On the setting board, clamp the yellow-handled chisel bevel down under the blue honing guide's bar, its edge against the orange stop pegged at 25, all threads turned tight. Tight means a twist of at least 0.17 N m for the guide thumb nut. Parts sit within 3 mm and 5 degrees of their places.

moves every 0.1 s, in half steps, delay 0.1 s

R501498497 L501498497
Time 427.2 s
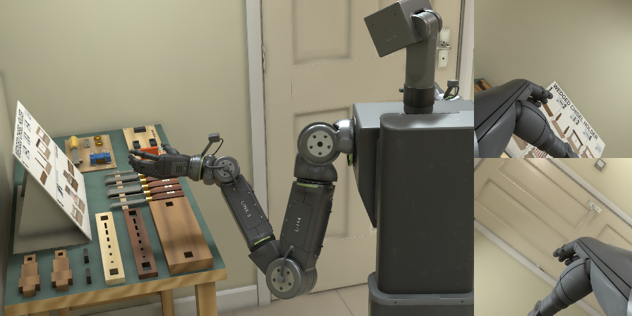C522 R611649735411486543543496590081t513490603i518589604m503590605r489590602l476588586e669713655 L439661665430484570569508572080t513510603i518411604m503411605r489410602l476412586e521719607

R501496497 L501496497
R501488497e500488500 L501488497e500488500
R501476497e499476498 L501474497e500476500
R501460497e499462498 L501460497e502460499
R501448497e500450500 L501448497e498450501
R501436497e500442506 L501436497e494444502
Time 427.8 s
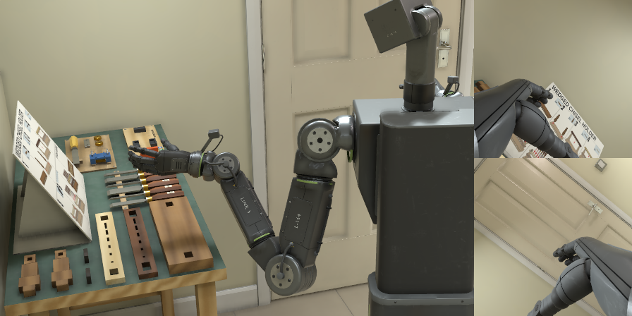C522 R611646735411486543543496590081t513490603i518589604m503590605r489590602l476588586e669710655 L439658665430484570569508572080t513510603i518411604m503411605r489410602l476412586e521716607

R501432497e499440509 L501432497e491442503
R501434497e500442506 L501434497e492444503
R501438497e499444504 L501440497e496444501
R501444497e499446498 L501446497e502446499
R501446497e499446498 L501444497e502444499
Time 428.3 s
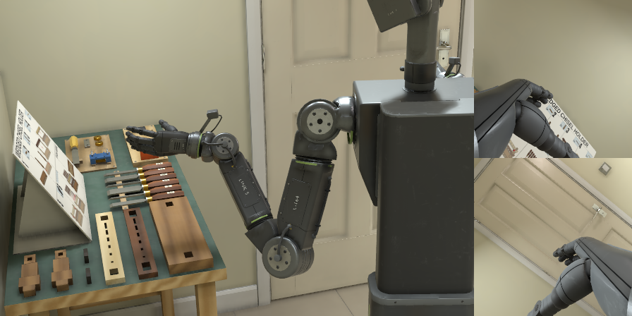C522 R611633735411486543543496590081t513490603i518589604m503590605r489590602l476588586e669698657 L439645665430484570569508572080t513510603i518411604m503411605r489410602l476412586e519705608

R501444497e499444498 L501444497e502444499
R501442496e500444500 L501442497e500444500
R501440496e501444502 L501442497e498444501
R501444497e502446499 L501444497e500446500
R501446497e501446497 L501444497e502446499
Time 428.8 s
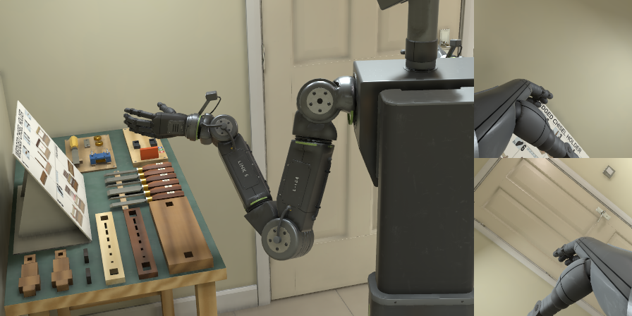C522 R611622735411486543543496590081t513490603i518589604m503590605r489590602l476588586e669687657 L439634665430484570569508572080t513510603i518411604m503411605r489410602l476412586e519694608

R501444497e500444500 L501442497e500444500
R501444497e499444498 L501444497e502444499
R501442497e500444500 L501442496e502444499
R501444497e499444498 L501444496e502444499
R501442497e500444500 L501444497e500444500
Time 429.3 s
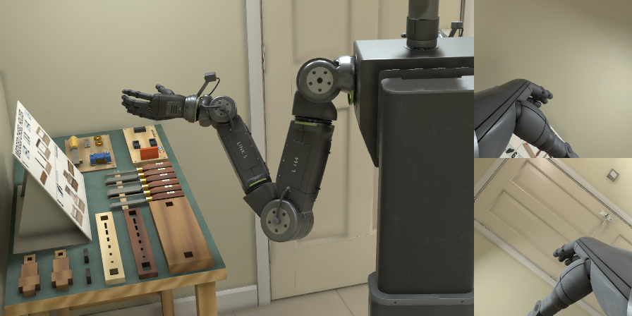C522 R611611735411486543543496590081t513490603i518589604m503590605r489590602l476588586e669676657 L439623665430484570569508572080t513510603i518411604m503411605r489410602l476412586e520682608

R501448497e501446496 L501448497e504446499
R501456497e502450489 L501456497e512448498
R501470497e502462489 L501468497e512460498
R502482495
hold
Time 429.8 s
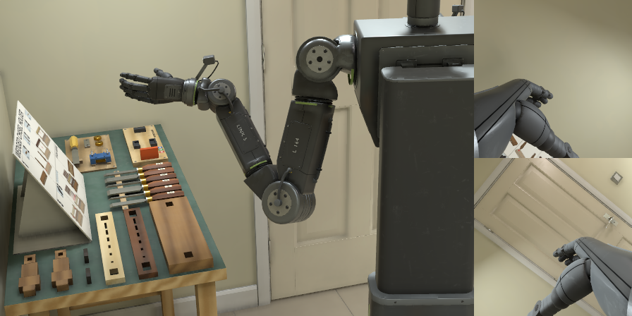C522 R611601735411486543543496590081t513490603i518589604m503590605r489590602l476588586e669665655 L439613665430484570569508572080t513510603i518411604m503411605r489410602l476412586e521672607

hold
hold
hold
R501498497 B501500502
B503499506
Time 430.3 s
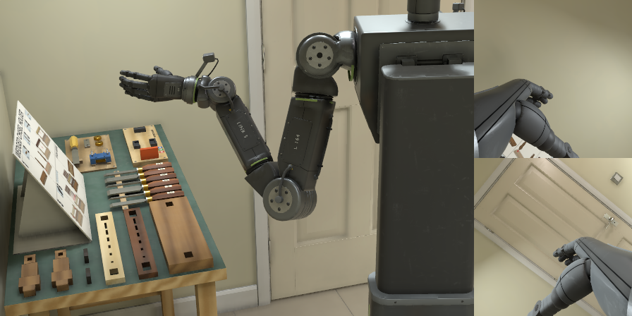C522 R611600735411486543543496590081t513490603i518589604m503590605r489590602l476588586e669664655 L439612665430484570569508572080t513510603i518411604m503411605r489410602l476412586e521670607

B507497512
B510495519
B513494525
B516494530
B520493535
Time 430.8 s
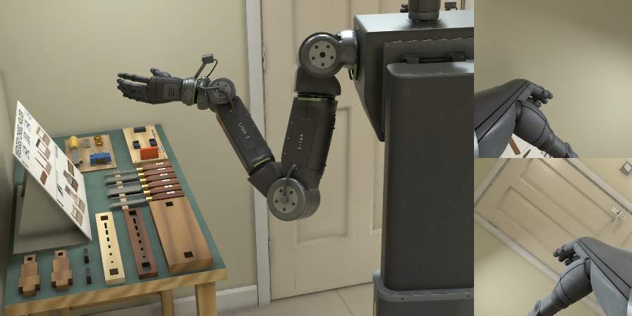C522 R605600741408486536537496593081t513490603i518589604m503590605r489590602l476588586e669664663 L438612660425484565564508576080t513510603i518411604m503411605r489410602l476412586e523670608

B522491540
B525490546
B528489551
B530489555
B532488559
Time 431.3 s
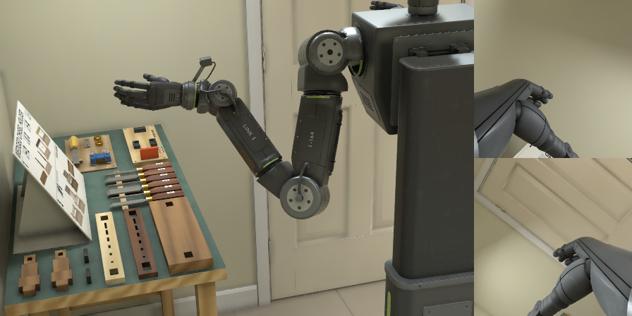C522 R587600755403486520521496598081t513490603i518589604m503590605r489590602l476588586e664664688 L437612646415484551550508586080t513510603i518411604m503411605r489410602l476412586e530670610

B535487564
B537486568
B539486571
B541486574
B542485577
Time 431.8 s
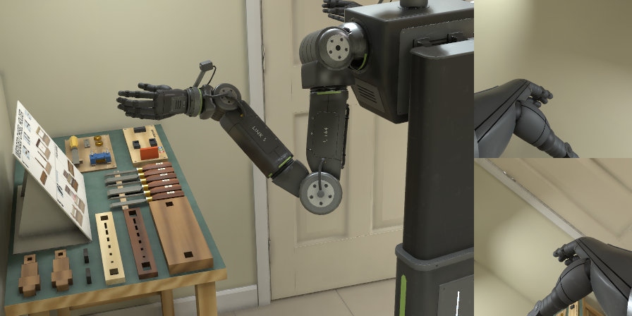C522 R557600769401486495495496600081t513490603i518589604m503590605r489590602l476588586e649664723 L440612626405484528527508596080t513510603i518411604m503411605r489410602l476412586e538670614

B543485579
B544485580
L501500497 B545484582
B546484584
B547484584
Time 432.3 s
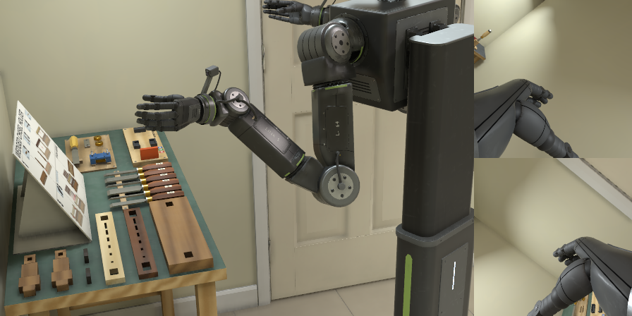C522 R518600776407486465465496594081t513490603i518589604m503590605r489590602l476588586e619664760 L449612603401484497496508600080t513510603i518411604m503411605r489410602l476412586e547670622

B546484584
B546484584
B546484584
B546484582
B544484581
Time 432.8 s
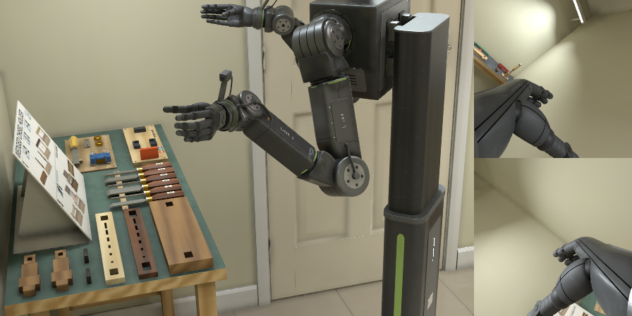C522 R476600770424486437437496577081t513490603i518589604m503590605r489590602l476588586e577664787 L466612584407484466464508593080t513510603i518411604m503411605r489410602l476412586e553670633

B543485579
B542485577
B541485574
B539486572
B537487568
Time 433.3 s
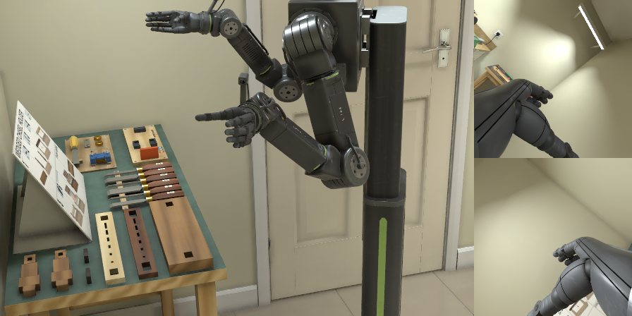C522 R441600753445486417417496555081t513490603i518589604m503590605r489590602l476588586e533664799 L487612573421484440439508579080t513510603i518411604m503411605r489410602l476412586e555670645

B535487564
B533487560
B531488556
B528490552
B525491547
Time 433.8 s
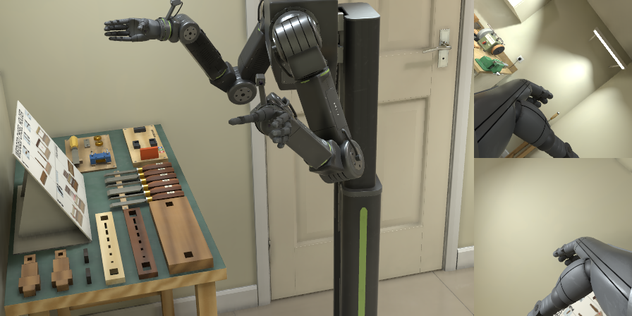C522 R419600732466486407406496535081t513490603i518589604m503590605r489590602l476588586e496664798 L505612568437484424422508562080t513510603i518411604m503411605r489410602l476412586e555670655

B523491542
B520492536
B517493530
B513494525
B510496520
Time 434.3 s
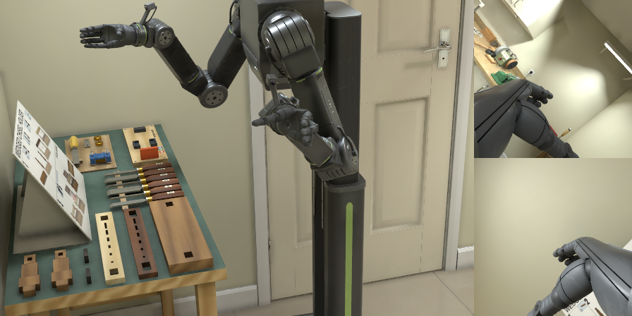C522 R407600717480486403402496521081t513490603i518589604m503590605r489590602l476588586e473664793 L516612567449484415414508550080t513510603i518411604m503411605r489410602l476412586e553670660

B507497514
B504498507
hold
hold
hold
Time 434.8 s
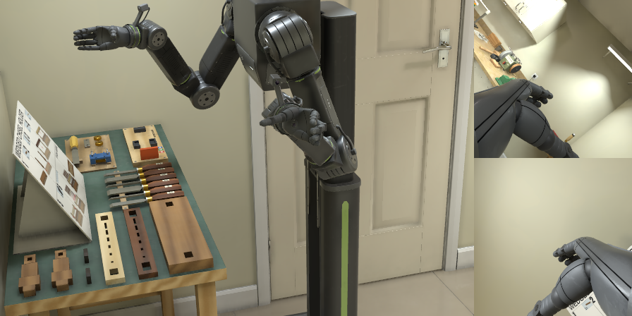C522 R405600713483486402402496517081t513490603i518589604m503590605r489590602l476588586e466664791 L519612567452484414412508547080t513510603i518411604m503411605r489410602l476412586e552670662

hold
hold
hold
Ri499500500m500489500r500496501
Ri497500500m500467492r500476499l501487505
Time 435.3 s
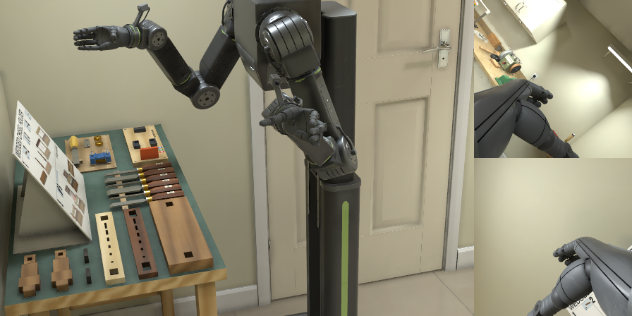C522 R405600713483486402402496517081t513490603i518589604m503589605r489590602l476588586e466664791 L519612567452484414412508547080t513510603i518411604m503411605r489410602l476412586e552670662

Ri496500500m501453473r501450481l504461502
Ri496500500m502461461r502451459l506447481
Rm502481467r502472457l505461461
Rr501493473l502484466
hold
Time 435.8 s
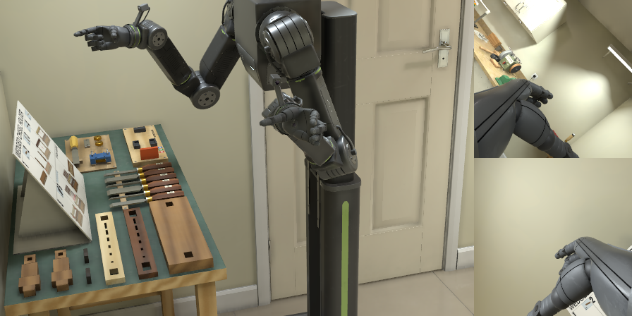C522 R405600713483486402402496517061t513490603i513589604m505537566r491533561l482531561e466664791 L519612567452484414412508547080t513510603i518411604m503411605r489410602l476412586e552670662

Rm500500498r500501497l500501494
R503500503r500500499
R501514504504498501500r500500499
R498542507514496497500e516502522
R496582514526492495500e530504543
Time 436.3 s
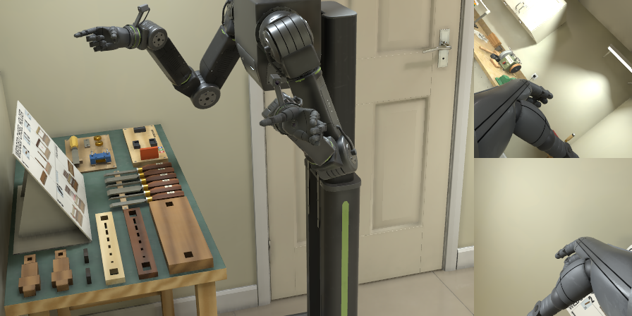C522 R405602713484488402401496517061t513489603i513589604m505537562r491534556l482532551e466664792 L519612567452484414412508547080t513510603i518411604m503411605r489410602l476412586e552670662

R497622527538486493500e545504563
R503660544546480492500e560498587
R514688563552474492500e573486606
R528704586554470492500e582472620
R542706608552468492500e587454628
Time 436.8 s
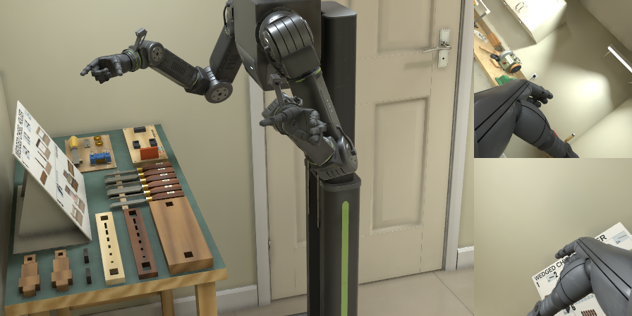C522 R405631720496516401400498504061t513489603i513589604m505537562r491534555l482532551e476664805 L519612567452484414412508547080t513510603i518411604m503411605r489410602l476412586e552670662

R554698631549468494500e586434631
R560678648543470496500e578414627
R561656661540474499500e567398619
R556630665535480503500e550386607
R546606662534486507500e532382593
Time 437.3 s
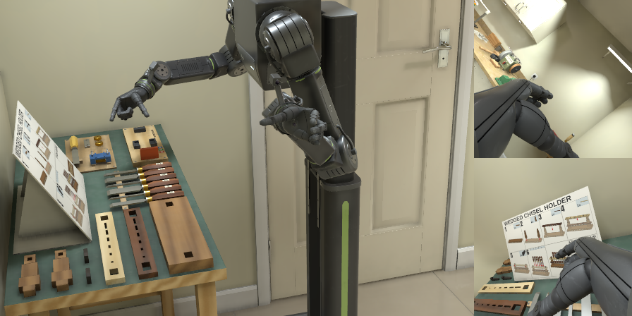C522 R417670749516546413401503484061t513489603i513589604m505537562r491534555l482532551e493651831 L519612567452484414412508547080t513510603i518411604m503411605r489410602l476412586e552670662

R534582653533490510500e516382577
R523564638533492510500e500388561
R512548619531494510500e491402546
R505536598529496509500e481418532
R500526574522498509500e480436522
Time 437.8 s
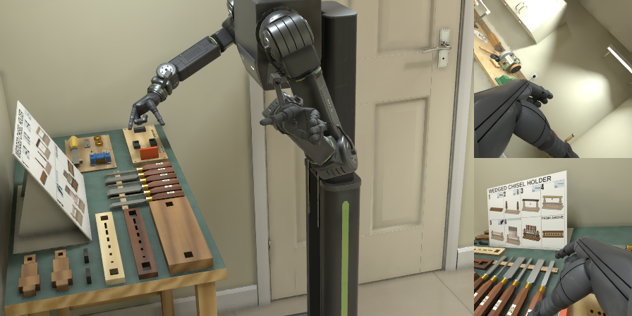C522 R422686778517565426402501478061t513489603i513589604m505537562r491534555l482532551e497629846 L519612567452484414412508547080t513510603i518411604m503411605r489410602l476412586e552670662

R501518551517498505500
hold
hold
R501500504503500501500
hold
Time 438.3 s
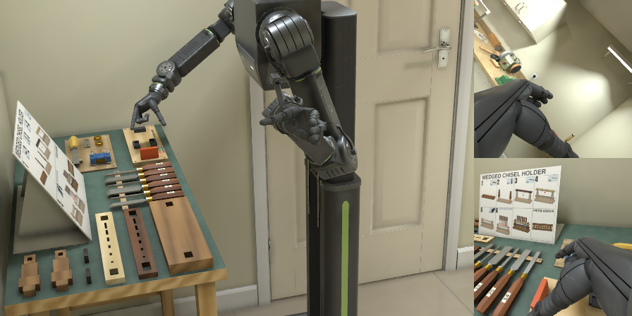C522 R422689786516572432403500477061t513489603i513589604m505537562r491534555l482532551e495621849 L519612567452484414412508547080t513510603i518411604m503411605r489410602l476412586e552670662

R502498499
hold
R501502497t500504501i500492501
R502514493t500505501
R500528487i500494501
R500544481500498500500t500503501i500497501
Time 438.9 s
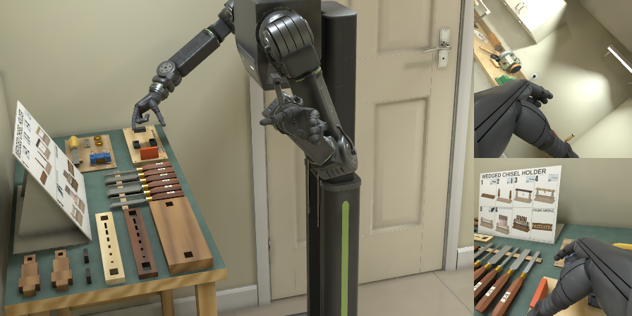C522 R422690786516572432403500477054t513493604i513582605m505537562r491534555l482532551e495621849 L519612567452484414412508547080t513510603i518411604m503411605r489410602l476412586e552670662

R498556477t500508501i500493501m500500499r500500499l500501499
R500560475t500504500i499500500m500499500r501500500
R500558477500498500500t500504501i500497501r501500500
R502548480t500498499i500504499m500500501r500500501
R503540484
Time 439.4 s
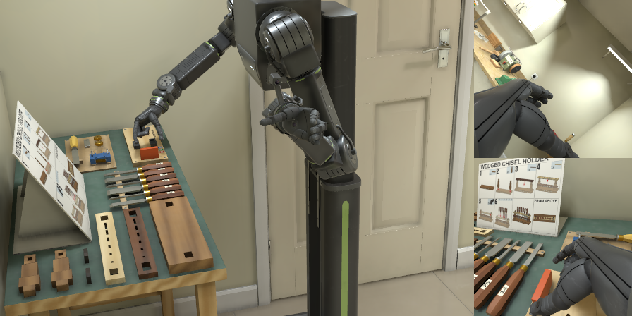C522 R422701782517572432403500476045t513499605i512578606m505536562r492534555l482533550e494632845 L519612567452484414412508547080t513510603i518411604m503411605r489410602l476412586e552670662

R504530486t500499499i500503499
R504524488
hold
hold
hold
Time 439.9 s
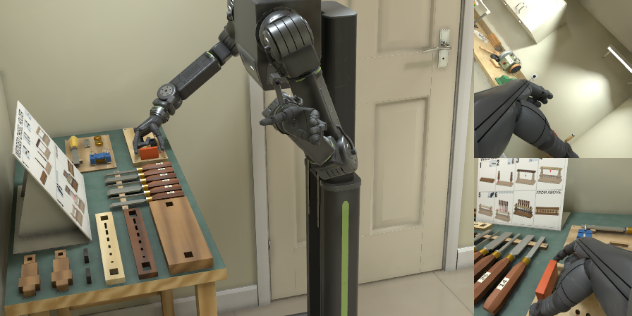C522 R422707780517572432403500476048t513498604i512581605m505537563r492534556l482533550e494638842 L519612567452484414412508547080t513510603i518411604m503411605r489410602l476412586e552670662

hold
Rt499502500i500498500
Rt499505500i500494500
Rt500505500
Rt500505500i500494500
Rt500505500i500494500
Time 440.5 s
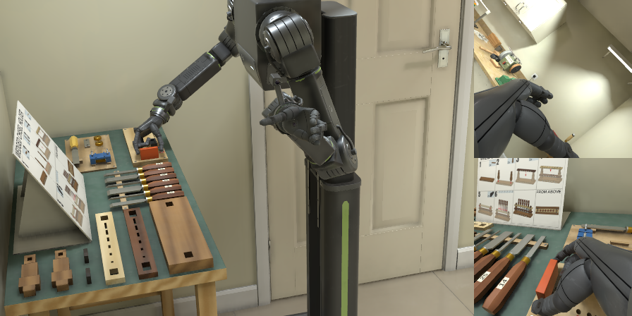C522 R422707779517572433403500476041t512503604i512575605m505537563r492534556l482533550e494638842 L519612567452484414412508547080t513510603i518411604m503411605r489410602l476412586e552670662

Rt500504500i500494500
Rt500504500i500499500
Rt500499500i500498500
Rt501504500i501493500m500500499r500500499
Rt501509500i501488500m500500497r500500497l501500498
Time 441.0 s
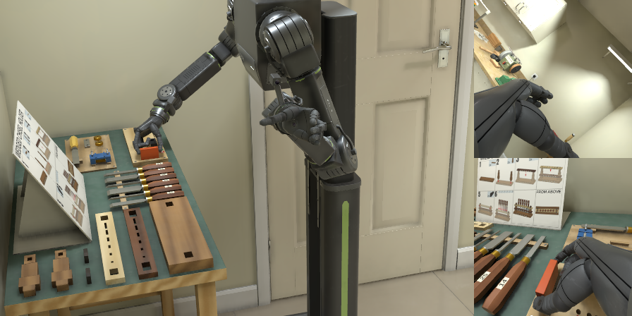C522 R422707779517572433403500476036t512506604i512573605m505537563r492534556l482533550e494638842 L519612567452484414412508547080t513510603i518411604m503411605r489410602l476412586e552670662

Rt501512500i501486500
R502490499i501487499m500500497e494488506
R503478501t501512499i501486499m500500497r500500498l500500498e494476513
R499470515r500500498e497472516
R493468534m500500497r500500498l500500498e503474514
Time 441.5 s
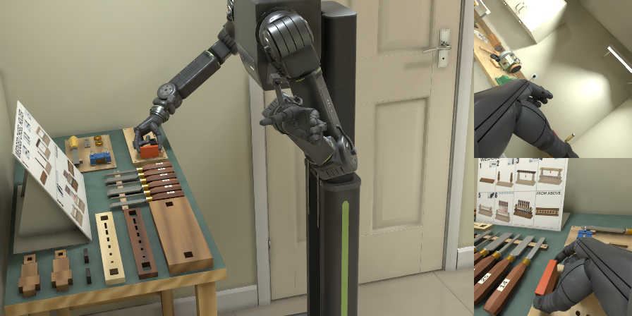C522 R422706780517572433403500476034t512507605i513571605m505537558r492534552l482533547e494636842 L519612567452484414412508547080t513510603i518411604m503411605r489410602l476412586e552670662

R488476555r500500498l500500498e508484510
R484488569e508494504
R485498567t500513499m500500498r500500498l500501498e504504499
R488504555
R493506534
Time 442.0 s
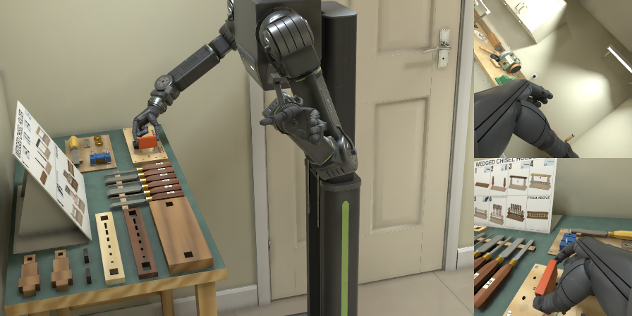C522 R420702791517572433403500476034t513507604i513570605m505537555r492533549l482534544e495633844 L519612567452484414412508547080t513510603i518411604m503411605r489410602l476412586e552670662

Rt501513499m500501498r500501499l500501499
R500502506
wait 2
Rr500501499
R500502500
R497506499
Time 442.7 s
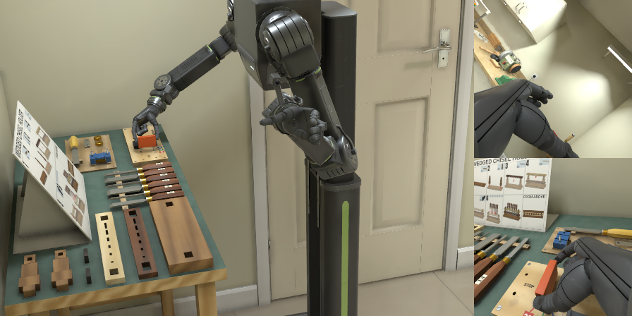C522 R419703794517572433403500476035t513507604i513570605m505538553r492534548l482535543e495634844 L519612567452484414412508547080t513510603i518411604m503411605r489410602l476412586e552670662

R497510499499502498500
R497512499r499501499
R499512498
R499512498
R502512499
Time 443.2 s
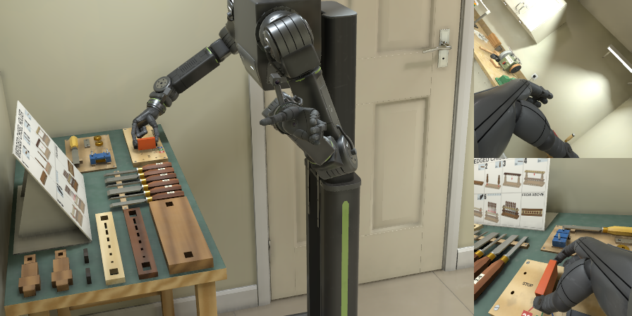C522 R418705794517571432403501477035t513507604i513570605m505538553r491536547l482535543e495636843 L519612567452484414412508547080t513510603i518411604m503411605r489410602l476412586e552670662

R502514499
R502510499
hold
R500502500
hold
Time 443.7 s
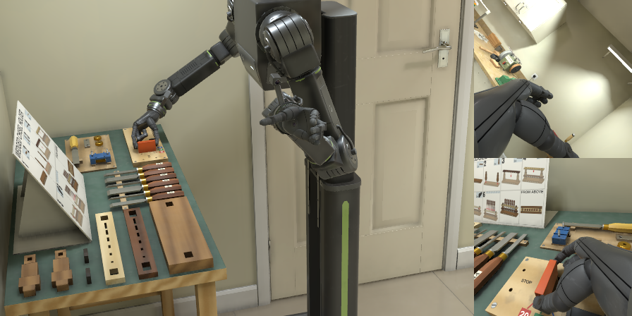C522 R418708794517571432403501477035t513507604i513570605m505538553r491536547l482535543e495638841 L519612567452484414412508547080t513510603i518411604m503411605r489410602l476412586e552670662

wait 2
Rt500506500i500494500
Rt499500500i499500500
Rt500499500i500501500
Rt500499500i500502500
Rt500498500i500502500
Rt500497500i500503500
R502498499t500492500i500508500m500499504r500499503l500498502
Rt500490500i500511500m500500505l500499502
Rm500500505r500499506l501498505
Rm500500505r500500504l500500503
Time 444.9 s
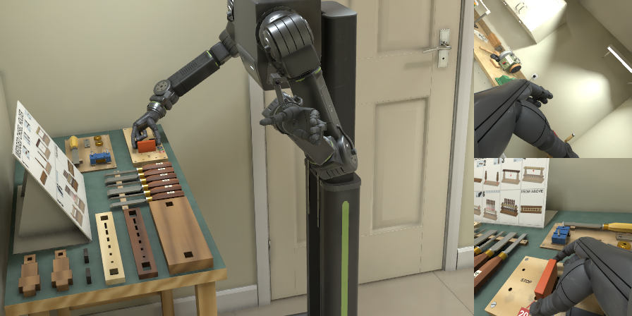C522 R418708794517571432403501477049t513497605i513581606m505537556r491535549l481534544e495638841 L519612567452484414412508547080t513510603i518411604m503411605r489410602l476412586e552670662

Rm500499504r500500502l500500502
Rm500499503r500500502l500500501
Rm500500502l500500501
Rl501500501
R500490500r500500501l501500501
R499474498r500500501
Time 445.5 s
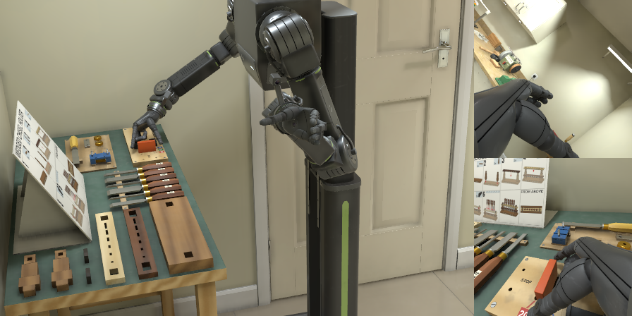C522 R418708794517571432403501477055t513493604i513585605m505537562r491534554l482533548e495638841 L519612567452484414412508547080t513510603i518411604m503411605r489410602l476412586e552670662

R488460496l500500501
R469454490503500501500r500499501
R439460483
R409472475503498501500
R388482471
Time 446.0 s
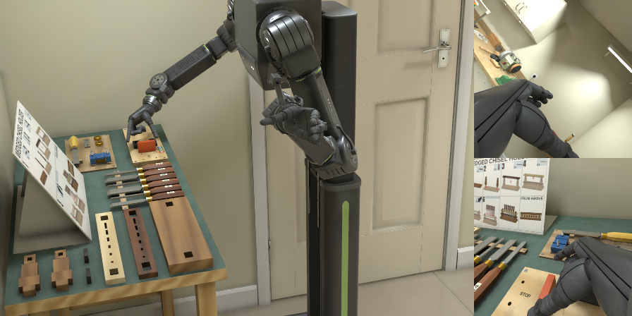C522 R414701793517572433403501477055t513493604i513585605m505537562r491534555l482533549e491634843 L519612567452484414412508547080t513510603i518411604m503411605r489410602l476412586e552670662

R379488468503500501500e408536448
R383492467503500503500e407534441
R394496469
R415504475503500503500
R438514481
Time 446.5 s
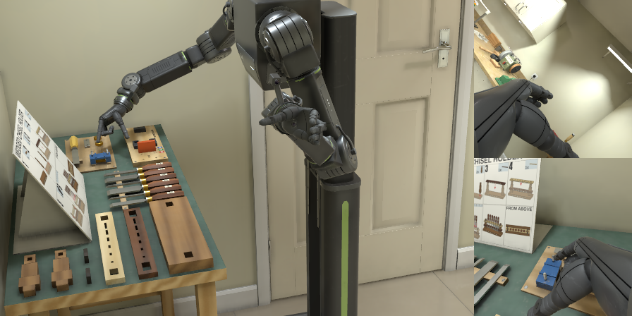C522 R391699787517573434403500476055t513493604i513585605m505537562r491534555l482533549e474641833 L519612567452484414412508547080t513510603i518411604m503411605r489410602l476412586e552670662

R462516488
hold
hold
hold
hold
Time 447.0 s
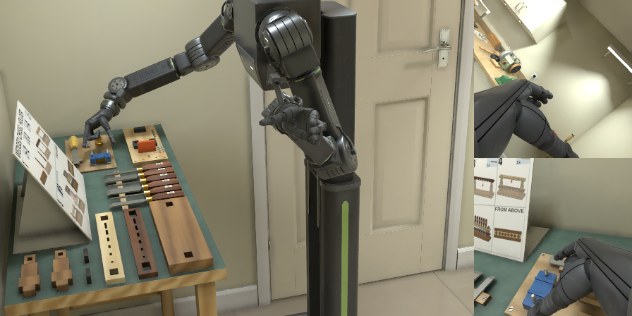C522 R382702785516574434403500476055t513493604i513585605m505537562r491534555l482533549e466645825 L519612567452484414412508547080t513510603i518411604m503411605r489410602l476412586e552670662

hold
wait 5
R505512496
R507526489502500499500
R507536485
R505536485
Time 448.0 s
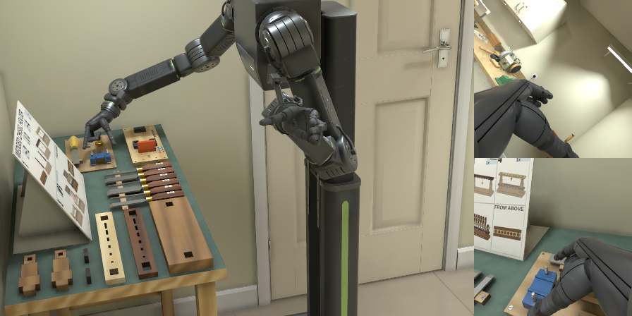C522 R383703784516574435403500476055t513493604i513585605m505537562r491534555l482533549e466646824 L519612567452484414412508547080t513510603i518411604m503411605r489410602l476412586e552670662

R505534485
R504528488
R506518492
hold
R504502499
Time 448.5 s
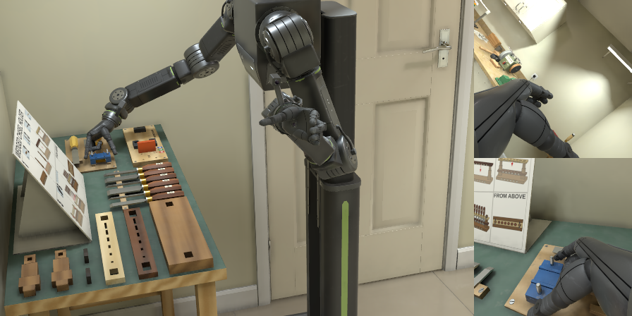C522 R383710781516574435403500476055t513493604i513585605m505537562r491534555l482533550e466649821 L519612567452484414412508547080t513510603i518411604m503411605r489410602l476412586e552670662

R502500499
hold
hold
Rt500505500i500496500l501499501
Ri500496500
Rt500505500i500497500
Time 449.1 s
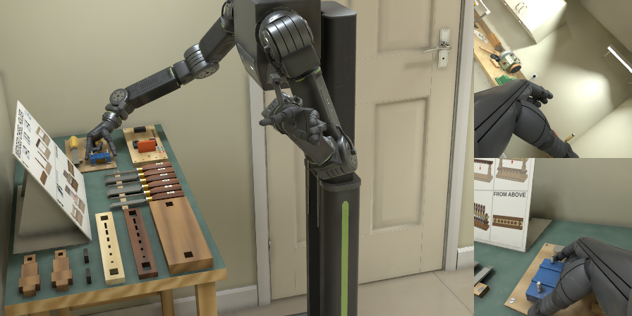C522 R383711781517574435403500476050t513496605i513581606m505537562r491533556l482533550e466649820 L519612567452484414412508547080t513510603i518411604m503411605r489410602l476412586e552670662

Rt500504500i500505499
Rt500505500i500507498
hold
Rt499500500i500503499
Rt500504501i500498501m500500499r500500499l500500499
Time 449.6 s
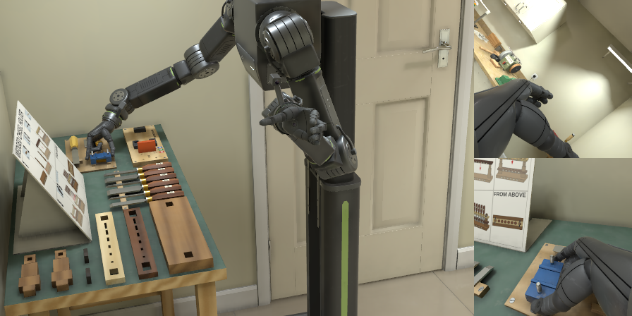C522 R383711781516574435403500476045t513502605i513582606m505537562r491533556l482532550e466649820 L519612567452484414412508547080t513510603i518411604m503411605r489410602l476412586e552670662

Rt500510500i500492501m500500497r500500498l500500498
Rt500514500i500488502r500500497
Rm500500497l501500498
Rt500511500i500489501m500500497r500500497l501500498
R503492501
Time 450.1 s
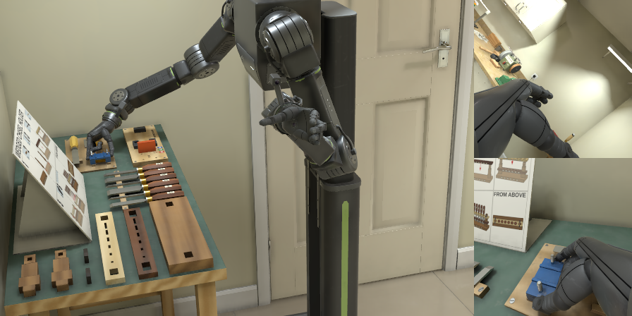C522 R383711781516574435403500476040t513505605i513579607m505537559r492533553l482533548e466649820 L519612567452484414412508547080t513510603i518411604m503411605r489410602l476412586e552670662

R503480501m500500497r500500498l500500498
R511464507r500500498l500500498
R523452517
R542448534t502512499i501491501m500500498r500501498l500501498
R563450552e557454573
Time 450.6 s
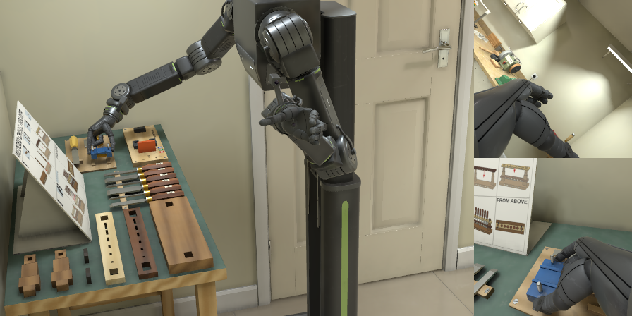C522 R385705783516574435403500476039t512505605i512578607m505537555r492533550l482533545e468647824 L519612567452484414412508547080t513510603i518411604m503411605r489410602l476412586e552670662

R580462565e566450574
R589474573i500490501m500501499r500501499l500501499e572450568
R592486576e574454559
R593494578e570456550
R586500571e564462539
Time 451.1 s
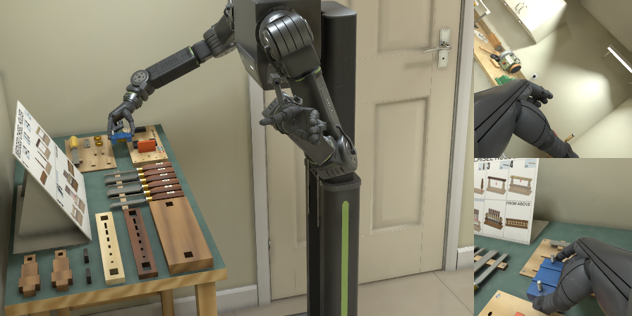C522 R401700797516574435403500476040t513506605i512578607m505538553r492535548l482534543e481638838 L519612567452484414412508547080t513510603i518411604m503411605r489410602l476412586e552670662

R577508562r500501499l500501499e556472527
R561518548e541490513
R543526534e526506502
R526524520e516512497
R514516510e505512496
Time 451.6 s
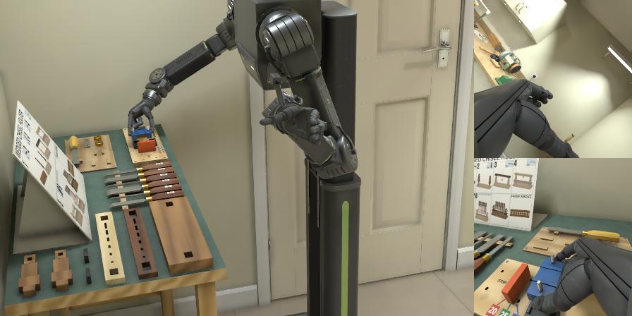C522 R414703808516574435403500476040t513506605i512578607m505538553r492536547l482535542e492633844 L519612567452484414412508547080t513510603i518411604m503411605r489410602l476412586e552670662

Re501506497
hold
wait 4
R499498498
hold
Rt500511500r499501500
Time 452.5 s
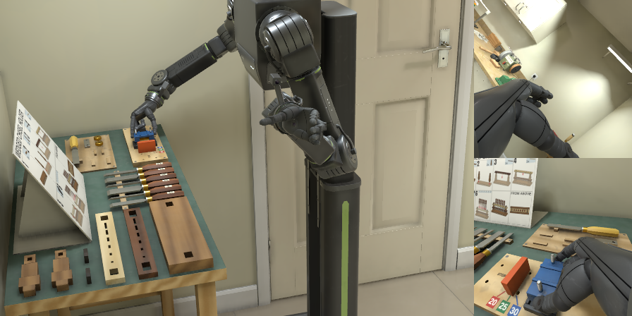C522 R415704809517574435403500476040t513506605i512578607m505538553r492536547l482535542e493634843 L519612567452484414412508547080t513510603i518411604m503411605r489410602l476412586e552670662

hold
hold
R502500499498500501500t501512500i501489501
R504506499494500500500
R506510498491498499500
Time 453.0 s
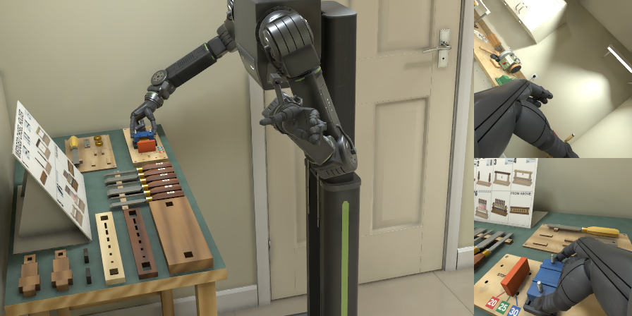C522 R415704809516574435403500476040t512506605i512578607m505538553r491536547l481535542e493635843 L519612567452484414412508547080t513510603i518411604m503411605r489410602l476412586e552670662

R504512499
R504510499
R502510499
R502510499
R502510499
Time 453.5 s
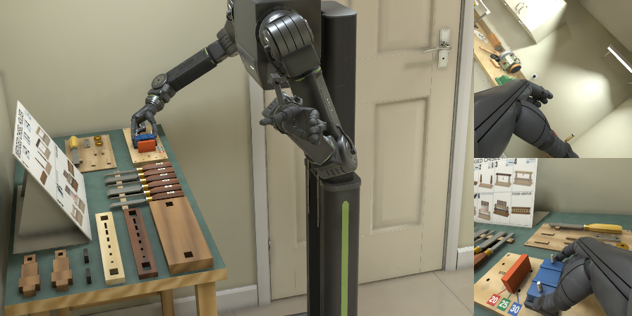C522 R416707808518571432403500475040t512506605i513578607m505538553r491536547l481535542e492638841 L519612567452484414412508547080t513510603i518411604m503411605r489410602l476412586e552670662

R502508499
R502506499
hold
hold
hold
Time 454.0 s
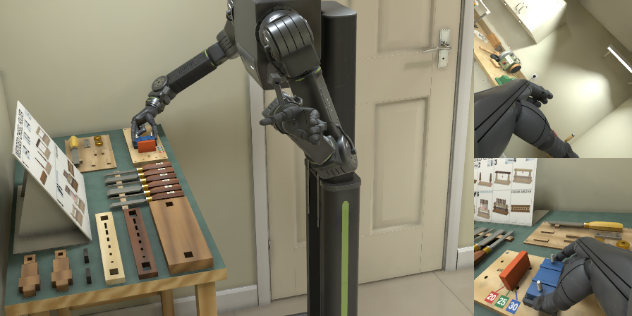C522 R416708808517571432403500475040t513506605i513578607m505538553r491536547l481535542e492639840 L519612567452484414412508547080t513510603i518411604m503411605r489410602l476412586e552670662

Rt500509500i500492501
Rt500503500i500497500
Rt500499500i500501500
Rt500499500i500501500
Rt500498500i500501500
Rt500497500i500501500
Rt500498500i500501500
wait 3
R499496498
R499482498
R499464498
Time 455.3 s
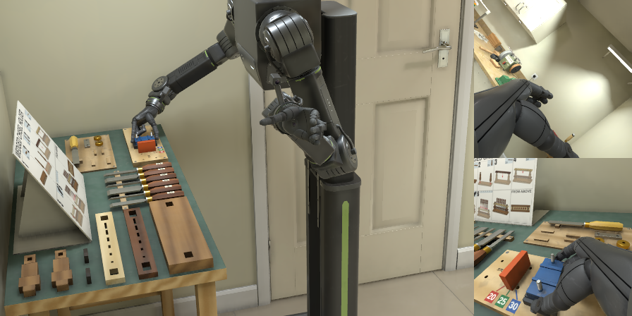C522 R416709808517571432403500475045t513502605i513582606m505538553r491536547l481535542e492640840 L519612567452484414412508547080t513510603i518411604m503411605r489410602l476412586e552670662

R494446500503500501500t500495500i500501500m500499503r500498502l500499503e501454527
R485438499510500503500t500494500m500499506r500499502l500499502
R469448496521500505500m500499506r500498505l501498504
R454466495532500508500t500497500m500500505r500500504l500499502
R443480495539500510500m500500504r500500503l501498503
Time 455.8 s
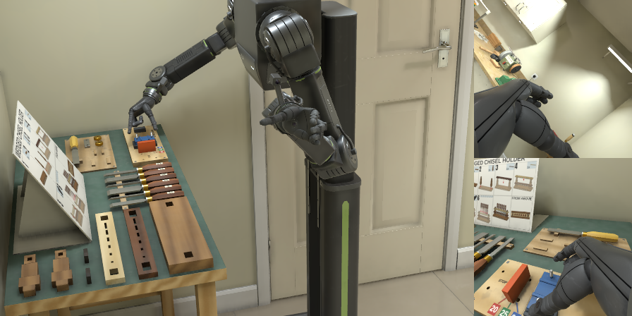C522 R413700808517575436403500475050t513497605i513582606m505537558r491535550l481534545e492631845 L519612567452484414412508547080t513510603i518411604m503411605r489410602l476412586e552670662

R435490495544500512500i500501499l501499502
R432492494546500511500r500500502l501499502
R432494494547500513500
R433494496547500513500l500500501
R431496497547500513500r500500501
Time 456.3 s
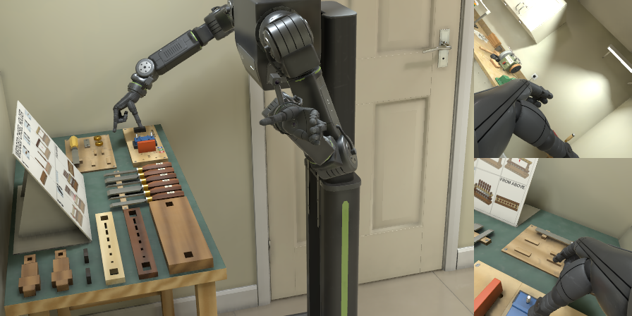C522 R400698808511591461403501475051t513495605i513580606m505537562r491535554l482532548e482624845 L519612567452484414412508547080t513510603i518411604m503411605r489410602l476412586e552670662

R430496495547500513500l500501501
R430496495547502513500
R430496495548502515500r500499501
R430498495548502515500
R430498495549500513500
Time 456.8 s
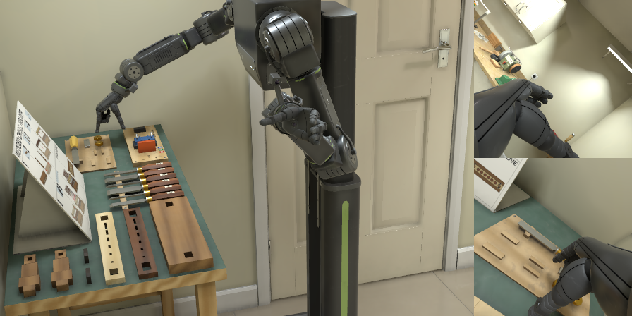C522 R386698808503600492403501475051t513495605i513580606m505537562r491534555l482533550e473628840 L519612567452484414412508547080t513510603i518411604m503411605r489410602l476412586e552670662

R430500495549500513500
R430500495549500513500
R433500496549500513500
R433502496547500513500
R437506495547500513500
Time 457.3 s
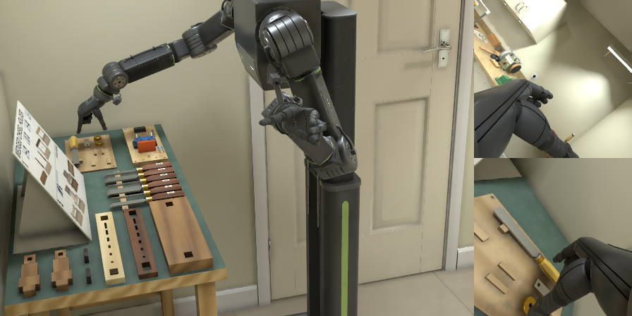C522 R371698808494597525403500475051t513495605i513580606m505537562r491534556l482533550e464636830 L519612567452484414412508547080t513510603i518411604m503411605r489410602l476412586e552670662

R443516495549500513500
R451526494549500513500
R464536494544500510500
R475538496535500509500
R489530498523500505500
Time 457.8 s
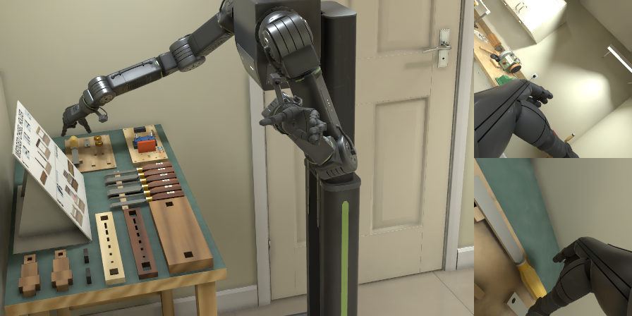C522 R359701808486583554403500476051t513495605i513580606m505537562r491534556l482533550e455643816 L519612567452484414412508547080t513510603i518411604m503411605r489410602l476412586e552670662

R497518499
hold
hold
hold
hold
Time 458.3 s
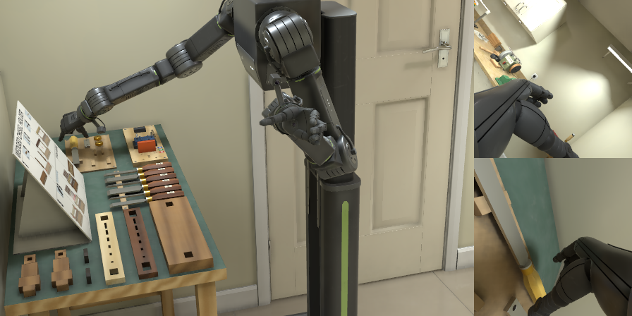C522 R357705808485577562403500476051t513495605i513581606m505537562r491534556l482533550e453645811 L519612567452484414412508547080t513510603i518411604m503411605r489410602l476412586e552670662

hold
hold
R503500501
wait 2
R503502503t500504499i500499499
R503504503t500509499i500493499
R501506504t499510500
R501508504t499511500
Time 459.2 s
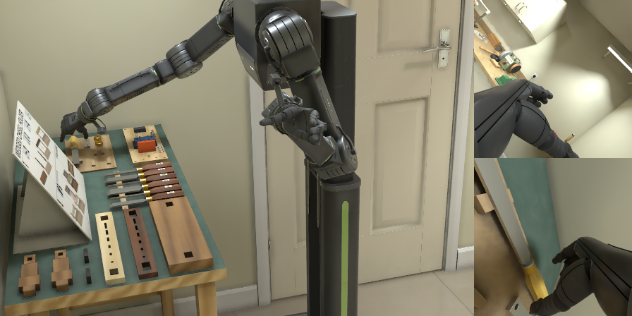C522 R357706808485577562403500476042t513502605i513575607m505537562r491534556l482533550e453645811 L519612567452484414412508547080t513510603i518411604m503411605r489410602l476412586e552670662

R501508504501500502500t500510500i500494499
R501508504t500503500i500496500
R501508504t500502500i500495500
R501508504t500499500i500498500
R501508504t500505500i500494500m500500499r500500499
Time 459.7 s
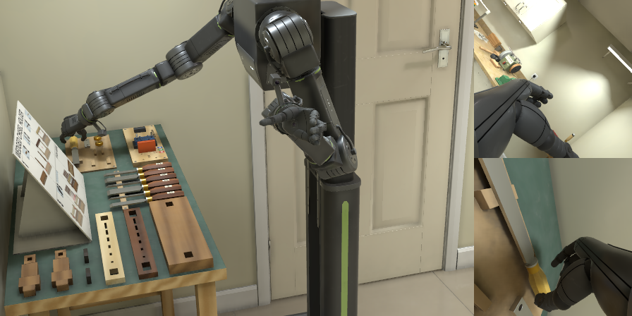C522 R357708809484577562403500476030t512511605i513569605m505537562r491534556l482533550e453646810 L519612567452484414412508547080t513510603i518411604m503411605r489410602l476412586e552670662

R502508506t500502500i500497500m499500500r501500500
R502508506t500504500i500495500m499500500
R501510504t500500499i500501500m500500501
R501510504i500501500
R501510504t500499500r499500500
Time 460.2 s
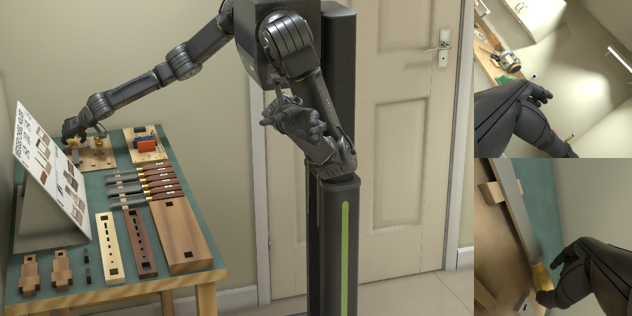C522 R357710810484577562403500476024t513514604i513565605m505536562r492534556l482533550e453646809 L519612567452484414412508547080t513510603i518411604m503411605r489410602l476412586e552670662

R501508504
R501508504
R501508504
R501508504
hold
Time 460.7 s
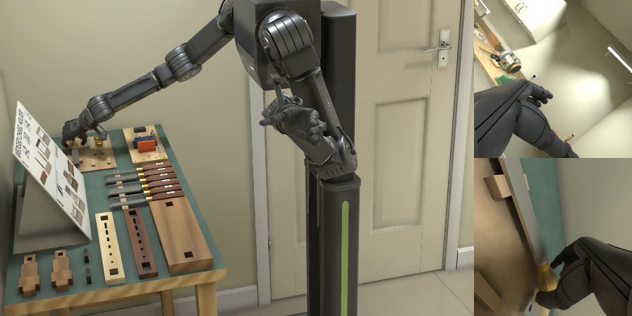C522 R357712811484577562403500476025t513513605i513565605m505537563r491533556l482533550e452647807 L519612567452484414412508547080t513510603i518411604m503411605r489410602l476412586e552670662

R501502502
hold
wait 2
Rt500505500i500495500
hold
Rt500505500i500495500
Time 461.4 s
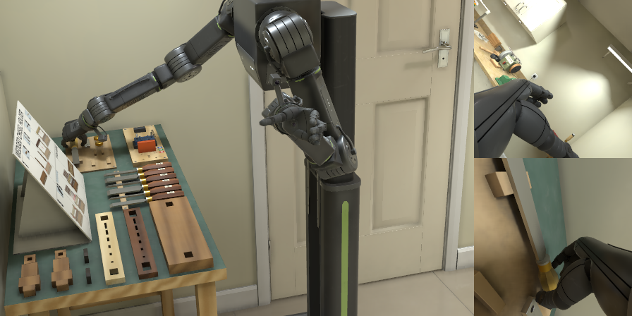C522 R357713811484577562403500476024t513514605i513564605m505537563r491533556l482533550e452647807 L519612567452484414412508547080t513510603i518411604m503411605r489410602l476412586e552670662

Rt500505500i500495500
Rt500504500i500495500
Rt500504500i500495500
Rt500505500i500500499
Rt500501499i500497499
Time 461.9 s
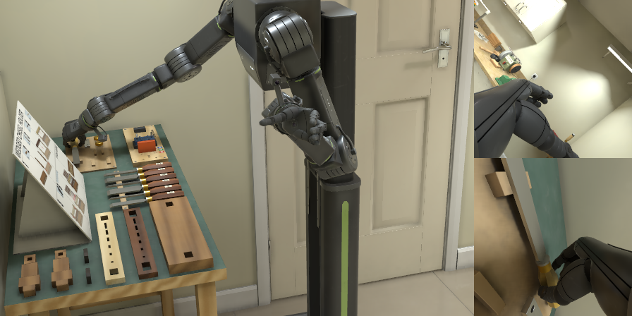C522 R357713811484577562403500476013t513521605i513558606m505537563r491533556l482533550e452647807 L519612567452484414412508547080t513510603i518411604m503411605r489410602l476412586e552670662

Rt501506498i501492498m500500499r500500499
Rt501511497i502485497m500500497r500500497l500500498
Rt501515496i502484496l501500498
Rm500500497
R503490501t501516496m500500497r500500498l501501498
R504476501r500500498
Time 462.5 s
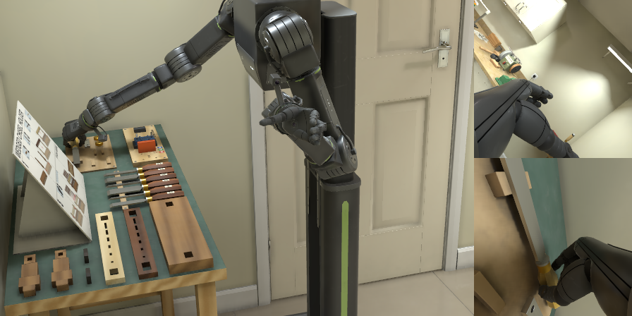C522 R357713811484577562403500476012t513522604i513555605m505537560r491533553l482533548e452647807 L519612567452484414412508547080t513510603i518411604m503411605r489410602l476412586e552670662

R515460505m500500497r500500498l500500498e512484540
R532448514t501515496r500500498l500500498
R558442526
R583442537m500500498r500501498l500500498
R601448545
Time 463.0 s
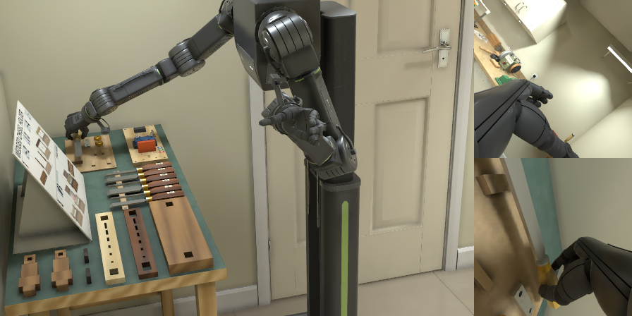C522 R361706813484577562403499476011t513522604i513555605m505537556r492533550l482534545e456644816 L519612567452484414412508547080t513510603i518411604m503411605r489410602l476412586e552670662

R613462551
R621478555m500501498r500501499l500501499
R624488556
R624494556
R623496555
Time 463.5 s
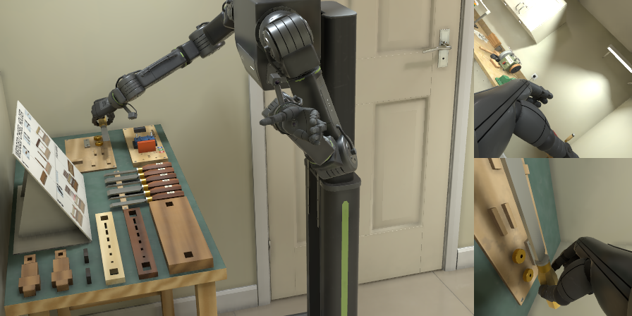C522 R382699823484577562403499476012t513522604i513555605m505538553r492535548l482534543e472635836 L519612567452484414412508547080t513510603i518411604m503411605r489410602l476412586e552670662

R618502552r500501499
R605508546
R585518536
R560526526
R537526515
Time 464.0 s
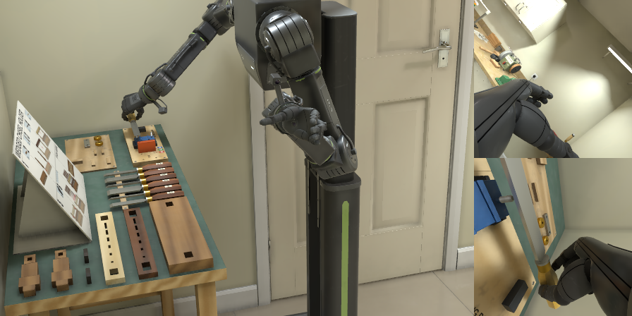C522 R404700834484577562403499475012t513522604i513555605m505538553r492536547l482535543e482619847 L519612567452484414412508547080t513510603i518411604m503411605r489410602l476412586e552670662

R520518508
hold
hold
hold
hold
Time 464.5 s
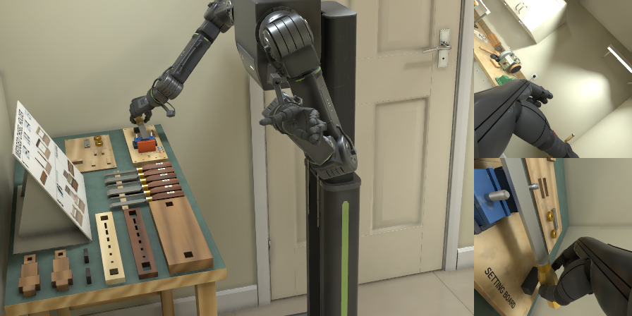C522 R409704836484577562403500476012t513522604i513555605m505538553r492536547l482535543e483618847 L519612567452484414412508547080t513510603i518411604m503411605r489410602l476412586e552670662

R501500497
R501504496
R501508496499498498500
R501510496e495504498
R501510496
R501510496
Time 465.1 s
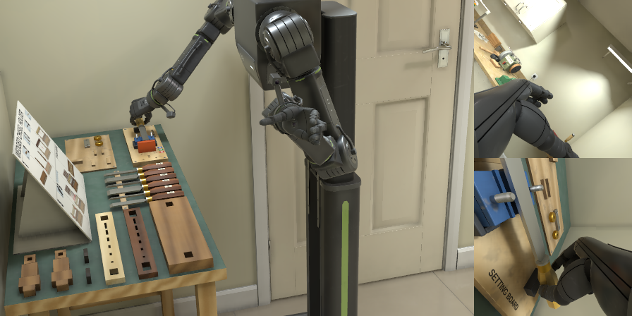C522 R409705835484577562403500475012t513522604i513555605m505538553r492536547l482535543e483620847 L519612567452484414412508547080t513510603i518411604m503411605r489410602l476412586e552670662

R502508495
R502504495
R502502495
R502500495
hold
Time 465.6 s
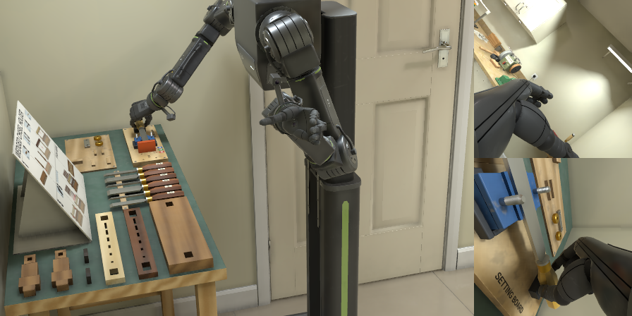C522 R409707834484577562403501475012t513522604i513555605m505538553r492536547l482535543e483621847 L519612567452484414412508547080t513510603i518411604m503411605r489410602l476412586e552670662

hold
hold
Rt500512497i502488497
Rt500505499i501495499
Rt500499500i500501500
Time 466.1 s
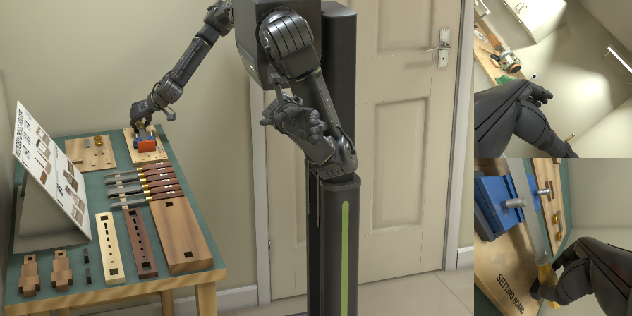C522 R409707834484577562403500475012t513522604i513556606m505538553r492536547l482535543e483621846 L519612567452484414412508547080t513510603i518411604m503411605r489410602l476412586e552670662

Rt500499500i500501500
Rt500498500i500502500
Rt500498500i500502500
Rt500495500i500505500m500500501r500500501l500500501
Rt500490500i500510500m500499505l500500502
Rt500486500i500514500r500498505l500499502
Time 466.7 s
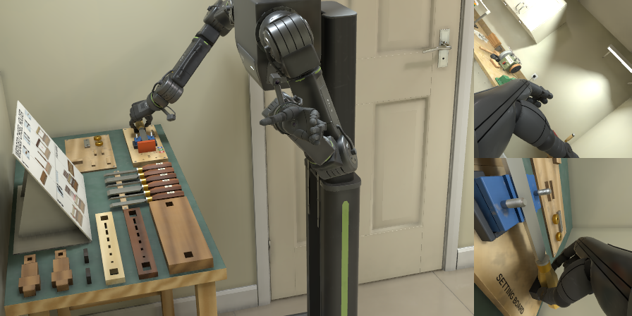C522 R409707834484577562403501475020t513517605i513561606m505538553r492536548l482535543e483621846 L519612567452484414412508547080t513510603i518411604m503411605r489410602l476412586e552670662

Rt500484500i500516500m500500505r500499503l501498505
Rt500483500i500517500m500500505l500499503
Ri500512499r500500502l500500503
Rm500500503
hold
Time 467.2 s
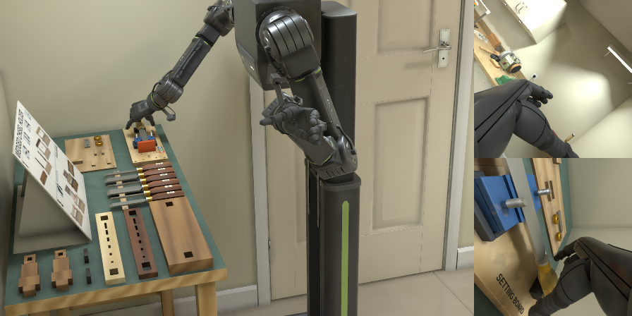C522 R409707834484577562403501475054t513494605i513585605m505537561r492534553l482533548e483621846 L519612567452484414412508547080t513510603i518411604m503411605r489410602l476412586e552670662

Rr500500502l501500501
hold
R500496500r500500502
R500484500l500500501
R499468498
R492456496495506504500
R485454495489512506500
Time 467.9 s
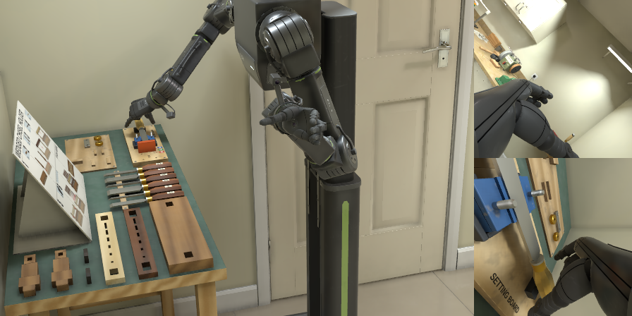C522 R408704834484577562403500475055t513494605i513585605m505537562r492534555l482533550e482619847 L519612567452484414412508547080t513510603i518411604m503411605r489410602l476412586e552670662

R477464493482520510500
R472476493477526514500
R468486492474532516500
R465492491472534518500
R464496489472534518500
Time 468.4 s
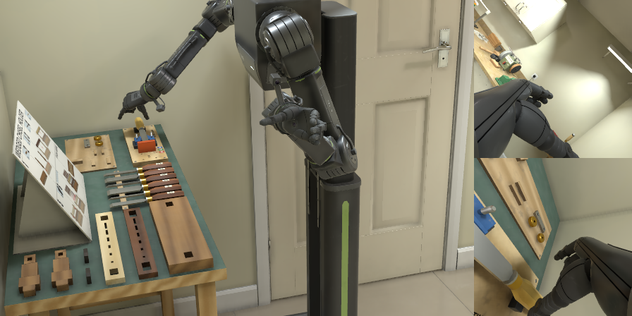C522 R403698832487584553401490492055t513494605i513585605m505537562r492534555l482533550e482618847 L519612567452484414412508547080t513510603i518411604m503411605r489410602l476412586e552670662

R463496492472534518500
R464498489472534518500
R463498490471534519500
R464498489471534519500
R465498491472536518500
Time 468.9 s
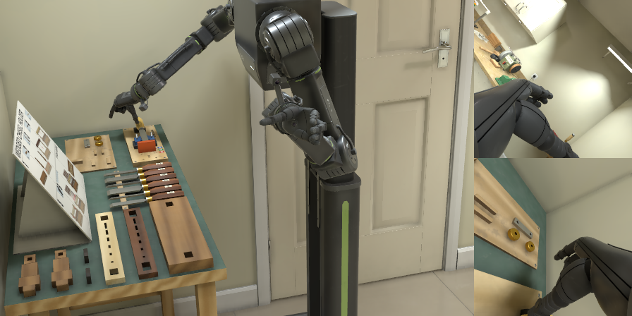C522 R395698830487592538404479519055t513494605i513585605m505537562r492534555l482533550e480625844 L519612567452484414412508547080t513510603i518411604m503411605r489410602l476412586e552670662

R465498491472536518500
R464498489472534518500
R463498492472534518500
R463498490472534518500
R465498491472534518500
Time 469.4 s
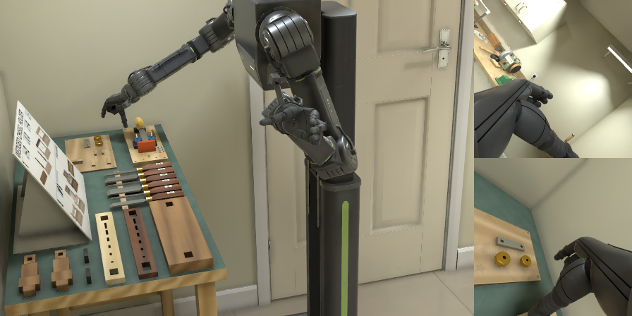C522 R388698828483596523415474546055t513494605i513585605m505537562r492534555l482533550e478633840 L519612567452484414412508547080t513510603i518411604m503411605r489410602l476412586e552670662

R467498490472534518500
R465498491471534521500e482530472
R466500488471534519500
R464498489472536518500
R465498491472536518500
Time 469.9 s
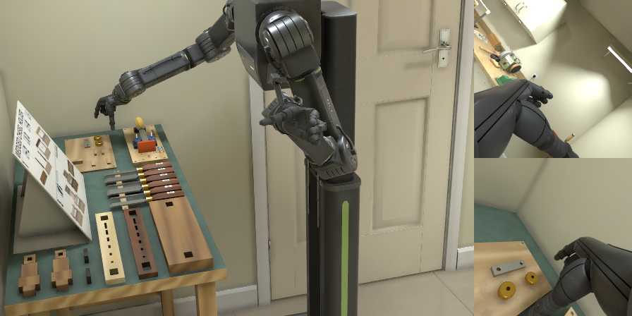C522 R380698825475596508432476570055t513494605i513585605m505537562r492534555l482533550e475640834 L519612567452484414412508547080t513510603i518411604m503411605r489410602l476412586e552670662

R466500488472534518500
R467502490472534518500
R471504491472534518500
R474510492472534518500
R474526492472534518500
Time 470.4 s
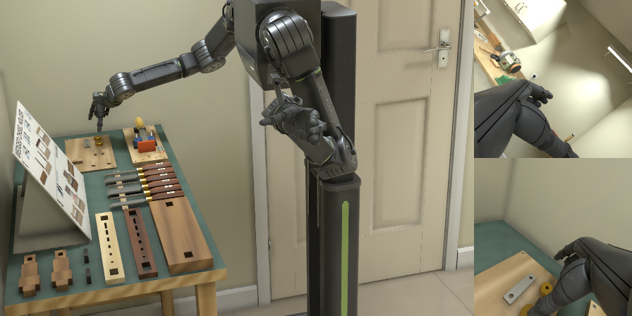C522 R372699823464593497455485588055t513494605i513585605m505537562r492534555l482533550e471647827 L519612567452484414412508547080t513510603i518411604m503411605r489410602l476412586e552670662

R476542491472534518500
R480550492476530517500
R487548494481524513500
R494534496
R499518498495508504500
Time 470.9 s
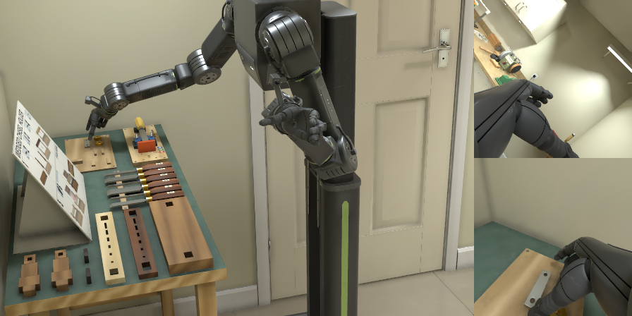C522 R367707821452587490475498597055t513494605i513585605m505537562r492534555l482533550e468653817 L519612567452484414412508547080t513510603i518411604m503411605r489410602l476412586e552670662

hold
hold
hold
R497506499
R495516498
R493522498
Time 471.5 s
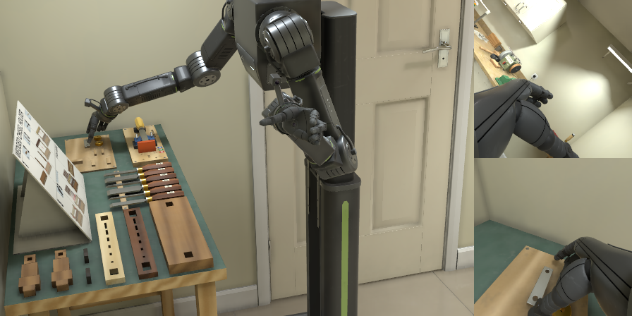C522 R367709821451587490477499597055t513494605i513585605m505537562r492534555l482533550e467654815 L519612567452484414412508547080t513510603i518411604m503411605r489410602l476412586e552670662

R493522498
R495520498
R497518499
R498512501
R500506500
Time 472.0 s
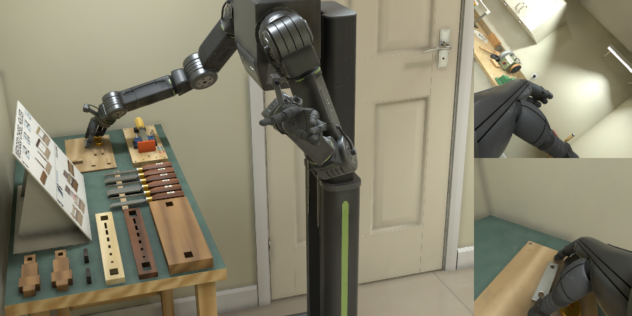C522 R366714821451587490477499597055t513494605i513585605m505537562r492534555l482533550e465655812 L519612567452484414412508547080t513510603i518411604m503411605r489410602l476412586e552670662

hold
hold
hold
Rt499505500i500494500
hold
Ri500495500
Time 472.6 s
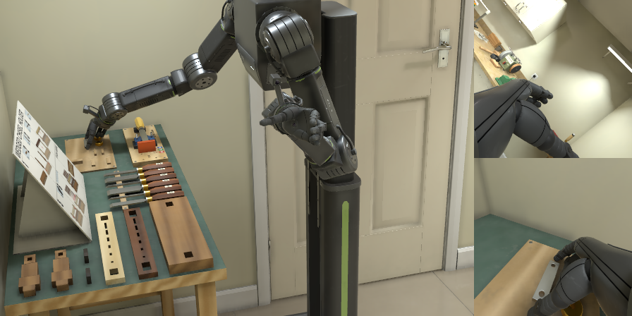C522 R365714821451587489477499597053t513494604i513581605m505537562r492534555l482533550e464655811 L519612567452484414412508547080t513510603i518411604m503411605r489410602l476412586e552670662

Rt499506500i500495500
Rt499507500i500494500
Rt499507500i500494500
Rt499508500i500494500
Rt499504501i500497501
Rt498509501i500493500m500500499l500500499
Rt499513501i501488500m500500497r500500497l500500498
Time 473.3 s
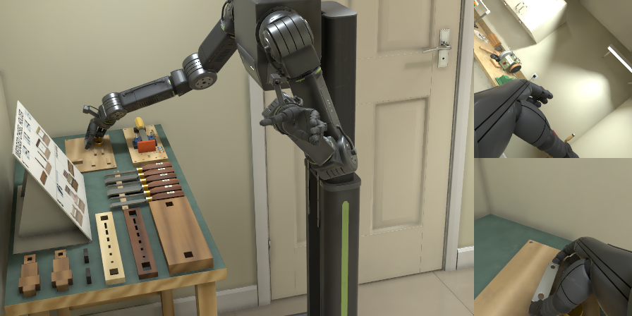C522 R365714821451587490477499597044t514499604i513575605m505537562r492534555l482533550e464655811 L519612567452484414412508547080t513510603i518411604m503411605r489410602l476412586e552670662

Rt499516501i501486500l501500498
Rm500500497l501500498
R502494499m500500497r500500498l501500498
R504482501r500500498l500500498
R508466499501492497500e513488531
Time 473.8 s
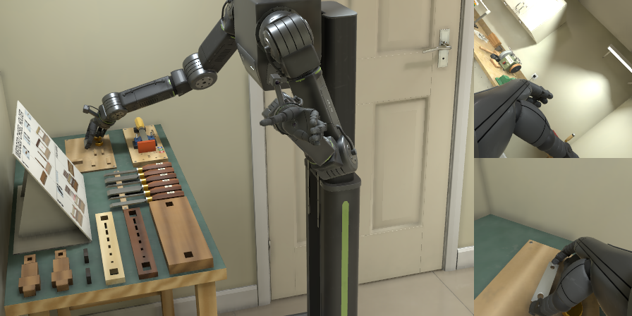C522 R365714821451587490477499597043t514500605i513574606m505537557r492534552l483533547e464655811 L519612567452484414412508547080t513510603i518411604m503411605r489410602l476412586e552670662

R516452498502482493500m500500498r500500498l500500498
R528448495502470489500
R533448493504462482500
R537452491503458478500t501514500m500500498r500501498l500501498
R537454491504458475500
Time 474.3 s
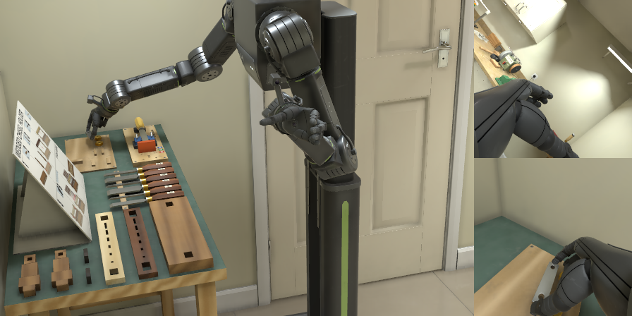C522 R370705820460590484462499592043t513500605i513574606m505537555r492534549l482533545e469651820 L519612567452484414412508547080t513510603i518411604m503411605r489410602l476412586e552670662

R537456489502458474500
R537456489501456472500t502514500m500501499r499501499l500501499
R539458491499456473500
R541462490497456473500
R543470489495456474500
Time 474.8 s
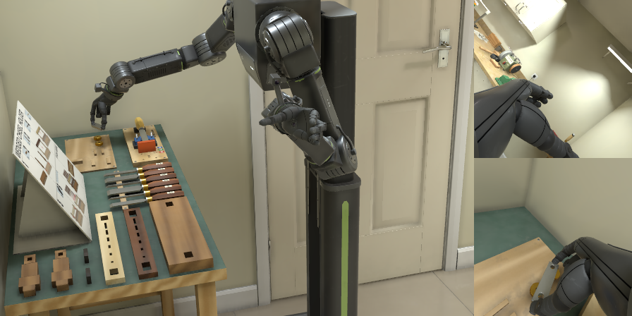C522 R378697818482596477437507577043t514501604i513574606m505538553r491536547l482535543e472642831 L519612567452484414412508547080t513510603i518411604m503411605r489410602l476412586e552670662

R545478489493456475500
R547484488492454477500
R550490487489454481500
R555494487487454486500
R559498486482454491500e525448536
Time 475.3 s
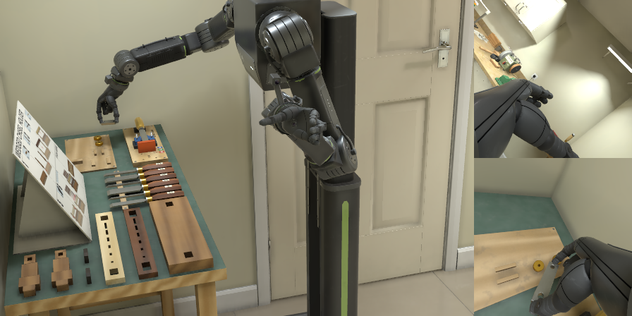C522 R387694815506595471419522554043t514501604i513574606m505538553r491536547l482535543e475633838 L519612567452484414412508547080t513510603i518411604m503411605r489410602l476412586e552670662

R561498485480454498500
R563500486479456505500
R563502486477458512500
R561502487477460519500
R561504485478460522500
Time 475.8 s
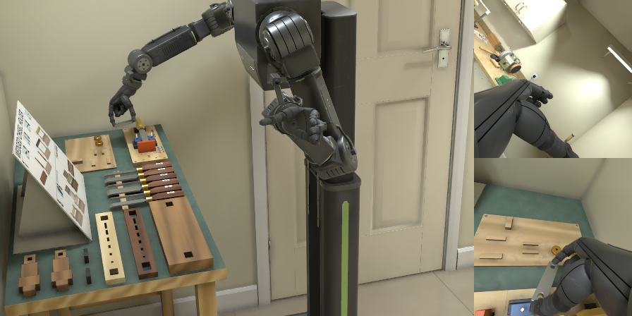C522 R400694812515591462406526523043t514501604i513574606m505538553r491536547l482535543e481622846 L519612567452484414412508547080t513510603i518411604m503411605r489410602l476412586e552670662

R559504486480462526500
R555508487480464528500
R549512489485464531500
R542516492488464527500
R535520496491464524500
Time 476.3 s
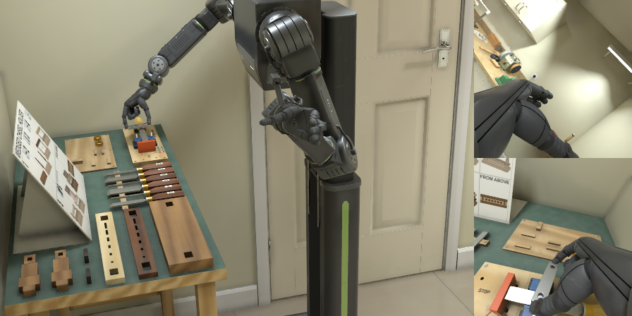C522 R411696808511588453401509493043t514501604i513574606m505538553r491536547l482535543e485611850 L519612567452484414412508547080t513510603i518411604m503411605r489410602l476412586e552670662

R527518497492468520500
hold
hold
hold
hold
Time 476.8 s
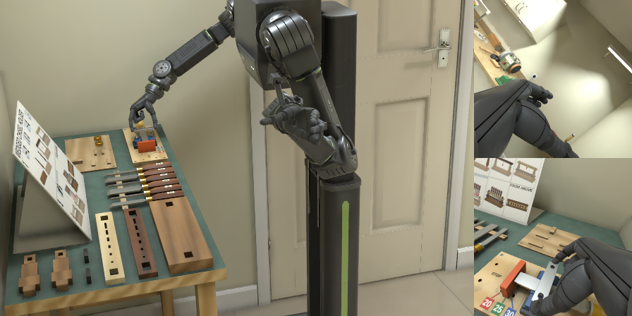C522 R415699808510587451403498477043t514501604i513574606m505538553r491536547l482535543e494623848 L519612567452484414412508547080t513510603i518411604m503411605r489410602l476412586e552670662

hold
R502500499
R502504499
R501508497503498501500
R499510496
R499512496
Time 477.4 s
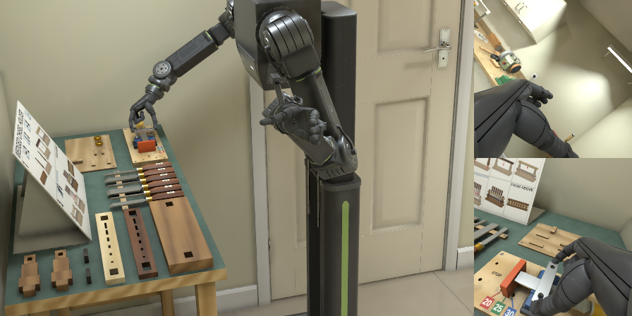C522 R415700808510587452403498477043t514501604i513574606m505538553r491536547l482535543e495624848 L519612567452484414412508547080t513510603i518411604m503411605r489410602l476412586e552670662

R501512497
R502512499
R502512499
R502512499
R500510500
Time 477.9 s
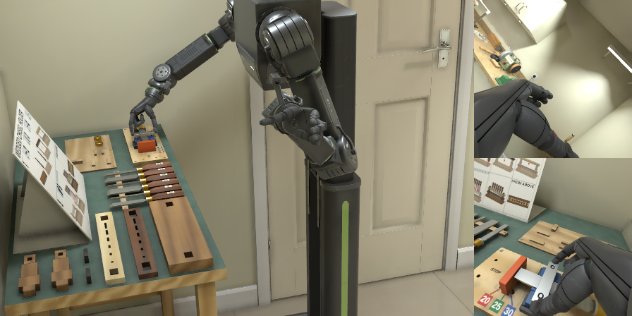C522 R415703808510587452403498476043t514501604i513574606m505538553r491536547l482535543e494627847 L519612567452484414412508547080t513510603i518411604m503411605r489410602l476412586e552670662

R502510499
R502508499
hold
hold
hold
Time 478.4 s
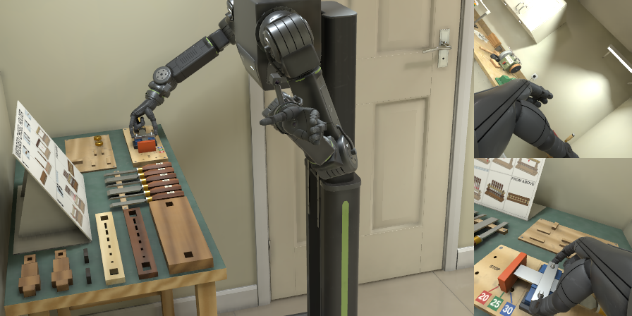C522 R415705808510587452403498476043t515501604i513574606m505538553r491536547l482535543e495629846 L519612567452484414412508547080t513510603i518411604m503411605r489410602l476412586e552670662

Rt500508501i500492500
Rt500501500i500499500
Rt500499500i500501500
Rt500499500i500501500
Rt500498500i500502500
Rt500497500i500502500
Rt499495500i500507500m500499503r500499502l500499501
Rt499497500m500499506r500499503l500498504
Rt499499500m500499506l500499503
Rt499500500i500501500m500500505r500499505
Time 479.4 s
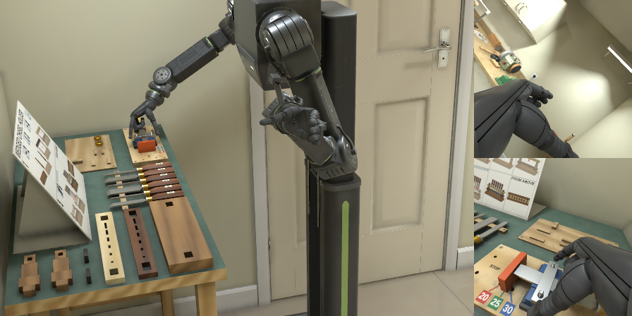C522 R415705808510587452403498476053t514494604i513583605m505537557r491535550l482534545e495629846 L519612567452484414412508547080t513510603i518411604m503411605r489410602l476412586e552670662

Rm500500504l501499503
Rt499500500r500500504
R502492499r500500502
R500476500l500500502
R496462499502502499500r500500501
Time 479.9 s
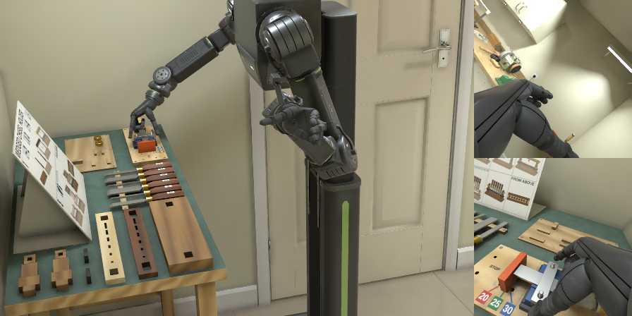C522 R415704808510587452403498476053t513494604i513584606m505537562r491534555l482532549e495629846 L519612567452484414412508547080t513510603i518411604m503411605r489410602l476412586e552670662

R485452501507504495500
R472454499512506487500
R459466504520508478500
R450478509527510474500
R444486515531512472500
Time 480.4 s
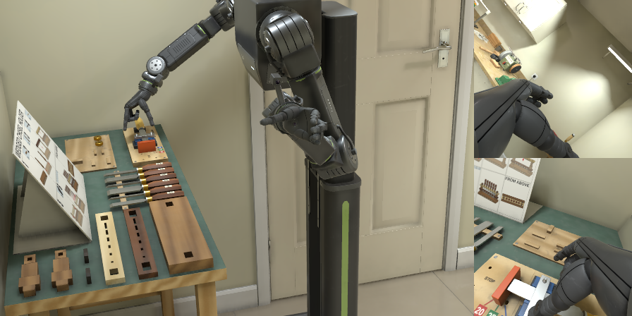C522 R410697808516590458402507479053t513494604i513584606m505537562r491534556l482533550e488618849 L519612567452484414412508547080t513510603i518411604m503411605r489410602l476412586e552670662

R440492517535514473500
R434496517536514475500
R427496515538518482500
R421498515538520493500
R419502516537524504500
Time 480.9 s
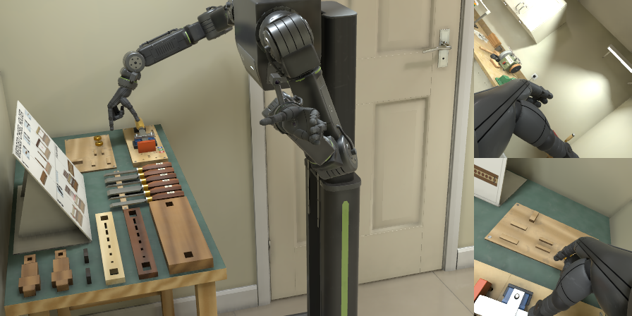C522 R398696812528593478404528493053t513494604i513584606m505537562r491534556l482533550e477624844 L519612567452484414412508547080t513510603i518411604m503411605r489410602l476412586e552670662

R425504516531526517500
R433508515526526525500
R441512514522526533500
R451522511518526532500
R458538508514524529500
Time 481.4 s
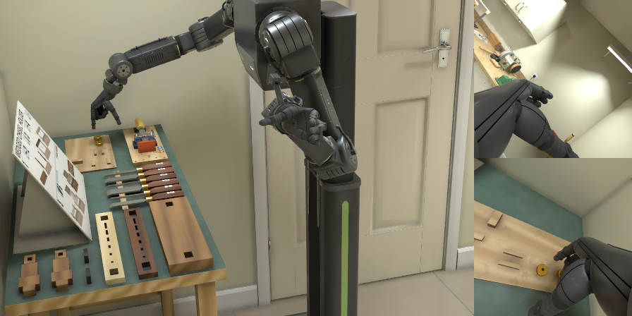C522 R382698816514599493402515515053t513494604i513584606m505537562r491534556l482533550e470632836 L519612567452484414412508547080t513510603i518411604m503411605r489410602l476412586e552670662

R468548505512520523500
R478550503510514518500
R488540502508508510500
R496526499
hold
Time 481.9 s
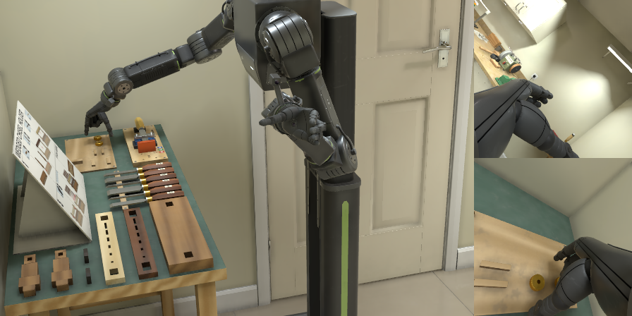C522 R376706817501600500404501527053t513494604i513584606m505537562r491534556l482533550e468640831 L519612567452484414412508547080t513510603i518411604m503411605r489410602l476412586e552670662

hold
hold
hold
R502502499t500503500i500499500
R502504499t500508500i500494500
R502508499t500512500i500490500
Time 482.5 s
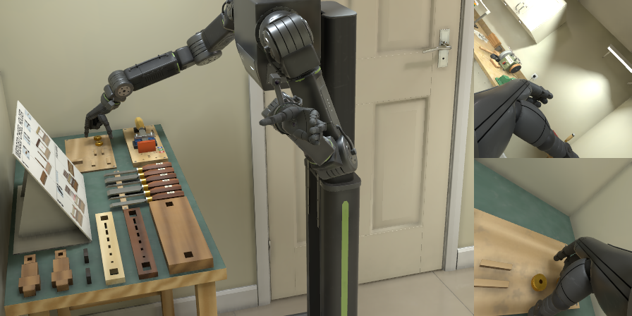C522 R376708817500600500404500527052t513495604i513583606m505537562r491534556l482533550e468641830 L519612567452484414412508547080t513510603i518411604m503411605r489410602l476412586e552670662

R502508499t500512500i500490500
R502510499t500512500i500490500
R504510499501502502500t500505500i500491500
R504510499t500504500i500497500
R502510499t500498500
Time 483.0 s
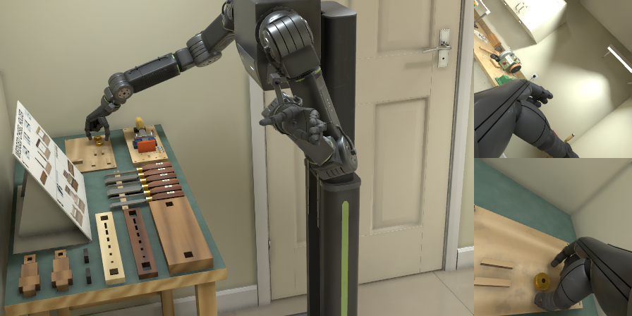C522 R376710817500600500404500527028t513511605i513568606m505537562r491534556l482533550e468642829 L519612567452484414412508547080t513510603i518411604m503411605r489410602l476412586e552670662

R503510501500500500500t500504499i500495499r500500499
R503510501t500501500i500497500r501500500
R502508499t500502500i500497500r501500500
R502508499i500501500r500500501
R502510499r499500500
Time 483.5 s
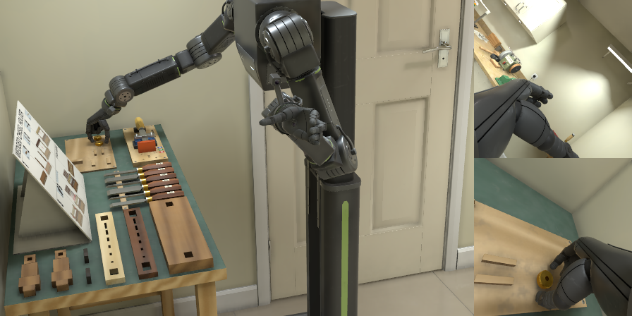C522 R376712817500600500404500528025t513513604i513564606m505537562r492534555l482533550e468643828 L519612567452484414412508547080t513510603i518411604m503411605r489410602l476412586e552670662

R502510499
hold
hold
hold
hold
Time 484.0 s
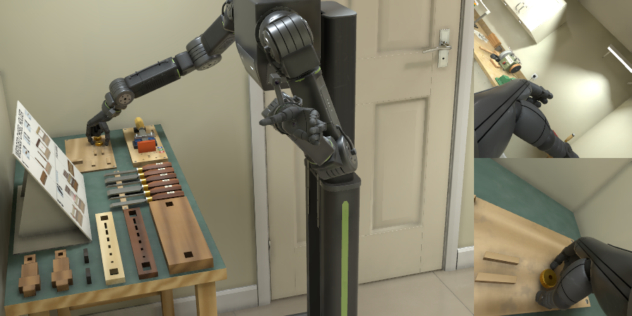C522 R376714817500600500404500528025t513514604i513565605m505537562r491534555l482533550e468644827 L519612567452484414412508547080t513510603i518411604m503411605r489410602l476412586e552670662

Rt500505500i500495500
hold
Rt500505500i500495500
Rt500504500i500495500
Rt500504500i500495500
Rt500504500i500495500
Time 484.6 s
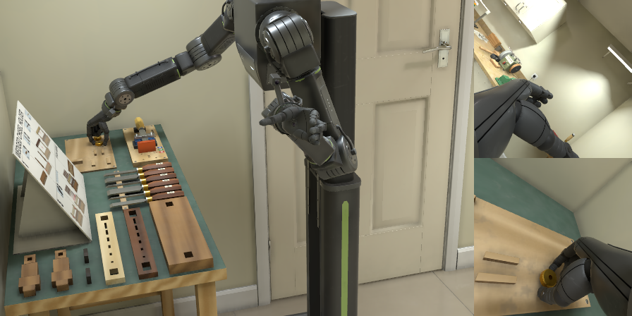C522 R376714817500600500404500528015t513520605i513558605m505537562r491534555l482533550e468644827 L519612567452484414412508547080t513510603i518411604m503411605r489410602l476412586e552670662

Rt500504500i500495500
Rt500504500i500494500
Rt500502499i500496499
Rt500507498i501493497m500500498r500500498l500500499
Rt500509497i501491497m500500497l501500498
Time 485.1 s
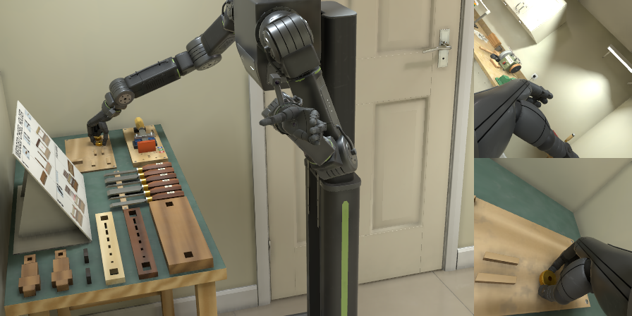C522 R376714817500600500404500528011t513522605i513554606m505537562r491534555l482533550e468644827 L519612567452484414412508547080t513510603i518411604m503411605r489410602l476412586e552670662

Ri501492498r500500497
R502492499t501510498m500500497l501501498
R504480501i501491498r500500498l501500498
R510464499t501509498m500500497r500500498l500500498
R519448493500498500500
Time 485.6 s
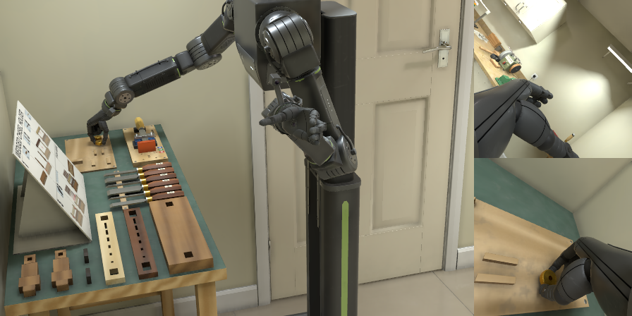C522 R376712817500600500404500528010t513523604i513554606m506537558r491534552l483533547e468644827 L519612567452484414412508547080t513510603i518411604m503411605r489410602l476412586e552670662

R532432489500496500500m500500497r500500498l500500498e525458546
R547420484500494500500e532444556
R566422477500492500500m500500498r500501498l500501498
R585436470500490500500
R598456466499488498500m500501498r500501498
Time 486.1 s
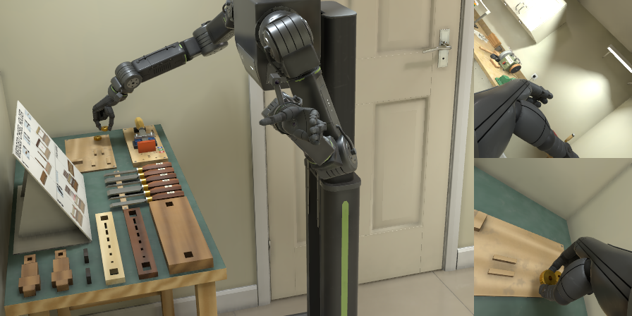C522 R384699815499600501403499525010t513523604i513554606m506537554r492534549l482534544e473636836 L519612567452484414412508547080t513510603i518411604m503411605r489410602l476412586e552670662

R608476462499488498500
R606490463497488499500
R596502464497488499500
R577510471499490498500
R558518478499492498500
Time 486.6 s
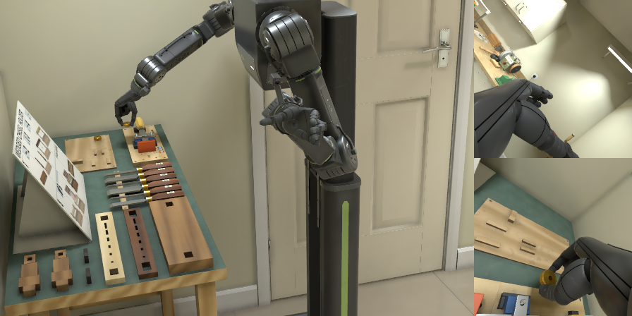C522 R404695808499600500401499517011t513523604i513554606m506538553r492535548l482534544e482622846 L519612567452484414412508547080t513510603i518411604m503411605r489410602l476412586e552670662

R538518487
hold
hold
hold
hold
hold
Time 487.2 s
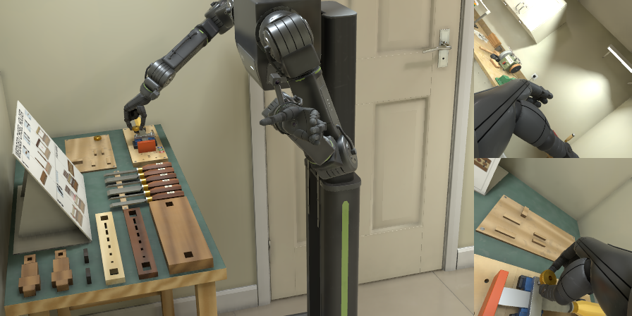C522 R410698806500600500401500514011t513523604i513554606m506538553r492535548l482534544e484620847 L519612567452484414412508547080t513510603i518411604m503411605r489410602l476412586e552670662

R502502499
R501508497501500502500
R501510497
R501512497
R502508499501500502500
R502508499
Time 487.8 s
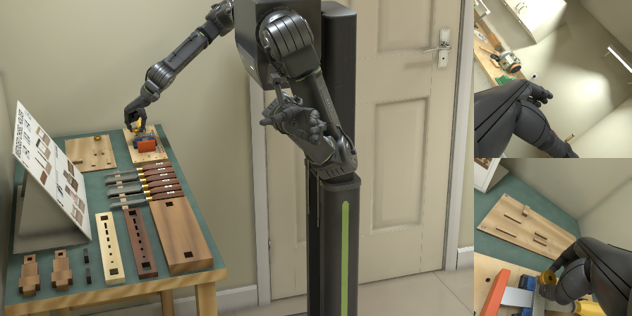C522 R410700806499600500401499514011t513523604i513554606m506538553r492535548l482534544e484621847 L519612567452484414412508547080t513510603i518411604m503411605r489410602l476412586e552670662

R502506499
R502506499
R500506500
Rr500501499l500501499
R502502499
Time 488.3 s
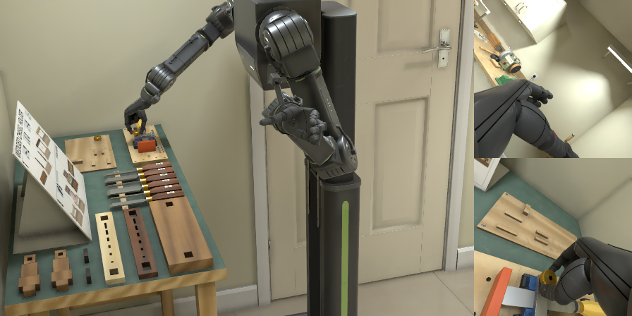C522 R409701806498600500401498514010t513523604i512555606m506538553r492535548l482534544e485623846 L519612567452484414412508547080t513510603i518411604m503411605r489410602l476412586e552670662

R502498499
Rr500501500
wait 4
Rt500507498i501493498m500500501r500500501
Rt500498500i500502500m500500502l500500501
Rt500495500i501505500r500499502l500499502
Rt496496500i505504500m500500502
Rt490500500i510500500m500500502r500499502
Rt486505500i512495500l501500501
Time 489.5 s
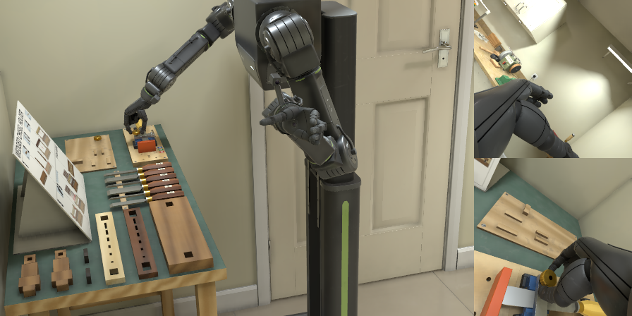C522 R410701806498600500401498514016t512520604i514559606m506538555r492535549l481534544e485623846 L519612567452484414412508547080t513510603i518411604m503411605r489410602l476412586e552670662

Rt488506500i510494500
Rt496508500i503493500m500500501r500500501l500500501
Rt504510499i497491498r500500501l500500501
Rt509511499i494489497m500500501r500500501
Rt509507500i495492498
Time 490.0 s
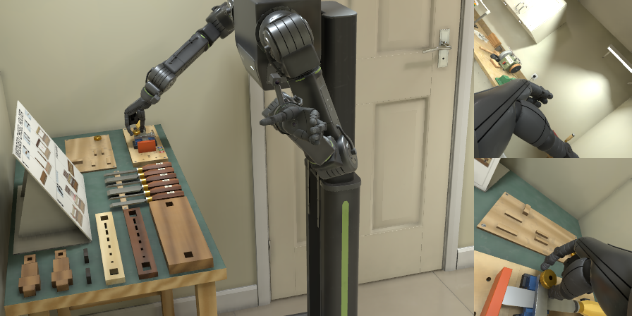C522 R410701806498600500401498514003t499528604i525550606m506538557r492535551l482534546e485623846 L519612567452484414412508547080t513510603i518411604m503411605r489410602l476412586e552670662

Rt509506500m500500501r500500501l500500501
Rt509506499i495493498
Rt510506498i495493497
Rt510506498i494493497
Rt511507498i495492497
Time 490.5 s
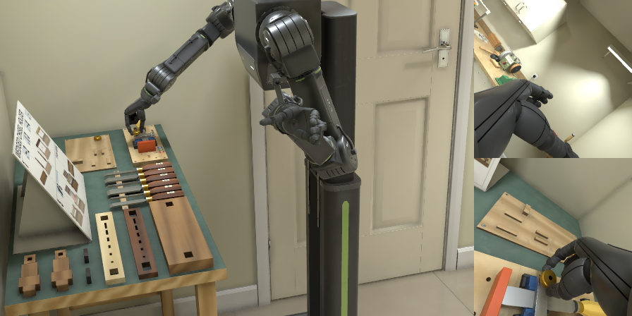C522 R410701806498600500401498514005t503527605i522551606m506538558r492535552l482534547e485623846 L519612567452484414412508547080t513510603i518411604m503411605r489410602l476412586e552670662

Rt511509497i495492497
Rt510510497i496491497
Rt509511497
Rt504500500i497501500
Rt503497500i498503500
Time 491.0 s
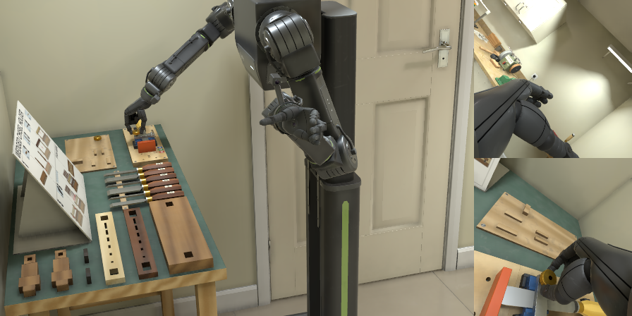C522 R409701806498600500401498514010t511523605i514554606m506538558r492535552l482534547e485623846 L519612567452484414412508547080t513510603i518411604m503411605r489410602l476412586e552670662

Rt503496500i499504500
Rt499497499i502503499
Rt492499500i507501500
Rt486503500i512497500
Rt486506500i513494500
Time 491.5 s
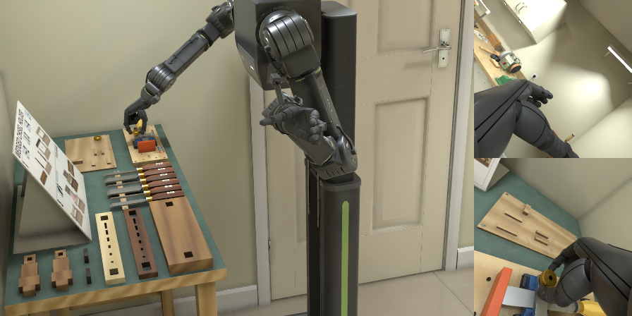C522 R410701806498600501401498514016t511519604i515559606m506538558r492535552l482534547e485623846 L519612567452484414412508547080t513510603i518411604m503411605r489410602l476412586e552670662

Rt492508499i507493499
Rt500509500i500492499
Rt507511499i495490498
Rt508510499i494489498
Rt509506499i495493498
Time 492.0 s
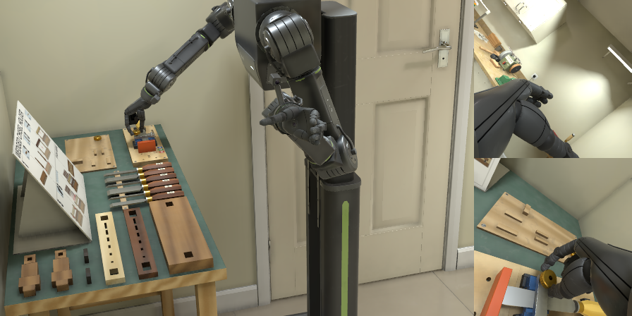C522 R410701806498600501401498514003t500528604i525550605m506538558r492535552l482534547e485623846 L519612567452484414412508547080t513510603i518411604m503411605r489410602l476412586e552670662

Rt509506499
Rt510506499i495493497
Rt510507498i494493497
Rt511507498i494493497
Rt511508497i494492497
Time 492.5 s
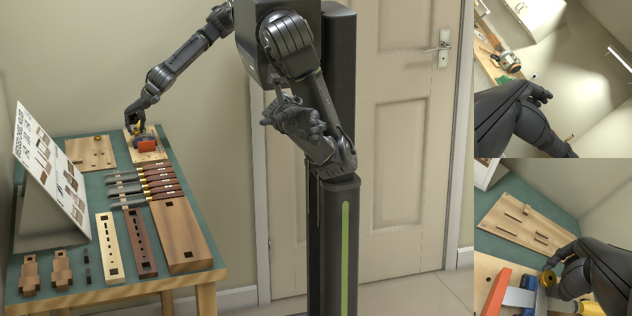C522 R409701806498600500401498514006t503526604i521552606m506538558r492535552l482534547e485623846 L519612567452484414412508547080t513510603i518411604m503411605r489410602l476412586e552670662

Rt510510497i495491497
Rt509511497
hold
Rt503499500i499502500
Rt502496500i499504500
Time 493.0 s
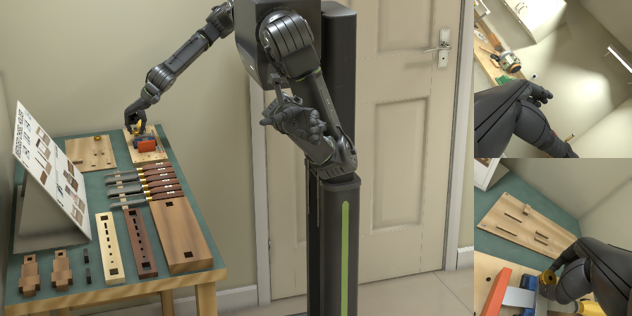C522 R409701806498600500401498514011t512523605i513555606m506538558r492535552l482534547e485623846 L519612567452484414412508547080t513510603i518411604m503411605r489410602l476412586e552670662

Ri500504500
Rt495498500i505502500
Rt489501500i511499500
Rt485505499i513495499
Rt489507499i510493499
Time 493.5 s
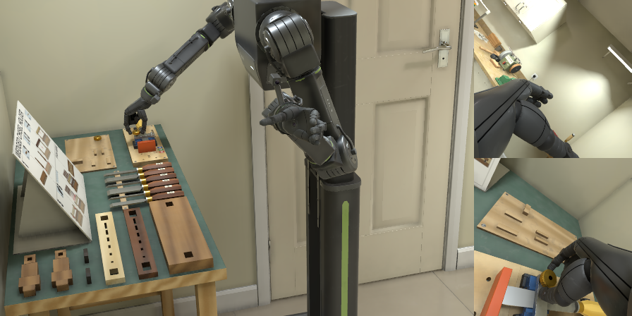C522 R410701806498600501401498514016t509520605i518559606m506538558r492535552l482534547e485623846 L519612567452484414412508547080t513510603i518411604m503411605r489410602l476412586e552670662

Rt497508499i503492499
Rt505510500i497490499
Rt508511499i494489498
Rt509507500i495492498
Ri495493497
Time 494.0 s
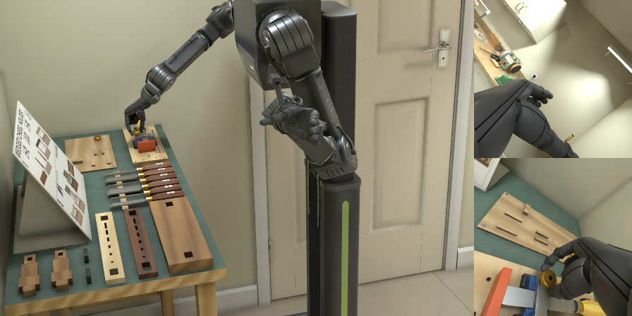C522 R410701806498600500401498514003t501528604i525549606m506538558r492535552l482534547e485623846 L519612567452484414412508547080t513510603i518411604m503411605r489410602l476412586e552670662

Rt509506499i494493497
Rt510507498i494493497
R502500499t511507498i494493497
Rt511508498i494492497
Rt511509497i495491497
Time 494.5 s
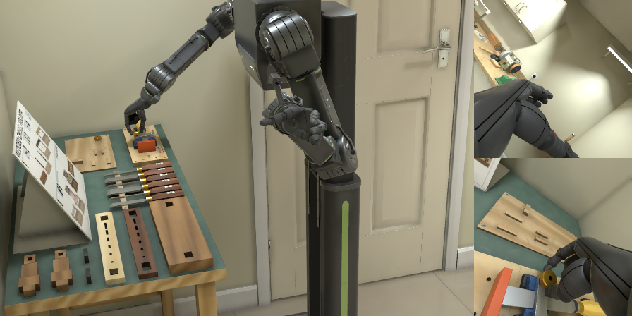C522 R410701805498600501401498514007t504525604i520553606m506538558r492535552l482534547e485623846 L519612567452484414412508547080t513510603i518411604m503411605r489410602l476412586e552670662

Rt510510497i496490497
hold
Rt504500500i498500500
Rt503497500i499503500
Rt502496500i499504500
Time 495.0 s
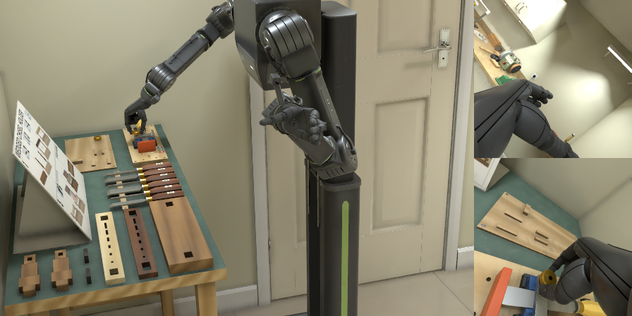C522 R410701806498600500401498514011t512523605i513556606m506538558r492535552l482534547e485623846 L519612567452484414412508547080t513510603i518411604m503411605r489410602l476412586e552670662

Rt497497499i502503499
Rt490500499i508500499
Rt486504500i513496500
Rt487506500i513494500
Rt494508500i506493500
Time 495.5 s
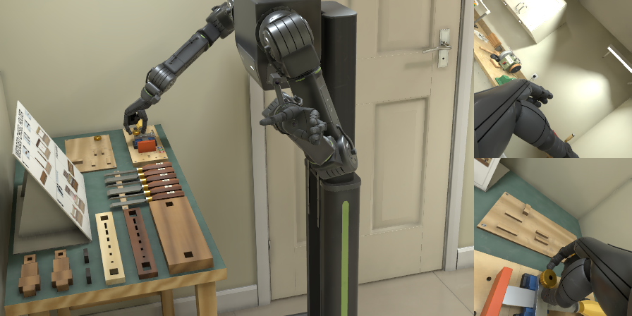C522 R410701806498600501401498514015t505520604i520558606m506538558r492535552l482534547e485623846 L519612567452484414412508547080t513510603i518411604m503411605r489410602l476412586e552670662

Rt502510500i499491499
Rt507511499i494489498
Rt509507500
Rt509506499i495492497
Rt509506499i495492497
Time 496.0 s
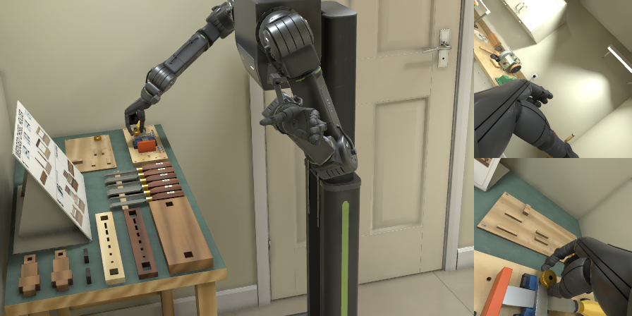C522 R410701806498600500401498514004t501528605i524550606m506538558r492535552l482534547e485623846 L519612567452484414412508547080t513510603i518411604m503411605r489410602l476412586e552670662

Rt509507498i494493497
Rt510507498i494493497
Rt511508498i494492497
Rt511509498i495491497
Rt510510497i495490497
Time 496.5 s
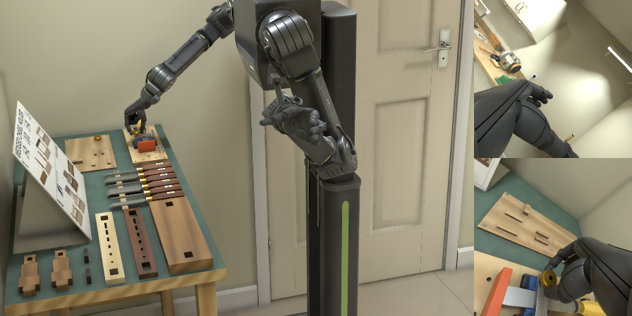C522 R410701805498600500401498514009t506524605i518554606m506538558r492535552l482534547e485623846 L519612567452484414412508547080t513510603i518411604m503411605r489410602l476412586e552670662

Rt509511497
Rt506500499i498500499
Rt504498499i499502499
Rt503496500i500504500
Rt499497500
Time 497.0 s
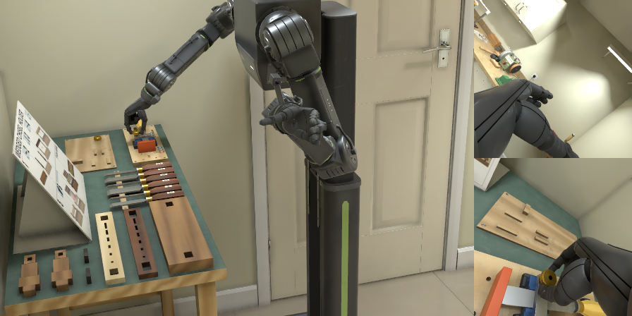C522 R410701806498600500401498514014t514521604i512557606m506538558r492535552l482534547e485623846 L519612567452484414412508547080t513510603i518411604m503411605r489410602l476412586e552670662

Rt493499500i506501500
Rt487503500i511497500
Rt486506500i514494500
Rt491507500i509493500
Rt499509500i502492499
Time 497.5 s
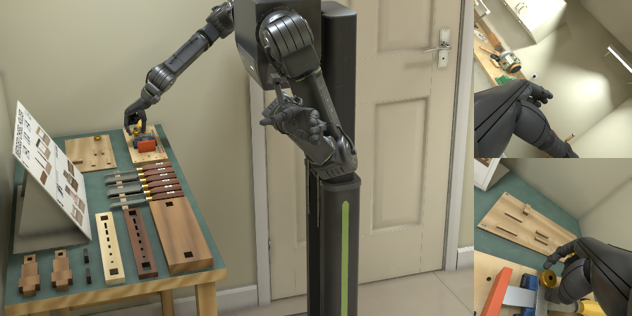C522 R410701806498600500401498514012t500523605i525555606m506538558r492535552l482534547e485623846 L519612567452484414412508547080t513510603i518411604m503411605r489410602l476412586e552670662

Rt506511499i496490498
Rt508511499i493489497
Rt509507499i495492498
Rt509506499i495493497
Rt510506499i495493497
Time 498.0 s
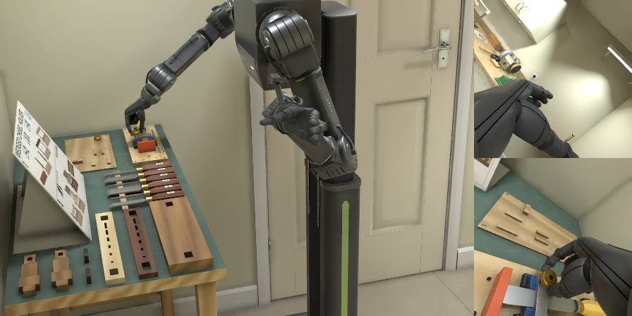C522 R410701806498600500401498514004t501528605i524550606m506538558r492535552l482534547e485623846 L519612567452484414412508547080t513510603i518411604m503411605r489410602l476412586e552670662

Rt510507498i494493497
Rt510508498i494493497
Rt510509497i494492497
Rt510509497i495491497
Rt509510497
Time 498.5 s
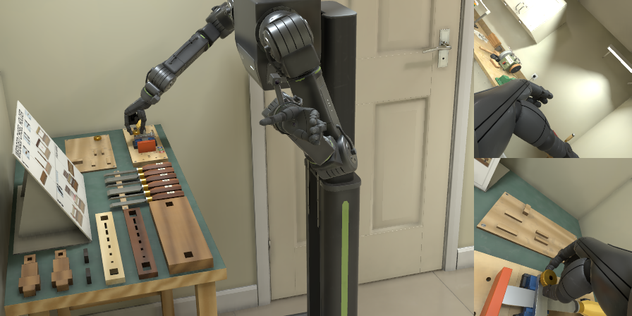C522 R409701806498600500401498514009t508524605i516554606m506538558r492535552l482534547e485623846 L519612567452484414412508547080t513510603i518411604m503411605r489410602l476412586e552670662

hold
Rt503499500i499501500
Rt502496500i499504500
Rt501495500i499504500
Rt496497500i503502500
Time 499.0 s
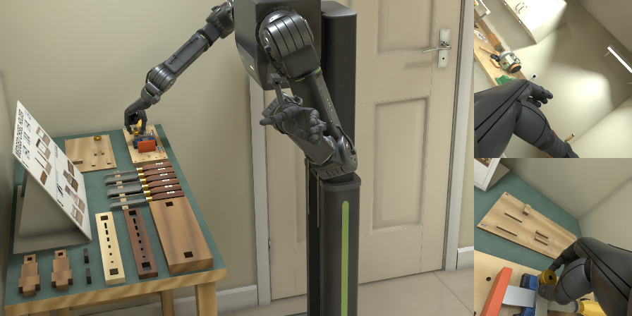C522 R410701806498600500401498514014t514521605i513558606m506538558r492535552l482534547e485623846 L519612567452484414412508547080t513510603i518411604m503411605r489410602l476412586e552670662

Rt489501500i509499500
Rt485505500i513495500
Rt487507499i511494499
Rt496508499i505493499
Rt504510499i498491498
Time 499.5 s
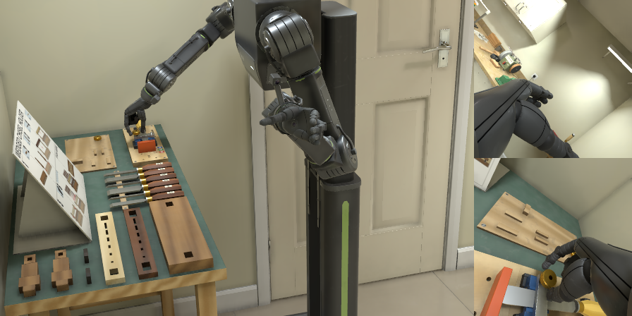C522 R410701806498600500401498514009t498524604i526554606m506538558r492535552l482534547e485623846 L519612567452484414412508547080t513510603i518411604m503411605r489410602l476412586e552670662

Rt508511499i494489498
Rt509507500
Ri495493498
Rt509506499
Rt510506498i495493497
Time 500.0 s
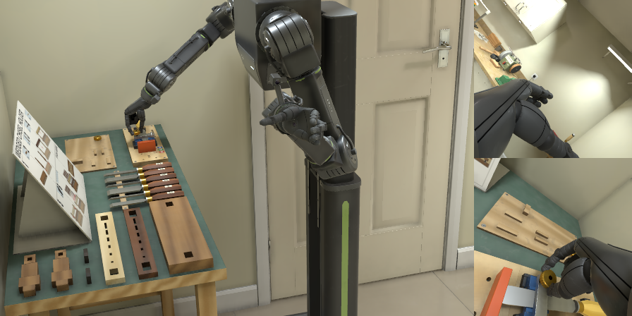C522 R410701806498600500401498514003t502528605i523550606m506538558r492535552l482534547e485623846 L519612567452484414412508547080t513510603i518411604m503411605r489410602l476412586e552670662

Rt510506498i494493497
Rt511507498i494493497
R502500499t510508497i494492497
Rt509510497i495491497
Rt508510497
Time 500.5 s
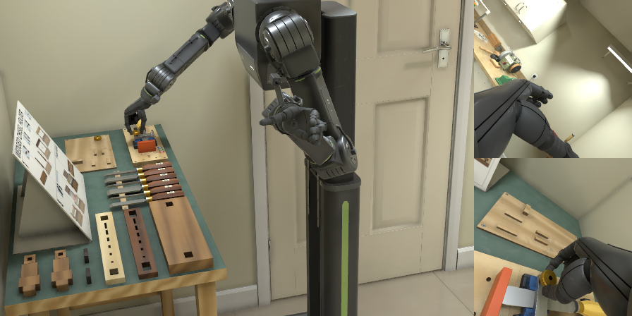C522 R409701806498600500401498514009t509524604i516554606m506538558r492535552l482534547e485623846 L519612567452484414412508547080t513510603i518411604m503411605r489410602l476412586e552670662

Rt504499500i498500500
Rt503497500i499503500
Rt502495500i499504500
Rt498496500i501503500
Rt491499500i507501500
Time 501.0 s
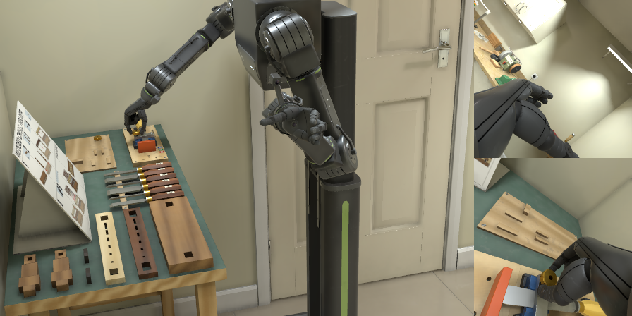C522 R410701806498600501401498514015t514520604i512558606m506538558r492535552l482534547e485623846 L519612567452484414412508547080t513510603i518411604m503411605r489410602l476412586e552670662

Rt486503500i512497500
Rt486507500i513494500
Rt493508499i508493499
Rt501509499i500491498
Rt507511499i495489498
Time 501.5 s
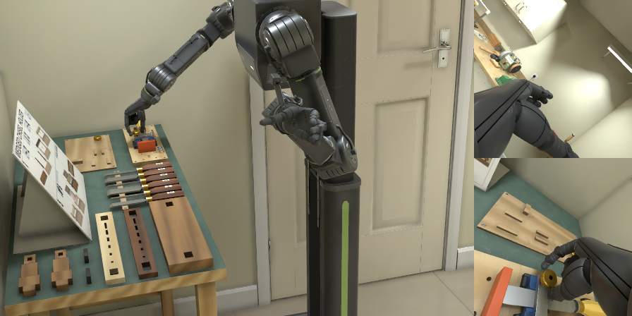C522 R410701806498600500401498514007t498526604i527552606m506538558r492535552l482534547e485623846 L519612567452484414412508547080t513510603i518411604m503411605r489410602l476412586e552670662

Rt508510499i494490498
Rt508506500i495493498
Rt509506499
Rt509506499i495493497
Rt510506498i494493497
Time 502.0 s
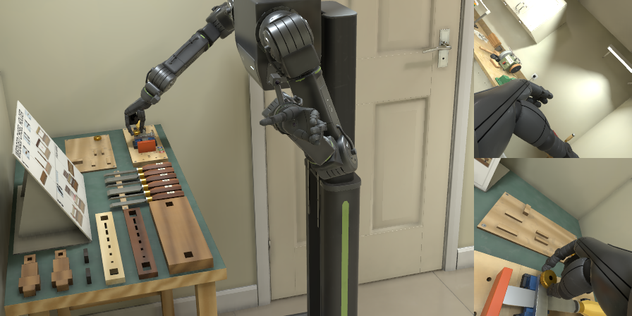C522 R410701805498600500401498514004t502528604i523550606m506538558r492535552l482534547e485623846 L519612567452484414412508547080t513510603i518411604m503411605r489410602l476412586e552670662

Rt511507498i494493497
Rt511508498i494492497
Rt510509497
Rt509510497i497490497
hold
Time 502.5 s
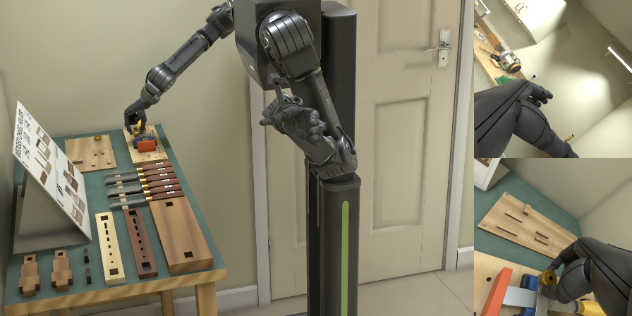C522 R409701806498600500401498514010t510524605i514555606m506538558r492535552l482534547e485623846 L519612567452484414412508547080t513510603i518411604m503411605r489410602l476412586e552670662

Rt504498500i499501500
Rt502495500i499504500
Rt501496500
Rt494498500i504502500
Rt488502500i510499500
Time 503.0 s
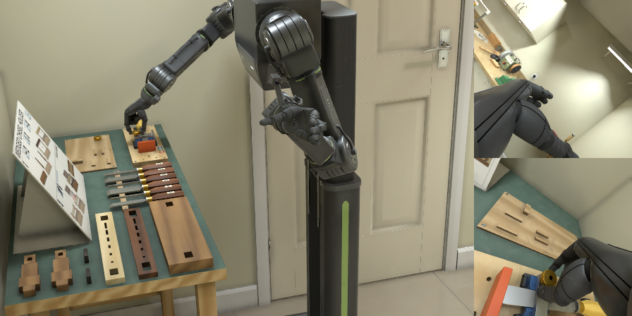C522 R410701806498600501401498514016t514520605i512558606m506538558r492535552l482534547e485623846 L519612567452484414412508547080t513510603i518411604m503411605r489410602l476412586e552670662

Rt486505500i514495500
Rt490507499i511493499
Rt497508499i503492499
Rt504510499i496490498
Rt508511499i494489497
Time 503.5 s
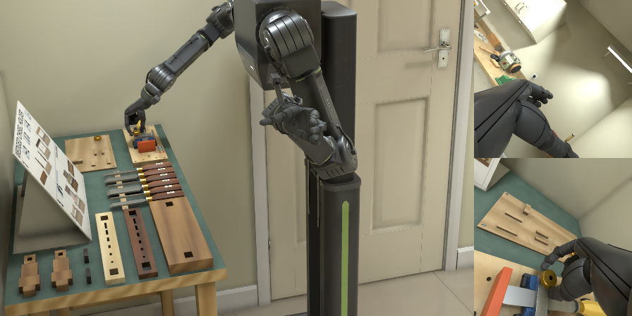C522 R410701806498600500401498514005t499527604i526551606m506538558r492535552l482534547e485623846 L519612567452484414412508547080t513510603i518411604m503411605r489410602l476412586e552670662

Rt509507500i495492498
hold
Rt509506499i495493497
Rt509507498i494493497
Rt511507498i494493497
Rt511507498i494492497
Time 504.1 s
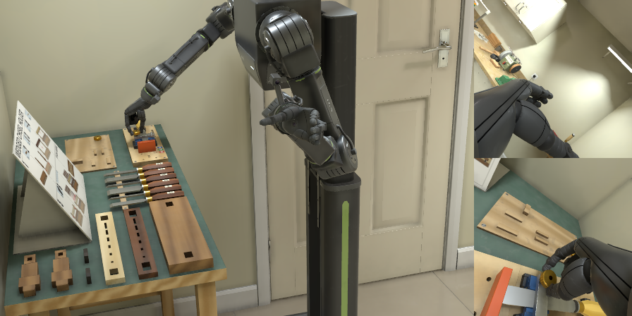C522 R410701806498600500401498514005t503527604i522552606m506538558r492535552l482534547e485623846 L519612567452484414412508547080t513510603i518411604m503411605r489410602l476412586e552670662

Rt511509497i495491497
Rt510510497i496490497
Rt509511497
Rt505499500i498500500
Rt503497500i498503500
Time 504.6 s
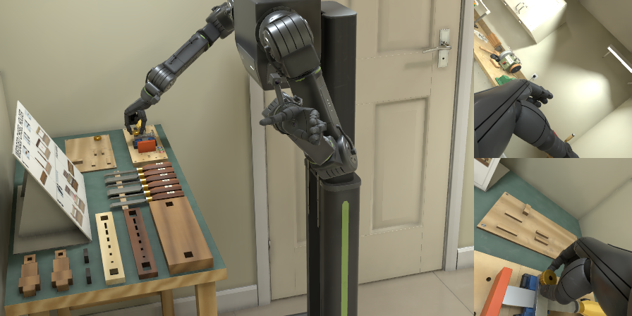C522 R409701806498600500401498514011t511523605i514555606m506538558r492535552l482534547e485623846 L519612567452484414412508547080t513510603i518411604m503411605r489410602l476412586e552670662

Rt502496499i499504499
R502500499t497497499i502502499
Rt490499500i508500500
Rt486504500i513496500
Rt486506500i512494500
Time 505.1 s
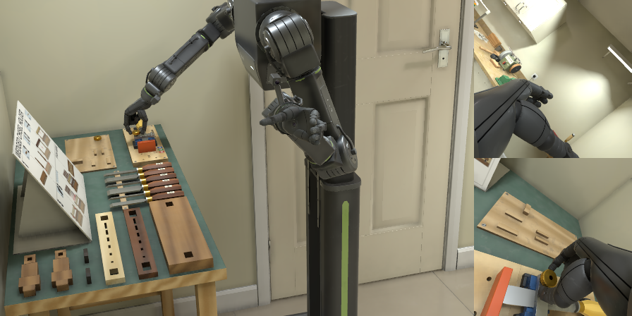C522 R410701806498600500401498514016t510519604i515559606m506538558r492535552l482534547e485623846 L519612567452484414412508547080t513510603i518411604m503411605r489410602l476412586e552670662

Rt494508500i506493500
Rt502509500i499491499
Rt508511499i495489497
Rt509507500i494491498
hold
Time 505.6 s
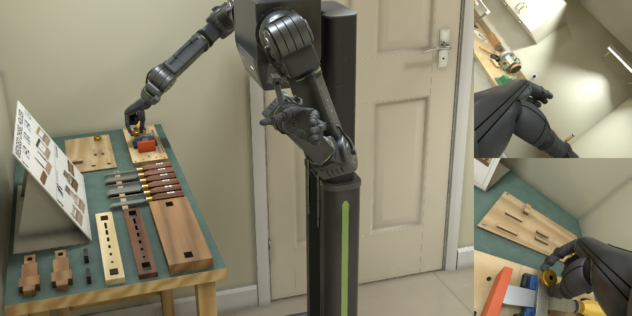C522 R410701806498600501401498514003t500528604i525550606m506538558r492535552l482534547e485623846 L519612567452484414412508547080t513510603i518411604m503411605r489410602l476412586e552670662

Rt509506499i495493497
Rt509507498i495493496
Rt510507498i494493497
Rt511507498i494492497
Rt511508497i494491497
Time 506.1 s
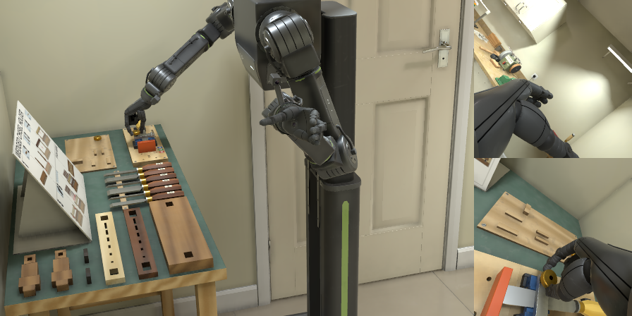C522 R410701806498600500401498514006t503526604i521552606m506538558r492535552l482534547e485623846 L519612567452484414412508547080t513510603i518411604m503411605r489410602l476412586e552670662

Rt510509497i495490497
Rt509511497
Rt505500500i498500500
Rt503498500i499502500
Rt502496500i499504500
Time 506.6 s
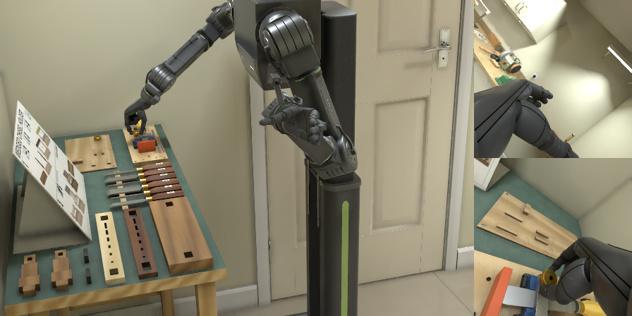C522 R409701806498600500401498514011t512523605i513556606m506538558r492535552l482534547e485623846 L519612567452484414412508547080t513510603i518411604m503411605r489410602l476412586e552670662

Rt499496499i500502499
Rt493498499i506501499
Rt488502500i512497500
Rt486506500i514494500
Rt491508500i509493500
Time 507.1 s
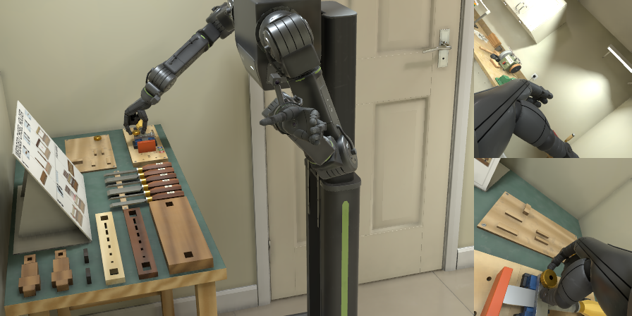C522 R410701806498600500401498514016t507520604i518558606m506538558r492535552l482534547e485623846 L519612567452484414412508547080t513510603i518411604m503411605r489410602l476412586e552670662

Rt498509500i501492499
Rt505510499i495490498
Rt508511499i493489497
Rt509507500i495492498
Ri495493498
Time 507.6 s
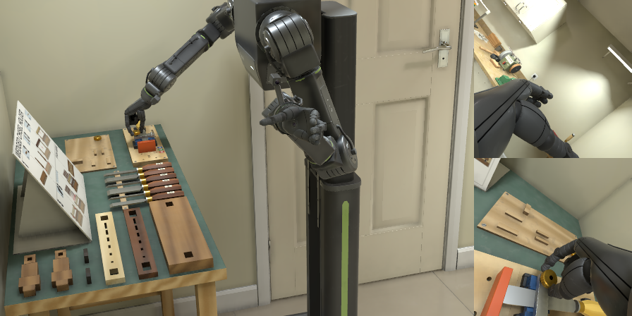C522 R410701805498600500401498514003t500528604i524550606m506538558r492535552l482534547e485623846 L519612567452484414412508547080t513510603i518411604m503411605r489410602l476412586e552670662

Rt510506499i495493497
Rt511506498i495493497
Rt511507497i494492496
Rt511508497
Rt511509497i495490497
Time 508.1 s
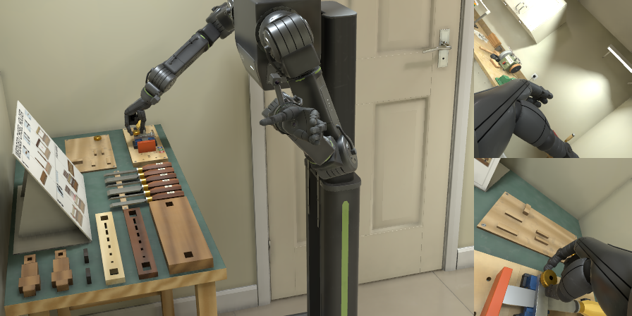C522 R409701806498600500401498514008t504525604i520553606m506538558r492535552l482534547e485623846 L519612567452484414412508547080t513510603i518411604m503411605r489410602l476412586e552670662

hold
Rt508511497i498489497
Rt504499500i498500500
Rt502496500i499503500
Rt500495500i499503500
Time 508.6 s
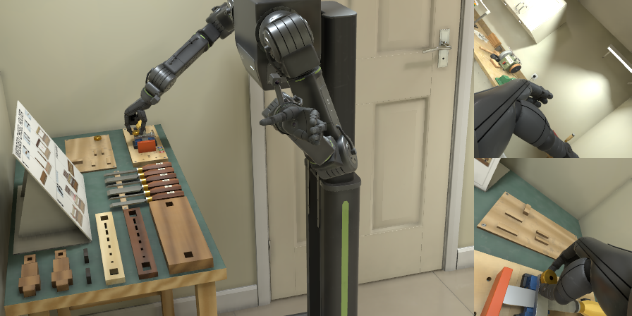C522 R409701806498600500401498514011t514523604i513556606m506538558r492535552l482534547e485623846 L519612567452484414412508547080t513510603i518411604m503411605r489410602l476412586e552670662

Rt495497500i503502500
Rt489500500i509499500
Rt485505500i513495500
Rt488507499i512494499
Rt496508500i505493499
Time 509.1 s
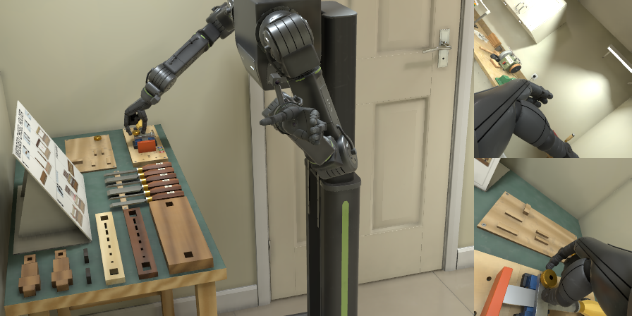C522 R410701806498600500401498514015t504520605i521557606m506538558r492535552l482534547e485623846 L519612567452484414412508547080t513510603i518411604m503411605r489410602l476412586e552670662

Rt504510499i498491498
Rt508511499i494489497
Rt509507500
Ri495493498
Rt509506499i495493498
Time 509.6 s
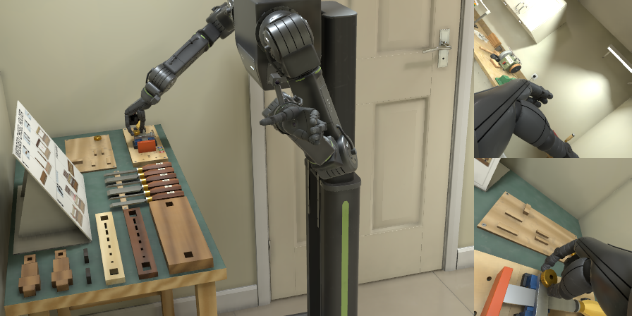C522 R410701806498600500401498514003t501528604i525549605m506538558r492535552l482534547e485623846 L519612567452484414412508547080t513510603i518411604m503411605r489410602l476412586e552670662

Rt509506498i494493497
Rt510507497i494493497
Rt510508497i494492497
Rt510509497i495491497
Ri495490497
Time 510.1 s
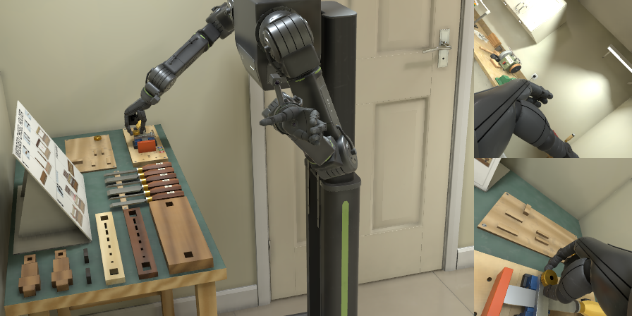C522 R409701805498600500401498514009t507524604i519553606m506538558r492535552l482534547e485623846 L519612567452484414412508547080t513510603i518411604m503411605r489410602l476412586e552670662

Rt507511497
Rt503500500i498500500
Rt501497500i500503500
Rt500495500i500504500
Rt497496499i501503499
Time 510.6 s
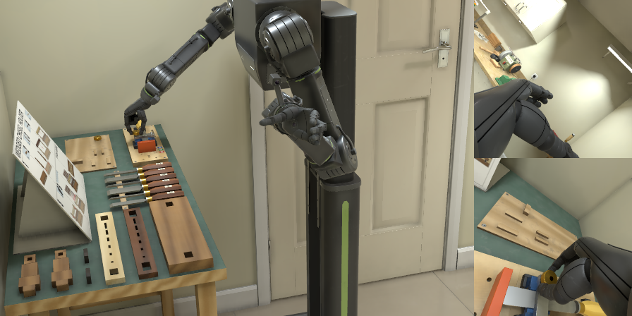C522 R409701805498600501401498514012t515522605i513556606m506538558r492535552l482534547e485623846 L519612567452484414412508547080t513510603i518411604m503411605r489410602l476412586e552670662

Rt491499500i507501500
Rt486503500i512497500
Rt486507500i513494500
Rt492508500i507493500
Rt500509500i500491499
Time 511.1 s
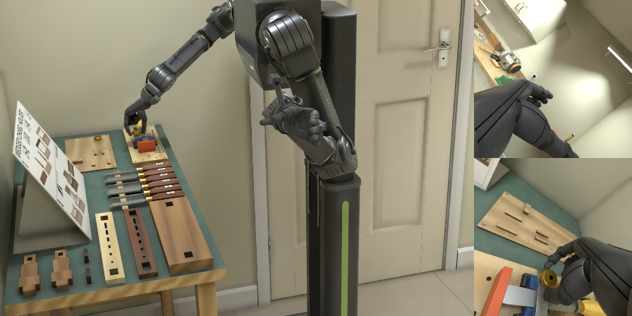C522 R410701806498600501401498514013t501522605i524556606m506538558r492535552l482534547e485623846 L519612567452484414412508547080t513510603i518411604m503411605r489410602l476412586e552670662

Rt507511499i495489498
Rt509510499i494489497
Rt509506499i495493498
Rt509506499
Rt510506499i495494497
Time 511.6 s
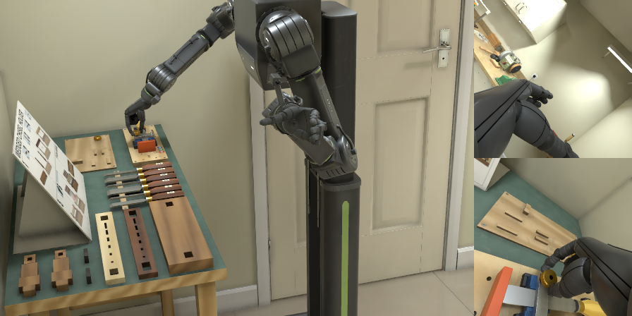C522 R410701806498600500401498514003t501528604i524549606m506538558r492535552l482534547e485623846 L519612567452484414412508547080t513510603i518411604m503411605r489410602l476412586e552670662

Rt510507498i494494497
Rt511507498i494493497
Rt511508497i494492497
Rt510509497i495491497
hold
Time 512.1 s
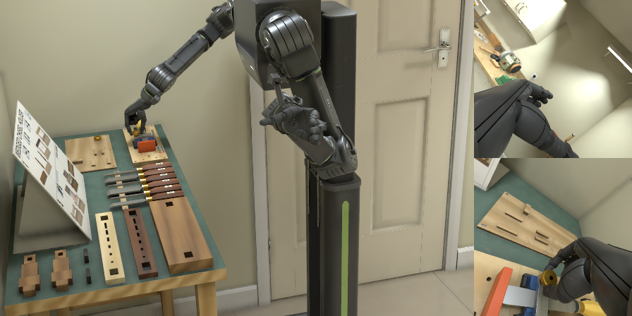C522 R409701806498600500401498514009t508524605i517554606m506538558r492535552l482534547e485623846 L519612567452484414412508547080t513510603i518411604m503411605r489410602l476412586e552670662

Rt506511497
Rt503498500i499502500
Rt502495500i499505500
Rt500495500
Rt494497500i504502500
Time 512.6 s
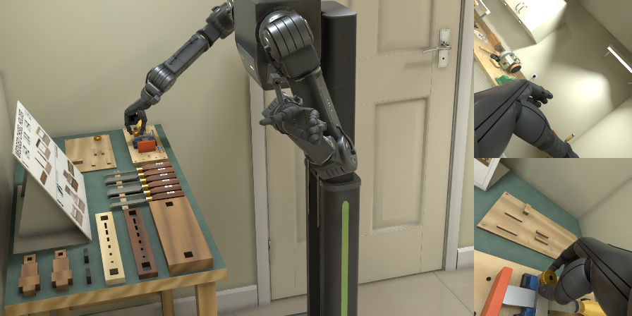C522 R410701806498600500401498514013t514522605i513557606m506538558r492535552l482534547e485623846 L519612567452484414412508547080t513510603i518411604m503411605r489410602l476412586e552670662

Rt488501500i511498500
Rt485506500i513494500
Rt489508499i510493499
Rt497509499i503492499
Rt505510499i497491498
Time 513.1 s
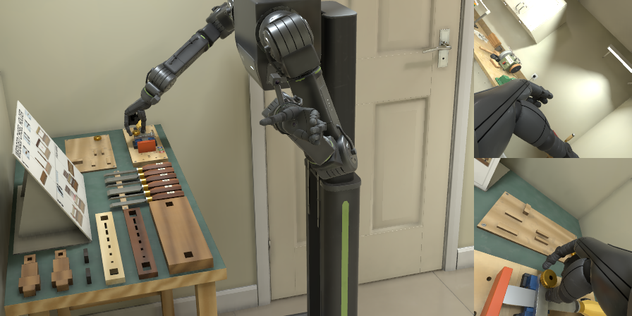C522 R410701806498600500401498514010t499524605i526554606m506538558r492535552l482534547e485623846 L519612567452484414412508547080t513510603i518411604m503411605r489410602l476412586e552670662

Rt508510499i494489497
Rt509506500i495493498
hold
Rt509506499i495493498
Rt510506498i495493497
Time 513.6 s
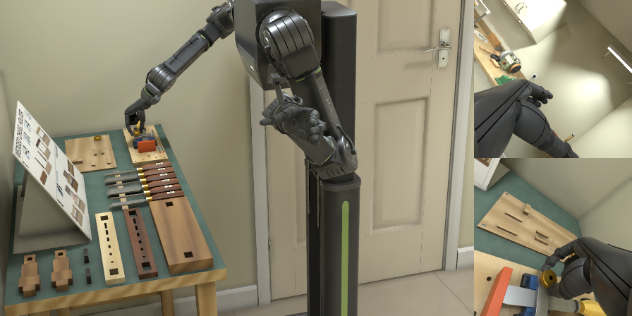C522 R410701806498600501401498514003t501528604i524550606m506538558r492535552l482534547e485623846 L519612567452484414412508547080t513510603i518411604m503411605r489410602l476412586e552670662

Rt511506498i494493497
Rt511507498i494492497
R502500499t511508497i494492497
Rt510510497
hold
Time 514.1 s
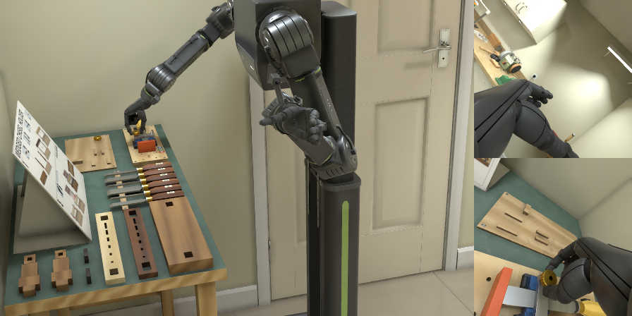C522 R409701806498600500401498514009t508524604i516554606m506538558r492535552l482534547e485623846 L519612567452484414412508547080t513510603i518411604m503411605r489410602l476412586e552670662

Rt504499500i498500500
Rt503496500i499503500
Rt502495500i499504500
Rt497496500i502502500
Rt490500500i508500500
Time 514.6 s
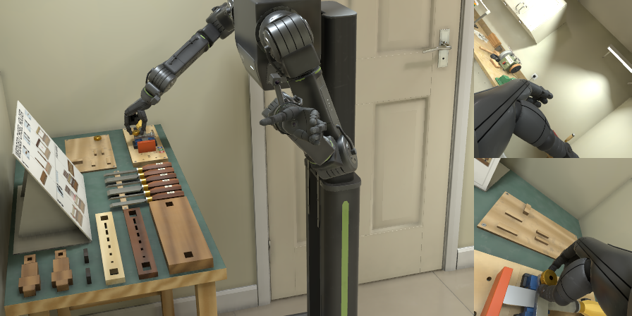C522 R410701806498600500401498514015t514521604i513558606m506538558r492535552l482534547e485624846 L519612567452484414412508547080t513510603i518411604m503411605r489410602l476412586e552670662

Rt486504500i513496500
Rt486507500i512494500
Rt494508500i506493499
Rt502510499i499491498
Rt508511499i494489498
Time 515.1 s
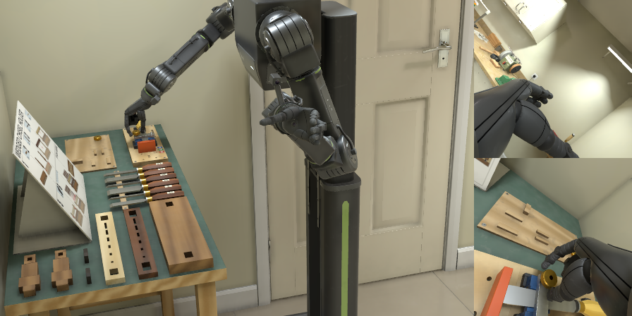C522 R410701806498600500401498514008t498525605i527553606m506538558r492535552l482534547e485624846 L519612567452484414412508547080t513510603i518411604m503411605r489410602l476412586e552670662

Rt509507499i494491498
Ri495493498
Rt509506499
Rt509506499i495493497
Rt510507498i494493497
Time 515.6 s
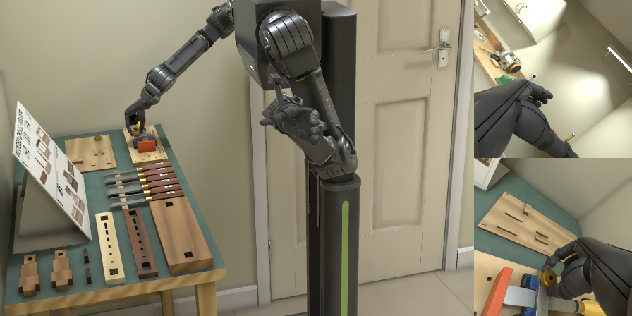C522 R410701805498600500401498514004t502528604i523550606m506538558r492535552l482534547e485624846 L519612567452484414412508547080t513510603i518411604m503411605r489410602l476412586e552670662

Rt511507498i494493497
Rt511508497i494492496
Rt510509497i495490497
Rt509510497
Rt505500500i498500500
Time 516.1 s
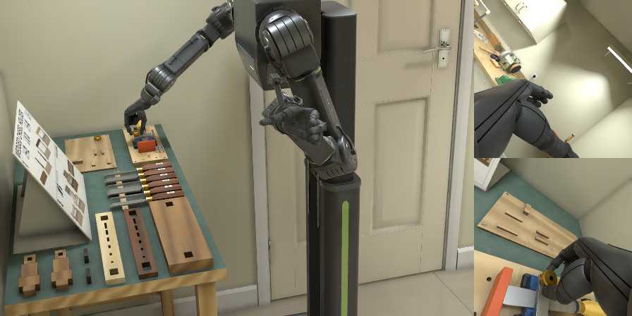C522 R409701805498600500401498514010t510524604i514555606m506538558r492535552l482534547e485624846 L519612567452484414412508547080t513510603i518411604m503411605r489410602l476412586e552670662

Rt503498500i500502500
Rt502495500i500504500
Rt499496500
Rt493498500i506501500
Rt487502500i511497500
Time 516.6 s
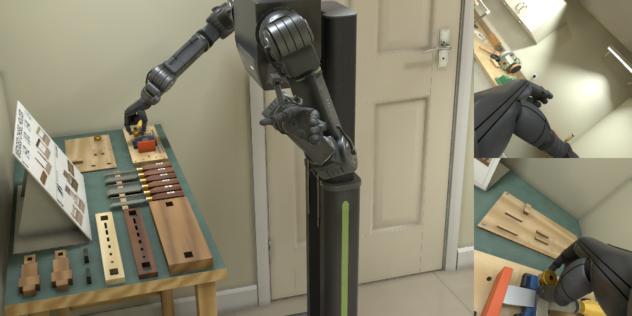C522 R410701806498600501401498514016t514520604i512559606m506538558r492535552l482534547e485624846 L519612567452484414412508547080t513510603i518411604m503411605r489410602l476412586e552670662

Rt485506499i513494499
Rt491508499i509493499
Rt499509500i502492499
Rt506510500i496490498
Rt508510499i493489497
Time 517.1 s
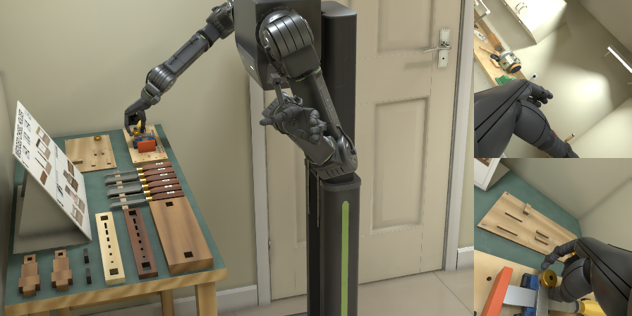C522 R410701806498600501401498514006t499527604i527552605m506538558r492535552l482534547e485624846 L519612567452484414412508547080t513510603i518411604m503411605r489410602l476412586e552670662

Rt509507499i495492498
Rt509506499i495493498
Rt509506499
Rt510507498i495493497
Rt510508498i494493497
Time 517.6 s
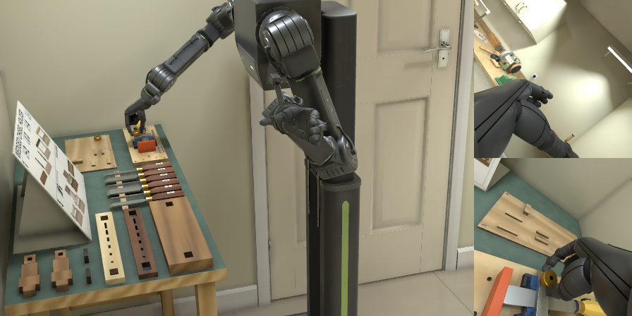C522 R410701805498600500401498514005t503527604i523551606m506538558r492535552l482534547e485624846 L519612567452484414412508547080t513510603i518411604m503411605r489410602l476412586e552670662

Rt510508497i493492496
Rt510509497i494491497
Rt508510497
Rt506511497
Rt502499500i499501500
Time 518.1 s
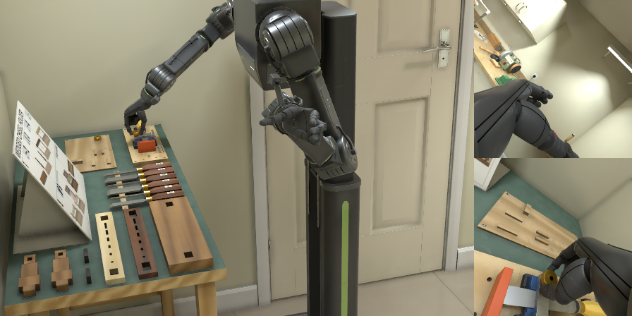C522 R409701805498600501401498514010t512524604i514555606m506538558r492535552l482534547e485624846 L519612567452484414412508547080t513510603i518411604m503411605r489410602l476412586e552670662

Rt501496500i499504500
Rt500495500
Rt495497500i503502500
Rt489500500i509499500
Rt485505500i513495500
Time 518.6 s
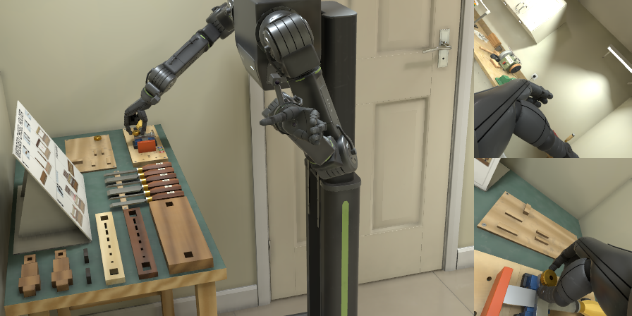C522 R410701806498600501401498514016t513519605i513559606m506538558r492535552l482534547e485624846 L519612567452484414412508547080t513510603i518411604m503411605r489410602l476412586e552670662

Rt488507499i512494499
Rt496508499i505492499
Rt503510499i497491498
Rt508511499i493489497
Rt509507500i494492498
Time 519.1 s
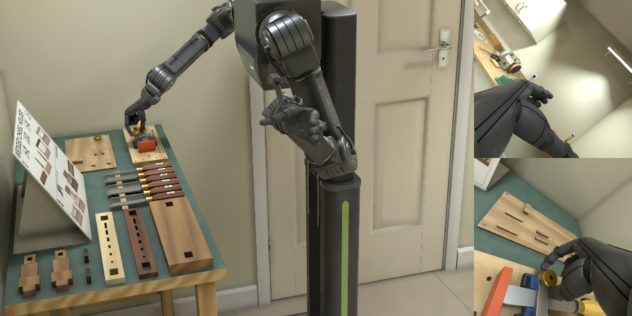C522 R410701806498600501401498514004t499527604i526550605m506538558r492535552l482534547e485624846 L519612567452484414412508547080t513510603i518411604m503411605r489410602l476412586e552670662

Ri496493498
Rt509506499i496493498
Rt509507498i495493497
Rt510507498i494493497
Rt510508498i494493497
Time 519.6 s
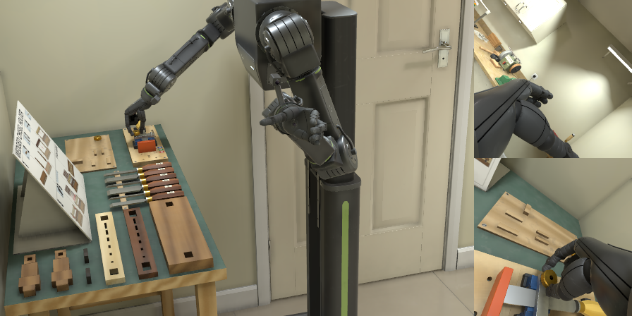C522 R410701805498600500401498514005t503526604i522551606m506538558r492535552l482534547e485623846 L519612567452484414412508547080t513510603i518411604m503411605r489410602l476412586e552670662

Rt510509497i494492497
Rt509510497
hold
Rt503500500i498500500
Rt502497499i498503500
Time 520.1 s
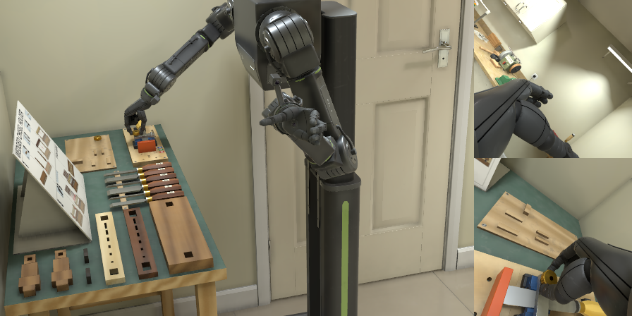C522 R409701805498600501401498514010t513524605i514555606m506538558r492535552l482534547e485624846 L519612567452484414412508547080t513510603i518411604m503411605r489410602l476412586e552670662

Rt501496500i498504500
Rt498497500i501503500
Rt492499500i507500500
Rt486503500i512497500
Rt486506500i513494500
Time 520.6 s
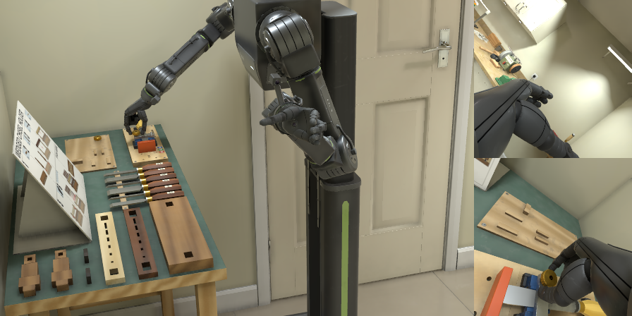C522 R410701806498600501401498514016t511520605i515559606m506538558r492535552l482534547e485624846 L519612567452484414412508547080t513510603i518411604m503411605r489410602l476412586e552670662

Rt492507499i507493499
Rt501509499i500491498
Rt507511499i495489498
Rt508510499i494490498
Rt509506500i496493498
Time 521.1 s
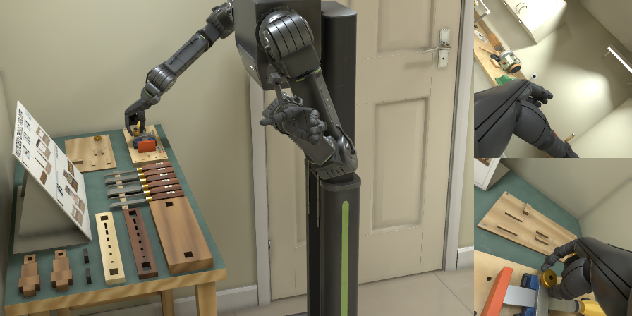C522 R410701806498600501401498514003t500528604i525549605m506538558r492535552l482534547e485624846 L519612567452484414412508547080t513510603i518411604m503411605r489410602l476412586e552670662

Rt509506499i495494497
Rt510506499
Rt510507498i494494497
Rt511507498
Rt511508497i495492497
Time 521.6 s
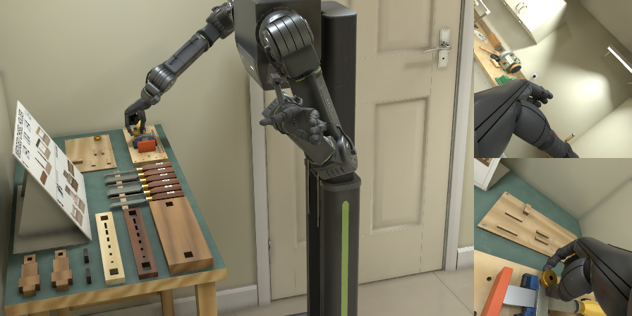C522 R410701806498600500401498514006t504526604i521552606m506538558r492535552l482534547e485623846 L519612567452484414412508547080t513510603i518411604m503411605r489410602l476412586e552670662

Rt510509497i495491497
R502500499
Rt506511497
Rt503498500i499502500
Rt502495500i499504500
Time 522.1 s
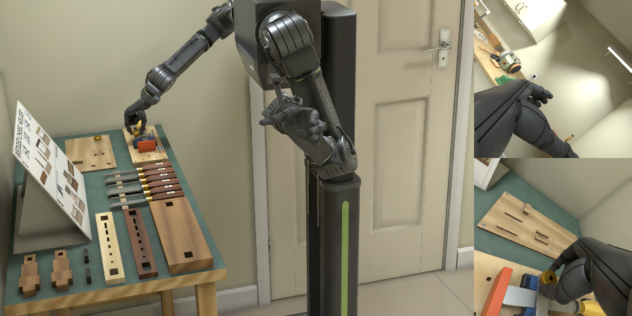C522 R409701806498600501401498514010t513524604i513555606m506538558r492535552l482534547e485624846 L519612567452484414412508547080t513510603i518411604m503411605r489410602l476412586e552670662

Rt500495500
Rt494497500i504502500
Rt488501500i511499500
Rt486505500i514495500
Rt489508500i510493500
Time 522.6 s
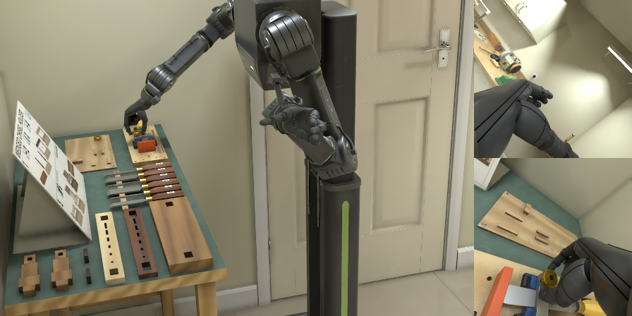C522 R410702806498600501401498514016t508519604i517559606m506538558r492535552l482534547e485624846 L519612567452484414412508547080t513510603i518411604m503411605r489410602l476412586e552670662

Rt497509499i503492499
Rt504510499i496490498
Rt509511498i494489497
Rt509506500i495493498
Rt509506500
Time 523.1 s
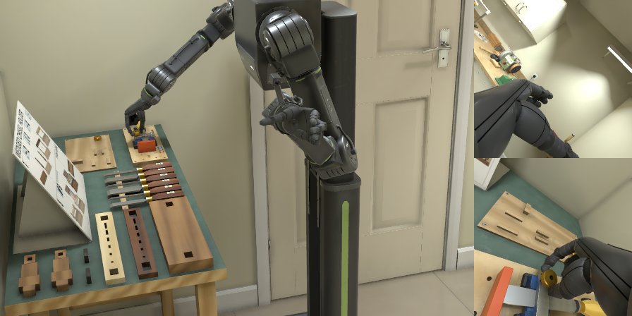C522 R410702806498600500401498514002t500529604i524549605m506538558r492535552l482534547e485624846 L519612567452484414412508547080t513510603i518411604m503411605r489410602l476412586e552670662

Rt509506499i495493497
Rt510506498i495493497
Rt511507498i494493497
Rt511507498i494492497
Rt511509497i495491497
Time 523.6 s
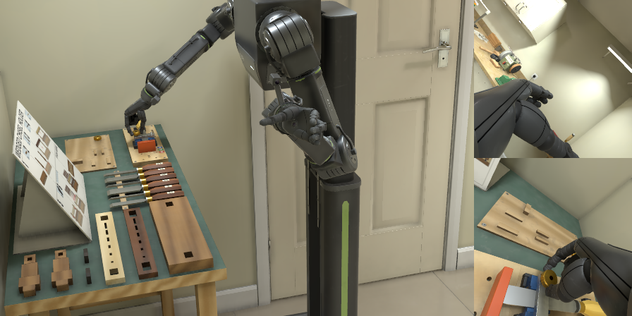C522 R410702806498600500401498514007t504526604i520552606m506538558r492535552l482534547e485624846 L519612567452484414412508547080t513510603i518411604m503411605r489410602l476412586e552670662

Ri496490497
Rt508510497
Rt504499500i498500500
Rt503496500i499503500
Rt502495500i499504500
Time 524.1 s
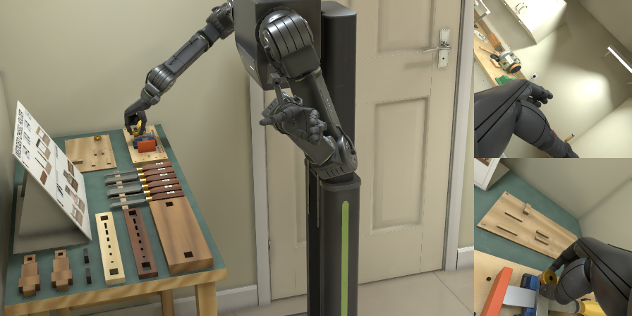C522 R409702806498600500401498514011t513523604i513555606m506538558r492535552l482534547e485624846 L519612567452484414412508547080t513510603i518411604m503411605r489410602l476412586e552670662

Rt497497500i502503500
Rt490500500i508500500
Rt486504500i513496500
Rt487507499i513493499
Rt494508500i506493499
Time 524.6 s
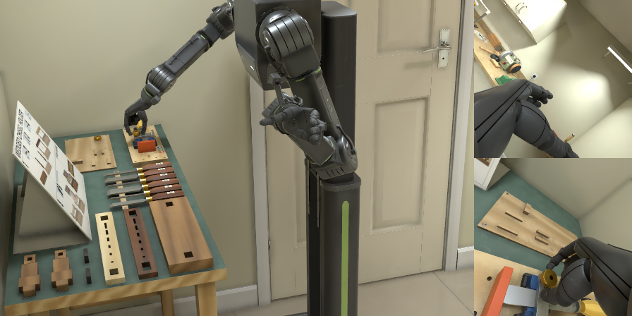C522 R410702806498600500401498514015t505520605i520558606m506538558r492535552l482534547e485624846 L519612567452484414412508547080t513510603i518411604m503411605r489410602l476412586e552670662

Rt502509499i499491498
Rt507511499i494489498
Rt509507499i494491498
Ri495493498
Rt509506499i495493497
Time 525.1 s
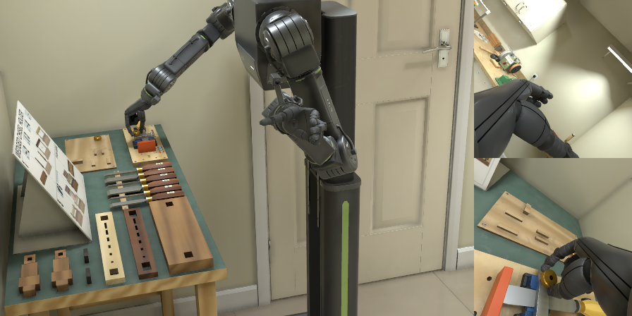C522 R410701806498600500401498514003t501528604i524550606m506538558r492535552l482534547e485624846 L519612567452484414412508547080t513510603i518411604m503411605r489410602l476412586e552670662

Rt509506499i495493497
Rt510507498i494493497
Rt511507498i494492497
Rt511508497i495492497
Rt510509497i495490497
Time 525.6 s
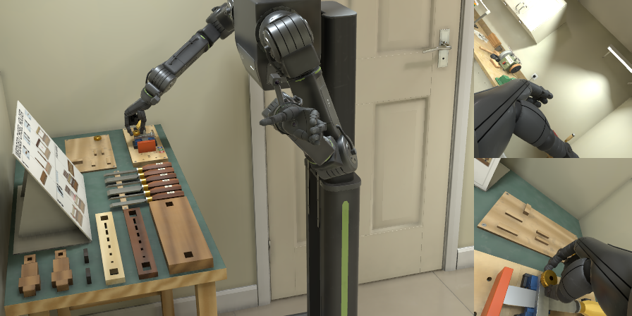C522 R409702805498600500401498514008t505525604i519553606m506538558r492535552l482534547e485624846 L519612567452484414412508547080t513510603i518411604m503411605r489410602l476412586e552670662

Rt509511497
Rt505500500i498500500
Rt503498500i500502500
Rt502495500i500504500
Rt499496500
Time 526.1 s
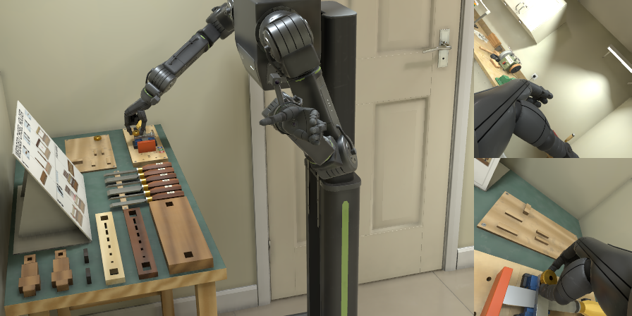C522 R409702806498600500401498514012t514523604i513557606m506538558r492535552l482534547e485624846 L519612567452484414412508547080t513510603i518411604m503411605r489410602l476412586e552670662

Rt493498500i506501500
Rt487503500i511497500
Rt485506500i513494500
Rt491507500i509493499
Rt499509499i502492498
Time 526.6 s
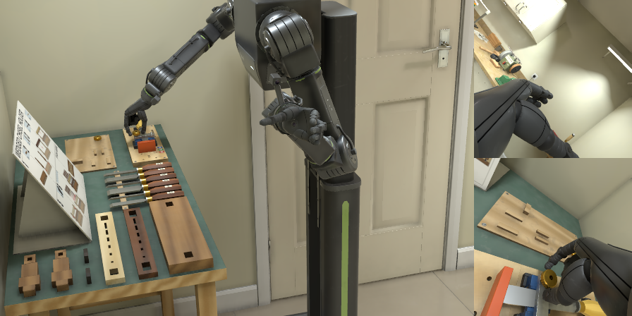C522 R410702806498600501401498514013t502522605i523557606m506538558r492535552l482534547e485624846 L519612567452484414412508547080t513510603i518411604m503411605r489410602l476412586e552670662

Rt506511499i496490498
Rt508511499i494489498
Rt509507499i495492498
Rt509506499
Rt509506499i494494497
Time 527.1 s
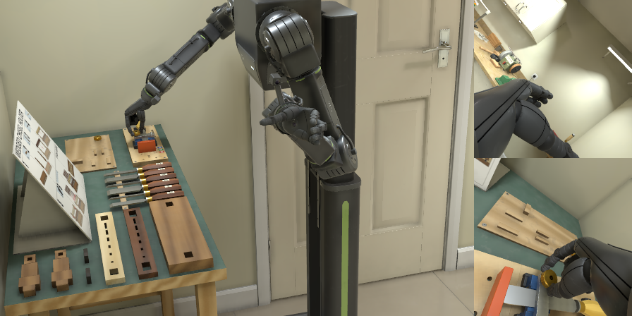C522 R410701805498600500401498514003t501528605i524549606m506538558r492535552l482534547e485624846 L519612567452484414412508547080t513510603i518411604m503411605r489410602l476412586e552670662

Rt510507498
Rt510507498i494493497
Rt510509497i494492497
Rt509509497i494491497
Rt508510497
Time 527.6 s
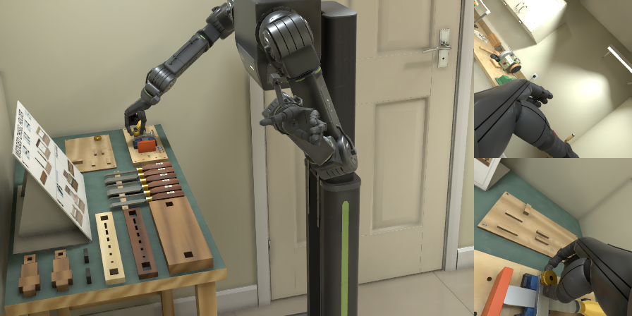C522 R409701805498600500401498514009t508524605i518554606m506538558r492535552l482534547e485624846 L519612567452484414412508547080t513510603i518411604m503411605r489410602l476412586e552670662

hold
Rt502499500i499501500
Rt501496500i499504500
Rt500495500
Rt495497499i503502499
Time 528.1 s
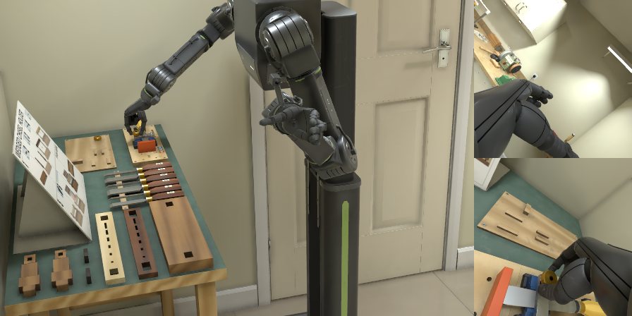C522 R409702805498600500401498514013t514522605i512557606m506538558r492535552l482534547e485624846 L519612567452484414412508547080t513510603i518411604m503411605r489410602l476412586e552670662

Rt489501500i509499500
Rt485505500i513496500
Rt488507500i512494500
Rt496508499i505492499
Rt504510499i498490498
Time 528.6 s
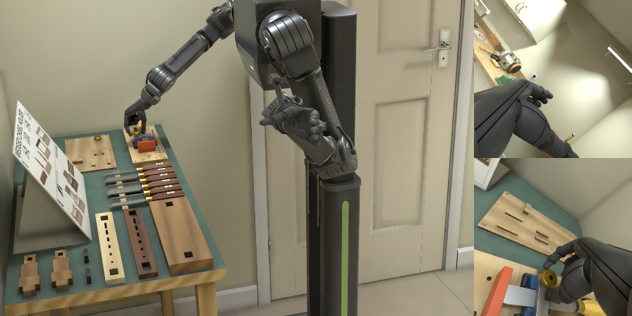C522 R410702806498600501401498514011t500523605i525555606m506538558r492535552l482534547e485624846 L519612567452484414412508547080t513510603i518411604m503411605r489410602l476412586e552670662

Rt508511499i494489498
Rt509507500
Ri495493498
Rt509506499i495494497
Rt509507498i494494497
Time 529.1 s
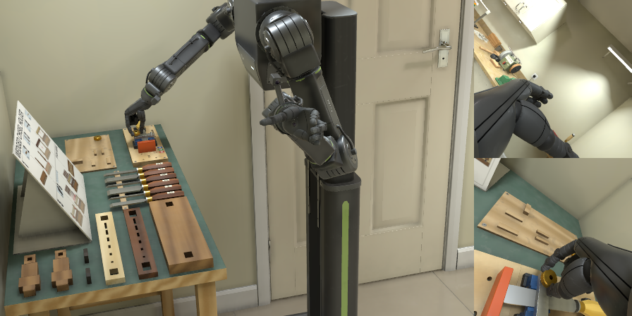C522 R410701805498600500401498514003t502528605i524549606m506538558r492535552l482534547e485624846 L519612567452484414412508547080t513510603i518411604m503411605r489410602l476412586e552670662

Rt510507498i494493497
Rt510508497i494493497
Rt510509497i495492497
Ri496491497
Rt507510497
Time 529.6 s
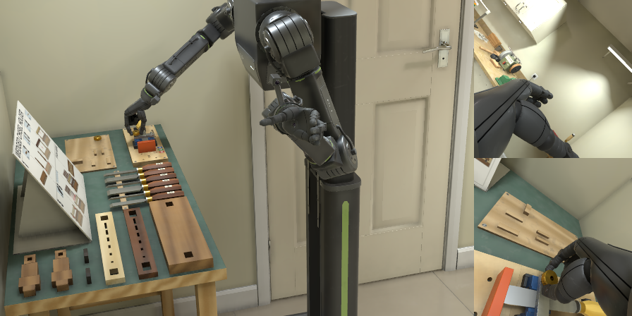C522 R409701805498600500401498514009t510524605i517554606m506538558r492535552l482534547e485624846 L519612567452484414412508547080t513510603i518411604m503411605r489410602l476412586e552670662

Rt502499500i497500500
R503500501t501496500i498503500
Rt500495500i498504500
Rt497496500i501503500
Rt491499500i507501500
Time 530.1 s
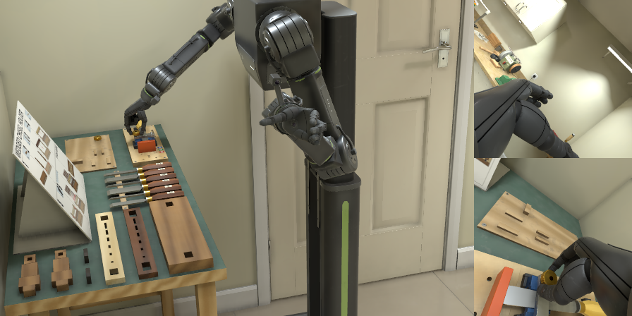C522 R410702805498600501401498514014t514521605i512558606m506538558r492535552l482534547e485624846 L519612567452484414412508547080t513510603i518411604m503411605r489410602l476412586e552670662

Rt486503500i512497500
Rt486507499i513494499
Rt493508499i508493499
Rt501509500i500491499
Rt507510499i495489498
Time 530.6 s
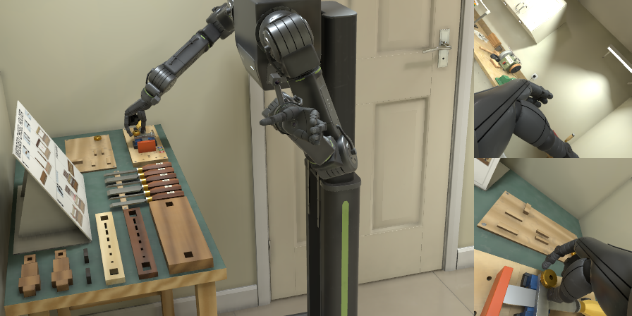C522 R410702806498600501401498514008t498525604i527554605m506538558r492535552l482534547e485624846 L519612567452484414412508547080t513510603i518411604m503411605r489410602l476412586e552670662

Rt508510499i493489498
Rt509507499i495493498
Rt509506499
Rt510506499i495494497
Rt510507498i494494497
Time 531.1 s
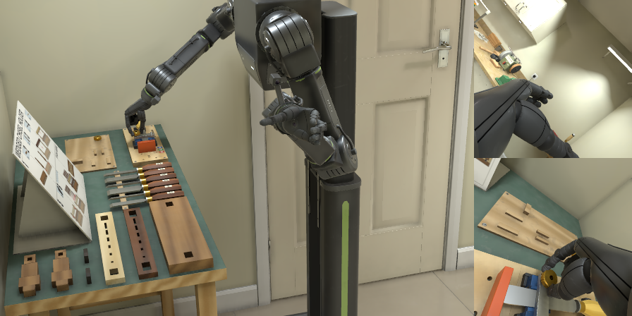C522 R410702805498600500401498514004t501527604i523550606m506538558r492535552l482534547e485624846 L519612567452484414412508547080t513510603i518411604m503411605r489410602l476412586e552670662

Rt511508498i494493497
Rt510509497i495492497
Rt509510497i495491497
Rt508510497i497490497
hold
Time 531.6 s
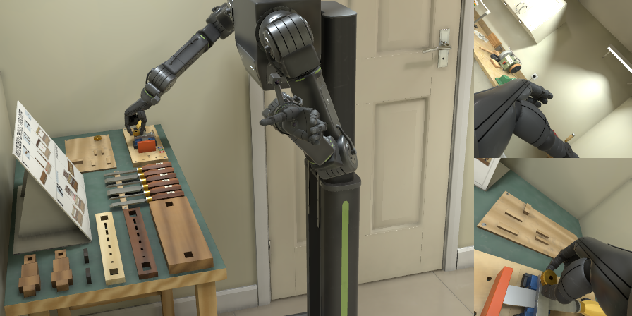C522 R410702806498600500401498514010t510524605i515555606m506538558r492535552l482534547e485624846 L519612567452484414412508547080t513510603i518411604m503411605r489410602l476412586e552670662

Rt502498500i499501500
Rt501495500i499504500
Rt500495500
Rt495497500i505502500
Rt489501500i511499500
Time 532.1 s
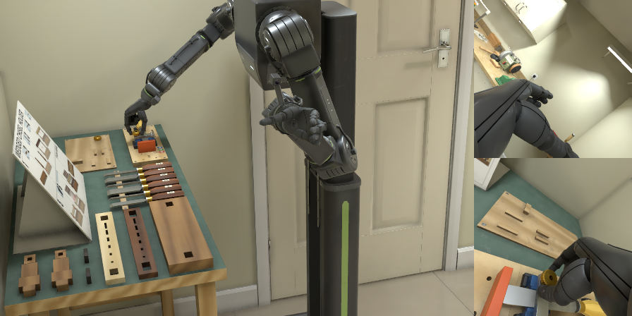C522 R410702806498600500401498514015t514520605i512558606m506538558r492535552l482534547e485624846 L519612567452484414412508547080t513510603i518411604m503411605r489410602l476412586e552670662

Rt485505500i513495500
Rt489508499i510493499
Rt497509499i503492499
Rt505510499i497490498
Rt508511499i494489497
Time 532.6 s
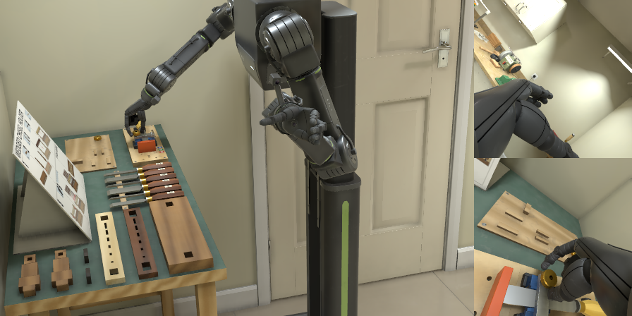C522 R410702806498600500401498514006t499526604i527552606m506538558r492535552l482534547e485624846 L519612567452484414412508547080t513510603i518411604m503411605r489410602l476412586e552670662

Rt509506500i495493498
hold
Rt509506499i495494498
Rt510506498i495493497
Rt510507498i494493497
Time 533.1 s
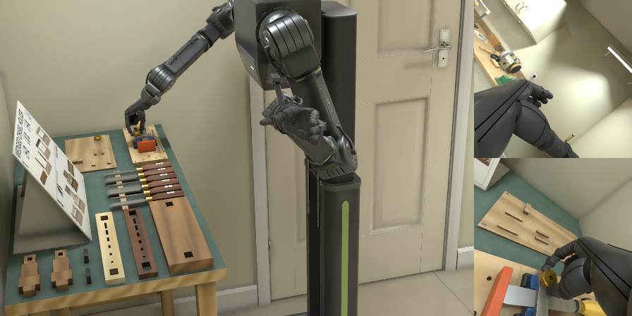C522 R410702806498600500401498514004t502528604i523550606m506538558r492535552l482534547e485624846 L519612567452484414412508547080t513510603i518411604m503411605r489410602l476412586e552670662

Rt511507498i494492497
Rt510508497i494492497
Rt510510497
hold
Rt504499500i498500500
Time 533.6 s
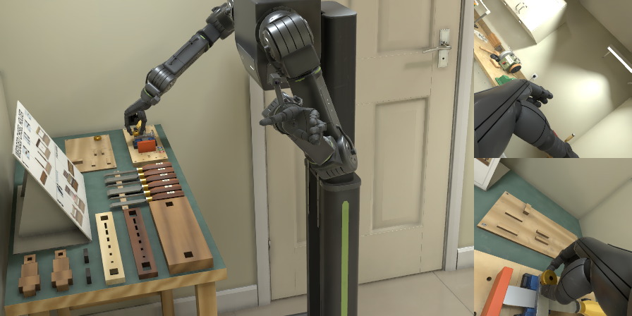C522 R409702806498600500401498514010t510524604i514555606m506538558r492535552l482534547e485624846 L519612567452484414412508547080t513510603i518411604m503411605r489410602l476412586e552670662

Rt502496500i498503500
Rt502495500i499504500
Rt497496500i502502500
Rt490499500i508500500
Rt486504500i513496500
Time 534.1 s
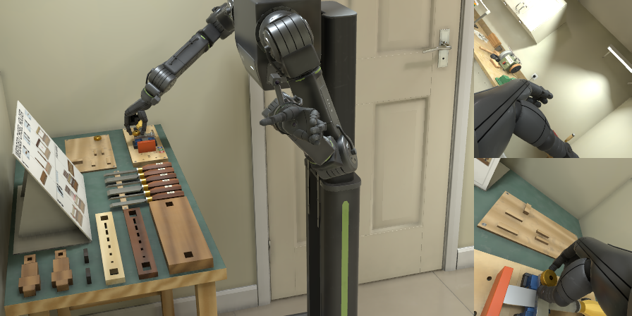C522 R410702806498600501401498514016t514520604i513559606m506538558r492535552l482534547e485624846 L519612567452484414412508547080t513510603i518411604m503411605r489410602l476412586e552670662

Rt487507500i512494500
Rt494508499i506493499
Rt502510499i499491498
Rt507511499i494489497
Rt509507500
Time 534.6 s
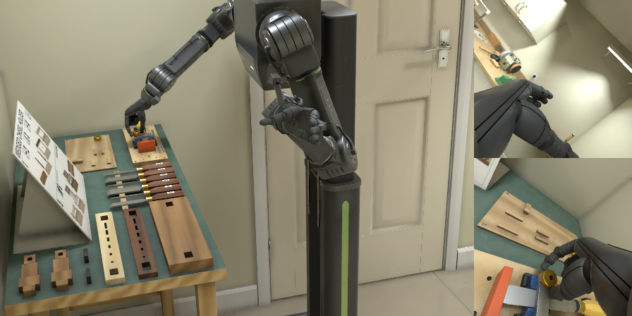C522 R410702806498600500401498514004t499528604i526551605m506538558r492535552l482534547e485624846 L519612567452484414412508547080t513510603i518411604m503411605r489410602l476412586e552670662

Rt509506500i495493498
Rt509506499
Rt509506498i495493497
Rt510506498i494493497
Rt511507498i494493497
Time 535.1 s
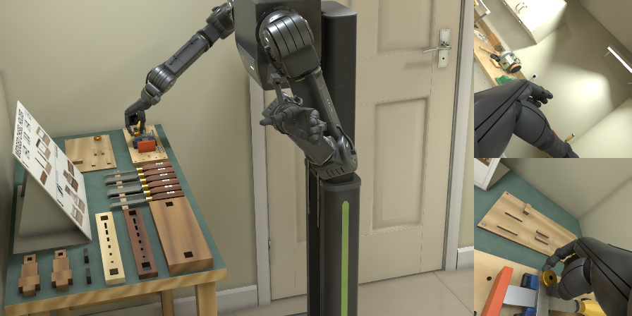C522 R410702806498600500401498514005t503527604i523551606m506538558r492535552l482534547e485624846 L519612567452484414412508547080t513510603i518411604m503411605r489410602l476412586e552670662

Rt511508497i494492497
Rt510509497i495490497
Rt509510497
Rt504500500i498499500
Rt502497500i499502500
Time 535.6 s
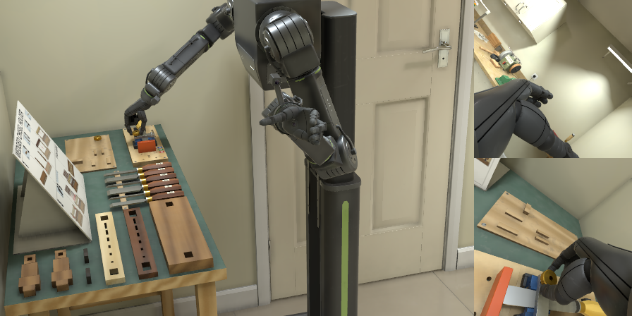C522 R409702806498600500401498514010t512524604i513555606m506538558r492535552l482534547e485624846 L519612567452484414412508547080t513510603i518411604m503411605r489410602l476412586e552670662

Rt502495500i500504500
R502500499t499496500
Rt493498500i506501500
Rt487503500i511497500
Rt486506500i514494500
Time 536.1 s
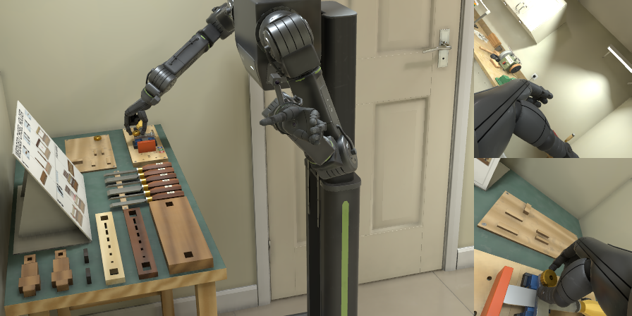C522 R410702806498600501401498514017t512519604i514559606m506538558r492535552l482534547e485624846 L519612567452484414412508547080t513510603i518411604m503411605r489410602l476412586e552670662

Rt491508499i509493499
Rt499509500i502492499
Rt505510499i495490498
Rt508510499i494489497
Rt509506500i495492498
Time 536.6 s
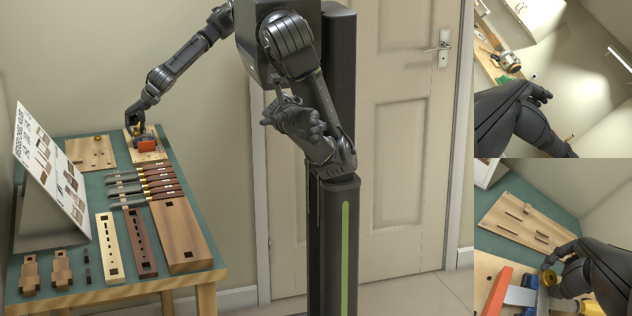C522 R410702806498600500401498514003t500528604i525550606m506538558r492535552l482534547e485624846 L519612567452484414412508547080t513510603i518411604m503411605r489410602l476412586e552670662

Rt509506499
Rt510506499i495493497
Rt510507498i494493497
Rt510507498i493493497
Rt510508497
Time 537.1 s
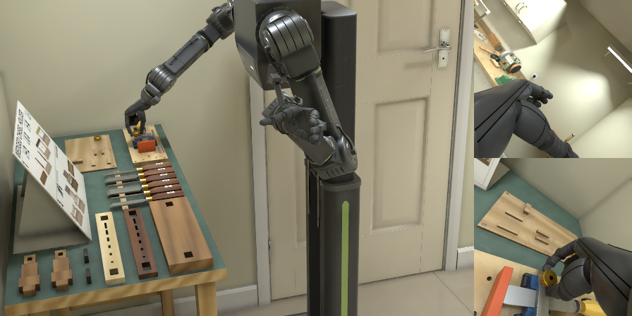C522 R410702806498600500401498514006t504526605i522552606m506538558r492535552l482534547e485624846 L519612567452484414412508547080t513510603i518411604m503411605r489410602l476412586e552670662

Rt510509497i495491497
Rt508510497i496490497
Rt507511497
Rt502499500i498501500
Rt501496500i499504500
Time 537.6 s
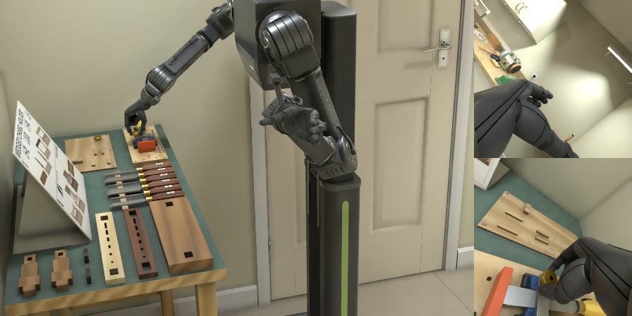C522 R409702806498600500401498514010t514524605i513555606m506538558r492535552l482534547e485624846 L519612567452484414412508547080t513510603i518411604m503411605r489410602l476412586e552670662

Rt499495500
Rt495497499i503502499
Rt489501499i509499499
Rt485505500i513495500
Rt488506500i512494500
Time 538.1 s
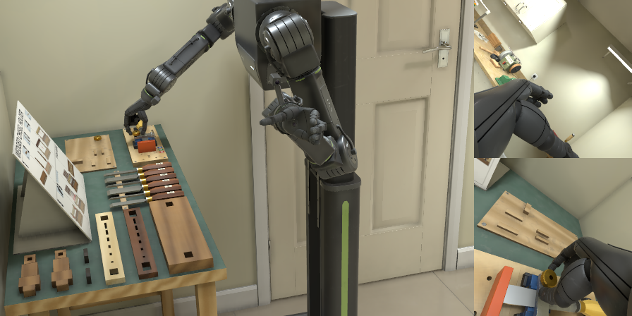C522 R410702806498600500401498514016t509520604i516558606m506538558r492535552l482534547e485624846 L519612567452484414412508547080t513510603i518411604m503411605r489410602l476412586e552670662

Rt496508500i505493500
Rt504510499i498491498
Rt508511499i494489497
Rt509507500
Ri495493498
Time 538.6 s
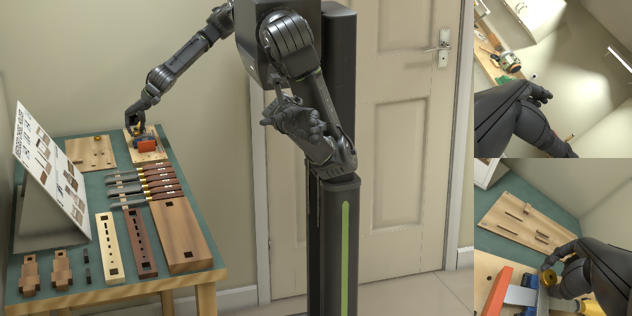C522 R410702806498600501401498514003t501528604i525549605m506538558r492535552l482534547e485624846 L519612567452484414412508547080t513510603i518411604m503411605r489410602l476412586e552670662

Rt509506499i495493498
Rt509507498i494493497
Rt510507497i494493497
Rt510508497i494492497
Rt510509497i495491497
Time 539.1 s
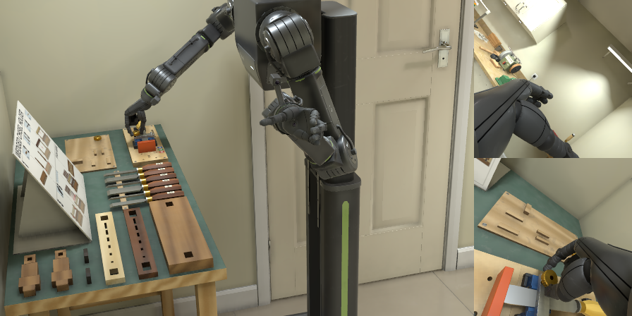C522 R410702805498600500401498514007t505525605i520552606m506538558r492535552l482534547e485624846 L519612567452484414412508547080t513510603i518411604m503411605r489410602l476412586e552670662

Rt508510497i495491497
Rt507511497
Rt502500500i497501500
Rt500497500i499503500
Rt500495500i500504500
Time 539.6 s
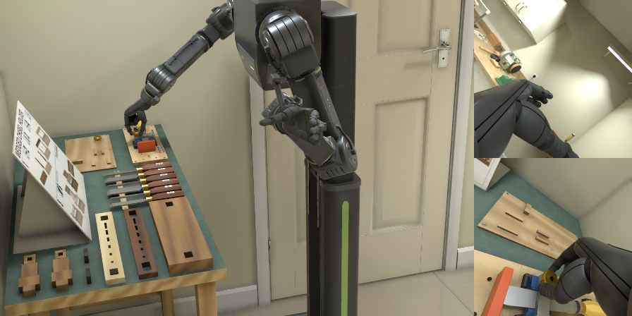C522 R409702805498600500401498514010t515524605i512555606m506538558r492535552l482534547e485624846 L519612567452484414412508547080t513510603i518411604m503411605r489410602l476412586e552670662

Rt497496500i501503500
Rt491499500i507501500
Rt486503500i512497500
Rt486507500i513494500
Rt492508499i507493499
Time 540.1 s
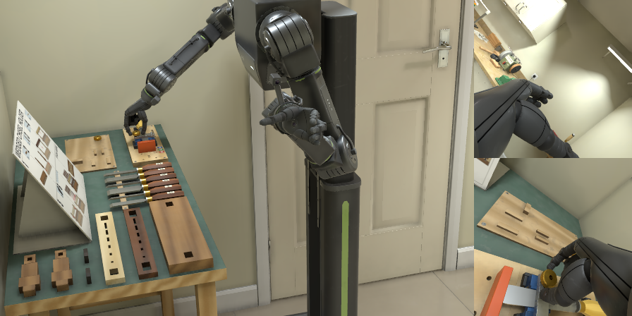C522 R410702806498600501401498514016t506520605i519558606m506538558r492535552l482534547e485624846 L519612567452484414412508547080t513510603i518411604m503411605r489410602l476412586e552670662

Rt501509499i500491499
Rt507511499i495489498
Rt508510499i494489497
Rt509506500i495493498
Rt509506499
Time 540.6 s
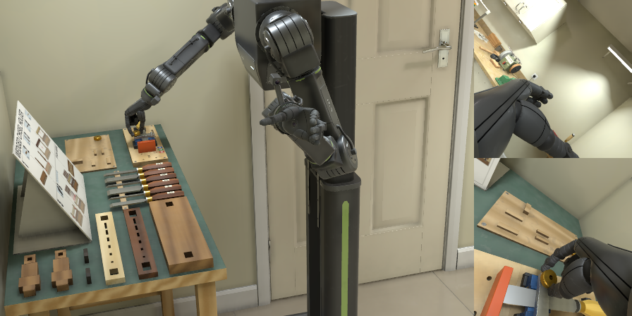C522 R410702806498600500401498514002t500529604i524549606m506538558r492535552l482534547e485624846 L519612567452484414412508547080t513510603i518411604m503411605r489410602l476412586e552670662

Rt510506499i496494497
Rt510507498i495493497
Rt510507498i494493497
Rt510508498
Rt510509497i496491497
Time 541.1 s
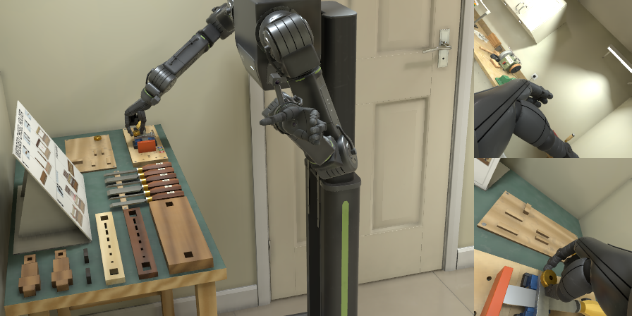C522 R410702806498600500401498514007t505526604i520553606m506538558r492535552l482534547e485624846 L519612567452484414412508547080t513510603i518411604m503411605r489410602l476412586e552670662

Ri497490497
Ri497490497
Rt502498500i498502500
Rt501495500i500504500
Rt499495500
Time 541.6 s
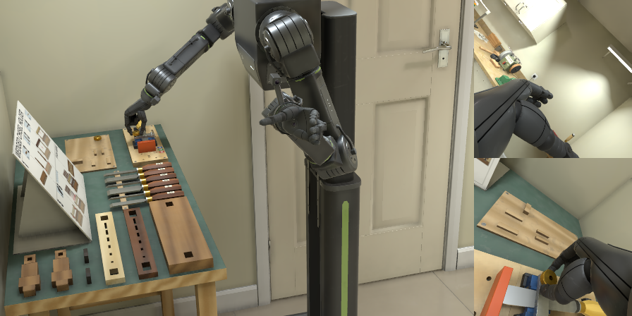C522 R409702806498600500401498514011t511523604i513555606m506538558r492535552l482534547e485624846 L519612567452484414412508547080t513510603i518411604m503411605r489410602l476412586e552670662

Rt495498500i505502500
Rt490502500i510498500
Rt488506500i512495500
Rt491507499i508493499
Rt498508500i502493499
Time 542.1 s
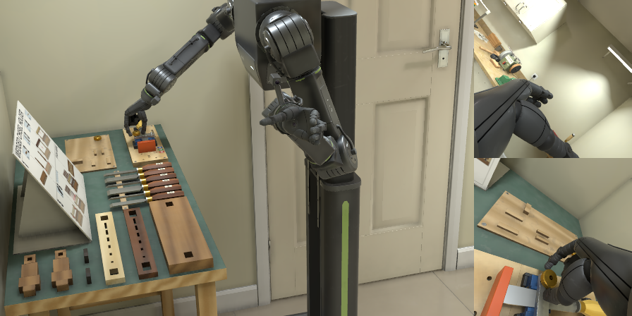C522 R410702806498600500401498514013t502522605i523556606m506538558r492535552l482534547e485624846 L519612567452484414412508547080t513510603i518411604m503411605r489410602l476412586e552670662

Rt505509499i496491498
Rt508510499i494489497
Rt509506499i495493498
hold
hold
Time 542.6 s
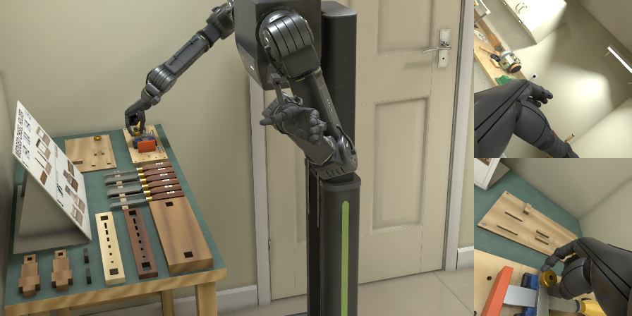C522 R410702806498600500401498514003t501529604i524549605m506538558r492535552l482534547e485624846 L519612567452484414412508547080t513510603i518411604m503411605r489410602l476412586e552670662

hold
Rt508507499
hold
Ri496493497
Rt508507499
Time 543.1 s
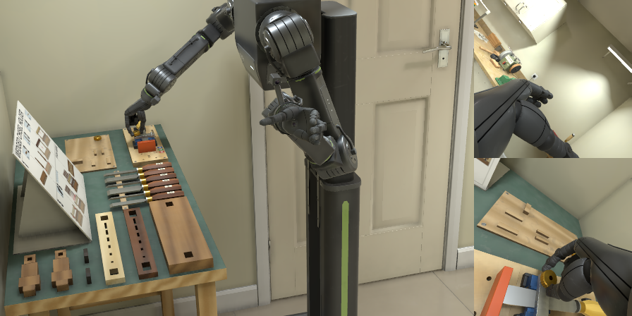C522 R410702806498600500401498514005t503527604i523550606m506538558r492535552l482534547e485624846 L519612567452484414412508547080t513510603i518411604m503411605r489410602l476412586e552670662

hold
Rt505509498
Rt501503499i500497499
Rt498498500i503503500
Rt498496500i503504500
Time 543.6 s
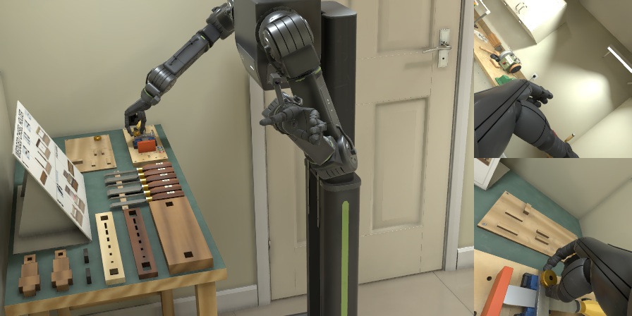C522 R410702806498600500401498514007t503526604i522552606m506538558r492535552l482534547e485624846 L519612567452484414412508547080t513510603i518411604m503411605r489410602l476412586e552670662

Rt501495500i499505500
Rt505495500i494505500
Rt509496500i490504500
Rt509497500i491502500
Rt500501500i501500500m500500501
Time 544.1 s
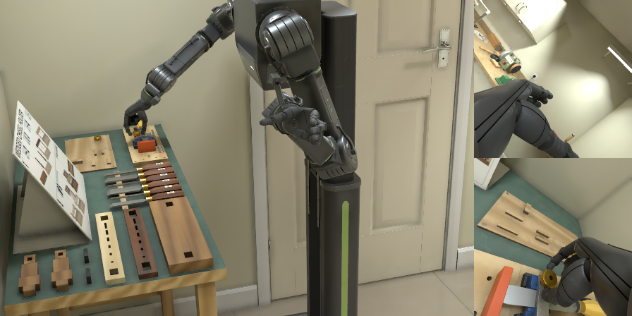C522 R410702806498600501401498514016t509520604i516559606m506538558r492535552l482534547e485624846 L519612567452484414412508547080t513510603i518411604m503411605r489410602l476412586e552670662

Rt502500500i499500499m500499504r500500502l500499502
Rt502500500i498500499l501499503
Rt503503500i497498500m499499503r500499503
Rt502505500i499497500
Ri500496500
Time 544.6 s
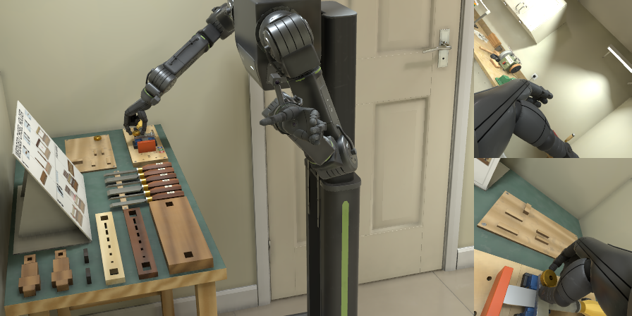C522 R410702806498600501401498514014t512521604i513559605m505537562r492534555l482533550e485624846 L519612567452484414412508547080t513510603i518411604m503411605r489410602l476412586e552670662

Rt500504500i500495500
Rt500502499i500497499
Rt501506498i501493498m500500499r500500499l500500499
Rt501508498i501491498m500500497r500500497l500500498
Ri501492498
Rt500508498i501492498m500500497l501500498
Rm500500497r500500498l501500498
Rr500500498
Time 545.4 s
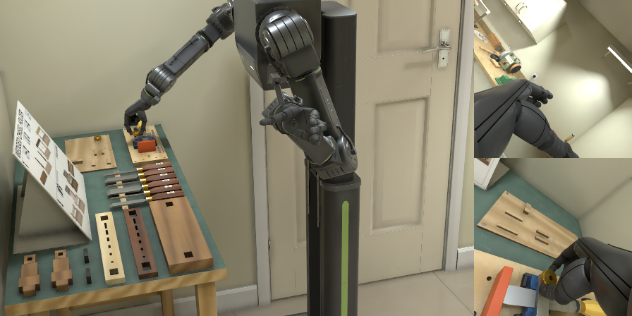C522 R410702806498600501401498514010t513524604i513556605m505537558r492534552l483533547e485624846 L519612567452484414412508547080t513510603i518411604m503411605r489410602l476412586e552670662

Rm500500497r500500498l500500498
hold
Rm501500498r500500498l500500498
Rm500500498r500500498
hold
hold
Rm500501499r499501499l500501499
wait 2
Rt501504499i501496499m500499501r500499501l500499501
Rt500496500i500504500m500499502r501499502l500499502
Rt498495500i501505500m500499503r501499503
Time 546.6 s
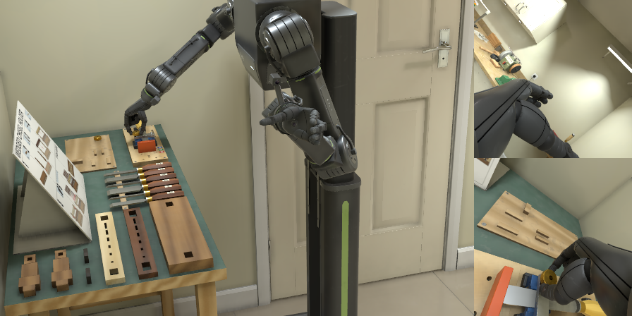C522 R410702806498600501401498514011t513524604i513557605m505537553r492534549l482533544e485624846 L519612567452484414412508547080t513510603i518411604m503411605r489410602l476412586e552670662

Rt493497500i506503500m500500503l501500502
Rt488502500i511498500r500500502l501500502
Rt487506500i513494500m500500502
Rt491508500i508493500r500500502
Rt499508500i502492499l500500501
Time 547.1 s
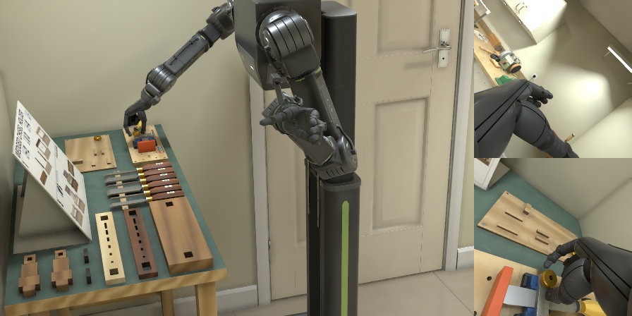C522 R410702806498600500401498514010t500523604i526556605m505536557r492533552l483533547e485624846 L519612567452484414412508547080t513510603i518411604m503411605r489410602l476412586e552670662

Rt506510499i496490498m500500501
Rt509511499i494489498
Rt509507499i495493498
Rt509506499i495494498
Rt509506499i495494497l500500501
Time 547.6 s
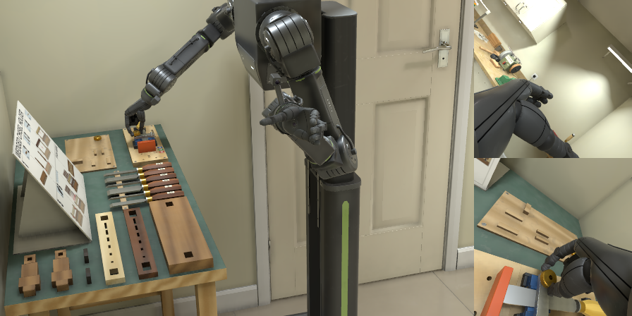C522 R410702806498600500401498514002t501529604i524550605m505536558r492533553l482533548e485624846 L519612567452484414412508547080t513510603i518411604m503411605r489410602l476412586e552670662

Rt510506498i495494497r500500501
Rt511507498i494494497m500500501
Rt511508497i494493497
Rt511509497i494492497
Rt510510497i495491497
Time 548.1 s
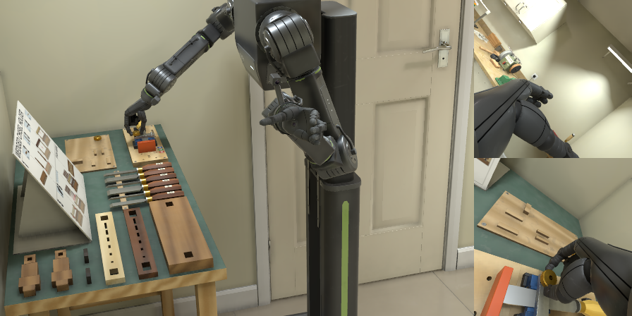C522 R410702806498600500401498514008t507525604i518555605m505536559r492533554l482533548e485624846 L519612567452484414412508547080t513510603i518411604m503411605r489410602l476412586e552670662

Rt509511497
Rt504500500i498501500
Rt503497499i499504500
Rt501496500i499504500
Rt496497500i503503500
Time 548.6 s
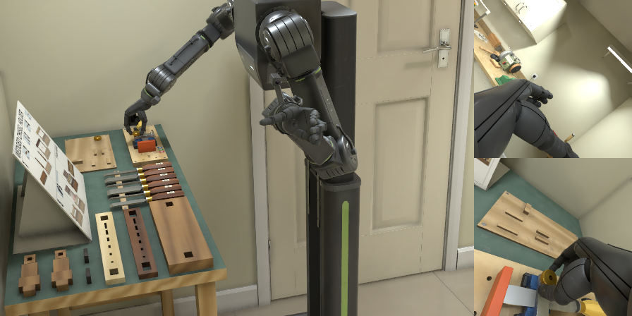C522 R410702806498600500401498514013t514522604i512558605m505536559r492533554l482533548e485624846 L519612567452484414412508547080t513510603i518411604m503411605r489410602l476412586e552670662

Rt490500500i510500500
Rt485505500i514495500
Rt487507500i513493500
Rt494508500i505492500
Rt503510499i498491498
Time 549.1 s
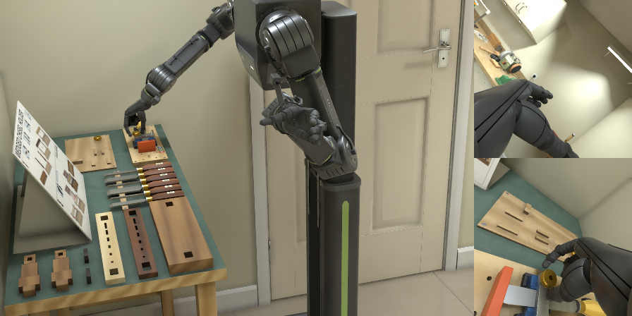C522 R410702806498600500401498514009t498525605i527555605m505536559r492533554l482533548e485624846 L519612567452484414412508547080t513510603i518411604m503411605r489410602l476412586e552670662

Rt509511499i494489498
Rt510507499i495492498
Ri495493498
Rt509506499i495494497
Rt509506498i494494497
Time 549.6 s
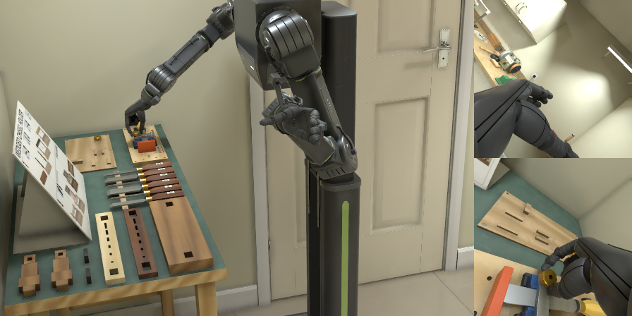C522 R410702806498600500401498514003t502528604i524550605m505536559r492533554l482533548e485624846 L519612567452484414412508547080t513510603i518411604m503411605r489410602l476412586e552670662

Rt510507498i494494497
Rt511508497i494493497
Rt511509497i494492497
Ri495491497
Rt508511497i496491497
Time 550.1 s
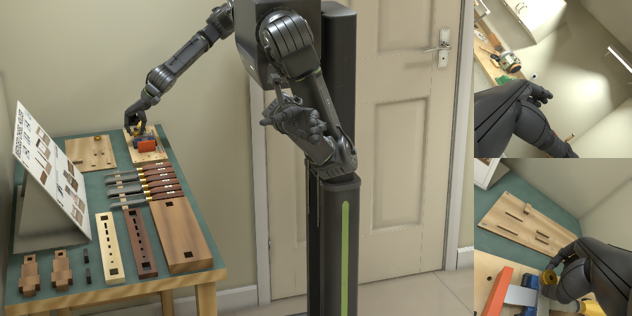C522 R410702805498600500401498514009t510524604i517555605m505536559r492533554l482533548e485624846 L519612567452484414412508547080t513510603i518411604m503411605r489410602l476412586e552670662

Rt503500500i497501500
Rt502498500i498503500
Rt501496500i499505500
Rt498496500i501503500
Rt492498500i507501500
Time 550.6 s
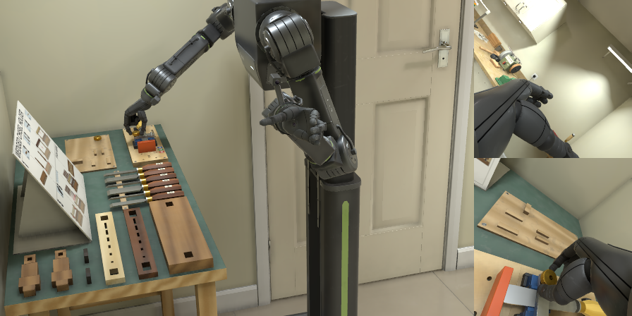C522 R410702806498600501401498514014t514521605i512560605m505536559r492533554l482533548e485624846 L519612567452484414412508547080t513510603i518411604m503411605r489410602l476412586e552670662

Rt486503500i512497500
Rt485507500i513494500
Rt491508499i508493499
Rt500509499i501491499
Rt507511499i496490498
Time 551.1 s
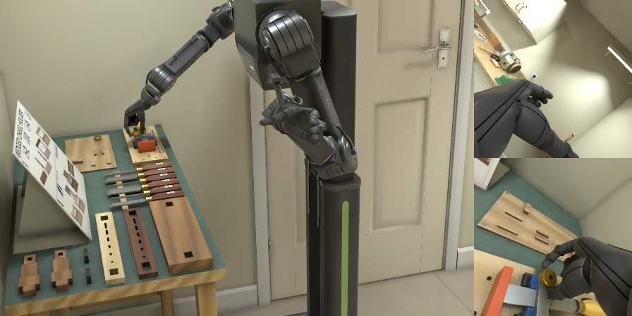C522 R410702806498600501401498514006t498526604i527554605m505536559r492533554l482533548e485624846 L519612567452484414412508547080t513510603i518411604m503411605r489410602l476412586e552670662

Rt509510499i494489498
Rt509506499i495493498
Rt509506499i495494498
Rt510506499i495494497
Rt510506498i494494497
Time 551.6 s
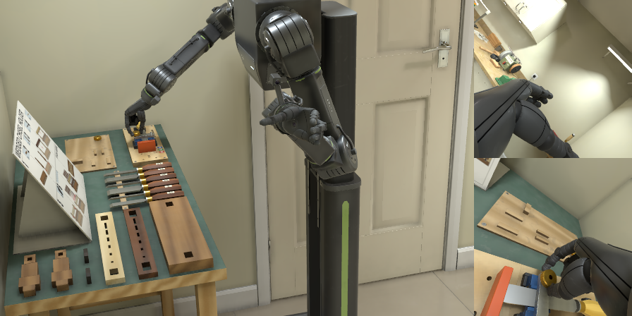C522 R410702806498600500401498514003t502528604i523551605m505536559r492533554l482533548e485624846 L519612567452484414412508547080t513510603i518411604m503411605r489410602l476412586e552670662

Rt511507498i494494497
Rt511508497i494493497
Rt510509497i495492497
Rt509510497
hold
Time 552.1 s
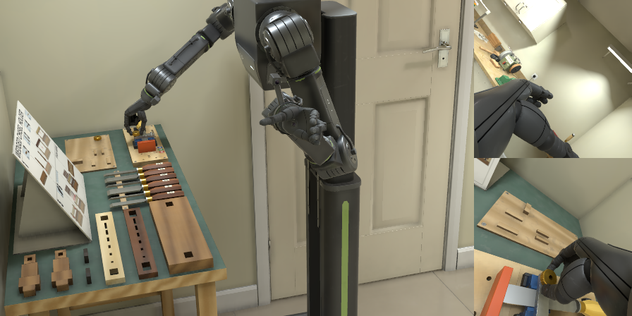C522 R410702806498600500401498514009t511525604i515555605m505536559r492533554l482533548e485624846 L519612567452484414412508547080t513510603i518411604m503411605r489410602l476412586e552670662

Rt503498500i498502500
Rt501495500i498505500
Ri499505500
Rt495497500i504503500
Rt489501500i511498500
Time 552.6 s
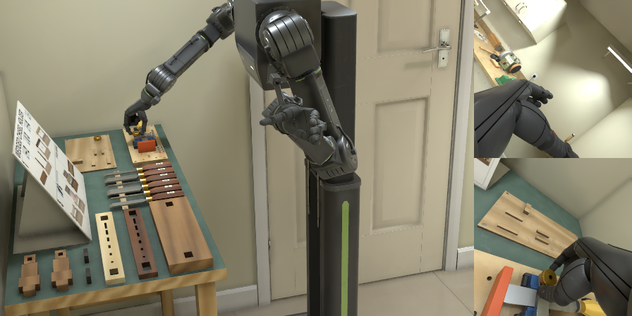C522 R410702806498600500401498514015t514520604i512560605m505536559r492533554l482533548e485624846 L519612567452484414412508547080t513510603i518411604m503411605r489410602l476412586e552670662

Rt485505500i514494500
Rt489508500i511492500
Rt496509499i504492499
Rt504510499i497491498
Rt508511499i494490498
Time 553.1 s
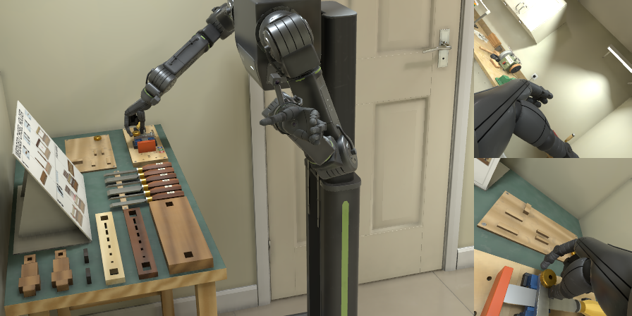C522 R410702806498600500401498514003t499528604i527552605m505536559r492533554l482533548e485624846 L519612567452484414412508547080t513510603i518411604m503411605r489410602l476412586e552670662

Rt509506500
Ri495494498
Rt509505499
Rt509506498i494494497
Rt510506497i494494497
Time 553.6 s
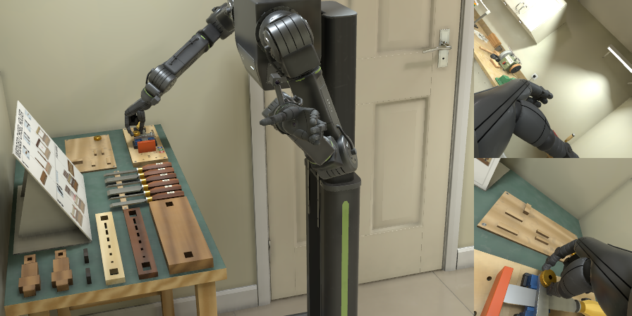C522 R410702806498600500401498514003t502528605i523551605m505536559r492533554l482533548e485624846 L519612567452484414412508547080t513510603i518411604m503411605r489410602l476412586e552670662

Rt511507497i494494497
Rt511508497i494493497
Rt510509497i495492497
Rt508510497
Rt504499500i498501500
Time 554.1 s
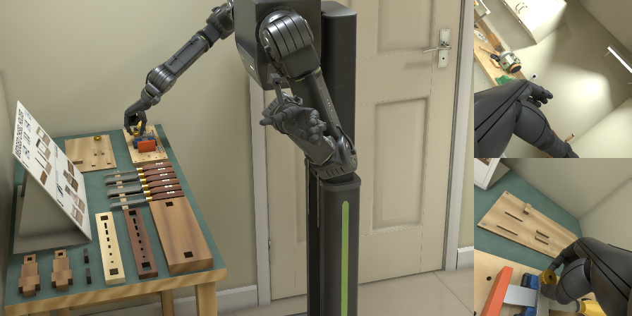C522 R410702806498600500401498514009t511525604i514556605m505536559r492533554l482533548e485624846 L519612567452484414412508547080t513510603i518411604m503411605r489410602l476412586e552670662

Rt503496500i499504500
Rt502495500i499505500
Rt497496500i502503500
Rt490500500i508500500
Rt485504500i513496500
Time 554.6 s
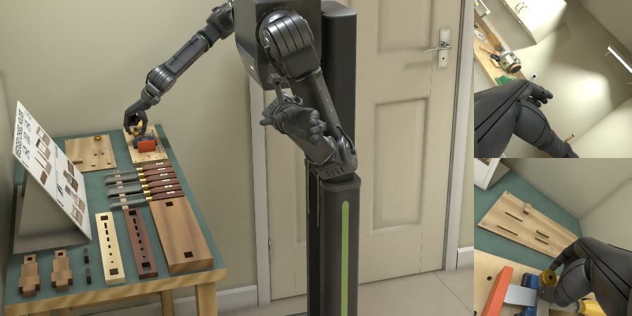C522 R410702806498600501401498514016t513520604i514560605m505536559r492533554l482533548e485624846 L519612567452484414412508547080t513510603i518411604m503411605r489410602l476412586e552670662

Rt486507500i513493500
Rt493508500i507493500
Rt502509499i500491499
Rt508511499i494489498
Rt509510499i494490498
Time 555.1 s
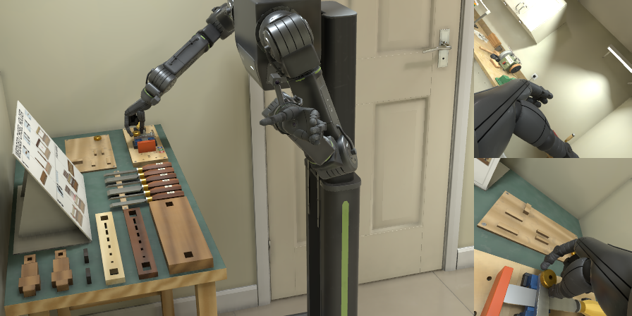C522 R410702806498600501401498514002t500529604i526551605m505536559r492533554l482533548e485624846 L519612567452484414412508547080t513510603i518411604m503411605r489410602l476412586e552670662

Rt508506500i495493498
Rt509506499i495494497
Ri495494497
Rt510506498i494494497
Rt511507497i494493497
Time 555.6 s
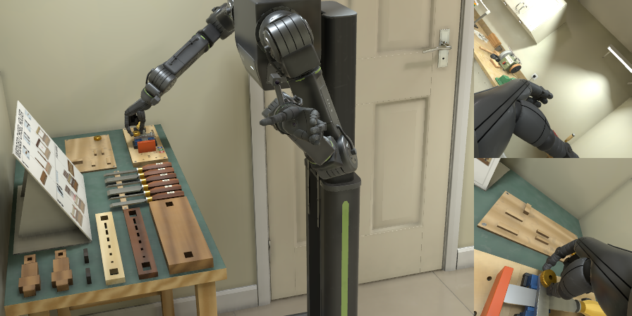C522 R410702806498600500401498514004t502528604i522552605m505536559r492533554l482533548e485624846 L519612567452484414412508547080t513510603i518411604m503411605r489410602l476412586e552670662

Rt512507497i494493497
Ri495492497
Rt509510497i496491497
Rt508511497
Rt504498500i498502500
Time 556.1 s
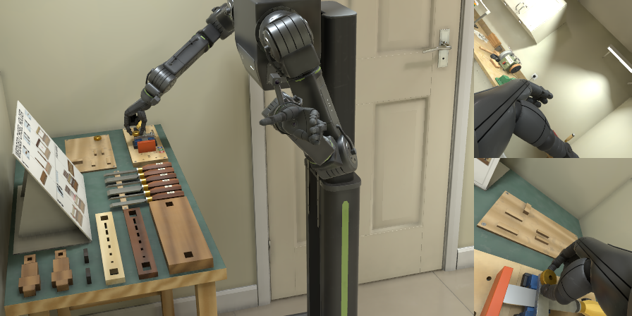C522 R409702806498600500401498514009t511524604i514556605m505536559r492533554l482533548e485624846 L519612567452484414412508547080t513510603i518411604m503411605r489410602l476412586e552670662

Rt503495500i499505500
Rt499495500i500504500
Rt493497500i505502500
Rt487502500i511497500
Rt486506500i514494500
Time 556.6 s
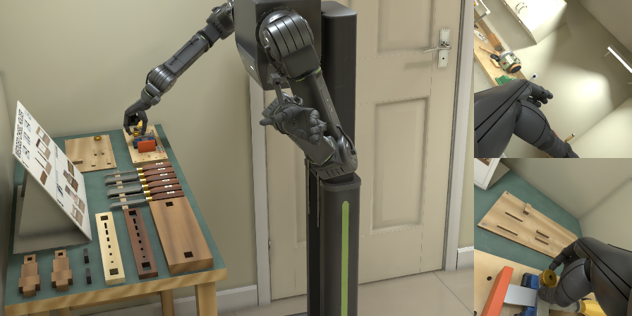C522 R410702806498600500401498514016t510520604i516560605m505536559r492533554l482533548e485624846 L519612567452484414412508547080t513510603i518411604m503411605r489410602l476412586e552670662

Rt490508500i510493500
Rt498509499i503492499
Rt505511499i496490498
Rt509511498i494489497
Rt509506500i495493498
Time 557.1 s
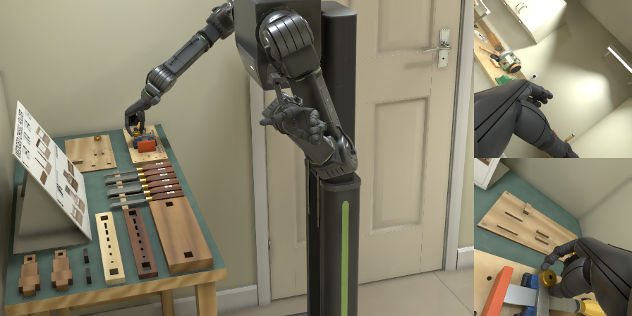C522 R410702806498600500401498514001t500529604i526550605m505536559r492533554l482533548e485624846 L519612567452484414412508547080t513510603i518411604m503411605r489410602l476412586e552670662

Ri495494498
Rt509506499
Ri495494498
Rt510507498i495494497
Rt510507498i495493497
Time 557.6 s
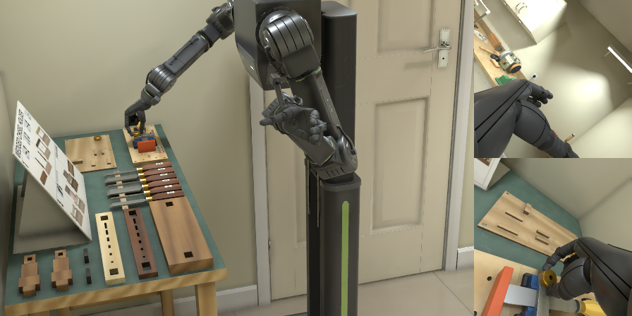C522 R410702805498600500401498514005t503527605i522552605m505536559r492533554l482533548e485624846 L519612567452484414412508547080t513510603i518411604m503411605r489410602l476412586e552670662

Rt510508497i495493497
Ri495492497
hold
Rt501499500i498501500
Rt499496500i500504500
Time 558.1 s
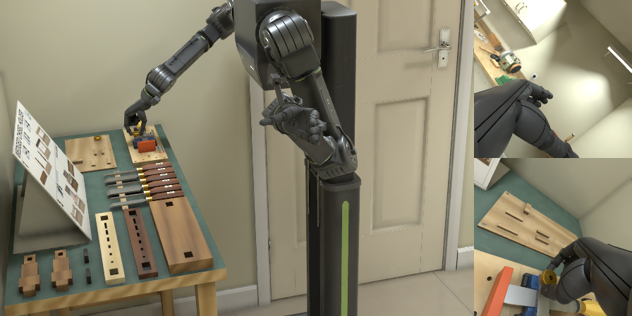C522 R410702805498600500401498514009t510524604i516556605m505536559r492533554l482533548e485624846 L519612567452484414412508547080t513510603i518411604m503411605r489410602l476412586e552670662

Ri501504500
Rt496498500i504502500
Rt492501500i507499500
Rt490505500i510495500
Rt491506500i509494500
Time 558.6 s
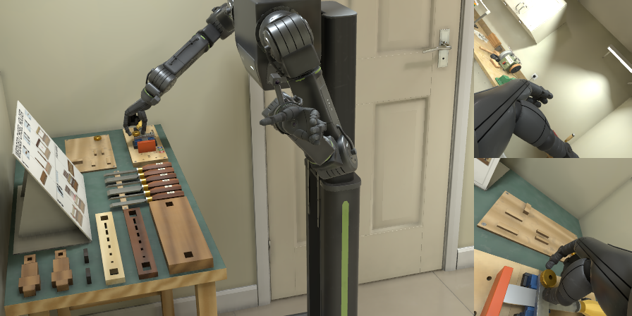C522 R410702806498600500401498514014t504521605i522559605m505536559r492533554l482533548e485624846 L519612567452484414412508547080t513510603i518411604m503411605r489410602l476412586e552670662

Rt497507499i503493499
Rt504509499i497492498
Rt508511499i493490498
Rt509507500
hold
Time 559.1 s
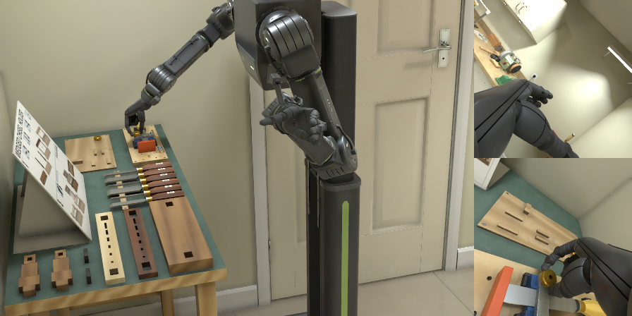C522 R410702806498600500401498514001t500529604i525550605m505536559r492533554l482533548e485624846 L519612567452484414412508547080t513510603i518411604m503411605r489410602l476412586e552670662

hold
Rt508506499
Ri496493497
Rt508506499
hold
R502500499t508507499i497493498
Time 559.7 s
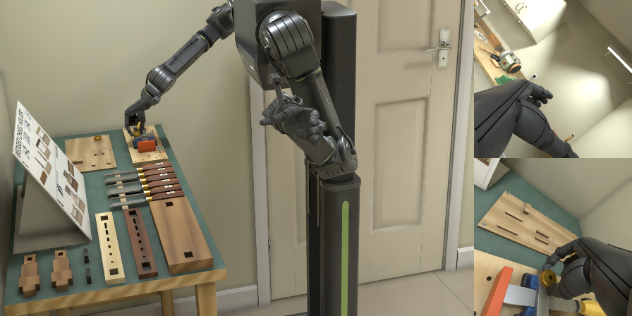C522 R410702806498600500401498514003t502528604i523552605m505536559r492533554l482533548e485624846 L519612567452484414412508547080t513510603i518411604m503411605r489410602l476412586e552670662

hold
Rt506509498i497492497
Rt503505499i499496498
Rt499499500i502501500
Rt497496500i503504500
Rt500495500i500505500
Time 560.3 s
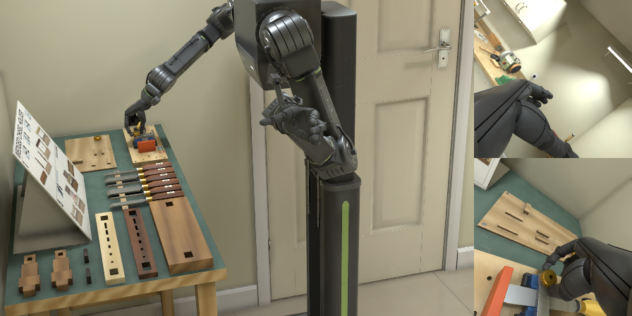C522 R410702806498600500401498514005t501527604i524553605m505536559r492533554l482533548e485624846 L519612567452484414412508547080t513510603i518411604m503411605r489410602l476412586e552670662

Rt505494500i495506500
Rt510494500i491505500
Rt511496500i490504500
Rt499501500i501499500
Rt502499500i497500500m500500502r500500501l500500501
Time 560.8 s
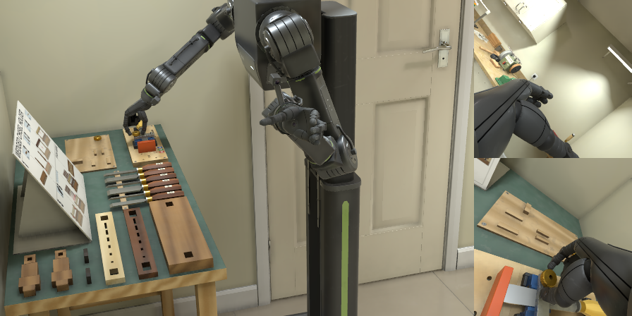C522 R410702806498600501401498514016t510520604i516561605m505536559r492533554l482533548e485624846 L519612567452484414412508547080t513510603i518411604m503411605r489410602l476412586e552670662

Rt503498500m500500503r499500501
Rt505497500i495501500l500500501
Rt503494500i498505500l500500501
Ri499504500
hold
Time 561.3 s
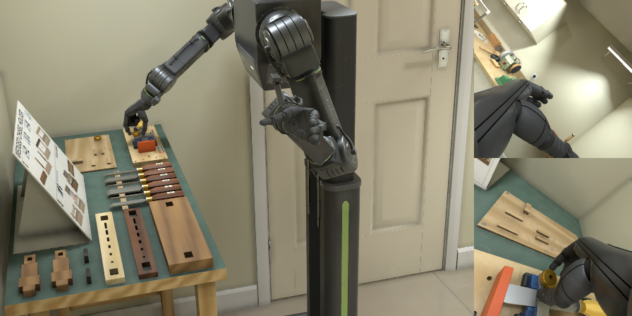C522 R410702806498600500401498514021t513516604i513563605m505536562r492533555l482533550e485624846 L519612567452484414412508547080t513510603i518411604m503411605r489410602l476412586e552670662

hold
R500486500
R498472501
R482462510
R464462523500502500500
R436474541500506500500
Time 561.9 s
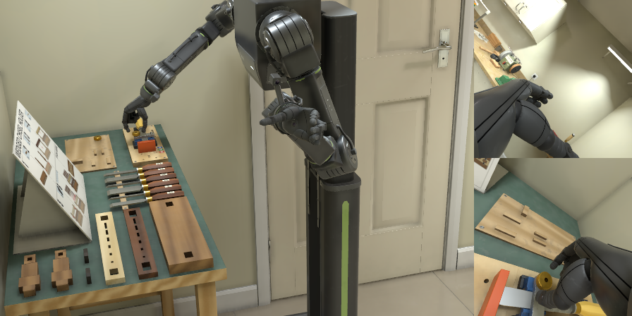C522 R409699806498600501401498514024t513514604i513564605m505536562r491533555l482533550e484621847 L519612567452484414412508547080t513510603i518411604m503411605r489410602l476412586e552670662

R414490558500510500500
R399502567499510498500
R392508572499510498500
R390510572500510500500
R393512569500512500500
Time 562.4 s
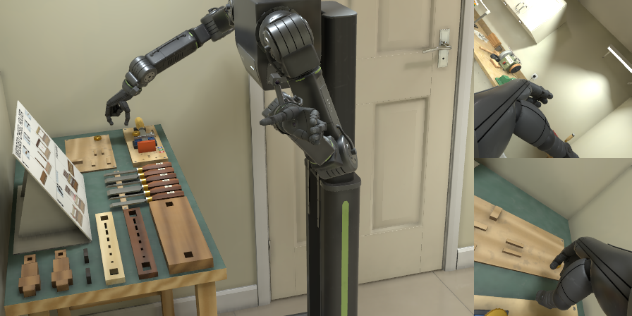C522 R392697817500600500402500520024t513514604i513564605m505536562r491533555l482533550e479626843 L519612567452484414412508547080t513510603i518411604m503411605r489410602l476412586e552670662

R409524560500510500500
R427540547502508499500
R452548532503506501500
R472548518
R488536508
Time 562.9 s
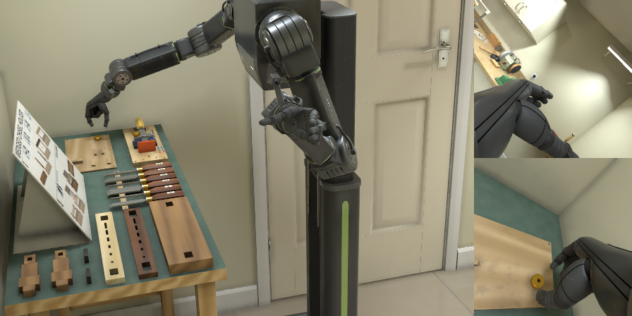C522 R374702829501600500403501526024t513514604i513564605m505536562r491533555l482533550e468636833 L519612567452484414412508547080t513510603i518411604m503411605r489410602l476412586e552670662

R497522503
hold
hold
R502500499500502500500
R502498499
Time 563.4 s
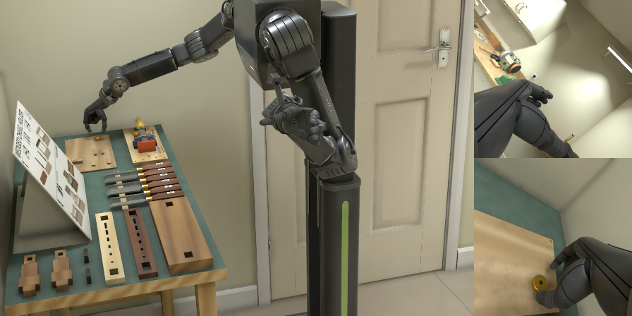C522 R372707830500600500404500527024t513514604i513564605m505536562r491533555l482533550e466639829 L519612567452484414412508547080t513510603i518411604m503411605r489410602l476412586e552670662

hold
R503500501
R503510501
R504520501
R504524501
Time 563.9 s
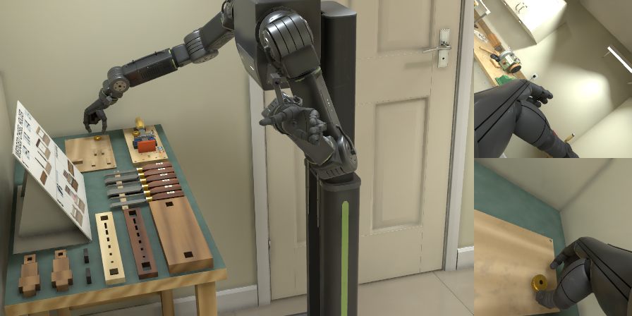C522 R372708830500600500404500528024t513514604i513564605m505536562r491533555l482533550e466640829 L519612567452484414412508547080t513510603i518411604m503411605r489410602l476412586e552670662

R504524499
R502522499
R502518499
R502512499
hold
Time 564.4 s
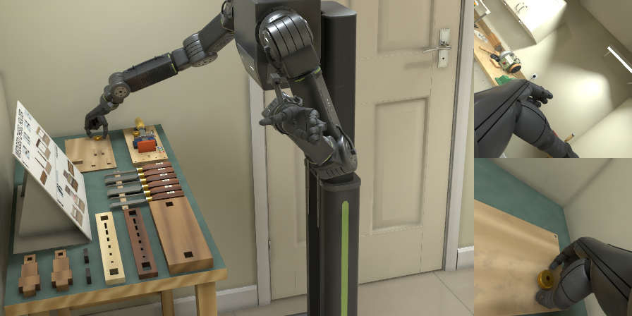C522 R372713830500600500404500528024t513514604i513564605m505536562r491533555l482533550e465642827 L519612567452484414412508547080t513510603i518411604m503411605r489410602l476412586e552670662

hold
hold
Rt500501500i500499500
Rt500505500i500495500
hold
Rt500505500i500495500
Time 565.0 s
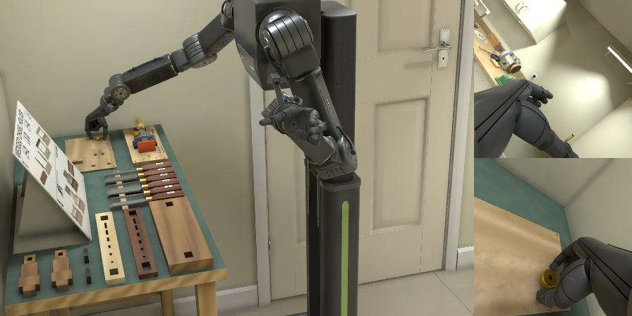C522 R372714830500600500404500528020t513517604i513561605m505536562r491533555l482533550e465642826 L519612567452484414412508547080t513510603i518411604m503411605r489410602l476412586e552670662

Rt500504500i500495500
Ri500495500
Rt500503500i500495500
Rt500504500i500495500
Rt500499500i500499500
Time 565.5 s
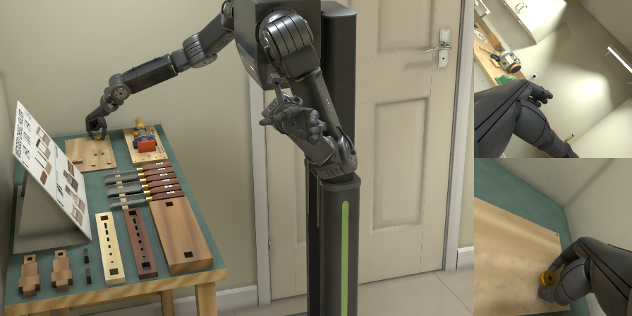C522 R372714830500600500404500528012t513521604i513555606m505536562r491533555l482533550e465642826 L519612567452484414412508547080t513510603i518411604m503411605r489410602l476412586e552670662

Rt500504499i500495498r500501500
Rt500509498i501491497m500500497r500500498l500500498
R504488499l501500498
R506474498t500510498r500500497
R515456495500498500500m500500497l501500498
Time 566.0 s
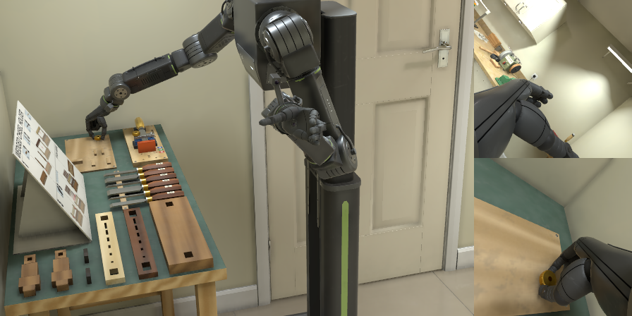C522 R372713830500600500404500528011t513522604i513554605m505536560r492533553l482533548e465642826 L519612567452484414412508547080t513510603i518411604m503411605r489410602l476412586e552670662

R530442488498492501500r500500498
R550430480500484500500t501509498i501492498m500500497r500500498l500500498
R568422470500478500500
R586428461500472500500m500500497r500500498l500500498
R601440454500468500500e555394572
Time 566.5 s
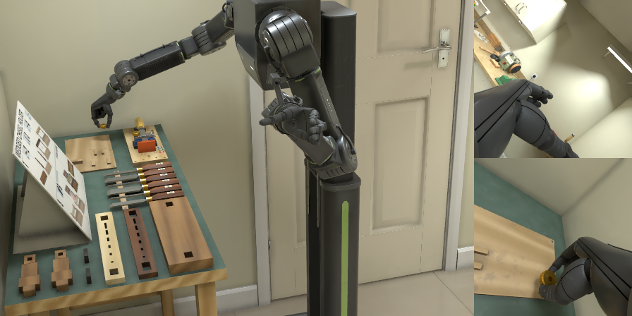C522 R380701827499600501402499520010t513522604i513554605m505537556r492533551l482533546e472635836 L519612567452484414412508547080t513510603i518411604m503411605r489410602l476412586e552670662

R611460448499466498500
R620478443499464498500m500501498r500501498l500501499
R622492443497464497500
R622498443497464497500
R616502445497464497500
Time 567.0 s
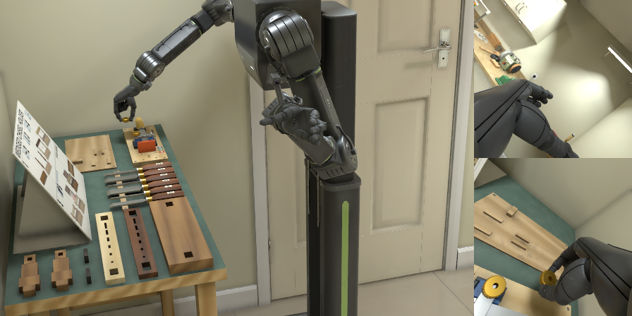C522 R402694817498600501400498496011t513522604i513554605m505537553r492534548l482534544e482613848 L519612567452484414412508547080t513510603i518411604m503411605r489410602l476412586e552670662

R606506450497466497500r500501499l500501499
R585512460497470497500
R562518472499476496500
R539516484499484498500
R521510493499490498500r499501500
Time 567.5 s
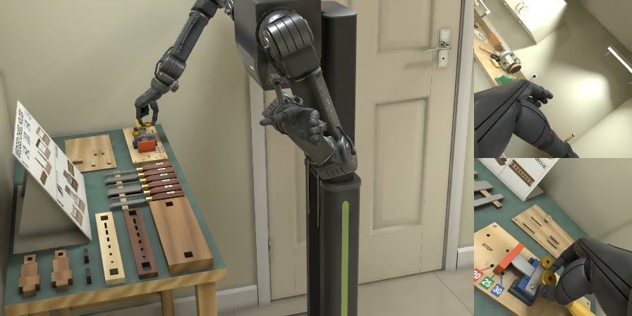C522 R419696809499600500403500476011t513522604i513554605m505538553r492535547l482535543e481599849 L519612567452484414412508547080t513510603i518411604m503411605r489410602l476412586e552670662

hold
hold
hold
hold
R502502499
R500506500502500499500
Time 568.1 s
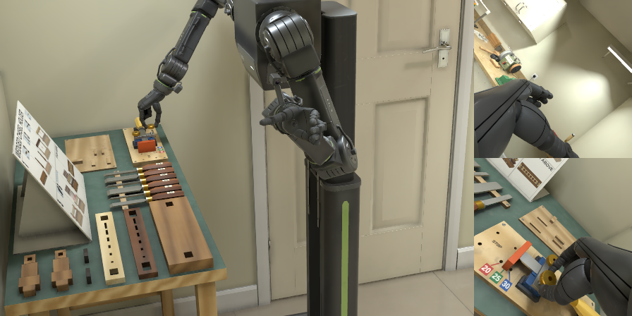C522 R421697808500600500404500473011t513522604i513554605m505538553r491536547l482535543e481599849 L519612567452484414412508547080t513510603i518411604m503411605r489410602l476412586e552670662

R499510498
R499512498504500499500
R501510497
R502508499503500501500
R502506499
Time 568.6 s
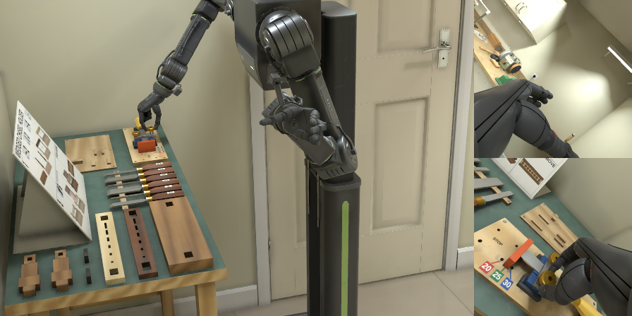C522 R421700808501600502404501473011t513522604i513554605m505538553r491536547l482535543e481602850 L519612567452484414412508547080t513510603i518411604m503411605r489410602l476412586e552670662

R502506499
R502506499
R502506499
hold
hold
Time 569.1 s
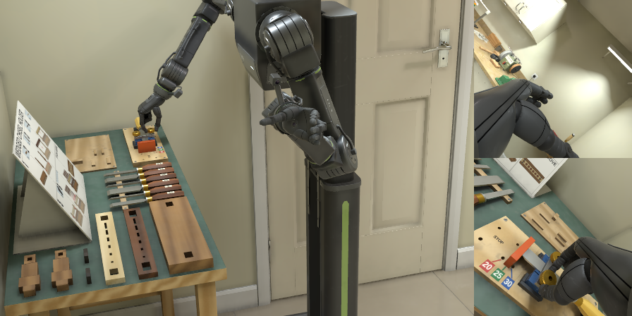C522 R421701808500600502404501473011t513523604i513554605m505538552r491536547l482535543e482604850 L519612567452484414412508547080t513510603i518411604m503411605r489410602l476412586e552670662

hold
R500502500t500507498i501493498m500500501r500500501
Rt500498500i500502500m500500502l500500501
Rt500495500i501505500r500499502l500499502
Rt495496500i504504500m500500502
Rt490500500i510500500m500500502r500500502l501500502
Rt487505500i513495500
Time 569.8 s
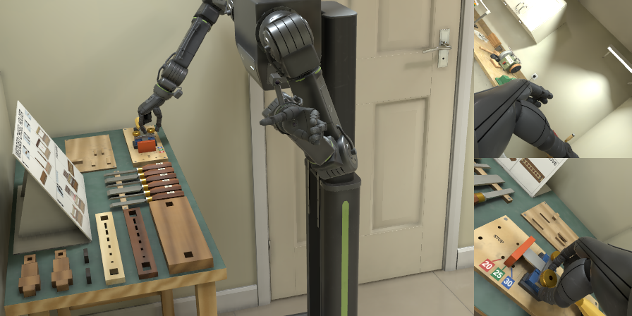C522 R421701809500600502404501473017t510519604i515558605m505537555r491535549l481534545e482604850 L519612567452484414412508547080t513510603i518411604m503411605r489410602l476412586e552670662

R501498497t489507500i511494500m500500502
Rt496508500i504493499r500500501
Rt504509500i497491499l500499501
Rt508511499i493489497r500499501
Rt509507500i494492498
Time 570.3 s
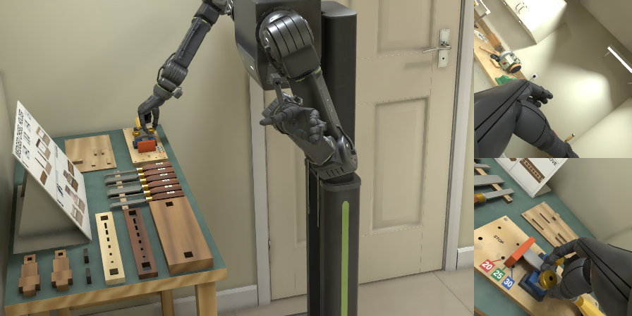C522 R421701808500600502404501473003t500527605i525548605m505537557r491535551l482534546e482604850 L519612567452484414412508547080t513510603i518411604m503411605r489410602l476412586e552670662

Rm500500501
Rt509506499i495494498
Rt510506498i495494497
Rt511507498i495494497r500500501
Rt511508498i495493497
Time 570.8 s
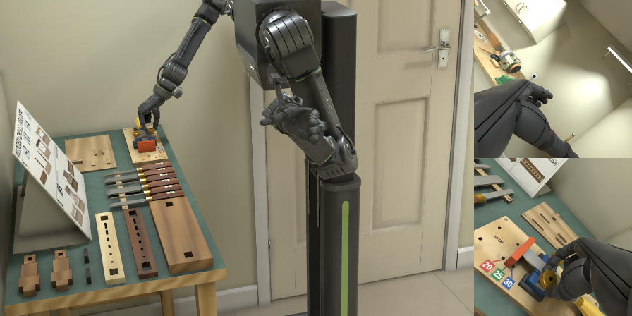C522 R421701808500600502404501473006t503525605i521551605m505537558r491534552l482534547e482604850 L519612567452484414412508547080t513510603i518411604m503411605r489410602l476412586e552670662

Rt511509497i495493497
Rt510510497i495492497
Rt509511497
Rt505500500i498501500
Rt503498499i499504500
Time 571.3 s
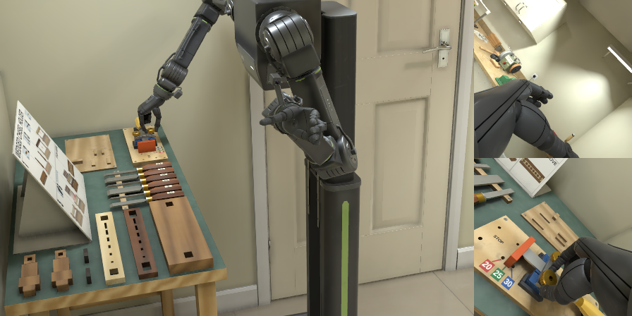C522 R421701808500600502404501473011t512522605i513553605m505537558r491534552l482534547e482604850 L519612567452484414412508547080t513510603i518411604m503411605r489410602l476412586e552670662

Rt502496499i499505500l500500501
Rt498497500i501504500
Rt491499500i507501500
Rt486503500i512497500
Rt486507500i513494500
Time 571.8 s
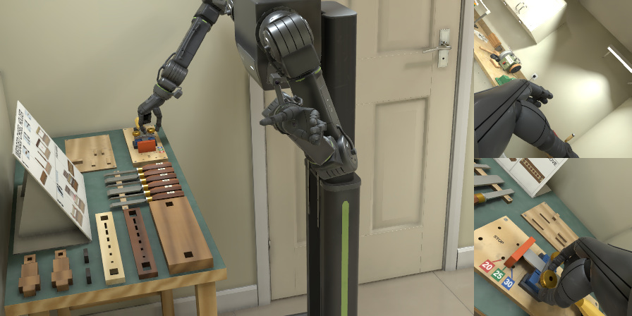C522 R421701808500600502404501473017t509519604i517558605m505537558r491534553l481534548e482604850 L519612567452484414412508547080t513510603i518411604m503411605r489410602l476412586e552670662

Rt493508500i508493500
Rt501509500i501491499
Rt507511499i495489497
Rt508510499i493489497
Rt509507500i495493498
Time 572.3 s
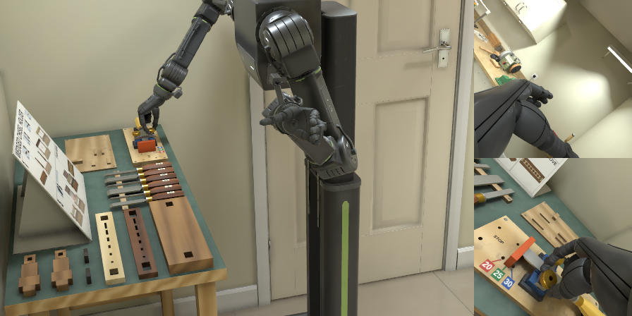C522 R421701808500600502404501473003t500528605i525548605m505537558r491534553l481534548e482604850 L519612567452484414412508547080t513510603i518411604m503411605r489410602l476412586e552670662

Rt509506499
Rt510506499i495494497
R502500499t510507498i494494497
Rt511507498i494494497
Rt511509497i494493497
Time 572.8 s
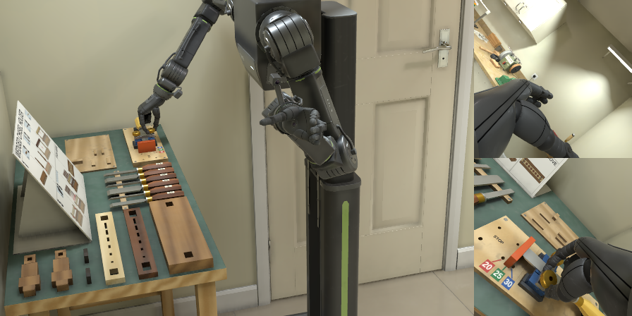C522 R421701808500600502404501473007t504525605i520551605m505537558r491534553l481534548e482604850 L519612567452484414412508547080t513510603i518411604m503411605r489410602l476412586e552670662

Rt511510497i495492497
hold
Rt508511497
Rt504499500i498502500
Rt503496500i498505500
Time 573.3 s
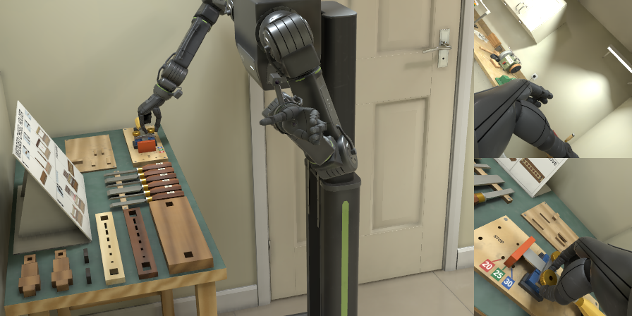C522 R421701808500600502404501473011t512522605i514554605m505537558r491534553l481534548e482604850 L519612567452484414412508547080t513510603i518411604m503411605r489410602l476412586e552670662

Rt501496500
Rt495498500i505502500
Rt488502500i511498500
Rt485506500i514495500
Rt489507499i510493499
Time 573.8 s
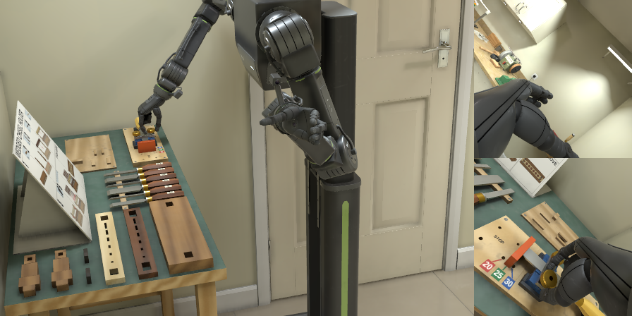C522 R421701808500600502404501473015t506520605i520557606m505537558r491534553l481534548e482604850 L519612567452484414412508547080t513510603i518411604m503411605r489410602l476412586e552670662

Rt497508499i503492499
Rt505510499i496490498
Rt508511499i493489497
Rt509507500i495493498
Ri495493498
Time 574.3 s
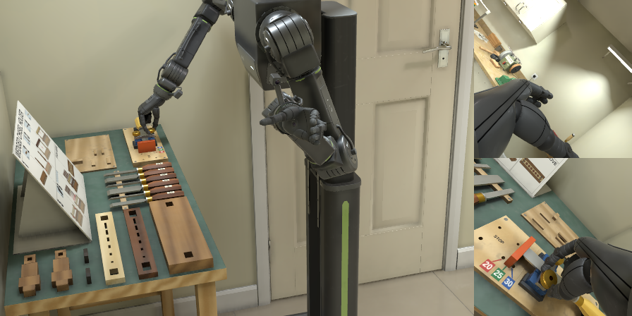C522 R421701808500600502404501473003t501527604i524549605m505537558r491534553l481534548e482604850 L519612567452484414412508547080t513510603i518411604m503411605r489410602l476412586e552670662

Rt509506499
Rt510507498i495494497
Rt511507498i494493497
Rt511508498i494493497
Rt511509498i494492497
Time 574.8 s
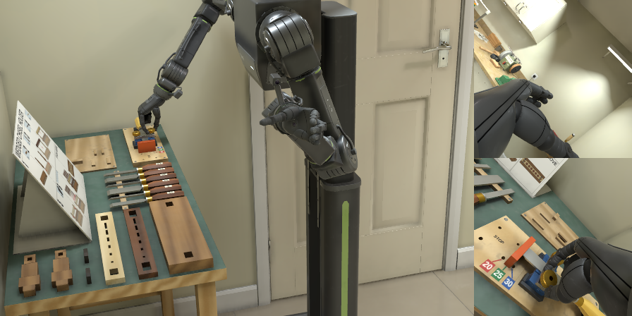C522 R421701808500600502404501473008t505524605i519552606m505537558r491534553l481534548e482604850 L519612567452484414412508547080t513510603i518411604m503411605r489410602l476412586e552670662

Rt510510497
Rt509511497
Rt504500500i498501500
Rt503497500i499504500
Rt502496500i499504500
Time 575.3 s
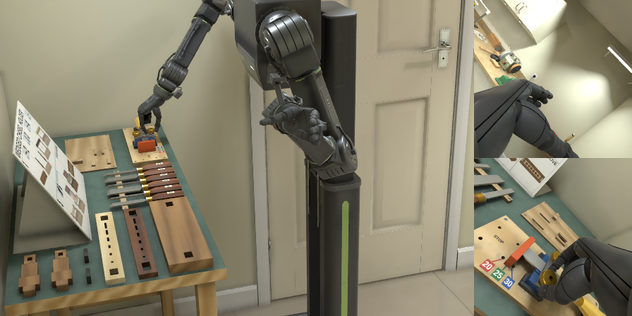C522 R421701808500600502404501473013t513521605i513555606m505537558r491534553l481534548e482604850 L519612567452484414412508547080t513510603i518411604m503411605r489410602l476412586e552670662

Rt497497499i502503499
Rt490500500i508500500
Rt486504500i513496500
Rt487507500i513494500
Rt494508499i506493499
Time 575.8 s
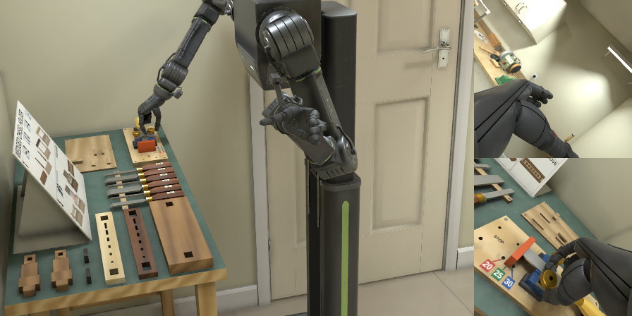C522 R421701808500600502404501473014t502520605i523556606m505537558r491534553l481534548e482604850 L519612567452484414412508547080t513510603i518411604m503411605r489410602l476412586e552670662

Rt502510499i498491498
Rt508511499i494489498
Rt510507500
Ri495493498
Rt509507499i495493497
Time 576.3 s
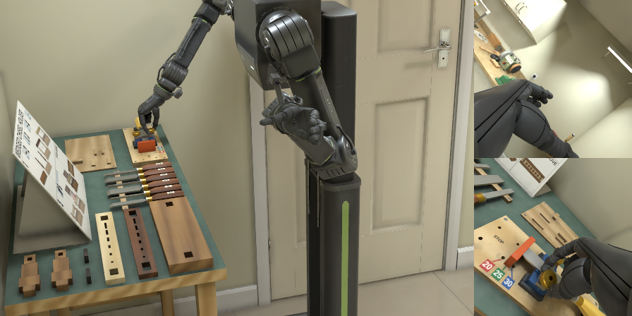C522 R421701808500600502404501473004t501527605i525549605m505537558r491534553l481534548e482604850 L519612567452484414412508547080t513510603i518411604m503411605r489410602l476412586e552670662

Rt509507499i494493497
Rt510507498i494493497
Rt511508498i494493497
Rt512509497i495492497
Rt511510497i496491497
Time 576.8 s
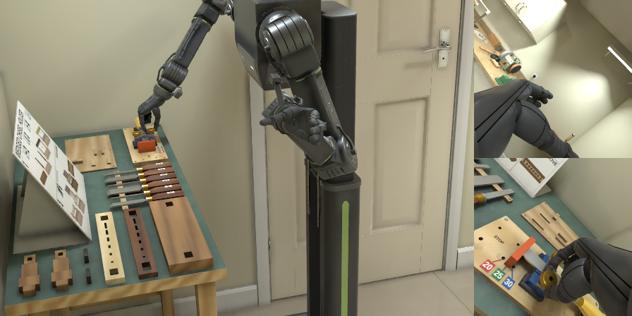C522 R421701808500600502404501473009t506523605i518553606m505537558r491534553l481534548e482604850 L519612567452484414412508547080t513510603i518411604m503411605r489410602l476412586e552670662

hold
Rt505501500i497500500
Rt504499500i498503500
Rt503496500i498505500
Rt500497499i501503499
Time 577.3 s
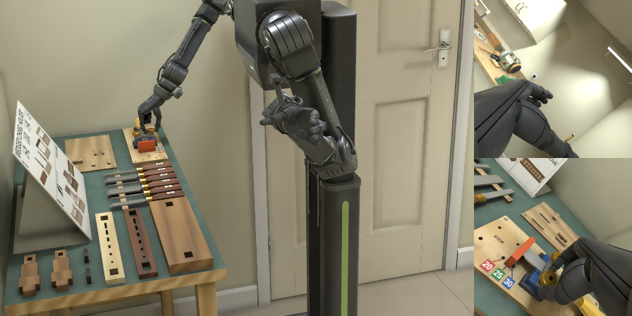C522 R421701808500600502404501473013t513521605i512556606m505537558r491534553l481534548e482604850 L519612567452484414412508547080t513510603i518411604m503411605r489410602l476412586e552670662

Rt493498499i506501499
Rt487503500i512497500
Rt485506500i513494500
Rt491508500i509493500
Rt499509500i501492499
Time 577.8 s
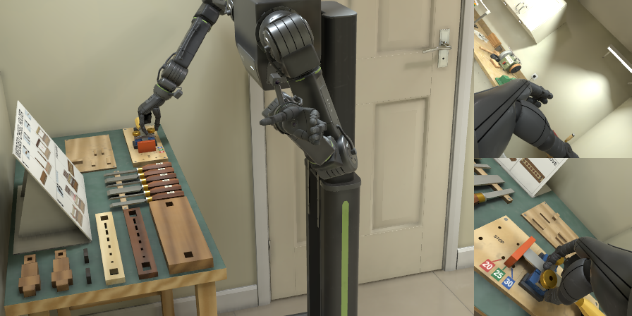C522 R421701808500600502404501473011t500522605i526554605m505537558r491534553l481534548e482604850 L519612567452484414412508547080t513510603i518411604m503411605r489410602l476412586e552670662

Rt506510499i495490498
Rt508510499i493490497
Rt509507500i495493498
Rt509506499
Rt510506499i496493497
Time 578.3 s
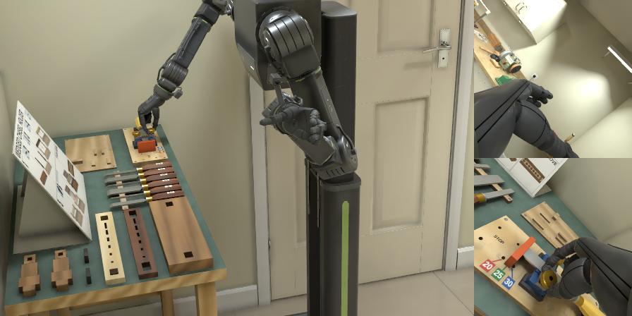C522 R421701808500600502404501473004t501527605i524549605m505537558r491534553l481534548e482604850 L519612567452484414412508547080t513510603i518411604m503411605r489410602l476412586e552670662

Rt510507498i494493497
Rt511507498i494493497
Rt511508498i494493497
Rt511510497i495492496
Rt510511497i496491497
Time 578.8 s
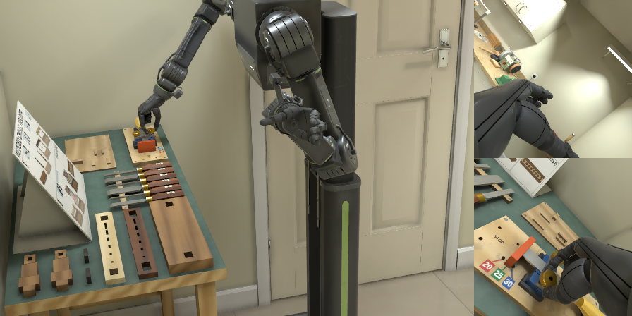C522 R421701808500600502404501473010t507523605i517553606m505537558r491534553l481534548e482604850 L519612567452484414412508547080t513510603i518411604m503411605r489410602l476412586e552670662

hold
Rt504500500i498501500
Rt503496500i499504500
Rt501496500i499504500
Rt496497500i504503500
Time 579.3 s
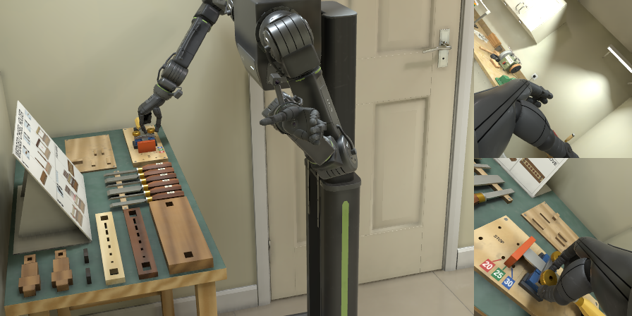C522 R421701808500600502404501473015t514520605i512557606m505537558r491534553l481534548e482604850 L519612567452484414412508547080t513510603i518411604m503411605r489410602l476412586e552670662

Rt489501500i509499500
Rt485505500i513495500
Rt487507499i511493499
Rt496508499i505493499
Rt504510499i498491498
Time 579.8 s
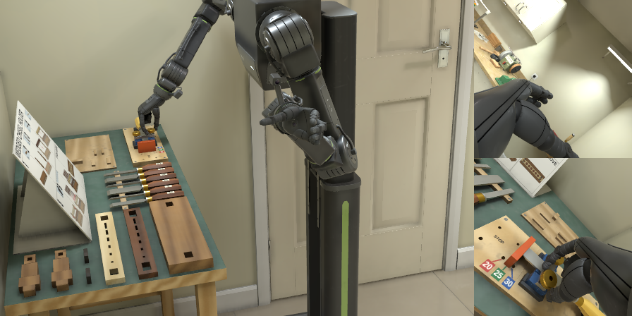C522 R421701808500600502404501473009t498523605i526553605m505537558r491534553l481534548e482604850 L519612567452484414412508547080t513510603i518411604m503411605r489410602l476412586e552670662

Rt509511499i494489498
Rt509507500
Rt509507500i495493498
Rt509507499i495493497
Rt509507499i494493497
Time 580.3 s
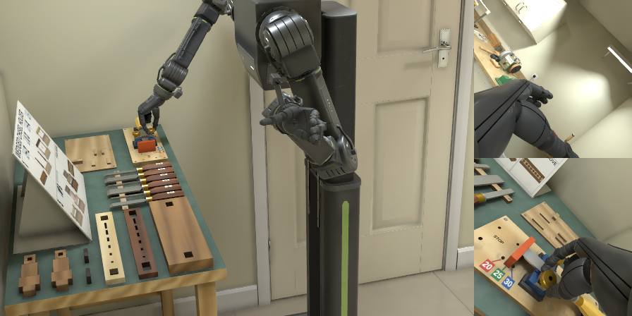C522 R421701808500600502404501473004t501526605i524549606m505537558r491534553l481534548e482604850 L519612567452484414412508547080t513510603i518411604m503411605r489410602l476412586e552670662

Rt511507498i494493497
Rt512508498i494493497
Rt512509497i495492496
Rt511510497i496491497
hold
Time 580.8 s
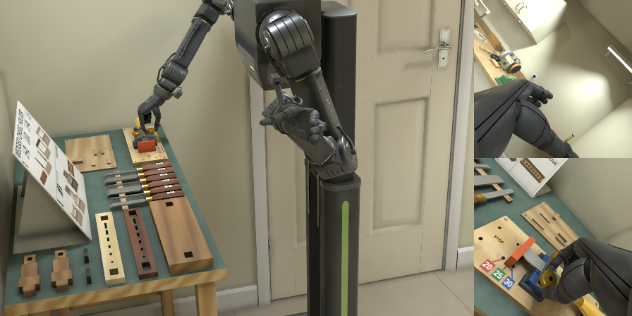C522 R421701808500600502404501473011t508522605i516554605m505537558r491534553l481534548e482604850 L519612567452484414412508547080t513510603i518411604m503411605r489410602l476412586e552670662

Rt505501500i498500500
Rt503498500i498503500
Rt502496500i498504500
Rt499497499i501503499
Rt492499499i507501499
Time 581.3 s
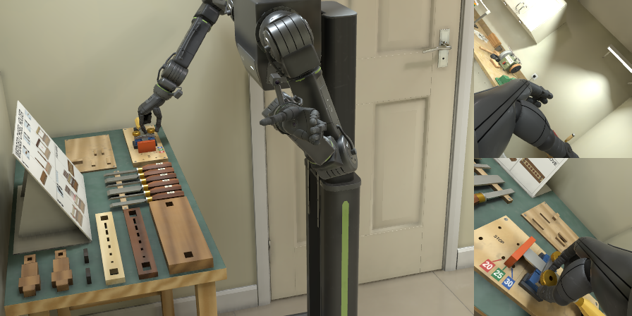C522 R421701808500600502404501473016t514519605i512557606m505537558r491534553l481534548e482604850 L519612567452484414412508547080t513510603i518411604m503411605r489410602l476412586e552670662

Rt486503500i512497500
Rt486506500i513494500
Rt492508500i507493500
Rt500509500i500491499
Rt507511499i495490498
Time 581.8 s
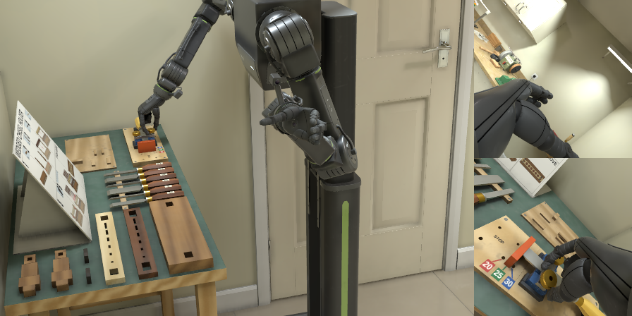C522 R421701808500600502404501473007t498525604i527552605m505537558r491534553l481534548e482604850 L519612567452484414412508547080t513510603i518411604m503411605r489410602l476412586e552670662

Rt508510499i494490497
Rt509507500i495493498
Rt509506499
Rt510506499i495493497
Rt510507498i494493497
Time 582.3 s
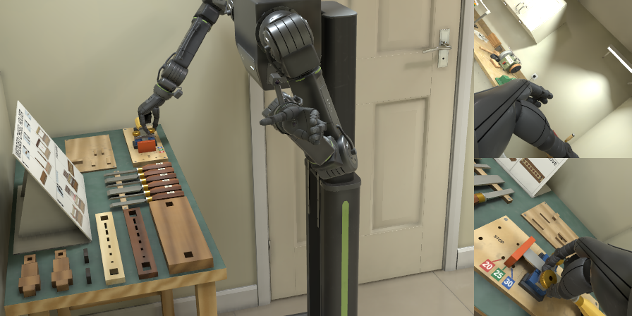C522 R421701808500600502404501473005t502527605i523550606m505537558r491534553l481534548e482604850 L519612567452484414412508547080t513510603i518411604m503411605r489410602l476412586e552670662

Rt511507498i494493497
R502500499t511509498i494492497
Rt511510497i495491497
Rt510511497i497491497
hold
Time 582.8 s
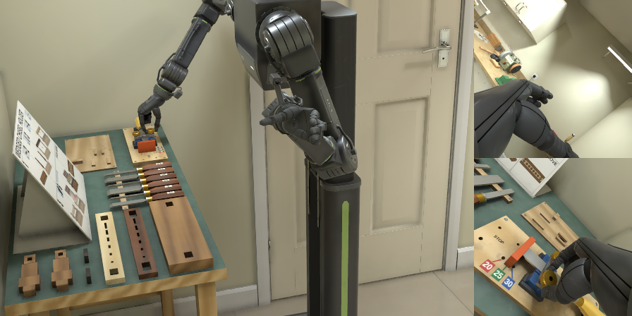C522 R421701808500600502404501473011t509522605i514554606m505537558r491534553l481534548e482604850 L519612567452484414412508547080t513510603i518411604m503411605r489410602l476412586e552670662

Rt504499500i499502500
Rt503496500i499505500
Rt501496499
Rt494498499i504502499
Rt488502500i510498500
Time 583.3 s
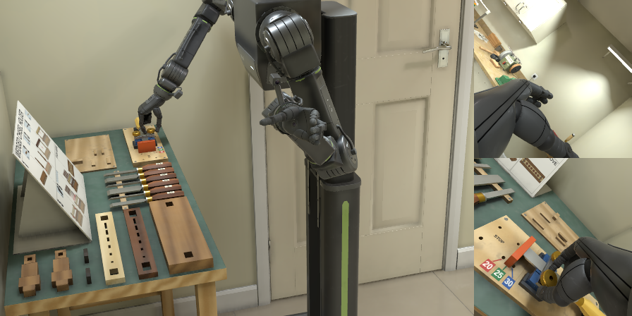C522 R421702808500600502404501473017t514519604i513558606m505537558r491534553l481534548e482604850 L519612567452484414412508547080t513510603i518411604m503411605r489410602l476412586e552670662

Rt485506500i513495500
Rt489507500i510493500
Rt497508500i503492499
Rt505510500i497490498
Rt509511499i494489497
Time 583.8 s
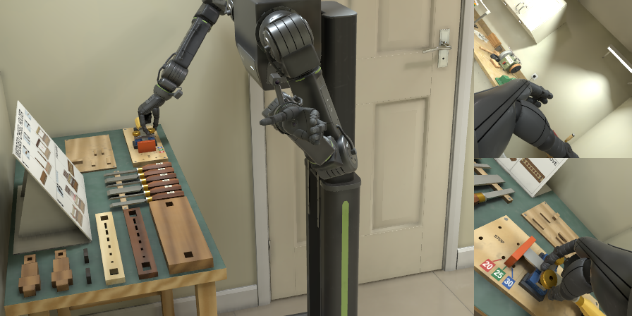C522 R421702808500600502404501473005t499526605i526550605m505537558r491534553l481534548e482604850 L519612567452484414412508547080t513510603i518411604m503411605r489410602l476412586e552670662

Rt510507500i495492498
Rt509506499
Rt509506499i495493497
Rt510507498i494493496
Rt511507498i494493497
Rt512508498i494493497
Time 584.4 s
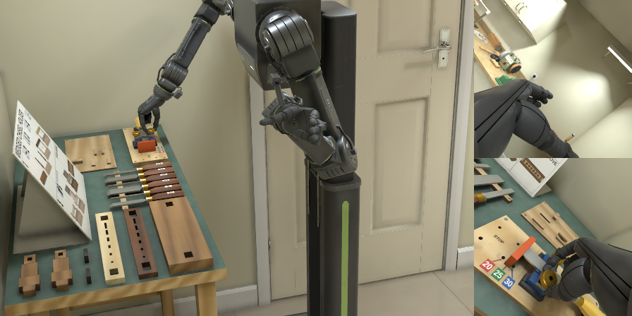C522 R421702808500600502404501473007t503525605i521551605m505537558r491534553l481534548e482604850 L519612567452484414412508547080t513510603i518411604m503411605r489410602l476412586e552670662

Rt511509497i494492497
Rt510510497
Rt509511497
Rt504500500i498501500
Rt504497500i499504500
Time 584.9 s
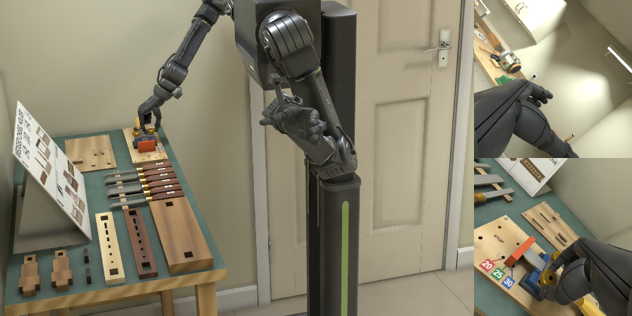C522 R421702809500600502404501473012t512522605i513554605m505537558r491534553l481534548e482604850 L519612567452484414412508547080t513510603i518411604m503411605r489410602l476412586e552670662

Rt502497500i499504500
Rt498498500i502503500
Rt490500500i508500500
Rt486504500i513496500
Rt487507499i513493499
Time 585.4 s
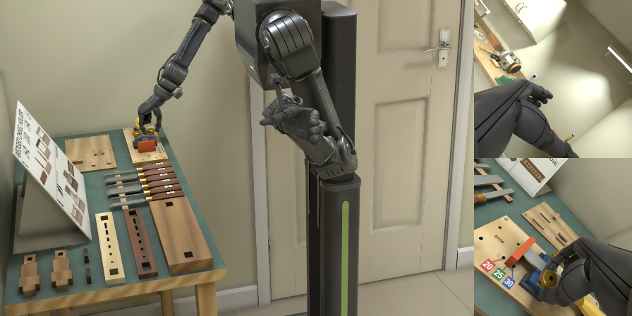C522 R421702808500600502404501473017t508519605i518558606m505537558r491534553l481534548e482604850 L519612567452484414412508547080t513510603i518411604m503411605r489410602l476412586e552670662

Rt494508499i506492499
Rt502509500i498491499
Rt508511500i494489498
Rt509508500i494492498
Rt509507499
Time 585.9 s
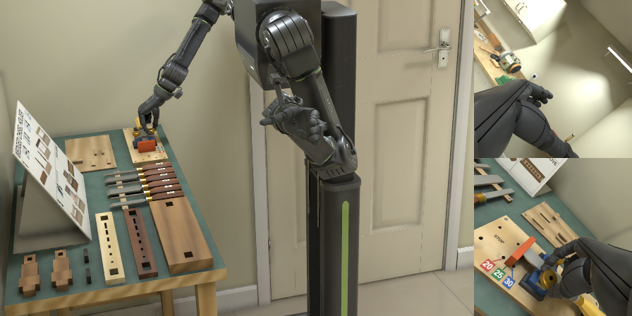C522 R421701808500600502404501473003t500527605i525549605m505537558r491534553l481534548e482604850 L519612567452484414412508547080t513510603i518411604m503411605r489410602l476412586e552670662

Rt509507499
R500500500t510507498i495493497
Rt510508498i494493497
Rt511508498i494493497
Rt511509497i494492496
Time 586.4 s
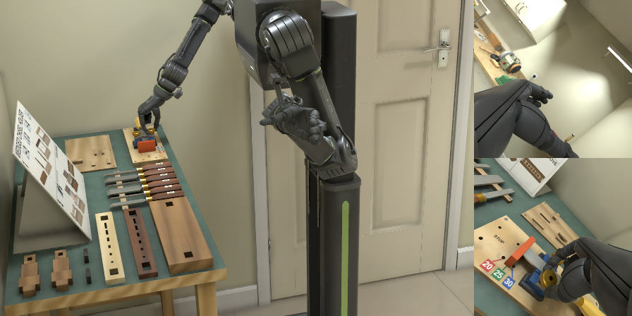C522 R421702808500600502404501473008t505524605i520552606m505537558r491534553l481534548e482604850 L519612567452484414412508547080t513510603i518411604m503411605r489410602l476412586e552670662

Rt510510497i495491497
Rt508511497
Rt504500500i498501500
Rt502498500i499503500
Rt501496500i499505500
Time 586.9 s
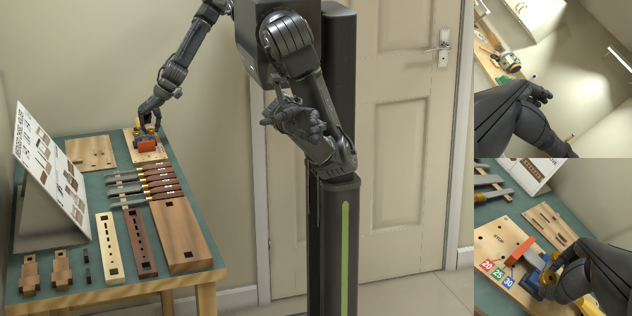C522 R421702809500600502404501473012t513522605i513555606m505537558r491534553l481534548e482604850 L519612567452484414412508547080t513510603i518411604m503411605r489410602l476412586e552670662

Rt499497499i500503499
Rt493499500i506501500
Rt487502500i511497500
Rt486506500i514494500
Rt491508500i509493500
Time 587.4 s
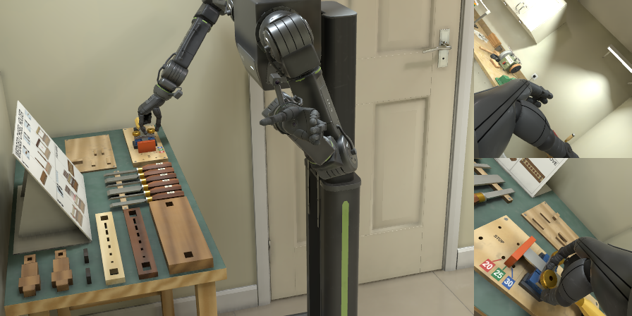C522 R421702808500600502404501473015t504520605i521557606m505537558r491534553l481534548e482604850 L519612567452484414412508547080t513510603i518411604m503411605r489410602l476412586e552670662

Rt499509500i502492499
Rt506511499i495490498
Rt508511499i493489497
Rt509506500i495493498
Rt509505499i495494497
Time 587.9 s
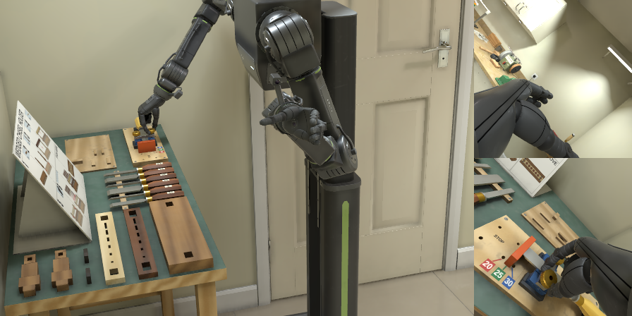C522 R421702808500600502404501473002t500528605i524548605m505537558r491534553l481534548e482604850 L519612567452484414412508547080t513510603i518411604m503411605r489410602l476412586e552670662

Rt510506499i495494497
Rt510507498i495494497
Rt510507498i495493497
Rt510508497i494493497
Rt510509497
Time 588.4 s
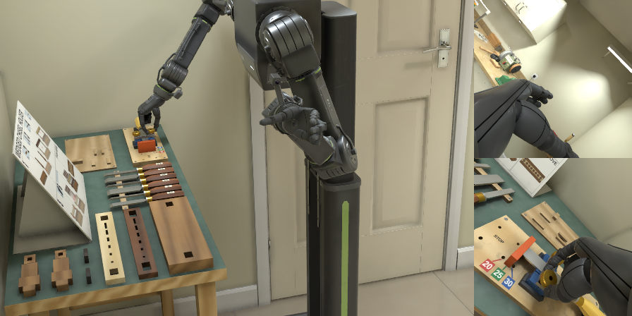C522 R421702808500600502404501473008t506524605i519552605m505537558r491534553l481534548e482604850 L519612567452484414412508547080t513510603i518411604m503411605r489410602l476412586e552670662

Rt509510497i496491497
Rt508511497
Rt504499500i498502500
Rt502496500i499505500
hold
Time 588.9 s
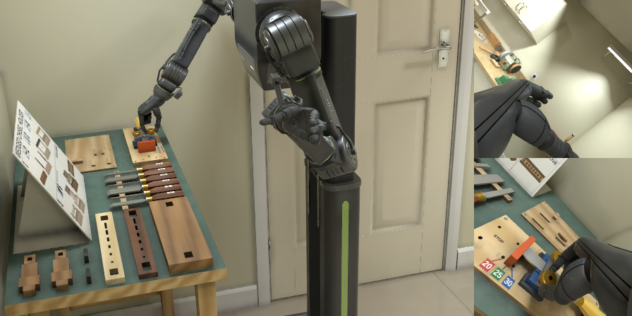C522 R421702809500600502404501473012t513521605i513555605m505537558r491534553l481534548e482604850 L519612567452484414412508547080t513510603i518411604m503411605r489410602l476412586e552670662

Rt496497500i504503500
Rt489501500i510499500
Rt485505500i513495500
Rt487507500i511494500
Rt495508499i504493499
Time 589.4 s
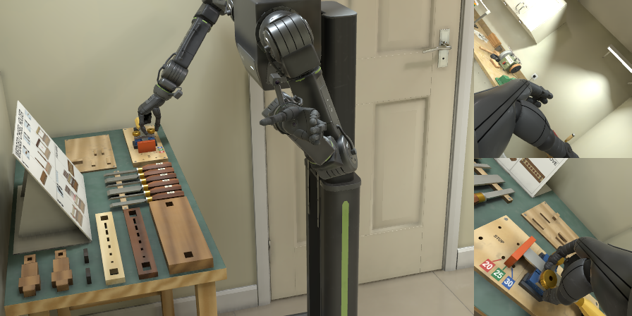C522 R421702808500600502404501473013t501521605i524555606m505537558r491534553l481534548e482604850 L519612567452484414412508547080t513510603i518411604m503411605r489410602l476412586e552670662

Rt504510499i498491498
Rt509511498i494489497
Rt510506500
Ri495493498
Ri495494498
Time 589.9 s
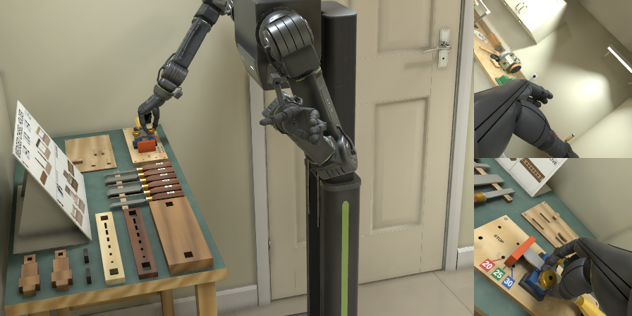C522 R421702809500600502404501473003t501528604i524549605m505537558r491534553l481534548e482604850 L519612567452484414412508547080t513510603i518411604m503411605r489410602l476412586e552670662

Rt509506498i494494497
Rt510507498i494494497
Rt511507498i494493497
Rt511509497i495492497
Rt511510497i496491497
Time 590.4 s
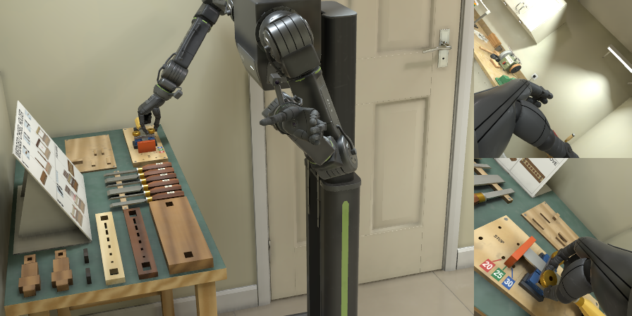C522 R421702808500600502404501473009t506523605i517553605m505537558r491534553l481534548e482604850 L519612567452484414412508547080t513510603i518411604m503411605r489410602l476412586e552670662

hold
Rt505500500i498501500
Rt503498500i499504500
Rt502496500i499505500
Rt498497500i501503500
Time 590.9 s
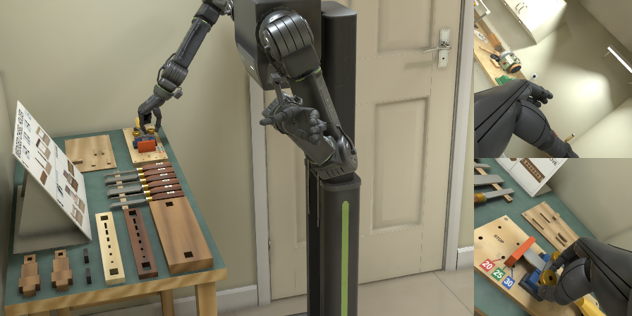C522 R421702808500600502404501473014t514521605i513556605m505537558r491534553l481534548e482604850 L519612567452484414412508547080t513510603i518411604m503411605r489410602l476412586e552670662

Rt492499500i507501500
Rt486503500i512497500
Rt486507500i513494500
Rt492508499i507493499
Rt501510499i500491499
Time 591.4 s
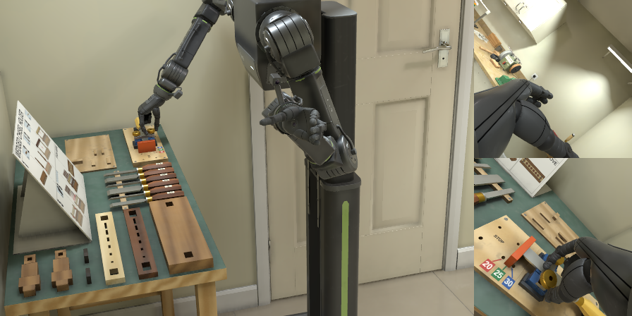C522 R421702808500600502404501473011t499522605i526554606m505537558r491534553l481534548e482604850 L519612567452484414412508547080t513510603i518411604m503411605r489410602l476412586e552670662

Rt507511499i495489498
Rt508510499i494490497
Rt509506500i495493498
Rt509506499
Rt510506499i495493497
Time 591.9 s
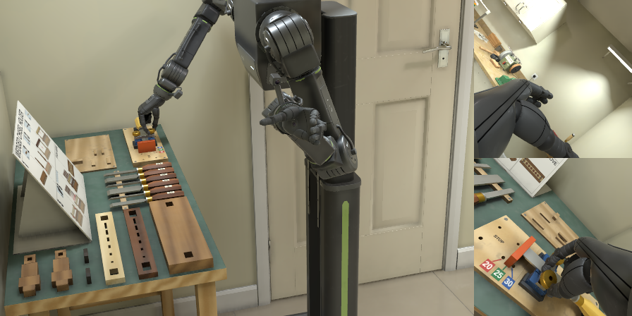C522 R421702808500600502404501473004t501527605i523549605m505537558r491534553l481534548e482604850 L519612567452484414412508547080t513510603i518411604m503411605r489410602l476412586e552670662

Rt511507498i495493497
Rt511507498i494493497
R502500499t511508498i494492497
Rt511510497
Rt510511497i497491497
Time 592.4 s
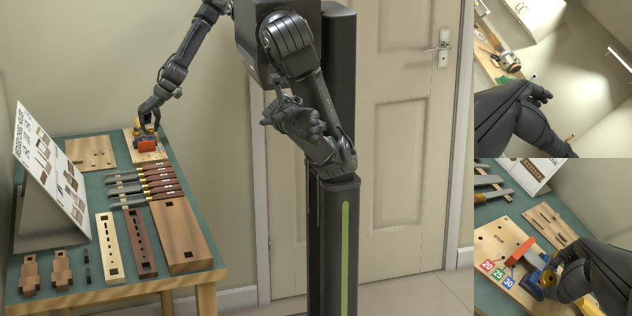C522 R421702808500600502404501473010t507523605i516553606m505537558r491534553l481534548e482604850 L519612567452484414412508547080t513510603i518411604m503411605r489410602l476412586e552670662

hold
Rt505499500i498502500
Rt503496500i498505500
Rt501496499
Rt494498499i504502499
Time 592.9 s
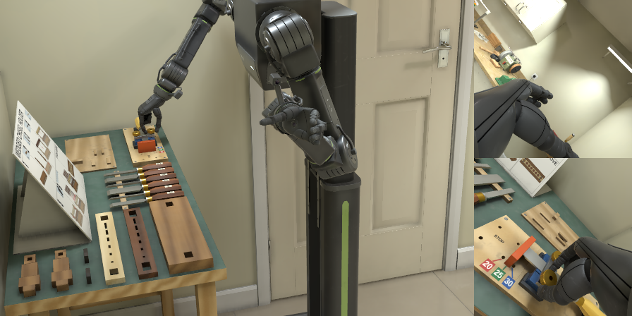C522 R421702808500600502404501473015t514520605i512557606m505537558r491534553l481534548e482605850 L519612567452484414412508547080t513510603i518411604m503411605r489410602l476412586e552670662

Rt488502500i511498500
Rt485506500i514495500
Rt489507500i510493500
Rt497508500i503492499
Rt505510500i496490498
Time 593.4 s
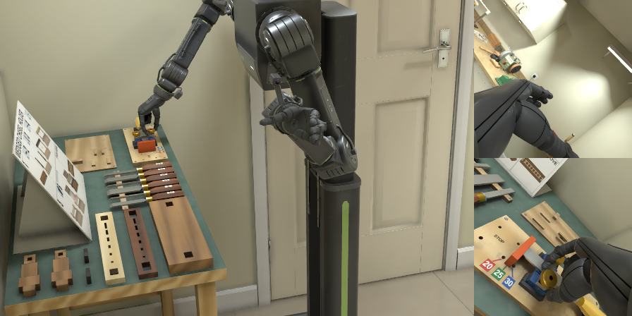C522 R421702808500600502404501473009t498524604i527553606m505537558r491534553l481534548e482605850 L519612567452484414412508547080t513510603i518411604m503411605r489410602l476412586e552670662

Rt509511499i494489497
Rt510507500i495492498
Rt509506499i495493497
Rt509506499i495493497
Rt510506498i494493497
Rt511507498i494493497
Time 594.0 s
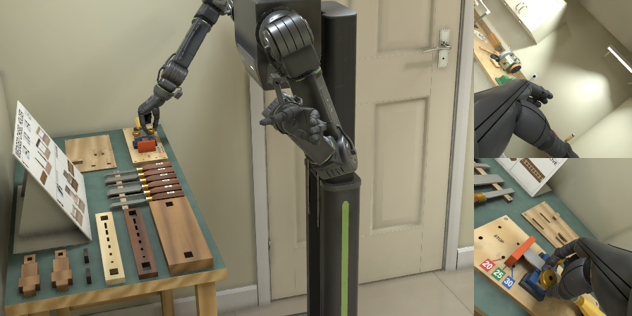C522 R421702808500600502404501473005t502526605i523550605m505537558r491534553l481534548e482605850 L519612567452484414412508547080t513510603i518411604m503411605r489410602l476412586e552670662

Rt511508498i494493497
Rt511509497i495492496
Rt510511497i496491497
hold
Rt504500500i498501500
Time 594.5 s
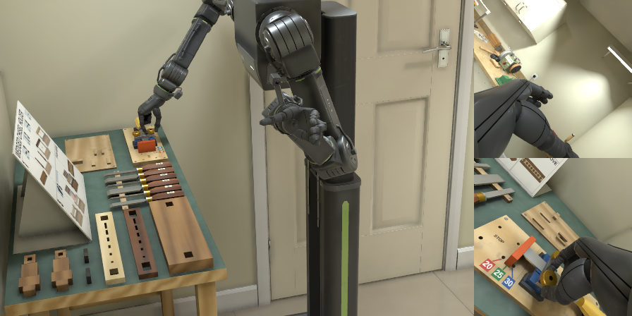C522 R421702808500600502404501473011t510522605i514554605m505537558r491534553l481534548e482605850 L519612567452484414412508547080t513510603i518411604m503411605r489410602l476412586e552670662

Rt503497500i499503500
Rt502496500i499504500
Rt498497500i502503500
Rt491500500i509500500
Rt486504500i513496500
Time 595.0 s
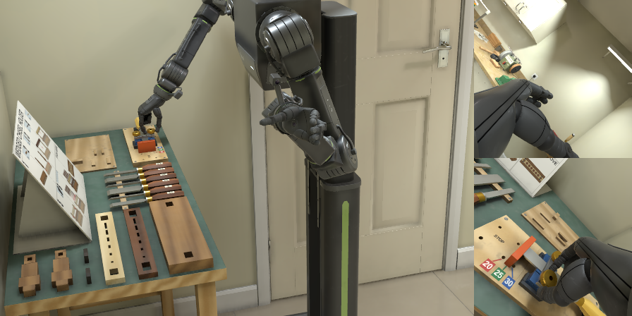C522 R421702808500600502404501473017t513518605i513558606m505537558r491534553l481534548e482605850 L519612567452484414412508547080t513510603i518411604m503411605r489410602l476412586e552670662

Rt486507499i512493499
Rt494508499i506492499
Rt502510500i499491499
Rt508511500i494490498
Rt510508500i494492498
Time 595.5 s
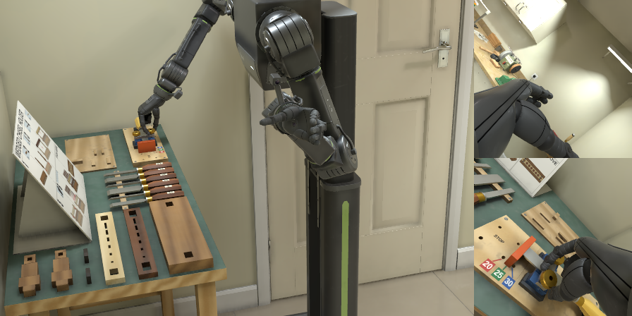C522 R421702808500600502404501473005t499526604i526550605m505537558r491534553l481534548e482605850 L519612567452484414412508547080t513510603i518411604m503411605r489410602l476412586e552670662

Rt509507499
Rt509507499i495493497
Rt510507498i495493497
Rt511507498i494493497
Rt511508498i494493497
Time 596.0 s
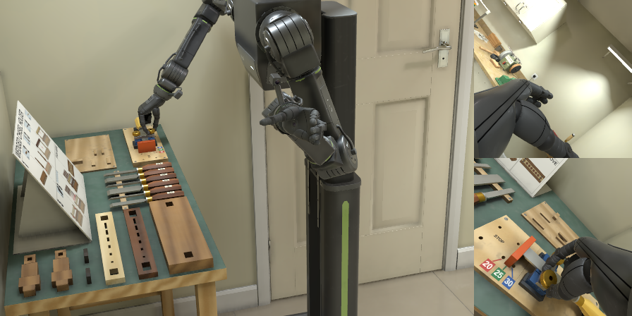C522 R421702808500600502404501473006t502526605i522551605m505537558r491534553l481534548e482605850 L519612567452484414412508547080t513510603i518411604m503411605r489410602l476412586e552670662

Rt511509498i494492497
Rt511510497i495491497
hold
Rt505500500i498500500
Rt502498500i499502500
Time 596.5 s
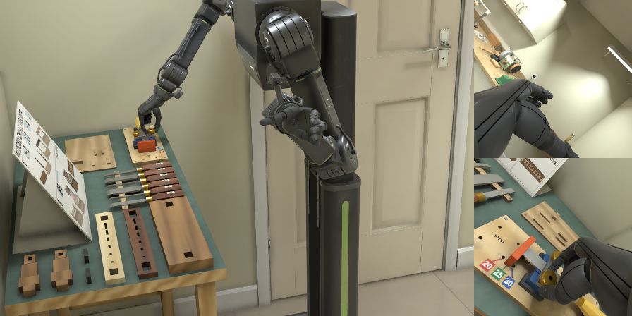C522 R421702809500600502404501473011t512522605i513554606m505537558r491534553l481534548e482605850 L519612567452484414412508547080t513510603i518411604m503411605r489410602l476412586e552670662

Rt502496500i499504500
Rt499497499i500503499
Rt493499499i506502499
Rt487503500i511498500
Rt486506500i514494500
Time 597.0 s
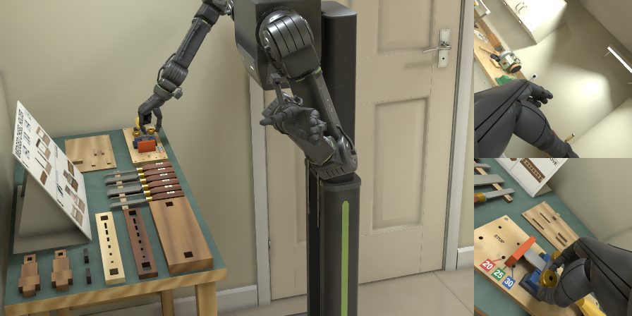C522 R421702808500600502404501473017t512519604i514558605m505537558r491534553l481534548e482605850 L519612567452484414412508547080t513510603i518411604m503411605r489410602l476412586e552670662

Rt491507500i509493500
Rt499509500i502492499
Rt506510499i495490498
Rt508511499i493489497
Rt509506499i495493498
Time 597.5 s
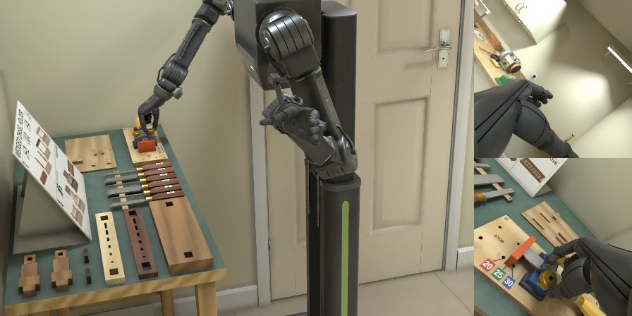C522 R421702808500600502404501473003t500527605i525549605m505537558r491534553l481534548e482605850 L519612567452484414412508547080t513510603i518411604m503411605r489410602l476412586e552670662

hold
Rt510506499i496494497
Rt510507499i495494497
Rt510507498i494494497
Rt511508497i494493497
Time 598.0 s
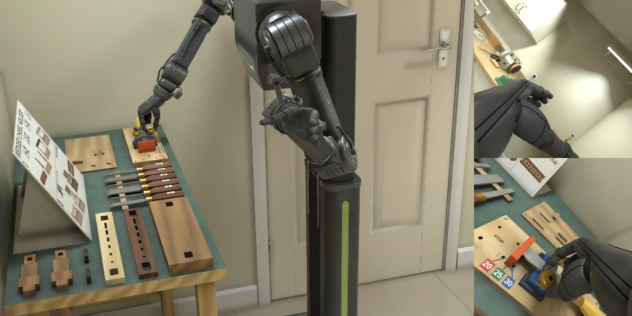C522 R421702809500600502404501473006t504526605i522550605m505537558r491534553l481534548e482605850 L519612567452484414412508547080t513510603i518411604m503411605r489410602l476412586e552670662

Rt510509497i494492497
Rt509510497
Rt507511497
Rt503499500i498502500
Rt502496500i499505500
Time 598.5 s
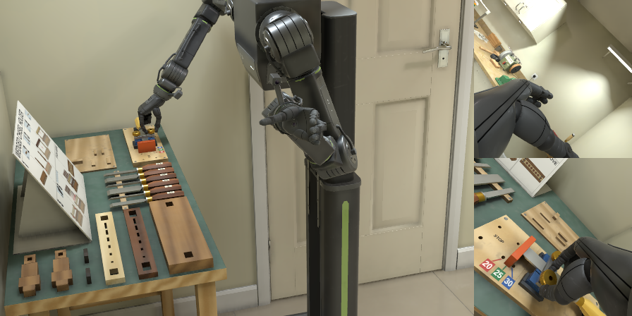C522 R421702809500600502404501473010t512523605i513553605m505537558r491534553l481534548e482605850 L519612567452484414412508547080t513510603i518411604m503411605r489410602l476412586e552670662

Rt501496500i499505500
Rt496497500i503503500
Rt490501500i510499500
Rt486505500i514495500
Rt488507500i512493500
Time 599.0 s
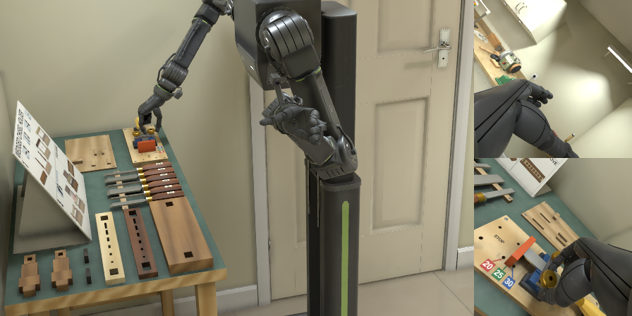C522 R421702808500600502404501473017t509519605i516558605m505537558r491534553l481534548e482605850 L519612567452484414412508547080t513510603i518411604m503411605r489410602l476412586e552670662

Rt495508499i504492499
Rt503510499i497491498
Rt508511499i493489498
Rt510506500i495492498
Ri496493498
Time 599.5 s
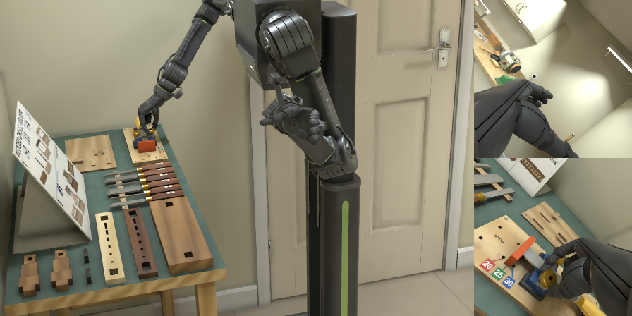C522 R421702808500600502404501473002t500528604i525548605m505537558r491534553l481534548e482605850 L519612567452484414412508547080t513510603i518411604m503411605r489410602l476412586e552670662

Rt509506499i495494497
Rt509506499
Rt510507498i494494497
Rt511507498i494493497
Rt511508497i494493497
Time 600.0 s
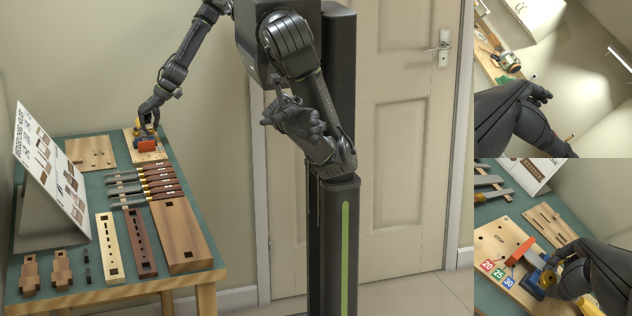C522 R421702808500600502404501473006t503525605i521551605m505537558r491534553l481534548e482605850 L519612567452484414412508547080t513510603i518411604m503411605r489410602l476412586e552670662

Rt510510497
R502500499t509511497i498491497
Rt505500500i498501500
Rt503497500i498503500
Rt503496500i499505500
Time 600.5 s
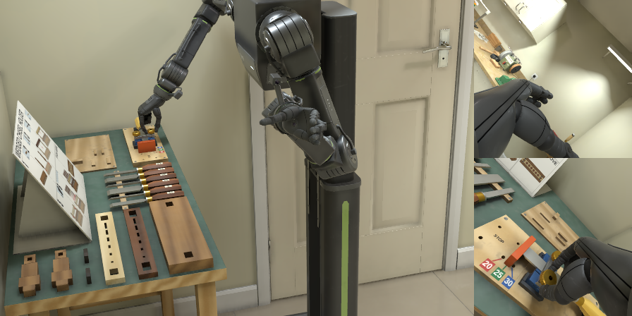C522 R421702809500600502404501473011t512522605i513554605m505537558r491534553l481534548e482605850 L519612567452484414412508547080t513510603i518411604m503411605r489410602l476412586e552670662

Rt498497500i501503500
Rt492499500i507501500
Rt486503500i512497500
Rt486506500i513494500
Rt492508499i507493499
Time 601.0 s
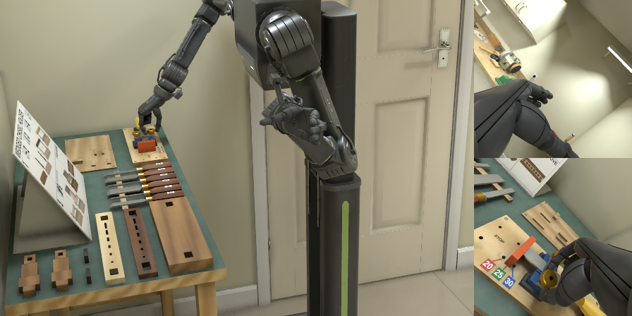C522 R421702808500600502404501473016t506519605i519558606m505537558r491534553l481534548e482605850 L519612567452484414412508547080t513510603i518411604m503411605r489410602l476412586e552670662

Rt500509499i500491498
Rt507511499i495489498
Rt508510499i494490498
Rt509506500i495493498
Rt509506499
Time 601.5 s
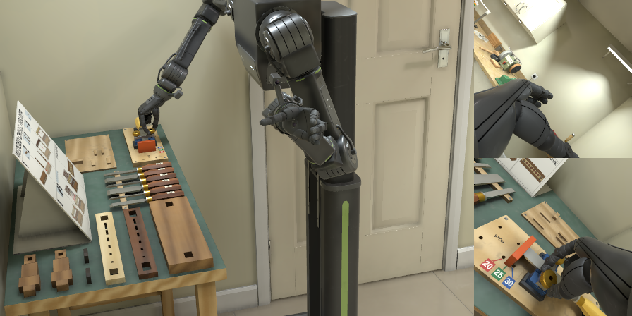C522 R421702808500600502404501473003t501528604i525549605m505537558r491534553l481534548e482605850 L519612567452484414412508547080t513510603i518411604m503411605r489410602l476412586e552670662

Rt510506499i495494497
Rt510506498i494494497
Rt511507498i494493497
Rt511508498i495492497
Rt510510497i495491497
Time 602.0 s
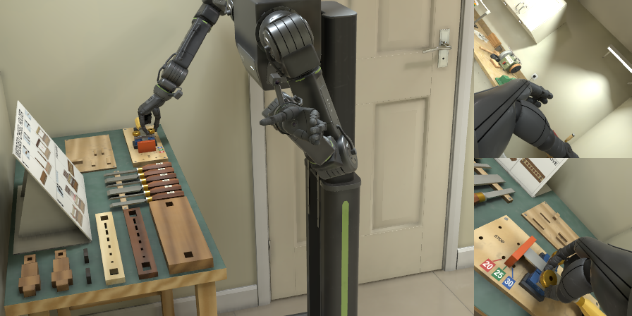C522 R421702808500600502404501473008t505524604i519552605m505537558r491534553l481534548e482605850 L519612567452484414412508547080t513510603i518411604m503411605r489410602l476412586e552670662

Rt510511497
hold
Rt504499500i499502500
Rt502496500i499505500
Rt500496500i500504500
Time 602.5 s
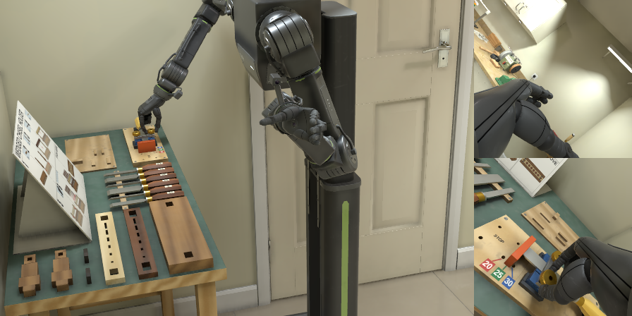C522 R421702809500600502404501473012t513522605i513554606m505537558r491534553l481534548e482605850 L519612567452484414412508547080t513510603i518411604m503411605r489410602l476412586e552670662

Rt494498500i505502500
Rt488502500i511498500
Rt485506500i513495500
Rt490507499i510493499
Rt498508499i503492499
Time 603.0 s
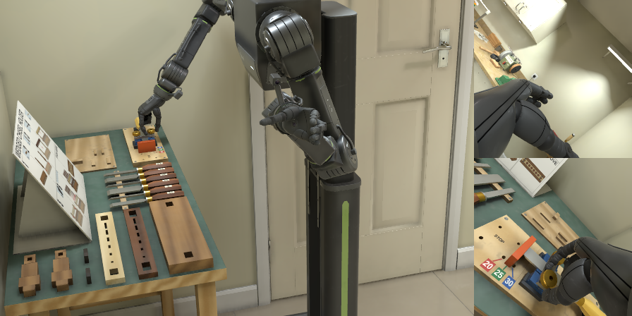C522 R421702808500600502404501473014t503520605i523556606m505537558r491534553l481534548e482605850 L519612567452484414412508547080t513510603i518411604m503411605r489410602l476412586e552670662

Rt505510499i497491498
Rt508511499i494489497
Rt509507500i495492498
Ri495493498
Rt509506499i494493497
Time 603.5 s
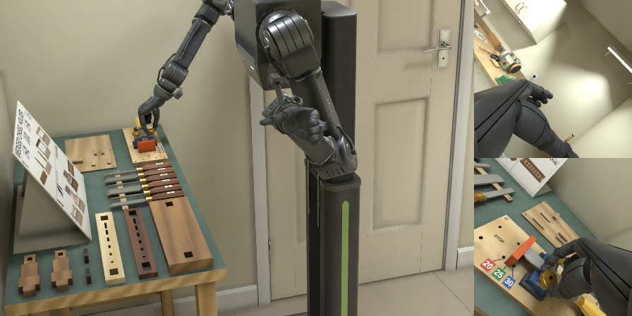C522 R421702808500600502404501473004t501527605i525549605m505537558r491534553l481534548e482605850 L519612567452484414412508547080t513510603i518411604m503411605r489410602l476412586e552670662

Rt510507498i494493497
Rt511507498i494493497
Rt511508498i494493497
Rt511509497i494492496
Rt510510497
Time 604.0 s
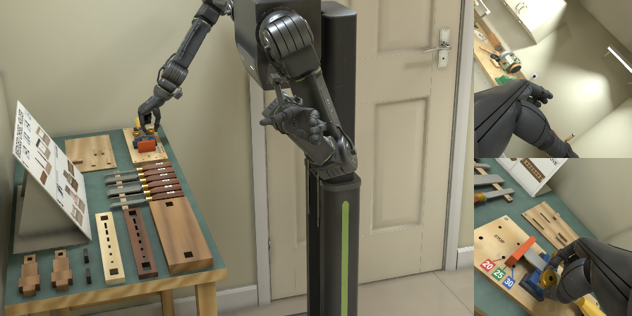C522 R421702808500600502404501473010t507523605i518553606m505537558r491534553l481534548e482605850 L519612567452484414412508547080t513510603i518411604m503411605r489410602l476412586e552670662

Rt509511497i498490497
Rt504500500i498500500
Rt503497499i499503500
Rt501496500i499504500
Rt497497500i502503500
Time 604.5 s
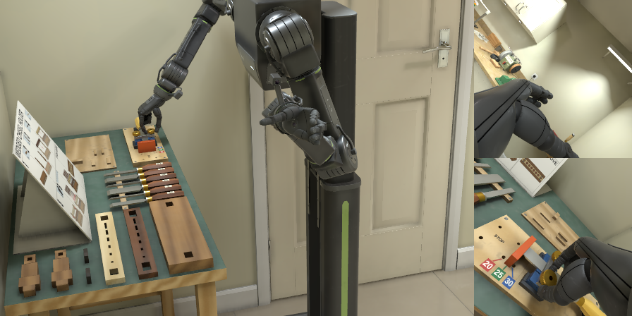C522 R421702808500600502404501473014t514520604i512556605m505537558r491534553l481534548e482605850 L519612567452484414412508547080t513510603i518411604m503411605r489410602l476412586e552670662

Rt490500500i508500500
Rt486504500i513496500
Rt487507500i513494500
Rt494508500i506493500
Rt502510499i499491498
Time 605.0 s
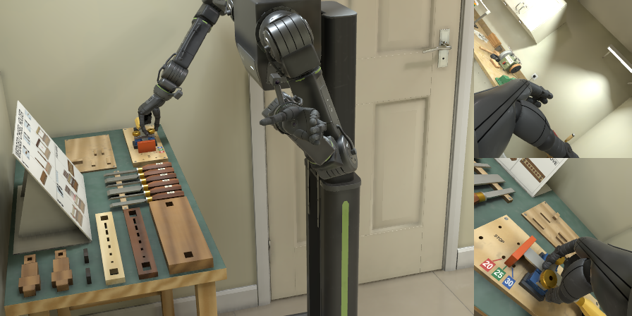C522 R421702808500600502404501473010t499523605i527554606m505537558r491534553l481534548e482605850 L519612567452484414412508547080t513510603i518411604m503411605r489410602l476412586e552670662

Rt508511499i494489497
Rt510507500i494491498
Ri495493498
Rt509506499i495493497
Ri494493497
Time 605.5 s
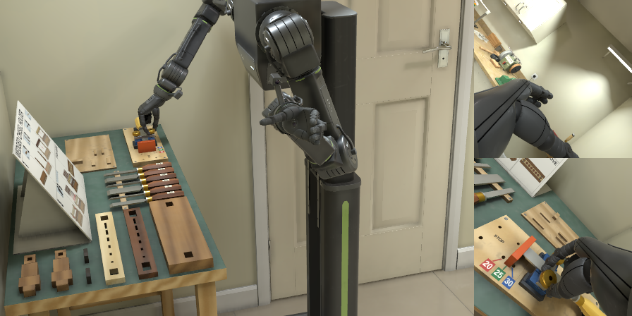C522 R421702808500600502404501473004t502527605i524550606m505537558r491534553l481534548e482605850 L519612567452484414412508547080t513510603i518411604m503411605r489410602l476412586e552670662

Rt510507498
Rt511508498i494493497
Rt512509497i495492496
Rt511510497i495491497
Rt509511497
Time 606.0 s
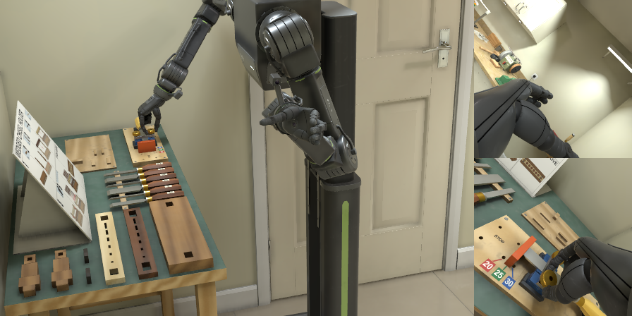C522 R421702808500600502404501473010t508523605i516554605m505537558r491534553l481534548e482605850 L519612567452484414412508547080t513510603i518411604m503411605r489410602l476412586e552670662

Rt505501500i497500500
Rt504498500i499502500
Rt503496500i499504500
Rt500497499i501503499
Rt493499499i506501499
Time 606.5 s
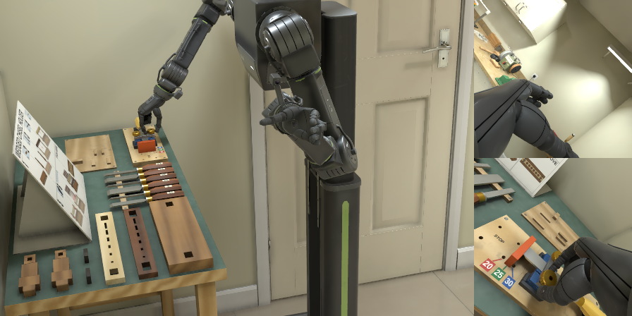C522 R421702808500600502404501473016t514519605i512558606m505537558r491534553l481534548e482605850 L519612567452484414412508547080t513510603i518411604m503411605r489410602l476412586e552670662

R500500500t487503500i512497500
Rt485506500i513494500
Rt491508500i509493500
Rt499509500i501492499
Rt506511499i495490498
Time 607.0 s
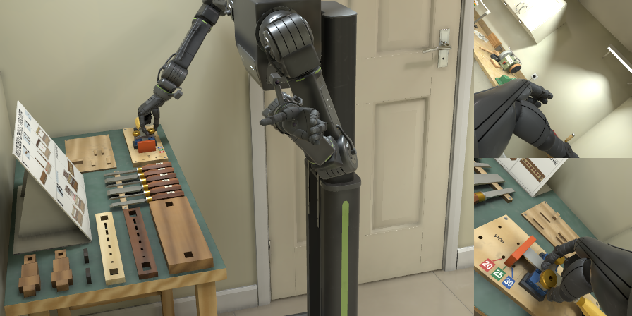C522 R421702808500600502404501473008t498525605i527552605m505537558r491534553l481534548e482605850 L519612567452484414412508547080t513510603i518411604m503411605r489410602l476412586e552670662

Rt508511499i493489497
Rt509507500i495493498
Rt509506500
Rt510506499i495493497
Rt510507498i494493497
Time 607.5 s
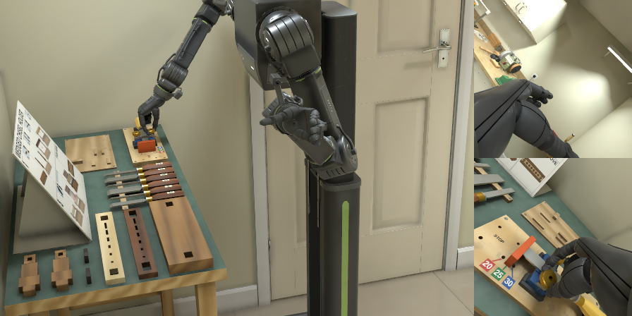C522 R421702808500600502404500473005t502526605i524550605m505537558r491534553l481534548e482605850 L519612567452484414412508547080t513510603i518411604m503411605r489410602l476412586e552670662

Rt511507498i494493497
Rt510508497i494492497
Rt510510497i495492497
Rt509511497
hold
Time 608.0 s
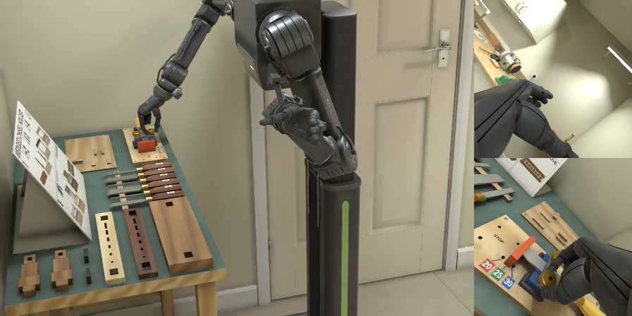C522 R421702809500600502404500473010t510522605i515553606m505537558r491534553l481534548e482605850 L519612567452484414412508547080t513510603i518411604m503411605r489410602l476412586e552670662

Rt504499500i499502500
Rt503496500i499505500
Rt502496500
Rt496498500i503503500
Rt489501500i509500500
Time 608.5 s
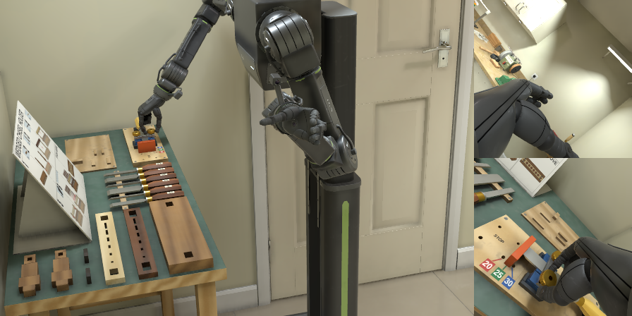C522 R421702808500600502404501473016t514519605i513558605m505537558r491534553l481534548e482605850 L519612567452484414412508547080t513510603i518411604m503411605r489410602l476412586e552670662

Rt485505500i513496500
Rt487507499i511494499
Rt496508499i505492499
Rt504510499i498491498
Rt509511499i494489498
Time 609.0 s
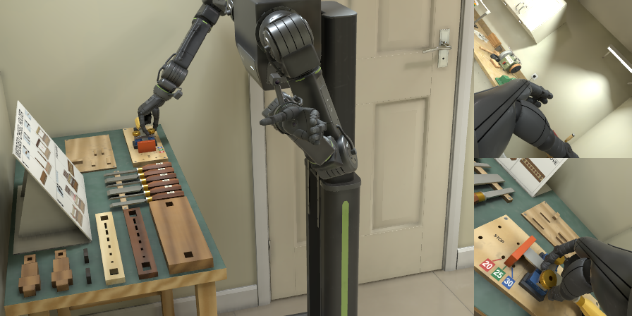C522 R421702808500600502404501473006t499526604i527551605m505537558r491534553l481534548e482605850 L519612567452484414412508547080t513510603i518411604m503411605r489410602l476412586e552670662

Rt509507500i494492498
hold
Rt509506499i495494497
Rt510506498i495494497
R502500499t510507498i494494497
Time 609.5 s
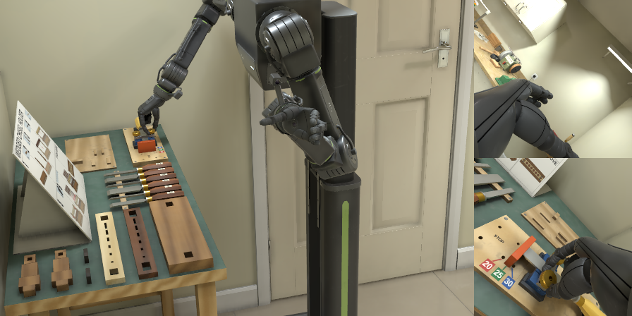C522 R421702808500600502404501473005t502526605i522550605m505537558r491534553l481534548e482605850 L519612567452484414412508547080t513510603i518411604m503411605r489410602l476412586e552670662

Rt510508497i494493497
Rt511509497i495492497
Ri496491497
Rt508511497
Rt504500500i498501500
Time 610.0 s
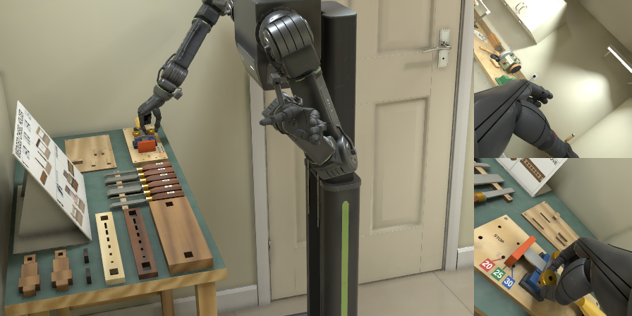C522 R421702808500600502404500473010t511523604i514553605m505537558r491534553l481534548e482605850 L519612567452484414412508547080t513510603i518411604m503411605r489410602l476412586e552670662

Rt503497500i499504500
Rt502496500i499505500
Rt499497500i501504500
Rt492499500i507501500
Rt486503500i512497500
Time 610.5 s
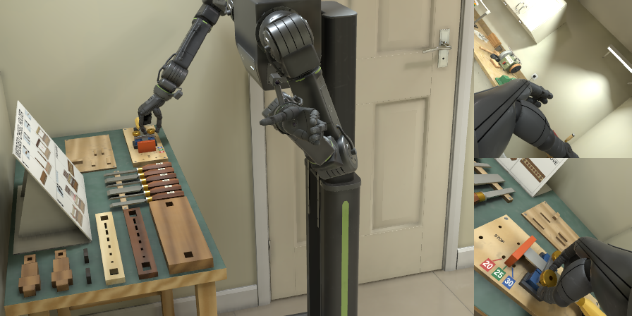C522 R421702808500600502404501473017t513519605i513558605m505537558r491534553l481534548e482605850 L519612567452484414412508547080t513510603i518411604m503411605r489410602l476412586e552670662

Rt486507500i513494500
Rt492508500i507493500
Rt501509499i501492499
Rt507511499i495489498
Rt508510498i494490497
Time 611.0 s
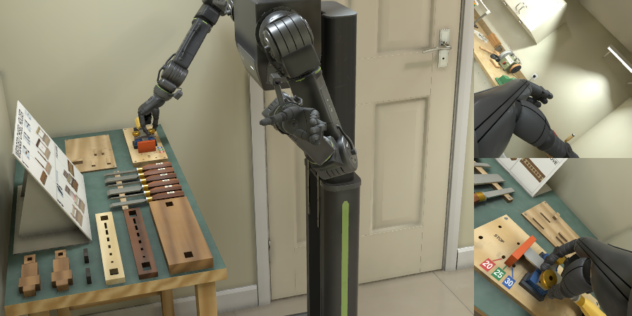C522 R421702808500600502404501473003t500528605i526549605m505537558r491534553l481534548e482605850 L519612567452484414412508547080t513510603i518411604m503411605r489410602l476412586e552670662

Rt509506500i495493498
Rt509505499
Rt510506499i495494497
Rt510506498i494494497
Rt511507498i494494497
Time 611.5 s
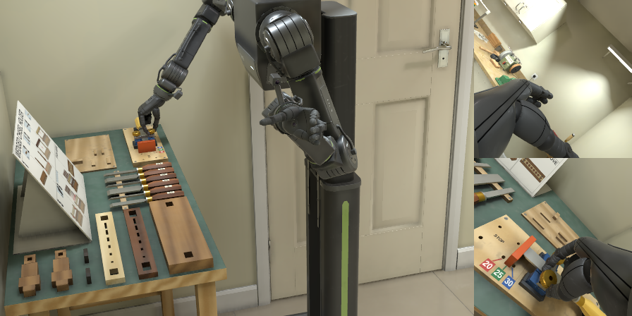C522 R421702808500600502404501473005t503526604i522550605m505537558r491534553l481534548e482605850 L519612567452484414412508547080t513510603i518411604m503411605r489410602l476412586e552670662

Rt512508498i494493497
Rt513509498i494492497
hold
Rt510510497
Rt503496500i497504500
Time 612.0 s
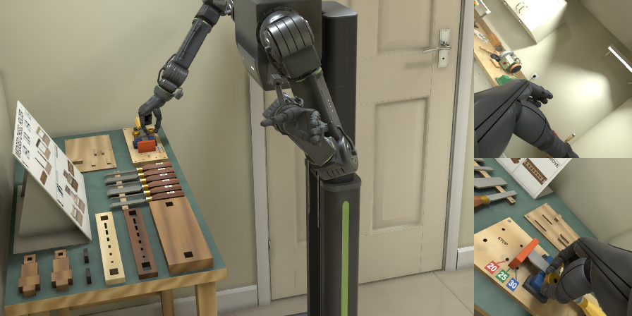C522 R421702807500600501404501472007t512525604i515552605m505537558r491534553l481534548e482605850 L519613566452484414412508547080t513510603i518411604m503411605r489410602l476412586e552670662

Rt502493500i497507500
Rt499493500
Rt494496500i502506500
Rt488501500i508503501
Rt485505500i511498500
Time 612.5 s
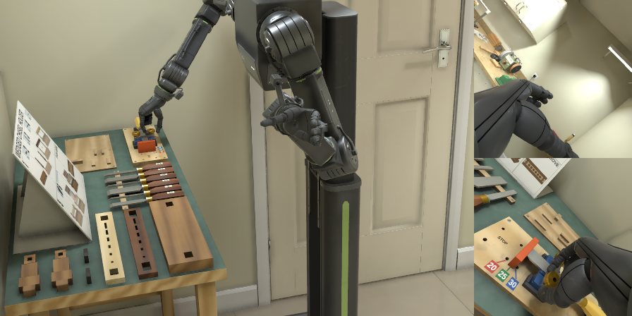C522 R421702808500600502404501473016t511519604i516556605m505537558r491534553l481534548e482605850 L519612567452484414412508547080t513510603i518411604m503411605r489410602l476412586e552670662

Rt489507500i510494500
Rt497508500i503493499
Rt505510500i497491499
Rt508511499i493489498
Rt509507500i494492498
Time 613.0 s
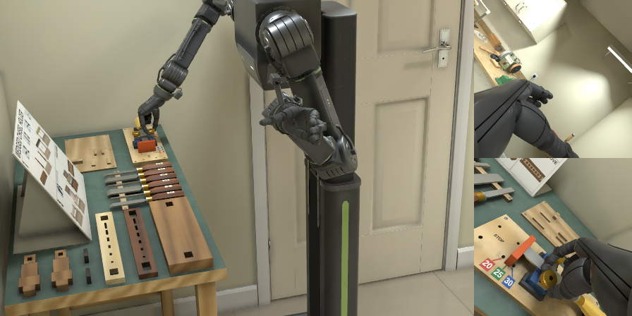C522 R421702809500600502404501473004t500527605i525549605m505537558r491534553l481534548e482605850 L519612567452484414412508547080t513510603i518411604m503411605r489410602l476412586e552670662

Rt509506499
Rt510507499i496493497
Rt510507498i495493497
Rt510508498i494493497
Rt511509498i494493497
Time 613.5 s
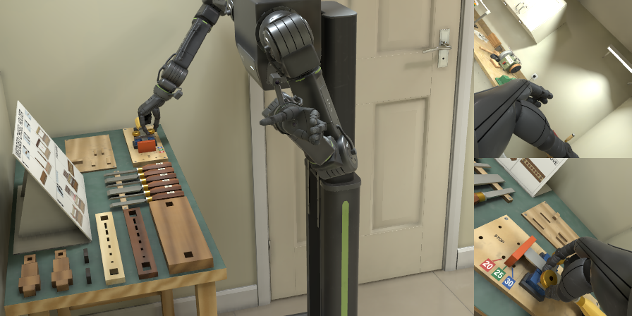C522 R421702808500600502404501473007t503525605i521551606m505537558r491534553l481534548e482605850 L519612567452484414412508547080t513510603i518411604m503411605r489410602l476412586e552670662

Rt510510497i494492496
Rt510510497i495492497
hold
Rt502507498i498493498
Rt501500499i498499499
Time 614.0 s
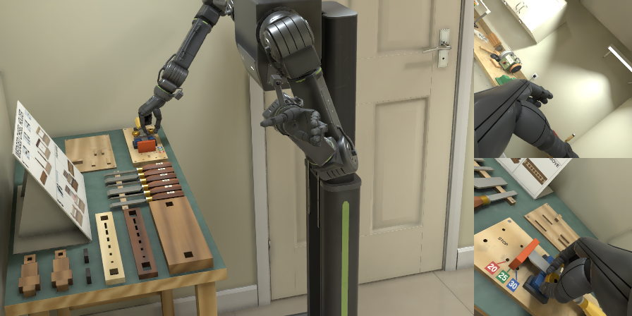C522 R421702807500600501404501472006t514526604i515552605m505537558r491534553l481534548e482605850 L519613566452484414412508547080t513510603i518411604m503411605r489410602l476412586e552670662

Rt500493500i497506500
Rt501492500i497507500
hold
Rt499497500
hold
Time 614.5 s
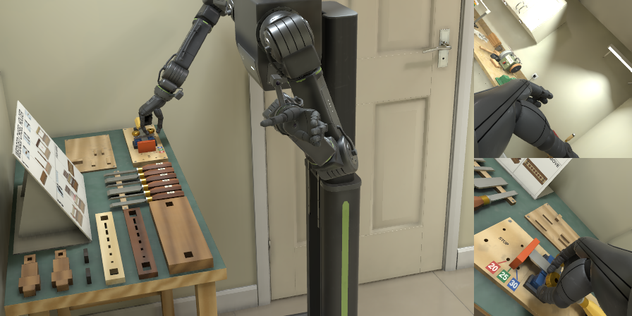C522 R422702807500600501404501472015t515519604i515554605m505537558r491534553l481534548e482605850 L519613567452484414412508547080t513510603i518411604m503411605r489410602l476412586e552670662

Ri498505500
Ri499502500m500500501
Rt499501501i498505501m500499504r500500502l500500501
Rl501499502
Rt499499500i499504500l501499502
Rt500498500i499505500r500500501l501500501
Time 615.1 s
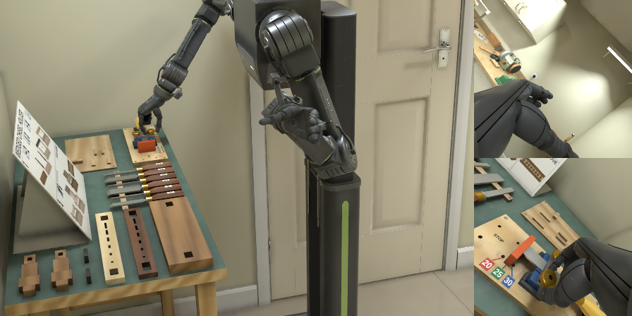C522 R421702809500600502404501473016t513519605i513558605m505536561r491534554l482533549e482605850 L519612568452484414412508547080t513510603i518411604m503411605r489410602l476412586e552670662

R501502497
Ri500501500
hold
R502502499
R502500499
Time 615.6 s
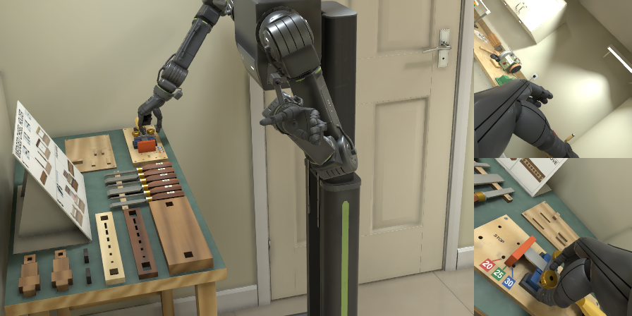C522 R421702808500600502404500473020t513517605i513562605m505536562r491534555l482533550e482605850 L519612567452484414412508547080t513510603i518411604m503411605r489410602l476412586e552670662

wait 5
Rt500504500i500498500
Rt500506500i500496500
hold
Rt500505500i500495500
Rt500500499i500495500
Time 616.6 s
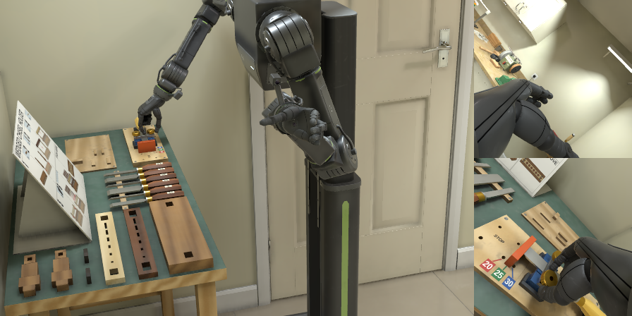C522 R421702808500600502404500473015t513521605i513560605m505536562r491534555l482533550e482605850 L519612567452484414412508547080t513510603i518411604m503411605r489410602l476412586e552670662

Rt500499500i500495500
Ri500495500
Ri501494500
Ri501494500
Rt500503499i500497499
Rt500508498i501492497
Rt501513497i502488496m500500497r500500498l500500498
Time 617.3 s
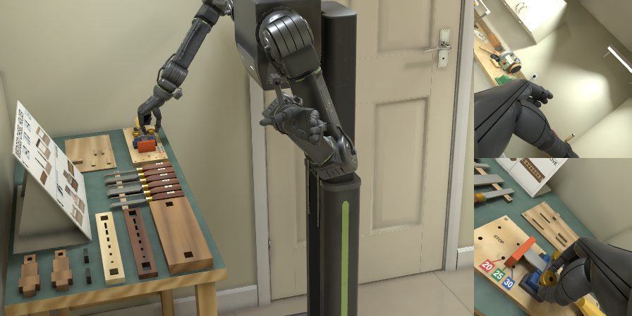C522 R421702808500600502404500473013t513521605i512555606m505536562r491534555l482533550e482605850 L519612567452484414412508547080t513510603i518411604m503411605r489410602l476412586e552670662

Rt501515496i502485495
Rr500500498
Ri502486496m500500497r500500498l501500498
Rr500500498
R501502502m500500497r500500498l501500498
hold
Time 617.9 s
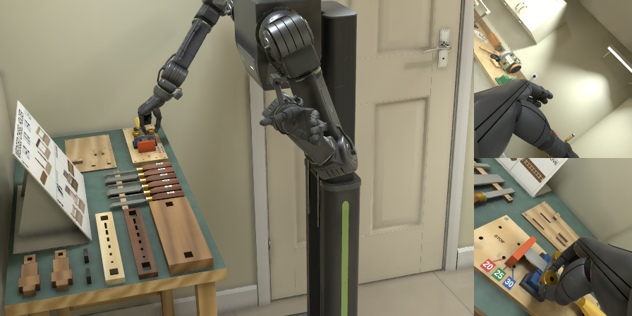C522 R421702808500600502404500473010t513523604i513554605m506537557r492534552l482533547e482605850 L519612567452484414412508547080t513510603i518411604m503411605r489410602l476412586e552670662

Rm500500497r500500498l500500498
hold
hold
R502502499500506500500m500501499r500501498l500501499
R502502499500520500500
R503502501500530500500
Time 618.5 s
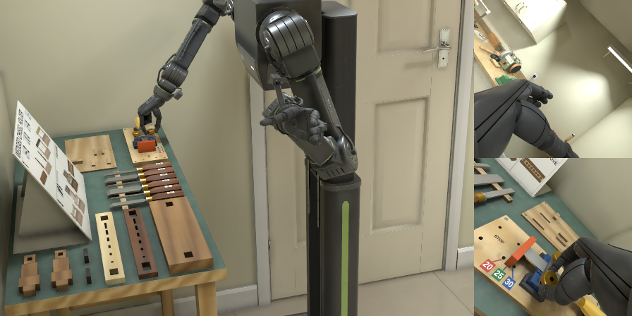C522 R421702808500600502404500473010t513523604i513554605m506537554r492534549l482533544e482605850 L519612567452484414412508547080t513510603i518411604m503411605r489410602l476412586e552670662

R501502502500538500500
R501502502500540500500
R501502502500542500500
R503502501500542500500m500500499r500501499l500501499
R502502499500542500500
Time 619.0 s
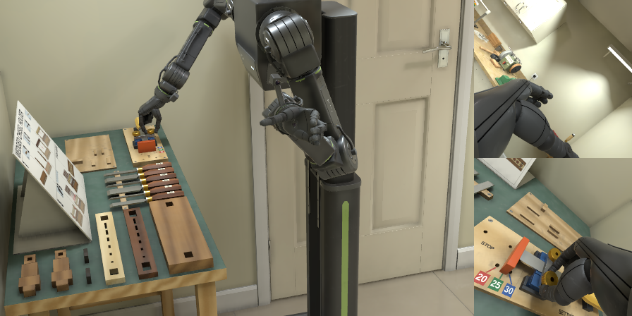C522 R421702808500600502400500497010t512523604i513554605m506538553r492535548l482534544e483609849 L519612567452484414412508547080t513510603i518411604m503411605r489410602l476412586e552670662

R502502499502542499500
R502504499502542499500
R503502501500542500500
R503502501500542500500
R502502499500536500500t504513497
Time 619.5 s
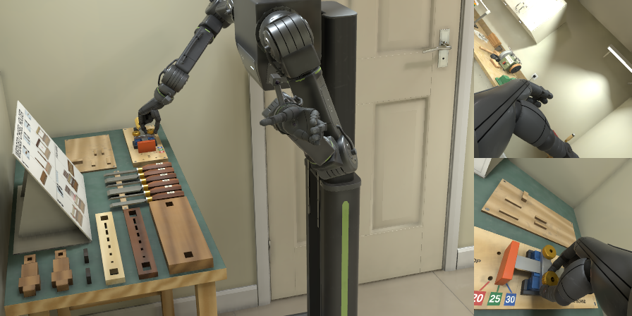C522 R421702808500600502403500526010t511523604i513554605m506538552r492536547l482535543e485616849 L519612567452484414412508547080t513510603i518411604m503411605r489410602l476412586e552670662

hold
R502502499500512500500
hold
hold
hold
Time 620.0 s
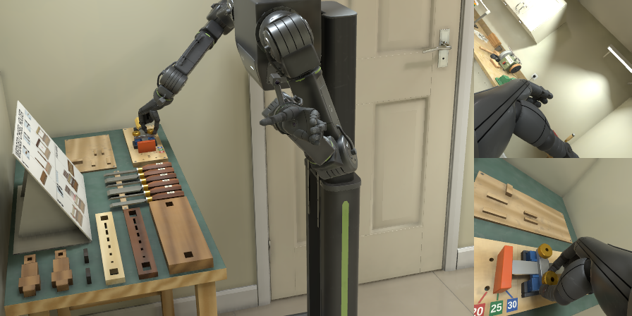C522 R421702808500600502409499540010t512523604i513554605m506538552r492536547l482535543e485620848 L519612567452484414412508547080t513510603i518411604m503411605r489410602l476412586e552670662

R502500499500500500500t502507498i501493498
Rt500499500i500499500
Ri500501500
Rt500498500i500501500
Rt500498500i500502500
R500500500t500497500i500502500
Rt500498500i500503500
Rt500499500i500503500
Ri500503500
hold
Ri500502500
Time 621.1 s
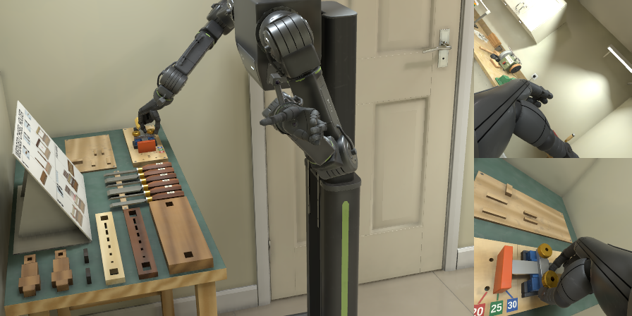C522 R421702808500600502409499541017t512519604i513559605m506538552r492536547l482535543e485620847 L519612567452484414412508547080t513510603i518411604m503411605r489410602l476412586e552670662

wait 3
R502498499
hold
Ri500499500
Ri500499500m500499502r500500501l500500501
Rm500499506r500499504l501498503
Rm500499507r500499503l500499503
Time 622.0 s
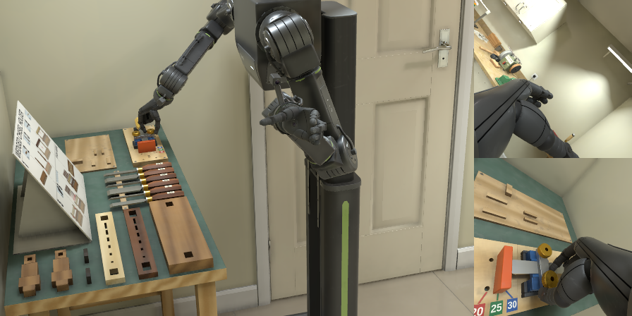C522 R421702808500600502409499541017t512519604i513559605m506537553r492536547l482535543e485620848 L519612567452484414412508547080t513510603i518411604m503411605r489410602l476412586e552670662

Rt501500500m500499506r500499505l501498503
R500498500500498500500m500500504r500499504l500499504
R500498500500482500500r500499504
R500498500500464500500
R501498502500448500500m499501501l500500501
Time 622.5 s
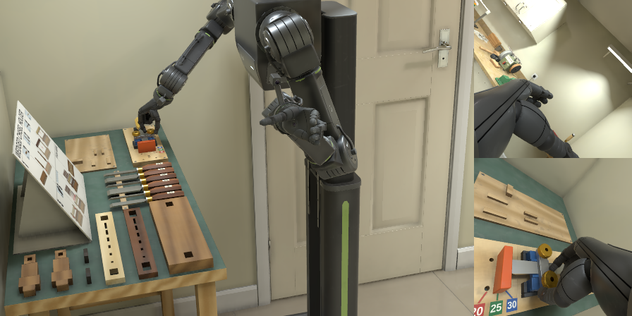C522 R420702808500600502408500538016t513519604i513559605m506536561r492534554l482533549e485619848 L519612567452484414412508547080t513510603i518411604m503411605r489410602l476412586e552670662

R503498501499442498500l500500501
R503500501499438498500m500500501
R503500501499440498500
R503498501500456500500
hold
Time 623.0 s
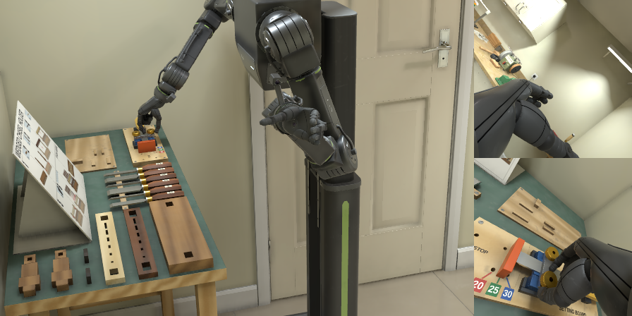C522 R420702808500600502400500500017t513519604i513559605m505536562r492534555l482533550e483609849 L519612567452484414412508547080t513510603i518411604m503411605r489410602l476412586e552670662

R503498501500490500500
hold
hold
hold
hold
Rt500505500i500496500
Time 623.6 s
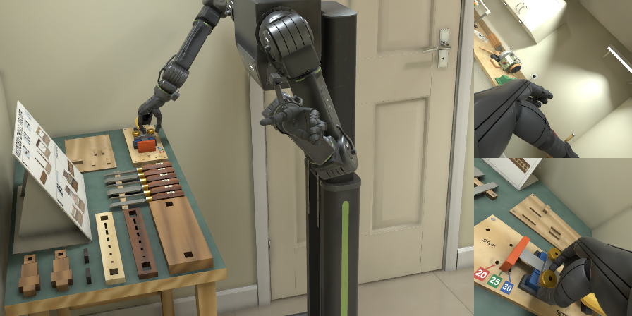C522 R421702809500600502401500489017t513519604i513559605m506536562r492534555l482533550e483607850 L519612567452484414412508547080t513510603i518411604m503411605r489410602l476412586e552670662

hold
Ri500495500
Rt500499500i500495500
Ri500497500
R499500498t500505499i501496499
R501502497t501511498i502491497m500500498r500500498l501501498
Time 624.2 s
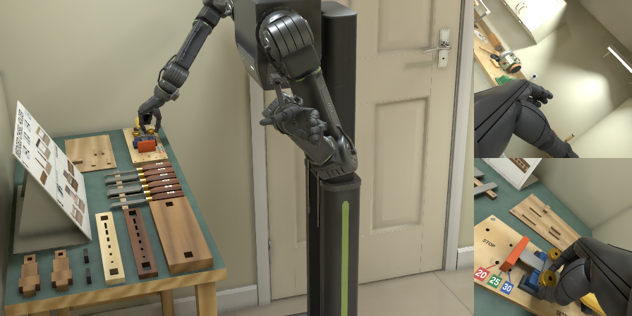C522 R421702809500600502401500489012t513521605i513555606m506536562r492534555l482533550e483607850 L519612567452484414412508547080t513510603i518411604m503411605r489410602l476412586e552670662

R502502499t501515496i502488495m500500497
R502502499r500500497
Rt501514496i501488496m500500497l500500498
Rm500500497r500500498
R500502500r500500498l500500498
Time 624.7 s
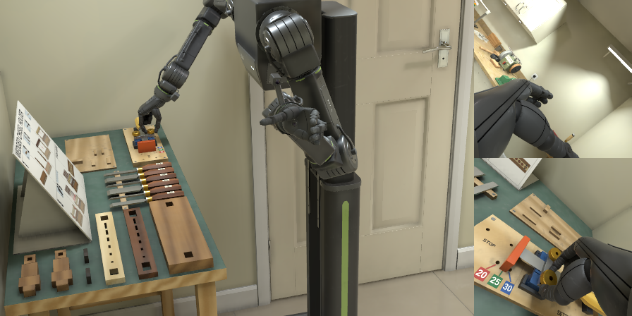C522 R421702809500600502401500489010t513523604i513554605m506537559r492534552l482534547e483607850 L519612567452484414412508547080t513510603i518411604m503411605r489410602l476412586e552670662

Rm500500497r500500498l500500498
hold
Rm500500497r500500498l500501498
hold
hold
Rm500501499r499501499l500501499
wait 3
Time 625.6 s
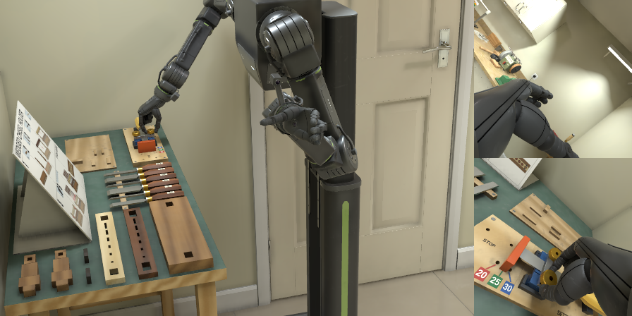C522 R421702809500600502401500489010t513523604i513553605m506537553r491535547l482535543e483607850 L519612567452484414412508547080t513510603i518411604m503411605r489410602l476412586e552670662

Rr500501499
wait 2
R500502500500508500500
R500502500500526500500
R500502500500544500500
R500502500501556502500
R502502499501562502500
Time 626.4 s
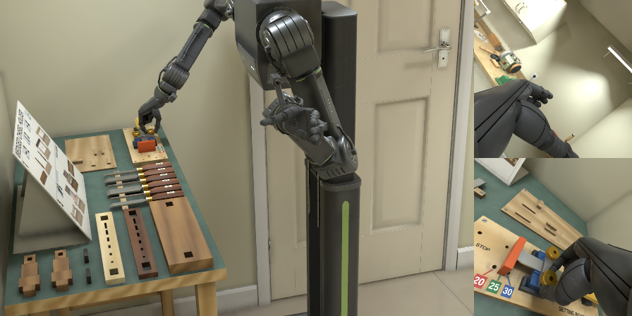C522 R421702809500600502400500504010t512523604i513553605m506537553r491535547l482535543e483609849 L519612567452484414412508547080t513510603i518411604m503411605r489410602l476412586e552670662

R502502499501562502500
R502502499500554500500
R502502499500536500500
hold
Rt504514497r500501500
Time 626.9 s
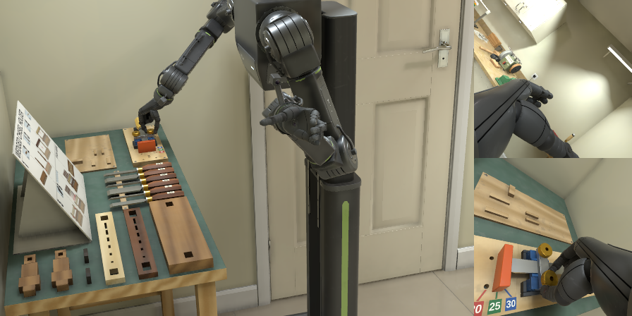C522 R421702808500600501408500538010t511523604i513553605m506537553r491535547l482535543e485619848 L519612567452484414412508547080t513510603i518411604m503411605r489410602l476412586e552670662

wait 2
R500500500500500500500t503511497i501490497
Rt501504499i500496499
Rt500499500i500501500
Rt500499500
Rt500498500i500502500
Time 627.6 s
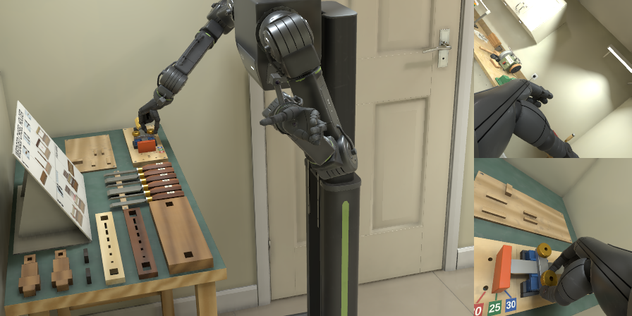C522 R420702809500600502408499540013t511521604i513555605m506537553r492536547l482535543e485620848 L519612567452484414412508547080t513510603i518411604m503411605r489410602l476412586e552670662

R502500499t500498500i500502500
Ri500503500
hold
hold
hold
Ri500501500
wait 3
R500500500500492500500
R500500500500472500500
R500500500500456500500
R502498499499444498500
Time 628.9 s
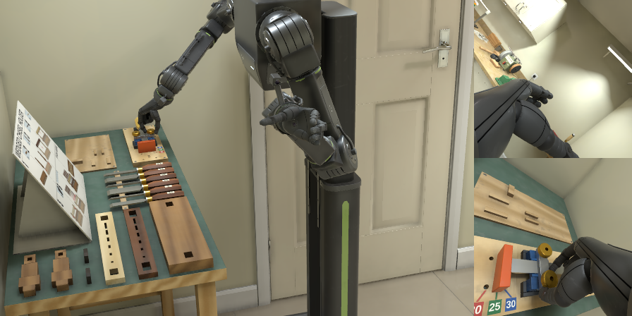C522 R420702808500600501407499536016t511519604i513558605m506537553r492536547l482535543e485619848 L519612567452484414412508547080t513510603i518411604m503411605r489410602l476412586e552670662

R502498499499440498500
R502500499499438498500i500500501
R503500501499446498500
Ri500499500
R502500499
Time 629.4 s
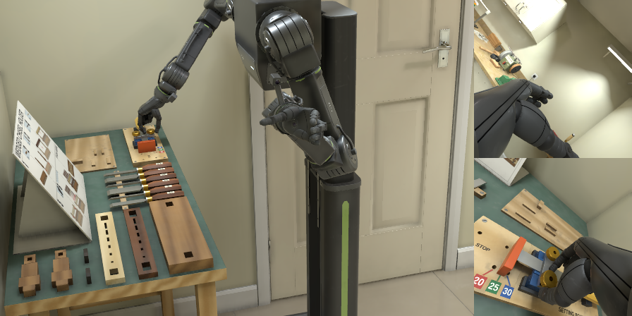C522 R420702809500600502400500496016t511519604i512558605m506537553r492536547l482535543e483608849 L519612567452484414412508547080t513510603i518411604m503411605r489410602l476412586e552670662

R500500500500494500500
hold
hold
hold
hold
Rt501506500i500497500m499499509r500498508l501497507
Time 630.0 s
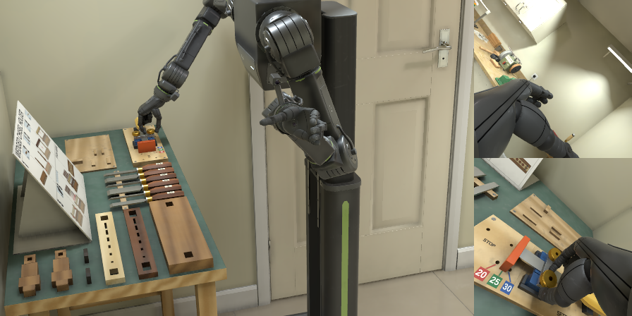C522 R420702809500600502401501489016t511519604i512558605m506537553r492536547l482535543e483607850 L519612567452484414412508547080t513510603i518411604m503411605r489410602l476412586e552670662

hold
Rt501501500i500497501
Ri500496501l500500502
Ri500495500
Rt502506499i501496499
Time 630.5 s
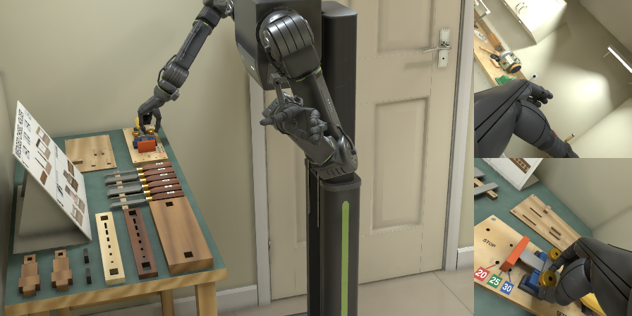C522 R420702809500600501401500489013t511520605i512555606m505536562r492534555l482532550e483607850 L519612567452484414412508547080t513510603i518411604m503411605r489410602l476412586e552670662

R502502499t502511498i502492497m500500499r500500499l500501498
Rt502516496i502487495m500500497r500500497l501500498
R502502499t502516496l501500498
Rm500500497r500500498l501500498
Rm500500497r500500498l500500498
R502502499r500500498l500500498
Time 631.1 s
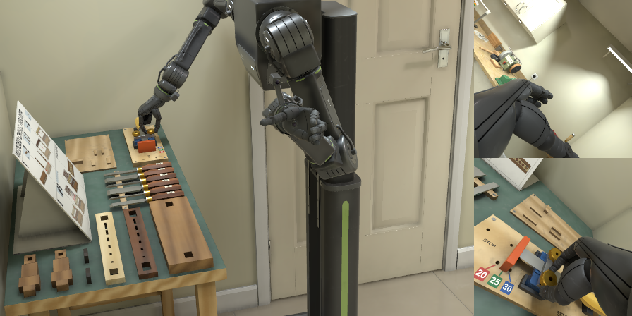C522 R420702809500600501401500489010t511522605i513553605m505537558r492534552l483533547e483607850 L519612567452484414412508547080t513510603i518411604m503411605r489410602l476412586e552670662

Rm500500497r500500498l500500498
hold
Rm500500498r500500498l500501498
Rm500500498r500501498
hold
hold
Rm500501499r500501499l500501499
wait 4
R500502500500510500500
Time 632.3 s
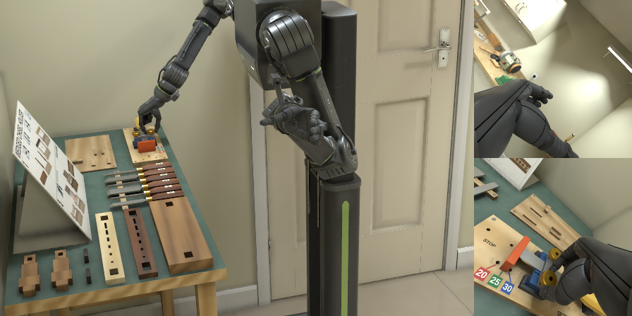C522 R420702809500600501401500489011t511522604i513554605m505538553r492535548l482535543e483607850 L519612567452484414412508547080t513510603i518411604m503411605r489410602l476412586e552670662

R500502500500528500500
R502502499500544500500
R502500499501556502500
R502502499501560502500
R502502499501562502500
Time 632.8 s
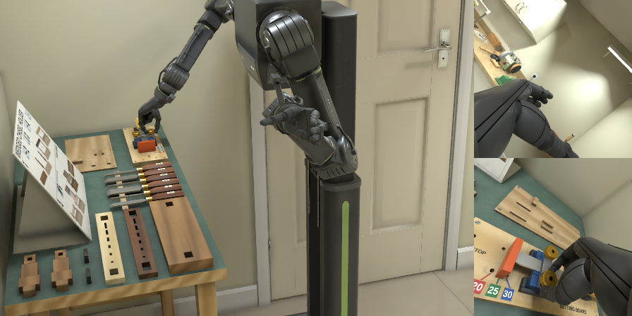C522 R420702809500600501401500512011t511522604i513553605m505538553r492535548l482535543e484611849 L519612567452484414412508547080t513510603i518411604m503411605r489410602l476412586e552670662

R502502499500554500500
R502502499500536500500
hold
hold
hold
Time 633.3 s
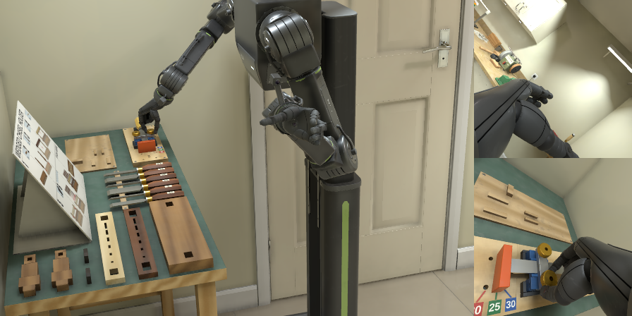C522 R420702809500600501408499539011t510522604i513554605m505538553r492535548l482535543e485619848 L519612567452484414412508547080t513510603i518411604m503411605r489410602l476412586e552670662

R502502499500502500500
hold
R500500500500500500500t503512497i501490497r500501499
Rt501505499i500496499
Rt500499500i500501500r500499500
Rt500499500i500501500r500499501
Rt500498500i500502500
Rt500498500i500502500
Rt500498500i500503500
hold
Ri500503500
hold
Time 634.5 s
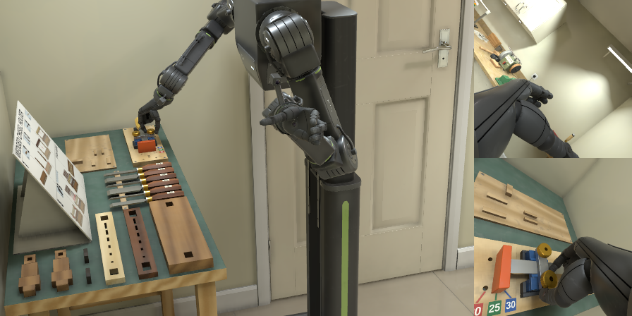C522 R420702809500600501408499539016t510519604i513557605m505538553r492535548l482535543e486620848 L519612567452484414412508547080t513510603i518411604m503411605r489410602l476412586e552670662

hold
Rt501500500m500499503r500500502l500499502
R502498499500498500500t502500500m500500505r500500503l501498503
R502498499500482500500m500500505r500499503l500499504
R502498499500464500500m500500505r500498503
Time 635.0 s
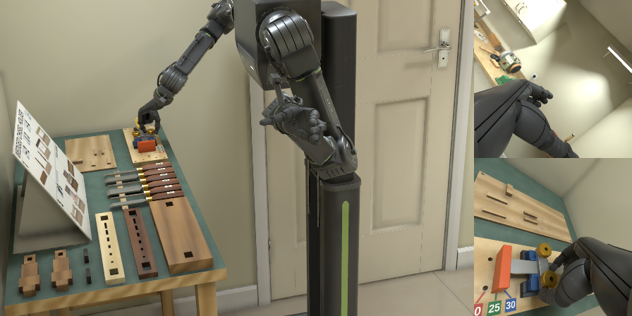C522 R420702809500600501408499539017t511518604i513559605m505537556r492535550l482533545e486620848 L519612567452484414412508547080t513510603i518411604m503411605r489410602l476412586e552670662

R502498499500448500500m500500502r500498503l500500502
R502498499499442498500m500500502
R504500499499438498500m500500502l500500501
R502500499499440498500i500500501r500501501l500500501
R502500499500456500500r500501502l500500502
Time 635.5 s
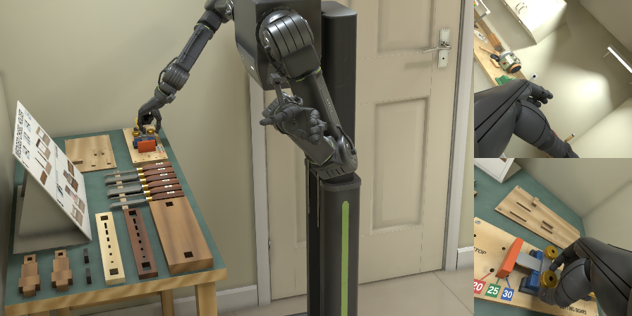C522 R420702809500600501400500503017t512518604i513560605m505537560r492533553l482533548e484611849 L519612567452484414412508547080t513510603i518411604m503411605r489410602l476412586e552670662

Rm500500501
R502500499500490500500
hold
Ri500499500
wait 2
Rt501505500i500493500m500500501
hold
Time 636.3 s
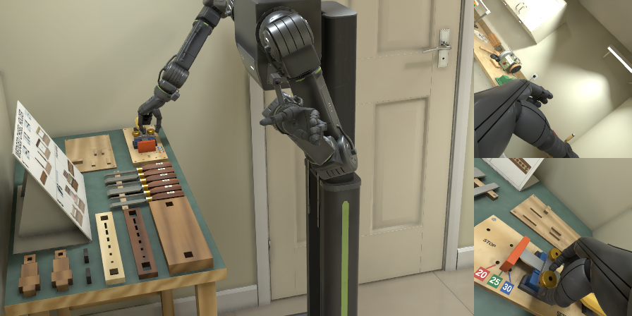C522 R420702809500600501401500488017t512518604i512560606m505537561r492534555l482533550e483607850 L519612567452484414412508547080t513510603i518411604m503411605r489410602l476412586e552670662

Rt501505500i501492499
Rt501500500i501492500
Rt501503499i501495499
R502502499t501508498i502491497m500500499r500500499l501500499
Rt501514497i502487495m500500497r500500497l501500498
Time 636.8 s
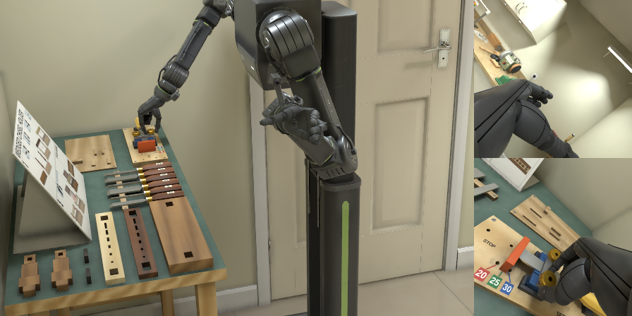C522 R420702809500600501401500488012t513520605i513554607m505536562r492534555l482533550e483607850 L519612567452484414412508547080t513510603i518411604m503411605r489410602l476412586e552670662

R502502499t501515496i502485495
Rm500500497l500500498
Rm500500497r500500498l500500498
Rr500500498
Rm500500497r500500498l500500498
hold
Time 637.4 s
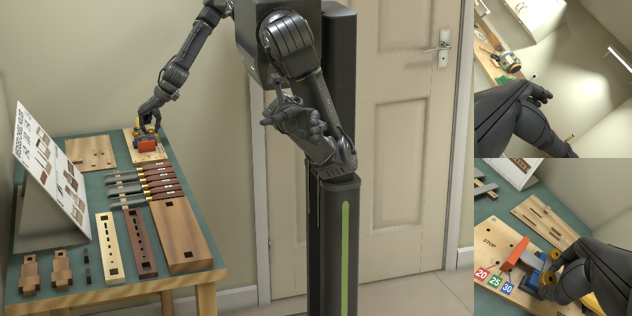C522 R420702808500600501401500488011t513522604i513553605m505537557r492533551l482533546e483607850 L519612567452484414412508547080t513510603i518411604m503411605r489410602l476412586e552670662

Rm500500498r499500498l500500498
Rm500500498r499500498
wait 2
R502502499500508500500m500501498r500501499l500501499
R502502499500526500500
R502502499500544500500
R502502499500556500500
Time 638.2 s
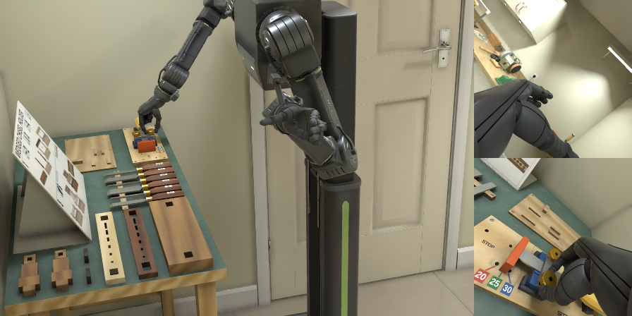C522 R420702808500600501400500493011t512522604i513553605m505538553r492534548l482534543e483608850 L519612567452484414412508547080t513510603i518411604m503411605r489410602l476412586e552670662

R502502499500562500500
R501502502500562500500
R503502501500554500500t505514496r500501499l500501499
R503502501500536500500
hold
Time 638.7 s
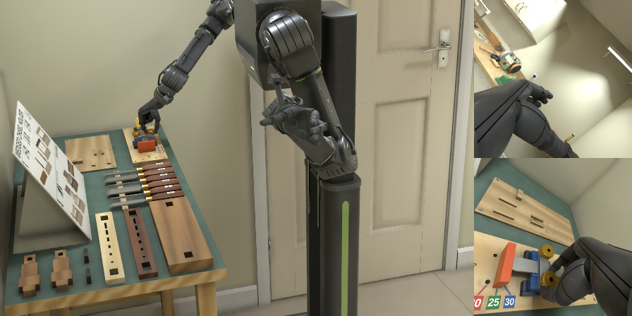C522 R420702808500600501405500531011t510522604i513552605m505538552r492534548l482535543e485617848 L519612567452484414412508547080t513510603i518411604m503411605r489410602l476412586e552670662

R502502499
hold
hold
Rt504511498i502489497r500501500
Rt502504499i501496499
Rt500499500i500501500r500499500
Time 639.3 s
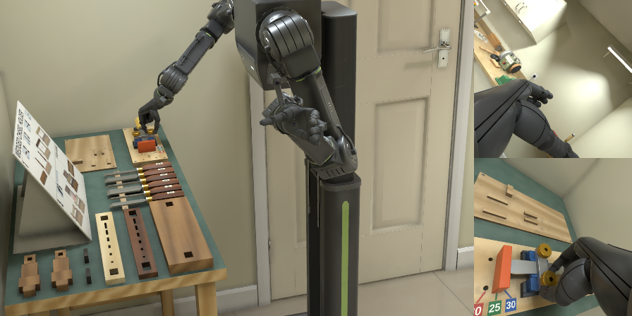C522 R420702809500600501408499539012t511521604i513553606m505538552r492536547l481535542e486620848 L519612567452484414412508547080t513510603i518411604m503411605r489410602l476412586e552670662

Rt500499500r500499500
Rt500498500i500502500
Rt500498500i500502500
Rt500496500i500504500
Rt500498500
Rt500500499i499504500
Rt500501500
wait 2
R500500500t501504500i500497500m500499510r500499509l501497508
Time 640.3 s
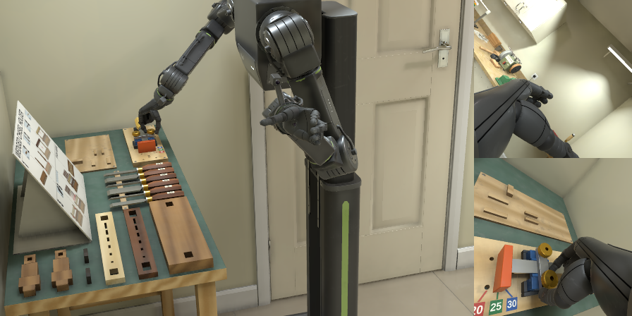C522 R421702808500600501408500539017t511518604i512557605m505538552r492535547l481535542e486620848 L519612567452484414412508547080t513510603i518411604m503411605r489410602l476412586e552670662

Rt501505500
Rt501505500i500496500
Rt501504500i501496500
Rt501499500i501495500
Rt501502500i501498500
Rt501507498i501494498m500500499r500500498l500501499
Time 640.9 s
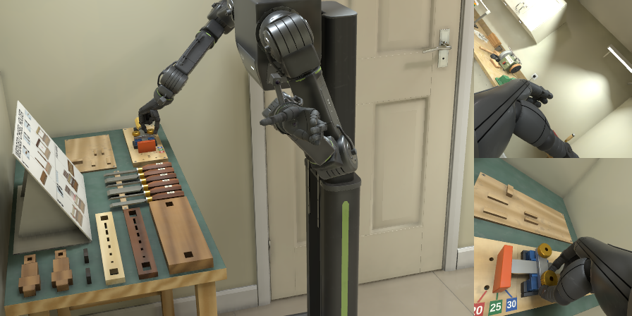C522 R421702808500600501408500539011t513523604i513555605m506537562r492534555l482533550e486620848 L519612567452484414412508547080t513510603i518411604m503411605r489410602l476412586e552670662

Rt501510497i501491497m500500497l501500498
Rt501509498r500500497l501500498
Rt500509498m500500497l501500498
Rm500500497r500500498l500500498
Rr500500498l500500498
Rt501509498m500500497r500500498l500500498
hold
Rm500500498r500500498l500500498
Rm500500498r500500498
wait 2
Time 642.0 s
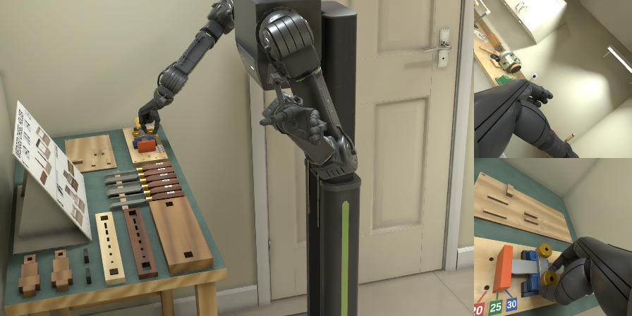C522 R421702808500600501408500539010t512523604i513554605m506537554r492533549l482533544e486620848 L519612567452484414412508547080t513510603i518411604m503411605r489410602l476412586e552670662

Rm500501499r500501499l500501499
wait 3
Rr499501499l500501499
hold
hold
Rt501505499i501495499m500500501r500499501l500499501
Rt500496500i500504500m500500502r501499502l500499502
Rt499495500i501505500r500499503
Rt494497500i506503500m500500502l501500502
Rt489501500i511499500m500500502r500500502
Rt487506500i513495500
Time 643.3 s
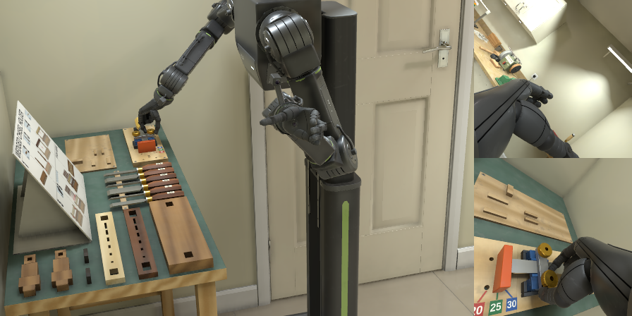C522 R421702808500600501408500539016t511519604i515558605m506538555r492534550l482534545e486620848 L519612567452484414412508547080t513510603i518411604m503411605r489410602l476412586e552670662

Rt491508500i509493500m500500502r500500501l500500501
Rt498509500i502493500r500500501
Rt505510499i496491498r500500501
Rt508510499i493489497r500500501l500500501
Rt509507500i495493498
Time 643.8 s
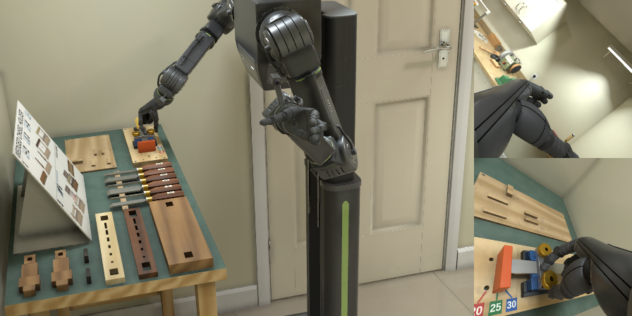C522 R421702808500600501408500539003t499527604i526549605m506538558r492534552l482534546e486620848 L519612567452484414412508547080t513510603i518411604m503411605r489410602l476412586e552670662

Rt509506500m500500501
Rt509506499i495494498
Rt510506498i495495497r500500501
Rt511507498i494494497
Rt512508498i495494497
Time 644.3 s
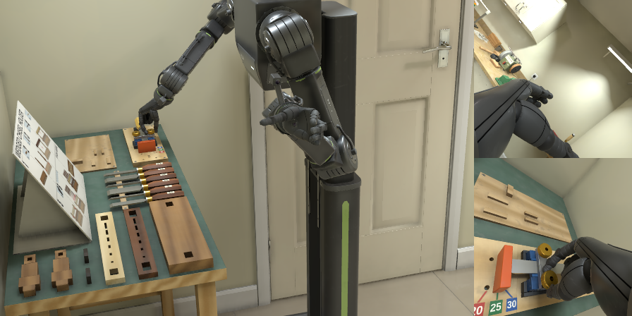C522 R421702808500600501408500539005t502526604i522550605m506538559r492534553l482534547e486620848 L519612567452484414412508547080t513510603i518411604m503411605r489410602l476412586e552670662

Rt512509497i495493497
Ri496492497
Rt509511497
Rt505500500i498502500
Rt503497500i498505500
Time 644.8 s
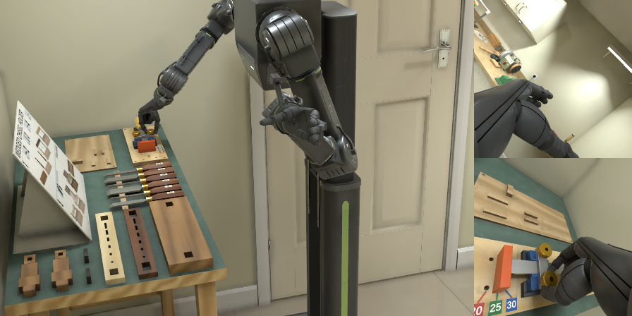C522 R420702808500600501408499539011t510522604i514553605m506538559r492534553l482534547e486620848 L519612567452484414412508547080t513510603i518411604m503411605r489410602l476412586e552670662

Rt502496500i498505500
Rt497497500i502504500
Rt491500500i509501500
Rt486505499i513497500
Rt487507499i512493500
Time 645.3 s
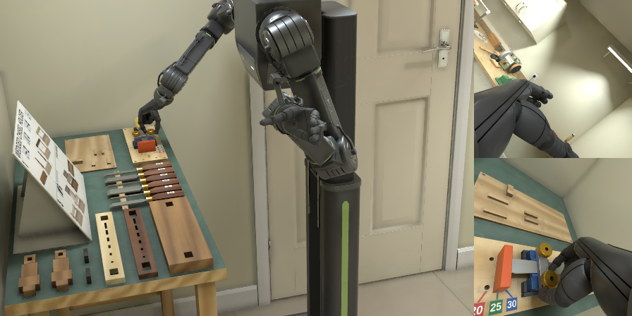C522 R421702808500600501408500539017t509518605i516558605m506538559r492534553l482534547e486620848 L519612567452484414412508547080t513510603i518411604m503411605r489410602l476412586e552670662

Rt494508500i506492500
Rt502509500i499491499
Rt508511500i494490498
Rt510507500i494492498
hold
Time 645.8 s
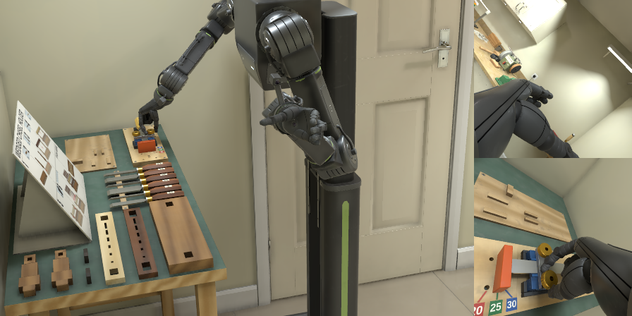C522 R421702808500600501408500539003t499528604i525548605m506538559r492534553l482534547e486620848 L519612567452484414412508547080t513510603i518411604m503411605r489410602l476412586e552670662

Rt509506499i496494497
Rt510506498i495494497
Rt511507498i495494497
Rt511507498i494494497
Rt511509498i494493497
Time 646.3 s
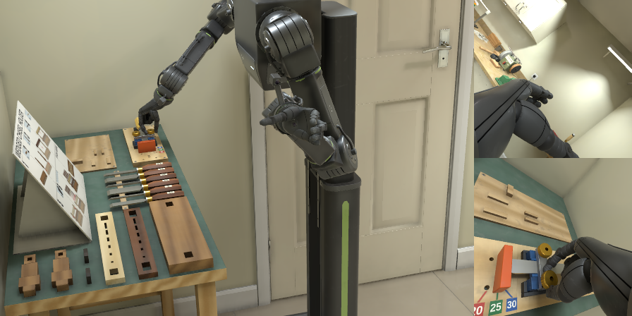C522 R421702808500600501408500539006t502525604i521550605m506538559r492534553l482534547e486620848 L519612567452484414412508547080t513510603i518411604m503411605r489410602l476412586e552670662

Rt511510497
Rt510511497i497492497
Rt506501499i497501500
Rt505498500i498503501
Rt503496500i499505500
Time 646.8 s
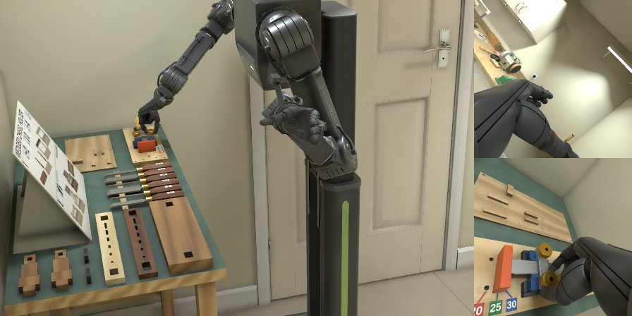C522 R420702808500600501408500539012t511522604i513554605m506538559r492534553l482534547e486620848 L519612567452484414412508547080t513510603i518411604m503411605r489410602l476412586e552670662

Rt499497500i500504500
Rt493499500i506502500
Rt487503500i511499500
Rt486507500i514495500
Rt491508500i509493500
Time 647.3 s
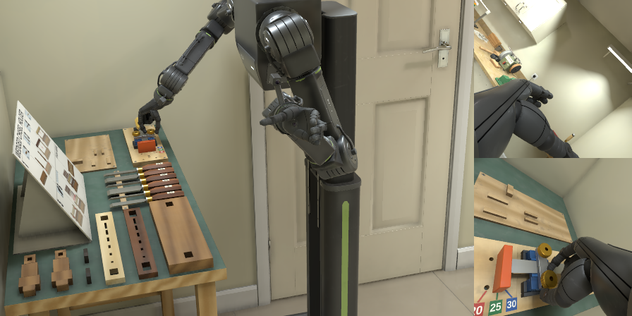C522 R421702808500600501408500539016t506519604i518557605m506538559r492534553l482534547e486620848 L519612567452484414412508547080t513510603i518411604m503411605r489410602l476412586e552670662

Rt499509499i502492499
Rt506510499i495490498
Rt508510499i493490497
Rt509506500i495493498
Rt510506500i496494498
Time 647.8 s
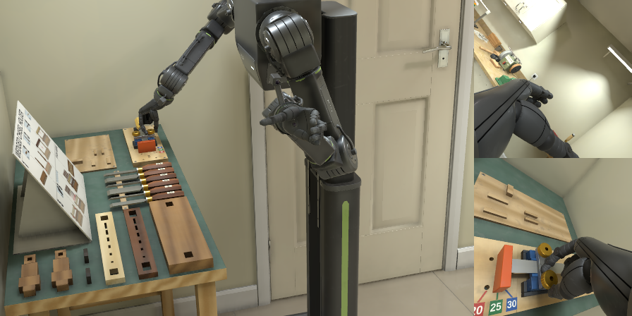C522 R421702808500600501408500539003t499528604i524548605m506538559r492534553l482534547e486620848 L519612567452484414412508547080t513510603i518411604m503411605r489410602l476412586e552670662

Rt510506499i496494498
Rt511506498i495495497
Rt511507498i494494497
Rt512508498i494494497
Rt511509497i495493497
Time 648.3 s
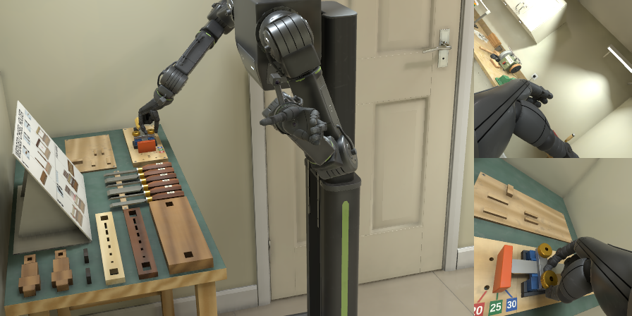C522 R421702808500600501408500539008t503524604i520551605m506538559r492534553l482534547e486620848 L519612567452484414412508547080t513510603i518411604m503411605r489410602l476412586e552670662

Rt510511497i496492497
Rt509511497
Rt505500500i498502500
Rt503497500i499505501
Rt501496499i499505500
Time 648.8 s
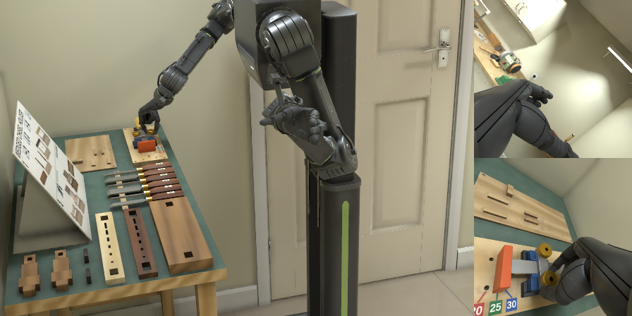C522 R420702808500600501408500539012t512522605i513554605m506538559r492534553l482534547e486620848 L519612567452484414412508547080t513510603i518411604m503411605r489410602l476412586e552670662

Rt496498500i504503500
Rt490501500i510500500
Rt486505500i514496500
Rt487507500i511494500
Rt495508500i504493500
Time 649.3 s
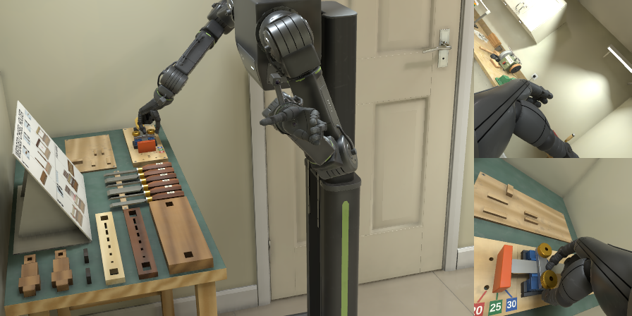C522 R421702808500600501408500539014t504520604i522556605m506538559r492534553l482534547e486620848 L519612567452484414412508547080t513510603i518411604m503411605r489410602l476412586e552670662

Rt504510500i497491499
Rt509511499i494489498
Rt510507500i495492498
Rt509506499
Rt509506499i495494497
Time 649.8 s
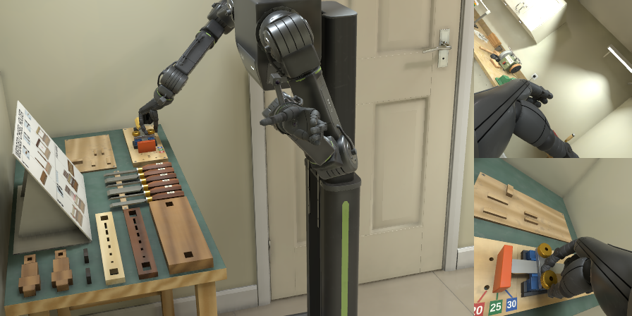C522 R421702808500600501408500539003t500527605i524548605m506538559r492534553l482534547e486620848 L519612567452484414412508547080t513510603i518411604m503411605r489410602l476412586e552670662

Rt510507498i494494497
Rt511507498
Rt512508498i494494497
Rt512509498i495493497
Rt512510497i495493497
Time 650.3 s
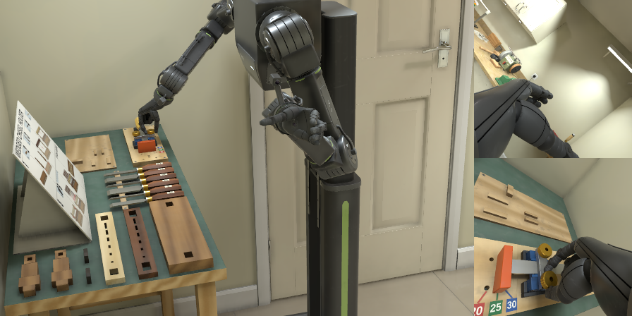C522 R420702808500600501408500539008t503524604i519551605m506538559r492534553l482534547e486620848 L519612567452484414412508547080t513510603i518411604m503411605r489410602l476412586e552670662

hold
Rt506501499i498501500
Rt504498500i499504500
Rt503496500i499505500
Rt498497500i501504500
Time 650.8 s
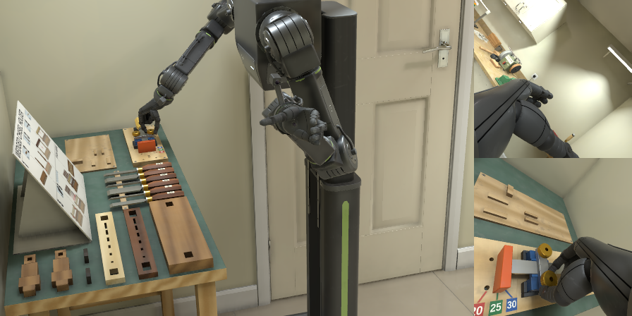C522 R421702808500600501408500539013t513521604i513555605m506538559r492534553l482534547e486620848 L519612567452484414412508547080t513510603i518411604m503411605r489410602l476412586e552670662

Rt492499500i507501500
Rt486504500i512498500
Rt486507500i513494500
Rt492508500i507493500
Rt501509499i500492499
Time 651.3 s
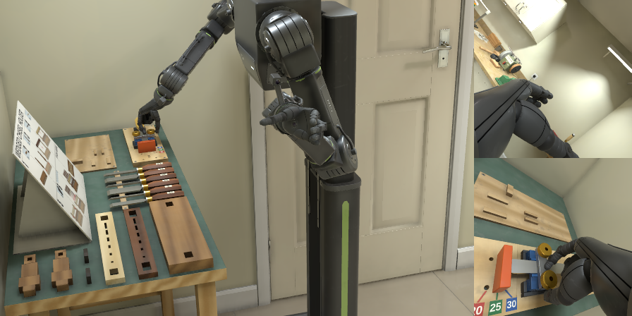C522 R421702808500600501408500539012t500522605i524555605m506538559r492534553l482534547e486620848 L519612567452484414412508547080t513510603i518411604m503411605r489410602l476412586e552670662

Rt507511499i495490498
Rt509510499i494490497
Rt509506500i495493498
Rt509506499i495494498
Rt510506499
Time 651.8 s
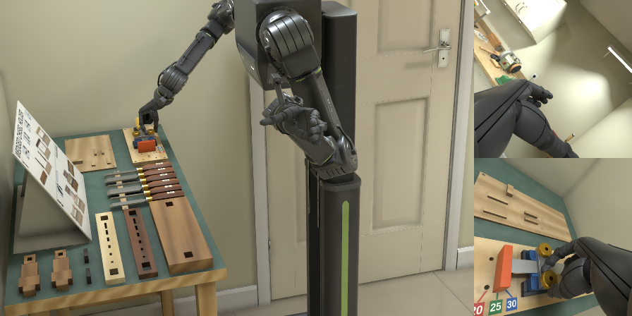C522 R421702808500600501408500539003t500527604i524549605m506538559r492534553l482534547e486620848 L519612567452484414412508547080t513510603i518411604m503411605r489410602l476412586e552670662

Rt511507498i495494497
Rt512508498i495494497
Rt512508498i494494497
Rt512510497i495493497
Ri496492497
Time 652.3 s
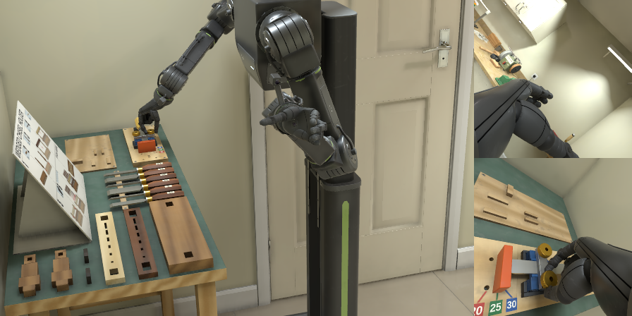C522 R421702808500600501408500539009t505523604i518552605m506538559r492534553l482534547e486620848 L519612567452484414412508547080t513510603i518411604m503411605r489410602l476412586e552670662

hold
Rt504499499i498503500
Rt503496499i499505500
Rt501496500
Rt495498500i505503500
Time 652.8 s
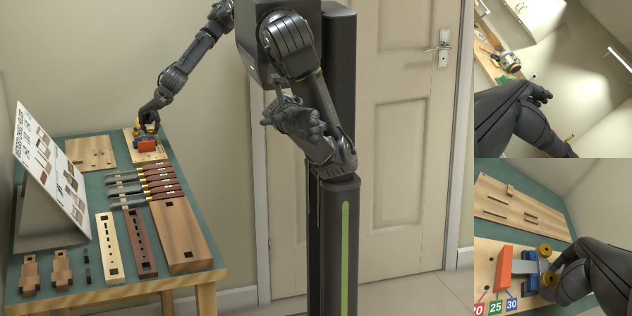C522 R421702808500600501408500539014t513521604i513556605m506538559r492534553l482534547e486620848 L519612567452484414412508547080t513510603i518411604m503411605r489410602l476412586e552670662

Rt489502500i511499500
Rt486506500i514495500
Rt490508500i510493500
Rt497509500i503492500
Rt504510500i496491499
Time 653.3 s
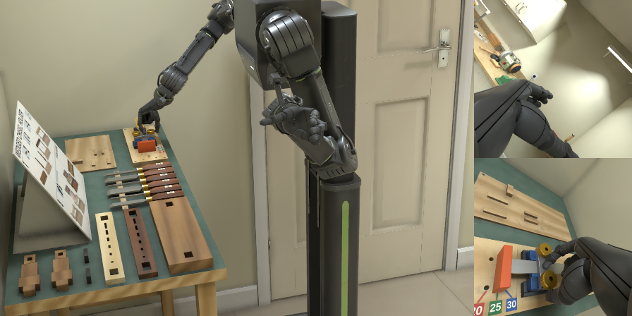C522 R421702808500600501408500539010t499523604i526553605m506538559r492534553l482534547e486620848 L519612567452484414412508547080t513510603i518411604m503411605r489410602l476412586e552670662

Rt508511499i493489497
Rt509507500i494493498
Rt509506500
Rt510506499i496494497
Rt510507498i495494497
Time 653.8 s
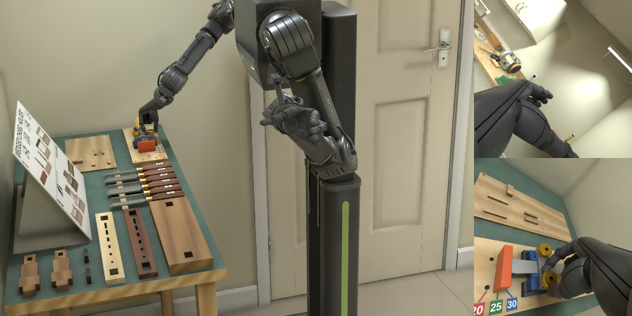C522 R421702808500600501408500539004t500527605i523549605m506538559r492534553l482534547e486620848 L519612567452484414412508547080t513510603i518411604m503411605r489410602l476412586e552670662

Rt511507498i495494497
Rt511508497i494494497
Rt512509497i495493497
Ri496492497
Rt509511497
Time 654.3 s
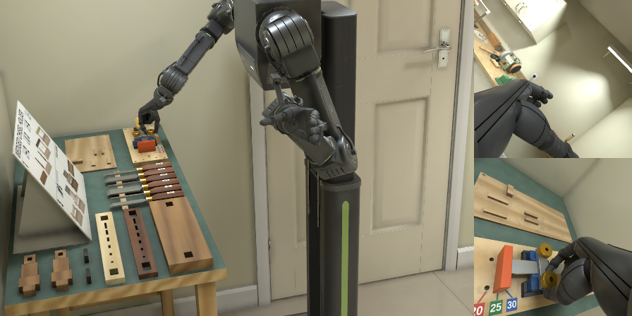C522 R420702808500600501408500539010t506523604i516553605m506538559r492534553l482534547e486620848 L519612567452484414412508547080t513510603i518411604m503411605r489410602l476412586e552670662

Rt505500500i498502500
Rt504497500i499505500
Ri499505500
Rt497497500i502503500
Rt490500500i508501500
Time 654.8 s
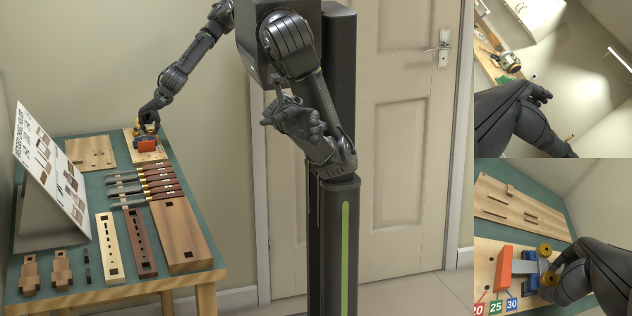C522 R421702808500600501408500539015t513520604i513557605m506538559r492534553l482534547e486620848 L519612567452484414412508547080t513510603i518411604m503411605r489410602l476412586e552670662

Rt486504500i513497500
Rt487507500i512494500
Rt494508500i506493500
Rt502510499i498491499
Rt508511499i494489498
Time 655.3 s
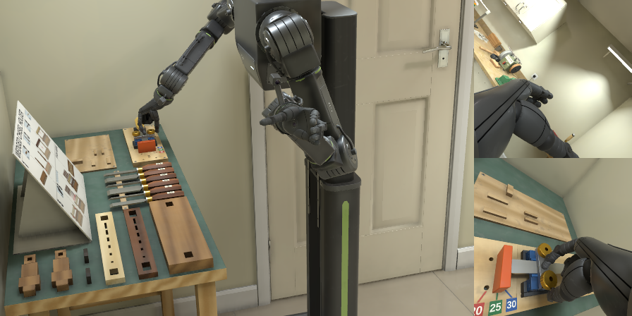C522 R421702808500600501408500539009t498524605i527553605m506538559r492534553l482534547e486620848 L519612567452484414412508547080t513510603i518411604m503411605r489410602l476412586e552670662

Rt510507500
Ri496494498
Rt509507499i495494497
Rt510507498
Rt511507498i495494497
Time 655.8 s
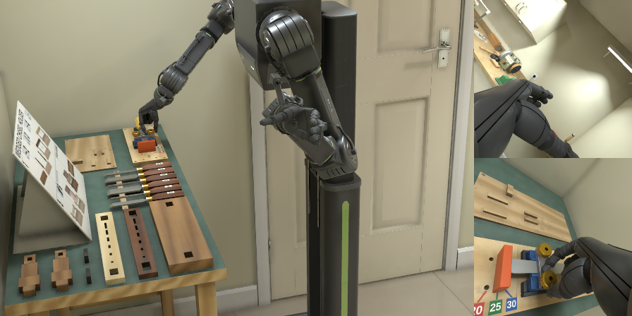C522 R421702808500600501408500539004t501527605i523549605m506538559r492534553l482534547e486620848 L519612567452484414412508547080t513510603i518411604m503411605r489410602l476412586e552670662

Rt511507498i494494497
Rt512508497i494494497
Ri495493497
Rt510511497i497492498
Rt506501500i498501500
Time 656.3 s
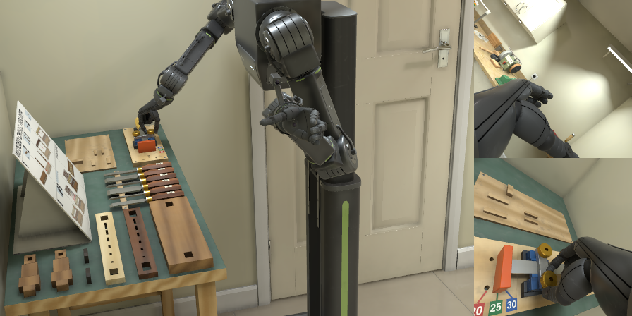C522 R420702808500600501408500539011t508522604i515553605m506538559r492534553l482534547e486620848 L519612567452484414412508547080t513510603i518411604m503411605r489410602l476412586e552670662

Rt504499500i498503500
Rt503496500i499505500
Rt499497500i500504500
Rt493499500i506502500
Rt487503500i511498500
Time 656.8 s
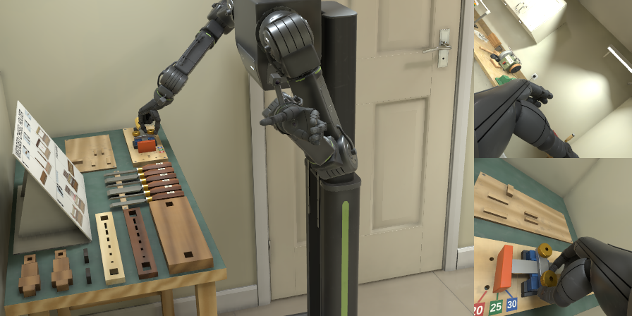C522 R421702808500600501408500539016t513519604i513557605m506538559r492534553l482534547e486620848 L519612567452484414412508547080t513510603i518411604m503411605r489410602l476412586e552670662

Rt486506500i513494500
Rt491508500i509493500
Rt499509499i502492499
Rt506511499i496491498
Rt509510499i494490498
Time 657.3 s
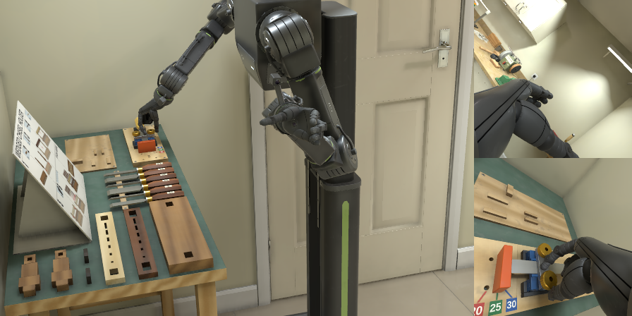C522 R421702808500600501408500539005t498526605i527551605m506538559r492534553l482534547e486620848 L519612567452484414412508547080t513510603i518411604m503411605r489410602l476412586e552670662

Rt509506500i495493499
Rt509506499i495494498
Rt510506499
Rt511506499i495495497
Rt511507498i494495497
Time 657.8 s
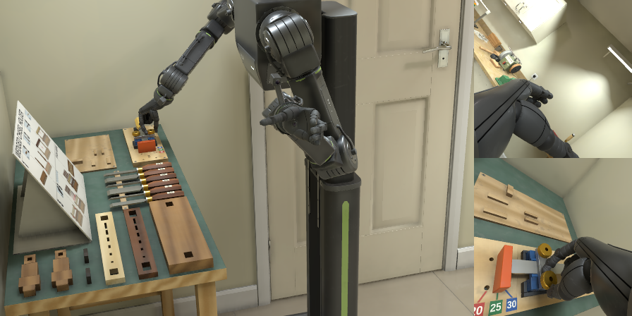C522 R421702808500600501408500539005t501526604i522549605m506538559r492534553l482534547e486620848 L519612567452484414412508547080t513510603i518411604m503411605r489410602l476412586e552670662

Rt512508498i494494497
Rt512509497i495493497
Ri497492497
Rt509512497
Rt505500500i498502500
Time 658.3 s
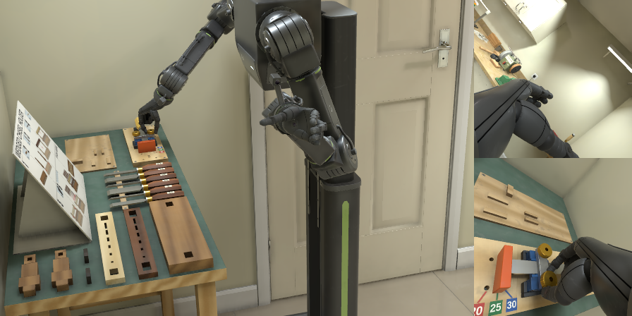C522 R420702808500600501408500539011t509522604i515553605m506538559r492534553l482534547e486620848 L519612567452484414412508547080t513510603i518411604m503411605r489410602l476412586e552670662

Rt504497500i498505500
Rt502496500i498505500
Rt496497500i503503500
Rt489501499i509500500
Rt485505499i513496500
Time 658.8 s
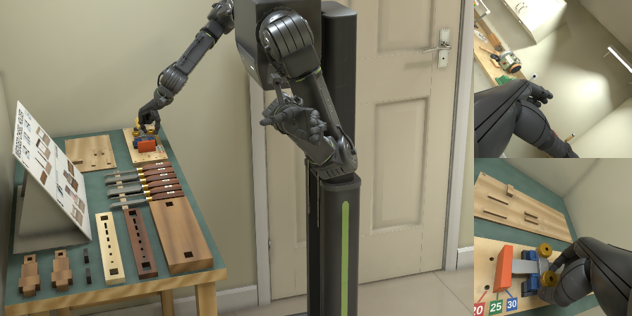C522 R421702808500600501408500539017t512519605i513558605m506538559r492534553l482534547e486620848 L519612567452484414412508547080t513510603i518411604m503411605r489410602l476412586e552670662

Rt488507500i512494500
Rt496508500i505493500
Rt504510500i498491499
Rt509511499i494489497
Rt509507500i494492498
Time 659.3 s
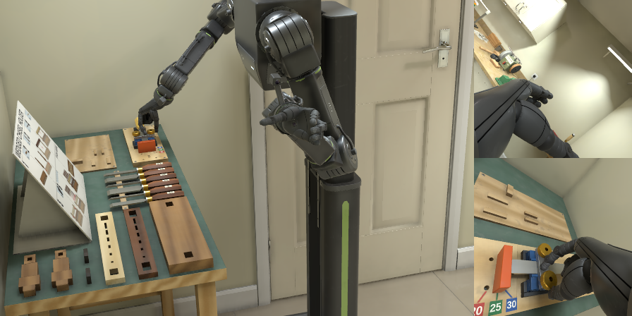C522 R421702808500600501408500539004t499527604i526550605m506538559r492534553l482534547e486620848 L519612567452484414412508547080t513510603i518411604m503411605r489410602l476412586e552670662

Rt509506500
Rt509506499i495494498
Rt510506498i495494497
Rt511507498i495494497
Rt512508498i495494497
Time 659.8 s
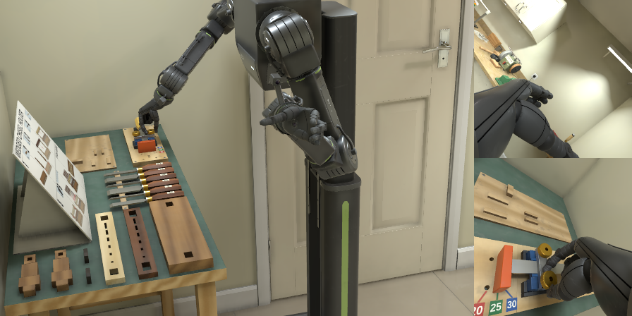C522 R421702808500600501408500539005t501526604i521550605m506538559r492534553l482534547e486620848 L519612567452484414412508547080t513510603i518411604m503411605r489410602l476412586e552670662

Rt512509498i495493497
Rt511510497i495493497
Rt510511497
Rt506500500i498501500
Rt504498499i499504500
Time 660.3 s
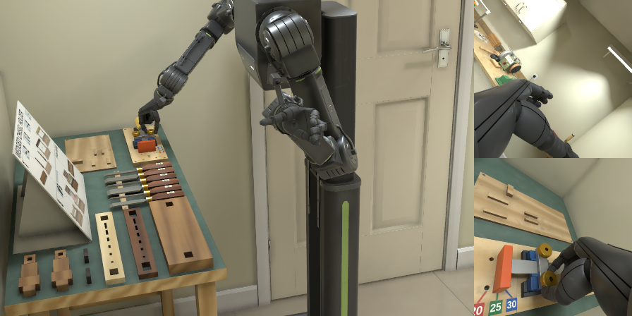C522 R421702808500600501408500539011t510522604i513553605m506538559r492534553l482534547e486620848 L519612567452484414412508547080t513510603i518411604m503411605r489410602l476412586e552670662

Rt503496499i499505500
Rt498497500i501504500
Rt492499500i507502500
Rt486504500i512497500
Rt486507500i513494500
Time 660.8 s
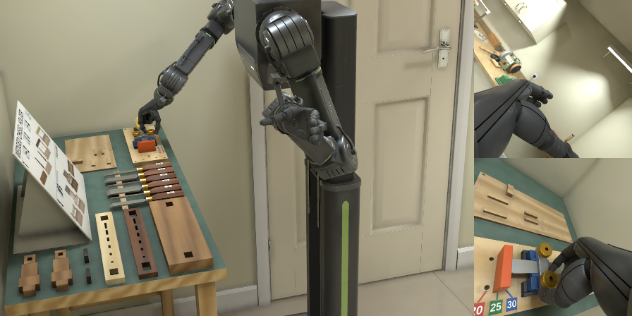C522 R421702808500600501408500539017t510518604i515558605m506538559r492534553l482534547e486620848 L519612567452484414412508547080t513510603i518411604m503411605r489410602l476412586e552670662

Rt492508500i507493500
Rt501509500i500492499
Rt507511499i495490498
Rt509510499i494490497
Rt509506500i495494498
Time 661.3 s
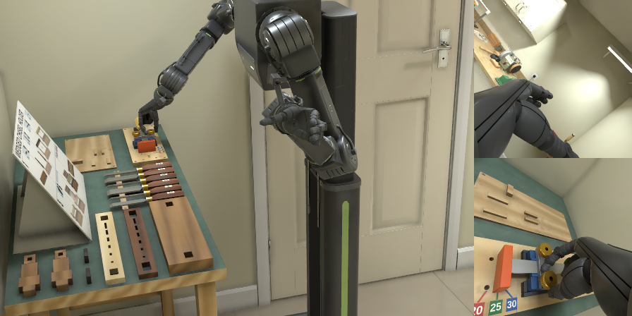C522 R421702808500600501408500539003t499528604i525548604m506538559r492534553l482534547e486620848 L519612567452484414412508547080t513510603i518411604m503411605r489410602l476412586e552670662

hold
Rt510506499i496494498
Rt511506498i495494497
Rt512507498i495494497
Rt512508498i494494497
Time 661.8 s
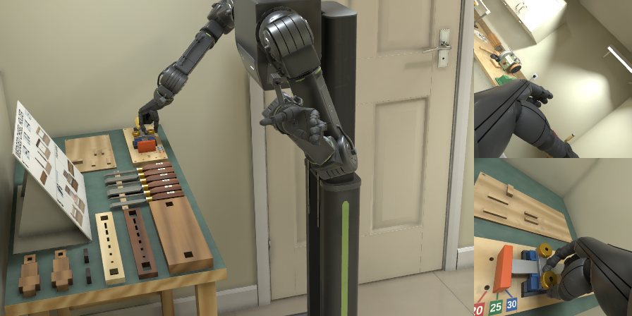C522 R421702808500600501408500539005t501526604i521550605m506538559r492534553l482534547e486620848 L519612567452484414412508547080t513510603i518411604m503411605r489410602l476412586e552670662

Rt512509497i495493497
Rt511510497
Rt510511497i499492498
Rt506499500i498503500
Rt505496500i498506500
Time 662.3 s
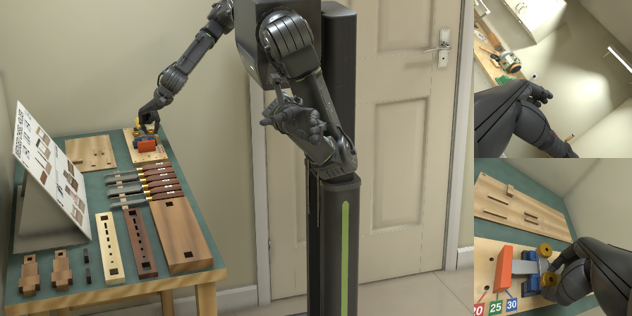C522 R420702808500600501408500539011t509522604i514553605m506538559r492534553l482534547e486620848 L519612567452484414412508547080t513510603i518411604m503411605r489410602l476412586e552670662

Rt502496500
Rt495498500i505503500
Rt488502500i511499500
Rt486506500i514494500
Rt490508500i510492500
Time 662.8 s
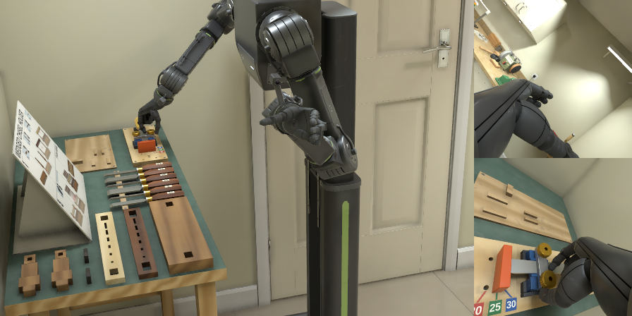C522 R421702809500600501408500539017t508519604i518559605m506538559r492534553l482534547e486620848 L519612567452484414412508547080t513510603i518411604m503411605r489410602l476412586e552670662

Rt497509500i503492500
Rt504510499i496491498
Rt508511499i493489497
Rt509507500i495493498
Rt509506499i496494498
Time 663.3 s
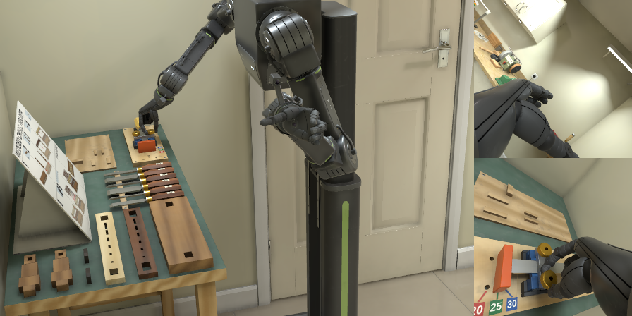C522 R421702808500600501408500539002t500528604i524548604m506538559r492534553l482534547e486620848 L519612567452484414412508547080t513510603i518411604m503411605r489410602l476412586e552670662

Rt510506499i496495498
Rt510506498i495495497
Rt511506498i494495497
Rt512507498i494494497
Rt513508498i495493498
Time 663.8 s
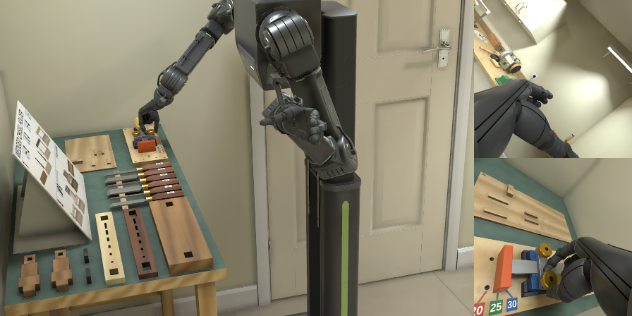C522 R421702808500600501408500539006t502526604i520550605m506538559r492534553l482534547e486620848 L519612567452484414412508547080t513510603i518411604m503411605r489410602l476412586e552670662

Ri496493498
Rt512511498
Rt508500500i498503500
Rt507497500i498506500
Rt505496500i498506500
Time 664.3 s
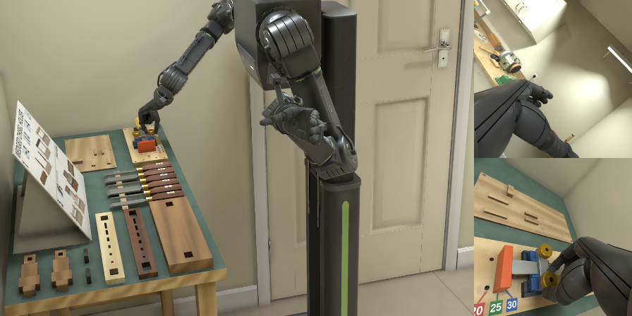C522 R420702808500600501408500539011t508522605i514553605m506538559r492534553l482534547e486620848 L519612567452484414412508547080t513510603i518411604m503411605r489410602l476412586e552670662

Rt499498500i502504500
Rt491500500i508501500
Rt486505500i513497500
Rt487507500i512494500
Rt494508500i506493500
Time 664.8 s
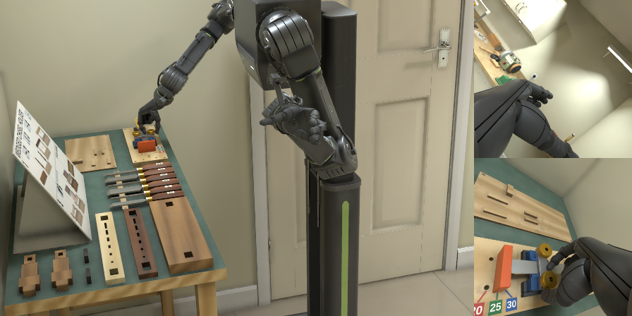C522 R421702808500600501408500539015t504520605i521557605m506538559r492534553l482534547e486620848 L519612567452484414412508547080t513510603i518411604m503411605r489410602l476412586e552670662

Rt503510499i499491499
Rt508511499i494489498
Rt510508500
Rt509506500
Rt510506499i496494497
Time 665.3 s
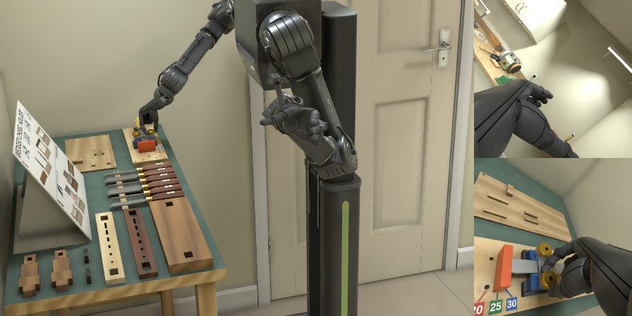C522 R421702808500600501408500539003t500527605i524548605m506538559r492534553l482534547e486620848 L519612567452484414412508547080t513510603i518411604m503411605r489410602l476412586e552670662

Ri495495497
Rt511506498i494495497
Rt512507498i494495497
Rt513507498i495494497
Rt513508498i495494498
Rt513509498
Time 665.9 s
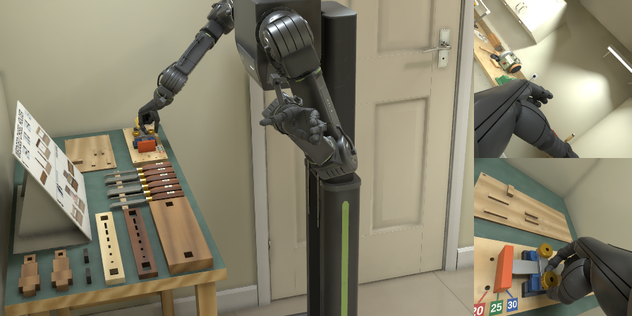C522 R420702808500600501408500539007t502525604i518551604m506538559r492534553l482534547e486620848 L519612567452484414412508547080t513510603i518411604m503411605r489410602l476412586e552670662

Rt510510498
Rt509506499i498497499
Rt508499500i498504500
Rt508495500i498507500
hold
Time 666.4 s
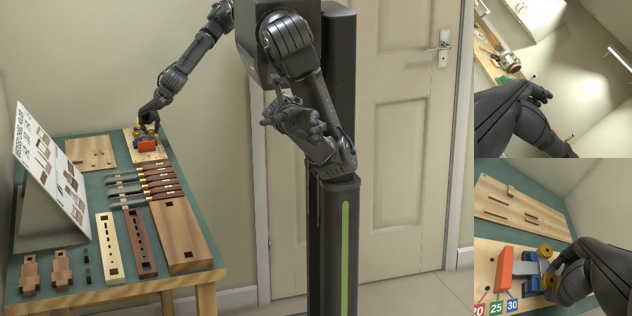C522 R420702808500600501408499539011t505521604i514553605m506538559r492534553l482534547e486620848 L519612567452484414412508547080t513510603i518411604m503411605r489410602l476412586e552670662

Rt503498500
hold
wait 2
Rt501501500i500501500m500499502r500500501l500500501
Rt501501501i500501501m499499504r500500502
Rt501500501i500502501l500500501
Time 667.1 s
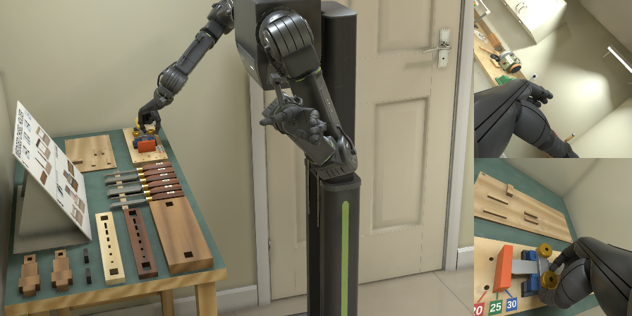C522 R421702808500600501408500539018t512518604i513559605m506537560r492534554l482534548e486620848 L519612567452484414412508547080t513510603i518411604m503411605r489410602l476412586e552670662

R504498501500490500500l500500501
R506494500500476500500
R507494502500462500500l501499502
R504496501500456500500
R503498501500452500500
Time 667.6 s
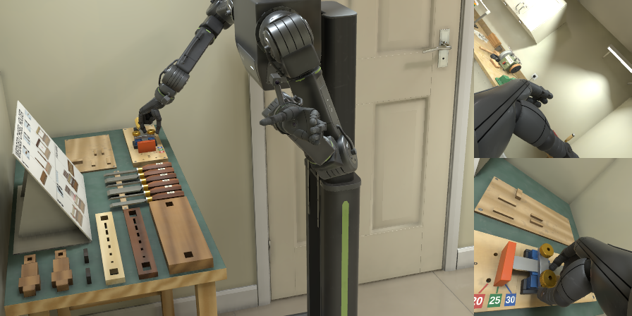C522 R421702809500600501404500526019t513518605i513561606m505537562r492534555l482533550e485616849 L519612567452484414412508547080t513510603i518411604m503411605r489410602l476412586e552670662

R503498501498452501500
R502500499497452499500
R502500499497452499500
R502500499500452500500
R500498500500452500500
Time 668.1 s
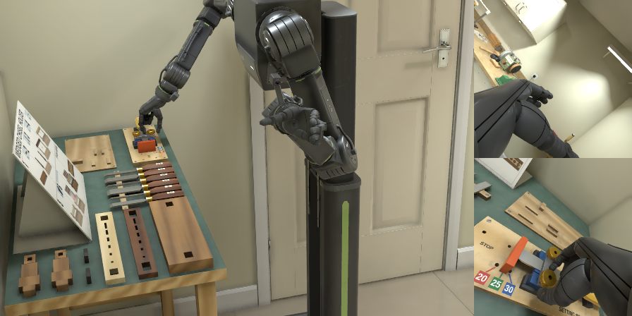C522 R421702809500600500400500493019t513518605i513561606m505537562r492534555l482533550e483607850 L519612567452484414412508547080t513510603i518411604m503411605r489410602l476412586e552670662

R500498500500462500500
R502498499500476500500
hold
hold
hold
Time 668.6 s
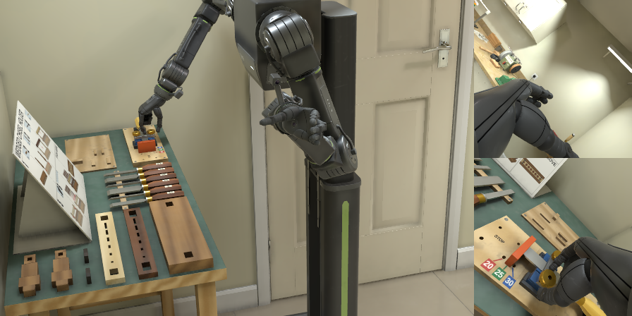C522 R421702809500600500404500473019t513518605i513561606m505537562r492534555l482533550e482604850 L519612567452484414412508547080t513510603i518411604m503411605r489410602l476412586e552670662

hold
hold
hold
R499500498
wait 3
Rt500502500i500498500
Rt500507500i500493500
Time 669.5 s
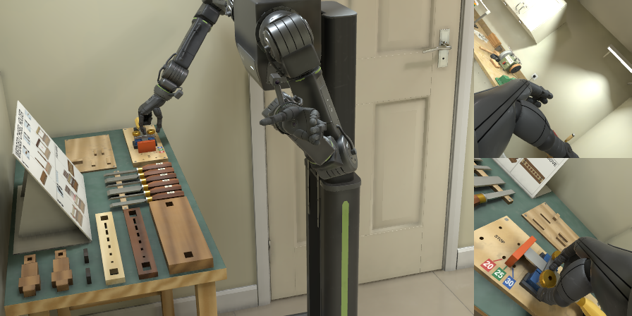C522 R421702808500600500404500472018t513518605i513561606m505537562r492534555l482533550e482604850 L519612567452484414412508547080t513510603i518411604m503411605r489410602l476412586e552670662

hold
Rt500506500i500493500
Rt500502499i500496499
Rt501517494i502482494m500500499r500500499l500500499
Rt504531486i506470485m500500497r500500497l500500498
Rt505539479i508463477
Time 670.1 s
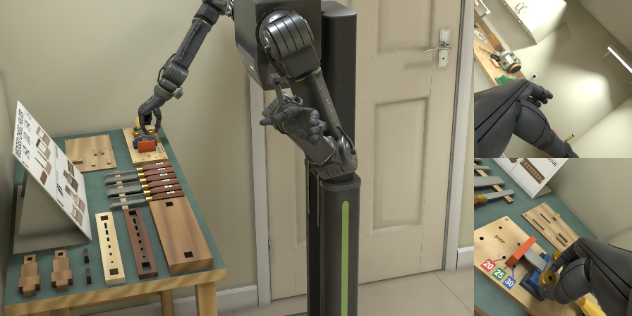C522 R421702808500600500404500472009t513524604i513554606m505537562r492534555l482533550e482604850 L519612567452484414412508547080t513510603i518411604m503411605r489410602l476412586e552670662

Rm500500497l501500498
Rm500500497r500500498l501500498
Rr500500498
Rm500500497r500500498l500500498
hold
Rm500500498r500500498l500500498
Rm500500498r500500498
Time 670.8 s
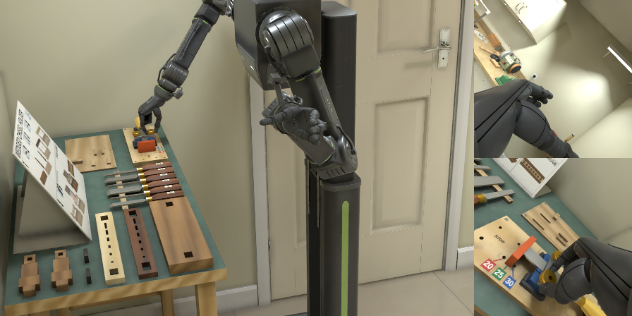C522 R421702809500600500404500473008t513525604i513554605m505537556r492534550l483533545e482604850 L519612567452484414412508547080t513510603i518411604m503411605r489410602l476412586e552670662

R502498499500502500500
R502498499500512500500m500500498r499501498l500501499
R502500499500524500500
R502500499500532500500
R502500499500536500500
R500500500500536500500m500501499r500501499l500501499
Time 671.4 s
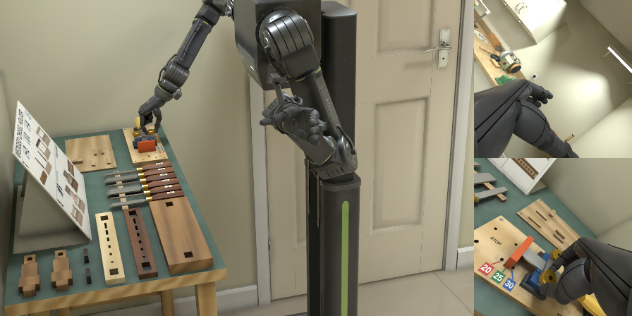C522 R421702808500600500402500483008t511525604i513554605m505537553r491534548l482534544e482605850 L519612567452484414412508547080t513510603i518411604m503411605r489410602l476412586e552670662

R500500500500538500500
R501500502500538500500
R501500502500534500500
R503500501500524500500t512538479i507464478r500501500
hold
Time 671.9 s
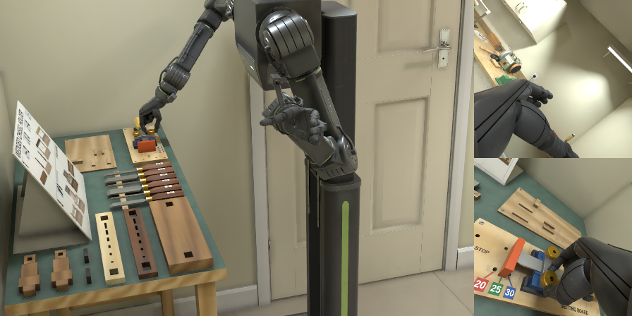C522 R421702808500600500400500508008t506525604i514553605m505538552r492535547l482535543e484610849 L519612567452484414412508547080t513510603i518411604m503411605r489410602l476412586e552670662

hold
Rt515537479
hold
hold
R501498502500508500500t516538479
R501498502500518500500
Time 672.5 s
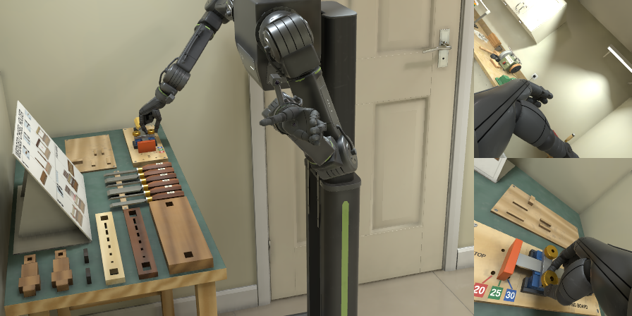C522 R421702808500600500401500514007t506526603i514553605m505538552r492536547l482535543e484611849 L519612567452484414412508547080t513510603i518411604m503411605r489410602l476412586e552670662

R503500501500528500500
R503500501500534500500t516538478i507465479
R503500501500538500500
R503500501500538500500
R503498501500532500500t517539478
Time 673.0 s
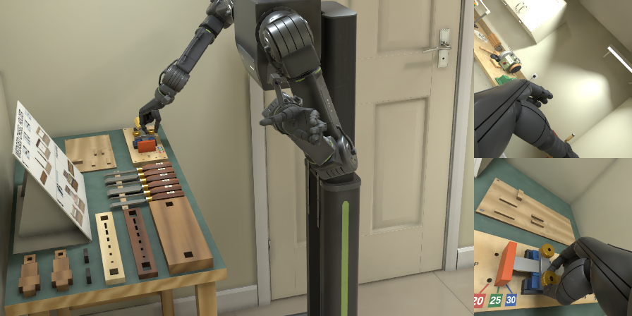C522 R421702808500600500405500531008t507525604i514553605m505538552r492536547l482535543e485616849 L519612567452484414412508547080t513510603i518411604m503411605r489410602l476412586e552670662

hold
hold
R502500499
hold
Rt517539477
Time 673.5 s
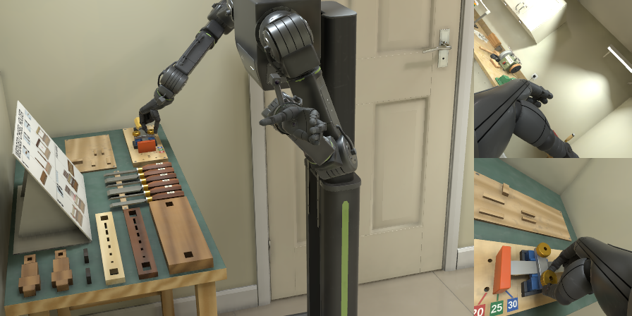C522 R421702808500600500410500543008t509525604i514553605m505538552r492536547l482535543e486620848 L519612567452484414412508547080t513510603i518411604m503411605r489410602l476412586e552670662

R502500499500504500500
R502500499500514500500
R502500499500524500500
R502500499502532499500
R502500499502532499500
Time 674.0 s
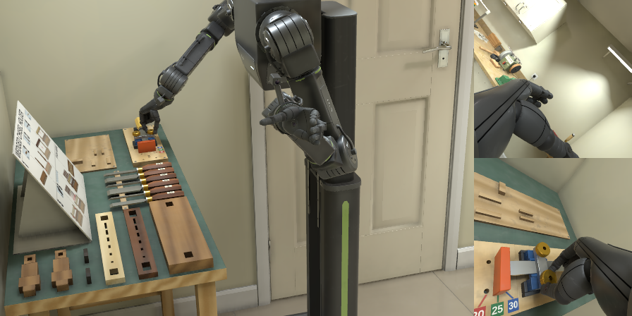C522 R421702808500600499412500548009t511525604i514553605m505538552r492536547l482535543e486622847 L519612567452484414412508547080t513510603i518411604m503411605r489410602l476412586e552670662

R502500499500524500500
Ri508465480
R502500499500508500500
hold
hold
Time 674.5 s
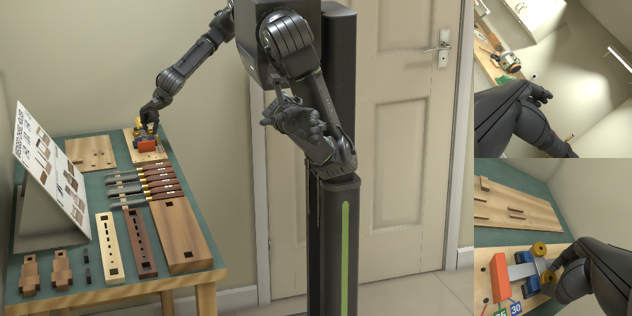C522 R421702808500600500420500560009t511525604i513553605m505538552r492536547l482535543e487627846 L519612567452484414412508547080t513510603i518411604m503411605r489410602l476412586e552670662

Rt515539478i508466481
Rt508520493i502482494
Rt500499500i500500501
Ri500501500
Rt501498500i501501500
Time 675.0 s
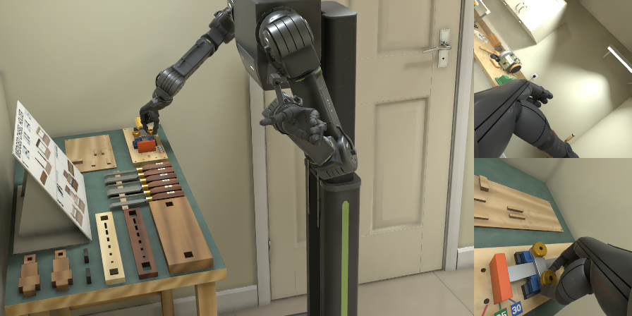C522 R421702808500600500420500561011t510523604i513555606m505538552r492536547l482535543e487627845 L519612567452484414412508547080t513510603i518411604m503411605r489410602l476412586e552670662

Rt501498500i500501499
Rt501497500i500502500
Rt501493500i500507500m500499504r500498502l500498502
Rt501495500i500507500m500498506r500498505l500498504
Rt501497500i500504500m500499507r500498505l501499504
Ri500499500m500500505r500500503
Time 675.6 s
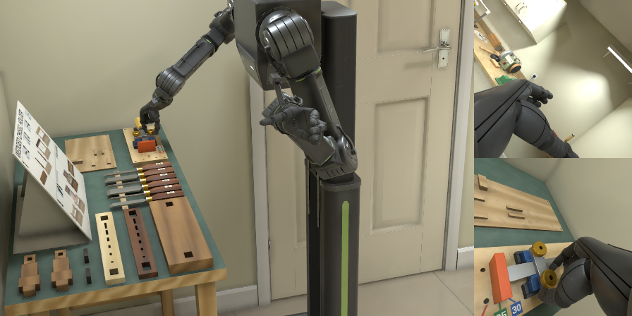C522 R421702808500600500421500561020t511517604i513562606m505537556r492534549l482533545e487627845 L519612567452484414412508547080t513510603i518411604m503411605r489410602l476412586e552670662

Rt501500500m500500504r500500502
R502498499r500500502l500500501
R500490500500492500500m500500502l500500501
R500476500500482500500r500500502l500500501
R497472499500470500500l500500501
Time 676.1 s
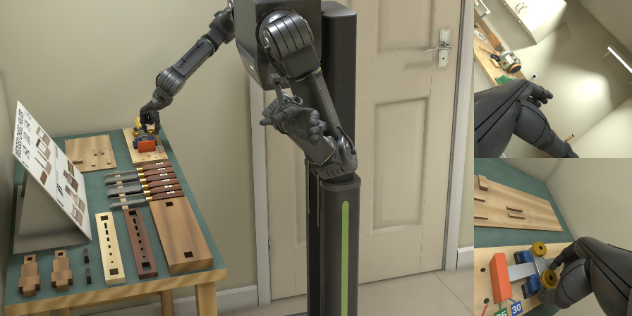C522 R421702808500600500420500560020t512516604i513561606m505536562r492534554l482533548e487627846 L519612567452484414412508547080t513510603i518411604m503411605r489410602l476412586e552670662

R492474496500462500500l500500501
R486482496500456500500r500500501l500500501
R480490496500454500500l500500501
R477494495500454500500
R477496493500454500500
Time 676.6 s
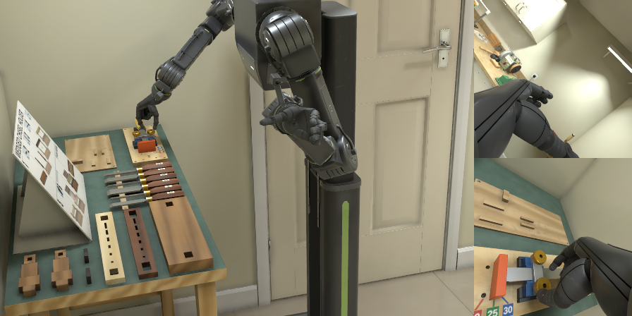C522 R419698808500600500408500538020t513516604i513561606m505536562r492534555l482533549e485617848 L519612567452484414412508547080t513510603i518411604m503411605r489410602l476412586e552670662

R475498494498454501500
R475498494498454501500
R475498494499454503500
R475498494501454502500
R477502493500454500500
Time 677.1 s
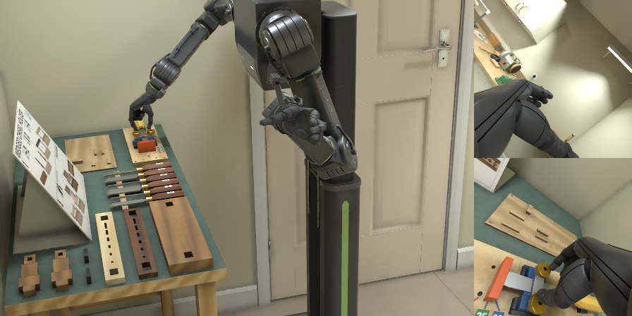C522 R414698807500600500400500507020t513516604i513561606m505536562r492534556l482533550e483612849 L519612567452484414412508547080t513510603i518411604m503411605r489410602l476412586e552670662

R479510495500456500500
R483518495498462501500
R490524497499470503500
R495520498499478503500
hold
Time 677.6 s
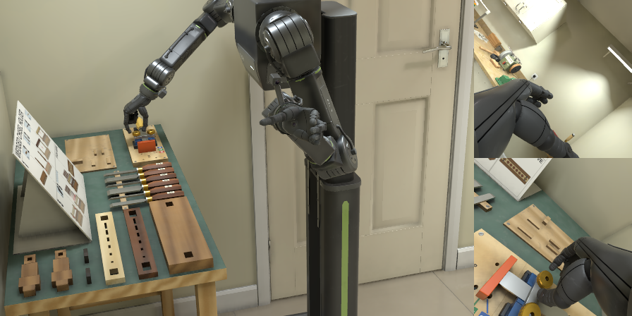C522 R410700806500600500403500478020t513516604i513561606m505536562r492534556l482533550e482614848 L519612567452484414412508547080t513510603i518411604m503411605r489410602l476412586e552670662

R502506499
R502502499
hold
hold
Rt500503500i499496500
Rt500505500i499494500
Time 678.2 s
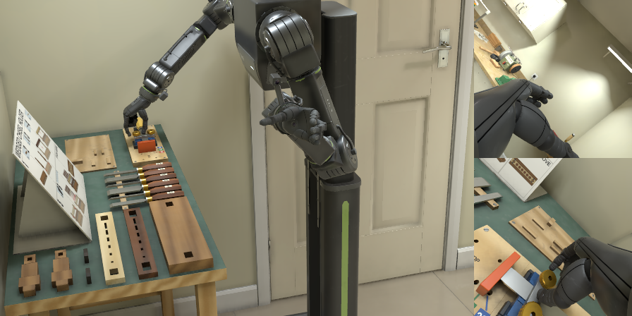C522 R409702806499600499404499472020t513516604i513561606m505536562r492534556l482533550e482616848 L519612567452484414412508547080t513510603i518411604m503411605r489410602l476412586e552670662

Ri500493499
Rt500504500i501493499
Rt500504500i501494500
Rt500504500i499500500
Rt501509498i501491497m500500499r500500499
Rt502523491i504476489m500500498r500500498l501500498
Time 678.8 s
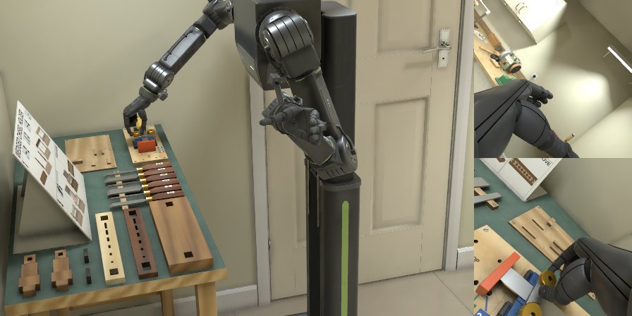C522 R409702806499600499404499473011t513522605i513555605m505536562r492534555l482533550e482616848 L519612567452484414412508547080t513510603i518411604m503411605r489410602l476412586e552670662

Rt504535482i507465480m500500497r500500497
Rt505536481i507464478m500500497
Rt505536481i506464478m500500497r500500498l500500498
Rm500500497r500500498
Rr500500498l500500498
Rm500500497r500500498l501501498
hold
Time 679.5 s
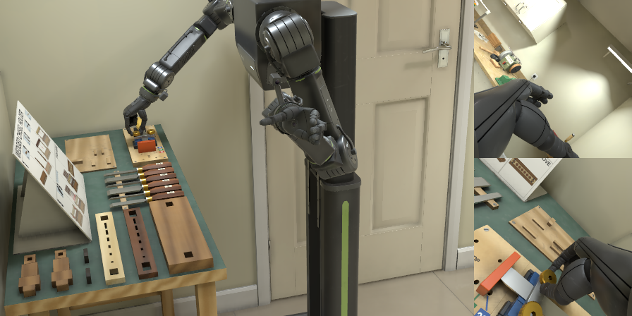C522 R409702806499600499404499473008t512525604i513553605m505537557r492533551l482533546e482616848 L519612567452484414412508547080t513510603i518411604m503411605r489410602l476412586e552670662

Rm500500498r500500498l500500498
hold
R502498499500508500500m500501498r500501498l500500499
R502498499500518500500
R502500499500528500500
R502500499502534499500
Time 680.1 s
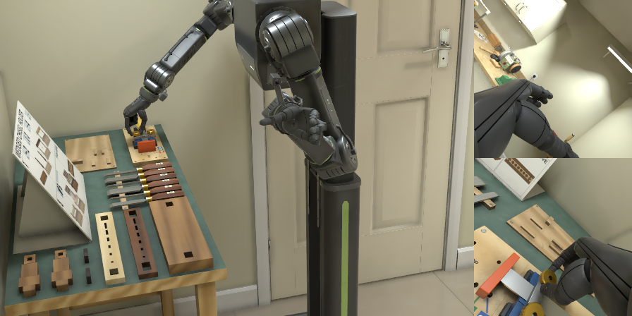C522 R409702806499600499402499478008t511525604i513553605m505538553r492534548l482534544e483616848 L519612567452484414412508547080t513510603i518411604m503411605r489410602l476412586e552670662

R502500499502538499500
R503500501500538500500t508536481r499501499l500501499
R501500502500538500500
R501500502500538500500
R501500502500530500500t512535481r500501500
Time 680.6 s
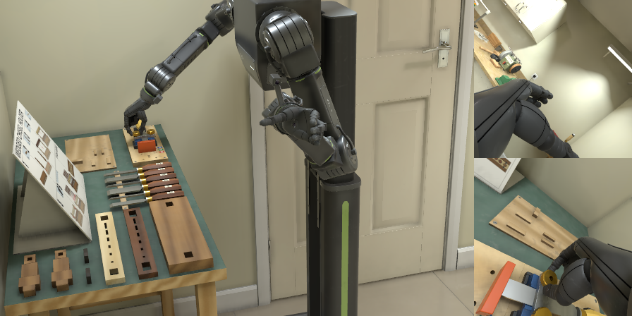C522 R409702805500600499400500503008t507525603i514553605m505538553r491535547l482535543e484621847 L519612567452484414412508547080t513510603i518411604m503411605r489410602l476412586e552670662

hold
hold
Rt515536481
hold
hold
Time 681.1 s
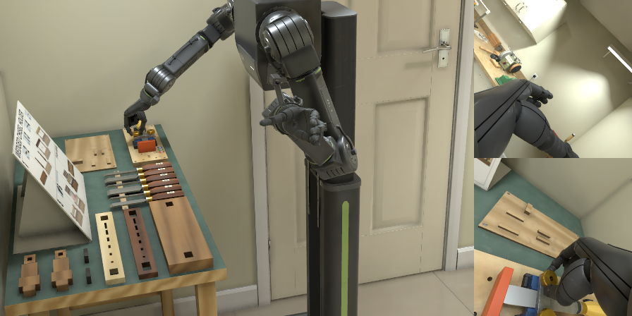C522 R409702805499600499401500514008t507525603i515553605m505538553r492536547l482535543e485625846 L519612567452484414412508547080t513510603i518411604m503411605r489410602l476412586e552670662

R503500501500514500500
R503500501500528500500t515536480i507465479
R503500501499538498500
R503500501499540498500
R503500501500530500500
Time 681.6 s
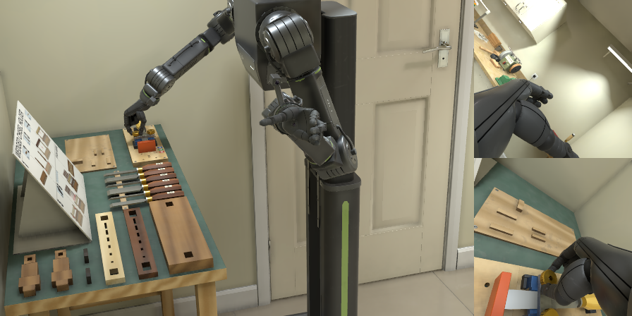C522 R409702806500600499404500528009t511524604i513553605m505538553r492536547l482535543e485628845 L519612567452484414412508547080t513510603i518411604m503411605r489410602l476412586e552670662

hold
hold
hold
hold
R502500499502510499500
R502500499502518499500
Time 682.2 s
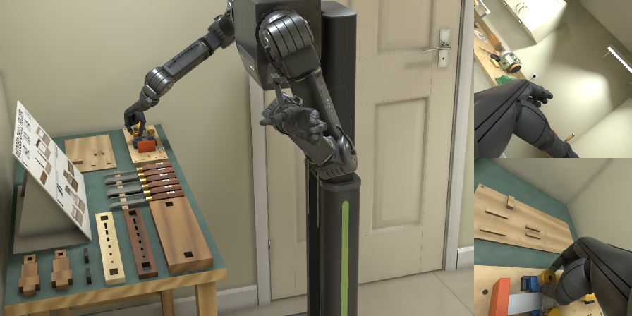C522 R409702806499600499407500537009t512524604i513553605m505538553r492536547l482535543e486631843 L519612567452484414412508547080t513510603i518411604m503411605r489410602l476412586e552670662

R502500499500524500500i508465480e494518489
R502500499500524500500
R502500499500518500500
hold
R502500499500506500500
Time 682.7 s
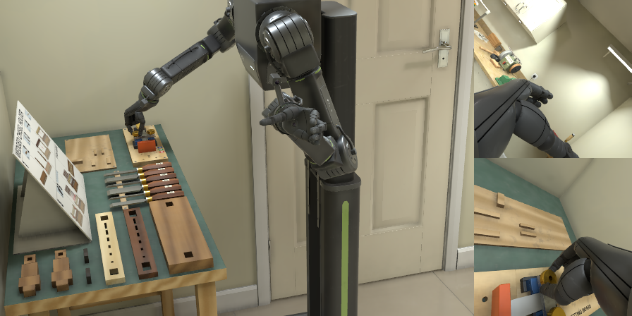C522 R409702806500600500412500548009t512524604i513553605m505538553r492536547l482535543e485634842 L519612567452484414412508547080t513510603i518411604m503411605r489410602l476412586e552670662

hold
hold
hold
R502500499500514500500
R502500499500524500500
R502500499500522500500
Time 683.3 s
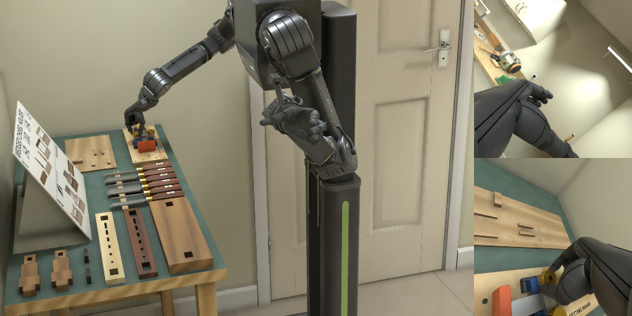C522 R409702806500600500414500551009t512524604i513553605m505538553r492536547l482535543e485635841 L519612567452484414412508547080t513510603i518411604m503411605r489410602l476412586e552670662

hold
R502500499500508500500
Rt513537479
hold
hold
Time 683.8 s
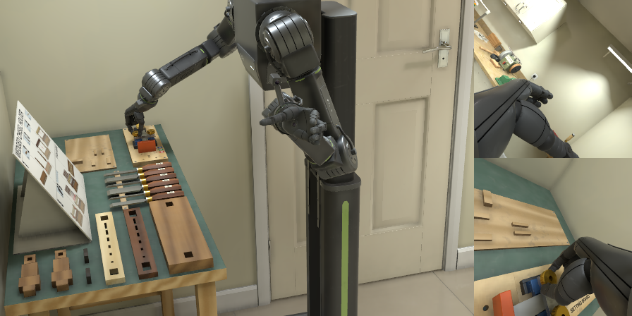C522 R409702806500600500419500559008t511525604i513553605m505538553r492536547l482535543e485638839 L519612567452484414412508547080t513510603i518411604m503411605r489410602l476412586e552670662

Rt508520493i503481493
Rt499500500i500499500
Rt500499500i500501500
Rt500499500i499501500
R503500501t502498500i500501500
Rt502498500i500502500
Rt502491500i500508500m500499504r500500501l500500502
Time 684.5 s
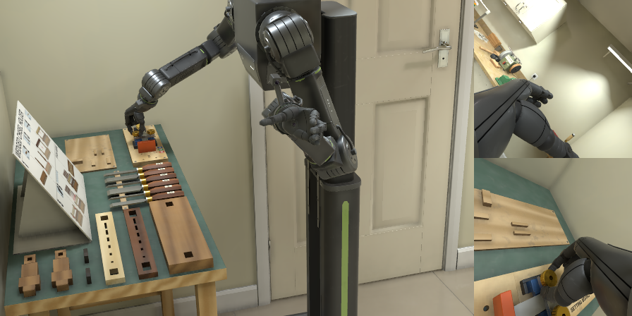C522 R409702806500600500420500560013t510522604i513557606m505538553r492536547l482535543e485638839 L519612567452484414412508547080t513510603i518411604m503411605r489410602l476412586e552670662

Rt501494500i499509499m500499506r500498505l500499502
Rt501496500i499505500m500499506l500498505
Ri499500500m500500505r500499503l500499503
Rt501500500m500500504r500500502
R502498499r500500502l500500501
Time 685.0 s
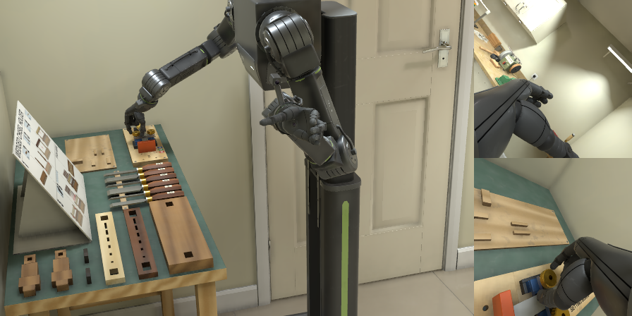C522 R409702806500600500420500560022t512515604i512564605m505536560r492534552l482533547e485638839 L519612567452484414412508547080t513510603i518411604m503411605r489410602l476412586e552670662

R502490499l500500501
R502480499r500500502l500500501
R503466503501496502500r500500502l501500501
R505454509500492506500l501500501
R508448516500484513500l500500501
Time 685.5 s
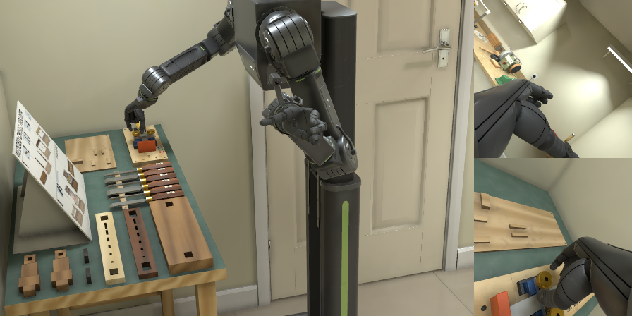C522 R410699806499600500419499559022t513515604i512563605m505536562r492534555l482533548e485636840 L519612567452484414412508547080t513510603i518411604m503411605r489410602l476412586e552670662

R511448526499478522500l500500501
R513450531498472526500
R514450533500470530500
R513452525500466530500e424292506
R513456519498464526500e411300482
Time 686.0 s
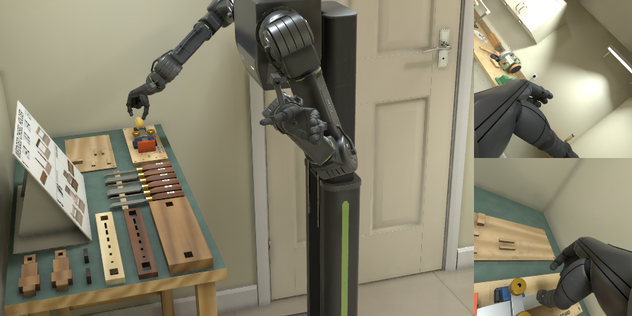C522 R411688813482598499412485546022t513515604i512563605m505536562r492534556l482533550e486615849 L519612567452484414412508547080t513510603i518411604m503411605r489410602l476412586e552670662

R515460518497466522500e433350471
R515462524496472520500e469396477
R514468523498478518500
hold
hold
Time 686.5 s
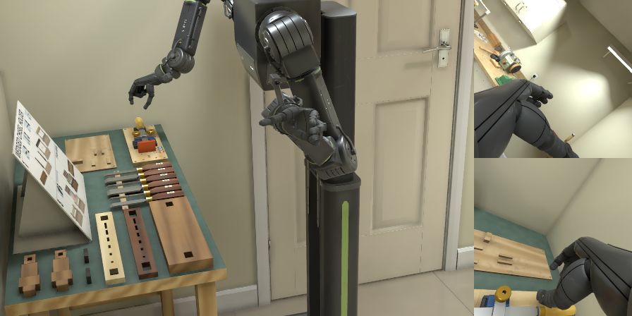C522 R413681816468594492408471527022t513515604i512563605m505536562r492534556l482533550e474585846 L519612567452484414412508547080t513510603i518411604m503411605r489410602l476412586e552670662

hold
R500498500
hold
hold
hold
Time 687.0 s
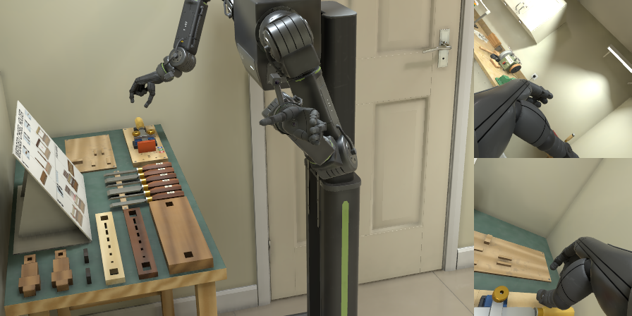C522 R413680817467594492408470525022t513515604i512563605m505536562r492534556l482533550e475584846 L519612567452484414412508547080t513510603i518411604m503411605r489410602l476412586e552670662

hold
hold
hold
hold
hold
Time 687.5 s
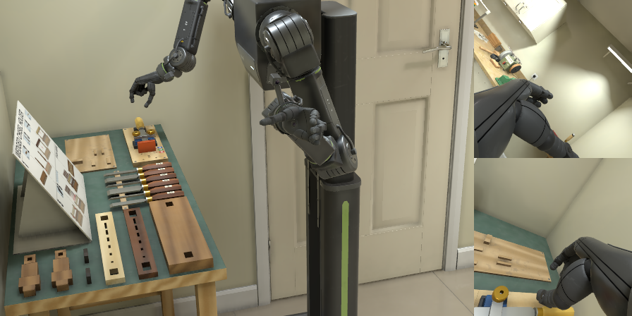C522 R413680817467594492408470525022t513515604i512563605m505536562r492534556l482533550e475584846 L519612567452484414412508547080t513510603i518411604m503411605r489410602l476412586e552670662

hold
hold
hold
hold
hold
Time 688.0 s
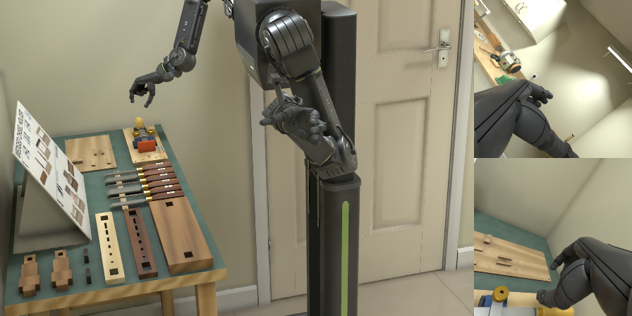C522 R413680817467594492408470525022t513515604i512563605m505536562r492534556l482533550e475584846 L519612567452484414412508547080t513510603i518411604m503411605r489410602l476412586e552670662

done
